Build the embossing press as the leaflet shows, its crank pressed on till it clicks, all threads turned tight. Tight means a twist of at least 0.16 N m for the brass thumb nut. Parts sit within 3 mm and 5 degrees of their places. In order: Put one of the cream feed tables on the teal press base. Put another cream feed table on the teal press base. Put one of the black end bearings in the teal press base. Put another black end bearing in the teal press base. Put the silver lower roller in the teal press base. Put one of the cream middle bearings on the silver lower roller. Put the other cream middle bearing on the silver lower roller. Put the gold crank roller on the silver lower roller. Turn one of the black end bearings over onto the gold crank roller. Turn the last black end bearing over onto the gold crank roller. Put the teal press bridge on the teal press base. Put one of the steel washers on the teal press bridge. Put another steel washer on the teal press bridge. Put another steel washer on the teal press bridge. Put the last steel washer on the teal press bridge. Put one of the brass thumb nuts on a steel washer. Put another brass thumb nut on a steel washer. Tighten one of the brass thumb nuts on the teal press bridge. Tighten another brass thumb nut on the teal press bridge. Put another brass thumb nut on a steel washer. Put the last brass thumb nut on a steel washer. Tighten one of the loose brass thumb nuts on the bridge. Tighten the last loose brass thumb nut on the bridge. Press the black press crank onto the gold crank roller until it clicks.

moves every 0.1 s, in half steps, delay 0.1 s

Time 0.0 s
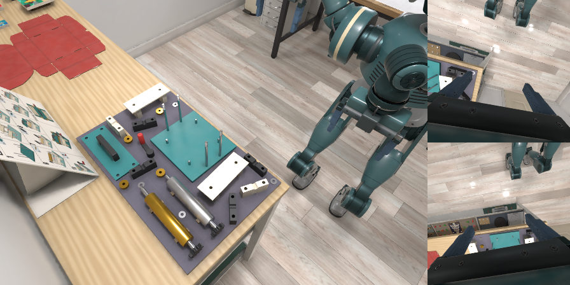C554 R547609437500600500573499432110e576580501 L586630346500600500573500432110e660588337

hold
R500496500 L500496500
R500486500e500486500 L500486500e500486500
R500472500e500470500 L500470500e500470500
R500458500e500460500 L500458500e500460500
R500448500e502456497 L500450500e500456503
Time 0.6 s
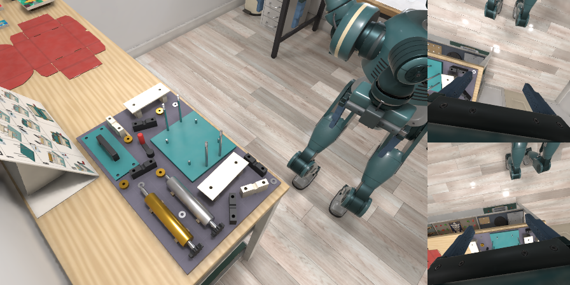C554 R547604437500600500573499432110e576577501 L586625345500600500573500432110e660584337

R500450500e502456497 L500450500e500456503
R500458500e500458500 L500456500e500460500
R500462500e499460502 L500462500e500460500
R500462500e499460502 L500462500e500460500
R500458500e500458500 L500458500e500458500
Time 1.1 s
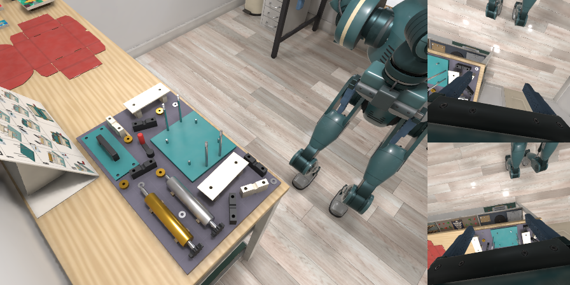C554 R547592437500600500573499432110e576565501 L586613346500600500573500432110e659573338

R500456500e500458500 L500458500e500458500
R500460500e500460500 L500460500e500460500
R500462500e500460500 L500462500e500460500
R500464500e499460502 L500462500e501460498
R500468500e498462503 L500468500e501460496
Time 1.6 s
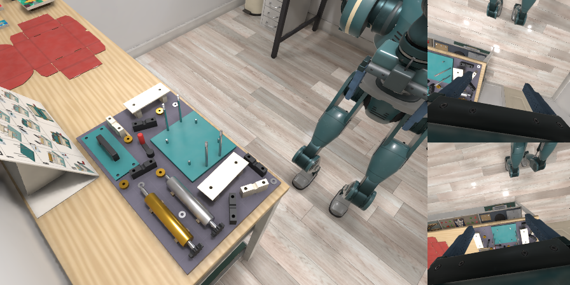C554 R547580437500600500573499432110e576554500 L586601346500600500573500432110e659561338

R500482500e498474503 L500482500e501474496
hold
hold
hold
hold
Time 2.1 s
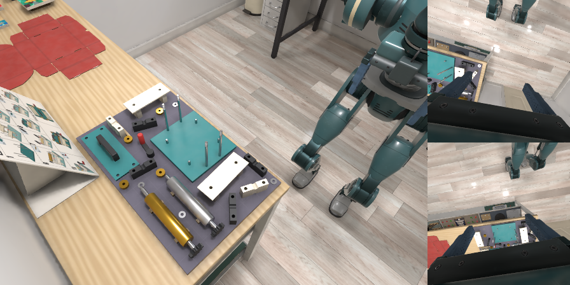C554 R547577437500600500573499432110e576548501 L586598345500600500573500432110e660556337

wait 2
B502497501
B505492502
B508488503
B511484504
B513481505
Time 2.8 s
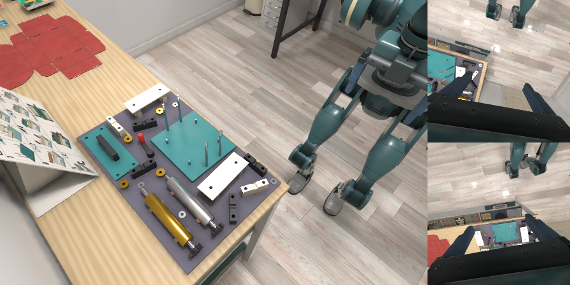C554 R544577437500600500573500432110e572548501 L583598346500600500573500432110e657556337

B515478506
B517475507
B519471508
B521469509
B523467509
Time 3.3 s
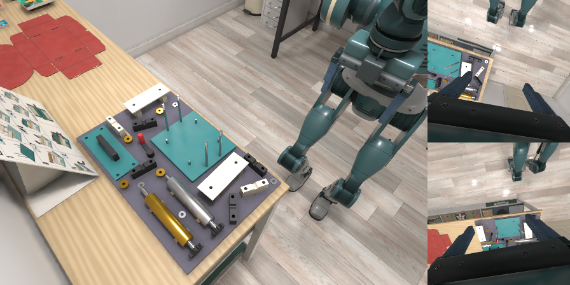C554 R529577436500600500575500434110e555548501 L570598346500600500575500434110e644556340

B524465510
B525464510
B525463510
B525463510
B525463511
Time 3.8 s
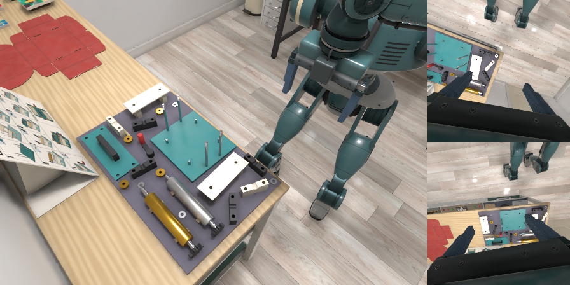C554 R505577434500600500577500437110e529548500 L550598346500600500577500437110e624556342

B525463510
B525463510
B524465510
B523467509
B522469508
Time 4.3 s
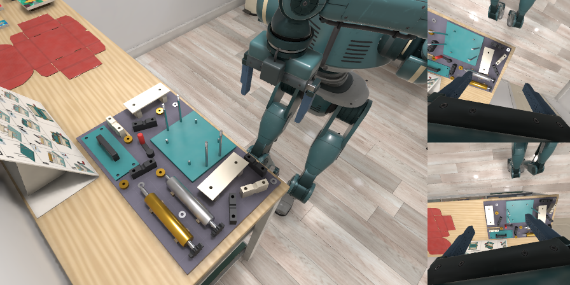C554 R481577431501600500580499440110e503548498 L529598345500600500580500440110e603556344

B519472508
B517474507
B515477506
B513481505
B510485505
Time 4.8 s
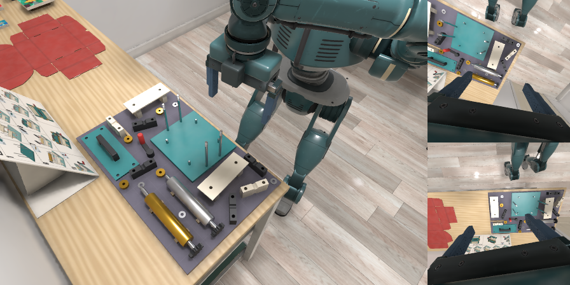C554 R463577428501600500581499442110e483548496 L513598343500600500582500442110e588556345

B508489504
B505492502
B503496501
hold
hold
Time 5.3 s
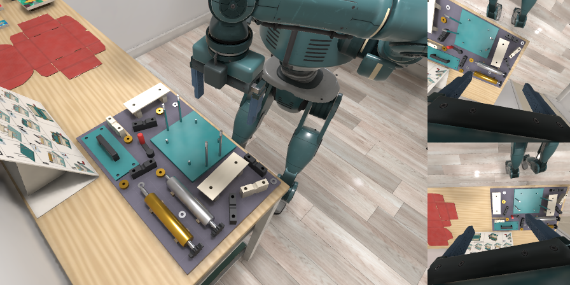C554 R456577427501600500582499443110e475548495 L508598342500600500582500443110e582556345

hold
hold
hold
hold
R498500503498504499500
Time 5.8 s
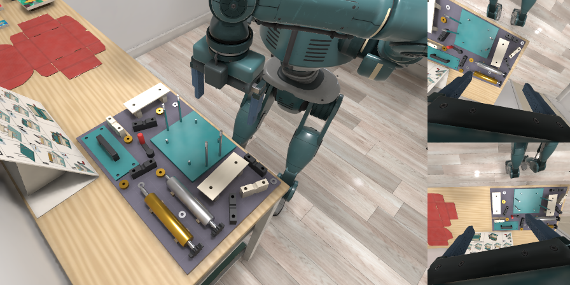C554 R456577427500600500582499443110e475548495 L508598342500600500582500443110e582556345

R495500506496508499500
R491502511496514499500
R488504516493520499500
R485504519491524498500
R484506520488526496500
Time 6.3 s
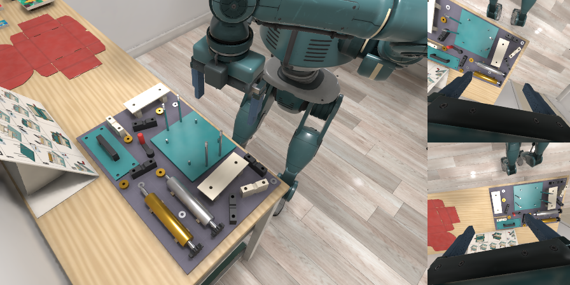C554 R454578430501600495574496433110e475550498 L508598342500600500582500443110e582556345

R481508521487532494500
R480510522485536493500
R479514524485538490500
R478518521483540489500
R479522517483542486500
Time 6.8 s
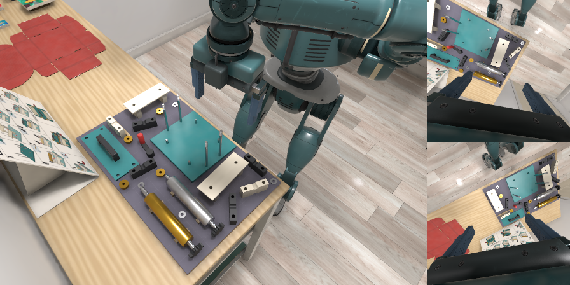C554 R449581436504598480548481415110e473560507 L508598342500600500582500443110e582556345

R480524512484544485500
R482526506484544482500e487554523
R484528498483544476500e481562518
R486532489483542474500e477566510
R491530480484540475500e476562501
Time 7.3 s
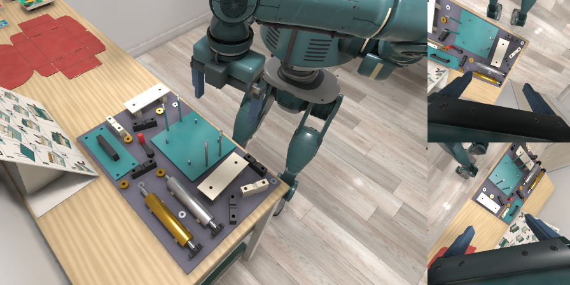C554 R444588437510592462504461408110e470575514 L508598342500600500582500443110e582556345

R494528469487538472500e472562493
R500524459488536470500e467558481
R505522448491534470500e464558474
R513514439491532470500e463550466
R518506432492528471500e463540460
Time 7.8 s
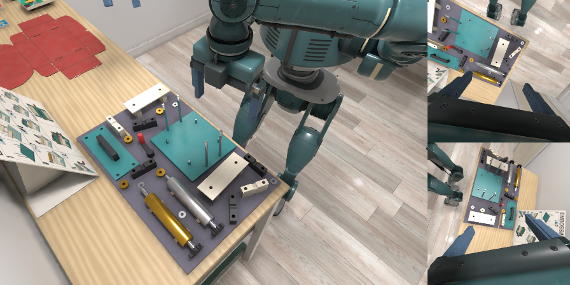C554 R443595426518583447462456419110e462592511 L508598342500600500582500443110e582556345

R524500427497526472500e463532450
R531494425500524474500e466522443
R540490424501522476500e466510443 Le501498498
R545488424505520478500e470498441 Le500504500
R547492425508520483500e474488436
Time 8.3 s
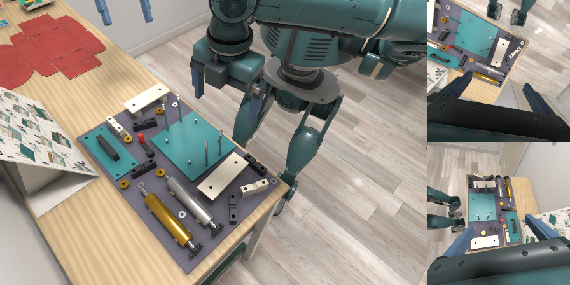C554 R452594406525577441435469431110e452599497 L508598342500600500582500443110e582555344

R546504426514518488500e478478434
R540522437521514493500e483470438
R531536448525510497500e487474446
R520550462527508501500e492474453
R510558472528506504500e495476461
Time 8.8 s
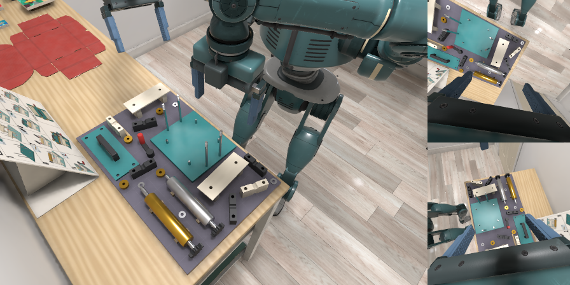C554 R463599389524585453424486437110e446593479 L508598342500600500582500443110e582556345

R505562481529504508500e497476465
R499560489528504510500e499478466
R495556496527504511500e501476470
R492552501524504511500e501480476
R490546503523504510500e501482476
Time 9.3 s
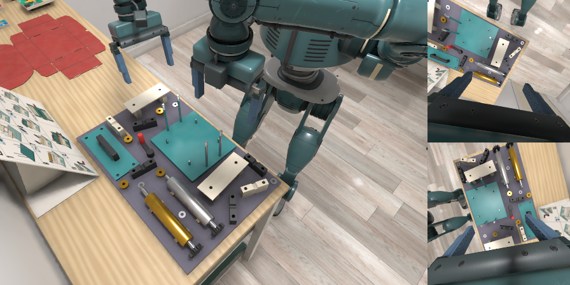C554 R463615385514596477422496438110e446587469 L508598342500600500582500443110e582556345

R489540504521504512500e503480477
R489534507520504511500e503482480
R489528507515504510500e503486487
R489522507514504508500e503486490
R491518508512502507500e503488490
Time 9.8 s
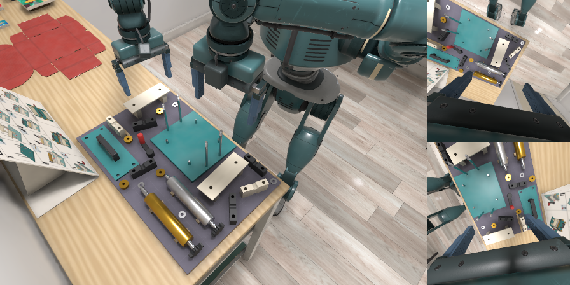C554 R460625386504600494419500441110e446582464 L508598342500600500582500443110e582556344

R493514505508502506500e502492494
R495510503505502504500
R498504503503500502500
hold
R500500500
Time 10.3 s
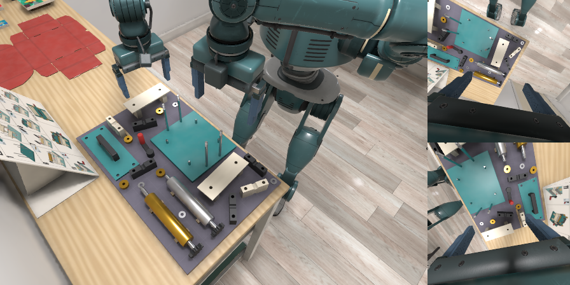C554 R458628388500600500419500442110e447580462 L508598342500600500582500443110e582556345

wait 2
R496504512502484497464 L505526507500502500464
R490510528505466494500 L508556512500506500500
R484526543506448489500 L510590516500508500500
R479540552508436486500 L514614521500510500500e516528470
R479548555509428482500 L517626521500510500500e511534470
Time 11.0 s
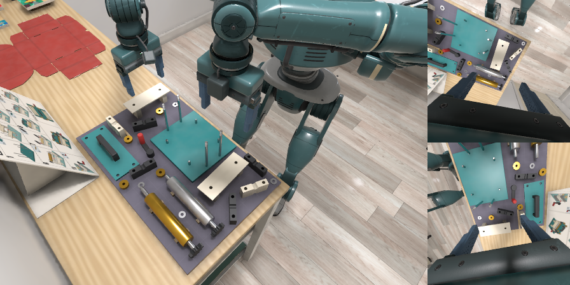C554 R456631393504600503435505424086e446583466 L509609344500600500580500440089e584559341

R481550556506426479500 L516622518502510501500e506538474
R479552555503426477500 L512604514502510501500
R479554555501426476500 L507580511500508500500
R479554555499426476500e502522527 L503546505
R481554553497426475500e503516522
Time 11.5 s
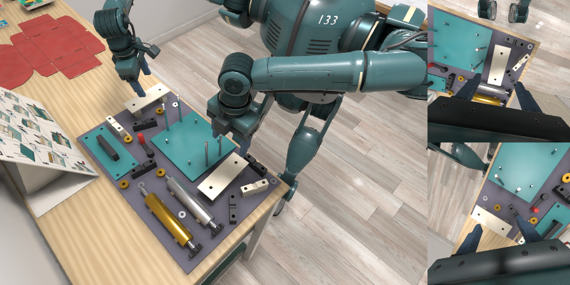C554 R451645408518597516500516401074e446592475 L513639349500600500574500433074e585569334

R481556549496428473500
R484556546497432472500
R487546536496446476500
R491536524495460481500 L500500500
R497520510497478490500
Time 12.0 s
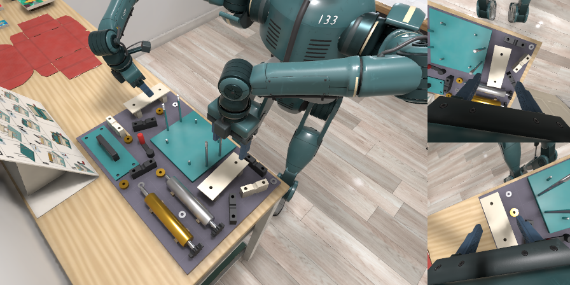C554 R446659421528592526561504421074e446597479 L513641349500600500574500433074e585569334

R499508502500492497500
hold
hold
R500518500 L500524500
R498538499 L498550499
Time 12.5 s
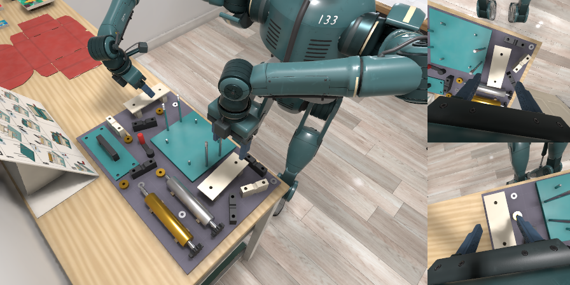C554 R445662422530591528568500427074e446598479 L513641349500600500574500433074e585569334

R498546499 L498566499
R498540499 L500570500e485528496
R500528500 L502574501e485528496
R500518500 L500574500
R500510500 L500574500
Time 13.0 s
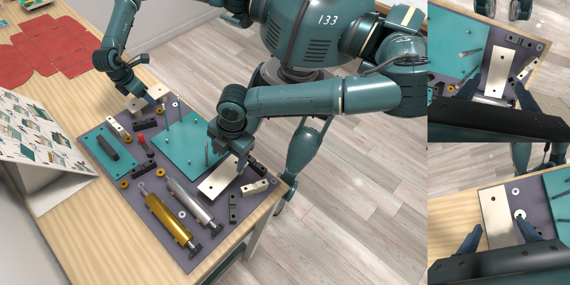C554 R445672422530591528568500427074e445601477 L513658349500600500574500433074e582577332

L500570500
L500548500
L500524500
L500508500
L500502500
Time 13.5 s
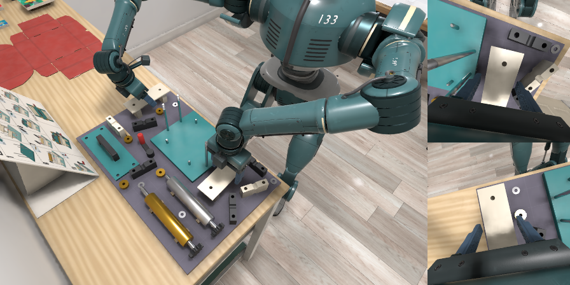C554 R445673422530591528568500427074e445601477 L513673348500600500574500433074e578585332

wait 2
L500500500500500500460
L500500500500500500460
L500500500500500500460
L500500500500500500460
L500500500500500500460
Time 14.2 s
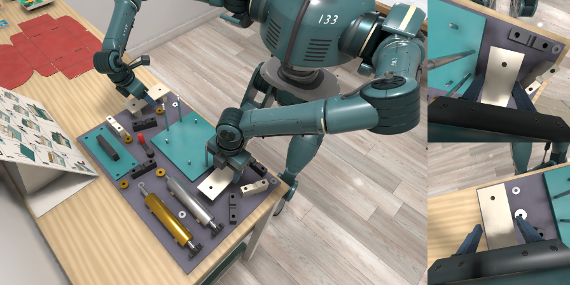C554 R445673422530591528568500427074e445601477 L513674348500600500574500433058e578585332

L500500500500500500490
L500488500500500500490
L500468500500500500490
L500444500
L500428500e513458506
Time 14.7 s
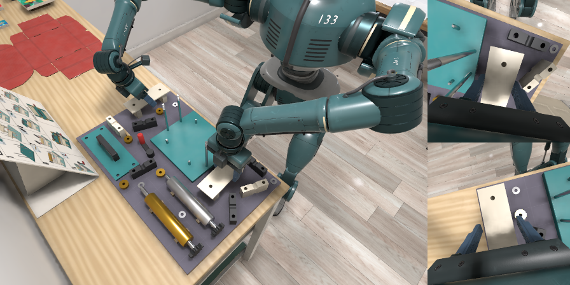C554 R445673422530591528568500427074e445601477 L513669348500600500574500433057e580582332

L500418500
L499416502
L498410503500488500500
L497398508500466500500
L491392524500450500500e504438531
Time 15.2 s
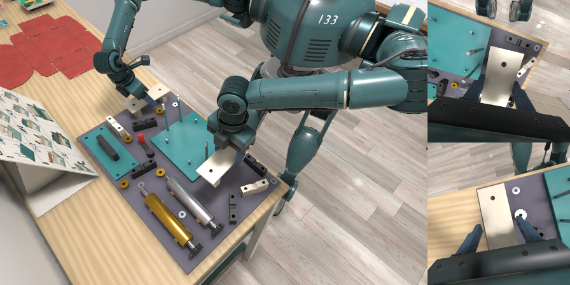C554 R445673422530591528568500427074e445601477 L513649349500600500577500436057e583572333

L482396545500442500500e491436544
L474416568500440500500e475444551
L466442588500440500500e461456559
L460474601500440500500e451466565
L459508606500440500500e445480566
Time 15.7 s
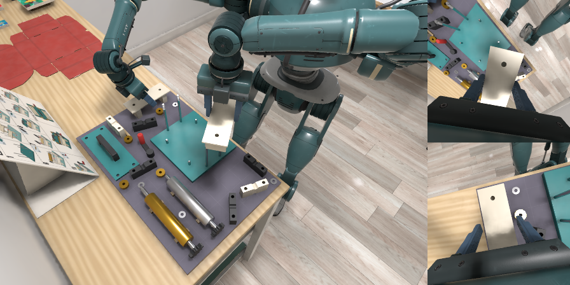C554 R445673422530591528568500427074e445601477 L507624364500600500599500484057e579557345

L463538598502438501500e443494562
L466564588502438501500e443506559
L472582570502438501500
L481600553500438500500
L488606534500446500500e454556507
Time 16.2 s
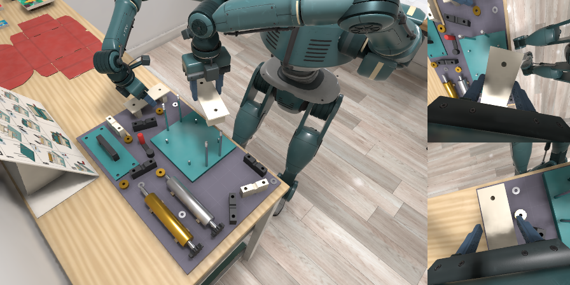C554 R445673422530591528568500427074e445601477 L498637389501600500591500541057e564556362

L495604516500458503500e465574477
L499588504502472501500e476570473
L499568502e482560478
L500540500e490540484
L502518501e498516493
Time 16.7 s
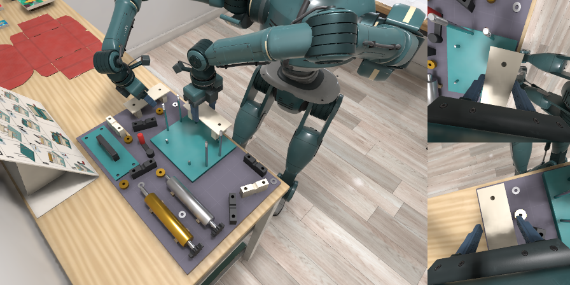C554 R445673422530591528568500427074e445601477 L496662393501600500572499569057e554573360

L501502498e501502498
hold
L500498500
L500502500
L500510500e497514495
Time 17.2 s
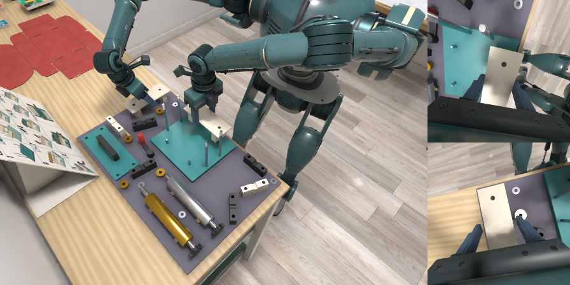C554 R445673422530591528568500427074e445601477 L496664394500600500573500569057e554575359

L500516500e497520490
L500516500e496522492
L500516500e498520493
L500516500e498520493
L500516500e499520492
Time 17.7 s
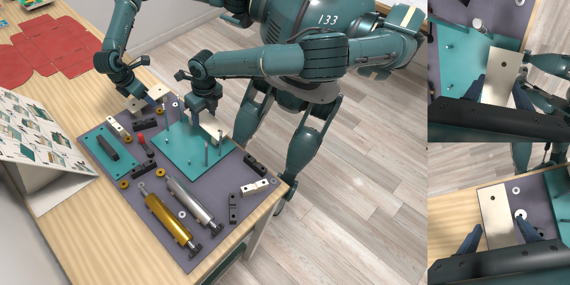C554 R445673422530591528568500427074e445601477 L496668393501600500573500569057e553580357

L500516500e499522492
L500512500e499516494
Le500508497
hold
hold
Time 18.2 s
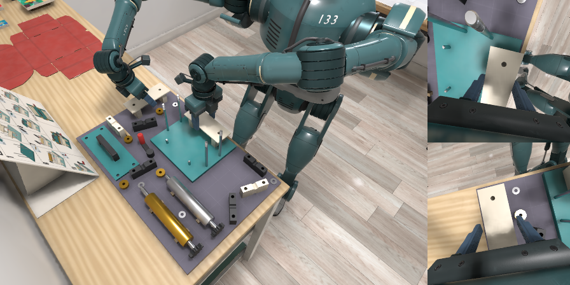C554 R445673422530591528568500427074e445601477 L496671394500600500573500569057e553584355

R500500500500498500460 L501504498500500500534
R500500500500498500460
R500500500500500500460
hold
hold
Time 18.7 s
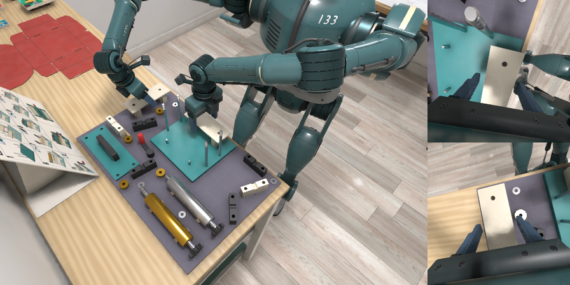C554 R445673422530591528569500427073e445601477 L496671393500600500573500569083e553585355

R500500500500500500460
R500500500500500500460
R500500500500500500490
R500486500500500500490 L499498502
R500464500500500500490 L499496502
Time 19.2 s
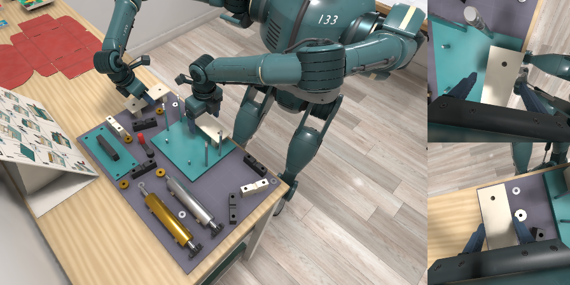C554 R445673422530591529569500427057e445601477 L496671393500600500573500569091e553585355

R500442500
R500424500 L500498500
R500412497500508503500 L500488500
R502402497499518504500e506474518 L500466500
R510398485497532508500e506470512 L502440497498488503500
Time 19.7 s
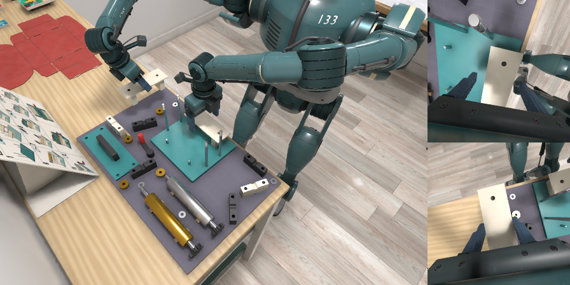C554 R445654422529592527565501424057e446598480 L496669393500600500573500569091e553584355

R520398465497548510500 L508414493494466508500
R533410442497558510500 L518404484493450509500
R547434422497560508500 L532418472494446511500
R556462404495562506500 L549440457494444513500
R559488396496562505500 L566462443495442516500
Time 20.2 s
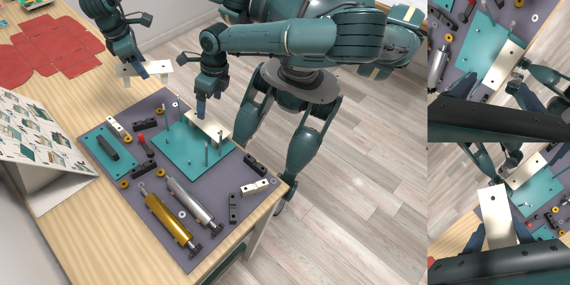C554 R454631407530595509522502403057e446590478 L501647389493600493542509590091e562567354

R561512395494562501500e495482445 L578488431496438518500e582438473
R559532396494562498500e498488448 L584514426498434519500e579446481
R554552403494564495500 L584534426501432521500
R548570413493564492500 L580550431501432524500
R541586426493562489500 L568556444501440521500
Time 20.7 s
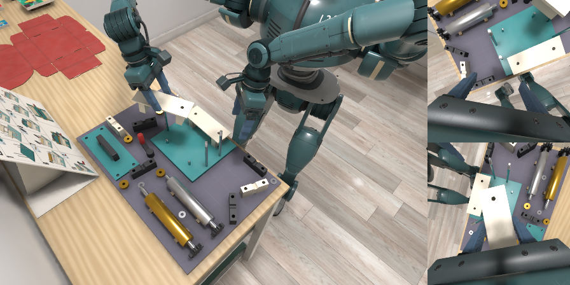C554 R469638380529595488464499407057e445586463 L523649369481597482480514597091e583552347

R530600442494562488500 L545552462502454517500
R519598464496550489500e496528489 L530546475502464514500
R508582486495532493500e498524496 L526544477503468512500e501532470
R501556498497516498500e499518502 L523546480503468512500e507558447
R499526502 L517550485502468514500e504576440
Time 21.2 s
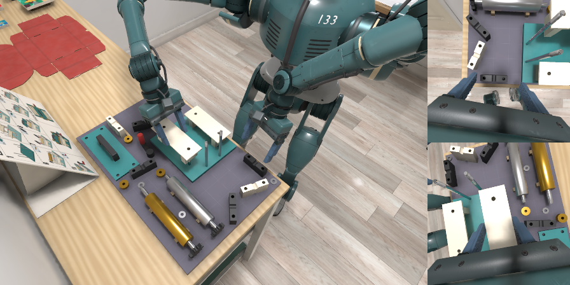C554 R476661369528592471428500431057e445593456 L534663360474593475443506582091e587553344

L506538492501476511500e501562457
L502518497
hold
L500500500500500500500
hold
L500510500
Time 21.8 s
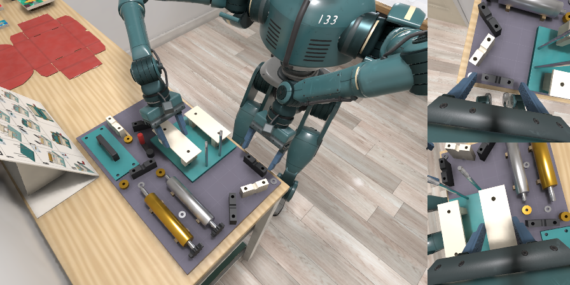C554 R475663369527592471427500431057e445594456 L535669358472592472432501573091e588566335

R500502500 L499528502e496542479
R498506499 L498540499e498566470
R500514497 L500542497e502568471
R500516500 L500536500e499554482
R502516501 L500524500
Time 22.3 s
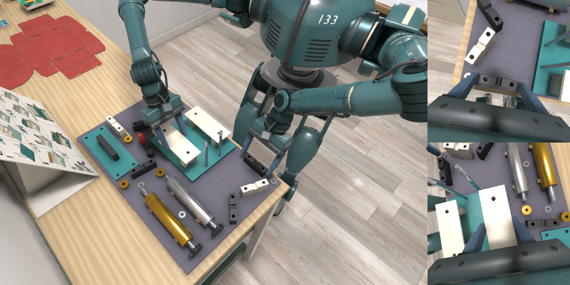C554 R475665369527592471427500431057e444595456 L535677358472592473432501573091e587577330

R500516500 L500512500
R500516500 L500506500
R500510500
R500504500
hold
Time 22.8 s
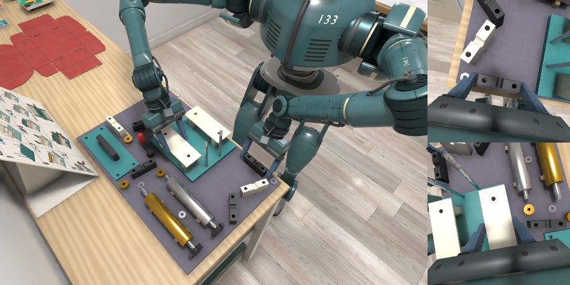C554 R475669369527592471427500431057e444596455 L535680358472592472432501573091e587582328

R500504500502500501500
hold
hold
R500504500500500500534 L500500500500498500460
L500500500500498500460
L500500500500500500460
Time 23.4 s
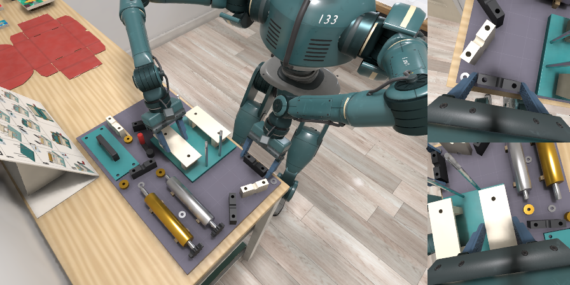C554 R475669369527592471427499431061e444596455 L535680358472592472432501573090e587582328

L500500500500500500460
L500500500500500500490
L500500500500500500490
R500498500 L500488500500504500490
R500496500 L500468500501508498500
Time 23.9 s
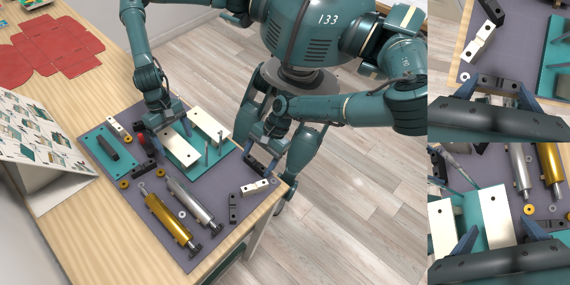C554 R475669369527592471427500431091e444597455 L535680358472592472431501573079e587582328

R500496500 L497444500502524494500
L492428501502548488500e550442504
R499486502 L488430503504556488500e553452504
R499466502500504500500 L483444502505548491500
R490442510500508500500 L482456501502542494500
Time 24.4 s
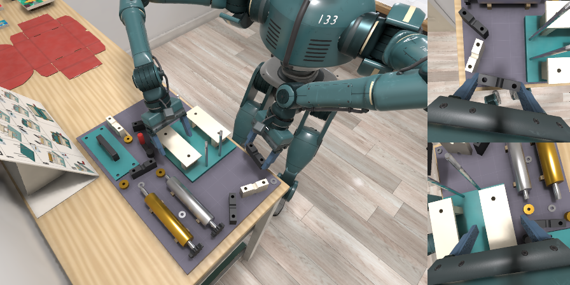C554 R475668369527592471427500431091e444596456 L534666359472594483456503590079e597570329

R474422523502514501500 L483460502502538497500
R457414538502518501500 L480460502502538497500
R445420553503520500500 L475464503502538497500
R433438565501520498500 L472468503501538498500
R426458571501520498500e512506584 L471468505503538500500
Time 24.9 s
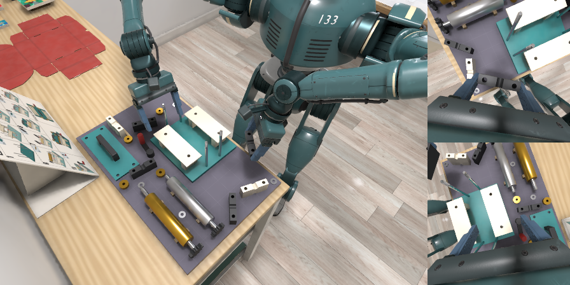C554 R467648377522592468419500442091e445591469 L528655359472596496492501600079e602565330

R429484566502516501500e514512572 L461466505503546502500
R438510558502514501500e514518560 L441460507503562505500
R450538547501514498500e512524546 L427462508505572507500
R459562536500516500500e511522534 L420470511505574509500
R472580526500516500500 L431486509506564512500
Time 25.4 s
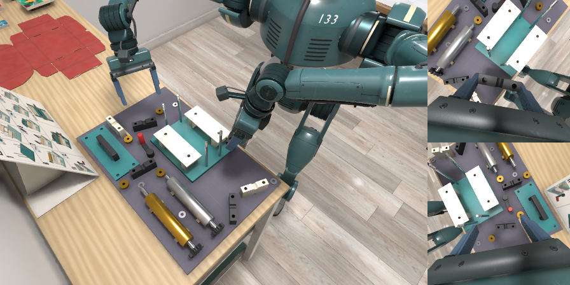C554 R449646394518592465410501455091e448595487 L515645361473595515542498591079e598572328

R485590516500514500500 L452502505503546512500
R494586508500510500500 L475510503503526510500
R498568503 L489506501501512506500
R500542500
hold
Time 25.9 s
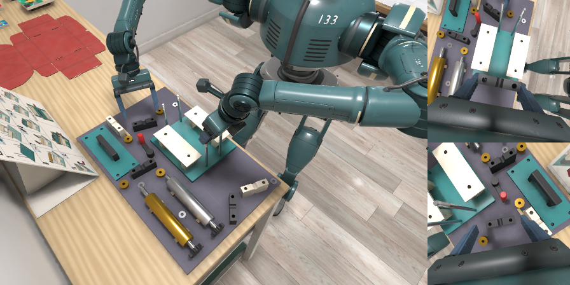C554 R445667398514592464406501465091e449600490 L503644363473592528573500569079e590582327

hold
R500500500
hold
R500510500500502500500 L500504500
R500528500 L500510500500500497500
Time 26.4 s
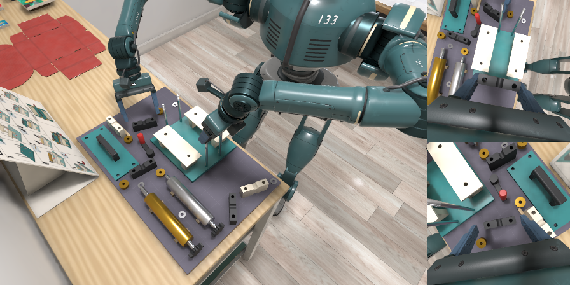C554 R445670398514592464406501466091e449600489 L503644363473592528573500569079e590582327

R500542500 L500516500
R500544500 L500520500
R500536500 L502516501
R500524500 L500508503
R500512500
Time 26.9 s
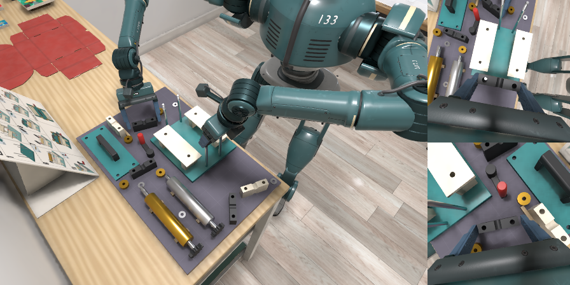C554 R445680398514592464406500466091e448601487 L503648363474593528573499569079e589583327

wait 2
R500500500
hold
R500500500500500500460
R500500500500500500460
R500500500500500500460
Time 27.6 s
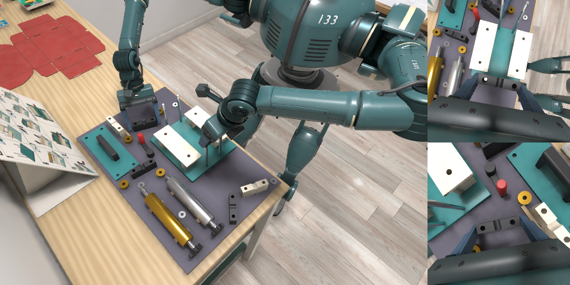C554 R445681398514592464406500466083e448602487 L503648363474593528573499569079e589584327

R500500500500500500460
R500500500500500500490
R500500500500500500490
R500486500500500500490 L501510498
R500464500500498500500 L501528498
R504436498500492500500 L500548500
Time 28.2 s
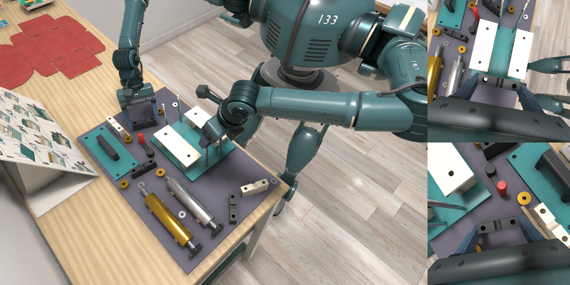C554 R445679398514592464406500466079e448602487 L503650363474593528573499569079e589584327

R511408499502482501500e506482512 L500562500
R523394500502476501500e505480507 L500568500
R537390499503474500500e502480504 L500568500
R555400498501472498500e500484497 L500568500
R572408499500472500500e499480494 L500570500
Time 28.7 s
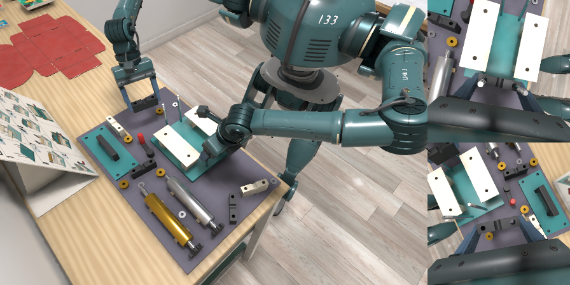C554 R451653397520592467414500449079e449598490 L503667363474592528573499569079e586592326

R578434498500476500500 L500556500
R571464498500480497500 L500532500
R555496498500484497500 L500514500
R534518499498488499500
R516522500
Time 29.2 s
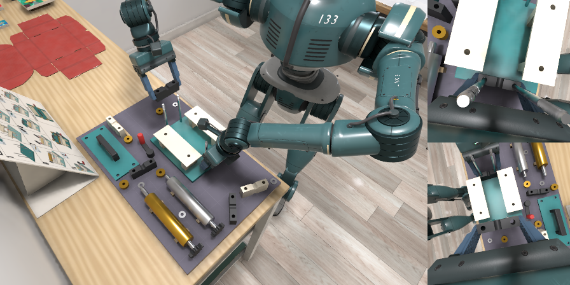C554 R469642397526592472426500433079e449594488 L503677363474592528573500569079e584599327

R506512499500498500500
hold
hold
hold
R497506500
R497514500
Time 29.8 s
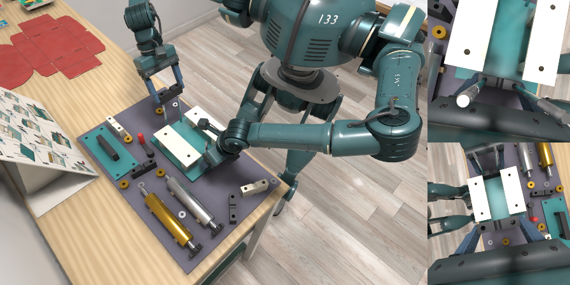C554 R470644397527592472427500432079e448595487 L503677363474592528573500569079e584599327

R500520500
R500518500
R500512500
hold
hold
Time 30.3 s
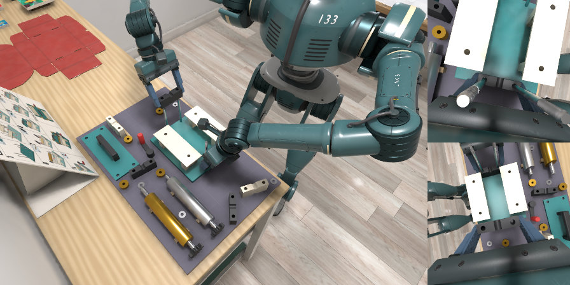C554 R470648397527592472427500432079e448596487 L503677363474592528573500569079e584599327

hold
R500518500
R500540500
R500556500
R498566499
R500570500
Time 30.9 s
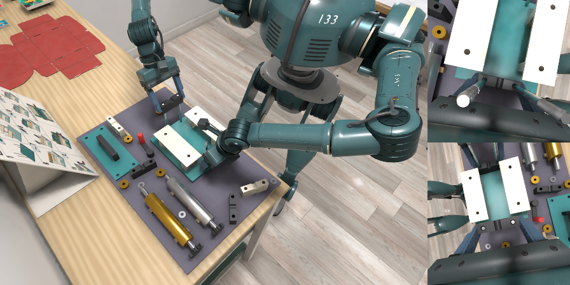C554 R470656397527592472427500432079e448597487 L503677363474592528573500569079e584599327

R500568500e497508485
R499568502e496506486
R500564500e495508481
R500546500
R500522500
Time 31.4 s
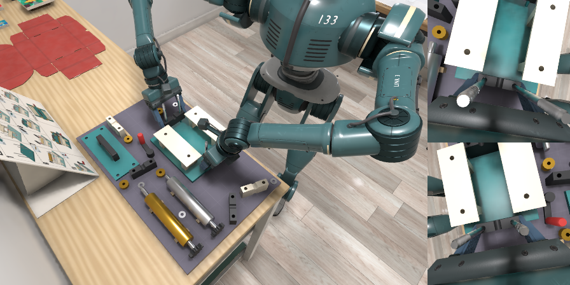C554 R470675397527592472427500432079e447600483 L503677363474592528573500569079e585599327

R500508500
hold
hold
R500502500500500500517 L500502500500498500513
hold
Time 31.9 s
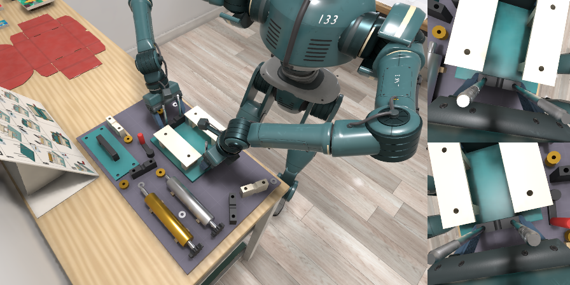C554 R470678397527592472427500432079e447600482 L503677363474592528573500569079e584599327

L500502500500500500500
hold
hold
hold
R500486500 L500486500
R500464500 L500466500
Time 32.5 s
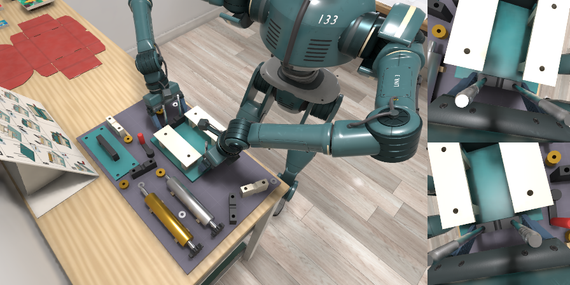C554 R470678397527592472427500432096e447600482 L503678363474592528572500569092e585599327

R500442500 L500444500
R500426500 L500430500
R498412499504508498500 L498418499e509454502
R496400499512524497500 L498408499e509448505
R486404499518538497500 L496404492
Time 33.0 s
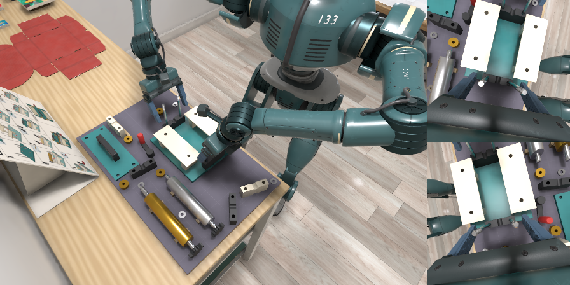C554 R470661397526592472425501434096e448598486 L503662363474592528572500569092e587590326

R471420498521546496500 L491408480498500499500
R453440495521548496500 L483424466
R438464494520548498500e497474478 L478450457500502497500
R421494493521552499500 L472482445500500497500
R399518492524564501500 L466506430
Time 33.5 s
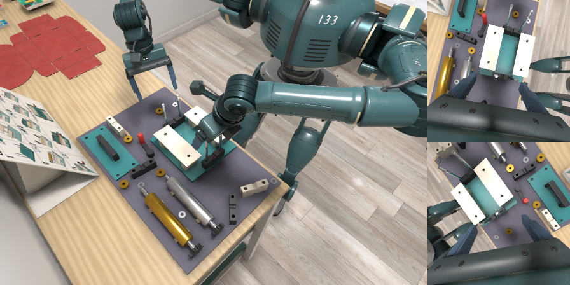C554 R460642396519596480405513471096e447591483 L500640357475593527573500569092e588582328

R391542493526574503500 L463534422498500499500
R393558494525578504500 L461560418
R400572494522576507500 L466578424497500498500
R408582493520576511500 L470590435
R430578495515566510500e496506453 L478590454497498500500
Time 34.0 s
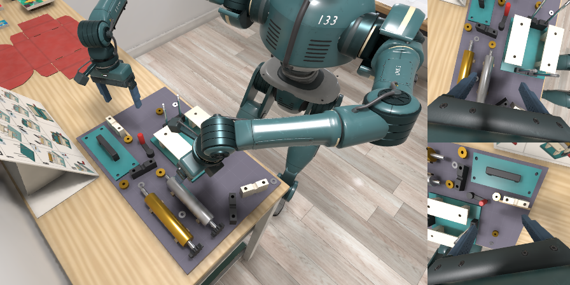C554 R433653394508599493409510540096e445590471 L490650336476593527573499569092e578593330

R457564499509548507500 L487582472497498500500
R482540501505526507500 L496554486
R494520501502510504500 L498526496497500500500
hold
R500500500499500502500
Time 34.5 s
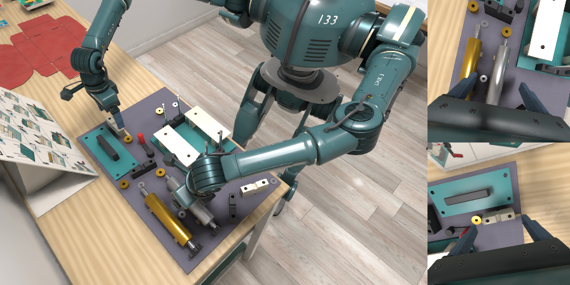C554 R422667394501600501430500572096e445592463 L487667329476594526572499569092e572604334

hold
hold
R500520500 L500508500500500500463
R500538500 L501518498
R500546500 L500524500
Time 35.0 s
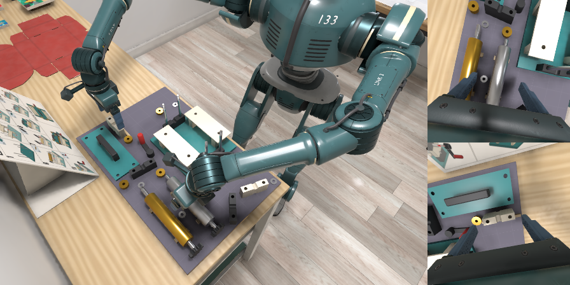C554 R422669394500600500430500572096e444593463 L487668329476594525572500569087e572604334

R500540500 L500526500
R500530500 L500532500
R503518500 L500536500
R501508498 L500530500
L500518500
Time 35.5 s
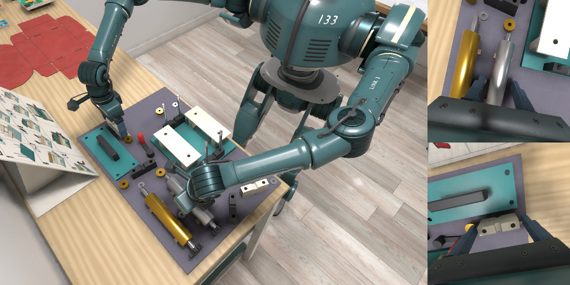C554 R422678394500600500430500572096e444596461 L487676329476594525572500569055e571609335

L502510501
hold
L500500500
hold
L500498500500500500460
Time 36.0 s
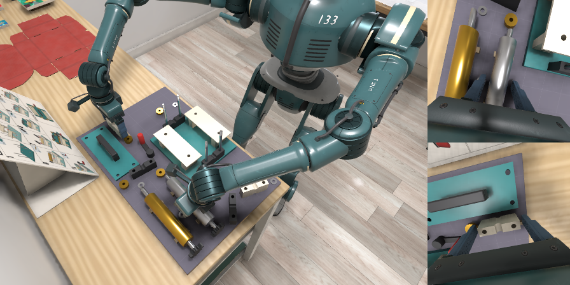C554 R422678394500600500430500572096e444596460 L487679329476594525572500569055e571610335

L500500500500500500460
L500500500500500500460
L500500500500500500460
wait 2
L500496500
L500476500
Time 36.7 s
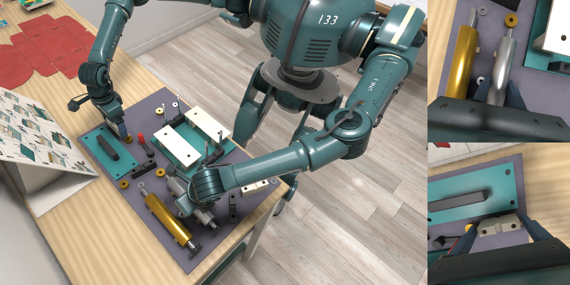C554 R422678394500600500430500572096e444596460 L487679329476594525572500569035e571610335

L500450500
L500420500
Re500498500 L501398506e510438490
L501386521e512428492
L501386544e514428496
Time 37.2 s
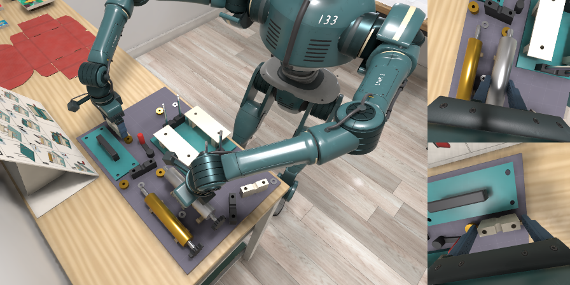C554 R422678394500600500430500572096e444596460 L487663330476594525572500569035e573601333

L500404574
L499426601
L499456617
L500478622
L499498627
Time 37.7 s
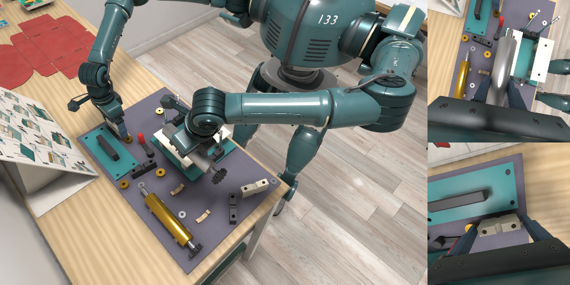C554 R422678394500600500430500572096e444596460 L487642351477594524572500569035e575585334

L499514620500502500500
L501534595e473496522
L502552565e474508517
L501568531e482526506
L501578508e487536500
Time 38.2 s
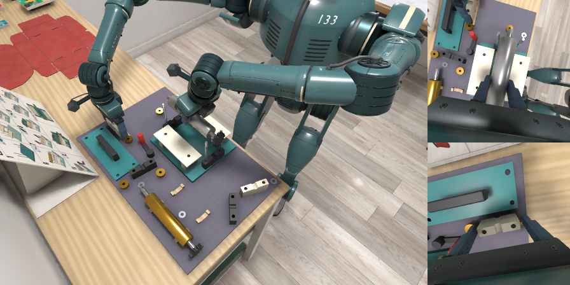C554 R422678394500600500430500572096e444596460 L487649379477594524573500569035e569582339

L501572498
L501554498
L500528500
hold
hold
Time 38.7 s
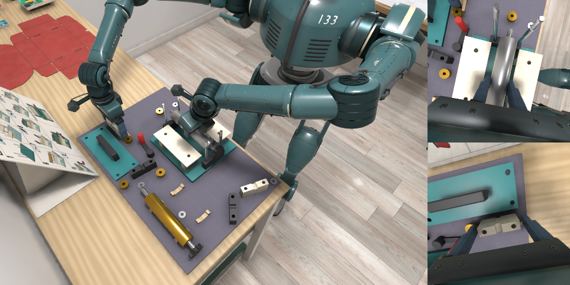C554 R422678394500600500430500572096e444596460 L487665380477594524573500569035e566591339

hold
hold
L500504500
L500510500
L500514500
L500514500
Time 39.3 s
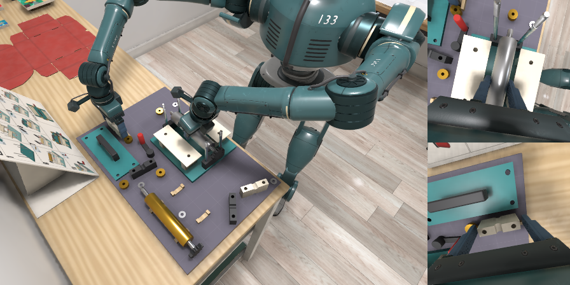C554 R422678394500600500430500572096e444596460 L487667380477594524573500569035e566592339

L500518500
L500522500
L501522498
L503520500
L502510501
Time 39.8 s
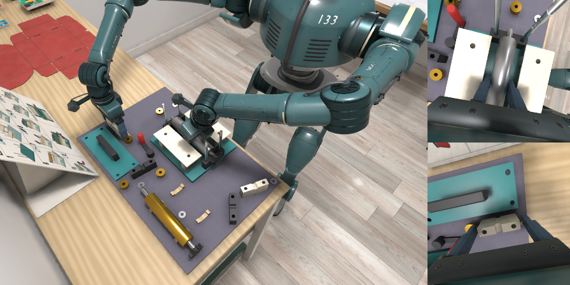C554 R422678394500600500430500572096e444596460 L487673380477594524573500569035e565595339

hold
hold
hold
R500500500500500500460 L500506503501500498510
R500500500500500500460 L500506503501500498508
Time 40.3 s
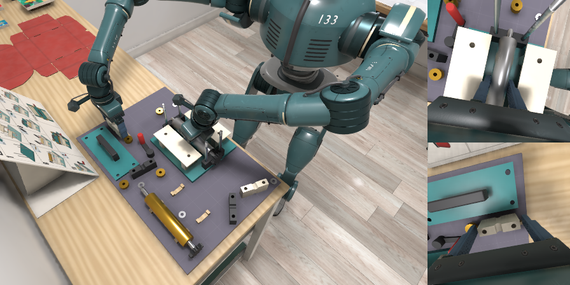C554 R422678394500600500430500572096e444596460 L487674380476594523572501569035e565595340

R500500500500500500460
R500500500500500500460
R500500500500500500490
R500500500500500500490
R500496500500500500490 L502502501
R500476500 L502482501
R500450500500496500500 L502454501500502500500
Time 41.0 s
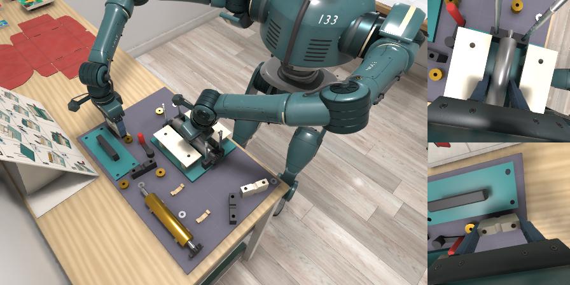C554 R422678394500600500430500572079e444596461 L487674380477594523572501569042e565595340

R508418499500472500500 L501428498496508502500
R520398501500446500500 L504416495493518502500
R542392502500430500500e506462525 L517406485486540504500
R563398504501422498500 L534404471479560507500
R585412506501418498500 L554418451475572506500
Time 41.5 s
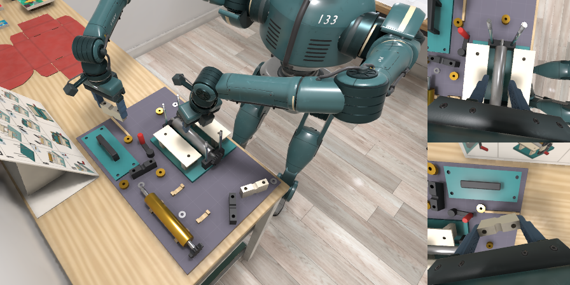C554 R427656394500600500410500543079e445589466 L488655379479595522583506556043e568585338

R602430507501418498500 L568438437476576504500
R612446507501416498500 L580460425478576503500e571480465
R617462506501418498500 L585482422479576501500e577490464
R615484507500424500500 L588502422481576498500e576504466
R602502507500432500500 L586518420482578496500e575516467
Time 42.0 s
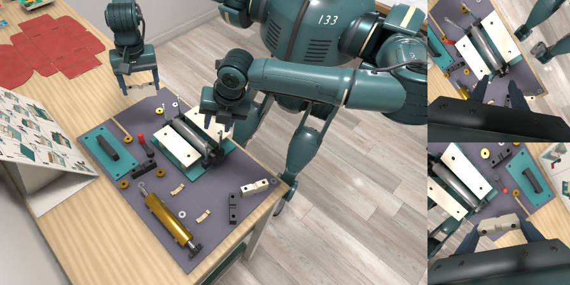C554 R454638396500600500405500468079e446584471 L507640362486598513598515487043e586578330

R569520504501448498500 L584540423482578496500e569526471
R537528501501468498500 L576556430484578495500e560530476
R516520500500484497500 L563574443485576493500e542536482
L549586455488572493500e526540487
R502502501 L528582474491558493500
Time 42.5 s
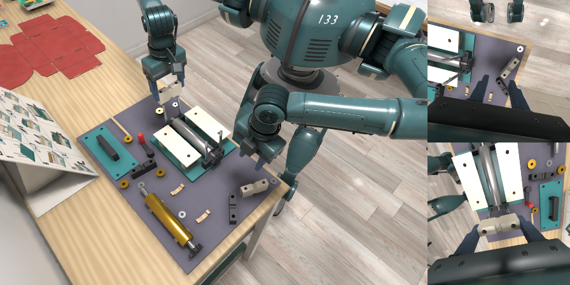C554 R470642397500600500427500432079e446584468 L528651342496600504564506423043e603585323

L514568488494544495500
L504538498497522498500
L500512500498506499500
hold
hold
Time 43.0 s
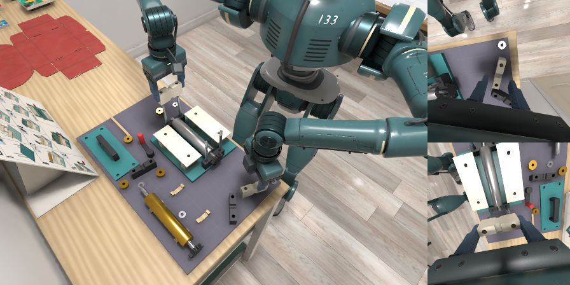C554 R470642397500600500427500432079e446584468 L532666339501600500535500406043e603592322

R498506499 L500518500500500500493
R498512499 L500538500
R500518500 L500544500500498500500
R500518500 L500540500
R500512500 L500530500
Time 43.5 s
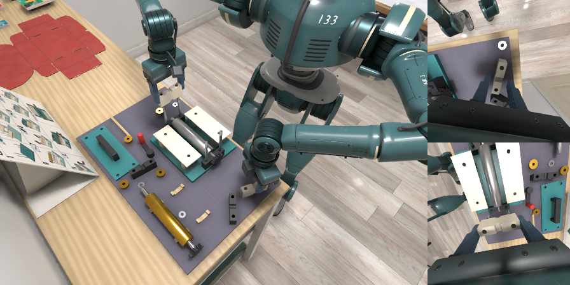C554 R470644397500600500427500432079e446585468 L532672339501600500535500406036e602595321

L500520500
L500508500
hold
hold
R500518500
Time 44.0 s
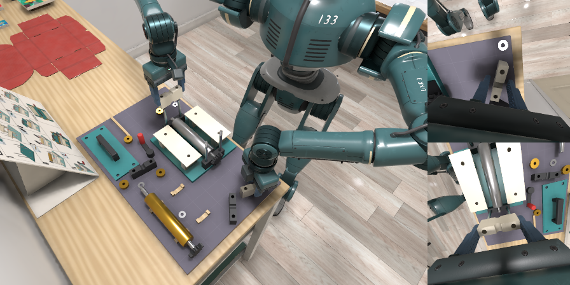C554 R470646397500600500427500432079e446585468 L532677338501600500536500407036e602598321

R500540500e499504494
R500558500
R500564500
R500570500
R500566500
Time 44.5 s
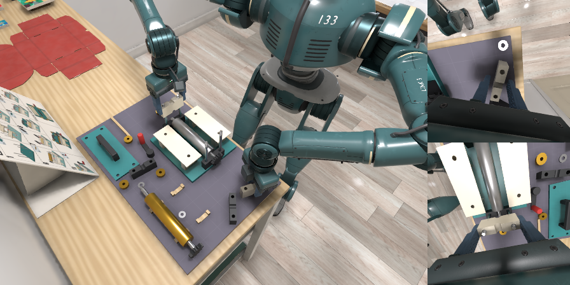C554 R470657397500600500427500432079e445588466 L532677339501600500536500407036e602598321

R500546500
R499524502
hold
hold
hold
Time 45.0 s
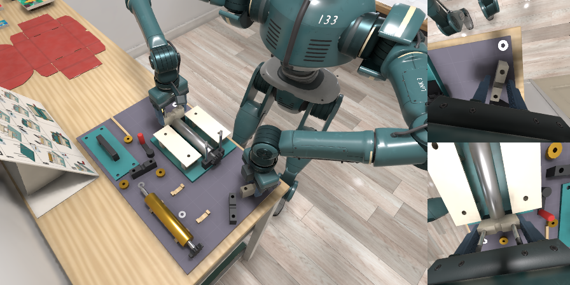C554 R470668397500600500427500432079e445592465 L532677339501600500536500407036e602598321

R500502500502500501513 L500500500500500500464
hold
hold
hold
hold
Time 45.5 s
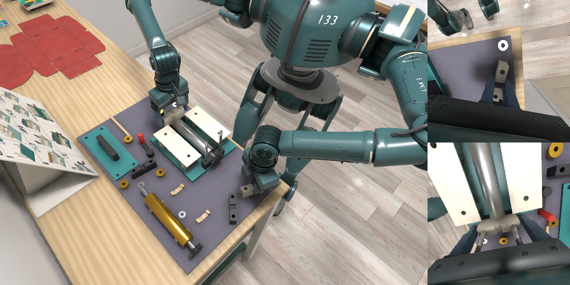C554 R470668397500600501427500432092e445592464 L532677339501600500536500407018e602598321

hold
R500488500 L500488500
R500470500498500499500 L499466502500496500500
R500450500498508499500 L491440508500490500500
R499436502500522500500 L479420517500484500500e487456507
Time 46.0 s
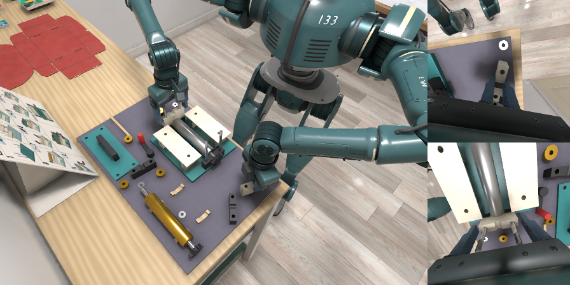C554 R470664397500600500426500432092e445591465 L532672339501600500538500407017e602596321

R498428503500538500500 L464414530500480500500e469450514
R493424505500554500500e507472513 L449416541500478500500
R492432507503556500500e506472512 L440422550500478500500
R492448507503548500500e505480509 L434430555500478500500
R493470505500530500500 L430440559500478500500
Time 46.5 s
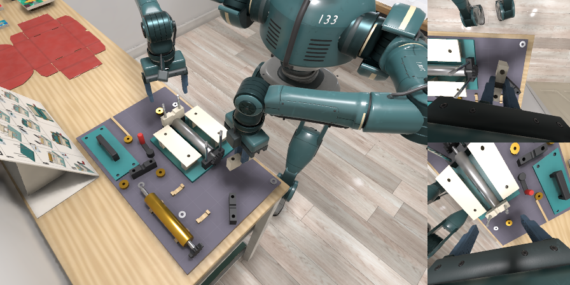C554 R469644398500600501405500468092e446585469 L520649349501600500555499417017e592584326

R496488502500512500500 L427450560500478500500
L436466551500482500500
L456488536500486500500
L477500520
L492502507
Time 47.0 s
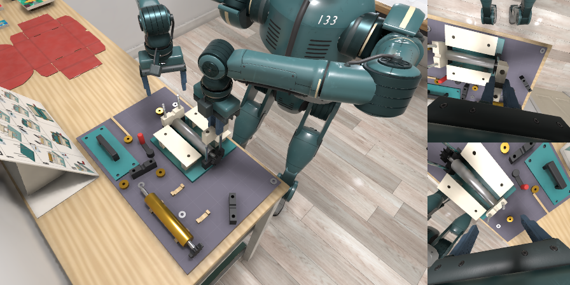C554 R468642399500600501403500477092e447583470 L504640363501600500568499427017e574579336

L499500502502500501500
hold
hold
L500508500
L500514500
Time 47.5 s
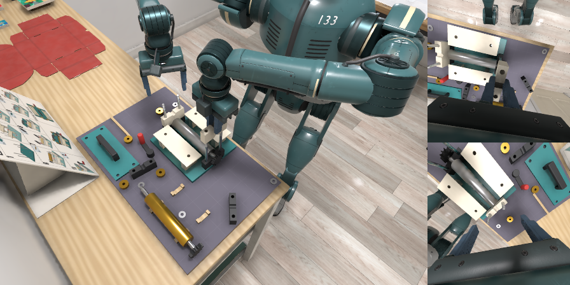C554 R468642398500600501403500477092e447583470 L503640363501600500569500427017e574580336

L500518500500498500500
L500518500
L500512500
hold
hold
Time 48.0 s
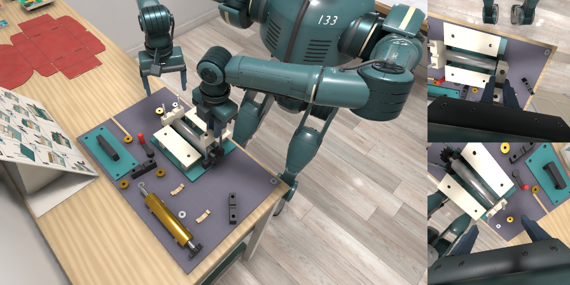C554 R468642398500600501403500477092e447583470 L503644363501600500569500428017e573582336

hold
L500518500
L500540500
L500558500e494522498
L500566500
L500570500
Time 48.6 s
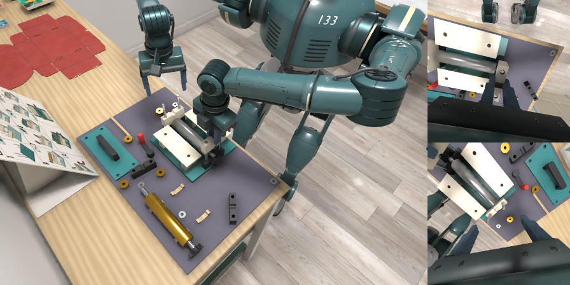C554 R468642398500600501403500477092e447583470 L503654363501600500569500428017e572585336

L500566500
L500546500
L500522500
L500508500
hold
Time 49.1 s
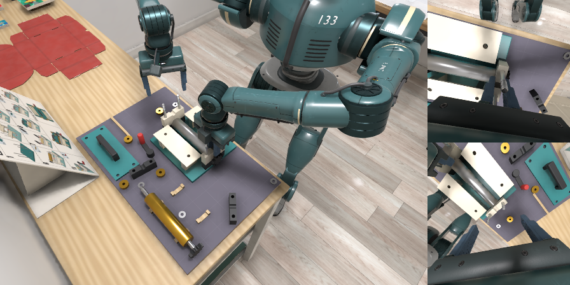C554 R468642399500600501403500477092e447583470 L503666363501600500569500428017e571592335

R500500500
hold
R500500500500500500463 L500502500500500500513
hold
hold
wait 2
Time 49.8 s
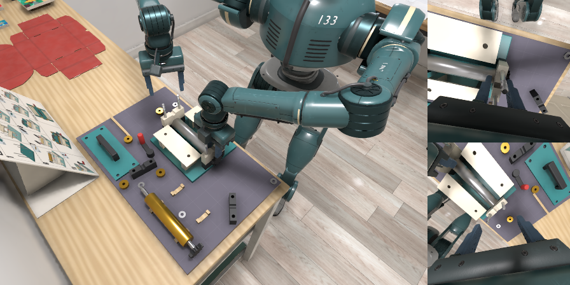C554 R468642399500600501403500477072e447583470 L503667363501600500569500428030e571592335

hold
L500496500
L500476500
R500500497 L500454500500498500500
R501498480498498499500 L501436498500490503500
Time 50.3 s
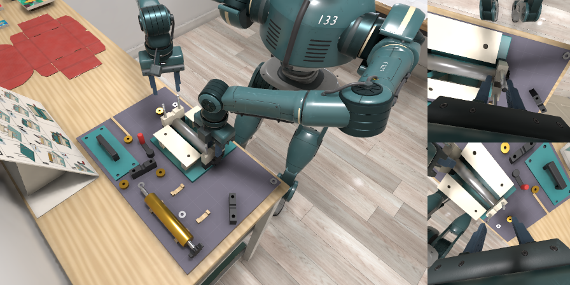C554 R468642398500600501403500477055e447583470 L503664363501600500569500428030e571591335

R504500457495492496500 L502428497501478506500
R504508427494486495500 L505434484501456508500
R504520401491482493500 L508446471503436512500e542460485
R507528388489480491500 L513464454506426515500e556468478
R507530385489480491500 L519480444509422517500
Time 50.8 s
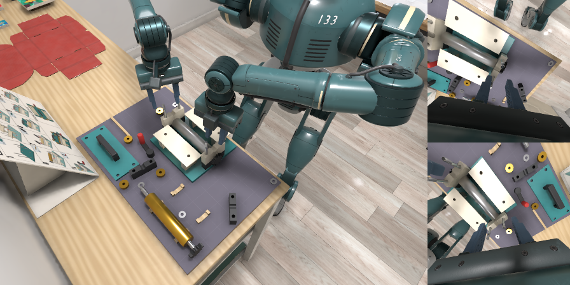C554 R469644383504600496405503468055e446583458 L504647360494600500588506454030e578581333

R507532385488480493500 L523496439512422517500
R508536384487480494500 L523508436515422517500
R507536385485482493500 L521518438518422516500
R506536387485482493500e530534414 L520524439519422518500
R506540387485480493500e538536413 L520530442522422517500
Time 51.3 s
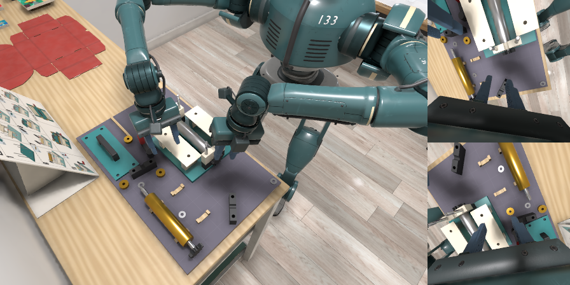C554 R471653352513598488413505451055e451589433 L510647343477597501594522527030e595581326

R506542387485480496500 L519538447525424517500e550518486
R505542391485482496500 L517542450526426516500e546522488
R504540398485482496500 L515546456528426517500e543532488
R503538418487486497500 L513552462532428518500e539538490
R504534444490490500500 L511554467532432518500
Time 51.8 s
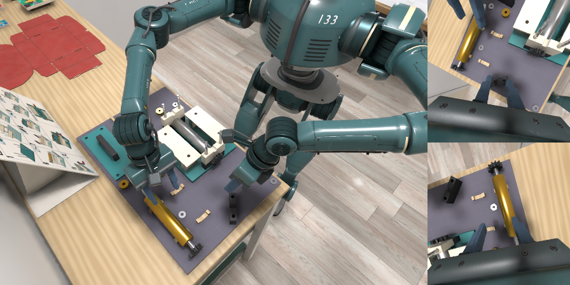C554 R473665320523595478425503434055e469604405 L515659328459591500541518590030e611590321

R498518473 L506548479527442514500
R499506492497498500500 L503542492524454511500
L502524497513474506500
L501508498504492501500
L500500500
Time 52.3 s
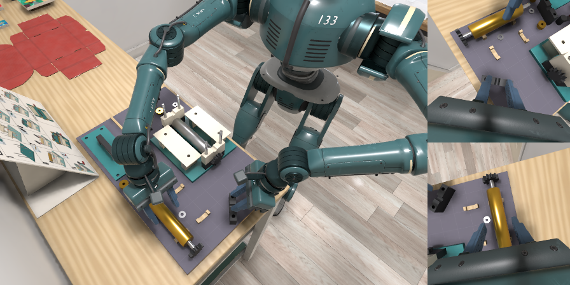C554 R473668315524594476427501431055e473606402 L516669324450587500500500600030e615596320

hold
L500498500500500500540
L500498500500500500540
L500500500500500500540
L500500500500500500540
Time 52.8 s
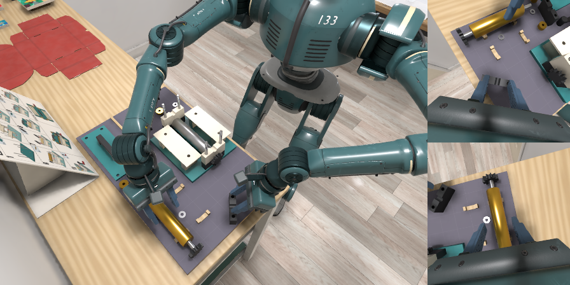C554 R473668315523594476427500431055e473606402 L516669324450587500500500600045e615596320

L500500500500500500540
L500500500500500500533
hold
hold
hold
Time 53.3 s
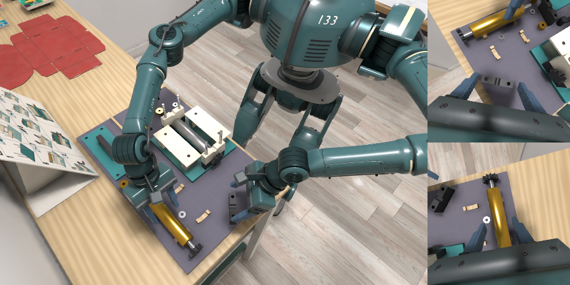C554 R473668315523594476427500431055e473606402 L516669324450587500500500600090e615596320

hold
R500504500 L500504500
R500520500 L500520500500502500500
R501538498500502500500 L500538500
R500544500 L498544499
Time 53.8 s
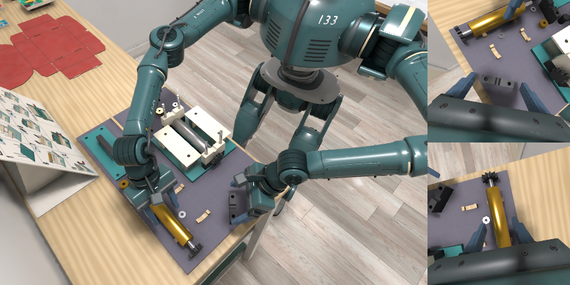C554 R473671315523594476427500432055e473607402 L516672324450587501501500600096e615597320

R500540500 L500540500
R500530500 L500530500
R502518501 L500518500
R500508500 L500508500
hold
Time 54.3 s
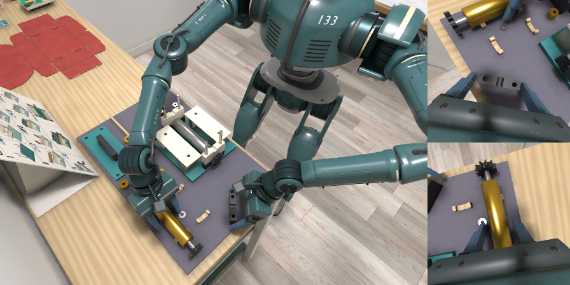C554 R473679315523594476427501432055e475612401 L516680324450587501501500600096e613602320

L500500500
R500500500
R500500500500500500460
R500500500500500500460
R500500500500500500460
R500500500500500500460
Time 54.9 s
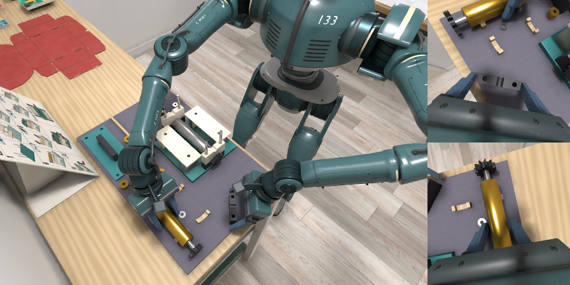C554 R473679315523594475427500432043e475612401 L516680324450587501501500600096e613602320

R500500500500500500465
hold
R500496500
R500474500
R500446503
R502420520
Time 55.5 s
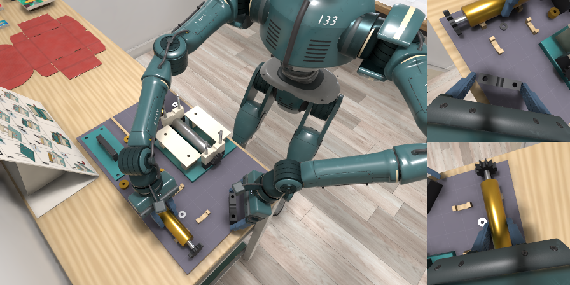C554 R473678315523594476427501432035e475611401 L516680323450587501501500600096e613602320

R508410542
R513410567
R520414587
R522422601
R523432610
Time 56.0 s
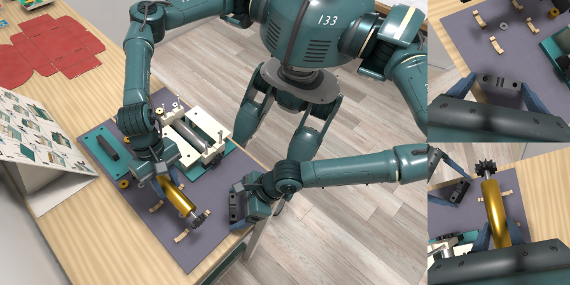C554 R477654332522594475426500432035e455594423 L516680324450587501501500600096e613602320

R524440614e458458602
R525446620e465466605
R527458624e473476608
R527472624
R524496608501498498500
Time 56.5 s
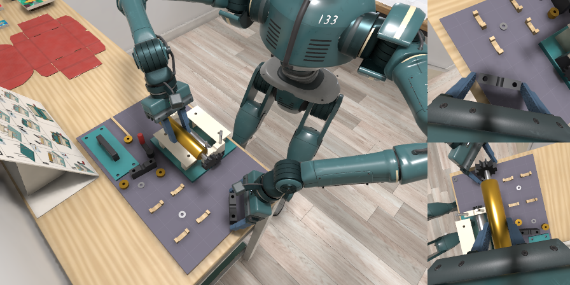C554 R482641360523594475426500432035e447586446 L516680324450587501501500600096e613602320

R520518585
R512544553
R506564525
R502566507
R500556503e498518496
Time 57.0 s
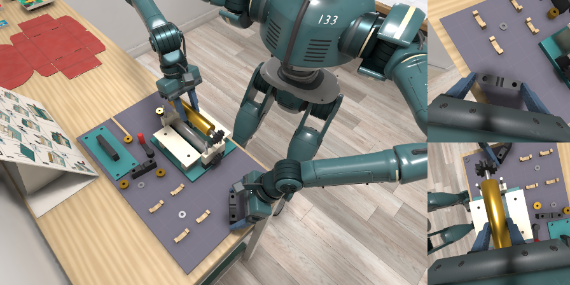C554 R486650379523594476427500432035e445591462 L516680324450587501501500600096e613602320

R500532500e498508499
R502510501
hold
hold
hold
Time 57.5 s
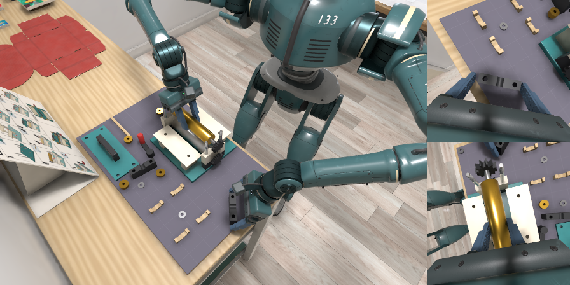C554 R486658380523594476427501432035e444594461 L516680324450587501501500600096e613602320

hold
R500502500
R500510500
R500514500
R500516500
R500516500
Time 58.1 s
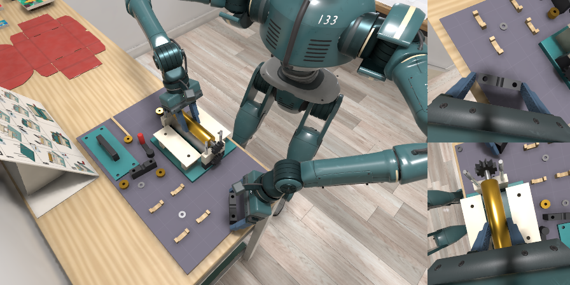C554 R486661380523594476427501432035e444594461 L516680324450587501501500600096e613602320

R502514501498500499500
R500514503
R499514502
R500508500
hold
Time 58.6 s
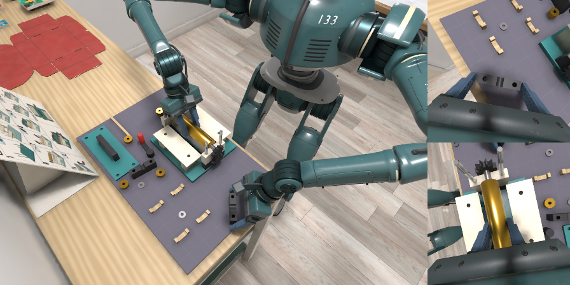C554 R486666380523594476427501432035e444597460 L516680324450587501501500600096e613602320

hold
R500500500500500500512 L500500500500500500460
L500500500500500500460
L500500500500500500460
L500500500500500500460
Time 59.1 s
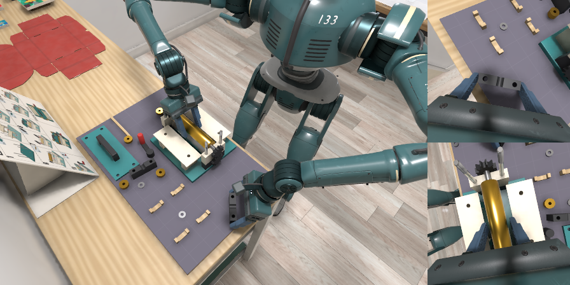C554 R486665380523594476427500432047e444597460 L516680324450587501501500600081e613602320

L500500500500500500490
L500500500500500500490
R500498500 L500496500500500500490
R500478500 L499478502507492501500
R500454500498502499500 L498456506519482502500
R500438500497510490500e503480522 L496440515536462503500e515478497
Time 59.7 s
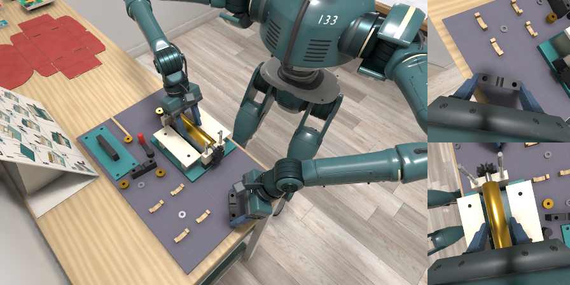C554 R486662380523594475427500432047e444596461 L516677324450587502497496600079e613601320

R500434500496520476500e501486537 L492428527553446504500e519478502
R500438497492536458500 L488426534563440501500e517482501
R499442494492548443500 L486428540567438499500
R498444493495550432500 L484428543568438495500
R497444490499546430500 L484430543569440491500
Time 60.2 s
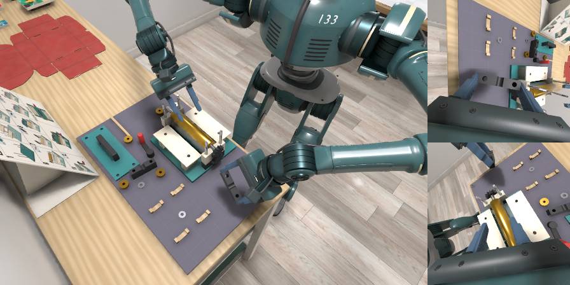C554 R486645379545580460414527456047e445595473 L513658333443580519450448569079e618596320

R500446487503540428500 L484430543568442488500
R500446487506536425500 L484432546570444486500
R501444486508532422500 L483434548571446485500
R502446484510526423500 L481434546571448482500
R504448482511520422500 L480434548574450477500
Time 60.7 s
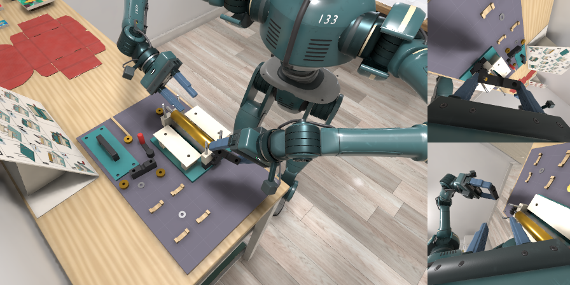C554 R486630375571540442443581487047e447601482 L509639345438569537424436492079e618591321

R506450482513514423500 L479434549576452476500
R511460480512508433500 L479438549572456473500
R513474480509504446500 L480442548571460472500e485474506
R509486489505502471500e497506488 L480454541560468476500
R504496498502500491500e499498494 L481468533546476480500
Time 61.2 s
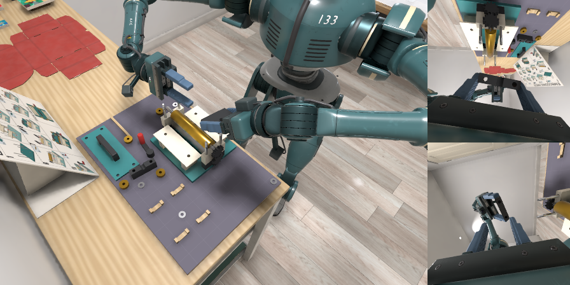C554 R489620370577501436499600500047e446606480 L503622358434554552431484430079e615585322

L488484518526488490500
hold
hold
hold
hold
hold
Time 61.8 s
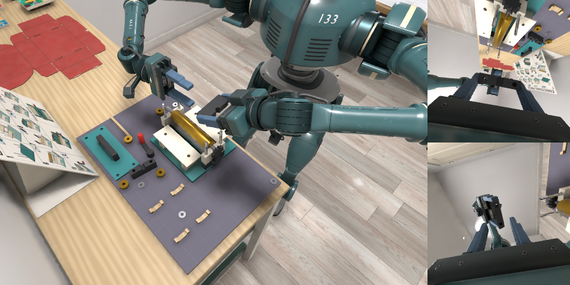C554 R489619370577500437500600500047e446606479 L501619362434550556436500423079e612583322

R520500485500500497491
R539500470
R546500465501500498500
R543500465
R532500472
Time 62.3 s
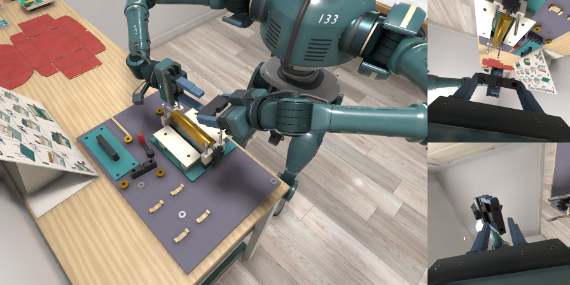C554 R498619363577499437502600501038e445608472 L501619362434550555436500423079e612583322

R522500482
R509500492
hold
R500500500
hold
R500500500500500500462
hold
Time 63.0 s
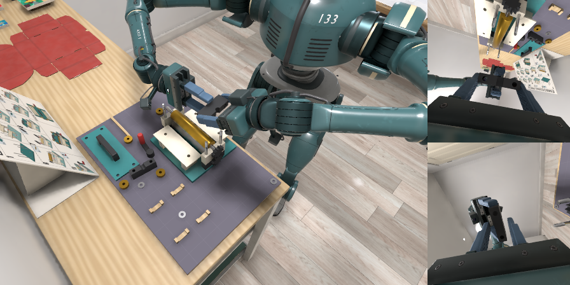C554 R501619361577499437502600501038e445608469 L501619362434550555436500423079e612583322

hold
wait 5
L500500500500500500513
hold
hold
hold
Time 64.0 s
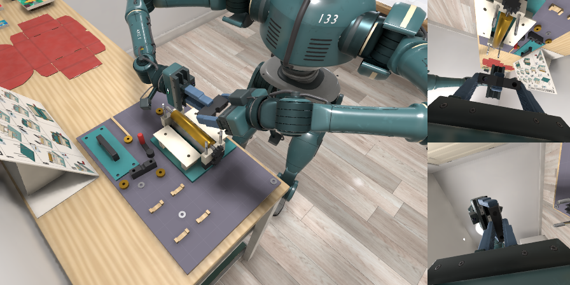C554 R501619361577499437502600501018e445608469 L501619362434550556436500423079e612583322

hold
hold
hold
hold
R491500508 L509500492
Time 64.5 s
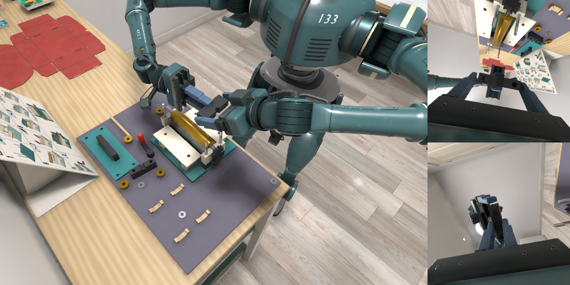C554 R501619361577499437502600501018e445608469 L501619362434550556436500423092e612583322

R477500520e501488521 L525500479
R463502534510500510500 L545502466487506500500
R454508545529498531500 L559506455466518501500
R451514553542498546500 L567512448449530500500
R451524555550502553500 L571520446440538498500
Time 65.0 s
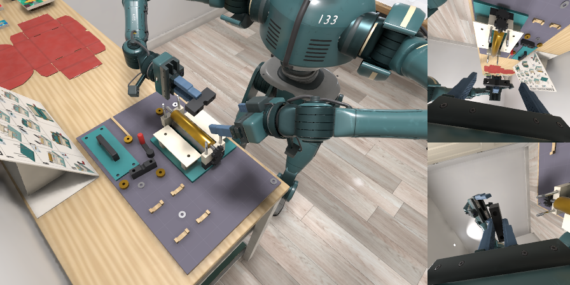C554 R492621369576520438487598515018e445602476 L512620354438559552429487430092e620583322

R450532557555504556500 L573524443434544496500
R452536557555502559500 L574528446437550493500
R452538557555504559500 L572530448441554491500
R452540557554504561500 L572532445443558488500
R458542556554504561500e502450466 L572534445447560483500
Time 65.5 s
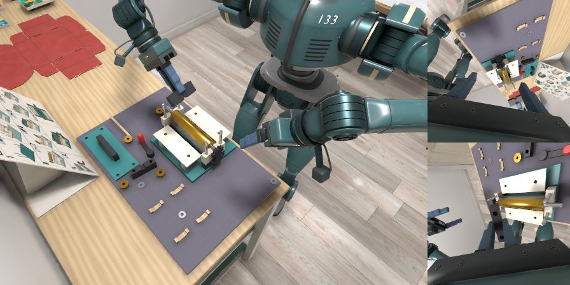C554 R479630385547580462444560557018e447590481 L532627339461586533408464484092e628578324

R462544551552506559500e502448453 L571536446452562480500
R468544544546504552500e503456448 L571538449456564478500
R478540531536502541500 L567540451460564476500
R488526518522502527500 L555536460467556477500e498490503
R495512509510500513500 L541534471476544479500e492492501
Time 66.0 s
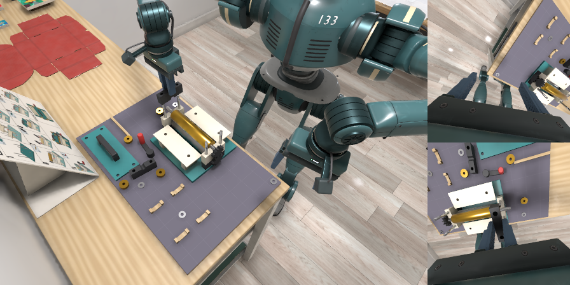C554 R470640396503600498432503573018e448579470 L550637325491599508414488549092e631578325

R499502502 L524524483486528486500
L511512493495512493500
hold
hold
hold
R500508500500502500500
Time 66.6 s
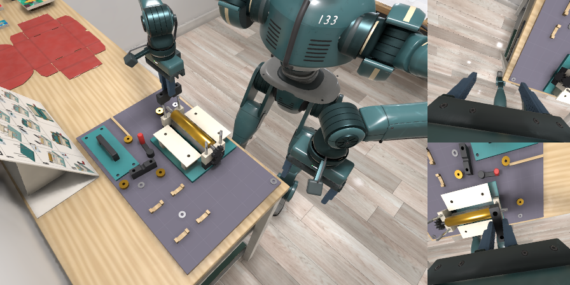C554 R470641397500600501431500573018e448578468 L555641321500600500423500564092e630577325

R502514501
R502518501
R500518500
R500512500
hold
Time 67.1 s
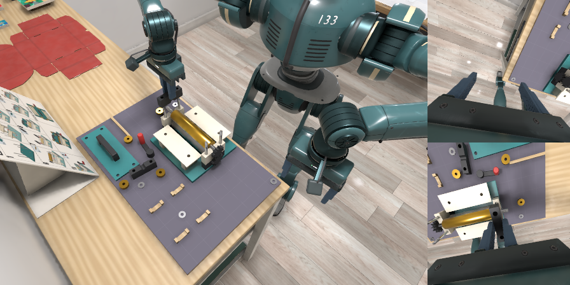C554 R470645397500600501432499573018e448579467 L555641322500600500423500564092e630577325

hold
hold
R500520500
R500540500
R500550500
R500550500
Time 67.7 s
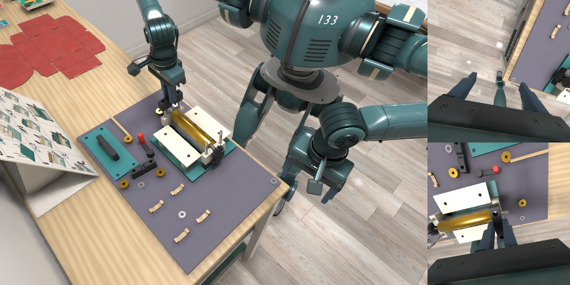C554 R470650397500600501432499573018e447581467 L555641322500600500423500564092e630577325

R500538500
R500520500
R500508500
R500502500
hold
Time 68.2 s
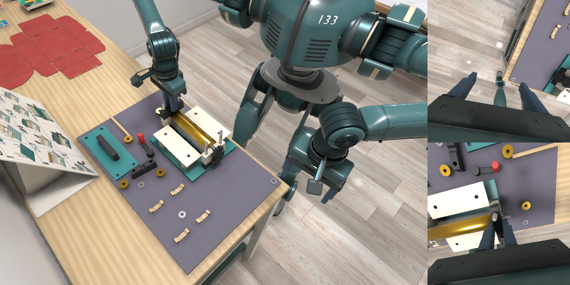C554 R470658397500600501432499573018e446583465 L555641322500600500423500564092e630577325

hold
R500502500500502500519 L498500499500500500508
Re501494498
R500502500500500500500
hold
R500486500 L495492506505500507500
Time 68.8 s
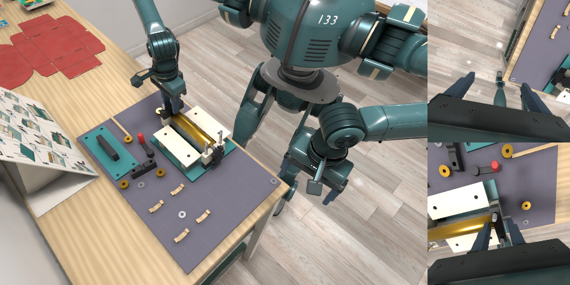C554 R470658397500600501433499574037e446583465 L555641321500600500423500564100e629577325

R500462500 L484480513515500520500
R499444494 L466468527528500535500
R494440485500502500500 L445460540540500550500
R483450466500504500500 L429456551550500560500
R474466443500504500500e508474455 L422456553554500564500
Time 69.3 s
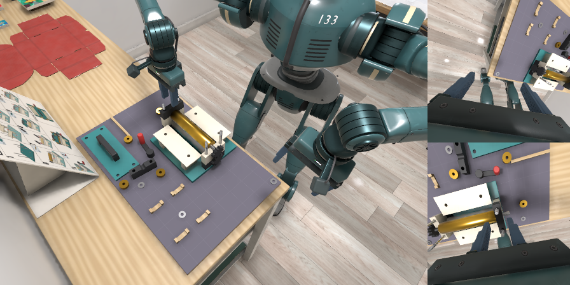C554 R470648395500600500433500574037e447580466 L547635327476595519427469561100e636581325

R464490420500506500500 L421460555554500564500
R455512403500508500500 L420462556553500565500
R451534397500508500500 L420462556553500565500
R451550397500508500500 L421464557553500565500
R457568407499508502500 L429472551548498559500
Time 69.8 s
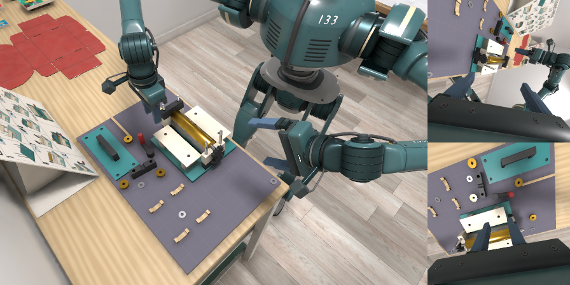C554 R459646374500600501438500578037e449578446 L526623343432546557465411530100e638599323

R462584419499508502500 L441480542541498548500
R472582442499506502500 L462488529526500531500
R484570469499504502500e512534459 L483494512512500514500
R493546487
R497520498497502500500
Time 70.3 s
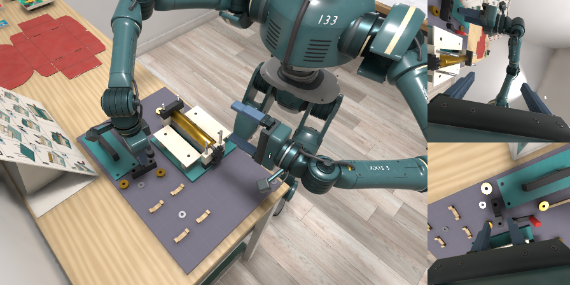C554 R451666355500600501443499582037e454589426 L513618352423500564500400500100e631620323

hold
hold
hold
R501520498
R501540498
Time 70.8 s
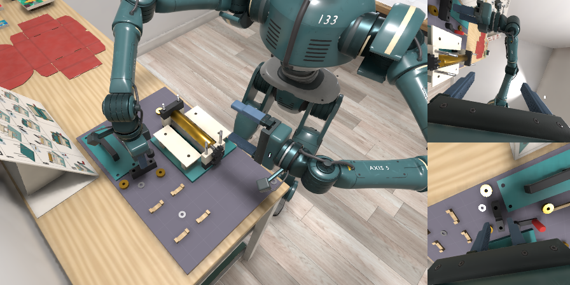C554 R450668355500600500443500582037e454590426 L513618352423499564501400500100e631620324

R502546501
R500540500
R500530500
R500520500
R500510500
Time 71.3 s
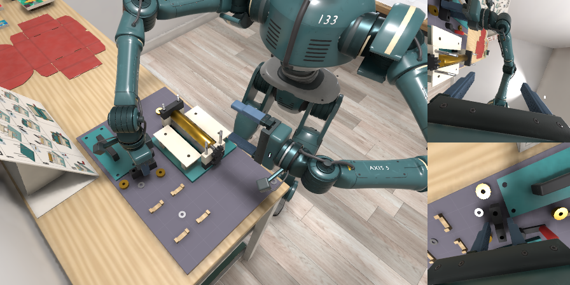C554 R451679354500600500443500582037e454596424 L513618352423499564501400500100e631620324

hold
R500500500
hold
R500500500502500501464
hold
R500498500500500500500
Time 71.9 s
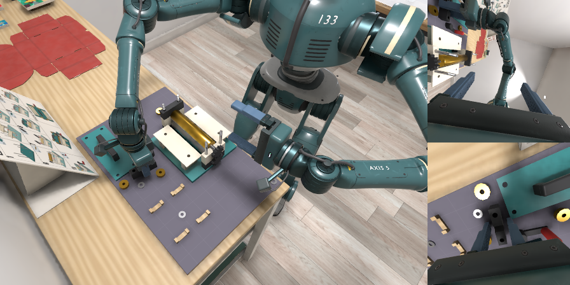C554 R451680354500600500443500582031e454596424 L513618352423499564501400500100e631620324

hold
R500500500
hold
R500496500
R502480501498504496500
R507460501493510489500
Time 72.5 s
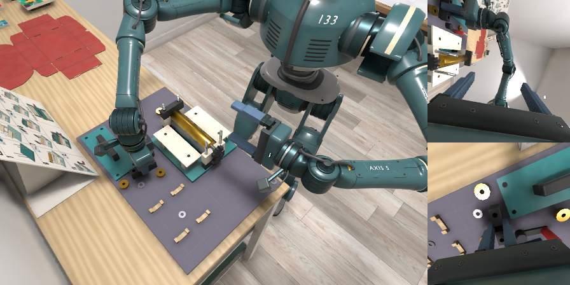C554 R451679354500600500443500582018e454595424 L513618352423499564501400500100e631620324

R523438503481526475500
R542422508474540459500
R555414511473546448500
R565412511474548439500
R569416509478546434500
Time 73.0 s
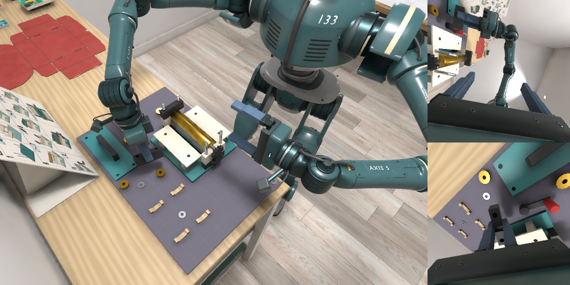C554 R459663356525595480472527592017e448592440 L513618352423499564501400500100e631620324

R571418510482542432500
R575418511488540429500e491520572
R578420511491536424500e496522563 Le501494498
R578422508493530423500e498530554
R578422508495524419500e499536543
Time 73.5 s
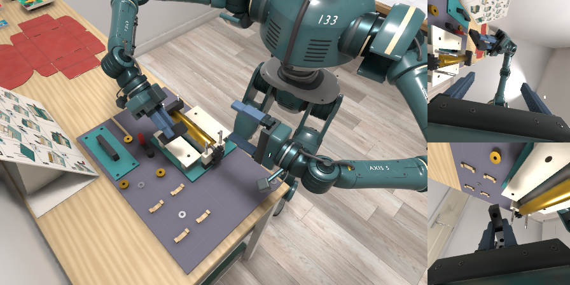C554 R479640359562560450532539586017e444597461 L513618352423499564501400500100e631619323

R581426508498518419500
R577432505498514422500 L500502500
R564448500500508436500
R545466495499502456500
R527482496499500476500
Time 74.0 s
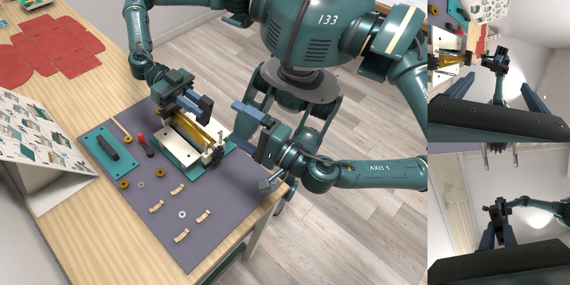C554 R499622360577509437563506578017e444607468 L513618352423499564501400500100e631619323

R508494499499500492500
hold
R500502500
hold
hold
hold
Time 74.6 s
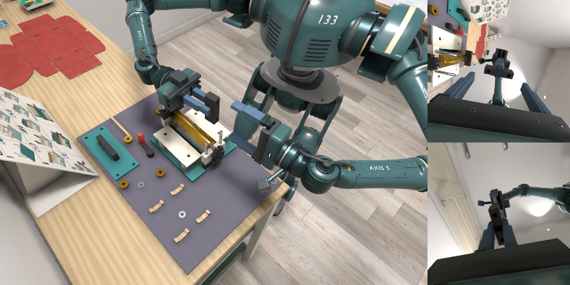C554 R502619359578500437563500578017e445610467 L513618352423499564501400500100e631619323

R503500500
hold
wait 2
L482500516
L462500531
L455500538
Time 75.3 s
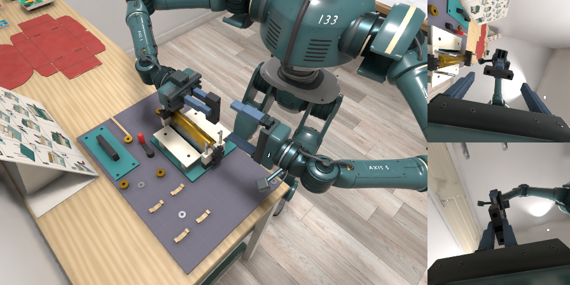C554 R503619359578500437563500578017e445610467 L511618353423499564501400500100e629619323

L458500533500498500500
R500500500 L469500526
L481500518
L491500508
hold
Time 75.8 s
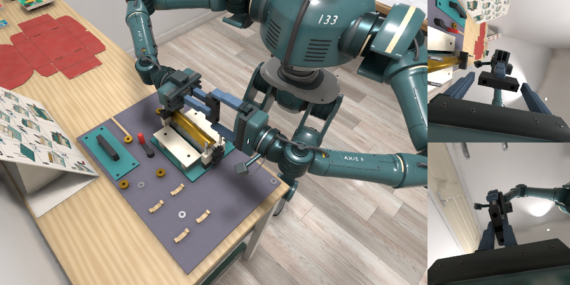C554 R503619359578500437563500578017e445610467 L502618361423499564500400500100e620620322

L500500500
hold
L500500500500500500460
L500500500500500500460
L500500500500500500460
L500500500500500500460
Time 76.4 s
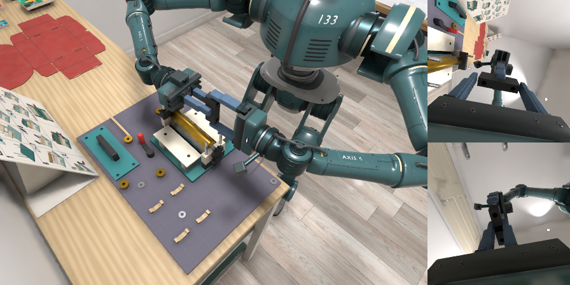C554 R503619359578500437563500578017e445610467 L501618361423499564500400500085e620620322

L500500500500500500490
L500500500500500500490
L500500500500500500490
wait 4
R500500500500500500519
hold
hold
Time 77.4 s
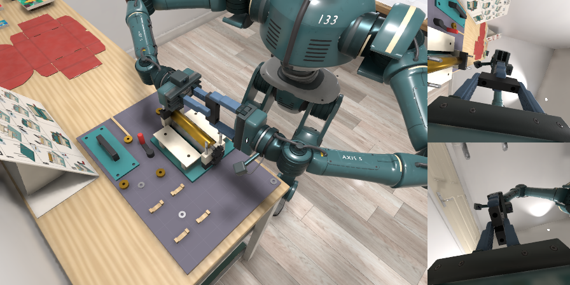C554 R503619359578500437563500578027e445610467 L501619361423500564500400500079e620620322

hold
R491500508 L509498492
R475500521 L525500479
R458504530506500505500 L534504473483502499500
R441512532514500514500 L530510478454504497500
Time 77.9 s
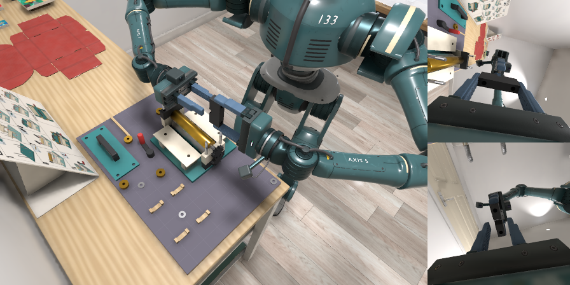C554 R499620363578501437563499578036e445609470 L505619358423501564500400501079e622620322

R426524528523500526500 L519516489433508495500
R410540523533500536500 L508526499425512494500
R398552516539500541500 L500532503423518495500
R396558512542502544500 L495532506424524493500e460410499
R397560510542504544500e496464469 L493530509425530489500e443412504
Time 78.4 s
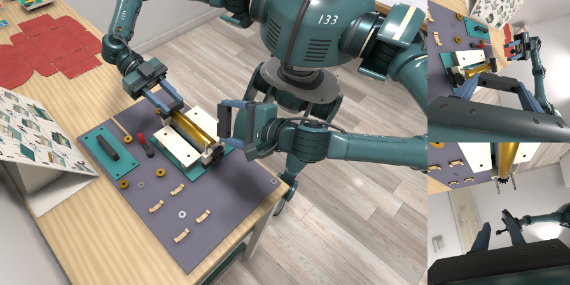C554 R475629369571540442564497577036e445601476 L508625357431544557501422562079e623602320

R397560508542504544500 L491530511427536486500e434426509
R399560504542502544500 L491530511433540485500e426434516
R399564504541502545500 L491530511437544483500
R401564503540504547500 L490530513439548480500
R403566503540504547500 L490528513443550475500
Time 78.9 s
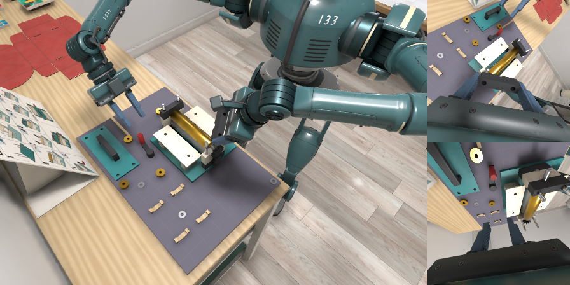C554 R447646371544583465569495573036e444593464 L506634360459584535525474593079e605582323

R405568501539504544500 L490528513447554473500
R408568501539504544500 L491528511454556471500
R422564499532502540500 L493528509461550469500
R446552498524502531500 L494522508470542474500
R468536498517502521500 L496514505481530482500
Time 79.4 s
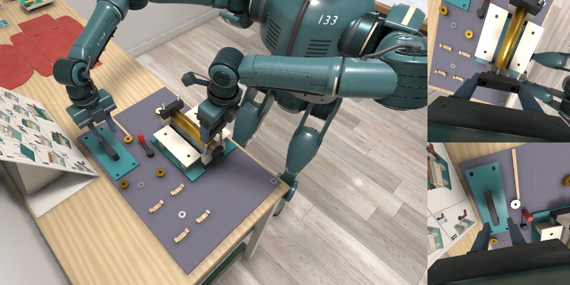C554 R423663372507600495573498568036e447591444 L504642363494600506566500575079e580574335

R488518498 L499506502492514491500
hold
hold
hold
R501520498 L500508500
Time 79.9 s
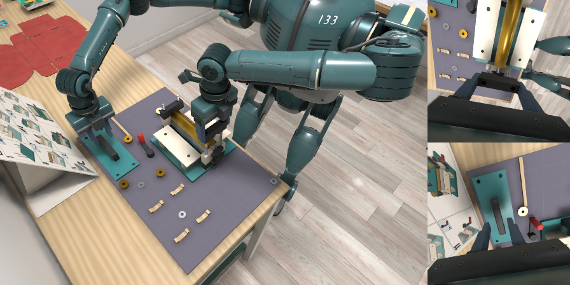C554 R421666372500600500573500568036e448592439 L503643363501600500573500569079e573574339

R501538498500498500500 L500514500
R503546500 L500518500
R501540498 L500518500
R500530500 L500512500
R500520500 L500504500e500494503
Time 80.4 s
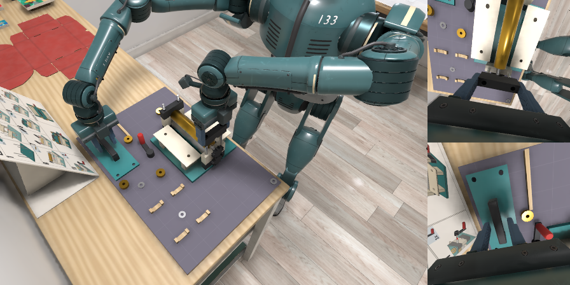C554 R421676372500600500573499568036e448596438 L503647363501600500573500569079e573575339

hold
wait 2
R500500500
L500502500
L500520500
L500538500
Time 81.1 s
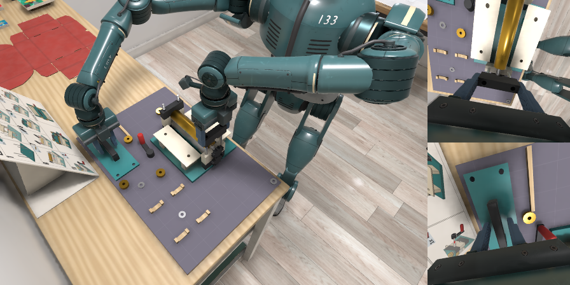C554 R421677372500600500573500569036e448597437 L503647363500600500573500569079e573575339

L500550500
L500550500
L500536500
L500520500
hold
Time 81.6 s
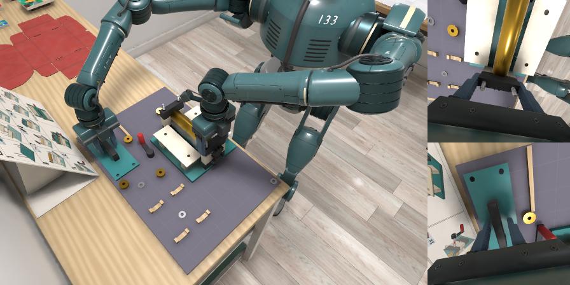C554 R421677372500600500573500569036e448597437 L503659363500600500573500569079e571581338

L502502501
hold
hold
R500500500500500500464 L500502500500500500513
hold
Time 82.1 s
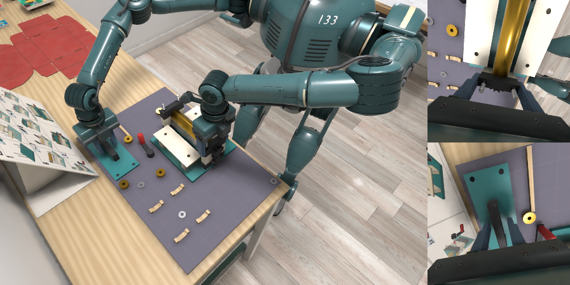C554 R421677372500600500573500568036e448597437 L503659363500600500573500569080e571581338

hold
hold
hold
hold
R500488500 L500486500
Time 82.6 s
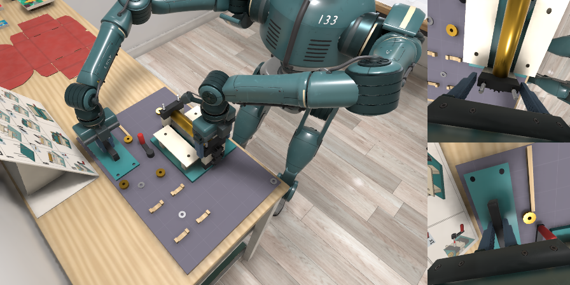C554 R421677372500600500573500568018e448597437 L503660363500600500573500569092e571581338

R502466501 L500464500
R503440500500490500500 L503442500
R503422500500474500500e501458511 L510430497500504500500
R508416499500454500500 L526442490500506500500
R517416501500434500500 L549468483500508500500
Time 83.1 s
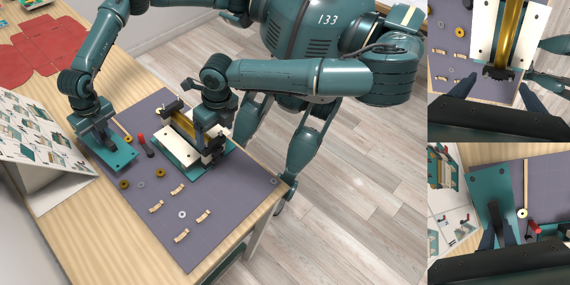C554 R421664372500600500563500578018e448592439 L505647363500600500574500567092e573576338

R529422502500420500500 L572502473500510500500
R539424505500416500500 L594530465500514500500e581498459
R549432506500418500500 L604550462500514500500
R559438506500416500500 L603562464501514498500
R563448507500418500500 L597570467500516497500
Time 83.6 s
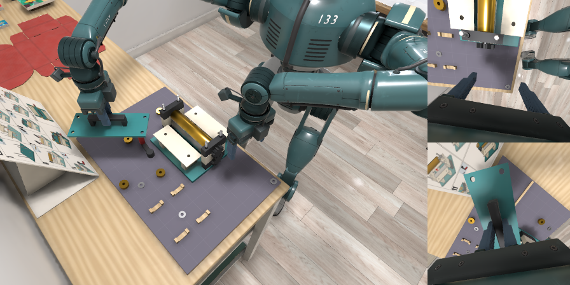C554 R432644373500600500492500600018e448583445 L528652354499600500581501559092e593573329

R568454508498416499500 L593576467498516499500
R572460509501418498500e503482515 L577568474500512500500
R577466510501418498500e504484508 L555558482501510498500
R578472508500418500500e504486508 L530538488
R579478509500416500500e503488505 L512516494
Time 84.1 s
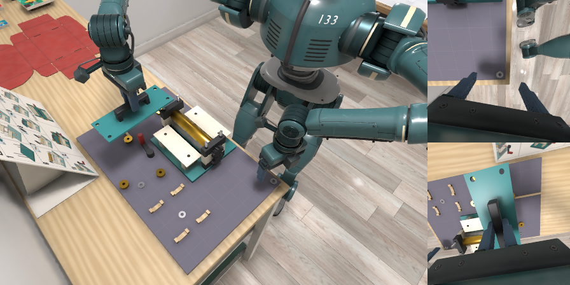C554 R451633376500600500423500564018e449578450 L548670347500600500587500548092e611582322

R581484511501416498500e502494497 L503502500500502500500
R582490509501416498500e502496494
R582498509500418500500e503496490
R581506508500418500500e502500484
R575518508501420498500e502504481
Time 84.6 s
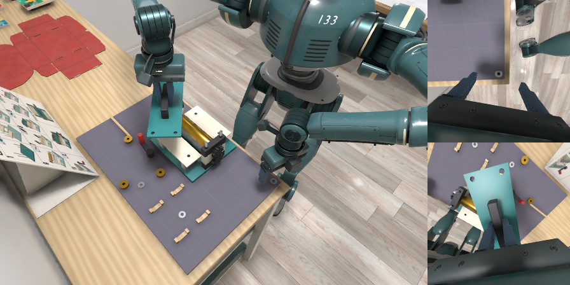C554 R474631378499600501401499489018e449576450 L548671346500600500588500547092e612584322

R565532508501426498500e501510480
R548536507498436499500e500512484
R528538504498448499500
R512528502501466498500
R503512500
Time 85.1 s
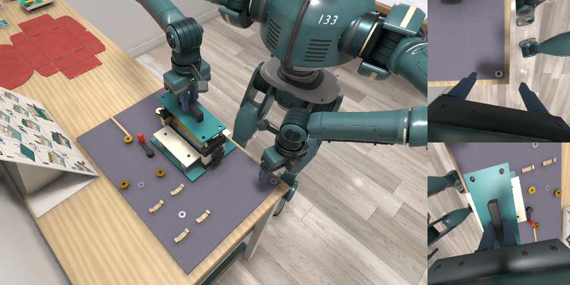C554 R487640380500600500425500434018e449579445 L548671346500600500588500548092e612584322

R500500500500498500500
hold
R500498500
R498502499 L500510500500500500460
R500508500 L500530500500500500460e488508498
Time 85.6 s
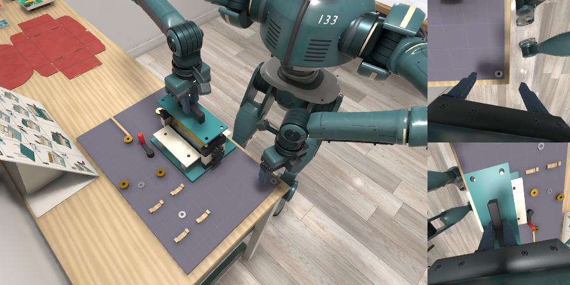C554 R487641380500600501427500432018e449580444 L548672346500600500588500548092e612584322

R500512500500500503500 L500542500500500500460
R500514500 L500542500500500500460
R502518501 L502534501500500500463
R502520501 L500524500
R500522500 L500514500
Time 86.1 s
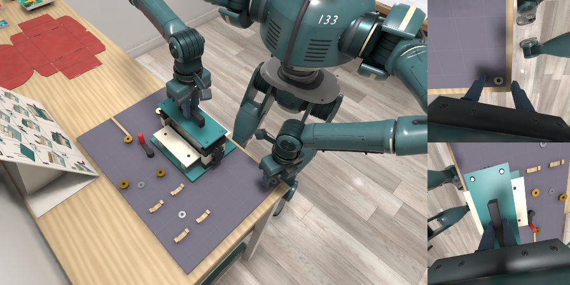C554 R487646380499600501427500432018e449581443 L548681346501600500588500548051e608588321

R500524500
R500518500
L500500500
R500500500500500500500
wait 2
R500502500500500500518 L500500500500500500464
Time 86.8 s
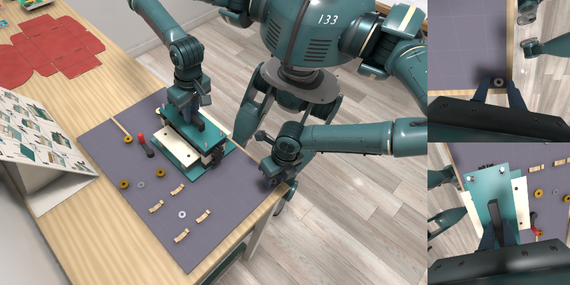C554 R487650380499600501427500432018e449584443 L548683346500600500588500548036e608589321

hold
hold
hold
hold
hold
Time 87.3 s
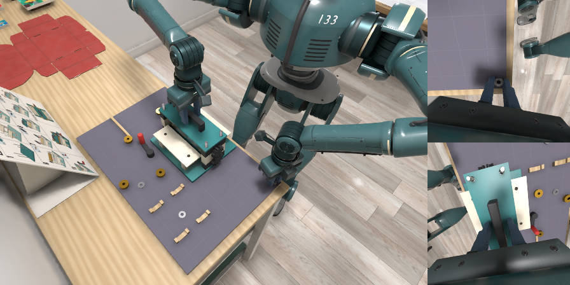C554 R487650380499600501427500432036e448584443 L548683346500600500588500548019e608589321

R500486500 L500486500
R500464500 L497460500500502500500
R495450493500506500500 L484432508500506500500
R485450483500518500500 L463408521500512500500
R466474463500536500500 L442402531500514500500
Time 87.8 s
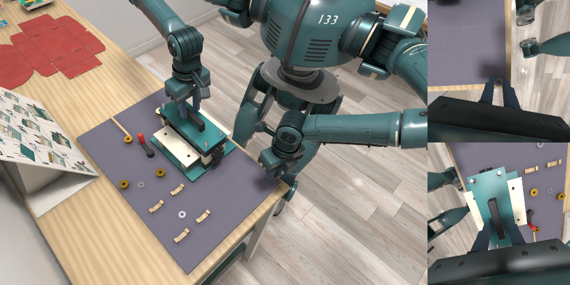C554 R486642379499600501425500434036e449581444 L546672348500600500589500545019e609585322

R440508440500554500500e508500471 L423406539500516500500e439452526
R424538425500566500500e510512459 L413416546500516500500e421460532
R421552419498572499500e511522450 L405426549500516500500e416470535
R423562421498574499500 L403440551500514500500e412480540
R423568423499572502500 L403456551500514500500e411490544
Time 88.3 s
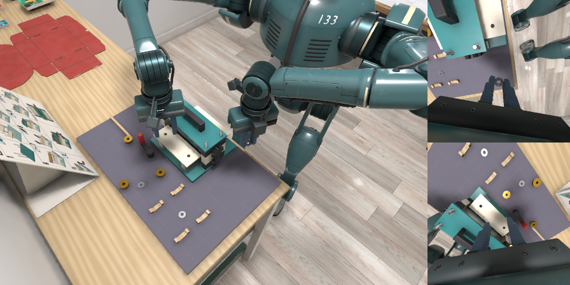C554 R469648361501600501401501485036e451583435 L524648360501600500595500531019e592574329

R426576426499572502500 L420478543502512501500
R432582431499572502500 L448506527502508501500
R448576446499562502500 L476516511
R469562465499546502500 L492510504499502502500
R484540485499526502500
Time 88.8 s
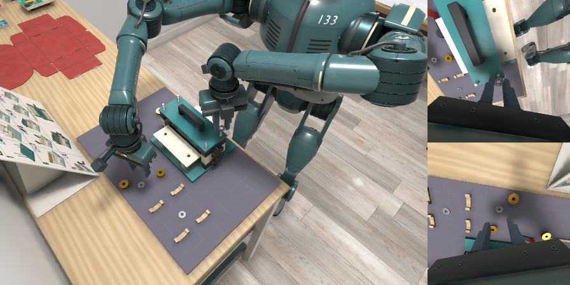C554 R452668344501600501411500546036e459596417 L508646368501600500597499524019e575574337

R494518495499510502500
hold
R500500500499500502500
hold
hold
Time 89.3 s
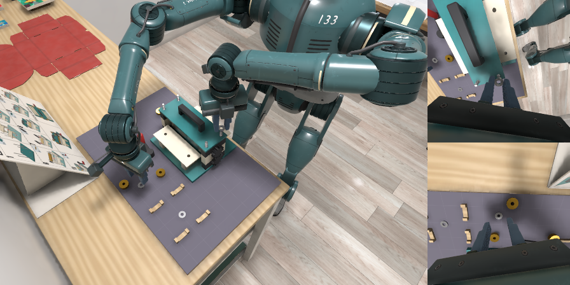C554 R450672343500600500415500553036e460599415 L509646368500600500597500523019e575574337

R500520500 L500508500
R501538498 L500514500
R501546498 L500518500
R500540500 L500518500
R499530502 L500518500
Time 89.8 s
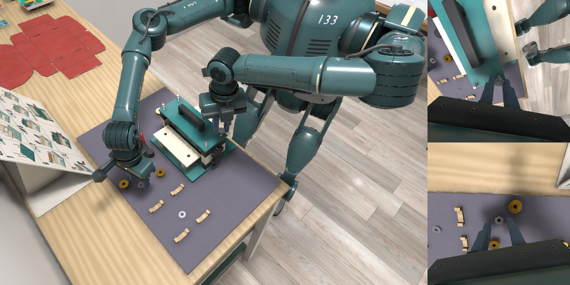C554 R451679342500600500415500553036e461603414 L508649368500600500597500523019e575575337

R500520500 L500518500
L500518500
L500516500
L500510500
hold
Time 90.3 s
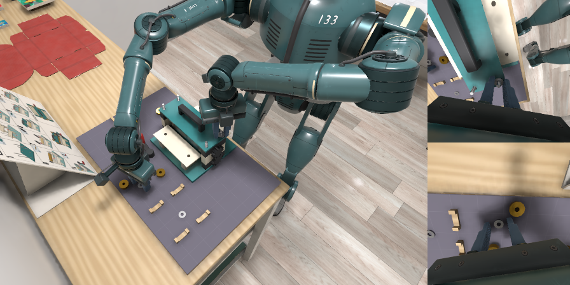C554 R450683342500600500415500553036e462605413 L508654368500600500597500523019e574578337

hold
R500500500500502500464 L500502500500500500517
hold
hold
hold
hold
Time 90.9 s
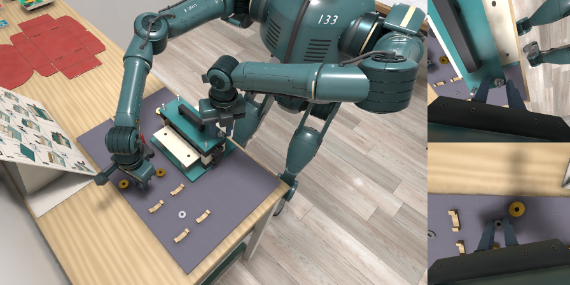C554 R450683343500600500416500554019e461605413 L508654368500600499597500523035e574578337

hold
R500488500500498500500
R502462501500494500500
R506436518500486500500
R512416543500480500500
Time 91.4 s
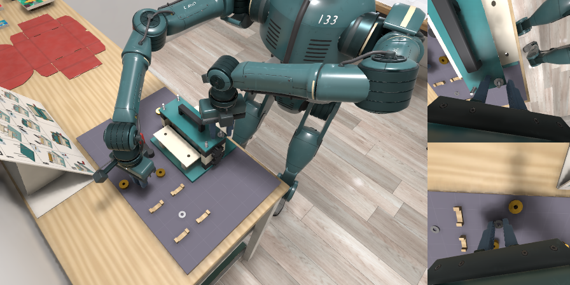C554 R451677343500600500414500551019e461603414 L508654368500600500597500523035e574578337

R519410569500474500500 L500490500
R527416588501470498500 L500470500500498500500
R532424605501470498500e463446601 L493456489499486502500
R534432611503470500500 L486454473498468503500
R534444614504470498500 L472464452499450504500
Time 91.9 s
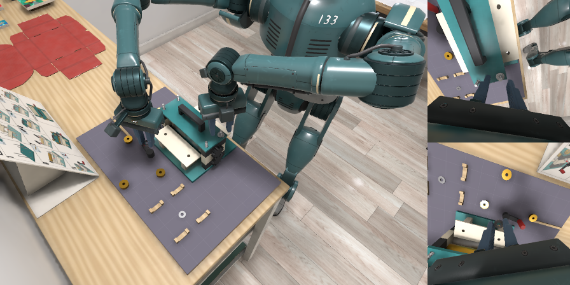C554 R457655365499600499404499527019e450587436 L507647366500600499595501531036e575575337

R535454617502470497500 L459476426501432506500
R530470603501474498500 L452492413499424507500e488500508
R523488577503480500500 L448504408499422507500
R515498548503488500500 L447516406501420508500
L448528408501420508500
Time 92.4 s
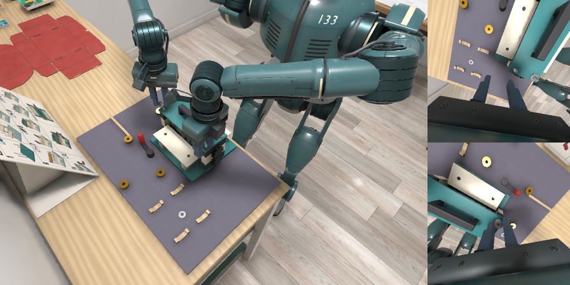C554 R465646391499600500400499504019e446585462 L495643345495600498556505583036e573575339

L452542413500422510500
L455556421501422511500
L461570433504422511500
L468582447504422511500
L479582465503434510500
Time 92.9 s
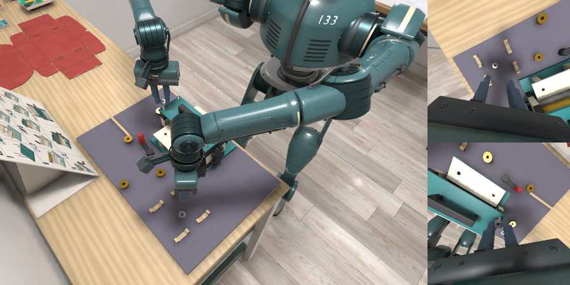C554 R465646392500600500400500503019e446585464 L483657324489599495484503599036e563589342

L490574484503450510500
L497550495502468507500
L498524499
hold
R499500502
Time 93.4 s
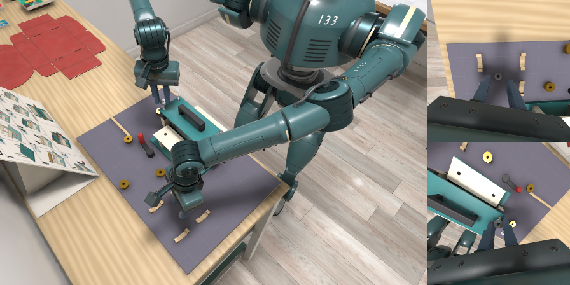C554 R465646392500600500400500503019e446585464 L481671321486599493452499588036e560599344

L500500500
R500504500 L498510499
R502510501 L498528499
R502516501 L497542500
R500518500 L500544500
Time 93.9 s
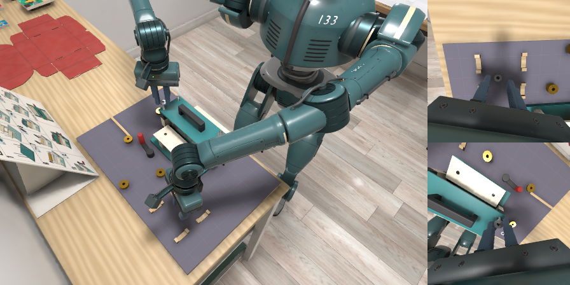C554 R465648392500600500400500503019e446585464 L481675321486599493453499588036e559601345

R498518499e500498497 L500536500
R500518500 L500524500
R500516500 L500514500
R500518500
R500514500
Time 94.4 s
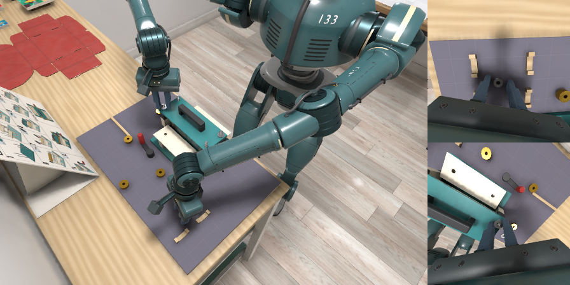C554 R465653392500600500400500503019e445586464 L481682321486599493453499588036e558607347

hold
hold
R500500500500500500517 L500502500500500500464
hold
hold
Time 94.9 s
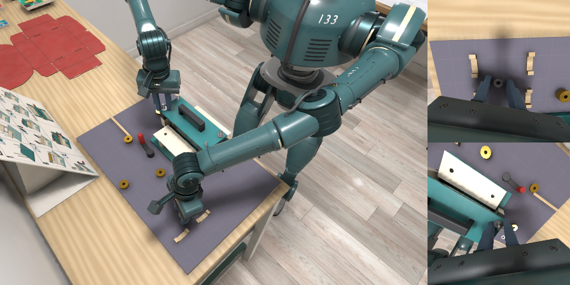C554 R465654392500600500400499503025e445587463 L481682321486599493452500588029e558607347

hold
hold
hold
R500496500 L500496500
R500476500500496500500 L500474503500506500500
R500454503502490501500 L502446504500516500500
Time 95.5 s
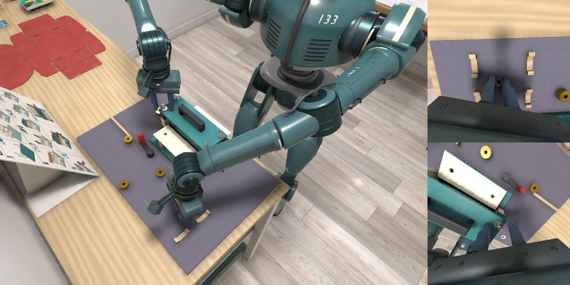C554 R465654392500600501400500503036e445587463 L481681321486599493453499588017e558607347

R500444516502480504500 L510418523500536497500
R504450531502468504500 L518402545501552496500
R505476555505460504500 L527402565502560497500e542416472
R506506573506454505500 L535408579501562498500e546416478
R507540587509444505500 L539418590501564498500
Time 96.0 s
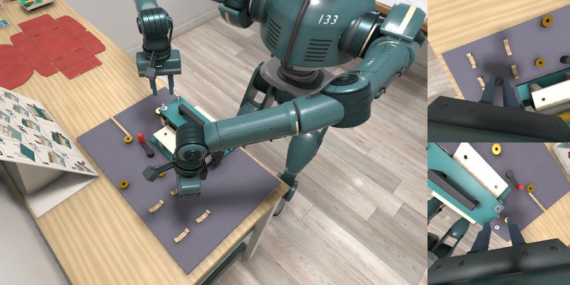C554 R466642399497600502402497480036e446585470 L485660330486599498487500599017e565590340

R508568593511436506500 L539428595503562500500
R507590585512432504500 L541446596503558500500
R506596566512434504500 L539466590502552501500
R504588544510442503500e506522518 L527492562502540501500
R501574524509454502500 L515514535503526500500
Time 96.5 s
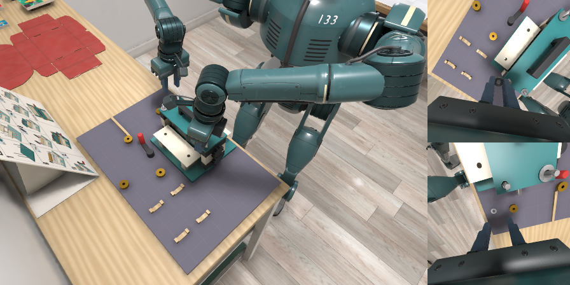C554 R468661421489599507430498429036e448596487 L496644354486599505541501591017e576575337

R499542507506476502500 L506516515503512500500
R500514503
R500500500500500500500
hold
R500502500
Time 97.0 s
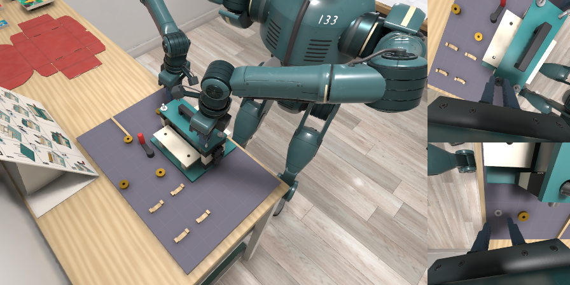C554 R468672425486599509447501415036e448598487 L498646359487599508552500585017e576576336

R500520500 L501506498
R500538500 L504514498500502503500
R499544502 L504518498
R500538500 L503518500500500500500
R500530500 L499516502
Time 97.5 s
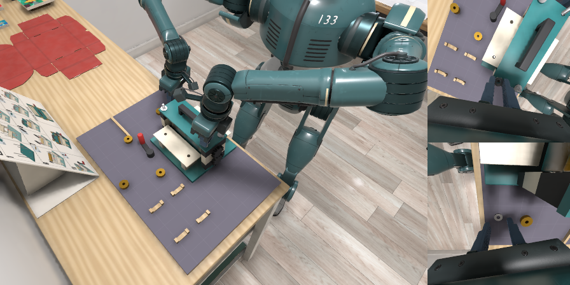C554 R468678425486599509447501415036e447599485 L498648359486599509553500585017e577577335

R500518500 L499518502
R500508500 L500518500
L501516498
L500510500
hold
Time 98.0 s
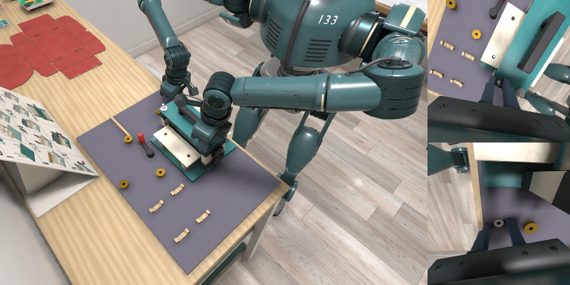C554 R468683425486599509447500415036e447600483 L498653359486599508552500585017e576579335

hold
R500502500500500500464 L500500500500500500517
hold
hold
hold
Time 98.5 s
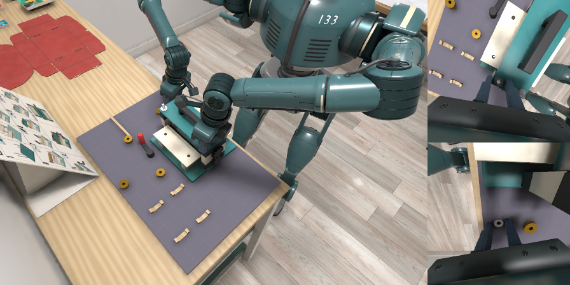C554 R468683425486599509447500415022e447600483 L498653359486599508552500585034e576580335

hold
hold
R498498499 L498496499
R500480500500498500500 L500478500
R502456497500496500500 L505458497500498500500
R507428485500492500500 L526452483500490497500
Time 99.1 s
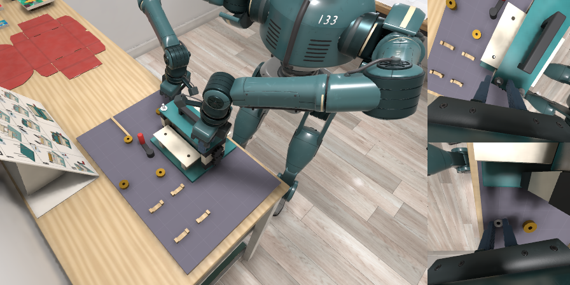C554 R467681425486599509447500415018e447600484 L498651359486599508552500585034e577579335

R508408471500486500500 L552456467499484494500e547462489
R512400459500484500500 L575466450499480492500
R515398453500484500500 L595474438499476492500
R517402447502484501500 L603482434499474492500
R519410441502484501500 L605486432497474490500
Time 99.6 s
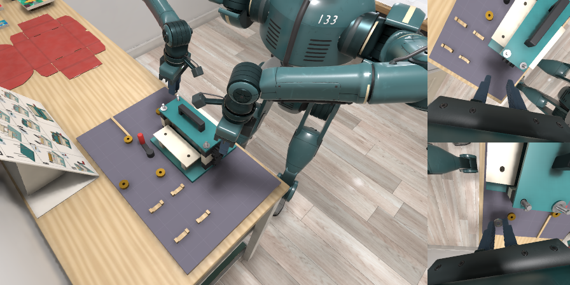C554 R470657416486599506458500409018e447593480 L514640348490599506538499592034e592570330

R519434441500486500500 L606492431497474490500e593486489
R515466448501488498500 L603498431497474490500
R509502466500492500500 L602502433497474490500
R504526482500494500500 L599508436497474490500
R501524496 L577512451498480493500
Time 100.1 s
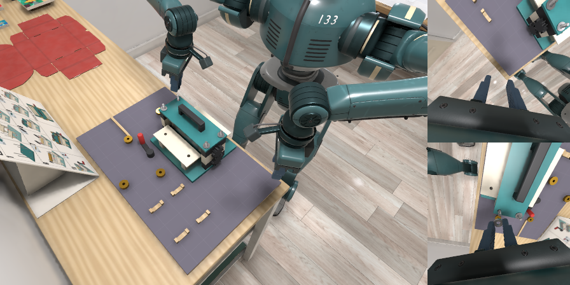C554 R475643403485599506469500405018e446584465 L543638329497600502514499599034e618569327

L552516467497486495500
L525512484
L507504495
Le496494502
hold
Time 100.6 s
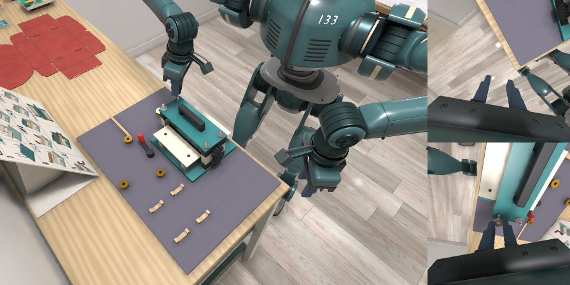C554 R475646402485599505470501404018e446585464 L555641322500600500503500600034e629571327

hold
hold
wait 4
R498506499
R500514500
R500518500
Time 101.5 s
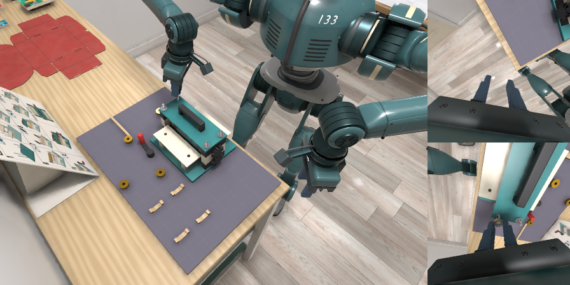C554 R475647402485599505470501405018e446585464 L555641322500600500503500600034e628570327

R500518500
R500518500
R500518500
R500518500
R501516498
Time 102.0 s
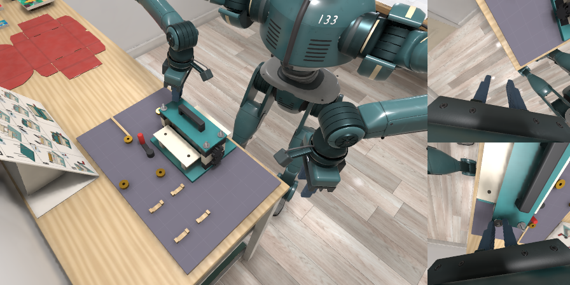C554 R474652402484599506470501405018e445587463 L555641322500600500503500600034e628570327

R500510500
hold
hold
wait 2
R500500500500498500525
hold
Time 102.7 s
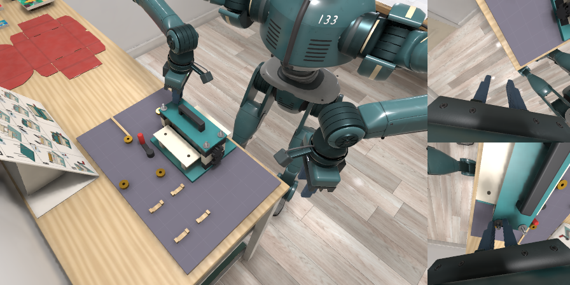C554 R475654402484599505470500404018e445588463 L555641322500600500503500600034e628570327

hold
hold
hold
hold
R500490500
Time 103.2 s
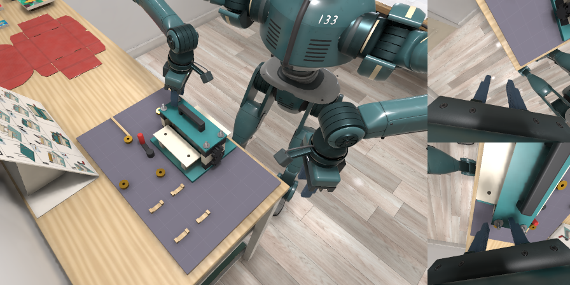C554 R475654402484599505471500404043e445588463 L555641322500600500503500600034e628570327

R499470502501496498500
R489464507501488496500
R472472516502476494500
R455500528502462491500
R439532538502450488500e508530580
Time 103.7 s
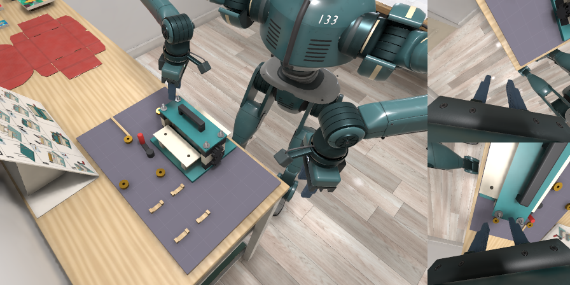C554 R472647404487599505481502402043e445588468 L555641322500600500503500600034e628570327

R435562540502442488500
R444580535502438488500
R459586526502440488500
R476578514497448490500
R491554505498466493500
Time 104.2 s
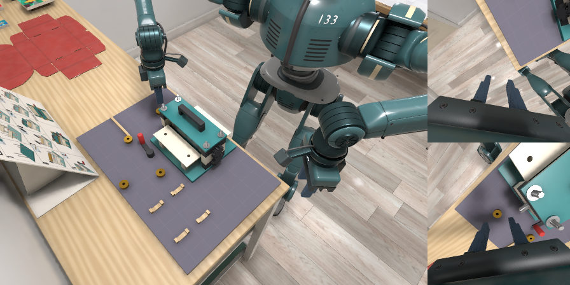C554 R457664413497600502533503406043e448597486 L555641322500600500503500600034e628570327

R498524503
hold
R500498500499500502500
hold
hold
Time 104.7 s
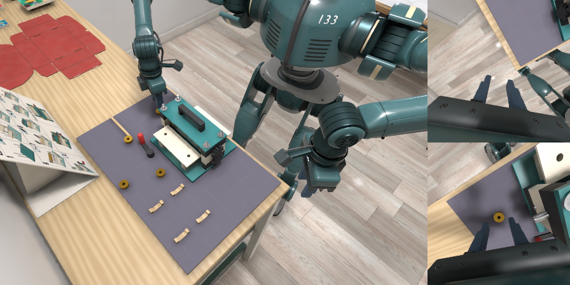C554 R456671414500600500547500412043e448599487 L555641322500600500503500600034e628570327

hold
R501520498
R500538500
R500544500
R500540500
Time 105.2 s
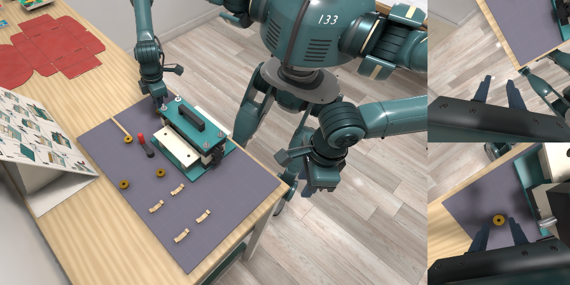C554 R455676414500600500547500412043e448600486 L555641322500600500503500600034e628570327

R500530500
R500518500
R500508500
hold
hold
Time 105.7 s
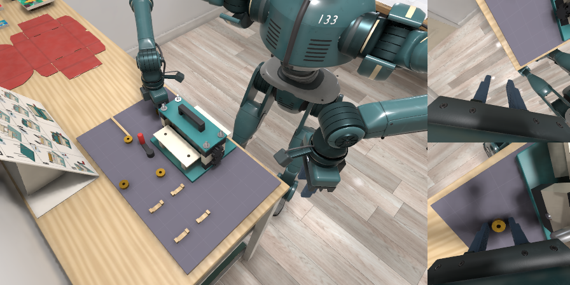C554 R455682414500600500547500412043e447601484 L555641322500600500503500600034e628570327

R500500500500500500460
R500500500500500500460
R500500500500500500461
hold
hold
hold
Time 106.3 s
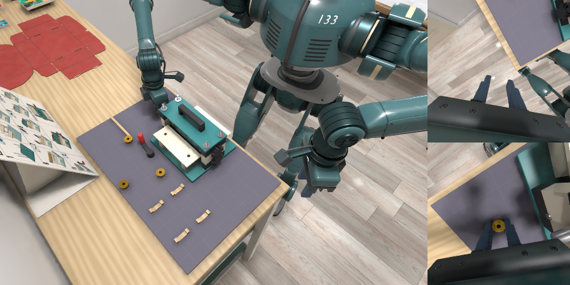C554 R455682414500600500547500412025e447601484 L555641322500600500503500600034e628570327

R500496500
R500476500500496500500
R501450498500490500500
R502422494500472500500e505480509
R506402487500452500500e502474504
R510392475500444500500e498468486
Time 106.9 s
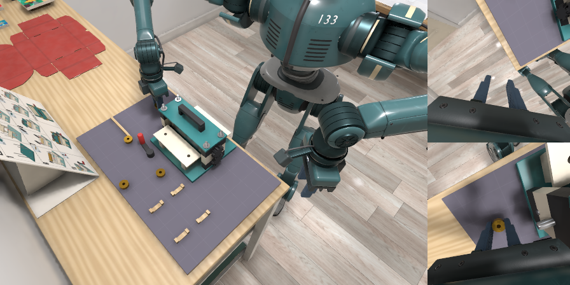C554 R456672413500600500556500417025e448599486 L555641322500600500503500600034e628570327

R518394461502442501500e492468465
R524404445502442501500e489462440
R528420436501442498500e491456424
R529448434501452498500
R525480443500464500500
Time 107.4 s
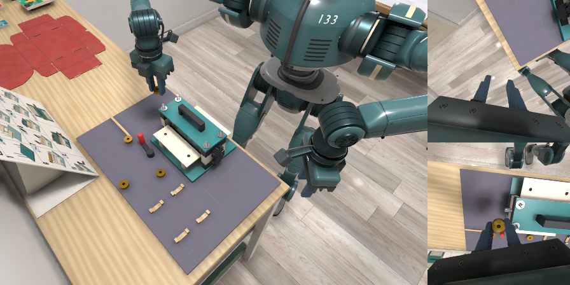C554 R461645401500600500591500459025e446589475 L555641322500600500503500600034e628570327

R517508462500472500500
R508522481498480499500
R503518492497490500500
hold
hold
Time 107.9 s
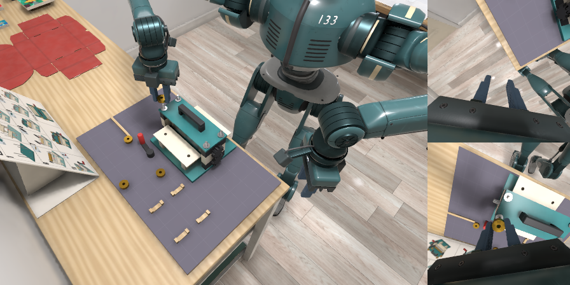C554 R465645392500600500598500481025e445587465 L555641322500600500503500600034e628570327

hold
R498506499
R498514499
R500518500
R502518501
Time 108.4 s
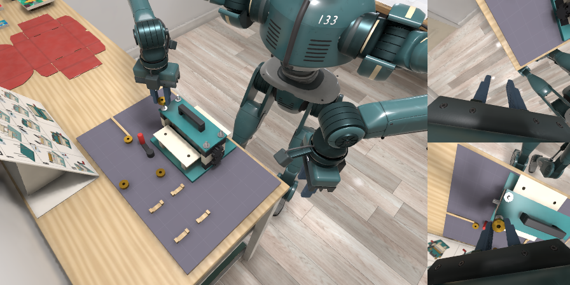C554 R465647392500600500598500481025e445588465 L555641322500600500503500600034e628570327

R500518500
R500516500
R500510500
hold
hold
R500502500500500500511
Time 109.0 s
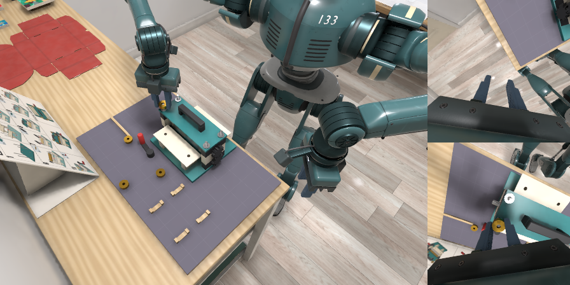C554 R465651392500600500598500481025e445589464 L555641322500600500503500600034e628570327

hold
hold
hold
R500486500
R500462500
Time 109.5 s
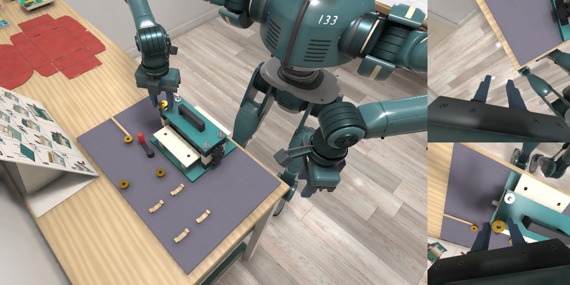C554 R465651392500600500598500481036e445589464 L555641322500600500503500600034e628570327

R499450489500502500500
R498458470500508500500
R498486442500514500500e505482443
R497522411500520500500e510486411
R495552394500524500500e513506393
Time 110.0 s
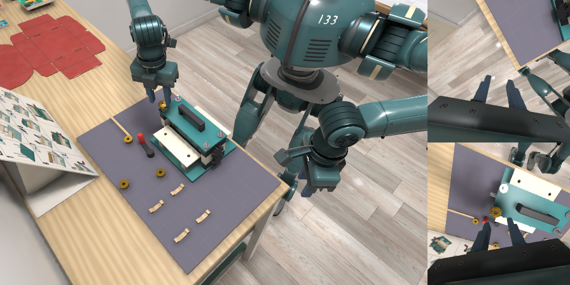C554 R465642385500600500597500475036e446585458 L555641322500600500503500600034e628570327

R496570392500524500500e518524394
R497580401500524500500e524534399
R497588408500526500500e529542406
R496582428499522502500
R498566458499514502500
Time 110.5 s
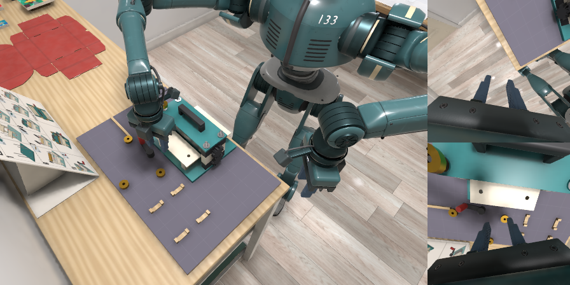C554 R464661358500600501589500454036e452591430 L555641322500600500503500600034e628570327

R498544480497508500500
R498520493497504500500
hold
hold
R500518500500500500506
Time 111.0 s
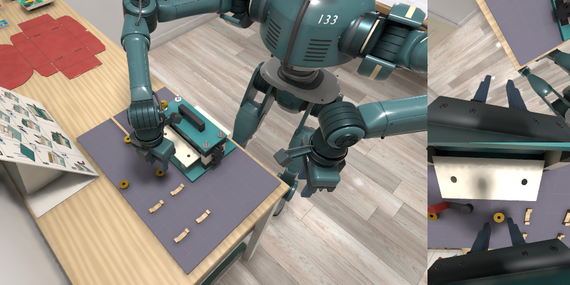C554 R464671352500600500585500447036e454597424 L555641322500600500503500600034e628570327

R500538500
R500546500
R500542500
R501530498
R500518500
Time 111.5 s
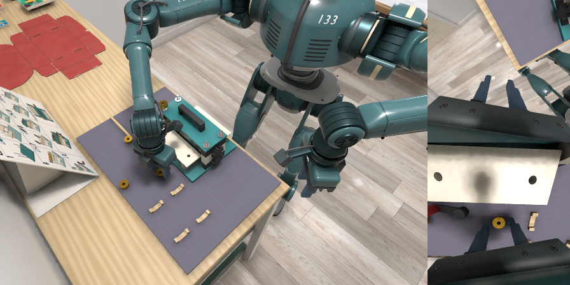C554 R464680352500600501585500447042e455601422 L555641322500600500503500600034e628570327

R500508500
hold
hold
R500500500500500500460
R500500500500500500460
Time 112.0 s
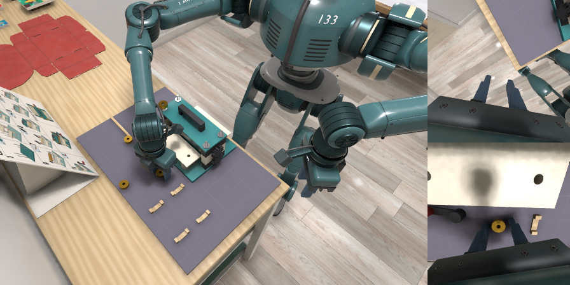C554 R464682352500600501585500447042e455603422 L555641322500600500503500600034e628570327

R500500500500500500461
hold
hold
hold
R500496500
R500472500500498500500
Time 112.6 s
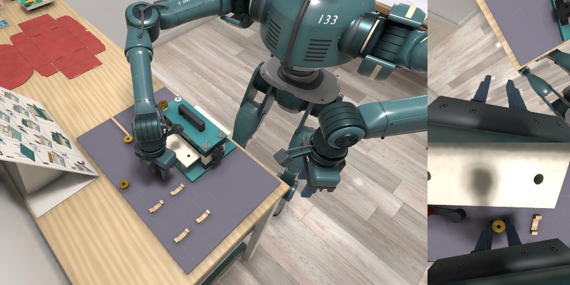C554 R464682352500600501585500447027e455603422 L555641322500600500503500600034e628570327

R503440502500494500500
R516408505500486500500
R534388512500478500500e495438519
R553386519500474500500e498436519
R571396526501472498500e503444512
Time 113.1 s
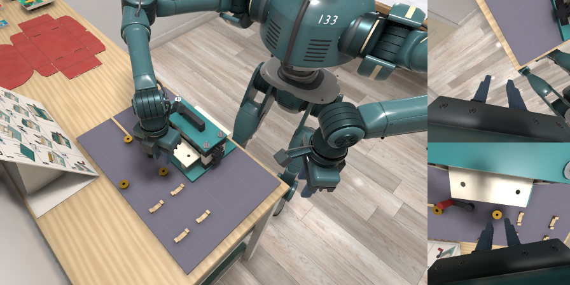C554 R469660353500600500591500458020e454593425 L555641322500600500503500600034e628570327

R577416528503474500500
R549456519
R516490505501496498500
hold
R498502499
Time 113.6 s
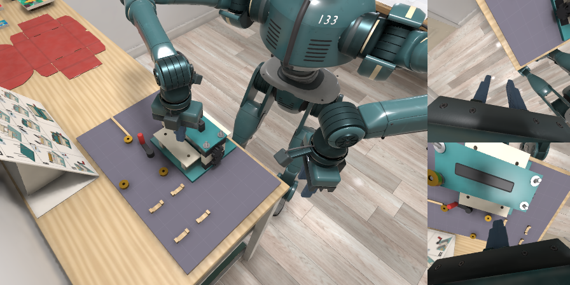C554 R481646358500600500596500472000e455583428 L555641322500600500503500600034e628570327

hold
R496504499500502500540
R485510496500506500540
R472528490500512500540
R458554485500518500533
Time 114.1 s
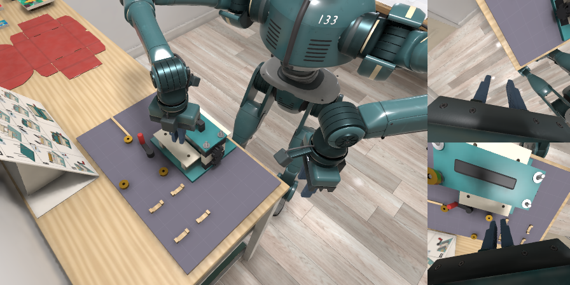C554 R479648357500600500595500469014e454584428 L555641322500600500503500600034e628570327

R450574483500524500500
R450582483499526502500
R460576486499522502500
R473560489500516500500
R484540495500510500500
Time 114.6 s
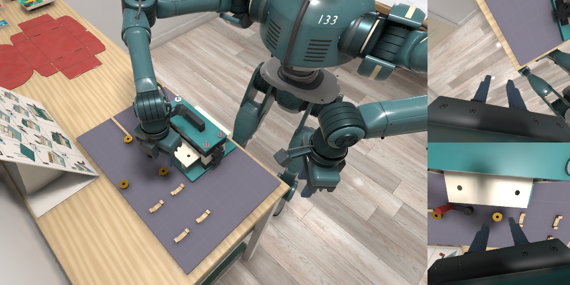C554 R467667353500600501587500450043e454594425 L555641322500600500503500600034e628570327

hold
R499502502499502502500
R500498500
hold
R501508498
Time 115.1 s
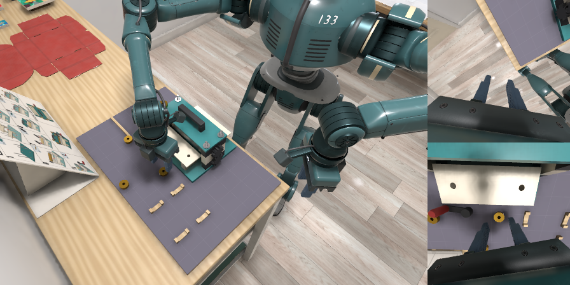C554 R466671353499600500585501447043e454597424 L555641322500600500503500600034e628570327

R501526498
R500542500
R500544500
R500536500
R500526500e503506492
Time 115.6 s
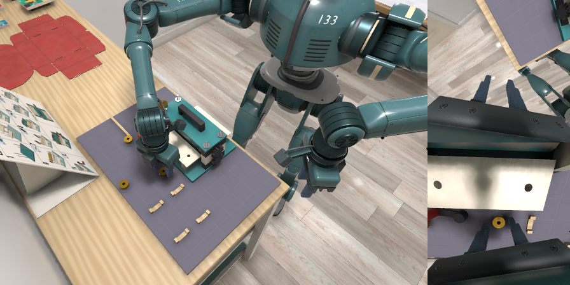C554 R466679352500600500585501447043e455601423 L555641322500600500503500600034e628570327

R500516500
hold
hold
hold
R500500500500500500460
R500500500500500500460
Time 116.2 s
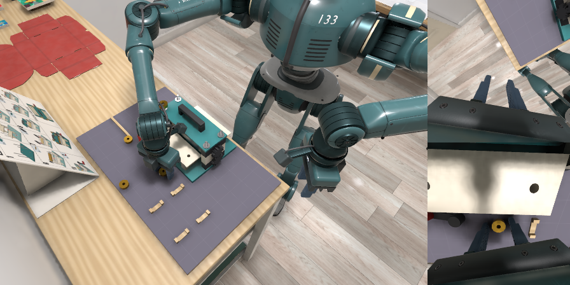C554 R466682353499600500585501447043e455602422 L555641322500600500503500600034e628570327

R500500500500500500460
hold
hold
hold
R500486500
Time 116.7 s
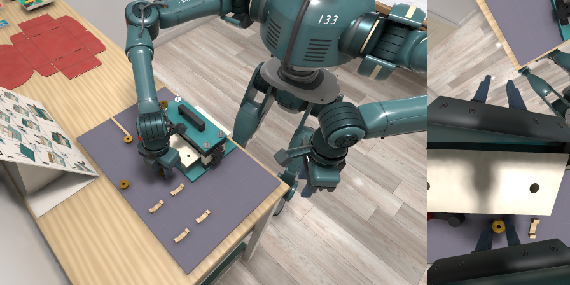C554 R466682353499600500585501447025e455602422 L555641322500600500503500600034e628570327

R501460498500496500500
R509430502500490500500
R522402507500482500500
R537388514500476500500
R556388519501472498500
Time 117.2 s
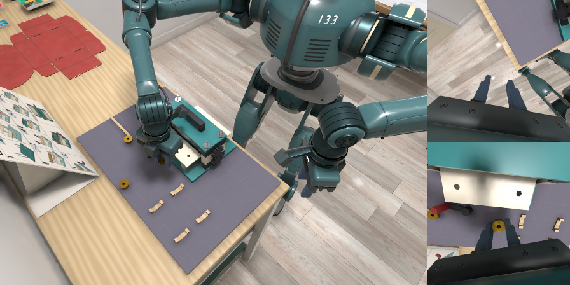C554 R469665353499600500590500456025e454595425 L555641322500600500503500600034e628570327

R574398526501472498500
R588412531502474501500e509450505
R599428536500474500500e514452498
R608448537501472498500e517460491
R602474535501474498500
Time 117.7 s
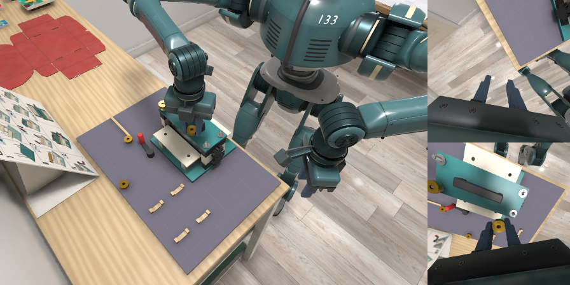C554 R492641362499600499598501480025e455581428 L555641322500600500503500600034e628570327

R581504526501480498500
R558526518501486498500
R531538509501490498500
R513534506501492498500
R503518502
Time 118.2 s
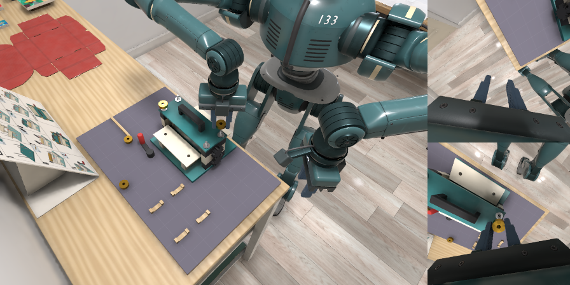C554 R508644367500600500600500496025e458579423 L555641322500600500503500600034e628570327

hold
hold
R500506500
R500514500499500502500
R500518500
R500518500
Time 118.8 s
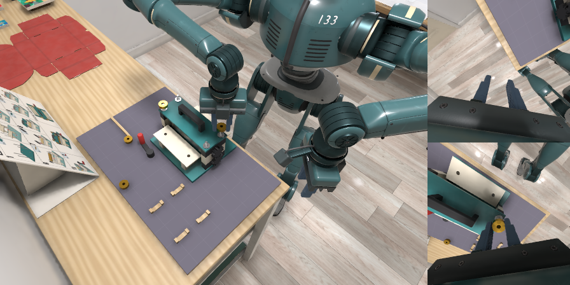C554 R508647367500600500600500497025e458581422 L555641322500600500503500600034e628570327

R500518500
R500516500
R500510500
hold
hold
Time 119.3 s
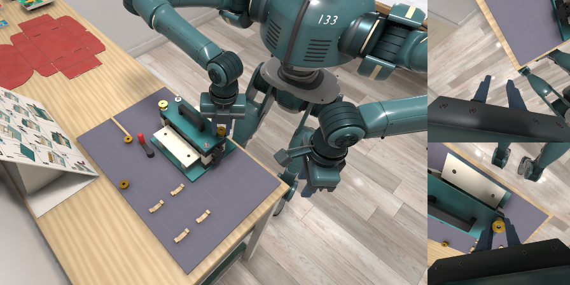C554 R508651367499600500600501497025e458583422 L555641322500600500503500600034e628570327

R500504500500500500515 L500500500500500500506
hold
R500502500
hold
R500484500 L492496507500490500500
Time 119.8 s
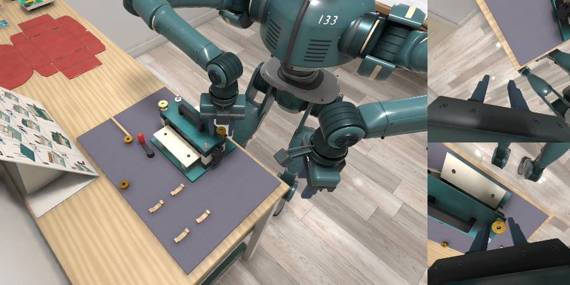C554 R508652367499600500600501497040e458584421 L555641322500600500503500600040e628570327

R500462500 L481490518500472500500
R492448504e500470516 L467486535500450500500
R479446514500504500500 L452488551500430500500
R453454527500506500500 L443492559500418500500e435462515
R421472545500508500500 L439496561500414500500e427460521
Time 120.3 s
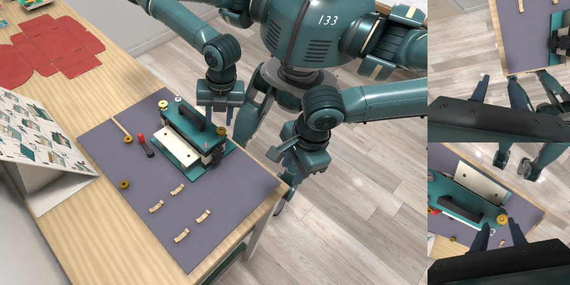C554 R505640369499600500600501495040e457578425 L546639330501600500461501592040e621566329

R400488558500512500500 L437500563500414500500
R391500564500512500500 L437502563500414500500
R391510564501512498500 L439502561500412503500
R395520562503510500500e479526601 L440504560500412503500
R411524552502508501500 L439506561502412501500e423472549
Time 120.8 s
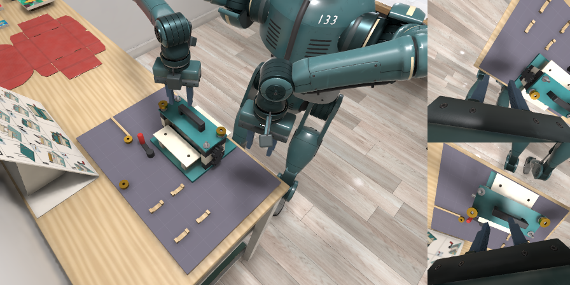C554 R477639385501600500599499485040e447582451 L530639347500600499406501534040e601557336

R436526536502508501500 L439506561500414500500
R465520521 L440508560500416500500
R487510507 L440510560502414501500
L449514551502424501500
L462518539500440500500
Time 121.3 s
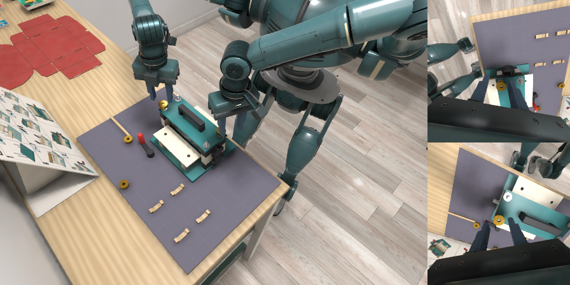C554 R465644392500600501598500481040e445587465 L513641364501600500410500456040e580551350

L476516524500460500500
hold
L499500502
L501500498500500500500
L500500500
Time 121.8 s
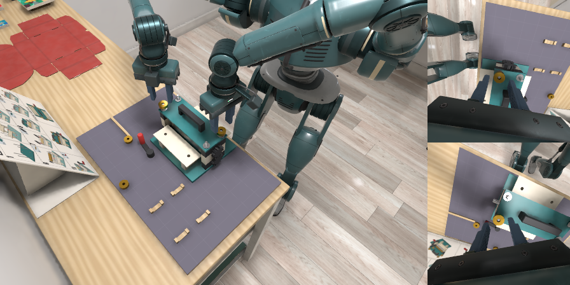C554 R465644392500600501598500480040e445587464 L509644368501600499423500436040e573552357

hold
R500510500 L500510500
R500528500 L501528498
R500536500 L500536500
R500530500 L500530500
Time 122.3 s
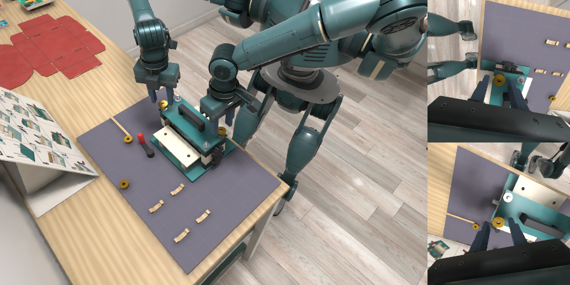C554 R465648392500600501598500480040e445588464 L509648368501600499424500435040e572553357

R500516500 L500516500
R500506500
hold
hold
R500500500500504500478 L500500500500502500478
R500500500499514502500 L500500500500512500500
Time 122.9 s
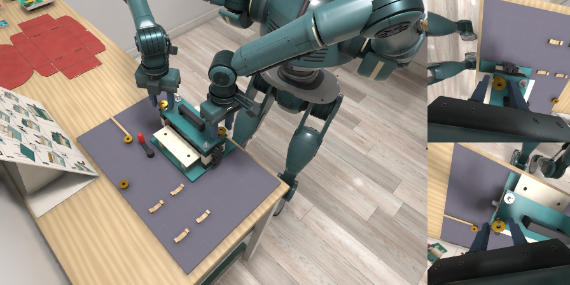C554 R465651392500600501598500480040e445589464 L509651368501600499423500436040e570554356

R500500500499548502500 L500500500502548501500
R500500500500584500500e500492503 L500500500502584501500
R500500500500602500500 L502502501500602500500
R500500500500608500500 L502502501500608500500
R500500500498610499500 L502502501500610500500
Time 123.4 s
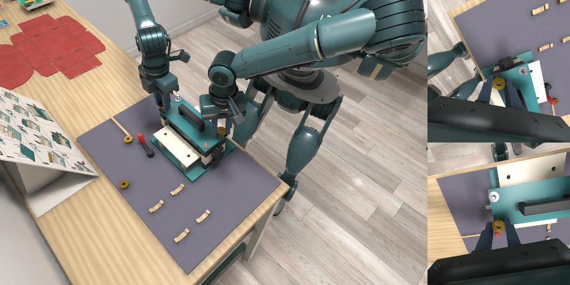C554 R465651392499600500566501425025e445589464 L508651368501600500400501495025e571558351

R500500500498612499490e502494501 L502502501500612500490
R500500500498610499500 L502502501500612500500
R500500500498612499500 L502502501500612500500
R500500500500612500500 L502502501500612500500
R500500500500612500500e500494503 L503502500500612500500
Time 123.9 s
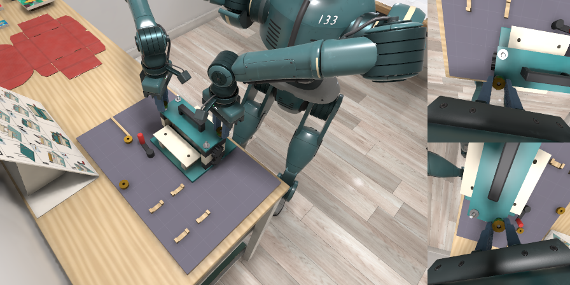C554 R465651392500600501468501405025e445588464 L509651368500600499446501584025e573567343

R500500500498612499500 L503502500500612500500
R500500500500610500500 L503502500500610500500e503520487
R500500500500610500500 L502502501500610500500
R500500500500610500500e502490501 L502502501498610499500
R500500500500612500500 L502502501498612499500
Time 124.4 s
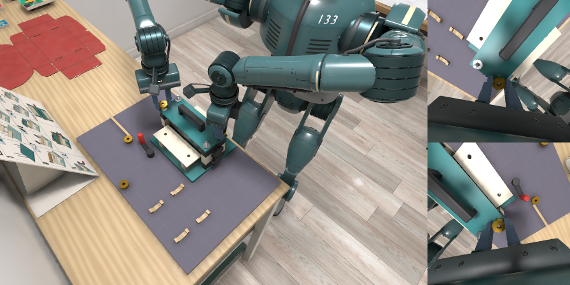C554 R465651392500600500402500481025e445587464 L509651368500600500546500589025e574573338

R500500500500610500500 L503502500500610500500
R500500500500610500500 L502502501501610498500
R500500500500612500500e502492497 L502502501498610499500
R500500500500610500500 L502502501500610500500
R500500500500610500500 L502502501501612498500
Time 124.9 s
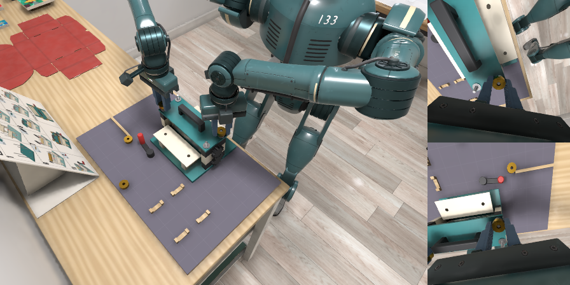C554 R465651392500600500434500575025e446585464 L508651368500600499600500505025e575580335

R500500500500612500500e501492498 L502502501498612499500e500512497
R500500500500612500500 L502502501500612500500
R500500500500610500500 L502502501500610497500
R500500500500610500500 L502502501498610499500
R500500500500612500500e502490497 L502502501500612500500
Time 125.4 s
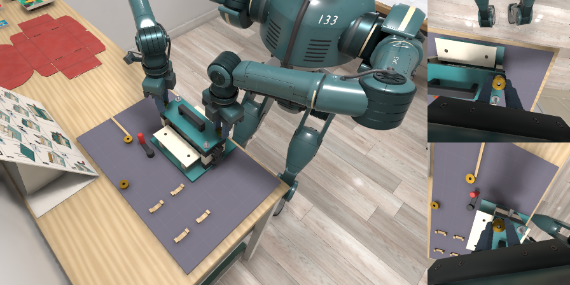C554 R465651392500600500532500595025e446584464 L508651368500600499554499416025e575585334

R500500500500604500500 L502502501498604499500
R500500500500564500500 L502500501498564499500
R500500500500522500500 L502500501501522498500
hold
hold
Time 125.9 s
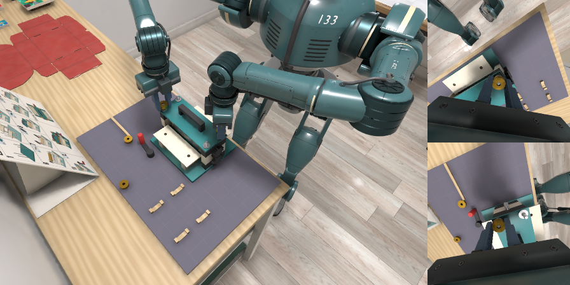C554 R465651392500600500580500559025e446583463 L508651368500600500497500400025e575588333

R500500500500496500510 L502500501500498500510
R500500500500488500500 L502500501500488500500
R500500500500454500500 L500500500500452500500
R500500500500416500500 L500500500500414500500e499484504
R500500500500396500500 L500500500500396500500
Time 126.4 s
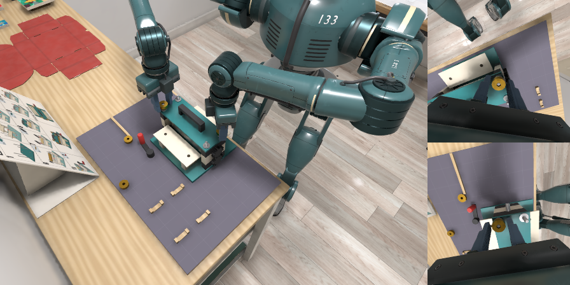C554 R465651392500600500563500577035e446583463 L509651368500600500521500402035e575587333

R500500500500390500500e500502500 L500500500501390498500
R500500500500390500500 L500500500500390500500
R500500500500388500500 L500500500500388500500e497480508
R500500500500390500500 L500500500500390500500
R500500500500390500500 L500500500502390501500
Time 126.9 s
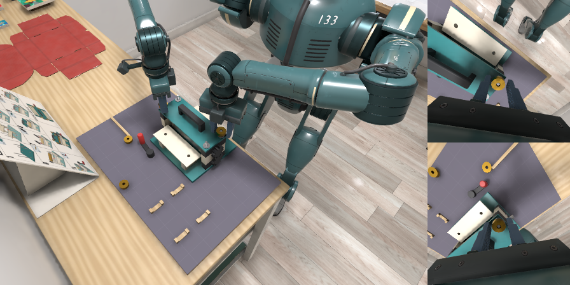C554 R465651392500600501465499594035e446585464 L509651368501600499595499469035e575583335

R500500500500390500500e500502500 L500500500502390501500
R500500500500390500500 L500498500500390500500e497476510
R500500500500390500500 L500500500500390500500
R500500500500390500500 L500500500500390500500
R500500500500388500500 L500500500500390500500
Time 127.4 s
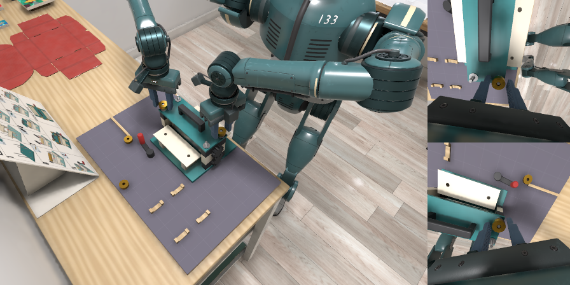C554 R465651392500600501402500517035e446586463 L509651368500600500575500567035e575577336

R500500500500390500500e500502503 L500500500500390500500e497474513
R500500500500390500500 L500500500500390500500
R500500500500388500500 L500500500500388500500
R500500500500390500500e499502504 L500500500500390500500
R500500500500390500500 L500500500500390500500
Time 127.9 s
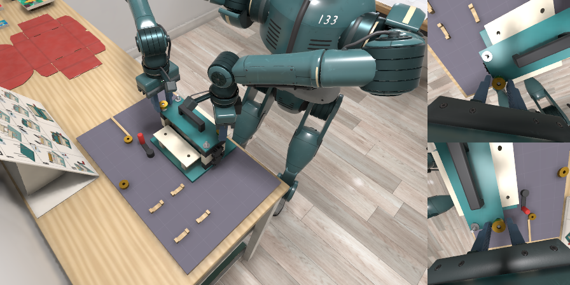C554 R465651392500600500436500423035e445588464 L509651368501600500479500598035e574571340

R500500500500390500500 L500500500500390500500e495468522
R500500500500390500500 L500500500500390500500
R500500500500390500500 L502500501500390500500
R500500500500388500500e500502500 L502500501500388500500
R500500500500388500500 L500498500500390500500
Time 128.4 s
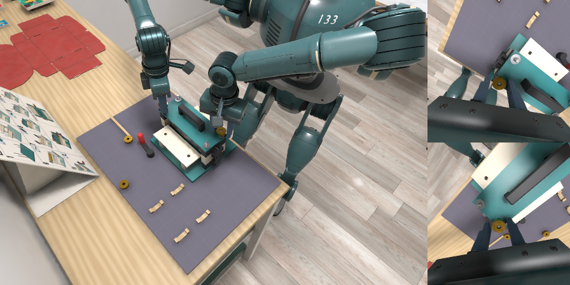C554 R465651392500600500534500406035e445589464 L509651368500600500405500531035e573563345

R500500500500388500500 L500498500500390500500
R500500500500388500500 L500500500500388500500
R500500500502398501500e500496500 L500500500500396500500
R500500500502438501500 L500500500500438500500
R500500500500478500500 L500500500500478500500
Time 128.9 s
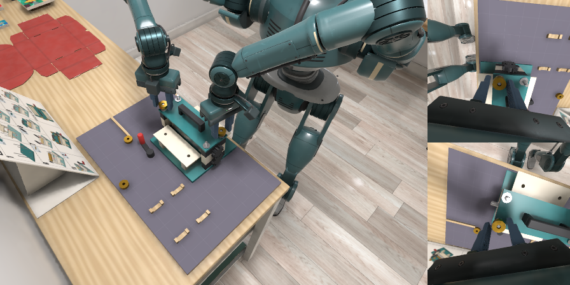C554 R465651392500600500597500476035e445589464 L509651368500600499421500438035e571556354

R500500500
hold
R500500500500500500483 L500500500500502500483
R500500500500502500500 L500500500500504500500
R500500500500512500500 L500500500500512500500
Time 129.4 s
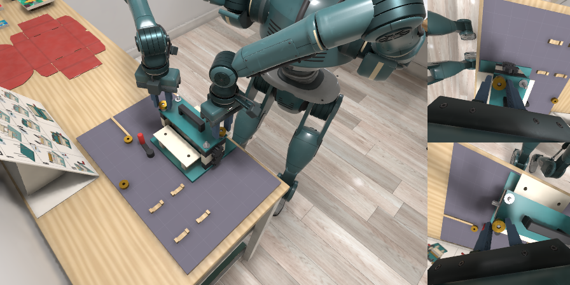C554 R465651392500600500598500480026e445589464 L509651368500600499424499436027e571555355

R500500500500548500500 L502500501501548498500
R500500500500586500500 L502500501501586498500
R500500500500604500500 L502500501500604500500
R500500500500608500490e501494498 L502500501500608500490
R500500500500610500500 L502500501500610500500
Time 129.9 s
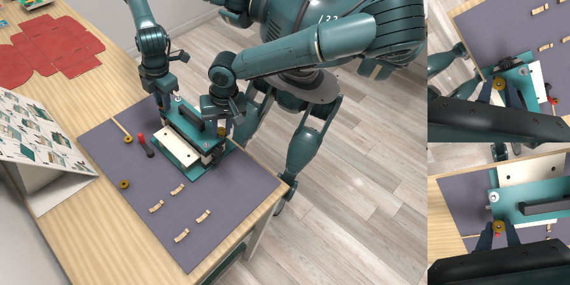C554 R465651392500600500566500425025e445589464 L508651368500600499400500495025e572560349

R500500500500612500500 L502500501500612500500
R500500500500610500500e501494498 L502500501500610500500e505524478
R500500500500610500500 L502500501500612500500
R500500500500610500500 L502500501500612500500
R500500500500610500500e501494498 L502500501500610500500
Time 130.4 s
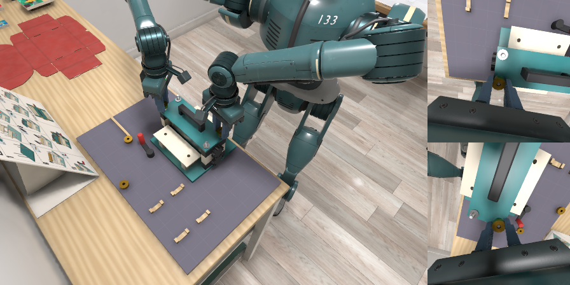C554 R465651392500600501468500405025e445588464 L508651368500600500446500584025e573567342

R500500500500610500500 L502500501500610500500
R500500500500610500500 L502500501500612500500
R500500500500612500500e500494503 L502500501498612499500
R500500500500612500500 L502500501498610499500
R500500500500610500500 L502500501500610500500
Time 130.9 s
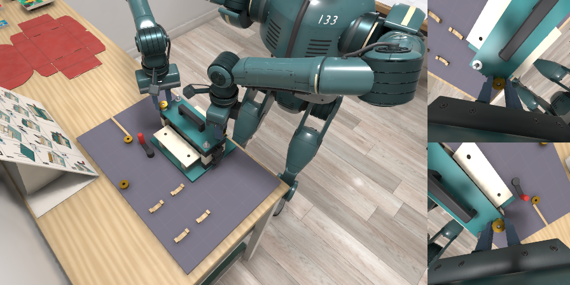C554 R465651392500600501402500481025e445587464 L508651368500600499546500589025e574575338

R500500500500610500500e501494498 L502500501500612500500e502518491
R500500500500610500500 L502500501500610500500
R500500500500610500500 L502500501500612500500
R500500500500610500500e502492501 L502500501500612500500
R500500500500610500500 L502500501500610500500
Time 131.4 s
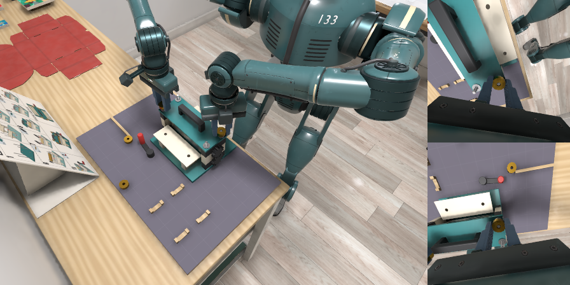C554 R465651392500600501434500575025e446586464 L509651368500600500600500504025e575581335

R500500500500612500500 L502500501500610500500
R500500500500612500500 L502500501500612500500
R500500500500610500500e501490498 L502500501498612499500e501510498
R500500500500612500500 L502500501500612500500
R500500500500610500500 L502500501500610500500
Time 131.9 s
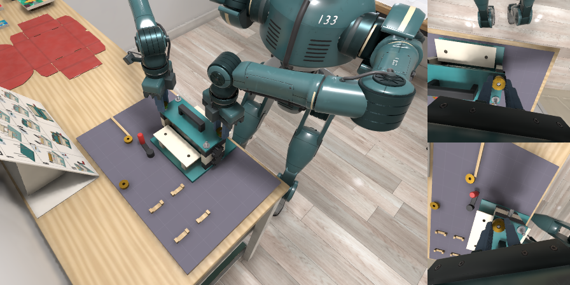C554 R465652392500600500533500595025e446584464 L509651368500600500554500416025e575585334

R500500500500602500500 L502500501498602499500
R500500500500564500500 L502500501500564500500
R500500500500524500500 L502500501500524500500
hold
hold
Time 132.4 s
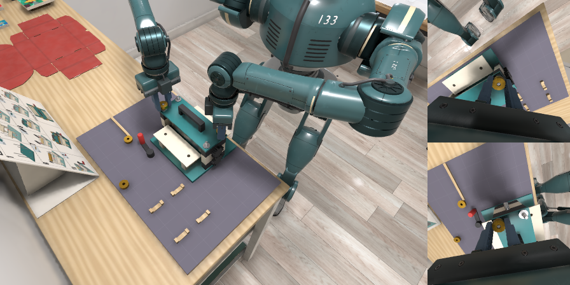C554 R465652392500600500581500559025e446583464 L509651368500600500496500400025e575588333

R500500500500496500510 L502500501500496500510
R500500500500486500500 L502500501500486500500
R500500500500452500500e501496498 L502500501500452500500
R500500500500416500500 L500500500500416500500e499482504
R500500500500398500500 L498500499500396500500
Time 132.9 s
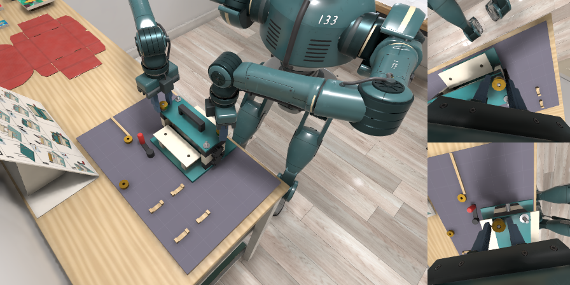C554 R465652392500600500563500578035e446583464 L509651368500600500522500402035e575588333

R500502500500392500500 L500500500500390500500
R500500500500390500500 L500500500500390500500
R500500500500390500500e500502500 L500500500500390500500
R500500500499390502500 L500500500500390500500e499478507
R500500500499388502500 L500500500500390500500
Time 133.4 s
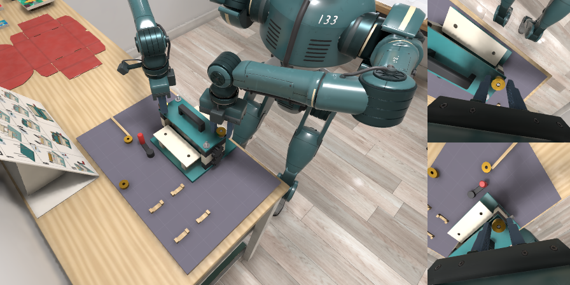C554 R465652392500600501466499594035e446585464 L509651368501600499595499469035e575584334

R500500500500390500500 L500500500502390501500
R500500500500390500500 L500500500502390501500
R500500500500390500500e500502500 L500500500500388500500
R500500500500388500500 L500500500500388500500e494474513
R500500500500390500500 L500498500500390500500
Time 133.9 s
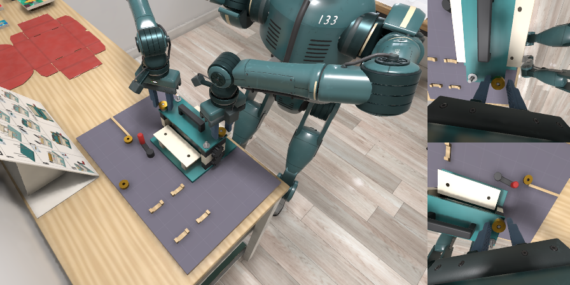C554 R465652392500600500402500517035e446586464 L509651368501600500575500567035e575579336

R500500500500390500500 L500498500500390500500
R500500500500390500500 L500500500500390500500
R500500500500390500500e500500500 L500500500500390500500
R500500500500390500500 L500500500500390500500
R500500500500388500500 L500500500500388500500e497468520
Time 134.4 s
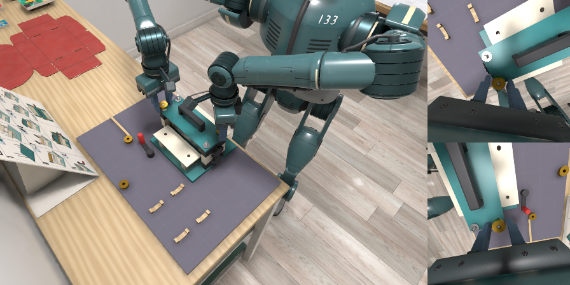C554 R465652392500600500435500424035e445587464 L509651368501600500480500598035e574572339

R500500500500388500500 L500500500500388500500
R500500500500390500500 L500500500500390500500
R500500500500390500500e500500500 L500500500500390500500
R500500500500388500500 L500500500500390500500
R500500500500388500500 L500500500500390500500
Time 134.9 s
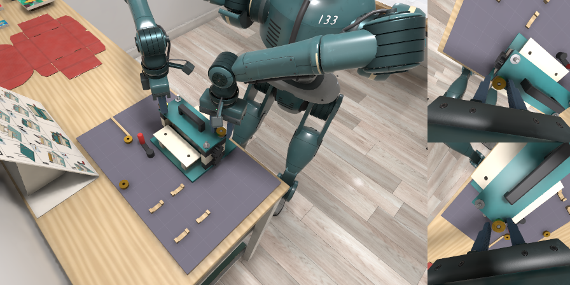C554 R465652392500600500534500406035e445589464 L509651368500600500405500531035e573564345

R500500500500390500500 L500500500500390500500
R500500500500390500500e500498500 L500498500500390500500
R500500500500398500500 L502500501500398500500
R500500500499436502500 L500500500500436500500
R500500500500478500500 L500500500500478500500
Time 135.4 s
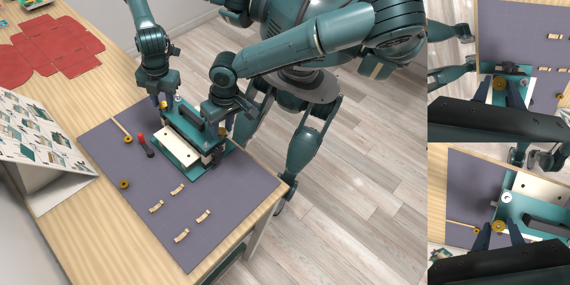C554 R465652392500600500597500476035e445589464 L509652368500600499421500438035e571557353

R500500500500496500500
hold
R500500500500502500483 L500500500500502500483
R500500500500504500500 L500500500500504500500
R500500500500512500500 L500500500500512500500
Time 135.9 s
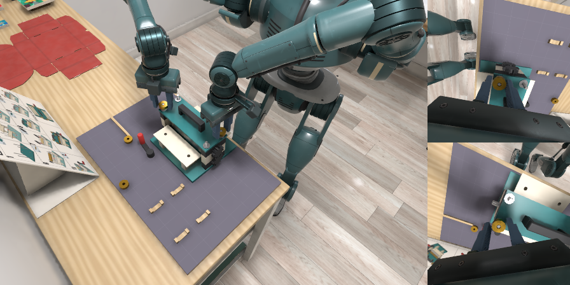C554 R465652392500600500598500480030e445590464 L509651368500600499423499436026e571556354

R500500500500548500500 L502500501501548498500
R500500500500584500500 L502500501501586498500
R500500500500604500500e502490497 L502500501500604500500
R500500500500608500490 L502500501500608500490
R500500500500610500500 L502500501500610500500
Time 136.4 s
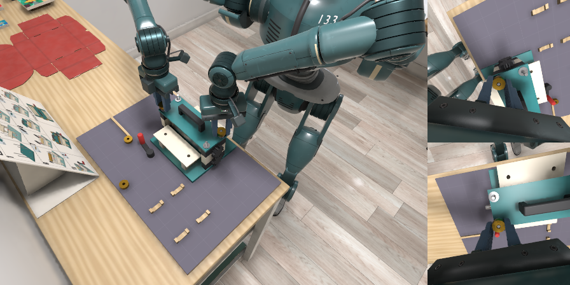C554 R465652392500600500565500424025e445589464 L508651368500600499400500495025e572561348

R500500500500610500500 L502500501500612500500e505524478
R500500500500610500500 L502500501500612500500
R500500500500610500500 L502500501500612500500
R500500500500610500500e501492498 L502500501500612500500
R501500498500612500500 L502500501500612500500
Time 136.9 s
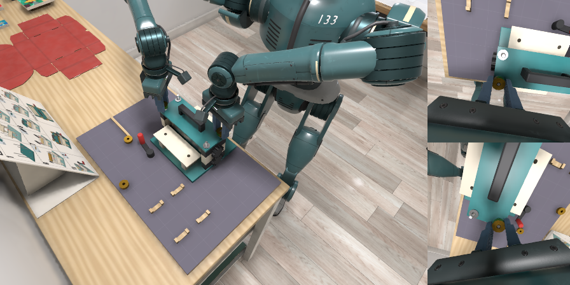C554 R465652392500600500468500405025e445589464 L508651368500600500446500584025e573568342

R501500498500610500500 L502500501500610500500
R501500498500610500500e500494503 L502500501500612500500
R501500498500612500500 L502500501500614500500
R501500498500612500500 L502500501500612500500
R501500498498612499500e502494501 L502500501500610500500
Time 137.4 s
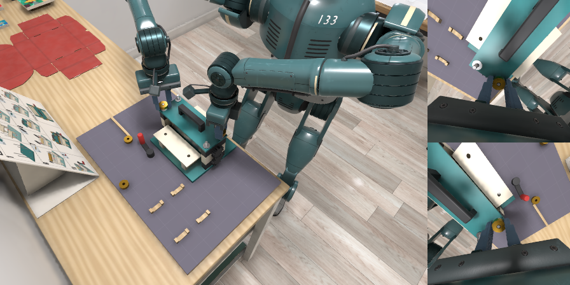C554 R465652392500600501402500481025e445587464 L508651368500600500546500589025e574576337

R501500498498610499500 L502500501500612500500e499514494
R501500498500610500500 L502500501500612500500
R500500500500610500500 L502500501500610500500
R500500500500612500500 L503500500500612500500
R500500500500610500500e502492497 L502500501500610500500
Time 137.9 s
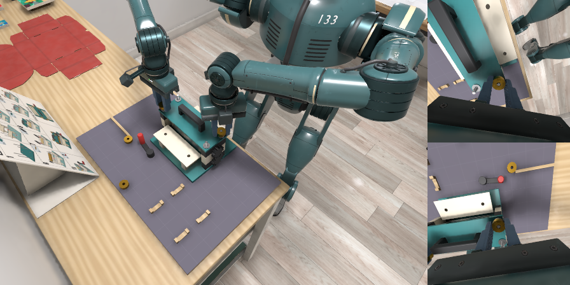C554 R465652392500600501434500575025e446585464 L509651368501600500600499505025e575581335

R500500500500610500500 L502500501500610500500
R500500500500610500500 L502500501500610500500
R500500500500612500500 L502500501500612500500
R500500500500612500500e501492498 L502500501500612500500e502510497
R500500500500612500500 L502500501500612500500
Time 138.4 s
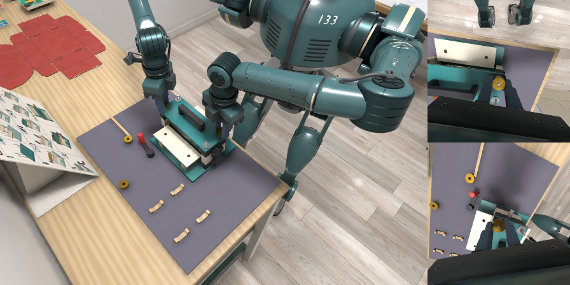C554 R465652392500600500532500595025e446584464 L509651368501600500554499416025e575586334

R500500500500604500500 L502500501500604500500
R500500500500564500500 L502500501500564500500
R500500500500524500500 L502500501500524500500
hold
hold
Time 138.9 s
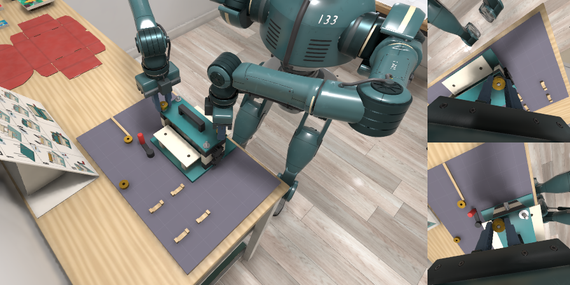C554 R465652392500600500581500559025e446583463 L509651368501600500496500400025e575588333

R500500500500496500510 L502500501500496500510
R500500500500486500500 L502500501500486500500
R500498500500452500500e501496498 L500500500500452500500
R500500500500416500500 L500500500500416500500
R500500500500398500500 L500500500500396500500e499482504
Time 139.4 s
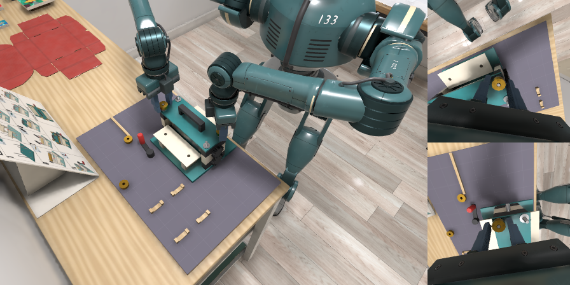C554 R465652392500600500563500578035e446583463 L509652368501600500521500402035e575588333

R500500500500390500500 L500500500500390500500
R500500500499390502500 L500500500500390500500
R500502500500390500500e499504502 L498500499499388502500
R500500500500390500500 L500500500500390500500
R500500500500388500500 L502498501502390501500e501480506
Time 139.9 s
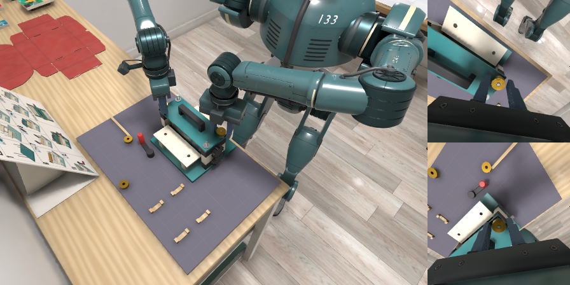C554 R465652392500600501466499594035e446585463 L509652368501600499595499468035e575584334

R500500500500388500500 L500498500500388500500
R500500500500390500500e500502500 L500500500500388500500
R500500500500388500500 L498500499500388500500
R500498500500388500500 L500500500500390500500
R500500500500388500500 L500500500500390500500e498474512
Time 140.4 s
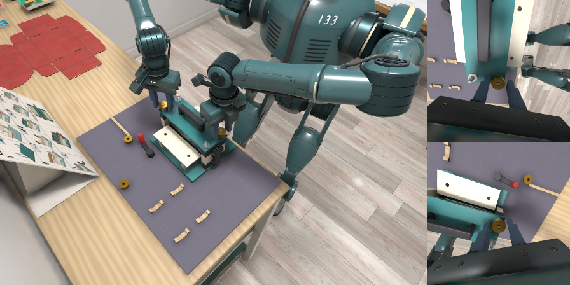C554 R465652392500600501401500517035e446586464 L509651368501600500574500567035e575579336

R500500500500390500500e500500500 L500502503500390500500
R500500500500390500500 L500500500499388502500
R500500500500392500500 L500498500500390500500
R500500500500390500500 L500500500500390500500
R500500500500390500500e499500504 L498500499500390500500
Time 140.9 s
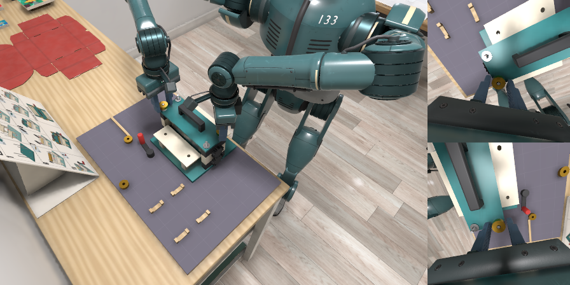C554 R465652392500600500436500423035e445588464 L509652368501600500479500598035e574573339

R500500500500388500500 L500500500500390500500
R500500500500388500500 L500500500500390500500e495468522
R499500502500388500500 L500500500500388500500
R499500502500390500500 L500498500500388500500
R500500500500390500500e500502500 L502500501500390500500
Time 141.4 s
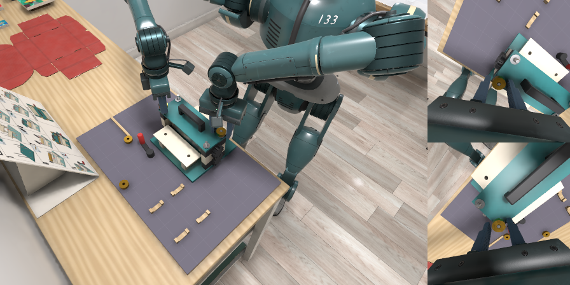C554 R465652392500600500535500406035e445589464 L509652368500600500405501531035e573565344

R501500498500390500500 L500500500500392500500
R501500498500388500500 L500500500500390500500
R500502500502396501500e500500497 L500500500500396500500
R500500500500436500500 L500500500500436500500
R500498500500476500500 L500500500500478500500
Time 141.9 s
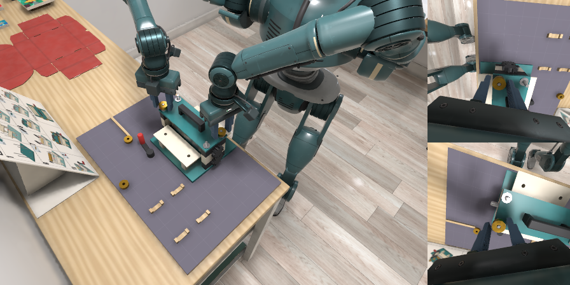C554 R465652392500600500597500476035e445590464 L509652368500600499421500438035e571558352

hold
L500500500500500500500
hold
R500500500500502500483 L500500500500500500483
R500500500500504500500 L500500500500504500500
R500500500500512500500 L500500500500512500500
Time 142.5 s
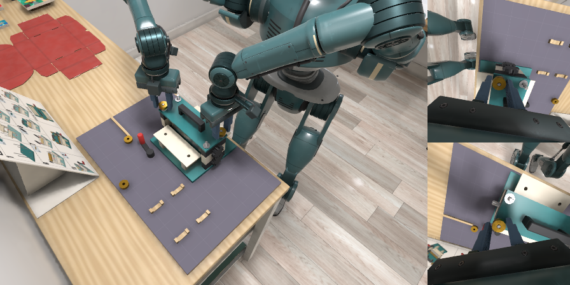C554 R465652392500600500598500480028e445589464 L509652368500600499424500435027e571557353

R500500500500548500500 L502500501500548500500
R500500500500584500500 L502500501500586500500
R500500500500604500500e501494498 L502500501501604498500
R500500500500610500490 L502500501500610500490
R500500500500612500500 L502500501500612500500
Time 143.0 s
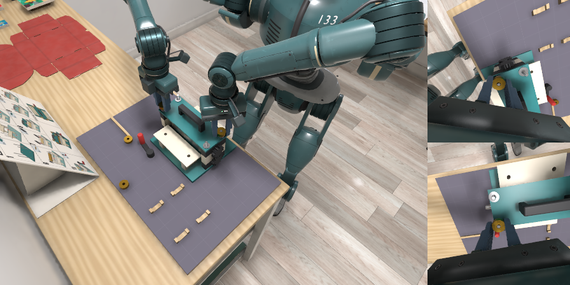C554 R465652392500600501565500424025e445589464 L509652368500600499400500495025e572561348

R500500500500610500500e501494498 L502500501500610500500
R500500500500610500500 L502500501500612500500
R500500500500610500500 L502500501500612500500
R500500500500612500500 L502500501500612500500
R500500500500610500500e501492498 L502500501498610499500e502520488
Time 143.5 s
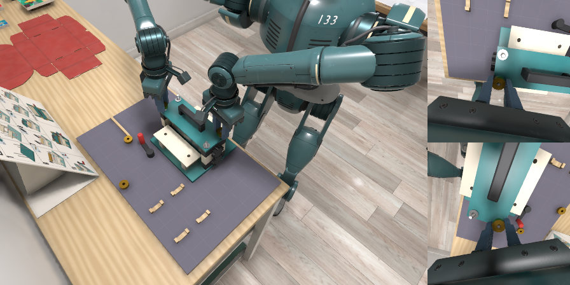C554 R465652392500600500467500405025e445588464 L508652368500600500446500584025e574570341

R500500500500610500500 L502500501498612499500
R501500498500610500500 L502500501500612500500
R501500498500610500500 L502500501500610500500
R501500498500612500500e501492498 L502500501500610500500
R500500500500612500500 L502500501500612500500
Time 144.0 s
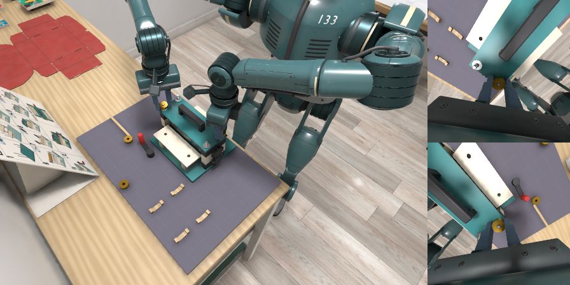C554 R465652392500600501400500491025e445587464 L508652368500600500555500584025e575577336

R500500500500610500500 L502500501498612499500
R500500500500610500500e502490497 L502500501498610499500
R500500500500612500500 L502500501500610500500
R500500500500610500500 L502500501500610500500e501512496
R500500500500610500500 L502500501500610500500
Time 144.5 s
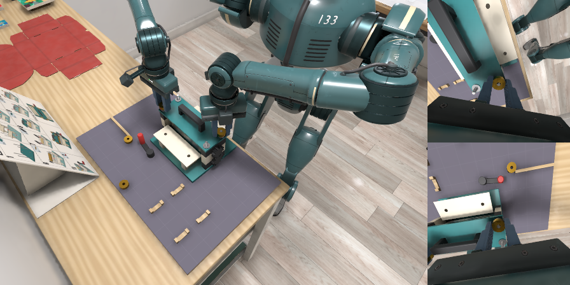C554 R465652392500600501434500576025e446585464 L509652368500600500600500505025e575582335

R500500500500610500500 L502500501500612500500
R500500500500610500500 L502500501500610500500
R500500500500612500500e502490501 L502500501500612500500
R500500500500610500500 L502500501498610499500
R500500500500610500500 L502500501498610499500
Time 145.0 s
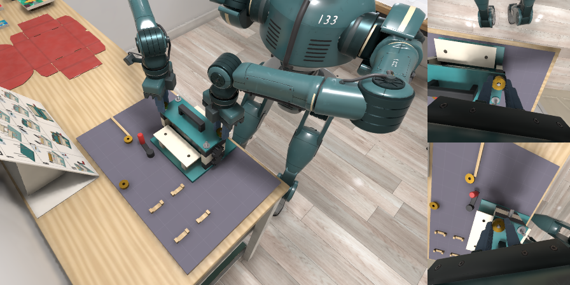C554 R465652392500600500532500595025e446584464 L509652368500600500554500416025e575586333

R500500500500604500500 L502500501500604500500
R500500500500564500500 L502500501500564500500
R500500500500524500500 L502500501498524499500
hold
hold
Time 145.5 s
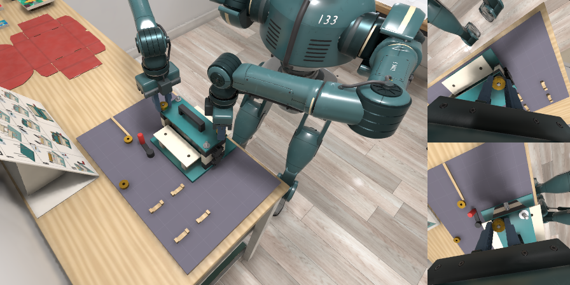C554 R465652392500600500581500559025e446584463 L509652368500600500496500400025e575589333

R500500500500496500510 L502500501500496500510
R500500500500486500500e501494498 L502500501500486500500
R500500500500452500500 L502500501500452500500e500486503
R500500500500416500500 L500500500500416500500
R500500500500398500500 L498498499500396500500
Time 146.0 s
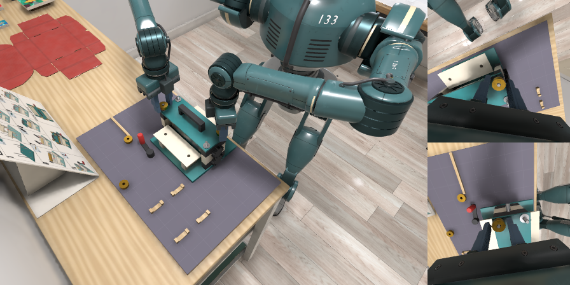C554 R465652392500600501563500578035e446583463 L509652368500600500522500402035e575588333

R500500500500392500500e499502502 L500500500500390500500
R500502500500390500500 L500500500500390500500
R500500500500388500500 L500500500500390500500
R500500500500388500500 L500500500500388500500e501480506
R500500500500390500500e499502504 L500500500500390500500
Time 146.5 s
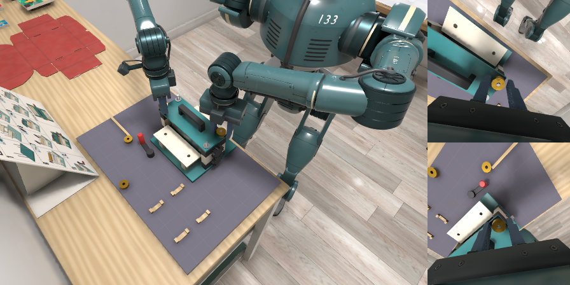C554 R465652392500600501465499594035e446585463 L509652368500600499595499469035e575585334

R500500500500390500500 L500498500500390500500
R500500500500390500500 L500500500502390501500
R500500500500388500500e499500504 L500500500502388501500
R500500500500388500500 L500500500500388500500
R500500500500390500500 L500500500500390500500e496474512
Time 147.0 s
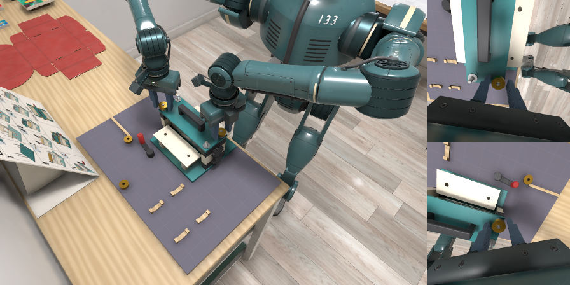C554 R465652392500600501402500517035e446586464 L509652368500600500575500566035e575580335

R500500500500390500500 L498500499500390500500
R500500500500390500500 L500500500500390500500
R500500500500388500500 L500500500500388500500
R500500500500388500500e499502504 L500500500500388500500
R500500500500390500500 L500500500500390500500e496472518
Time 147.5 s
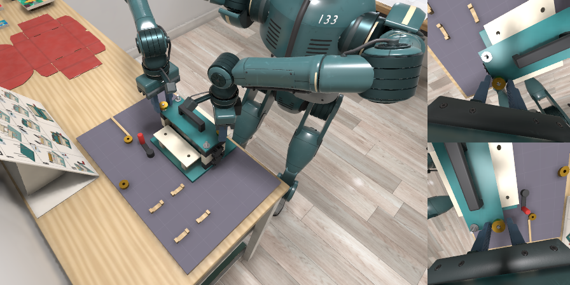C554 R465652392500600500436500423035e445588464 L509652368500600500479500598035e574574338

R500500500500390500500 L500500500500390500500
R500500500500390500500 L500498500500390500500
R500500500500388500500e500502500 L500500500500388500500
R500500500500390500500 L500500500500390500500
R500500500500388500500 L502500501500390500500
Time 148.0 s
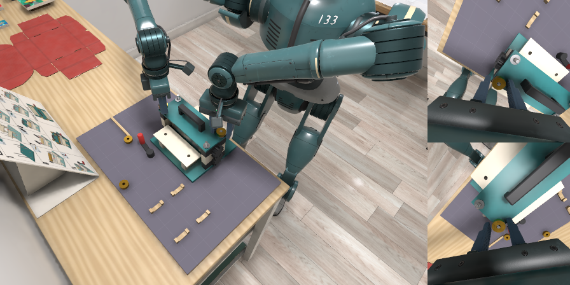C554 R465652392500600500534500406035e445589464 L509652368500600500405501531035e573567343

R500500500502398501500 L500500500500398500500e493470528
R500500500502438501500 L500500500500438500500
R500500500500478500500 L500498500500478500500
L500500500
hold
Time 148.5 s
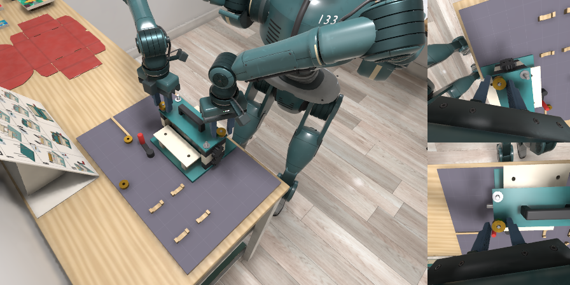C554 R465652392500600500582500442035e445590464 L509652368500600500404500472035e572561348

R500500500500502500483 L500500500500502500483
R500500500500504500500 L500500500500504500500
R500500500500512500500 L500500500500512500500
R500500500500546500500e501492498 L502500501500548500500
R500500500500584500500 L502500501500584500500
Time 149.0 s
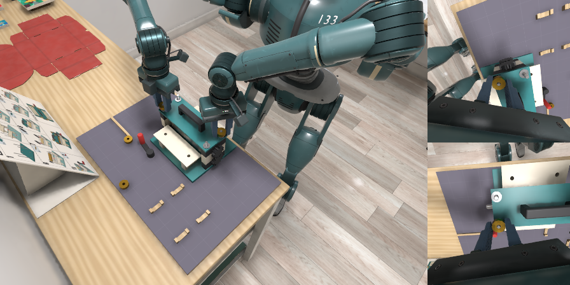C554 R465652392500600500576500435027e445590464 L509652368500600499402500480027e572561348

R500500500500604500500 L502500501500604500500
R500500500500610500500 L502500501500610500500
R500500500500610500500e501494498 L502500501500612500500
R500500500500610500500 L502500501500612500500
R500500500500612500500 L502500501500612500500
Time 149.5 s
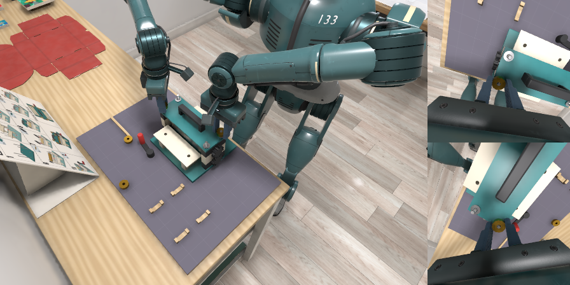C554 R465652392500600501488501401027e445589464 L509652368500600499430500571027e573568342

R500500500500612500500e501494498 L502500501500610500500
R500500500500612500500 L502500501498610499500
R500500500500610500500 L502500501498610499500
R500500500500610500500e501494498 L502500501501610498500
R500500500500610500500 L502500501501610498500
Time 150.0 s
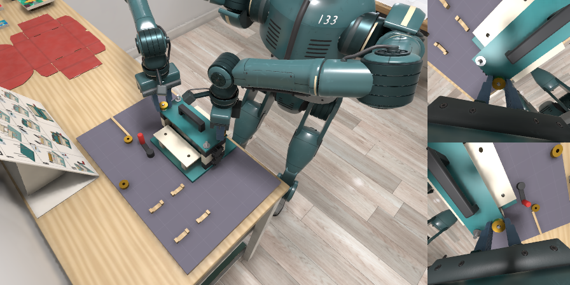C554 R465652392500600501408500461027e445588464 L509652368500600499526501597027e574576337

R500500500500612500500 L502500501500612500500e501516493
R500500500500612500500 L502500501500612500500
R500500500500610500500e502492497 L502500501500610500500
R500500500500610500500 L502500501500610500500
R500500500500610500500 L502500501500610497500
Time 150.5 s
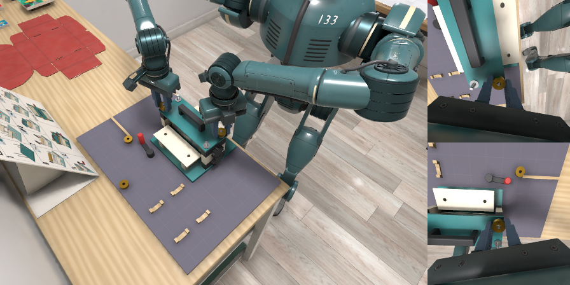C554 R465652392500600501420500560026e446586464 L509652368500600500597500525025e575581335

R500500500500610500490 L502500501498610499500
R500500500500612500500e502490497 L502500501500612500500
R500500500500616500490 L501500498500614500500
R500500500500614500500 L501502498500612500500e500510497
R501500498500606500500 L500502500500604500500
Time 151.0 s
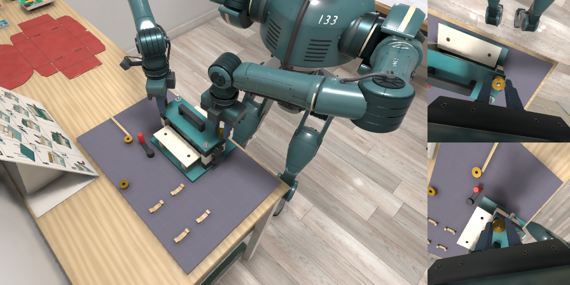C554 R465652392500600500512500599026e446585464 L509652368500600500570500429026e575586333

R501500498500566500500 L500500500498566499500
R500500500500526500500 L500500500498526499500
hold
hold
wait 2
R500500500500502500510 L500500500500502500510
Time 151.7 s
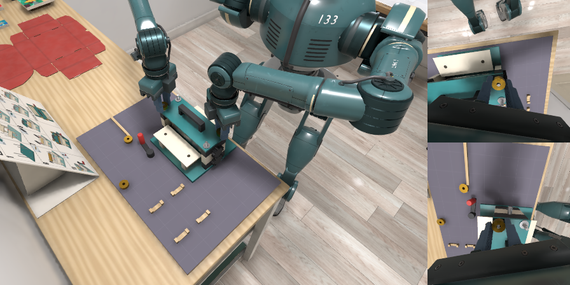C554 R465652392500600500549500587027e446584463 L509652368500600499538499408027e575587333

R500500500500502500509 L500500500500502500509
hold
hold
R500490500 L500488500
R500472500500498500500 L502468501
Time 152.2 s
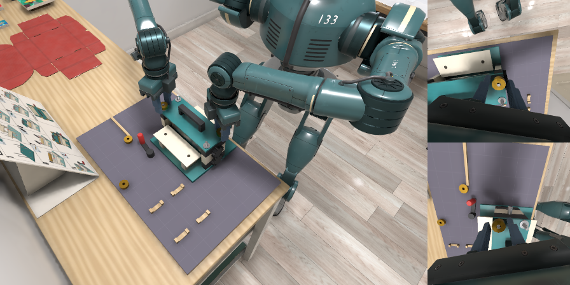C554 R465652392500600500549500587036e446584463 L509652368500600499537499407036e575587333

R500458500 L502450501
R502454501 L502440501
R500464500 L500454500
R500482500 L498478499
hold
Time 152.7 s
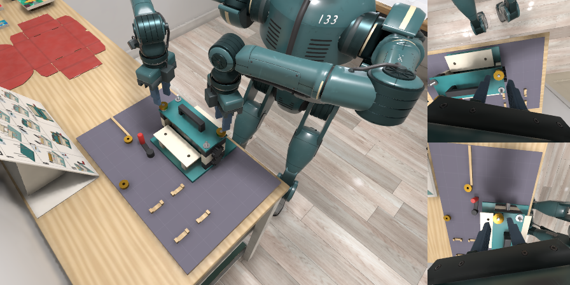C554 R465642392500600500549500587036e447581465 L509640368500600499537499407036e576581334

hold
hold
B500499496
B500495485
B499491469
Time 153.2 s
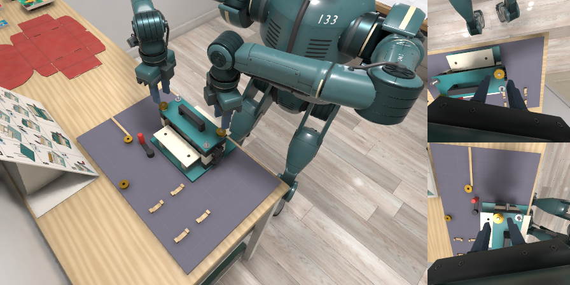C554 R465642393500600500549500587036e447581465 L508639369500600499536499407036e575581334

B498486454
B498483442
B498480435
B498479431
B497480433
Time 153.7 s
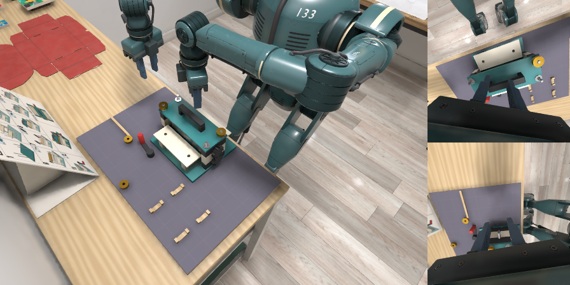C554 R451642423500600500566500575036e448581494 L489640390500600499517499401036e551582341

B497482438
L503498500 B498484447
B499488459
B500493475
B500497490
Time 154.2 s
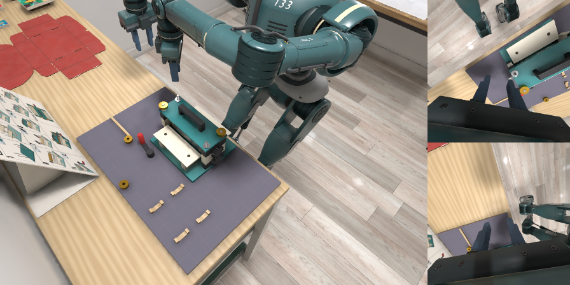C554 R444642454500600500580500561036e455581527 L474639415500600499497499400036e523581356

hold
hold
hold
hold
R497500482500480500506 L508492481500490500500
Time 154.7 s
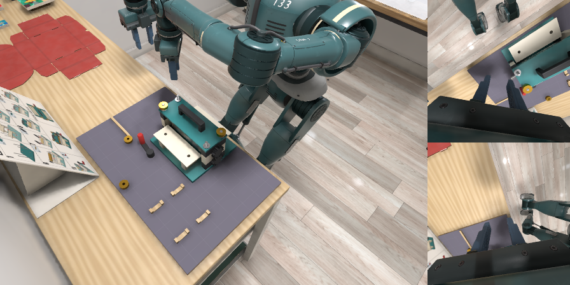C554 R444642455500600500580500560036e456581529 L474639416500600499496499400036e521581357

R494500462500456500500 L516486457500478500500
R493508441500436500500 L528486423500462500500
R492516430500424500500 L538490397500450500500
R490522426500416500500 L542496386500446500500
R490524426499414502500e480506425 L543500381500444500500e590498428
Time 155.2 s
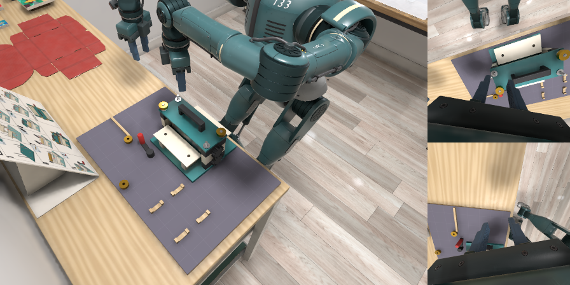C554 R442645440501600501531499595042e451582513 L482636394500600499533499406036e536580341

R490526426499414502500e484508426 L543504381501442498500e593498438
R489526427499414502500e488512424 L544506384501444498500
R489528427500414500500 L542510386500444500500
R490528426500414500500 L541514390498446499500
R490528426499412502500 L533518414498458499500
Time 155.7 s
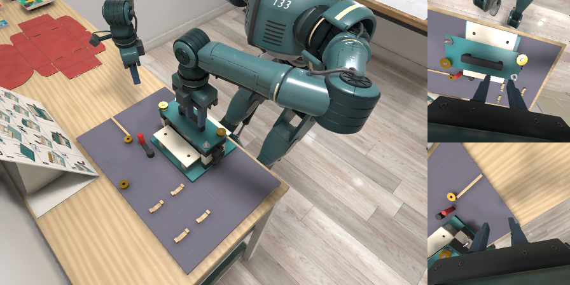C554 R439653419500600501452499588042e448586492 L494639362500600500576500435036e561582327

R489530427497412500500 L523520442498470499500
R487532426497412500500 L510512472500484500500
R489532427499414502500 L502504491
R489532427499414502500
R489532430500414500500
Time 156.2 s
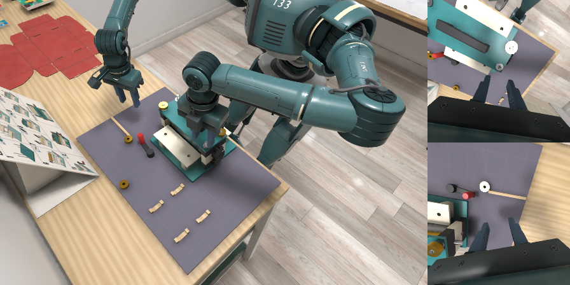C554 R436660401500600501405500532042e449593476 L496641354500600500585500447036e566585325

R489534430500414500500
R489534433499416502500
R491532447499430502500
R494528462499446502500
R497518482499470502500
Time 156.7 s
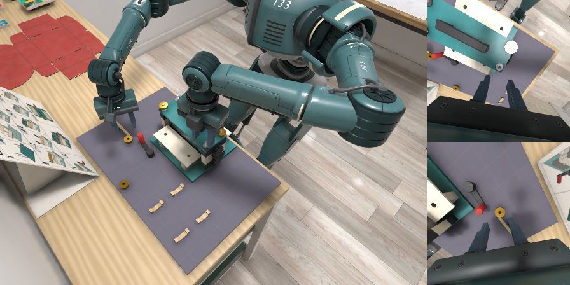C554 R434669384501600501408501461042e458603455 L497641354500600500585500447036e566585325

R498506493
hold
hold
R500518500
R500538500
R500546500
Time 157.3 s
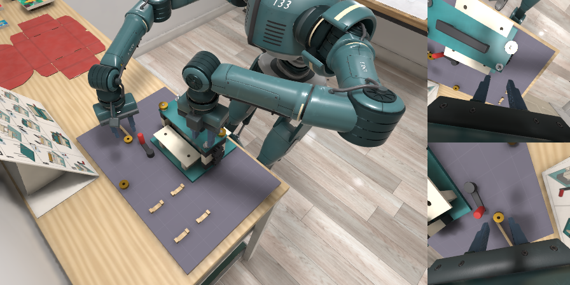C554 R434672383500600500412500453042e460605452 L497641354500600500585500447036e566585325

R500540500
R500530500
R498518499
R500508500
hold
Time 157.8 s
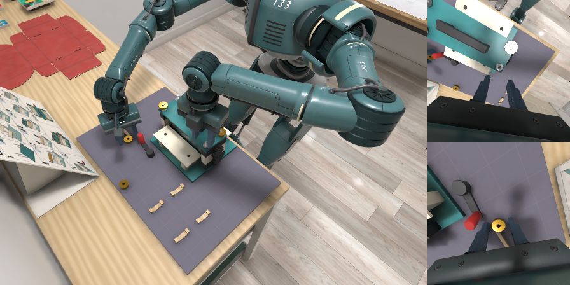C554 R434682383500600500412500453042e462611450 L496641354500600500585500447036e566585325

hold
hold
R500500500500500500460 L500500500500500500506
R500500500500500500460
R500500500500500500463
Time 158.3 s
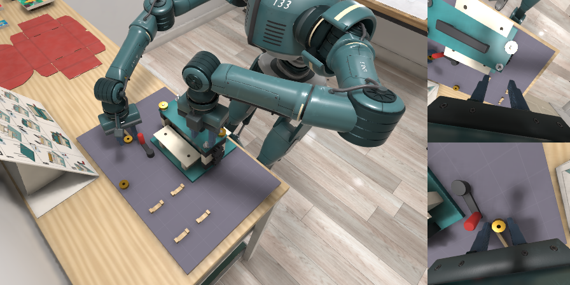C554 R434682383500600500412500453029e462611450 L496641354500600500585500447042e566585325

hold
R500496500
R500478500
R500456500500496500500
R502440501500476500500
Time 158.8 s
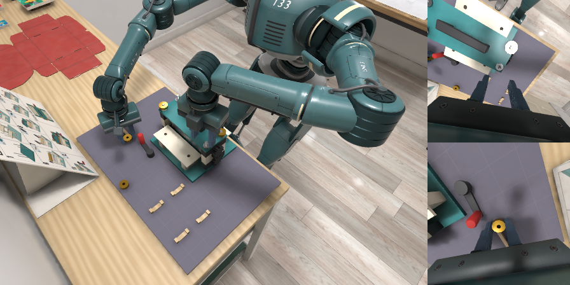C554 R434679383500600500412500453027e461610451 L496641354500600500585500447042e566585325

R505432504500452500500
R513430506500434500500
R521430509500422500500
R528434512501418498500
R535438517501418498500
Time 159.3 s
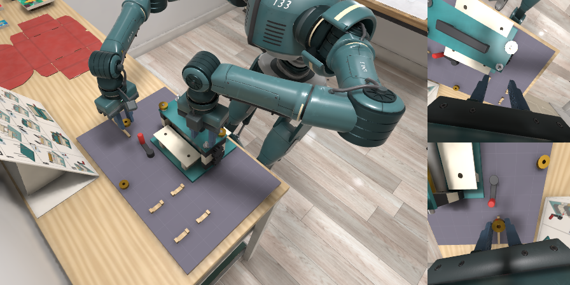C554 R437660384499600500450500414027e457599456 L496641354500600500585500447042e566585325

R542444521500420500500e486458530
R548450523500420500500e488464528
R554458525501420498500
R557462528501418498500
R559468526500420500500
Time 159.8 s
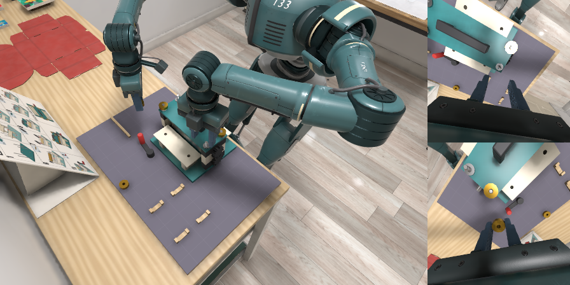C554 R450647390500600500524500403027e454590465 L496641354500600500585500447042e566585325

R562474529500420500500
R563482530503418500500
R563488530503420500500 L497500500500496500500
R563498530501422498500 L482500496499480502500
R559508526500428500500 L467502494498460503500
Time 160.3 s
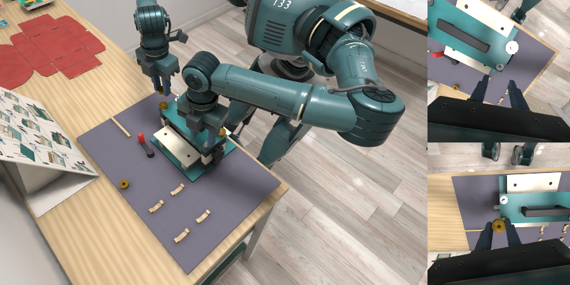C554 R469641399500600500589500454027e451588472 L495641354499600500588500452042e565585325

R542522518500440500500e496506505 L449512490499438504500e464494513
R524526511501454498500 L437522486499422507500
R511518506501476498500 L432526486500416510500
L432528486500416510500
R500500500500498500500 L433530485501416511500
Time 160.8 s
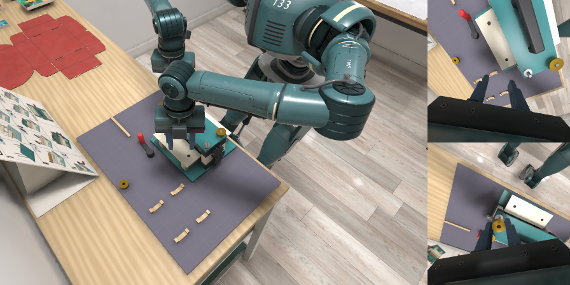C554 R475646402500600500599500486027e451589473 L480646351495600497599505513042e556585328

L434532486503416510500e453508521
L433532485504416511500
L432532486504414514500
L434534486504414514500
L434536486507416513500
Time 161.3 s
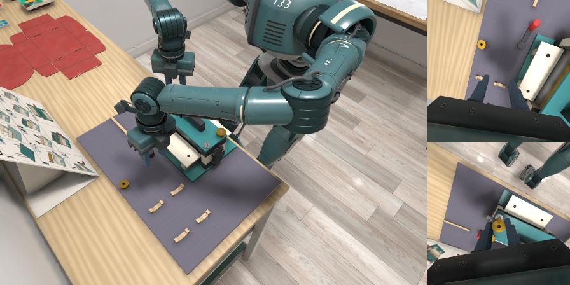C554 R475646402500600500599500487027e451589473 L462655348489599494558512580042e543588334

L434536486509416515500
L434538486509416515500
L436538487509418515500
L440538488509422515500
L453536491509432515500
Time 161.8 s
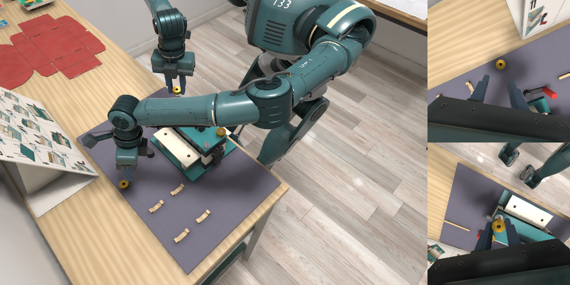C554 R475646402500600500599500487027e451589473 L444665344482598491483506598042e529596343

L468532492508448512500
L484518495504472508500
L493504499500492503500
L500500500
L500500500500500500500
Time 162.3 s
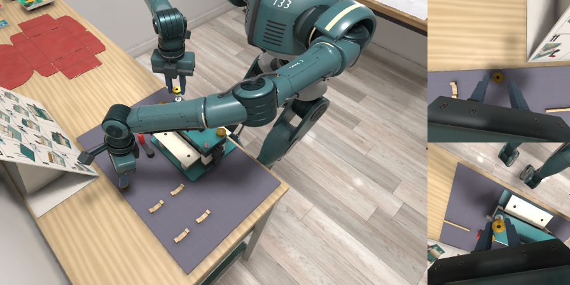C554 R475646402500600500599500487027e451589473 L438670343479597489452499588042e524602349

L501504498
R500506500 L500520500
R500514500 L500538500
R500518500 L500544500
R501518498 L500540500
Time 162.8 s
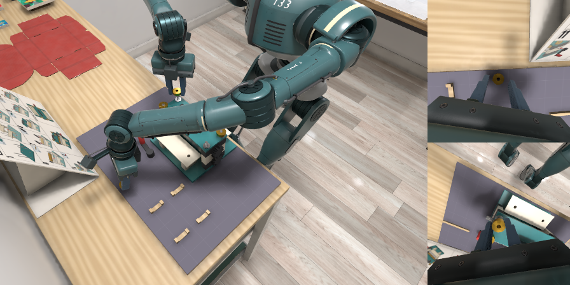C554 R475648402500600500599500487027e451590473 L438675343479597489452499588042e524604350

R501518498 L500530500
R500518500 L499518502
L499508502
L500502500
R500504500500502500500
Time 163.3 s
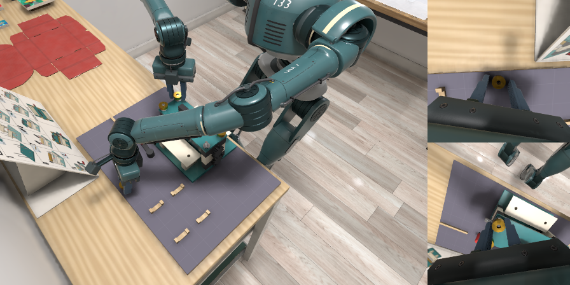C554 R475651402500600500599500487027e450592472 L438681343479597489452499588042e523608351

hold
hold
L500500500500500500460
L500500500500500500460
L500500500500500500460
L498500499500500500467
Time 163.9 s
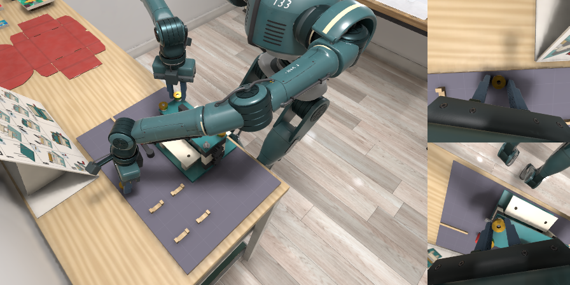C554 R475651402500600500599500486027e450592472 L438681343479597489452499588033e523608351

hold
L500500500
L502496501
L502478501500502500500
L507456501500506500500
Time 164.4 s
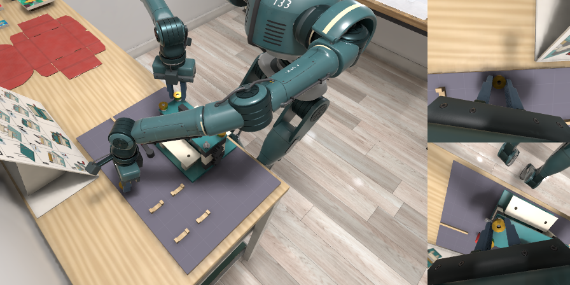C554 R475651402500600500599500486027e450592472 L438681343479597489452499588027e523608351

Re500500500 L525434507500512500500e529446464
L548422513501518498500e549432447
L575422518501522498500
L591428524501524498500
L603436525501524498500
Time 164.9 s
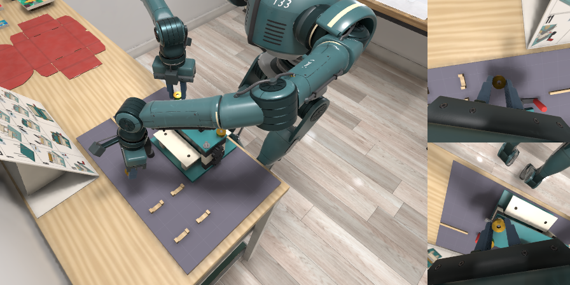C554 R475651402500600500599500486027e450592472 L448664346477597491464500593027e534594339

L608444527502524497500
L612450530501526498500
L612456530500526497500
L613464528501526498500e597484475
L612472530501524498500e597488480
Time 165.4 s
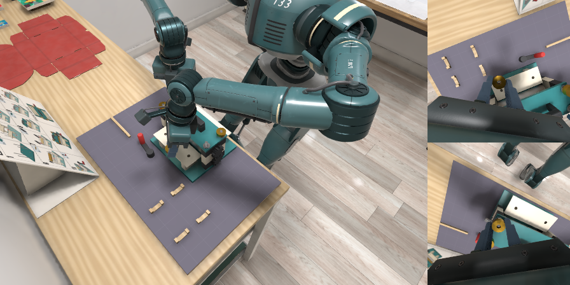C554 R475651402500600500599500486027e450592472 L478648353476597496487500599027e560584327

L588486524501518498500
L559498516501514498500
L529502508
L509502502
hold
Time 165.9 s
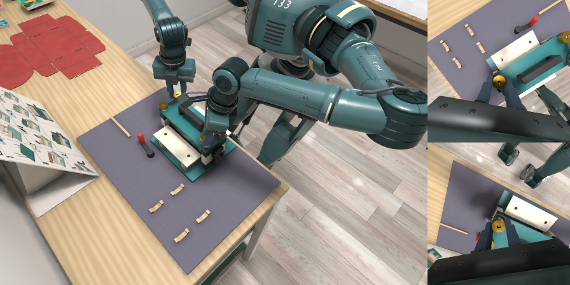C554 R475651402500600500599500486027e450592472 L498645358476597501502500600027e578584323

L500502500
hold
L500508500
L501514498
L501518498
L500518500
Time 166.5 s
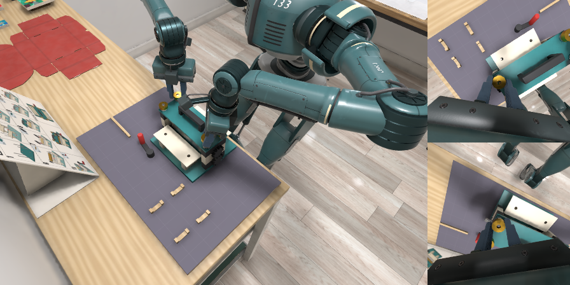C554 R475651402500600500599500486027e450592472 L498647358476597501502500600027e578585323

L500518500
L500516500
L498510499
hold
hold
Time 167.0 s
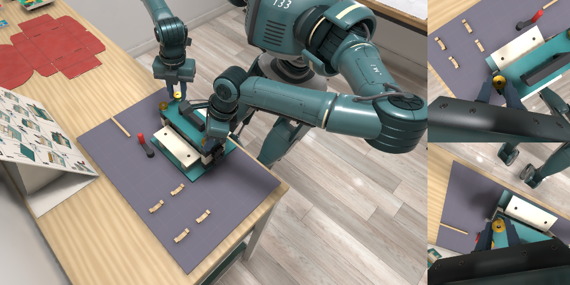C554 R475651402500600500599500486027e450592472 L498651358476597501502500600027e578586323

L500504500500500500513
hold
hold
hold
L500488500
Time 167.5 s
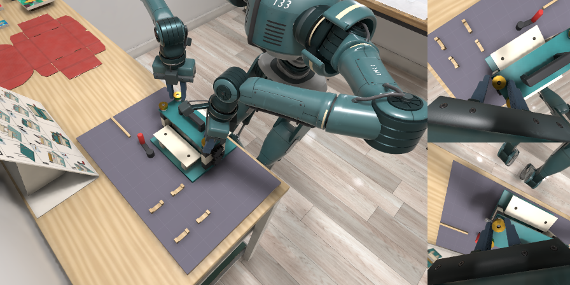C554 R475651402500600500599500486027e450592472 L498651358476597501502500600040e578586323

L500464500
L500456500504486498500
L498468499509460495500
L498486499513440493500e488482506
L500494500515428491500e488482506
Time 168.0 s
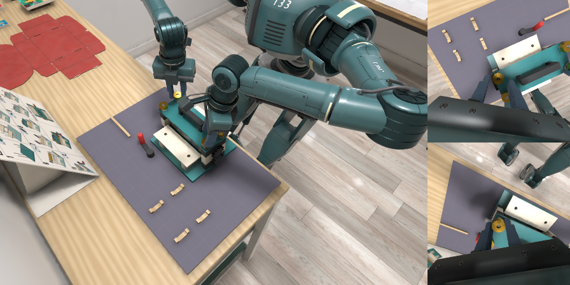C554 R475651402500600500599500486027e450592472 L498643358479598501482495598040e578584323

L500498500515422491500
L498498499515420491500
L498500499513420490500
L500502500510420490500e482486506
L500502500509420492500
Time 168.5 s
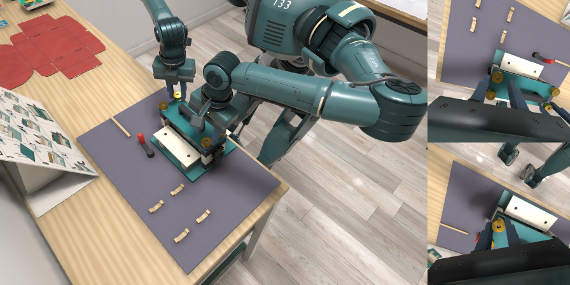C554 R475651402500600500599500486027e450592473 L498643358487599500420489559040e574581324

L498502499509418492500
L500502500507418491500
L500502500507420491500e481488508
L498502499505420491500
L498504499502422491500
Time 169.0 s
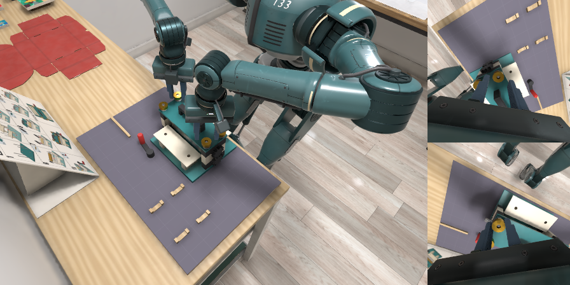C554 R475651402500600500599500486027e450592473 L498643358495600500401495485040e570578326

L500502500503430492500
L500502500502440494500e489488507
L500502500501458496500
hold
hold
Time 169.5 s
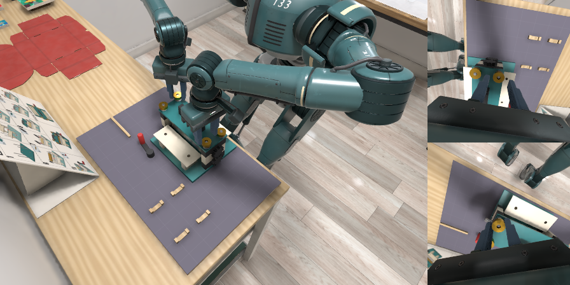C554 R475651402500600500599500486027e450592472 L498644358500600500422500437040e566575328

hold
L500518500
L500536500
L501536498
L500524500
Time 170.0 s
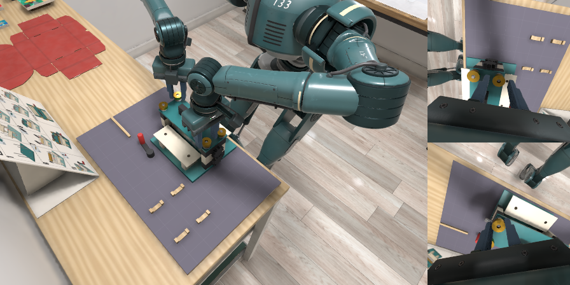C554 R475651402500600500599500486027e450592472 L498648358500600500422501437040e565576327

L498510499
hold
hold
hold
R499504502500546500500 L500500500498502499478
R499504502500592500500 L500500500498512499500
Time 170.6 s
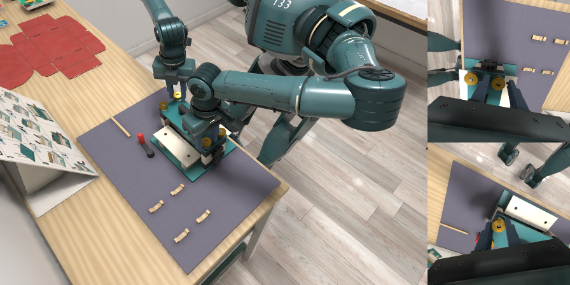C554 R475651402500600500599500486027e450592472 L498651358500600500422500437040e565578327

R499504502500610500500 L500500500500546500500
R500504500500612500500 L500500500502584501500
R500504500500614500500 L500500500500604500500e502508497
R500504500500612500500 L500500500500608500500
R500504500500610500500e502486501 L500502500500610500500
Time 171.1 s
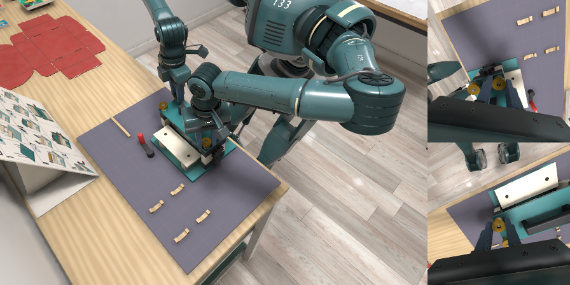C554 R475651402500600500545500411027e451591473 L498651358501600500401500487027e565579327

R500504500500612500500 L500502500500612500500
R500504500500614500500 L500502500500612500500
R500504500498612499500 L500502500500610500500e501506498
R500504500498610499500 L500500500500610500500
R500504500500612500500e503486500 L500500500500610500500
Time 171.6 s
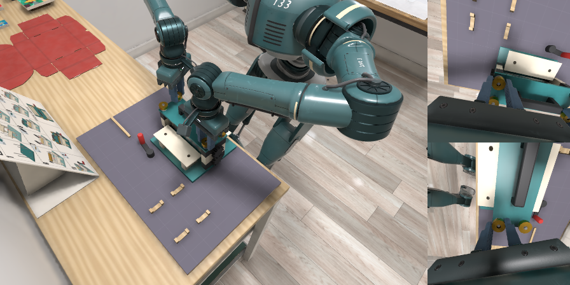C554 R475651402499600500446500416027e451588472 L498651358500600499439501579027e565582326

R500504500500614500500 L500500500500612500500
R500504500500612500500 L500500500500612500500
R500502500500612500500 L500500500500612500500
R500502500500614500500e504484498 L500500500500612500500e500504500
R500502500500614500500 L501500498500610500500
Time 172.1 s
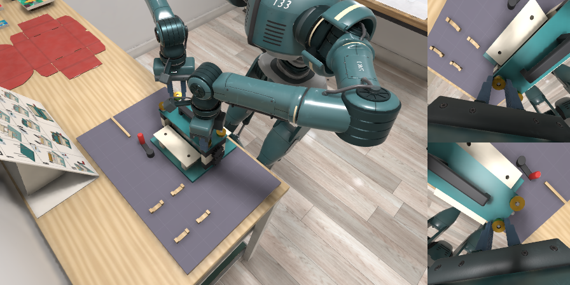C554 R475651402499600500400499505025e452585472 L498651358500600500538500592027e565585325

R500502500500610500500 L501500498500610500500
R500502500500610500500 L501500498498610499500
R500502500498610499500e506480499 L501500498498610499500e498502499
R500502500498610499500 L501500498500610500500
R500502500500612500500 L501502498500612500500
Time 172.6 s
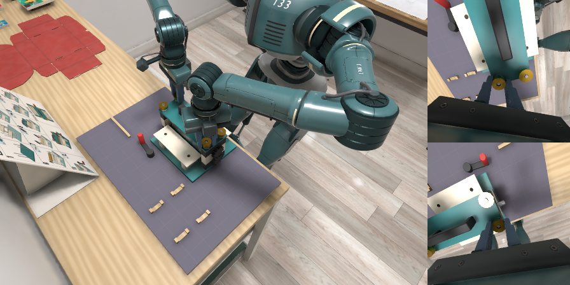C554 R475651402500600500455500589025e453580472 L498651358500600500599500513027e565587325

R500502500500610500500 L501502498498610499500
R500502500500612500500 L500500497500612500500e500502500
R500502500500612500500 L500500497500612500500
R500502500500602500500 L498500499498610499500
R500502500500564500500 L498500499498612499500
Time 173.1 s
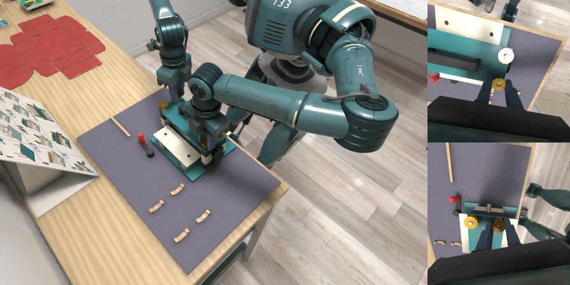C554 R475651402500600500555500584025e455575471 L498651358500600500561500421027e566588324

R500502500500524500500 L498500499500604500500
L498500499500564500500
L498500499500522500500
hold
hold
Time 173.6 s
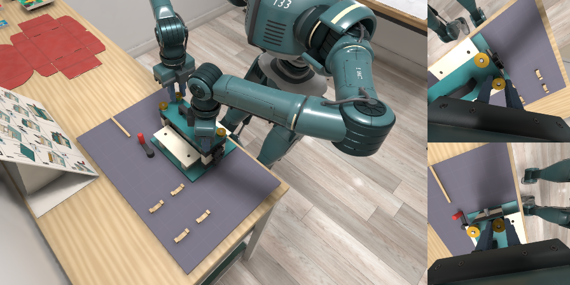C554 R475651402499600500577500564025e456574470 L498651358501600500495500400027e565590324

R500502500500496500510 L498500499500496500510e503494500
R500502500500486500500e502498501 L498500499500486500508e500492500
R500502500500450500500 L500500500500452500500
R500500500500414500500 L502502501500416500500
R500500500500396500500 L502502501500396500500e499492502
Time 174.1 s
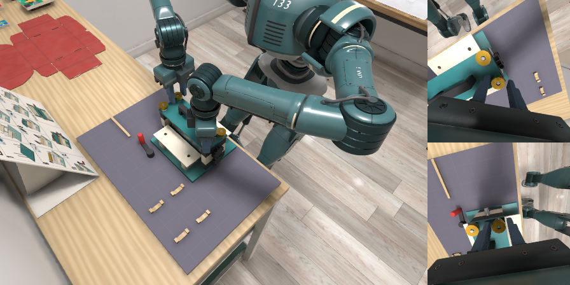C554 R475652402499600500565500576035e456574470 L498651358500600500511500401037e565590324

R498500499500392500500 L500500500500390500500
R500500500500390500500 L499498502500390500500
R500500500500388500500 L500500500500388500500
R500500500500390500500 L500500500500390500500e502490501
R498500499500390500500 L500500500500390500500
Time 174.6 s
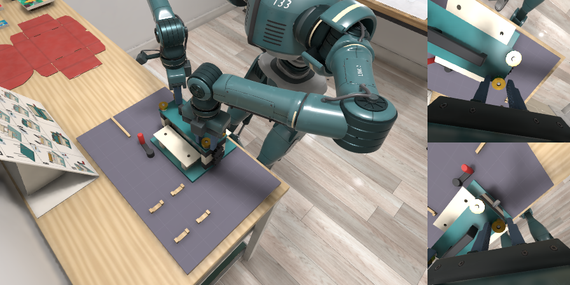C554 R475652402500600501469499595035e453580471 L498651358501600500590499457035e565588324

R500500500500390500500 L500500500500390500500
R500500500500390500500 L500500500500390500500e498490503
R500500500500388500500 L500500500500388500500
R500500500500390500500e498506503 L500500500500390500500
R500500500500388500500 L500500500500388500500
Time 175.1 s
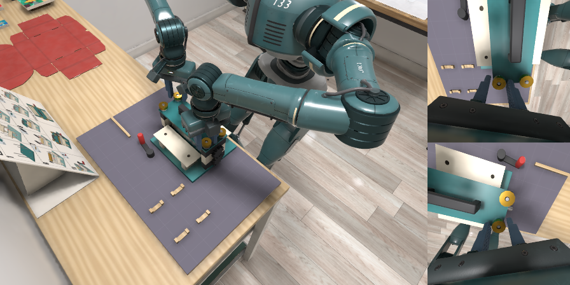C554 R475652402500600501402499521035e452585472 L498651358500600500582500557035e565586325

R500500500500388500500 L500500500500388500500
R500500500500390500500 L500500500500390500500e500488503
R500500500500392500500 L500500500500390500500
R500500500500390500500 L500500500500390500500
R500502500500388500500 L500500500498390499500
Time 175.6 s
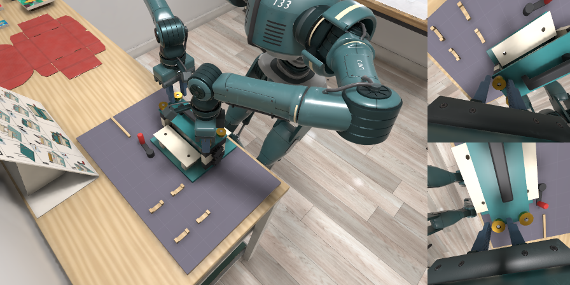C554 R475652402500600500433500426035e451587472 L498651358500600500492500600035e565584325

R500500500500390500500 L500500500498390499500e496486505
R500500500500390500500 L500500500500390500500
R500500500500390500500e499504502 L500500500500390500500
R500500500500390500500 L500502500500388500500
R500500500502390501500 L500500500500390500500e499486504
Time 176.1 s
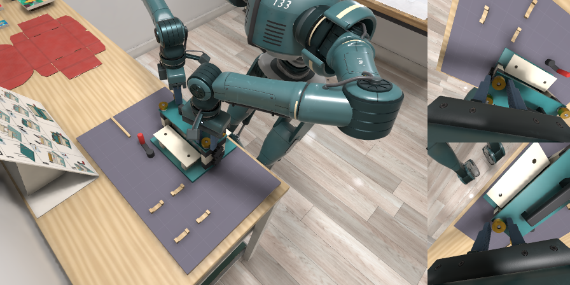C554 R475652402500600500531500405035e451590473 L498651358501600500409501542035e565581326

R500500500502388501500 L500500500500390500500
R500500500500390500500 L500500500500390500500
R500502500500398500500 L500500500500396500500
R500500500500436500500 L500500500500436500500
L500500500500478500500
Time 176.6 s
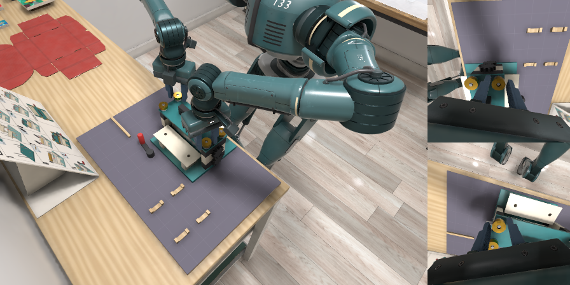C554 R475652402500600500597500477035e450593473 L498651358500600500417500445035e565579327

R500500500500496500500
hold
hold
R500500500500504500483 L500500500500504500483
R500500500500514500500 L500500500500514500500
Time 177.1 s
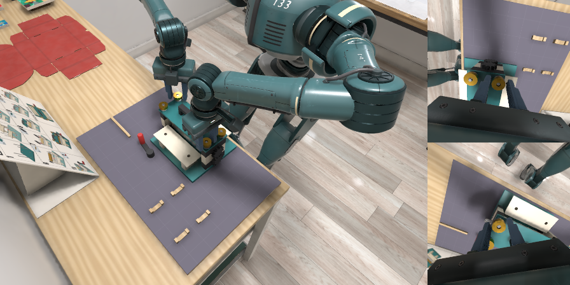C554 R475652402500600500599500487035e450593473 L498651358500600500423500437035e565579327

R500500500500548500500 L500500500500548500500e499498502
R500500500500584500500e502488497 L500500500500584500500
R500500500500604500500 L500500500500602500500
R500500500500610500500 L500500500500608500500
R500500500500610500500 L500500500500610500500
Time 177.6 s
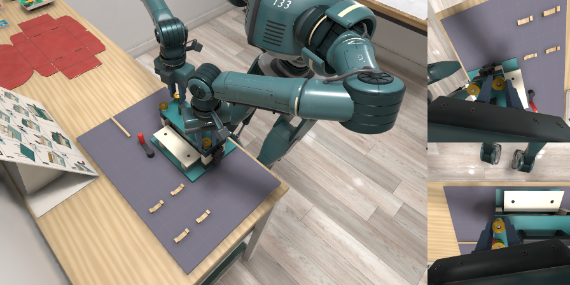C554 R475652402500600500570501429025e451591472 L498651358500600500400500497027e565580326

R500500500500610500490 L500500500500612500500
R500500500500612500500e502486501 L500500500500612500500e501506498
R500500500500610500500 L500500500500610500500
R500500500500610500500 L500500500500610500500
R500500500500610500500 L500500500500610500500
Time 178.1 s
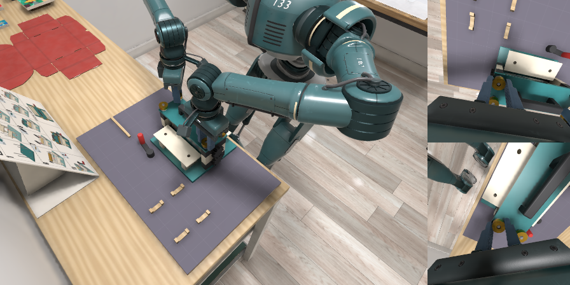C554 R475652402500600501484501401025e451589472 L498651358501600500439501579027e565582326

R500500500500610500500 L500500500500610500500e502506497
R500500500500612500500 L500500500500612500500
R500500500500610500500 L500500500500610500500
R500500500500610500500e503482502 L501500498500610500500
R500500500500612500500 L501500498500612500500
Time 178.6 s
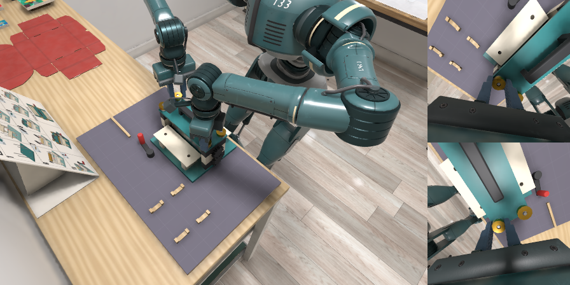C554 R475652402500600501407500464025e451587472 L498651358500600500538500593027e565585325

R500500500500610500500 L501500498500610500500e500502500
R500500500500610500500 L501500498500610500500
R500500500500612500500 L501500498500612500500
R500500500500612500500 L501500498500612500500
R500500500500610500500 L500500497500610500500e500500500
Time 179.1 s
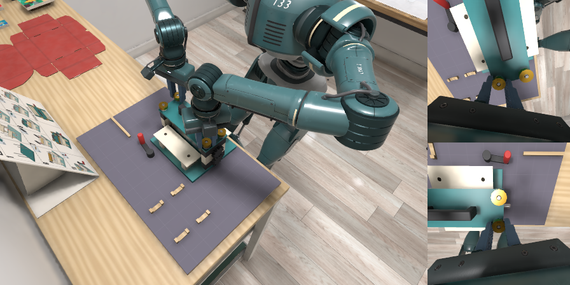C554 R475652402500600500423500564025e452583472 L498651358500600500599500513027e565587324

R500500500500610500500 L500500497498610499500
R500500500500610500500e507480498 L498500499498610499500
R500500500500610500500 L498500499500610500500
R500500500500610500500 L498500499500610500500
R500500500500612500500 L498500499500612500500
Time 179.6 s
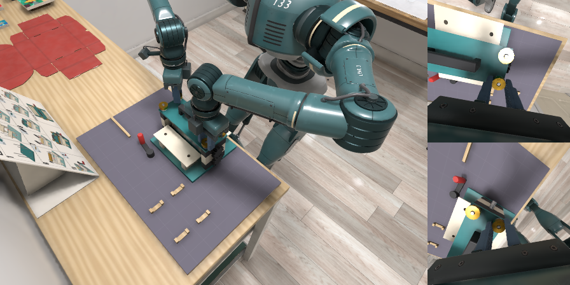C554 R475652402500600500516500599025e454578471 L498651358500600500561500421027e565589324

R500500500500602500500 L498500499500602500500e500500500
R500500500500564500500 L500500500500562500500
L500500500500524500500
hold
hold
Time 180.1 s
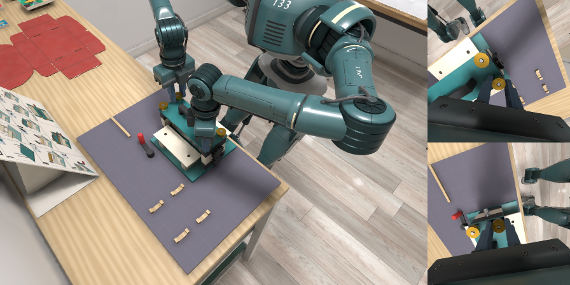C554 R475652402500600500576500565025e455575471 L498651358501600500495500400027e565589324

R500500500500498500510 L498500499500496500510
R500500500500488500500 L498500499500486500508
R500500500500452500500 L500500500500452500500
R499500502500414500500e496510502 L502500501500416500500
R500500500500398500500 L500500500500398500500
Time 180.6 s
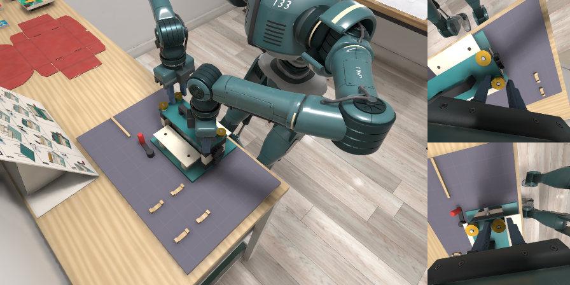C554 R475652402500600500565500576035e455576471 L498651358501600500512500401035e565589324

R500500500500392500500 L500500500500392500500
R498500499500388500500 L500500500500390500500e503492500
R498500499500388500500 L500500500500388500500
R500500500500392500500 L500500500499390502500
R500500500499392502500 L500500500500390500500e502490501
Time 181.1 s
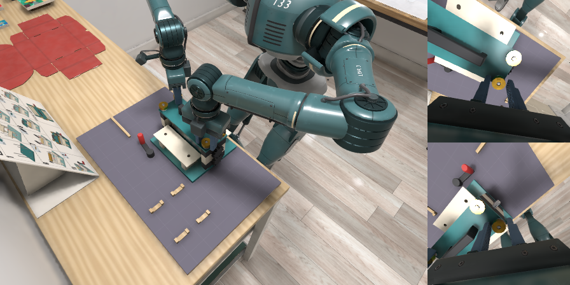C554 R475652402500600501469500595035e453580471 L498651358501600500591500458035e565588324

R500500500499388502500 L500500500500390500500
R500500500500388500500 L500500500500388500500
R500500500500390500500 L500500500500388500500e498490503
R500500500500390500500 L500500500500390500500
R502500501500390500500 L500500500500392500500
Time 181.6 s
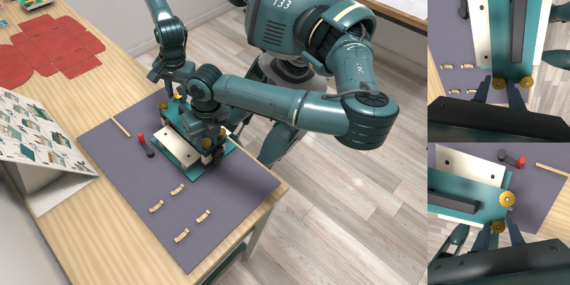C554 R475652402500600500402500521035e452585472 L498651358501600500582500558035e565586325

R500502500500390500500e500506497 L500500500500390500500
R500500500500390500500 L500498500500388500500
R500498500500390500500 L500498500500390500500e500488503
R500500500500390500500 L500500500500390500500
R500502500500388500500 L500500500500388500500
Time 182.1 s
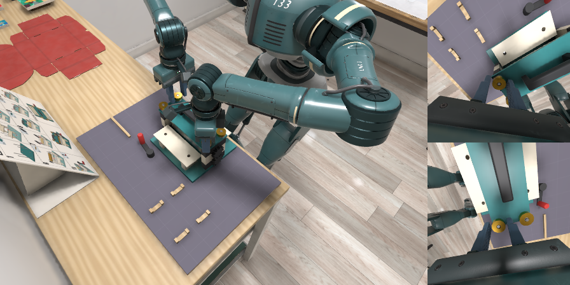C554 R475652402500600500432500426035e451587472 L498651358500600500492500600035e565584325

R500500500500388500500 L500500500500390500500e496488505
R500500500500388500500 L500502500498388499500
R500500500500390500500 L500500500500388500500
R500500500500390500500 L500500500500390500500
R500500500500388500500e500502500 L500500500500390500500e499486504
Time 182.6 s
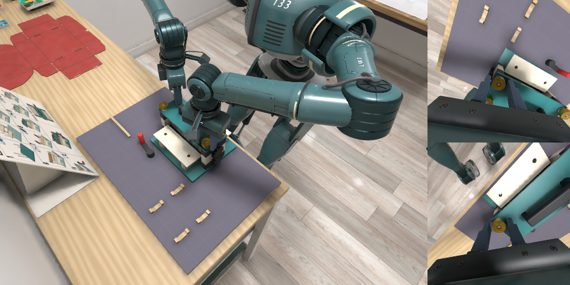C554 R475652402500600500530500405035e451591472 L498651358500600500410500543035e565582326

R500500500500390500500 L500500500500390500500
R500500500500390500500 L500500500500390500500
R500500500500398500500 L500500500500398500500
R500500500500438500500 L500500500500436500500
R500500500499478502500
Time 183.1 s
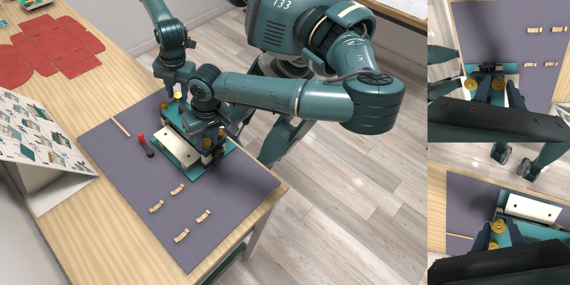C554 R475652402500600501597500477035e450593473 L498651358500600500417500445035e565579327

hold
hold
R500500500500504500483 L500500500500502500483
R500500500500512500500 L500500500500512500500
R500500500501548498500 L500500500500548500500e496498502
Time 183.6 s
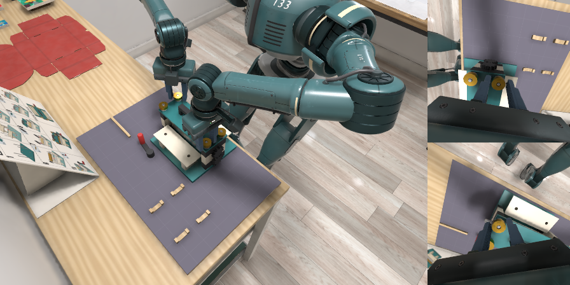C554 R475652402500600500599500486029e450593473 L498651358500600500422500437030e565579327

R500500500501584498500 L500500500500584500500
R500500500500604500500 L500500500500604500500
R500500500500610500500e502486501 L500500500500610500500
R498500499500610500490 L500500500500610500500
R498500499500610500500 L500500500500610500490
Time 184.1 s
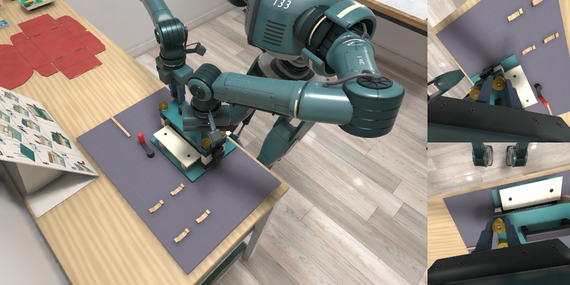C554 R475652402500600500562500422025e450591472 L498651358500600500400500508025e565581326

R498500499500610500500 L500500500500610500500e498506499
R500500500500612500500 L500500500500612500500
R499500502500612500500 L500500500500612500500
R499500502500612500500 L500500500500610500500
R499500502500612500500 L500500500500610500500e501504498
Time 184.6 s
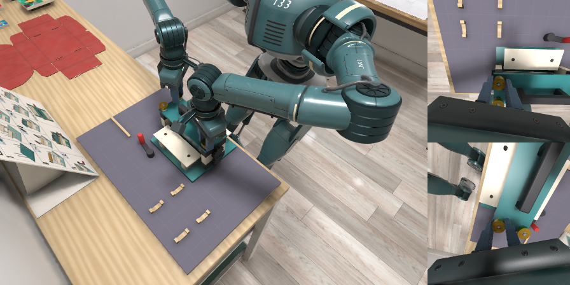C554 R475652402500600500464500407025e451589472 L498651358500600500457500590025e565584325

R499500502500610500500 L500500500500610500500
R499500502500610500500e504482498 L501500498500612500500
R500500500500610500500 L501500498500610500500
R499500502500610500500 L501500498500610500500
R499500502500610500500 L500500500500612500500e500502500
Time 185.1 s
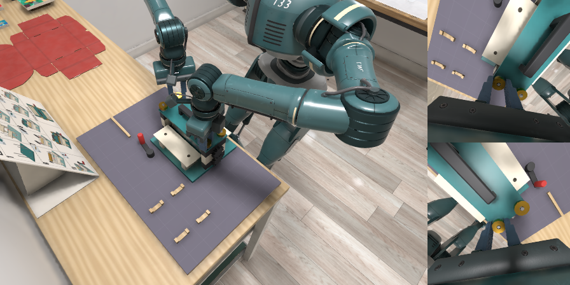C554 R475652402500600500401500485025e452586472 L498651358500600500556500583025e565586325

R499500502500612500500 L500500500500612500500
R499500502500612500500 L501500498500610500500
R500500500500612500500e507482495 L500500497500612500500
R500500500500610500500 L500500497500610500500
R500500500500610500500 L498500499500610500500
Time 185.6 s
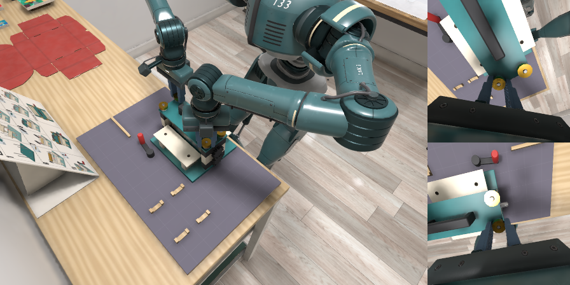C554 R475652402500600500438500578025e453582472 L498651358501600500600499492025e565588324

R500500500500610500500 L498500499500610500500e501504498
R500500500500610500500 L498500499500610500500
R500500500500612500500 L498500499500612500500
R500500500500610500500e510476497 L498500499500610500500e501502498
R500500500500602500500 L498500499500602500500
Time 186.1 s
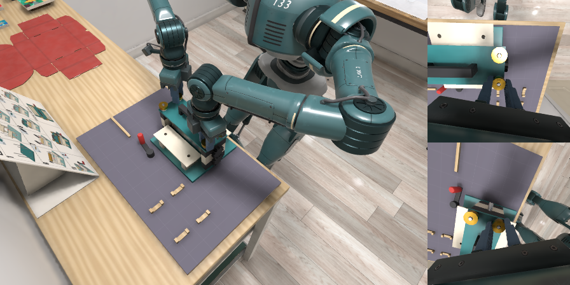C554 R475652402499600500537500593025e454578471 L498651358501600500543500410025e565590324

R500500500500564500500 L498500499500564500500
R500500500500522500500 L498500499500522500500
hold
hold
R500500500500498500510 L498500499500498500510
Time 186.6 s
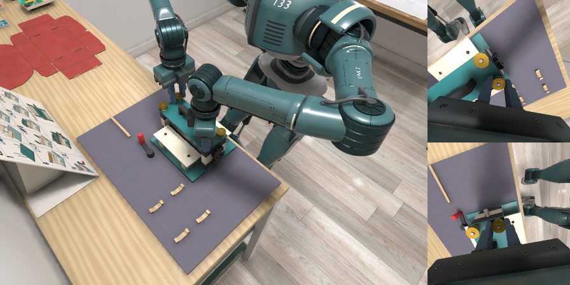C554 R475652402499600500576500565025e455575470 L498652358501600500495500400025e565590324

R500500500500488500500 L498500499500488500500
R500500500500452500500 L500500500500452500500
R500500500500416500500 L502500501500414500500e503494500
R500500500500398500500 L500500500500396500500
R500500500500390500500 L500500500500390500500
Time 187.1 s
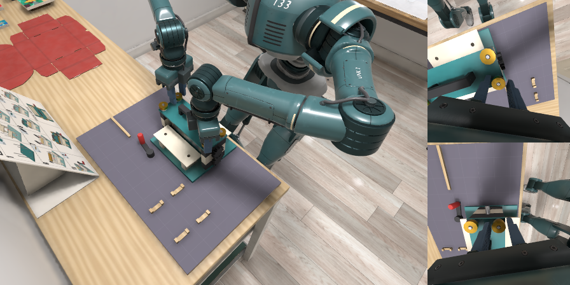C554 R475652402500600500550500587035e455577471 L498651358501600500529499404035e565590324

R500500500500388500500 L499500502500388500500e499492502
R500500500500388500500 L500500500500388500500
R500500500500388500500 L500498500500388500500
R500500500500390500500 L500500500500390500500e502490501
R498500499500390500500 L500500500499392502500
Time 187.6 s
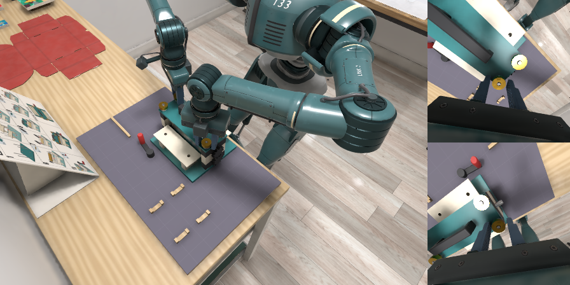C554 R475652402500600500450500586035e453582472 L498651358501600500597499478035e565588324

R500500500500390500500e497508500 L500500500499390502500
R500500500500390500500 L500500500500390500500
R500500500500388500500 L500500500500388500500
R500500500500390500500 L500500500500390500500e500490503
R500500500500390500500 L500500500500390500500
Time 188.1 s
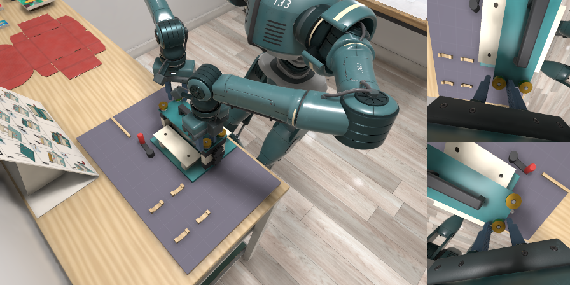C554 R475652402500600501400500500035e452586472 L498651358501600500568500573035e565586325

R499500502500390500500 L500500500500390500500
R500500500500390500500e499506502 L500500500500390500500e499490502
R500502500500390500500 L500500500500388500500
R500500500500390500500 L500500500500390500500
R500500500500388500500 L500500500500390500500e500490503
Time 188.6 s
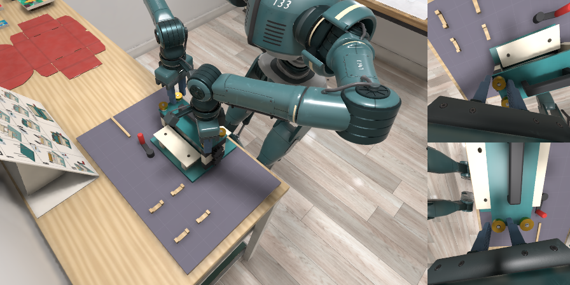C554 R475652402500600500449500414035e451589472 L498651358501600500471500596035e565584325

R500500500500388500500 L500500500500388500500
R500500500500390500500 L502500501500388500500
R500500500500390500500 L500500500500388500500e498490503
R500500500500390500500 L500500500498390499500
R500500500500388500500 L500500500498390499500
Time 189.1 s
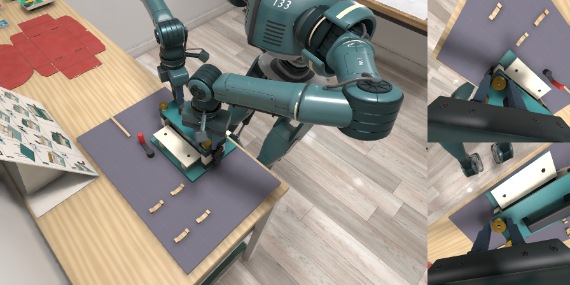C554 R475652402500600500549500413035e450592473 L498651358500600500403500523035e565581326

R500500500500388500500e501502498 L500500500500390500500e499486504
R500500500502398501500 L500500500500398500500
R500500500500436500500 L500500500500436500500
R500500500500478500500 L498500499500478500500
hold
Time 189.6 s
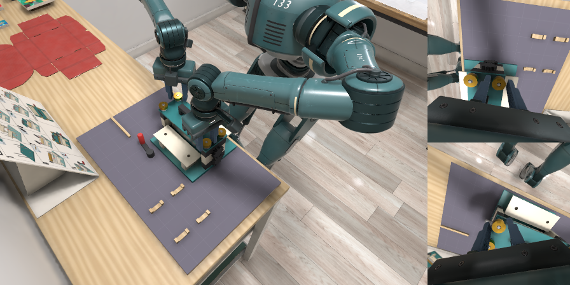C554 R475652402500600501599500485035e450593472 L498652358501600500421500438035e564579327

hold
R500500500500504500483 L502500501500504500483
R500500500500512500500 L502500501500512500500
R500500500500548500500 L500500500500548500500
R498500499500586500500 L500500500500584500500
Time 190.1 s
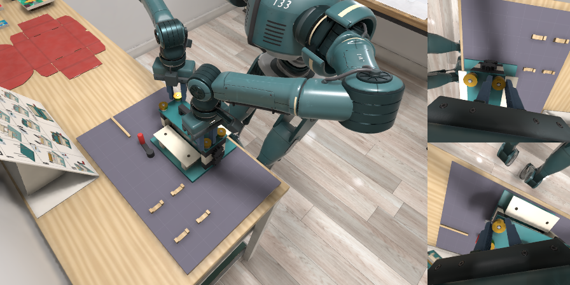C554 R475652402500600501599500483026e450593472 L498652358501600500420500440026e564579327

R498500499500604500500 L500500500500604500500
R498500499500608500500 L500500500500608500500e501506498
R498500499500610500490e502486501 L500500500500610500500
R498500499500610500500 L500500500500612500490
R498500499500612500500 L500500500500612500500
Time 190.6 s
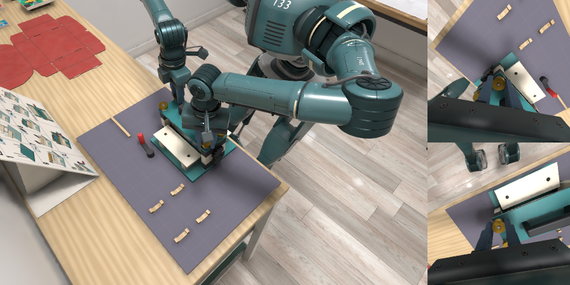C554 R475652402500600501545501411025e451591472 L498652358501600499404501528025e565581326

R497500500500612500500 L500500500500612500500
R497500500500610500500 L500500500500610500500e501504498
R497500500500612500500 L500500500500610500500
R497500500500612500500 L500500500501610498500
R499500502500612500500 L500500500501612498500
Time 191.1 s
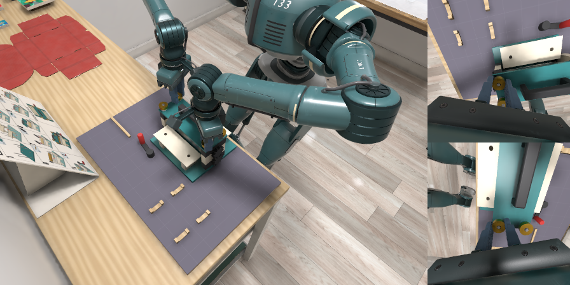C554 R475652402500600500445500416025e451589472 L498652358500600499476501597025e565584325

R499500502500610500500e504482498 L500500500500612500500
R499500502500612500500 L500500500500612500500
R499500502500612500500 L501500498500610500500e500502500
R499500502500612500500 L500500500500610500500
R499500502500610500500 L500500500500610500500
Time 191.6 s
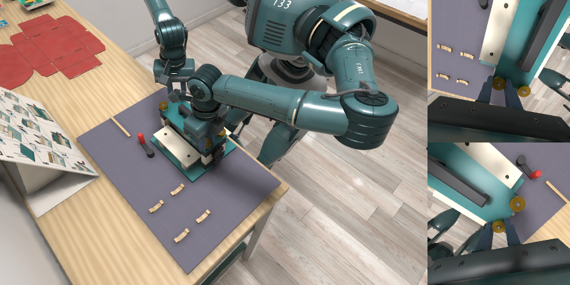C554 R475652402500600500400500506025e452585472 L498652358500600500573500569025e565586325

R499500502500610500500 L500500500500612500500
R499500502500612500500 L498500499500612500500e501504498
R500500500500610500500 L498500499500610500500
R500500500500610500500e507478498 L498500499500610500500
R500500500500612500500 L498500499500610500500
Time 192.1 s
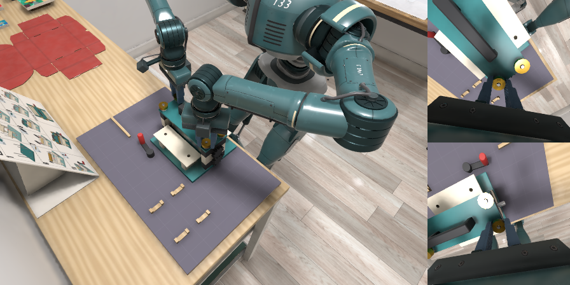C554 R475652402499600500455500589025e453582472 L498652358500600500596500472025e565588324

R500500500500612500500 L498500499500612500500
R500500500500610500500 L498500499500610500500e500500500
R500500500500610500500 L498500499500610500500
R500500500500604500500 L498500499500604500500
R500500500500564500500 L498500499500564500500
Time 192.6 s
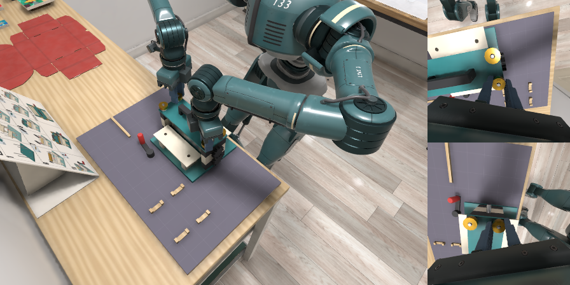C554 R475652402499600500555500583025e454577471 L498652358501600500523500403025e565590324

L498500499500524500500
hold
hold
R500500500500498500510 L498500499500496500510
R500500500500488500500 L498500499500486500500
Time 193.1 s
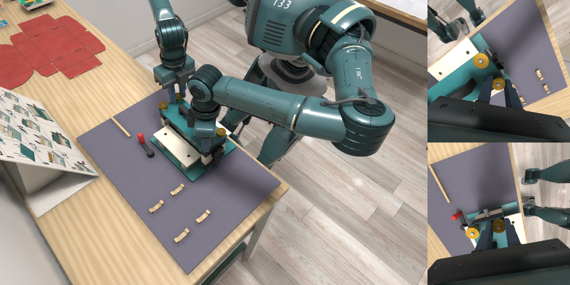C554 R475652402499600501576500565025e455576471 L498652358501600500494500400025e565590324

R500500500500452500500 L498500499500452500500
R500500500500416500500 L498500499500414500500e499492502
R498502499500398500500 L498500499500394500500
R498500499500392500500 L498500499500388500500
R500500500500390500500e495512503 L502500501500388500500e500490503
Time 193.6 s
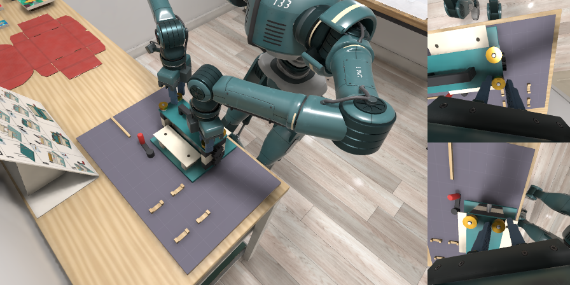C554 R475652402499600500531500595035e454579471 L498652358500600500548500412035e565589324

R500500500500388500500 L502500501500390500500
R500500500500388500500 L500498500500390500500
R500500500500388500500 L500500500500388500500
R500500500500388500500 L500500500500388500500e498488503
R500500500500390500500 L500500500500388500500
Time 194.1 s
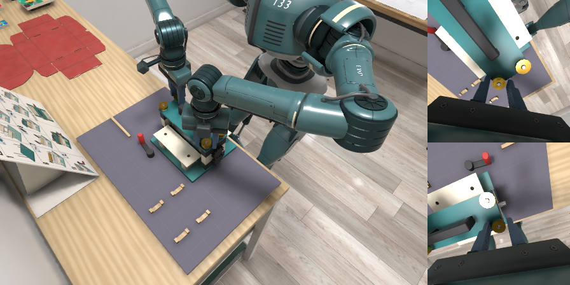C554 R475652402500600500433499575035e452583472 L498652358500600500600500497035e565588324

R500500500500390500500 L500500500500388500500
R500502500500390500500 L500500500500390500500
R500500500500388500500e499508502 L500500500500390500500e499490502
R499500502500390500500 L500500500500390500500
R500500500500388500500 L500500500500388500500
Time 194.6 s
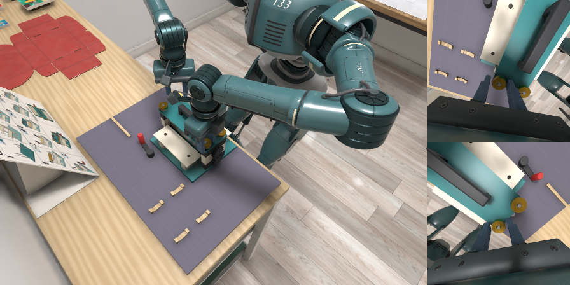C554 R475653402500600500402500480035e451587472 L498652358500600500552500585035e565586325

R500500500500388500500 L499500502500390500500
R500500500500390500500 L500500500500390500500e496488505
R500500500500390500500 L500500500500388500500
R500500500500390500500 L500500500500388500500
R500500500500390500500e499504502 L500500500500390500500
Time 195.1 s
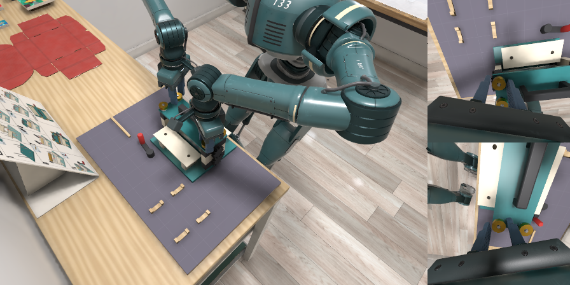C554 R475653402500600500469500405035e451590472 L498652358500600500452500588035e565583325

R500500500500388500500 L500500500500390500500
R500500500500390500500 L500500500500390500500e499486504
R500500500500390500500 L500500500500390500500
R500500500500396500500 L500500500500398500500
R500500500500436500500 L500500500500436500500
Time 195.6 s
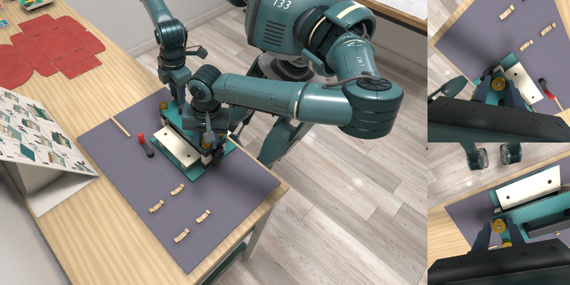C554 R475653402500600500573500432035e450593473 L498652358500600500400500493035e565581326

R500500500500478500500 L500500500500476500500
hold
hold
R500500500500502500483 L500500500500504500483
R500500500500512500500 L500500500500514500500
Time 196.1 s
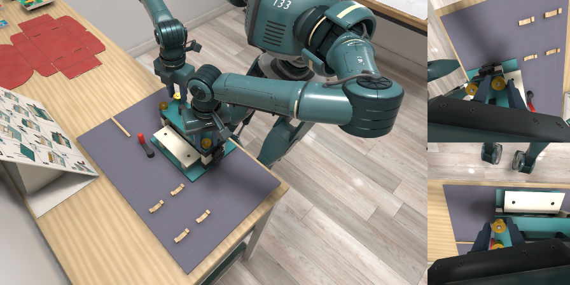C554 R475653402500600500585500447035e450593473 L498652358500600500404500474035e565581326

R500500500500548500500 L500500500500548500500
R500500500502584501500e501488498 L500500500500584500500e497502500
R498500499500604500500 L500500500500602500500
R498500499500608500500 L500500500500608500500
R498500499500610500500 L500500500500610500500
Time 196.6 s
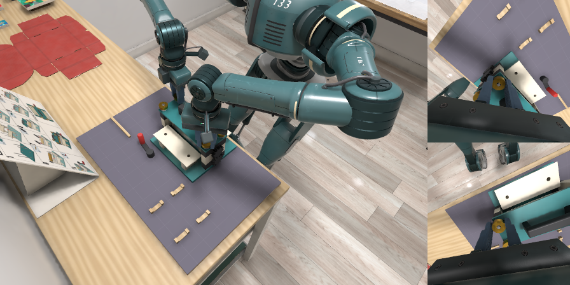C554 R475653402500600500535500406027e451591472 L498652358500600500407500538025e565582326

R499500502500612500500e502486501 L500500500500612500490
R499500502500612500500 L500500500500612500500
R499500502500612500500 L500500500500612500500e500502500
R499500502500612500500 L500500500500612500500
R499500502502610501500 L500500500500610500500
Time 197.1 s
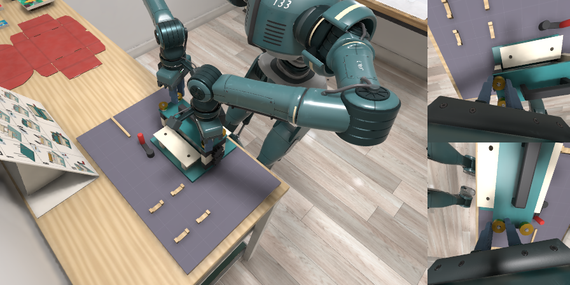C554 R475653402500600500445500416027e451589472 L498652358500600500477500597025e565584325

R499500502502612501500 L500500500500610500500
R499500502500612500500e504482498 L500500500500612500500
R499500502500612500500 L500500500500612500500
R499500502500610500500 L500500500500610500500e500500500
R499500502500610500500 L500500500500610500500
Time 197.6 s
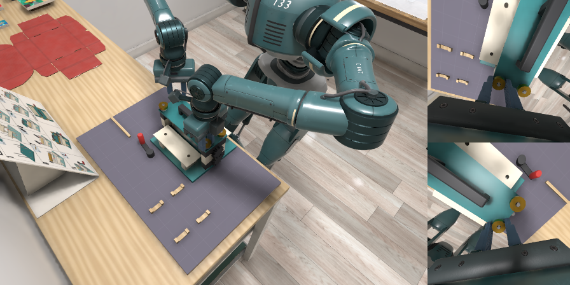C554 R475653402500600500400500506027e452586472 L498652358501600500573500569025e565587325

R499500502500612500500 L500500500500612500500
R500500500500610500500 L500500500500610500500
R498500499500610500500 L498500499500612500500
R500500500500612500490 L498500499500612500500e500500500
R499500502500612500500e508478496 L498500499500610500500
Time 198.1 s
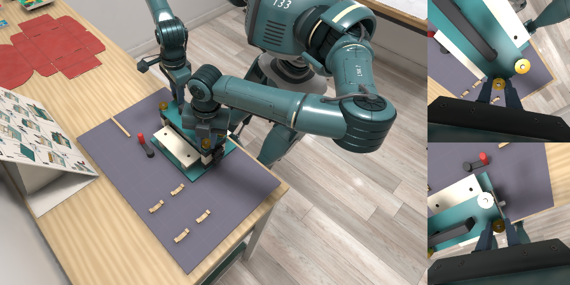C554 R475653402500600500454500589025e452583472 L498652358501600500596499472025e565589324

R500500500501614498490 L500500500500614500500
R500500500501608498500 L502500501500608500490
R500500500500568500500 L500500500500568500500
hold
L500500500500504500500
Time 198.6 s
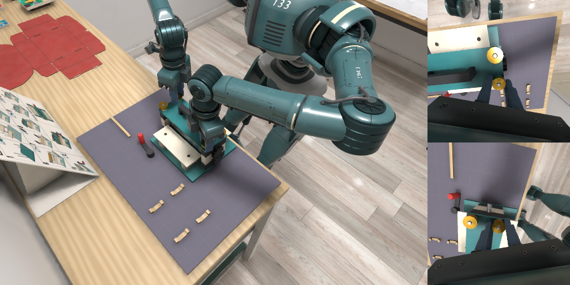C554 R475653402500600500541500591026e454578471 L498652358500600500538500407026e565590324

hold
hold
hold
L500500500500534500500
L500500500500564500500
L500500500500550500500
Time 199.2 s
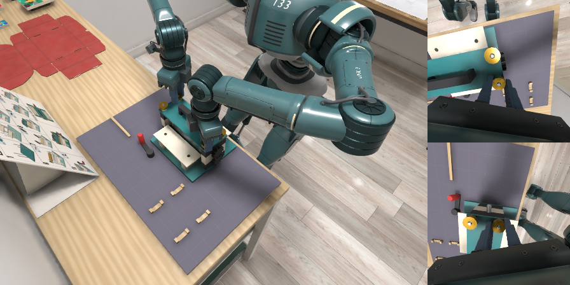C554 R475653402500600500542500591026e454578471 L498652358500600500527500404026e565590324

hold
hold
hold
R500500500500504500511 L500500500500502500510
hold
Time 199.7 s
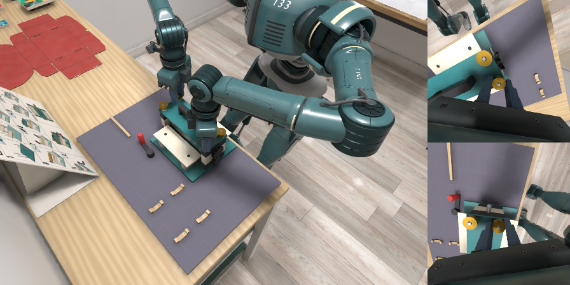C554 R475653402500600500542500591026e454578471 L498652358500600500506500400026e565591324

hold
hold
R500488500500498500500 L500488500e502486501
R500468500 L500468500
R495452496500492500500 L502452494500486500500
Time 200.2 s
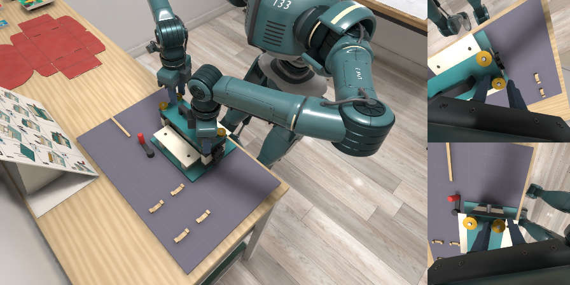C554 R475652402500600500543500590037e454578471 L498651358500600500506500400036e565590324

R490448487500484500500 L507446485500464500500
R481456469500472500500 L512452472500446500500
R465470447500462500500 L520466452500432500500
R452494426500452500500 L524478437501424498500
R443518414500446500500 L526488432501420498500e545498495
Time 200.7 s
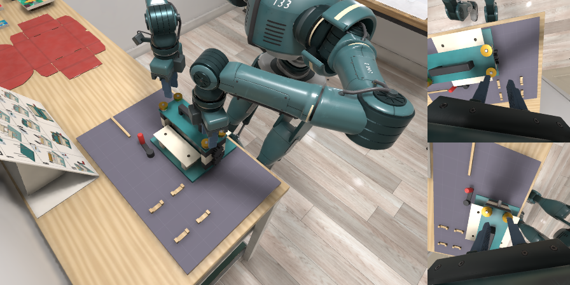C554 R471640395500600500524500597037e456576468 L501639352500600500542500409036e571585324

R443540414500442500500 L529496431500420500500e547498496
R444562420499440502500 L529500431500420500500
R455580434499440502500 L528506433498422499500
R467596451499442502500 L525510433498422499500
R478594470498448503500 L522514443500430500500
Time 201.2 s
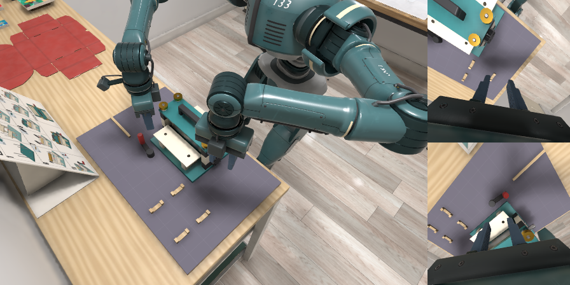C554 R457652374501600501470500595037e464591448 L508637333500600500593500464036e583587322

R488582483498460503500 L518520458500444500500
R495556493499476502500 L511516476498464499500
R498526499 L505508491
R500504500499498502500
R500500500
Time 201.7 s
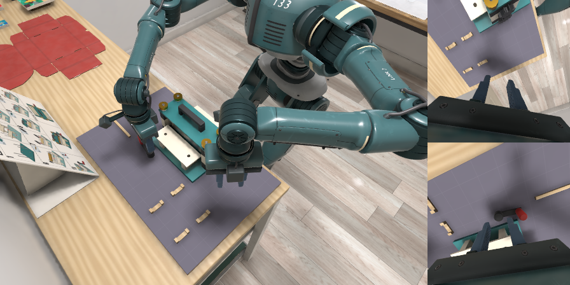C554 R454670369501600500443500582037e468602442 L512641323501600500600499506036e588589322

hold
R500512500500502500506
R500530500500504500500
R498542499
R498542499
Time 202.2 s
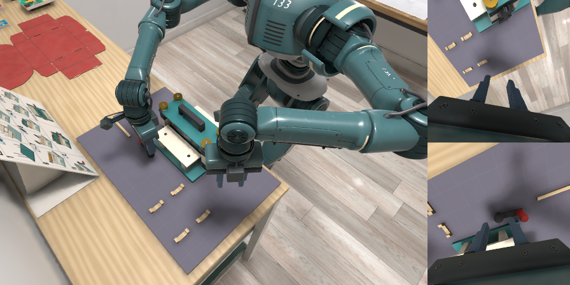C554 R454673370500600500444500583043e468604442 L512641323501600500600499506036e588589322

R500534500
R500524500
R500514500
hold
hold
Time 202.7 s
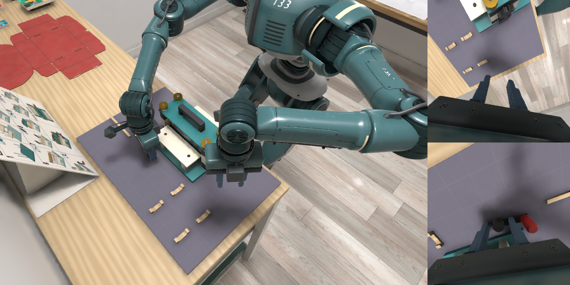C554 R453681369500600500444500583043e470609441 L512641323501600500600499506036e588589322

R500500500
hold
R500500500500500500460
R500500500500500500460
R500500500500500500464
hold
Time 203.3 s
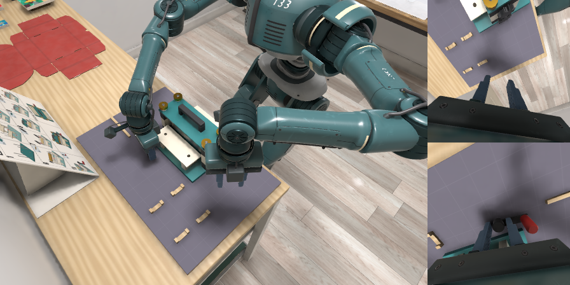C554 R453681369500600500444500583027e470609441 L512641323501600500600499506036e588589322

hold
hold
R500486500497500498500
R499460502492500494500
R497438510481498482500
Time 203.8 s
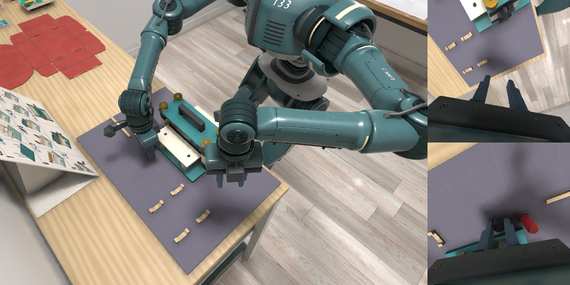C554 R453679369501600498444502583023e469608441 L512641323501600500600499506036e588589322

R496424528465494464500
R490422551450492453500
R485436577443492450500
R487456597440492447500
R489476611437492445500
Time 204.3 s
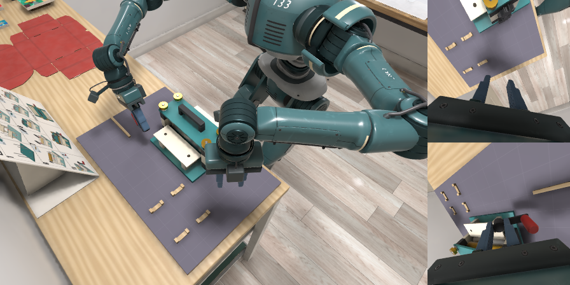C554 R451661382536585461449553568023e450606472 L512641323501600500600499506036e588589322

R494492617435494446500
R502508614436496449500
R517518591441496456500
R538522548452498464500
R551518507461498469500
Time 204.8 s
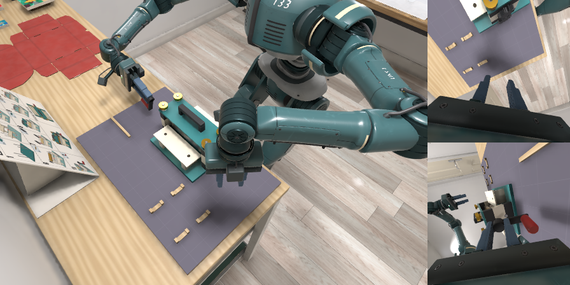C554 R454662410566524429485597519023e455634512 L512641324501600500600499506036e588589322

R553512478466498473500
R540506468473500479500
R523502480486500489500
hold
hold
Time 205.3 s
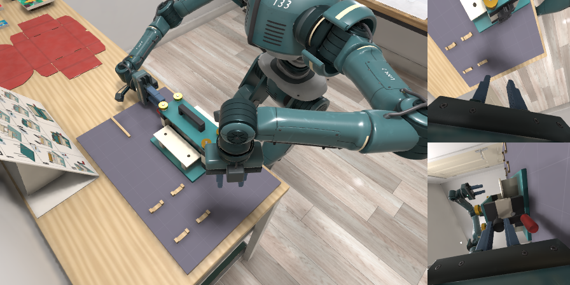C554 R462663405569499427500600499023e461644509 L512641323501600500600499506036e588589322

hold
hold
hold
hold
hold
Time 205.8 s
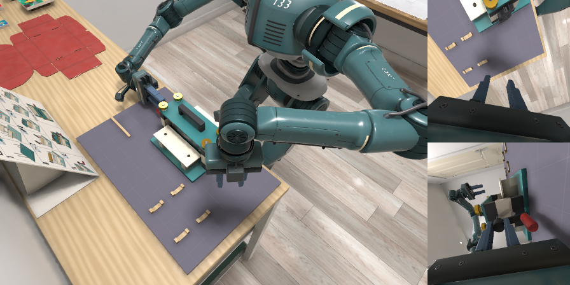C554 R462663405569500427500600499023e461644509 L512641323501600500600499506036e588589322

R504500495e495494496
R509500489
R514500486
R514500486
R509502492
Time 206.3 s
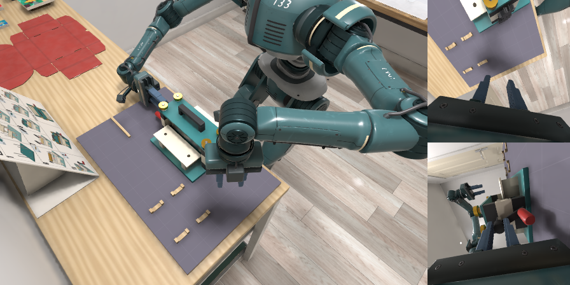C554 R464663403569500427500600499022e460644508 L512641323501600500600499506036e588589322

hold
hold
R495500506
R486500517
R485500516
hold
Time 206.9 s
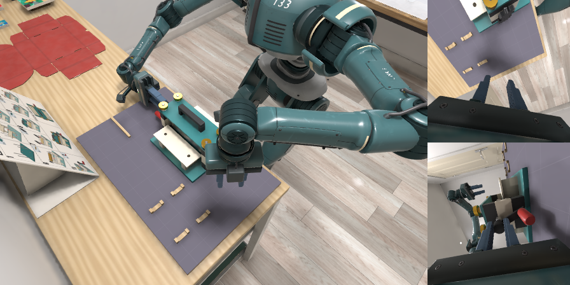C554 R463663405569500427500600500022e460644509 L512641323501600500600499506036e588589322

hold
hold
R504500495
R509500489
R514500486
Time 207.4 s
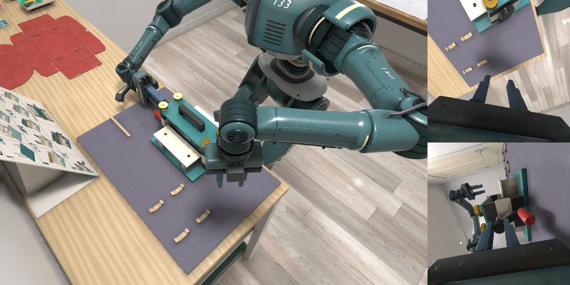C554 R463663405569500427500600499022e460644509 L512641323501600500600499506036e588589322

R514500486
R509500492
hold
hold
R494500508
R485500516
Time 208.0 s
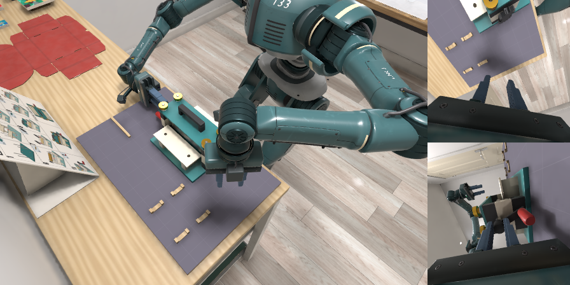C554 R465663403568500427500600500022e460644508 L512641324501600500600499506036e588589322

R486500514
hold
R499500502
hold
R500500500501500498500
R500500497509500492500
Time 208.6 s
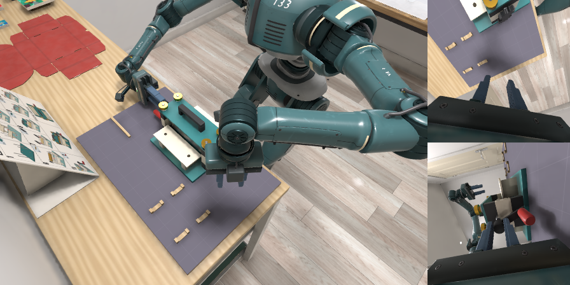C554 R462663405569500427500600500022e460644509 L512641323501600500600499506036e588589322

R501500496516500482500
R499502494521500476500
R499502494523502475500
R501500496523502477500
R500500497519500482500
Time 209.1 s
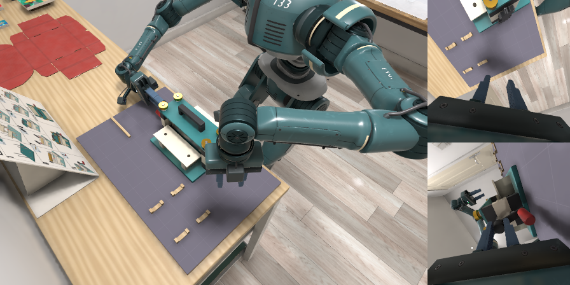C554 R462664404568500427516598515022e459643508 L512641323501600500600499506036e588589322

R500500497512500489500
hold
hold
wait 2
R501500498
R506500492
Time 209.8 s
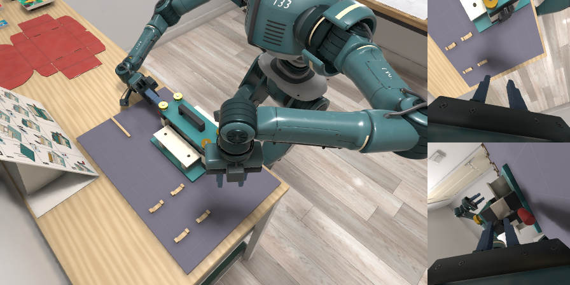C554 R462664404568500427525594524022e459642508 L512641323501600500600499506036e588589322

R513500487
hold
R502502497
hold
R500500500
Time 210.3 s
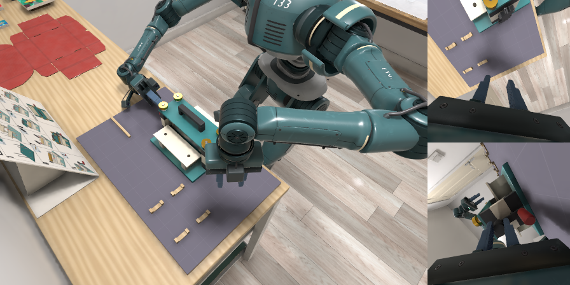C554 R464664402568500427525594524022e459642507 L512641323501600500600499506036e588589322

hold
R507500495
R512500489
R513500487
R510500490
R509500492
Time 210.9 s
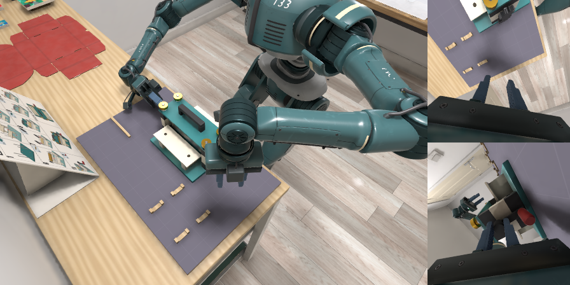C554 R466664400568501427525594524022e459643506 L512641323501600500600499506036e588589322

R512500489
R515500484
R516500482
R519500482
hold
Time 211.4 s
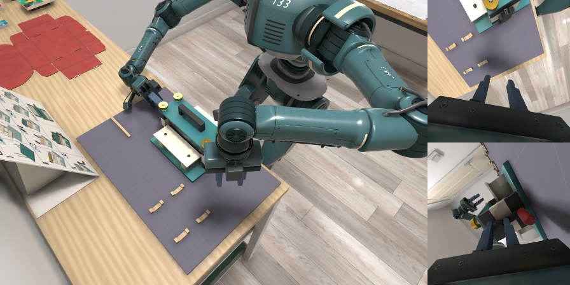C554 R466664400568500426525594524022e459643506 L512641324501600500600499506036e588589322

R519500482
hold
R519500482500500500500
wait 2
R512500492
R504500498
R499500504
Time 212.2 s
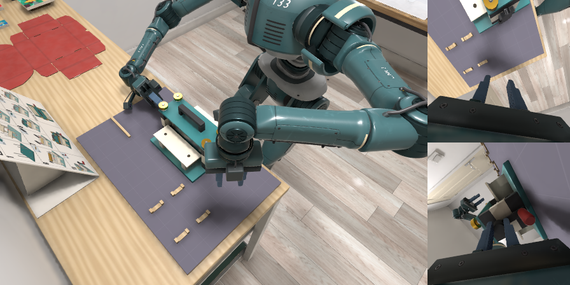C554 R466664400567500426525594523022e459643506 L512641324501600500600499506036e588589322

R494500508
R491500511
R490500510
hold
R493500505
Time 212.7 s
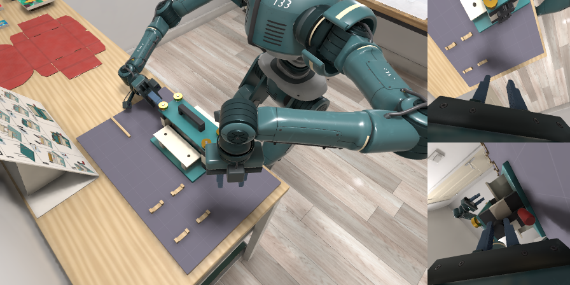C554 R465664401568500426525594524022e459643507 L513641323501600500600499506036e588589322

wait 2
R500500500
R504500495
R505500494
hold
R501502498
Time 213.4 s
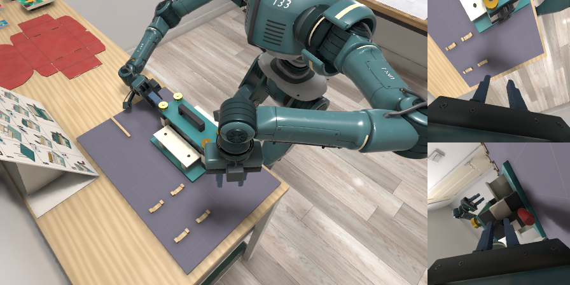C554 R466664400568500426525594524022e459643506 L512641323501600500600499506036e588589322

hold
hold
R500502500500500500516
hold
hold
R500498500
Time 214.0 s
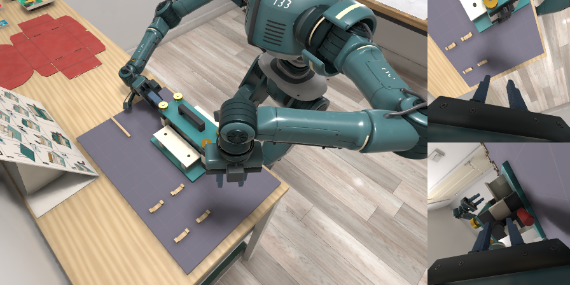C554 R466664400568500426525594523037e459643506 L512641323501600500600499506036e588589322

hold
hold
R494500508
R482500519
R468498531
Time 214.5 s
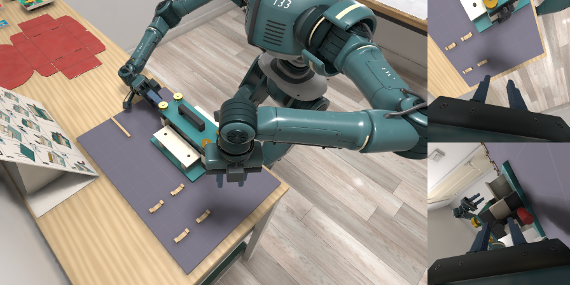C554 R465664401568500426525594523038e459643507 L512641323501600500600499506036e588589322

R458496543
R454488548
R455474546
R465452538
R474434530
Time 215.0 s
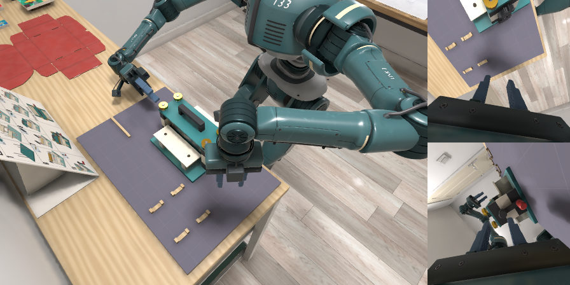C554 R453659413567500426525594523038e458639512 L512641323501600500600499506036e588589322

R482428519e487462526
R490434510
R498456503
R500480500
hold
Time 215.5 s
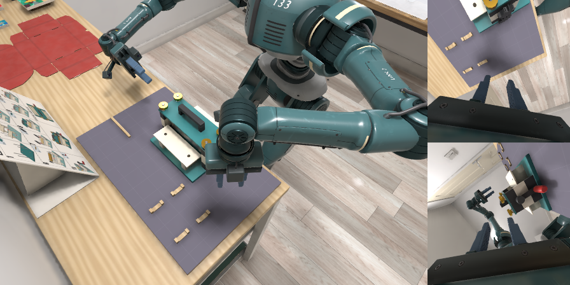C554 R450644417568500426525594523038e455631518 L512641323501600500600499506036e588589322

hold
hold
hold
hold
hold
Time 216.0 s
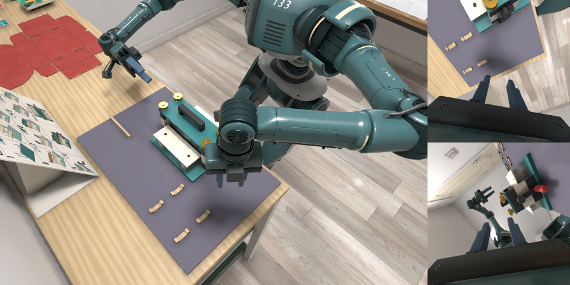C554 R450644417568500426525594523038e455631518 L512641323501600500600499506036e588589322

hold
hold
hold
hold
hold
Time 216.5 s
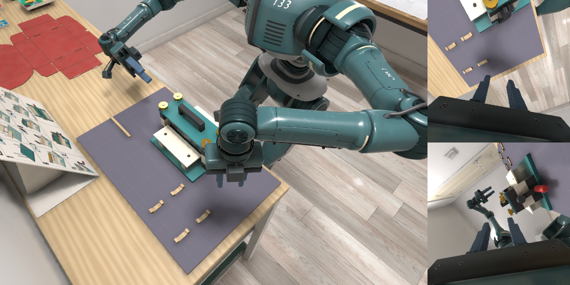C554 R450644417568500426525594523038e455631518 L512641323501600500600499506036e588589322

done
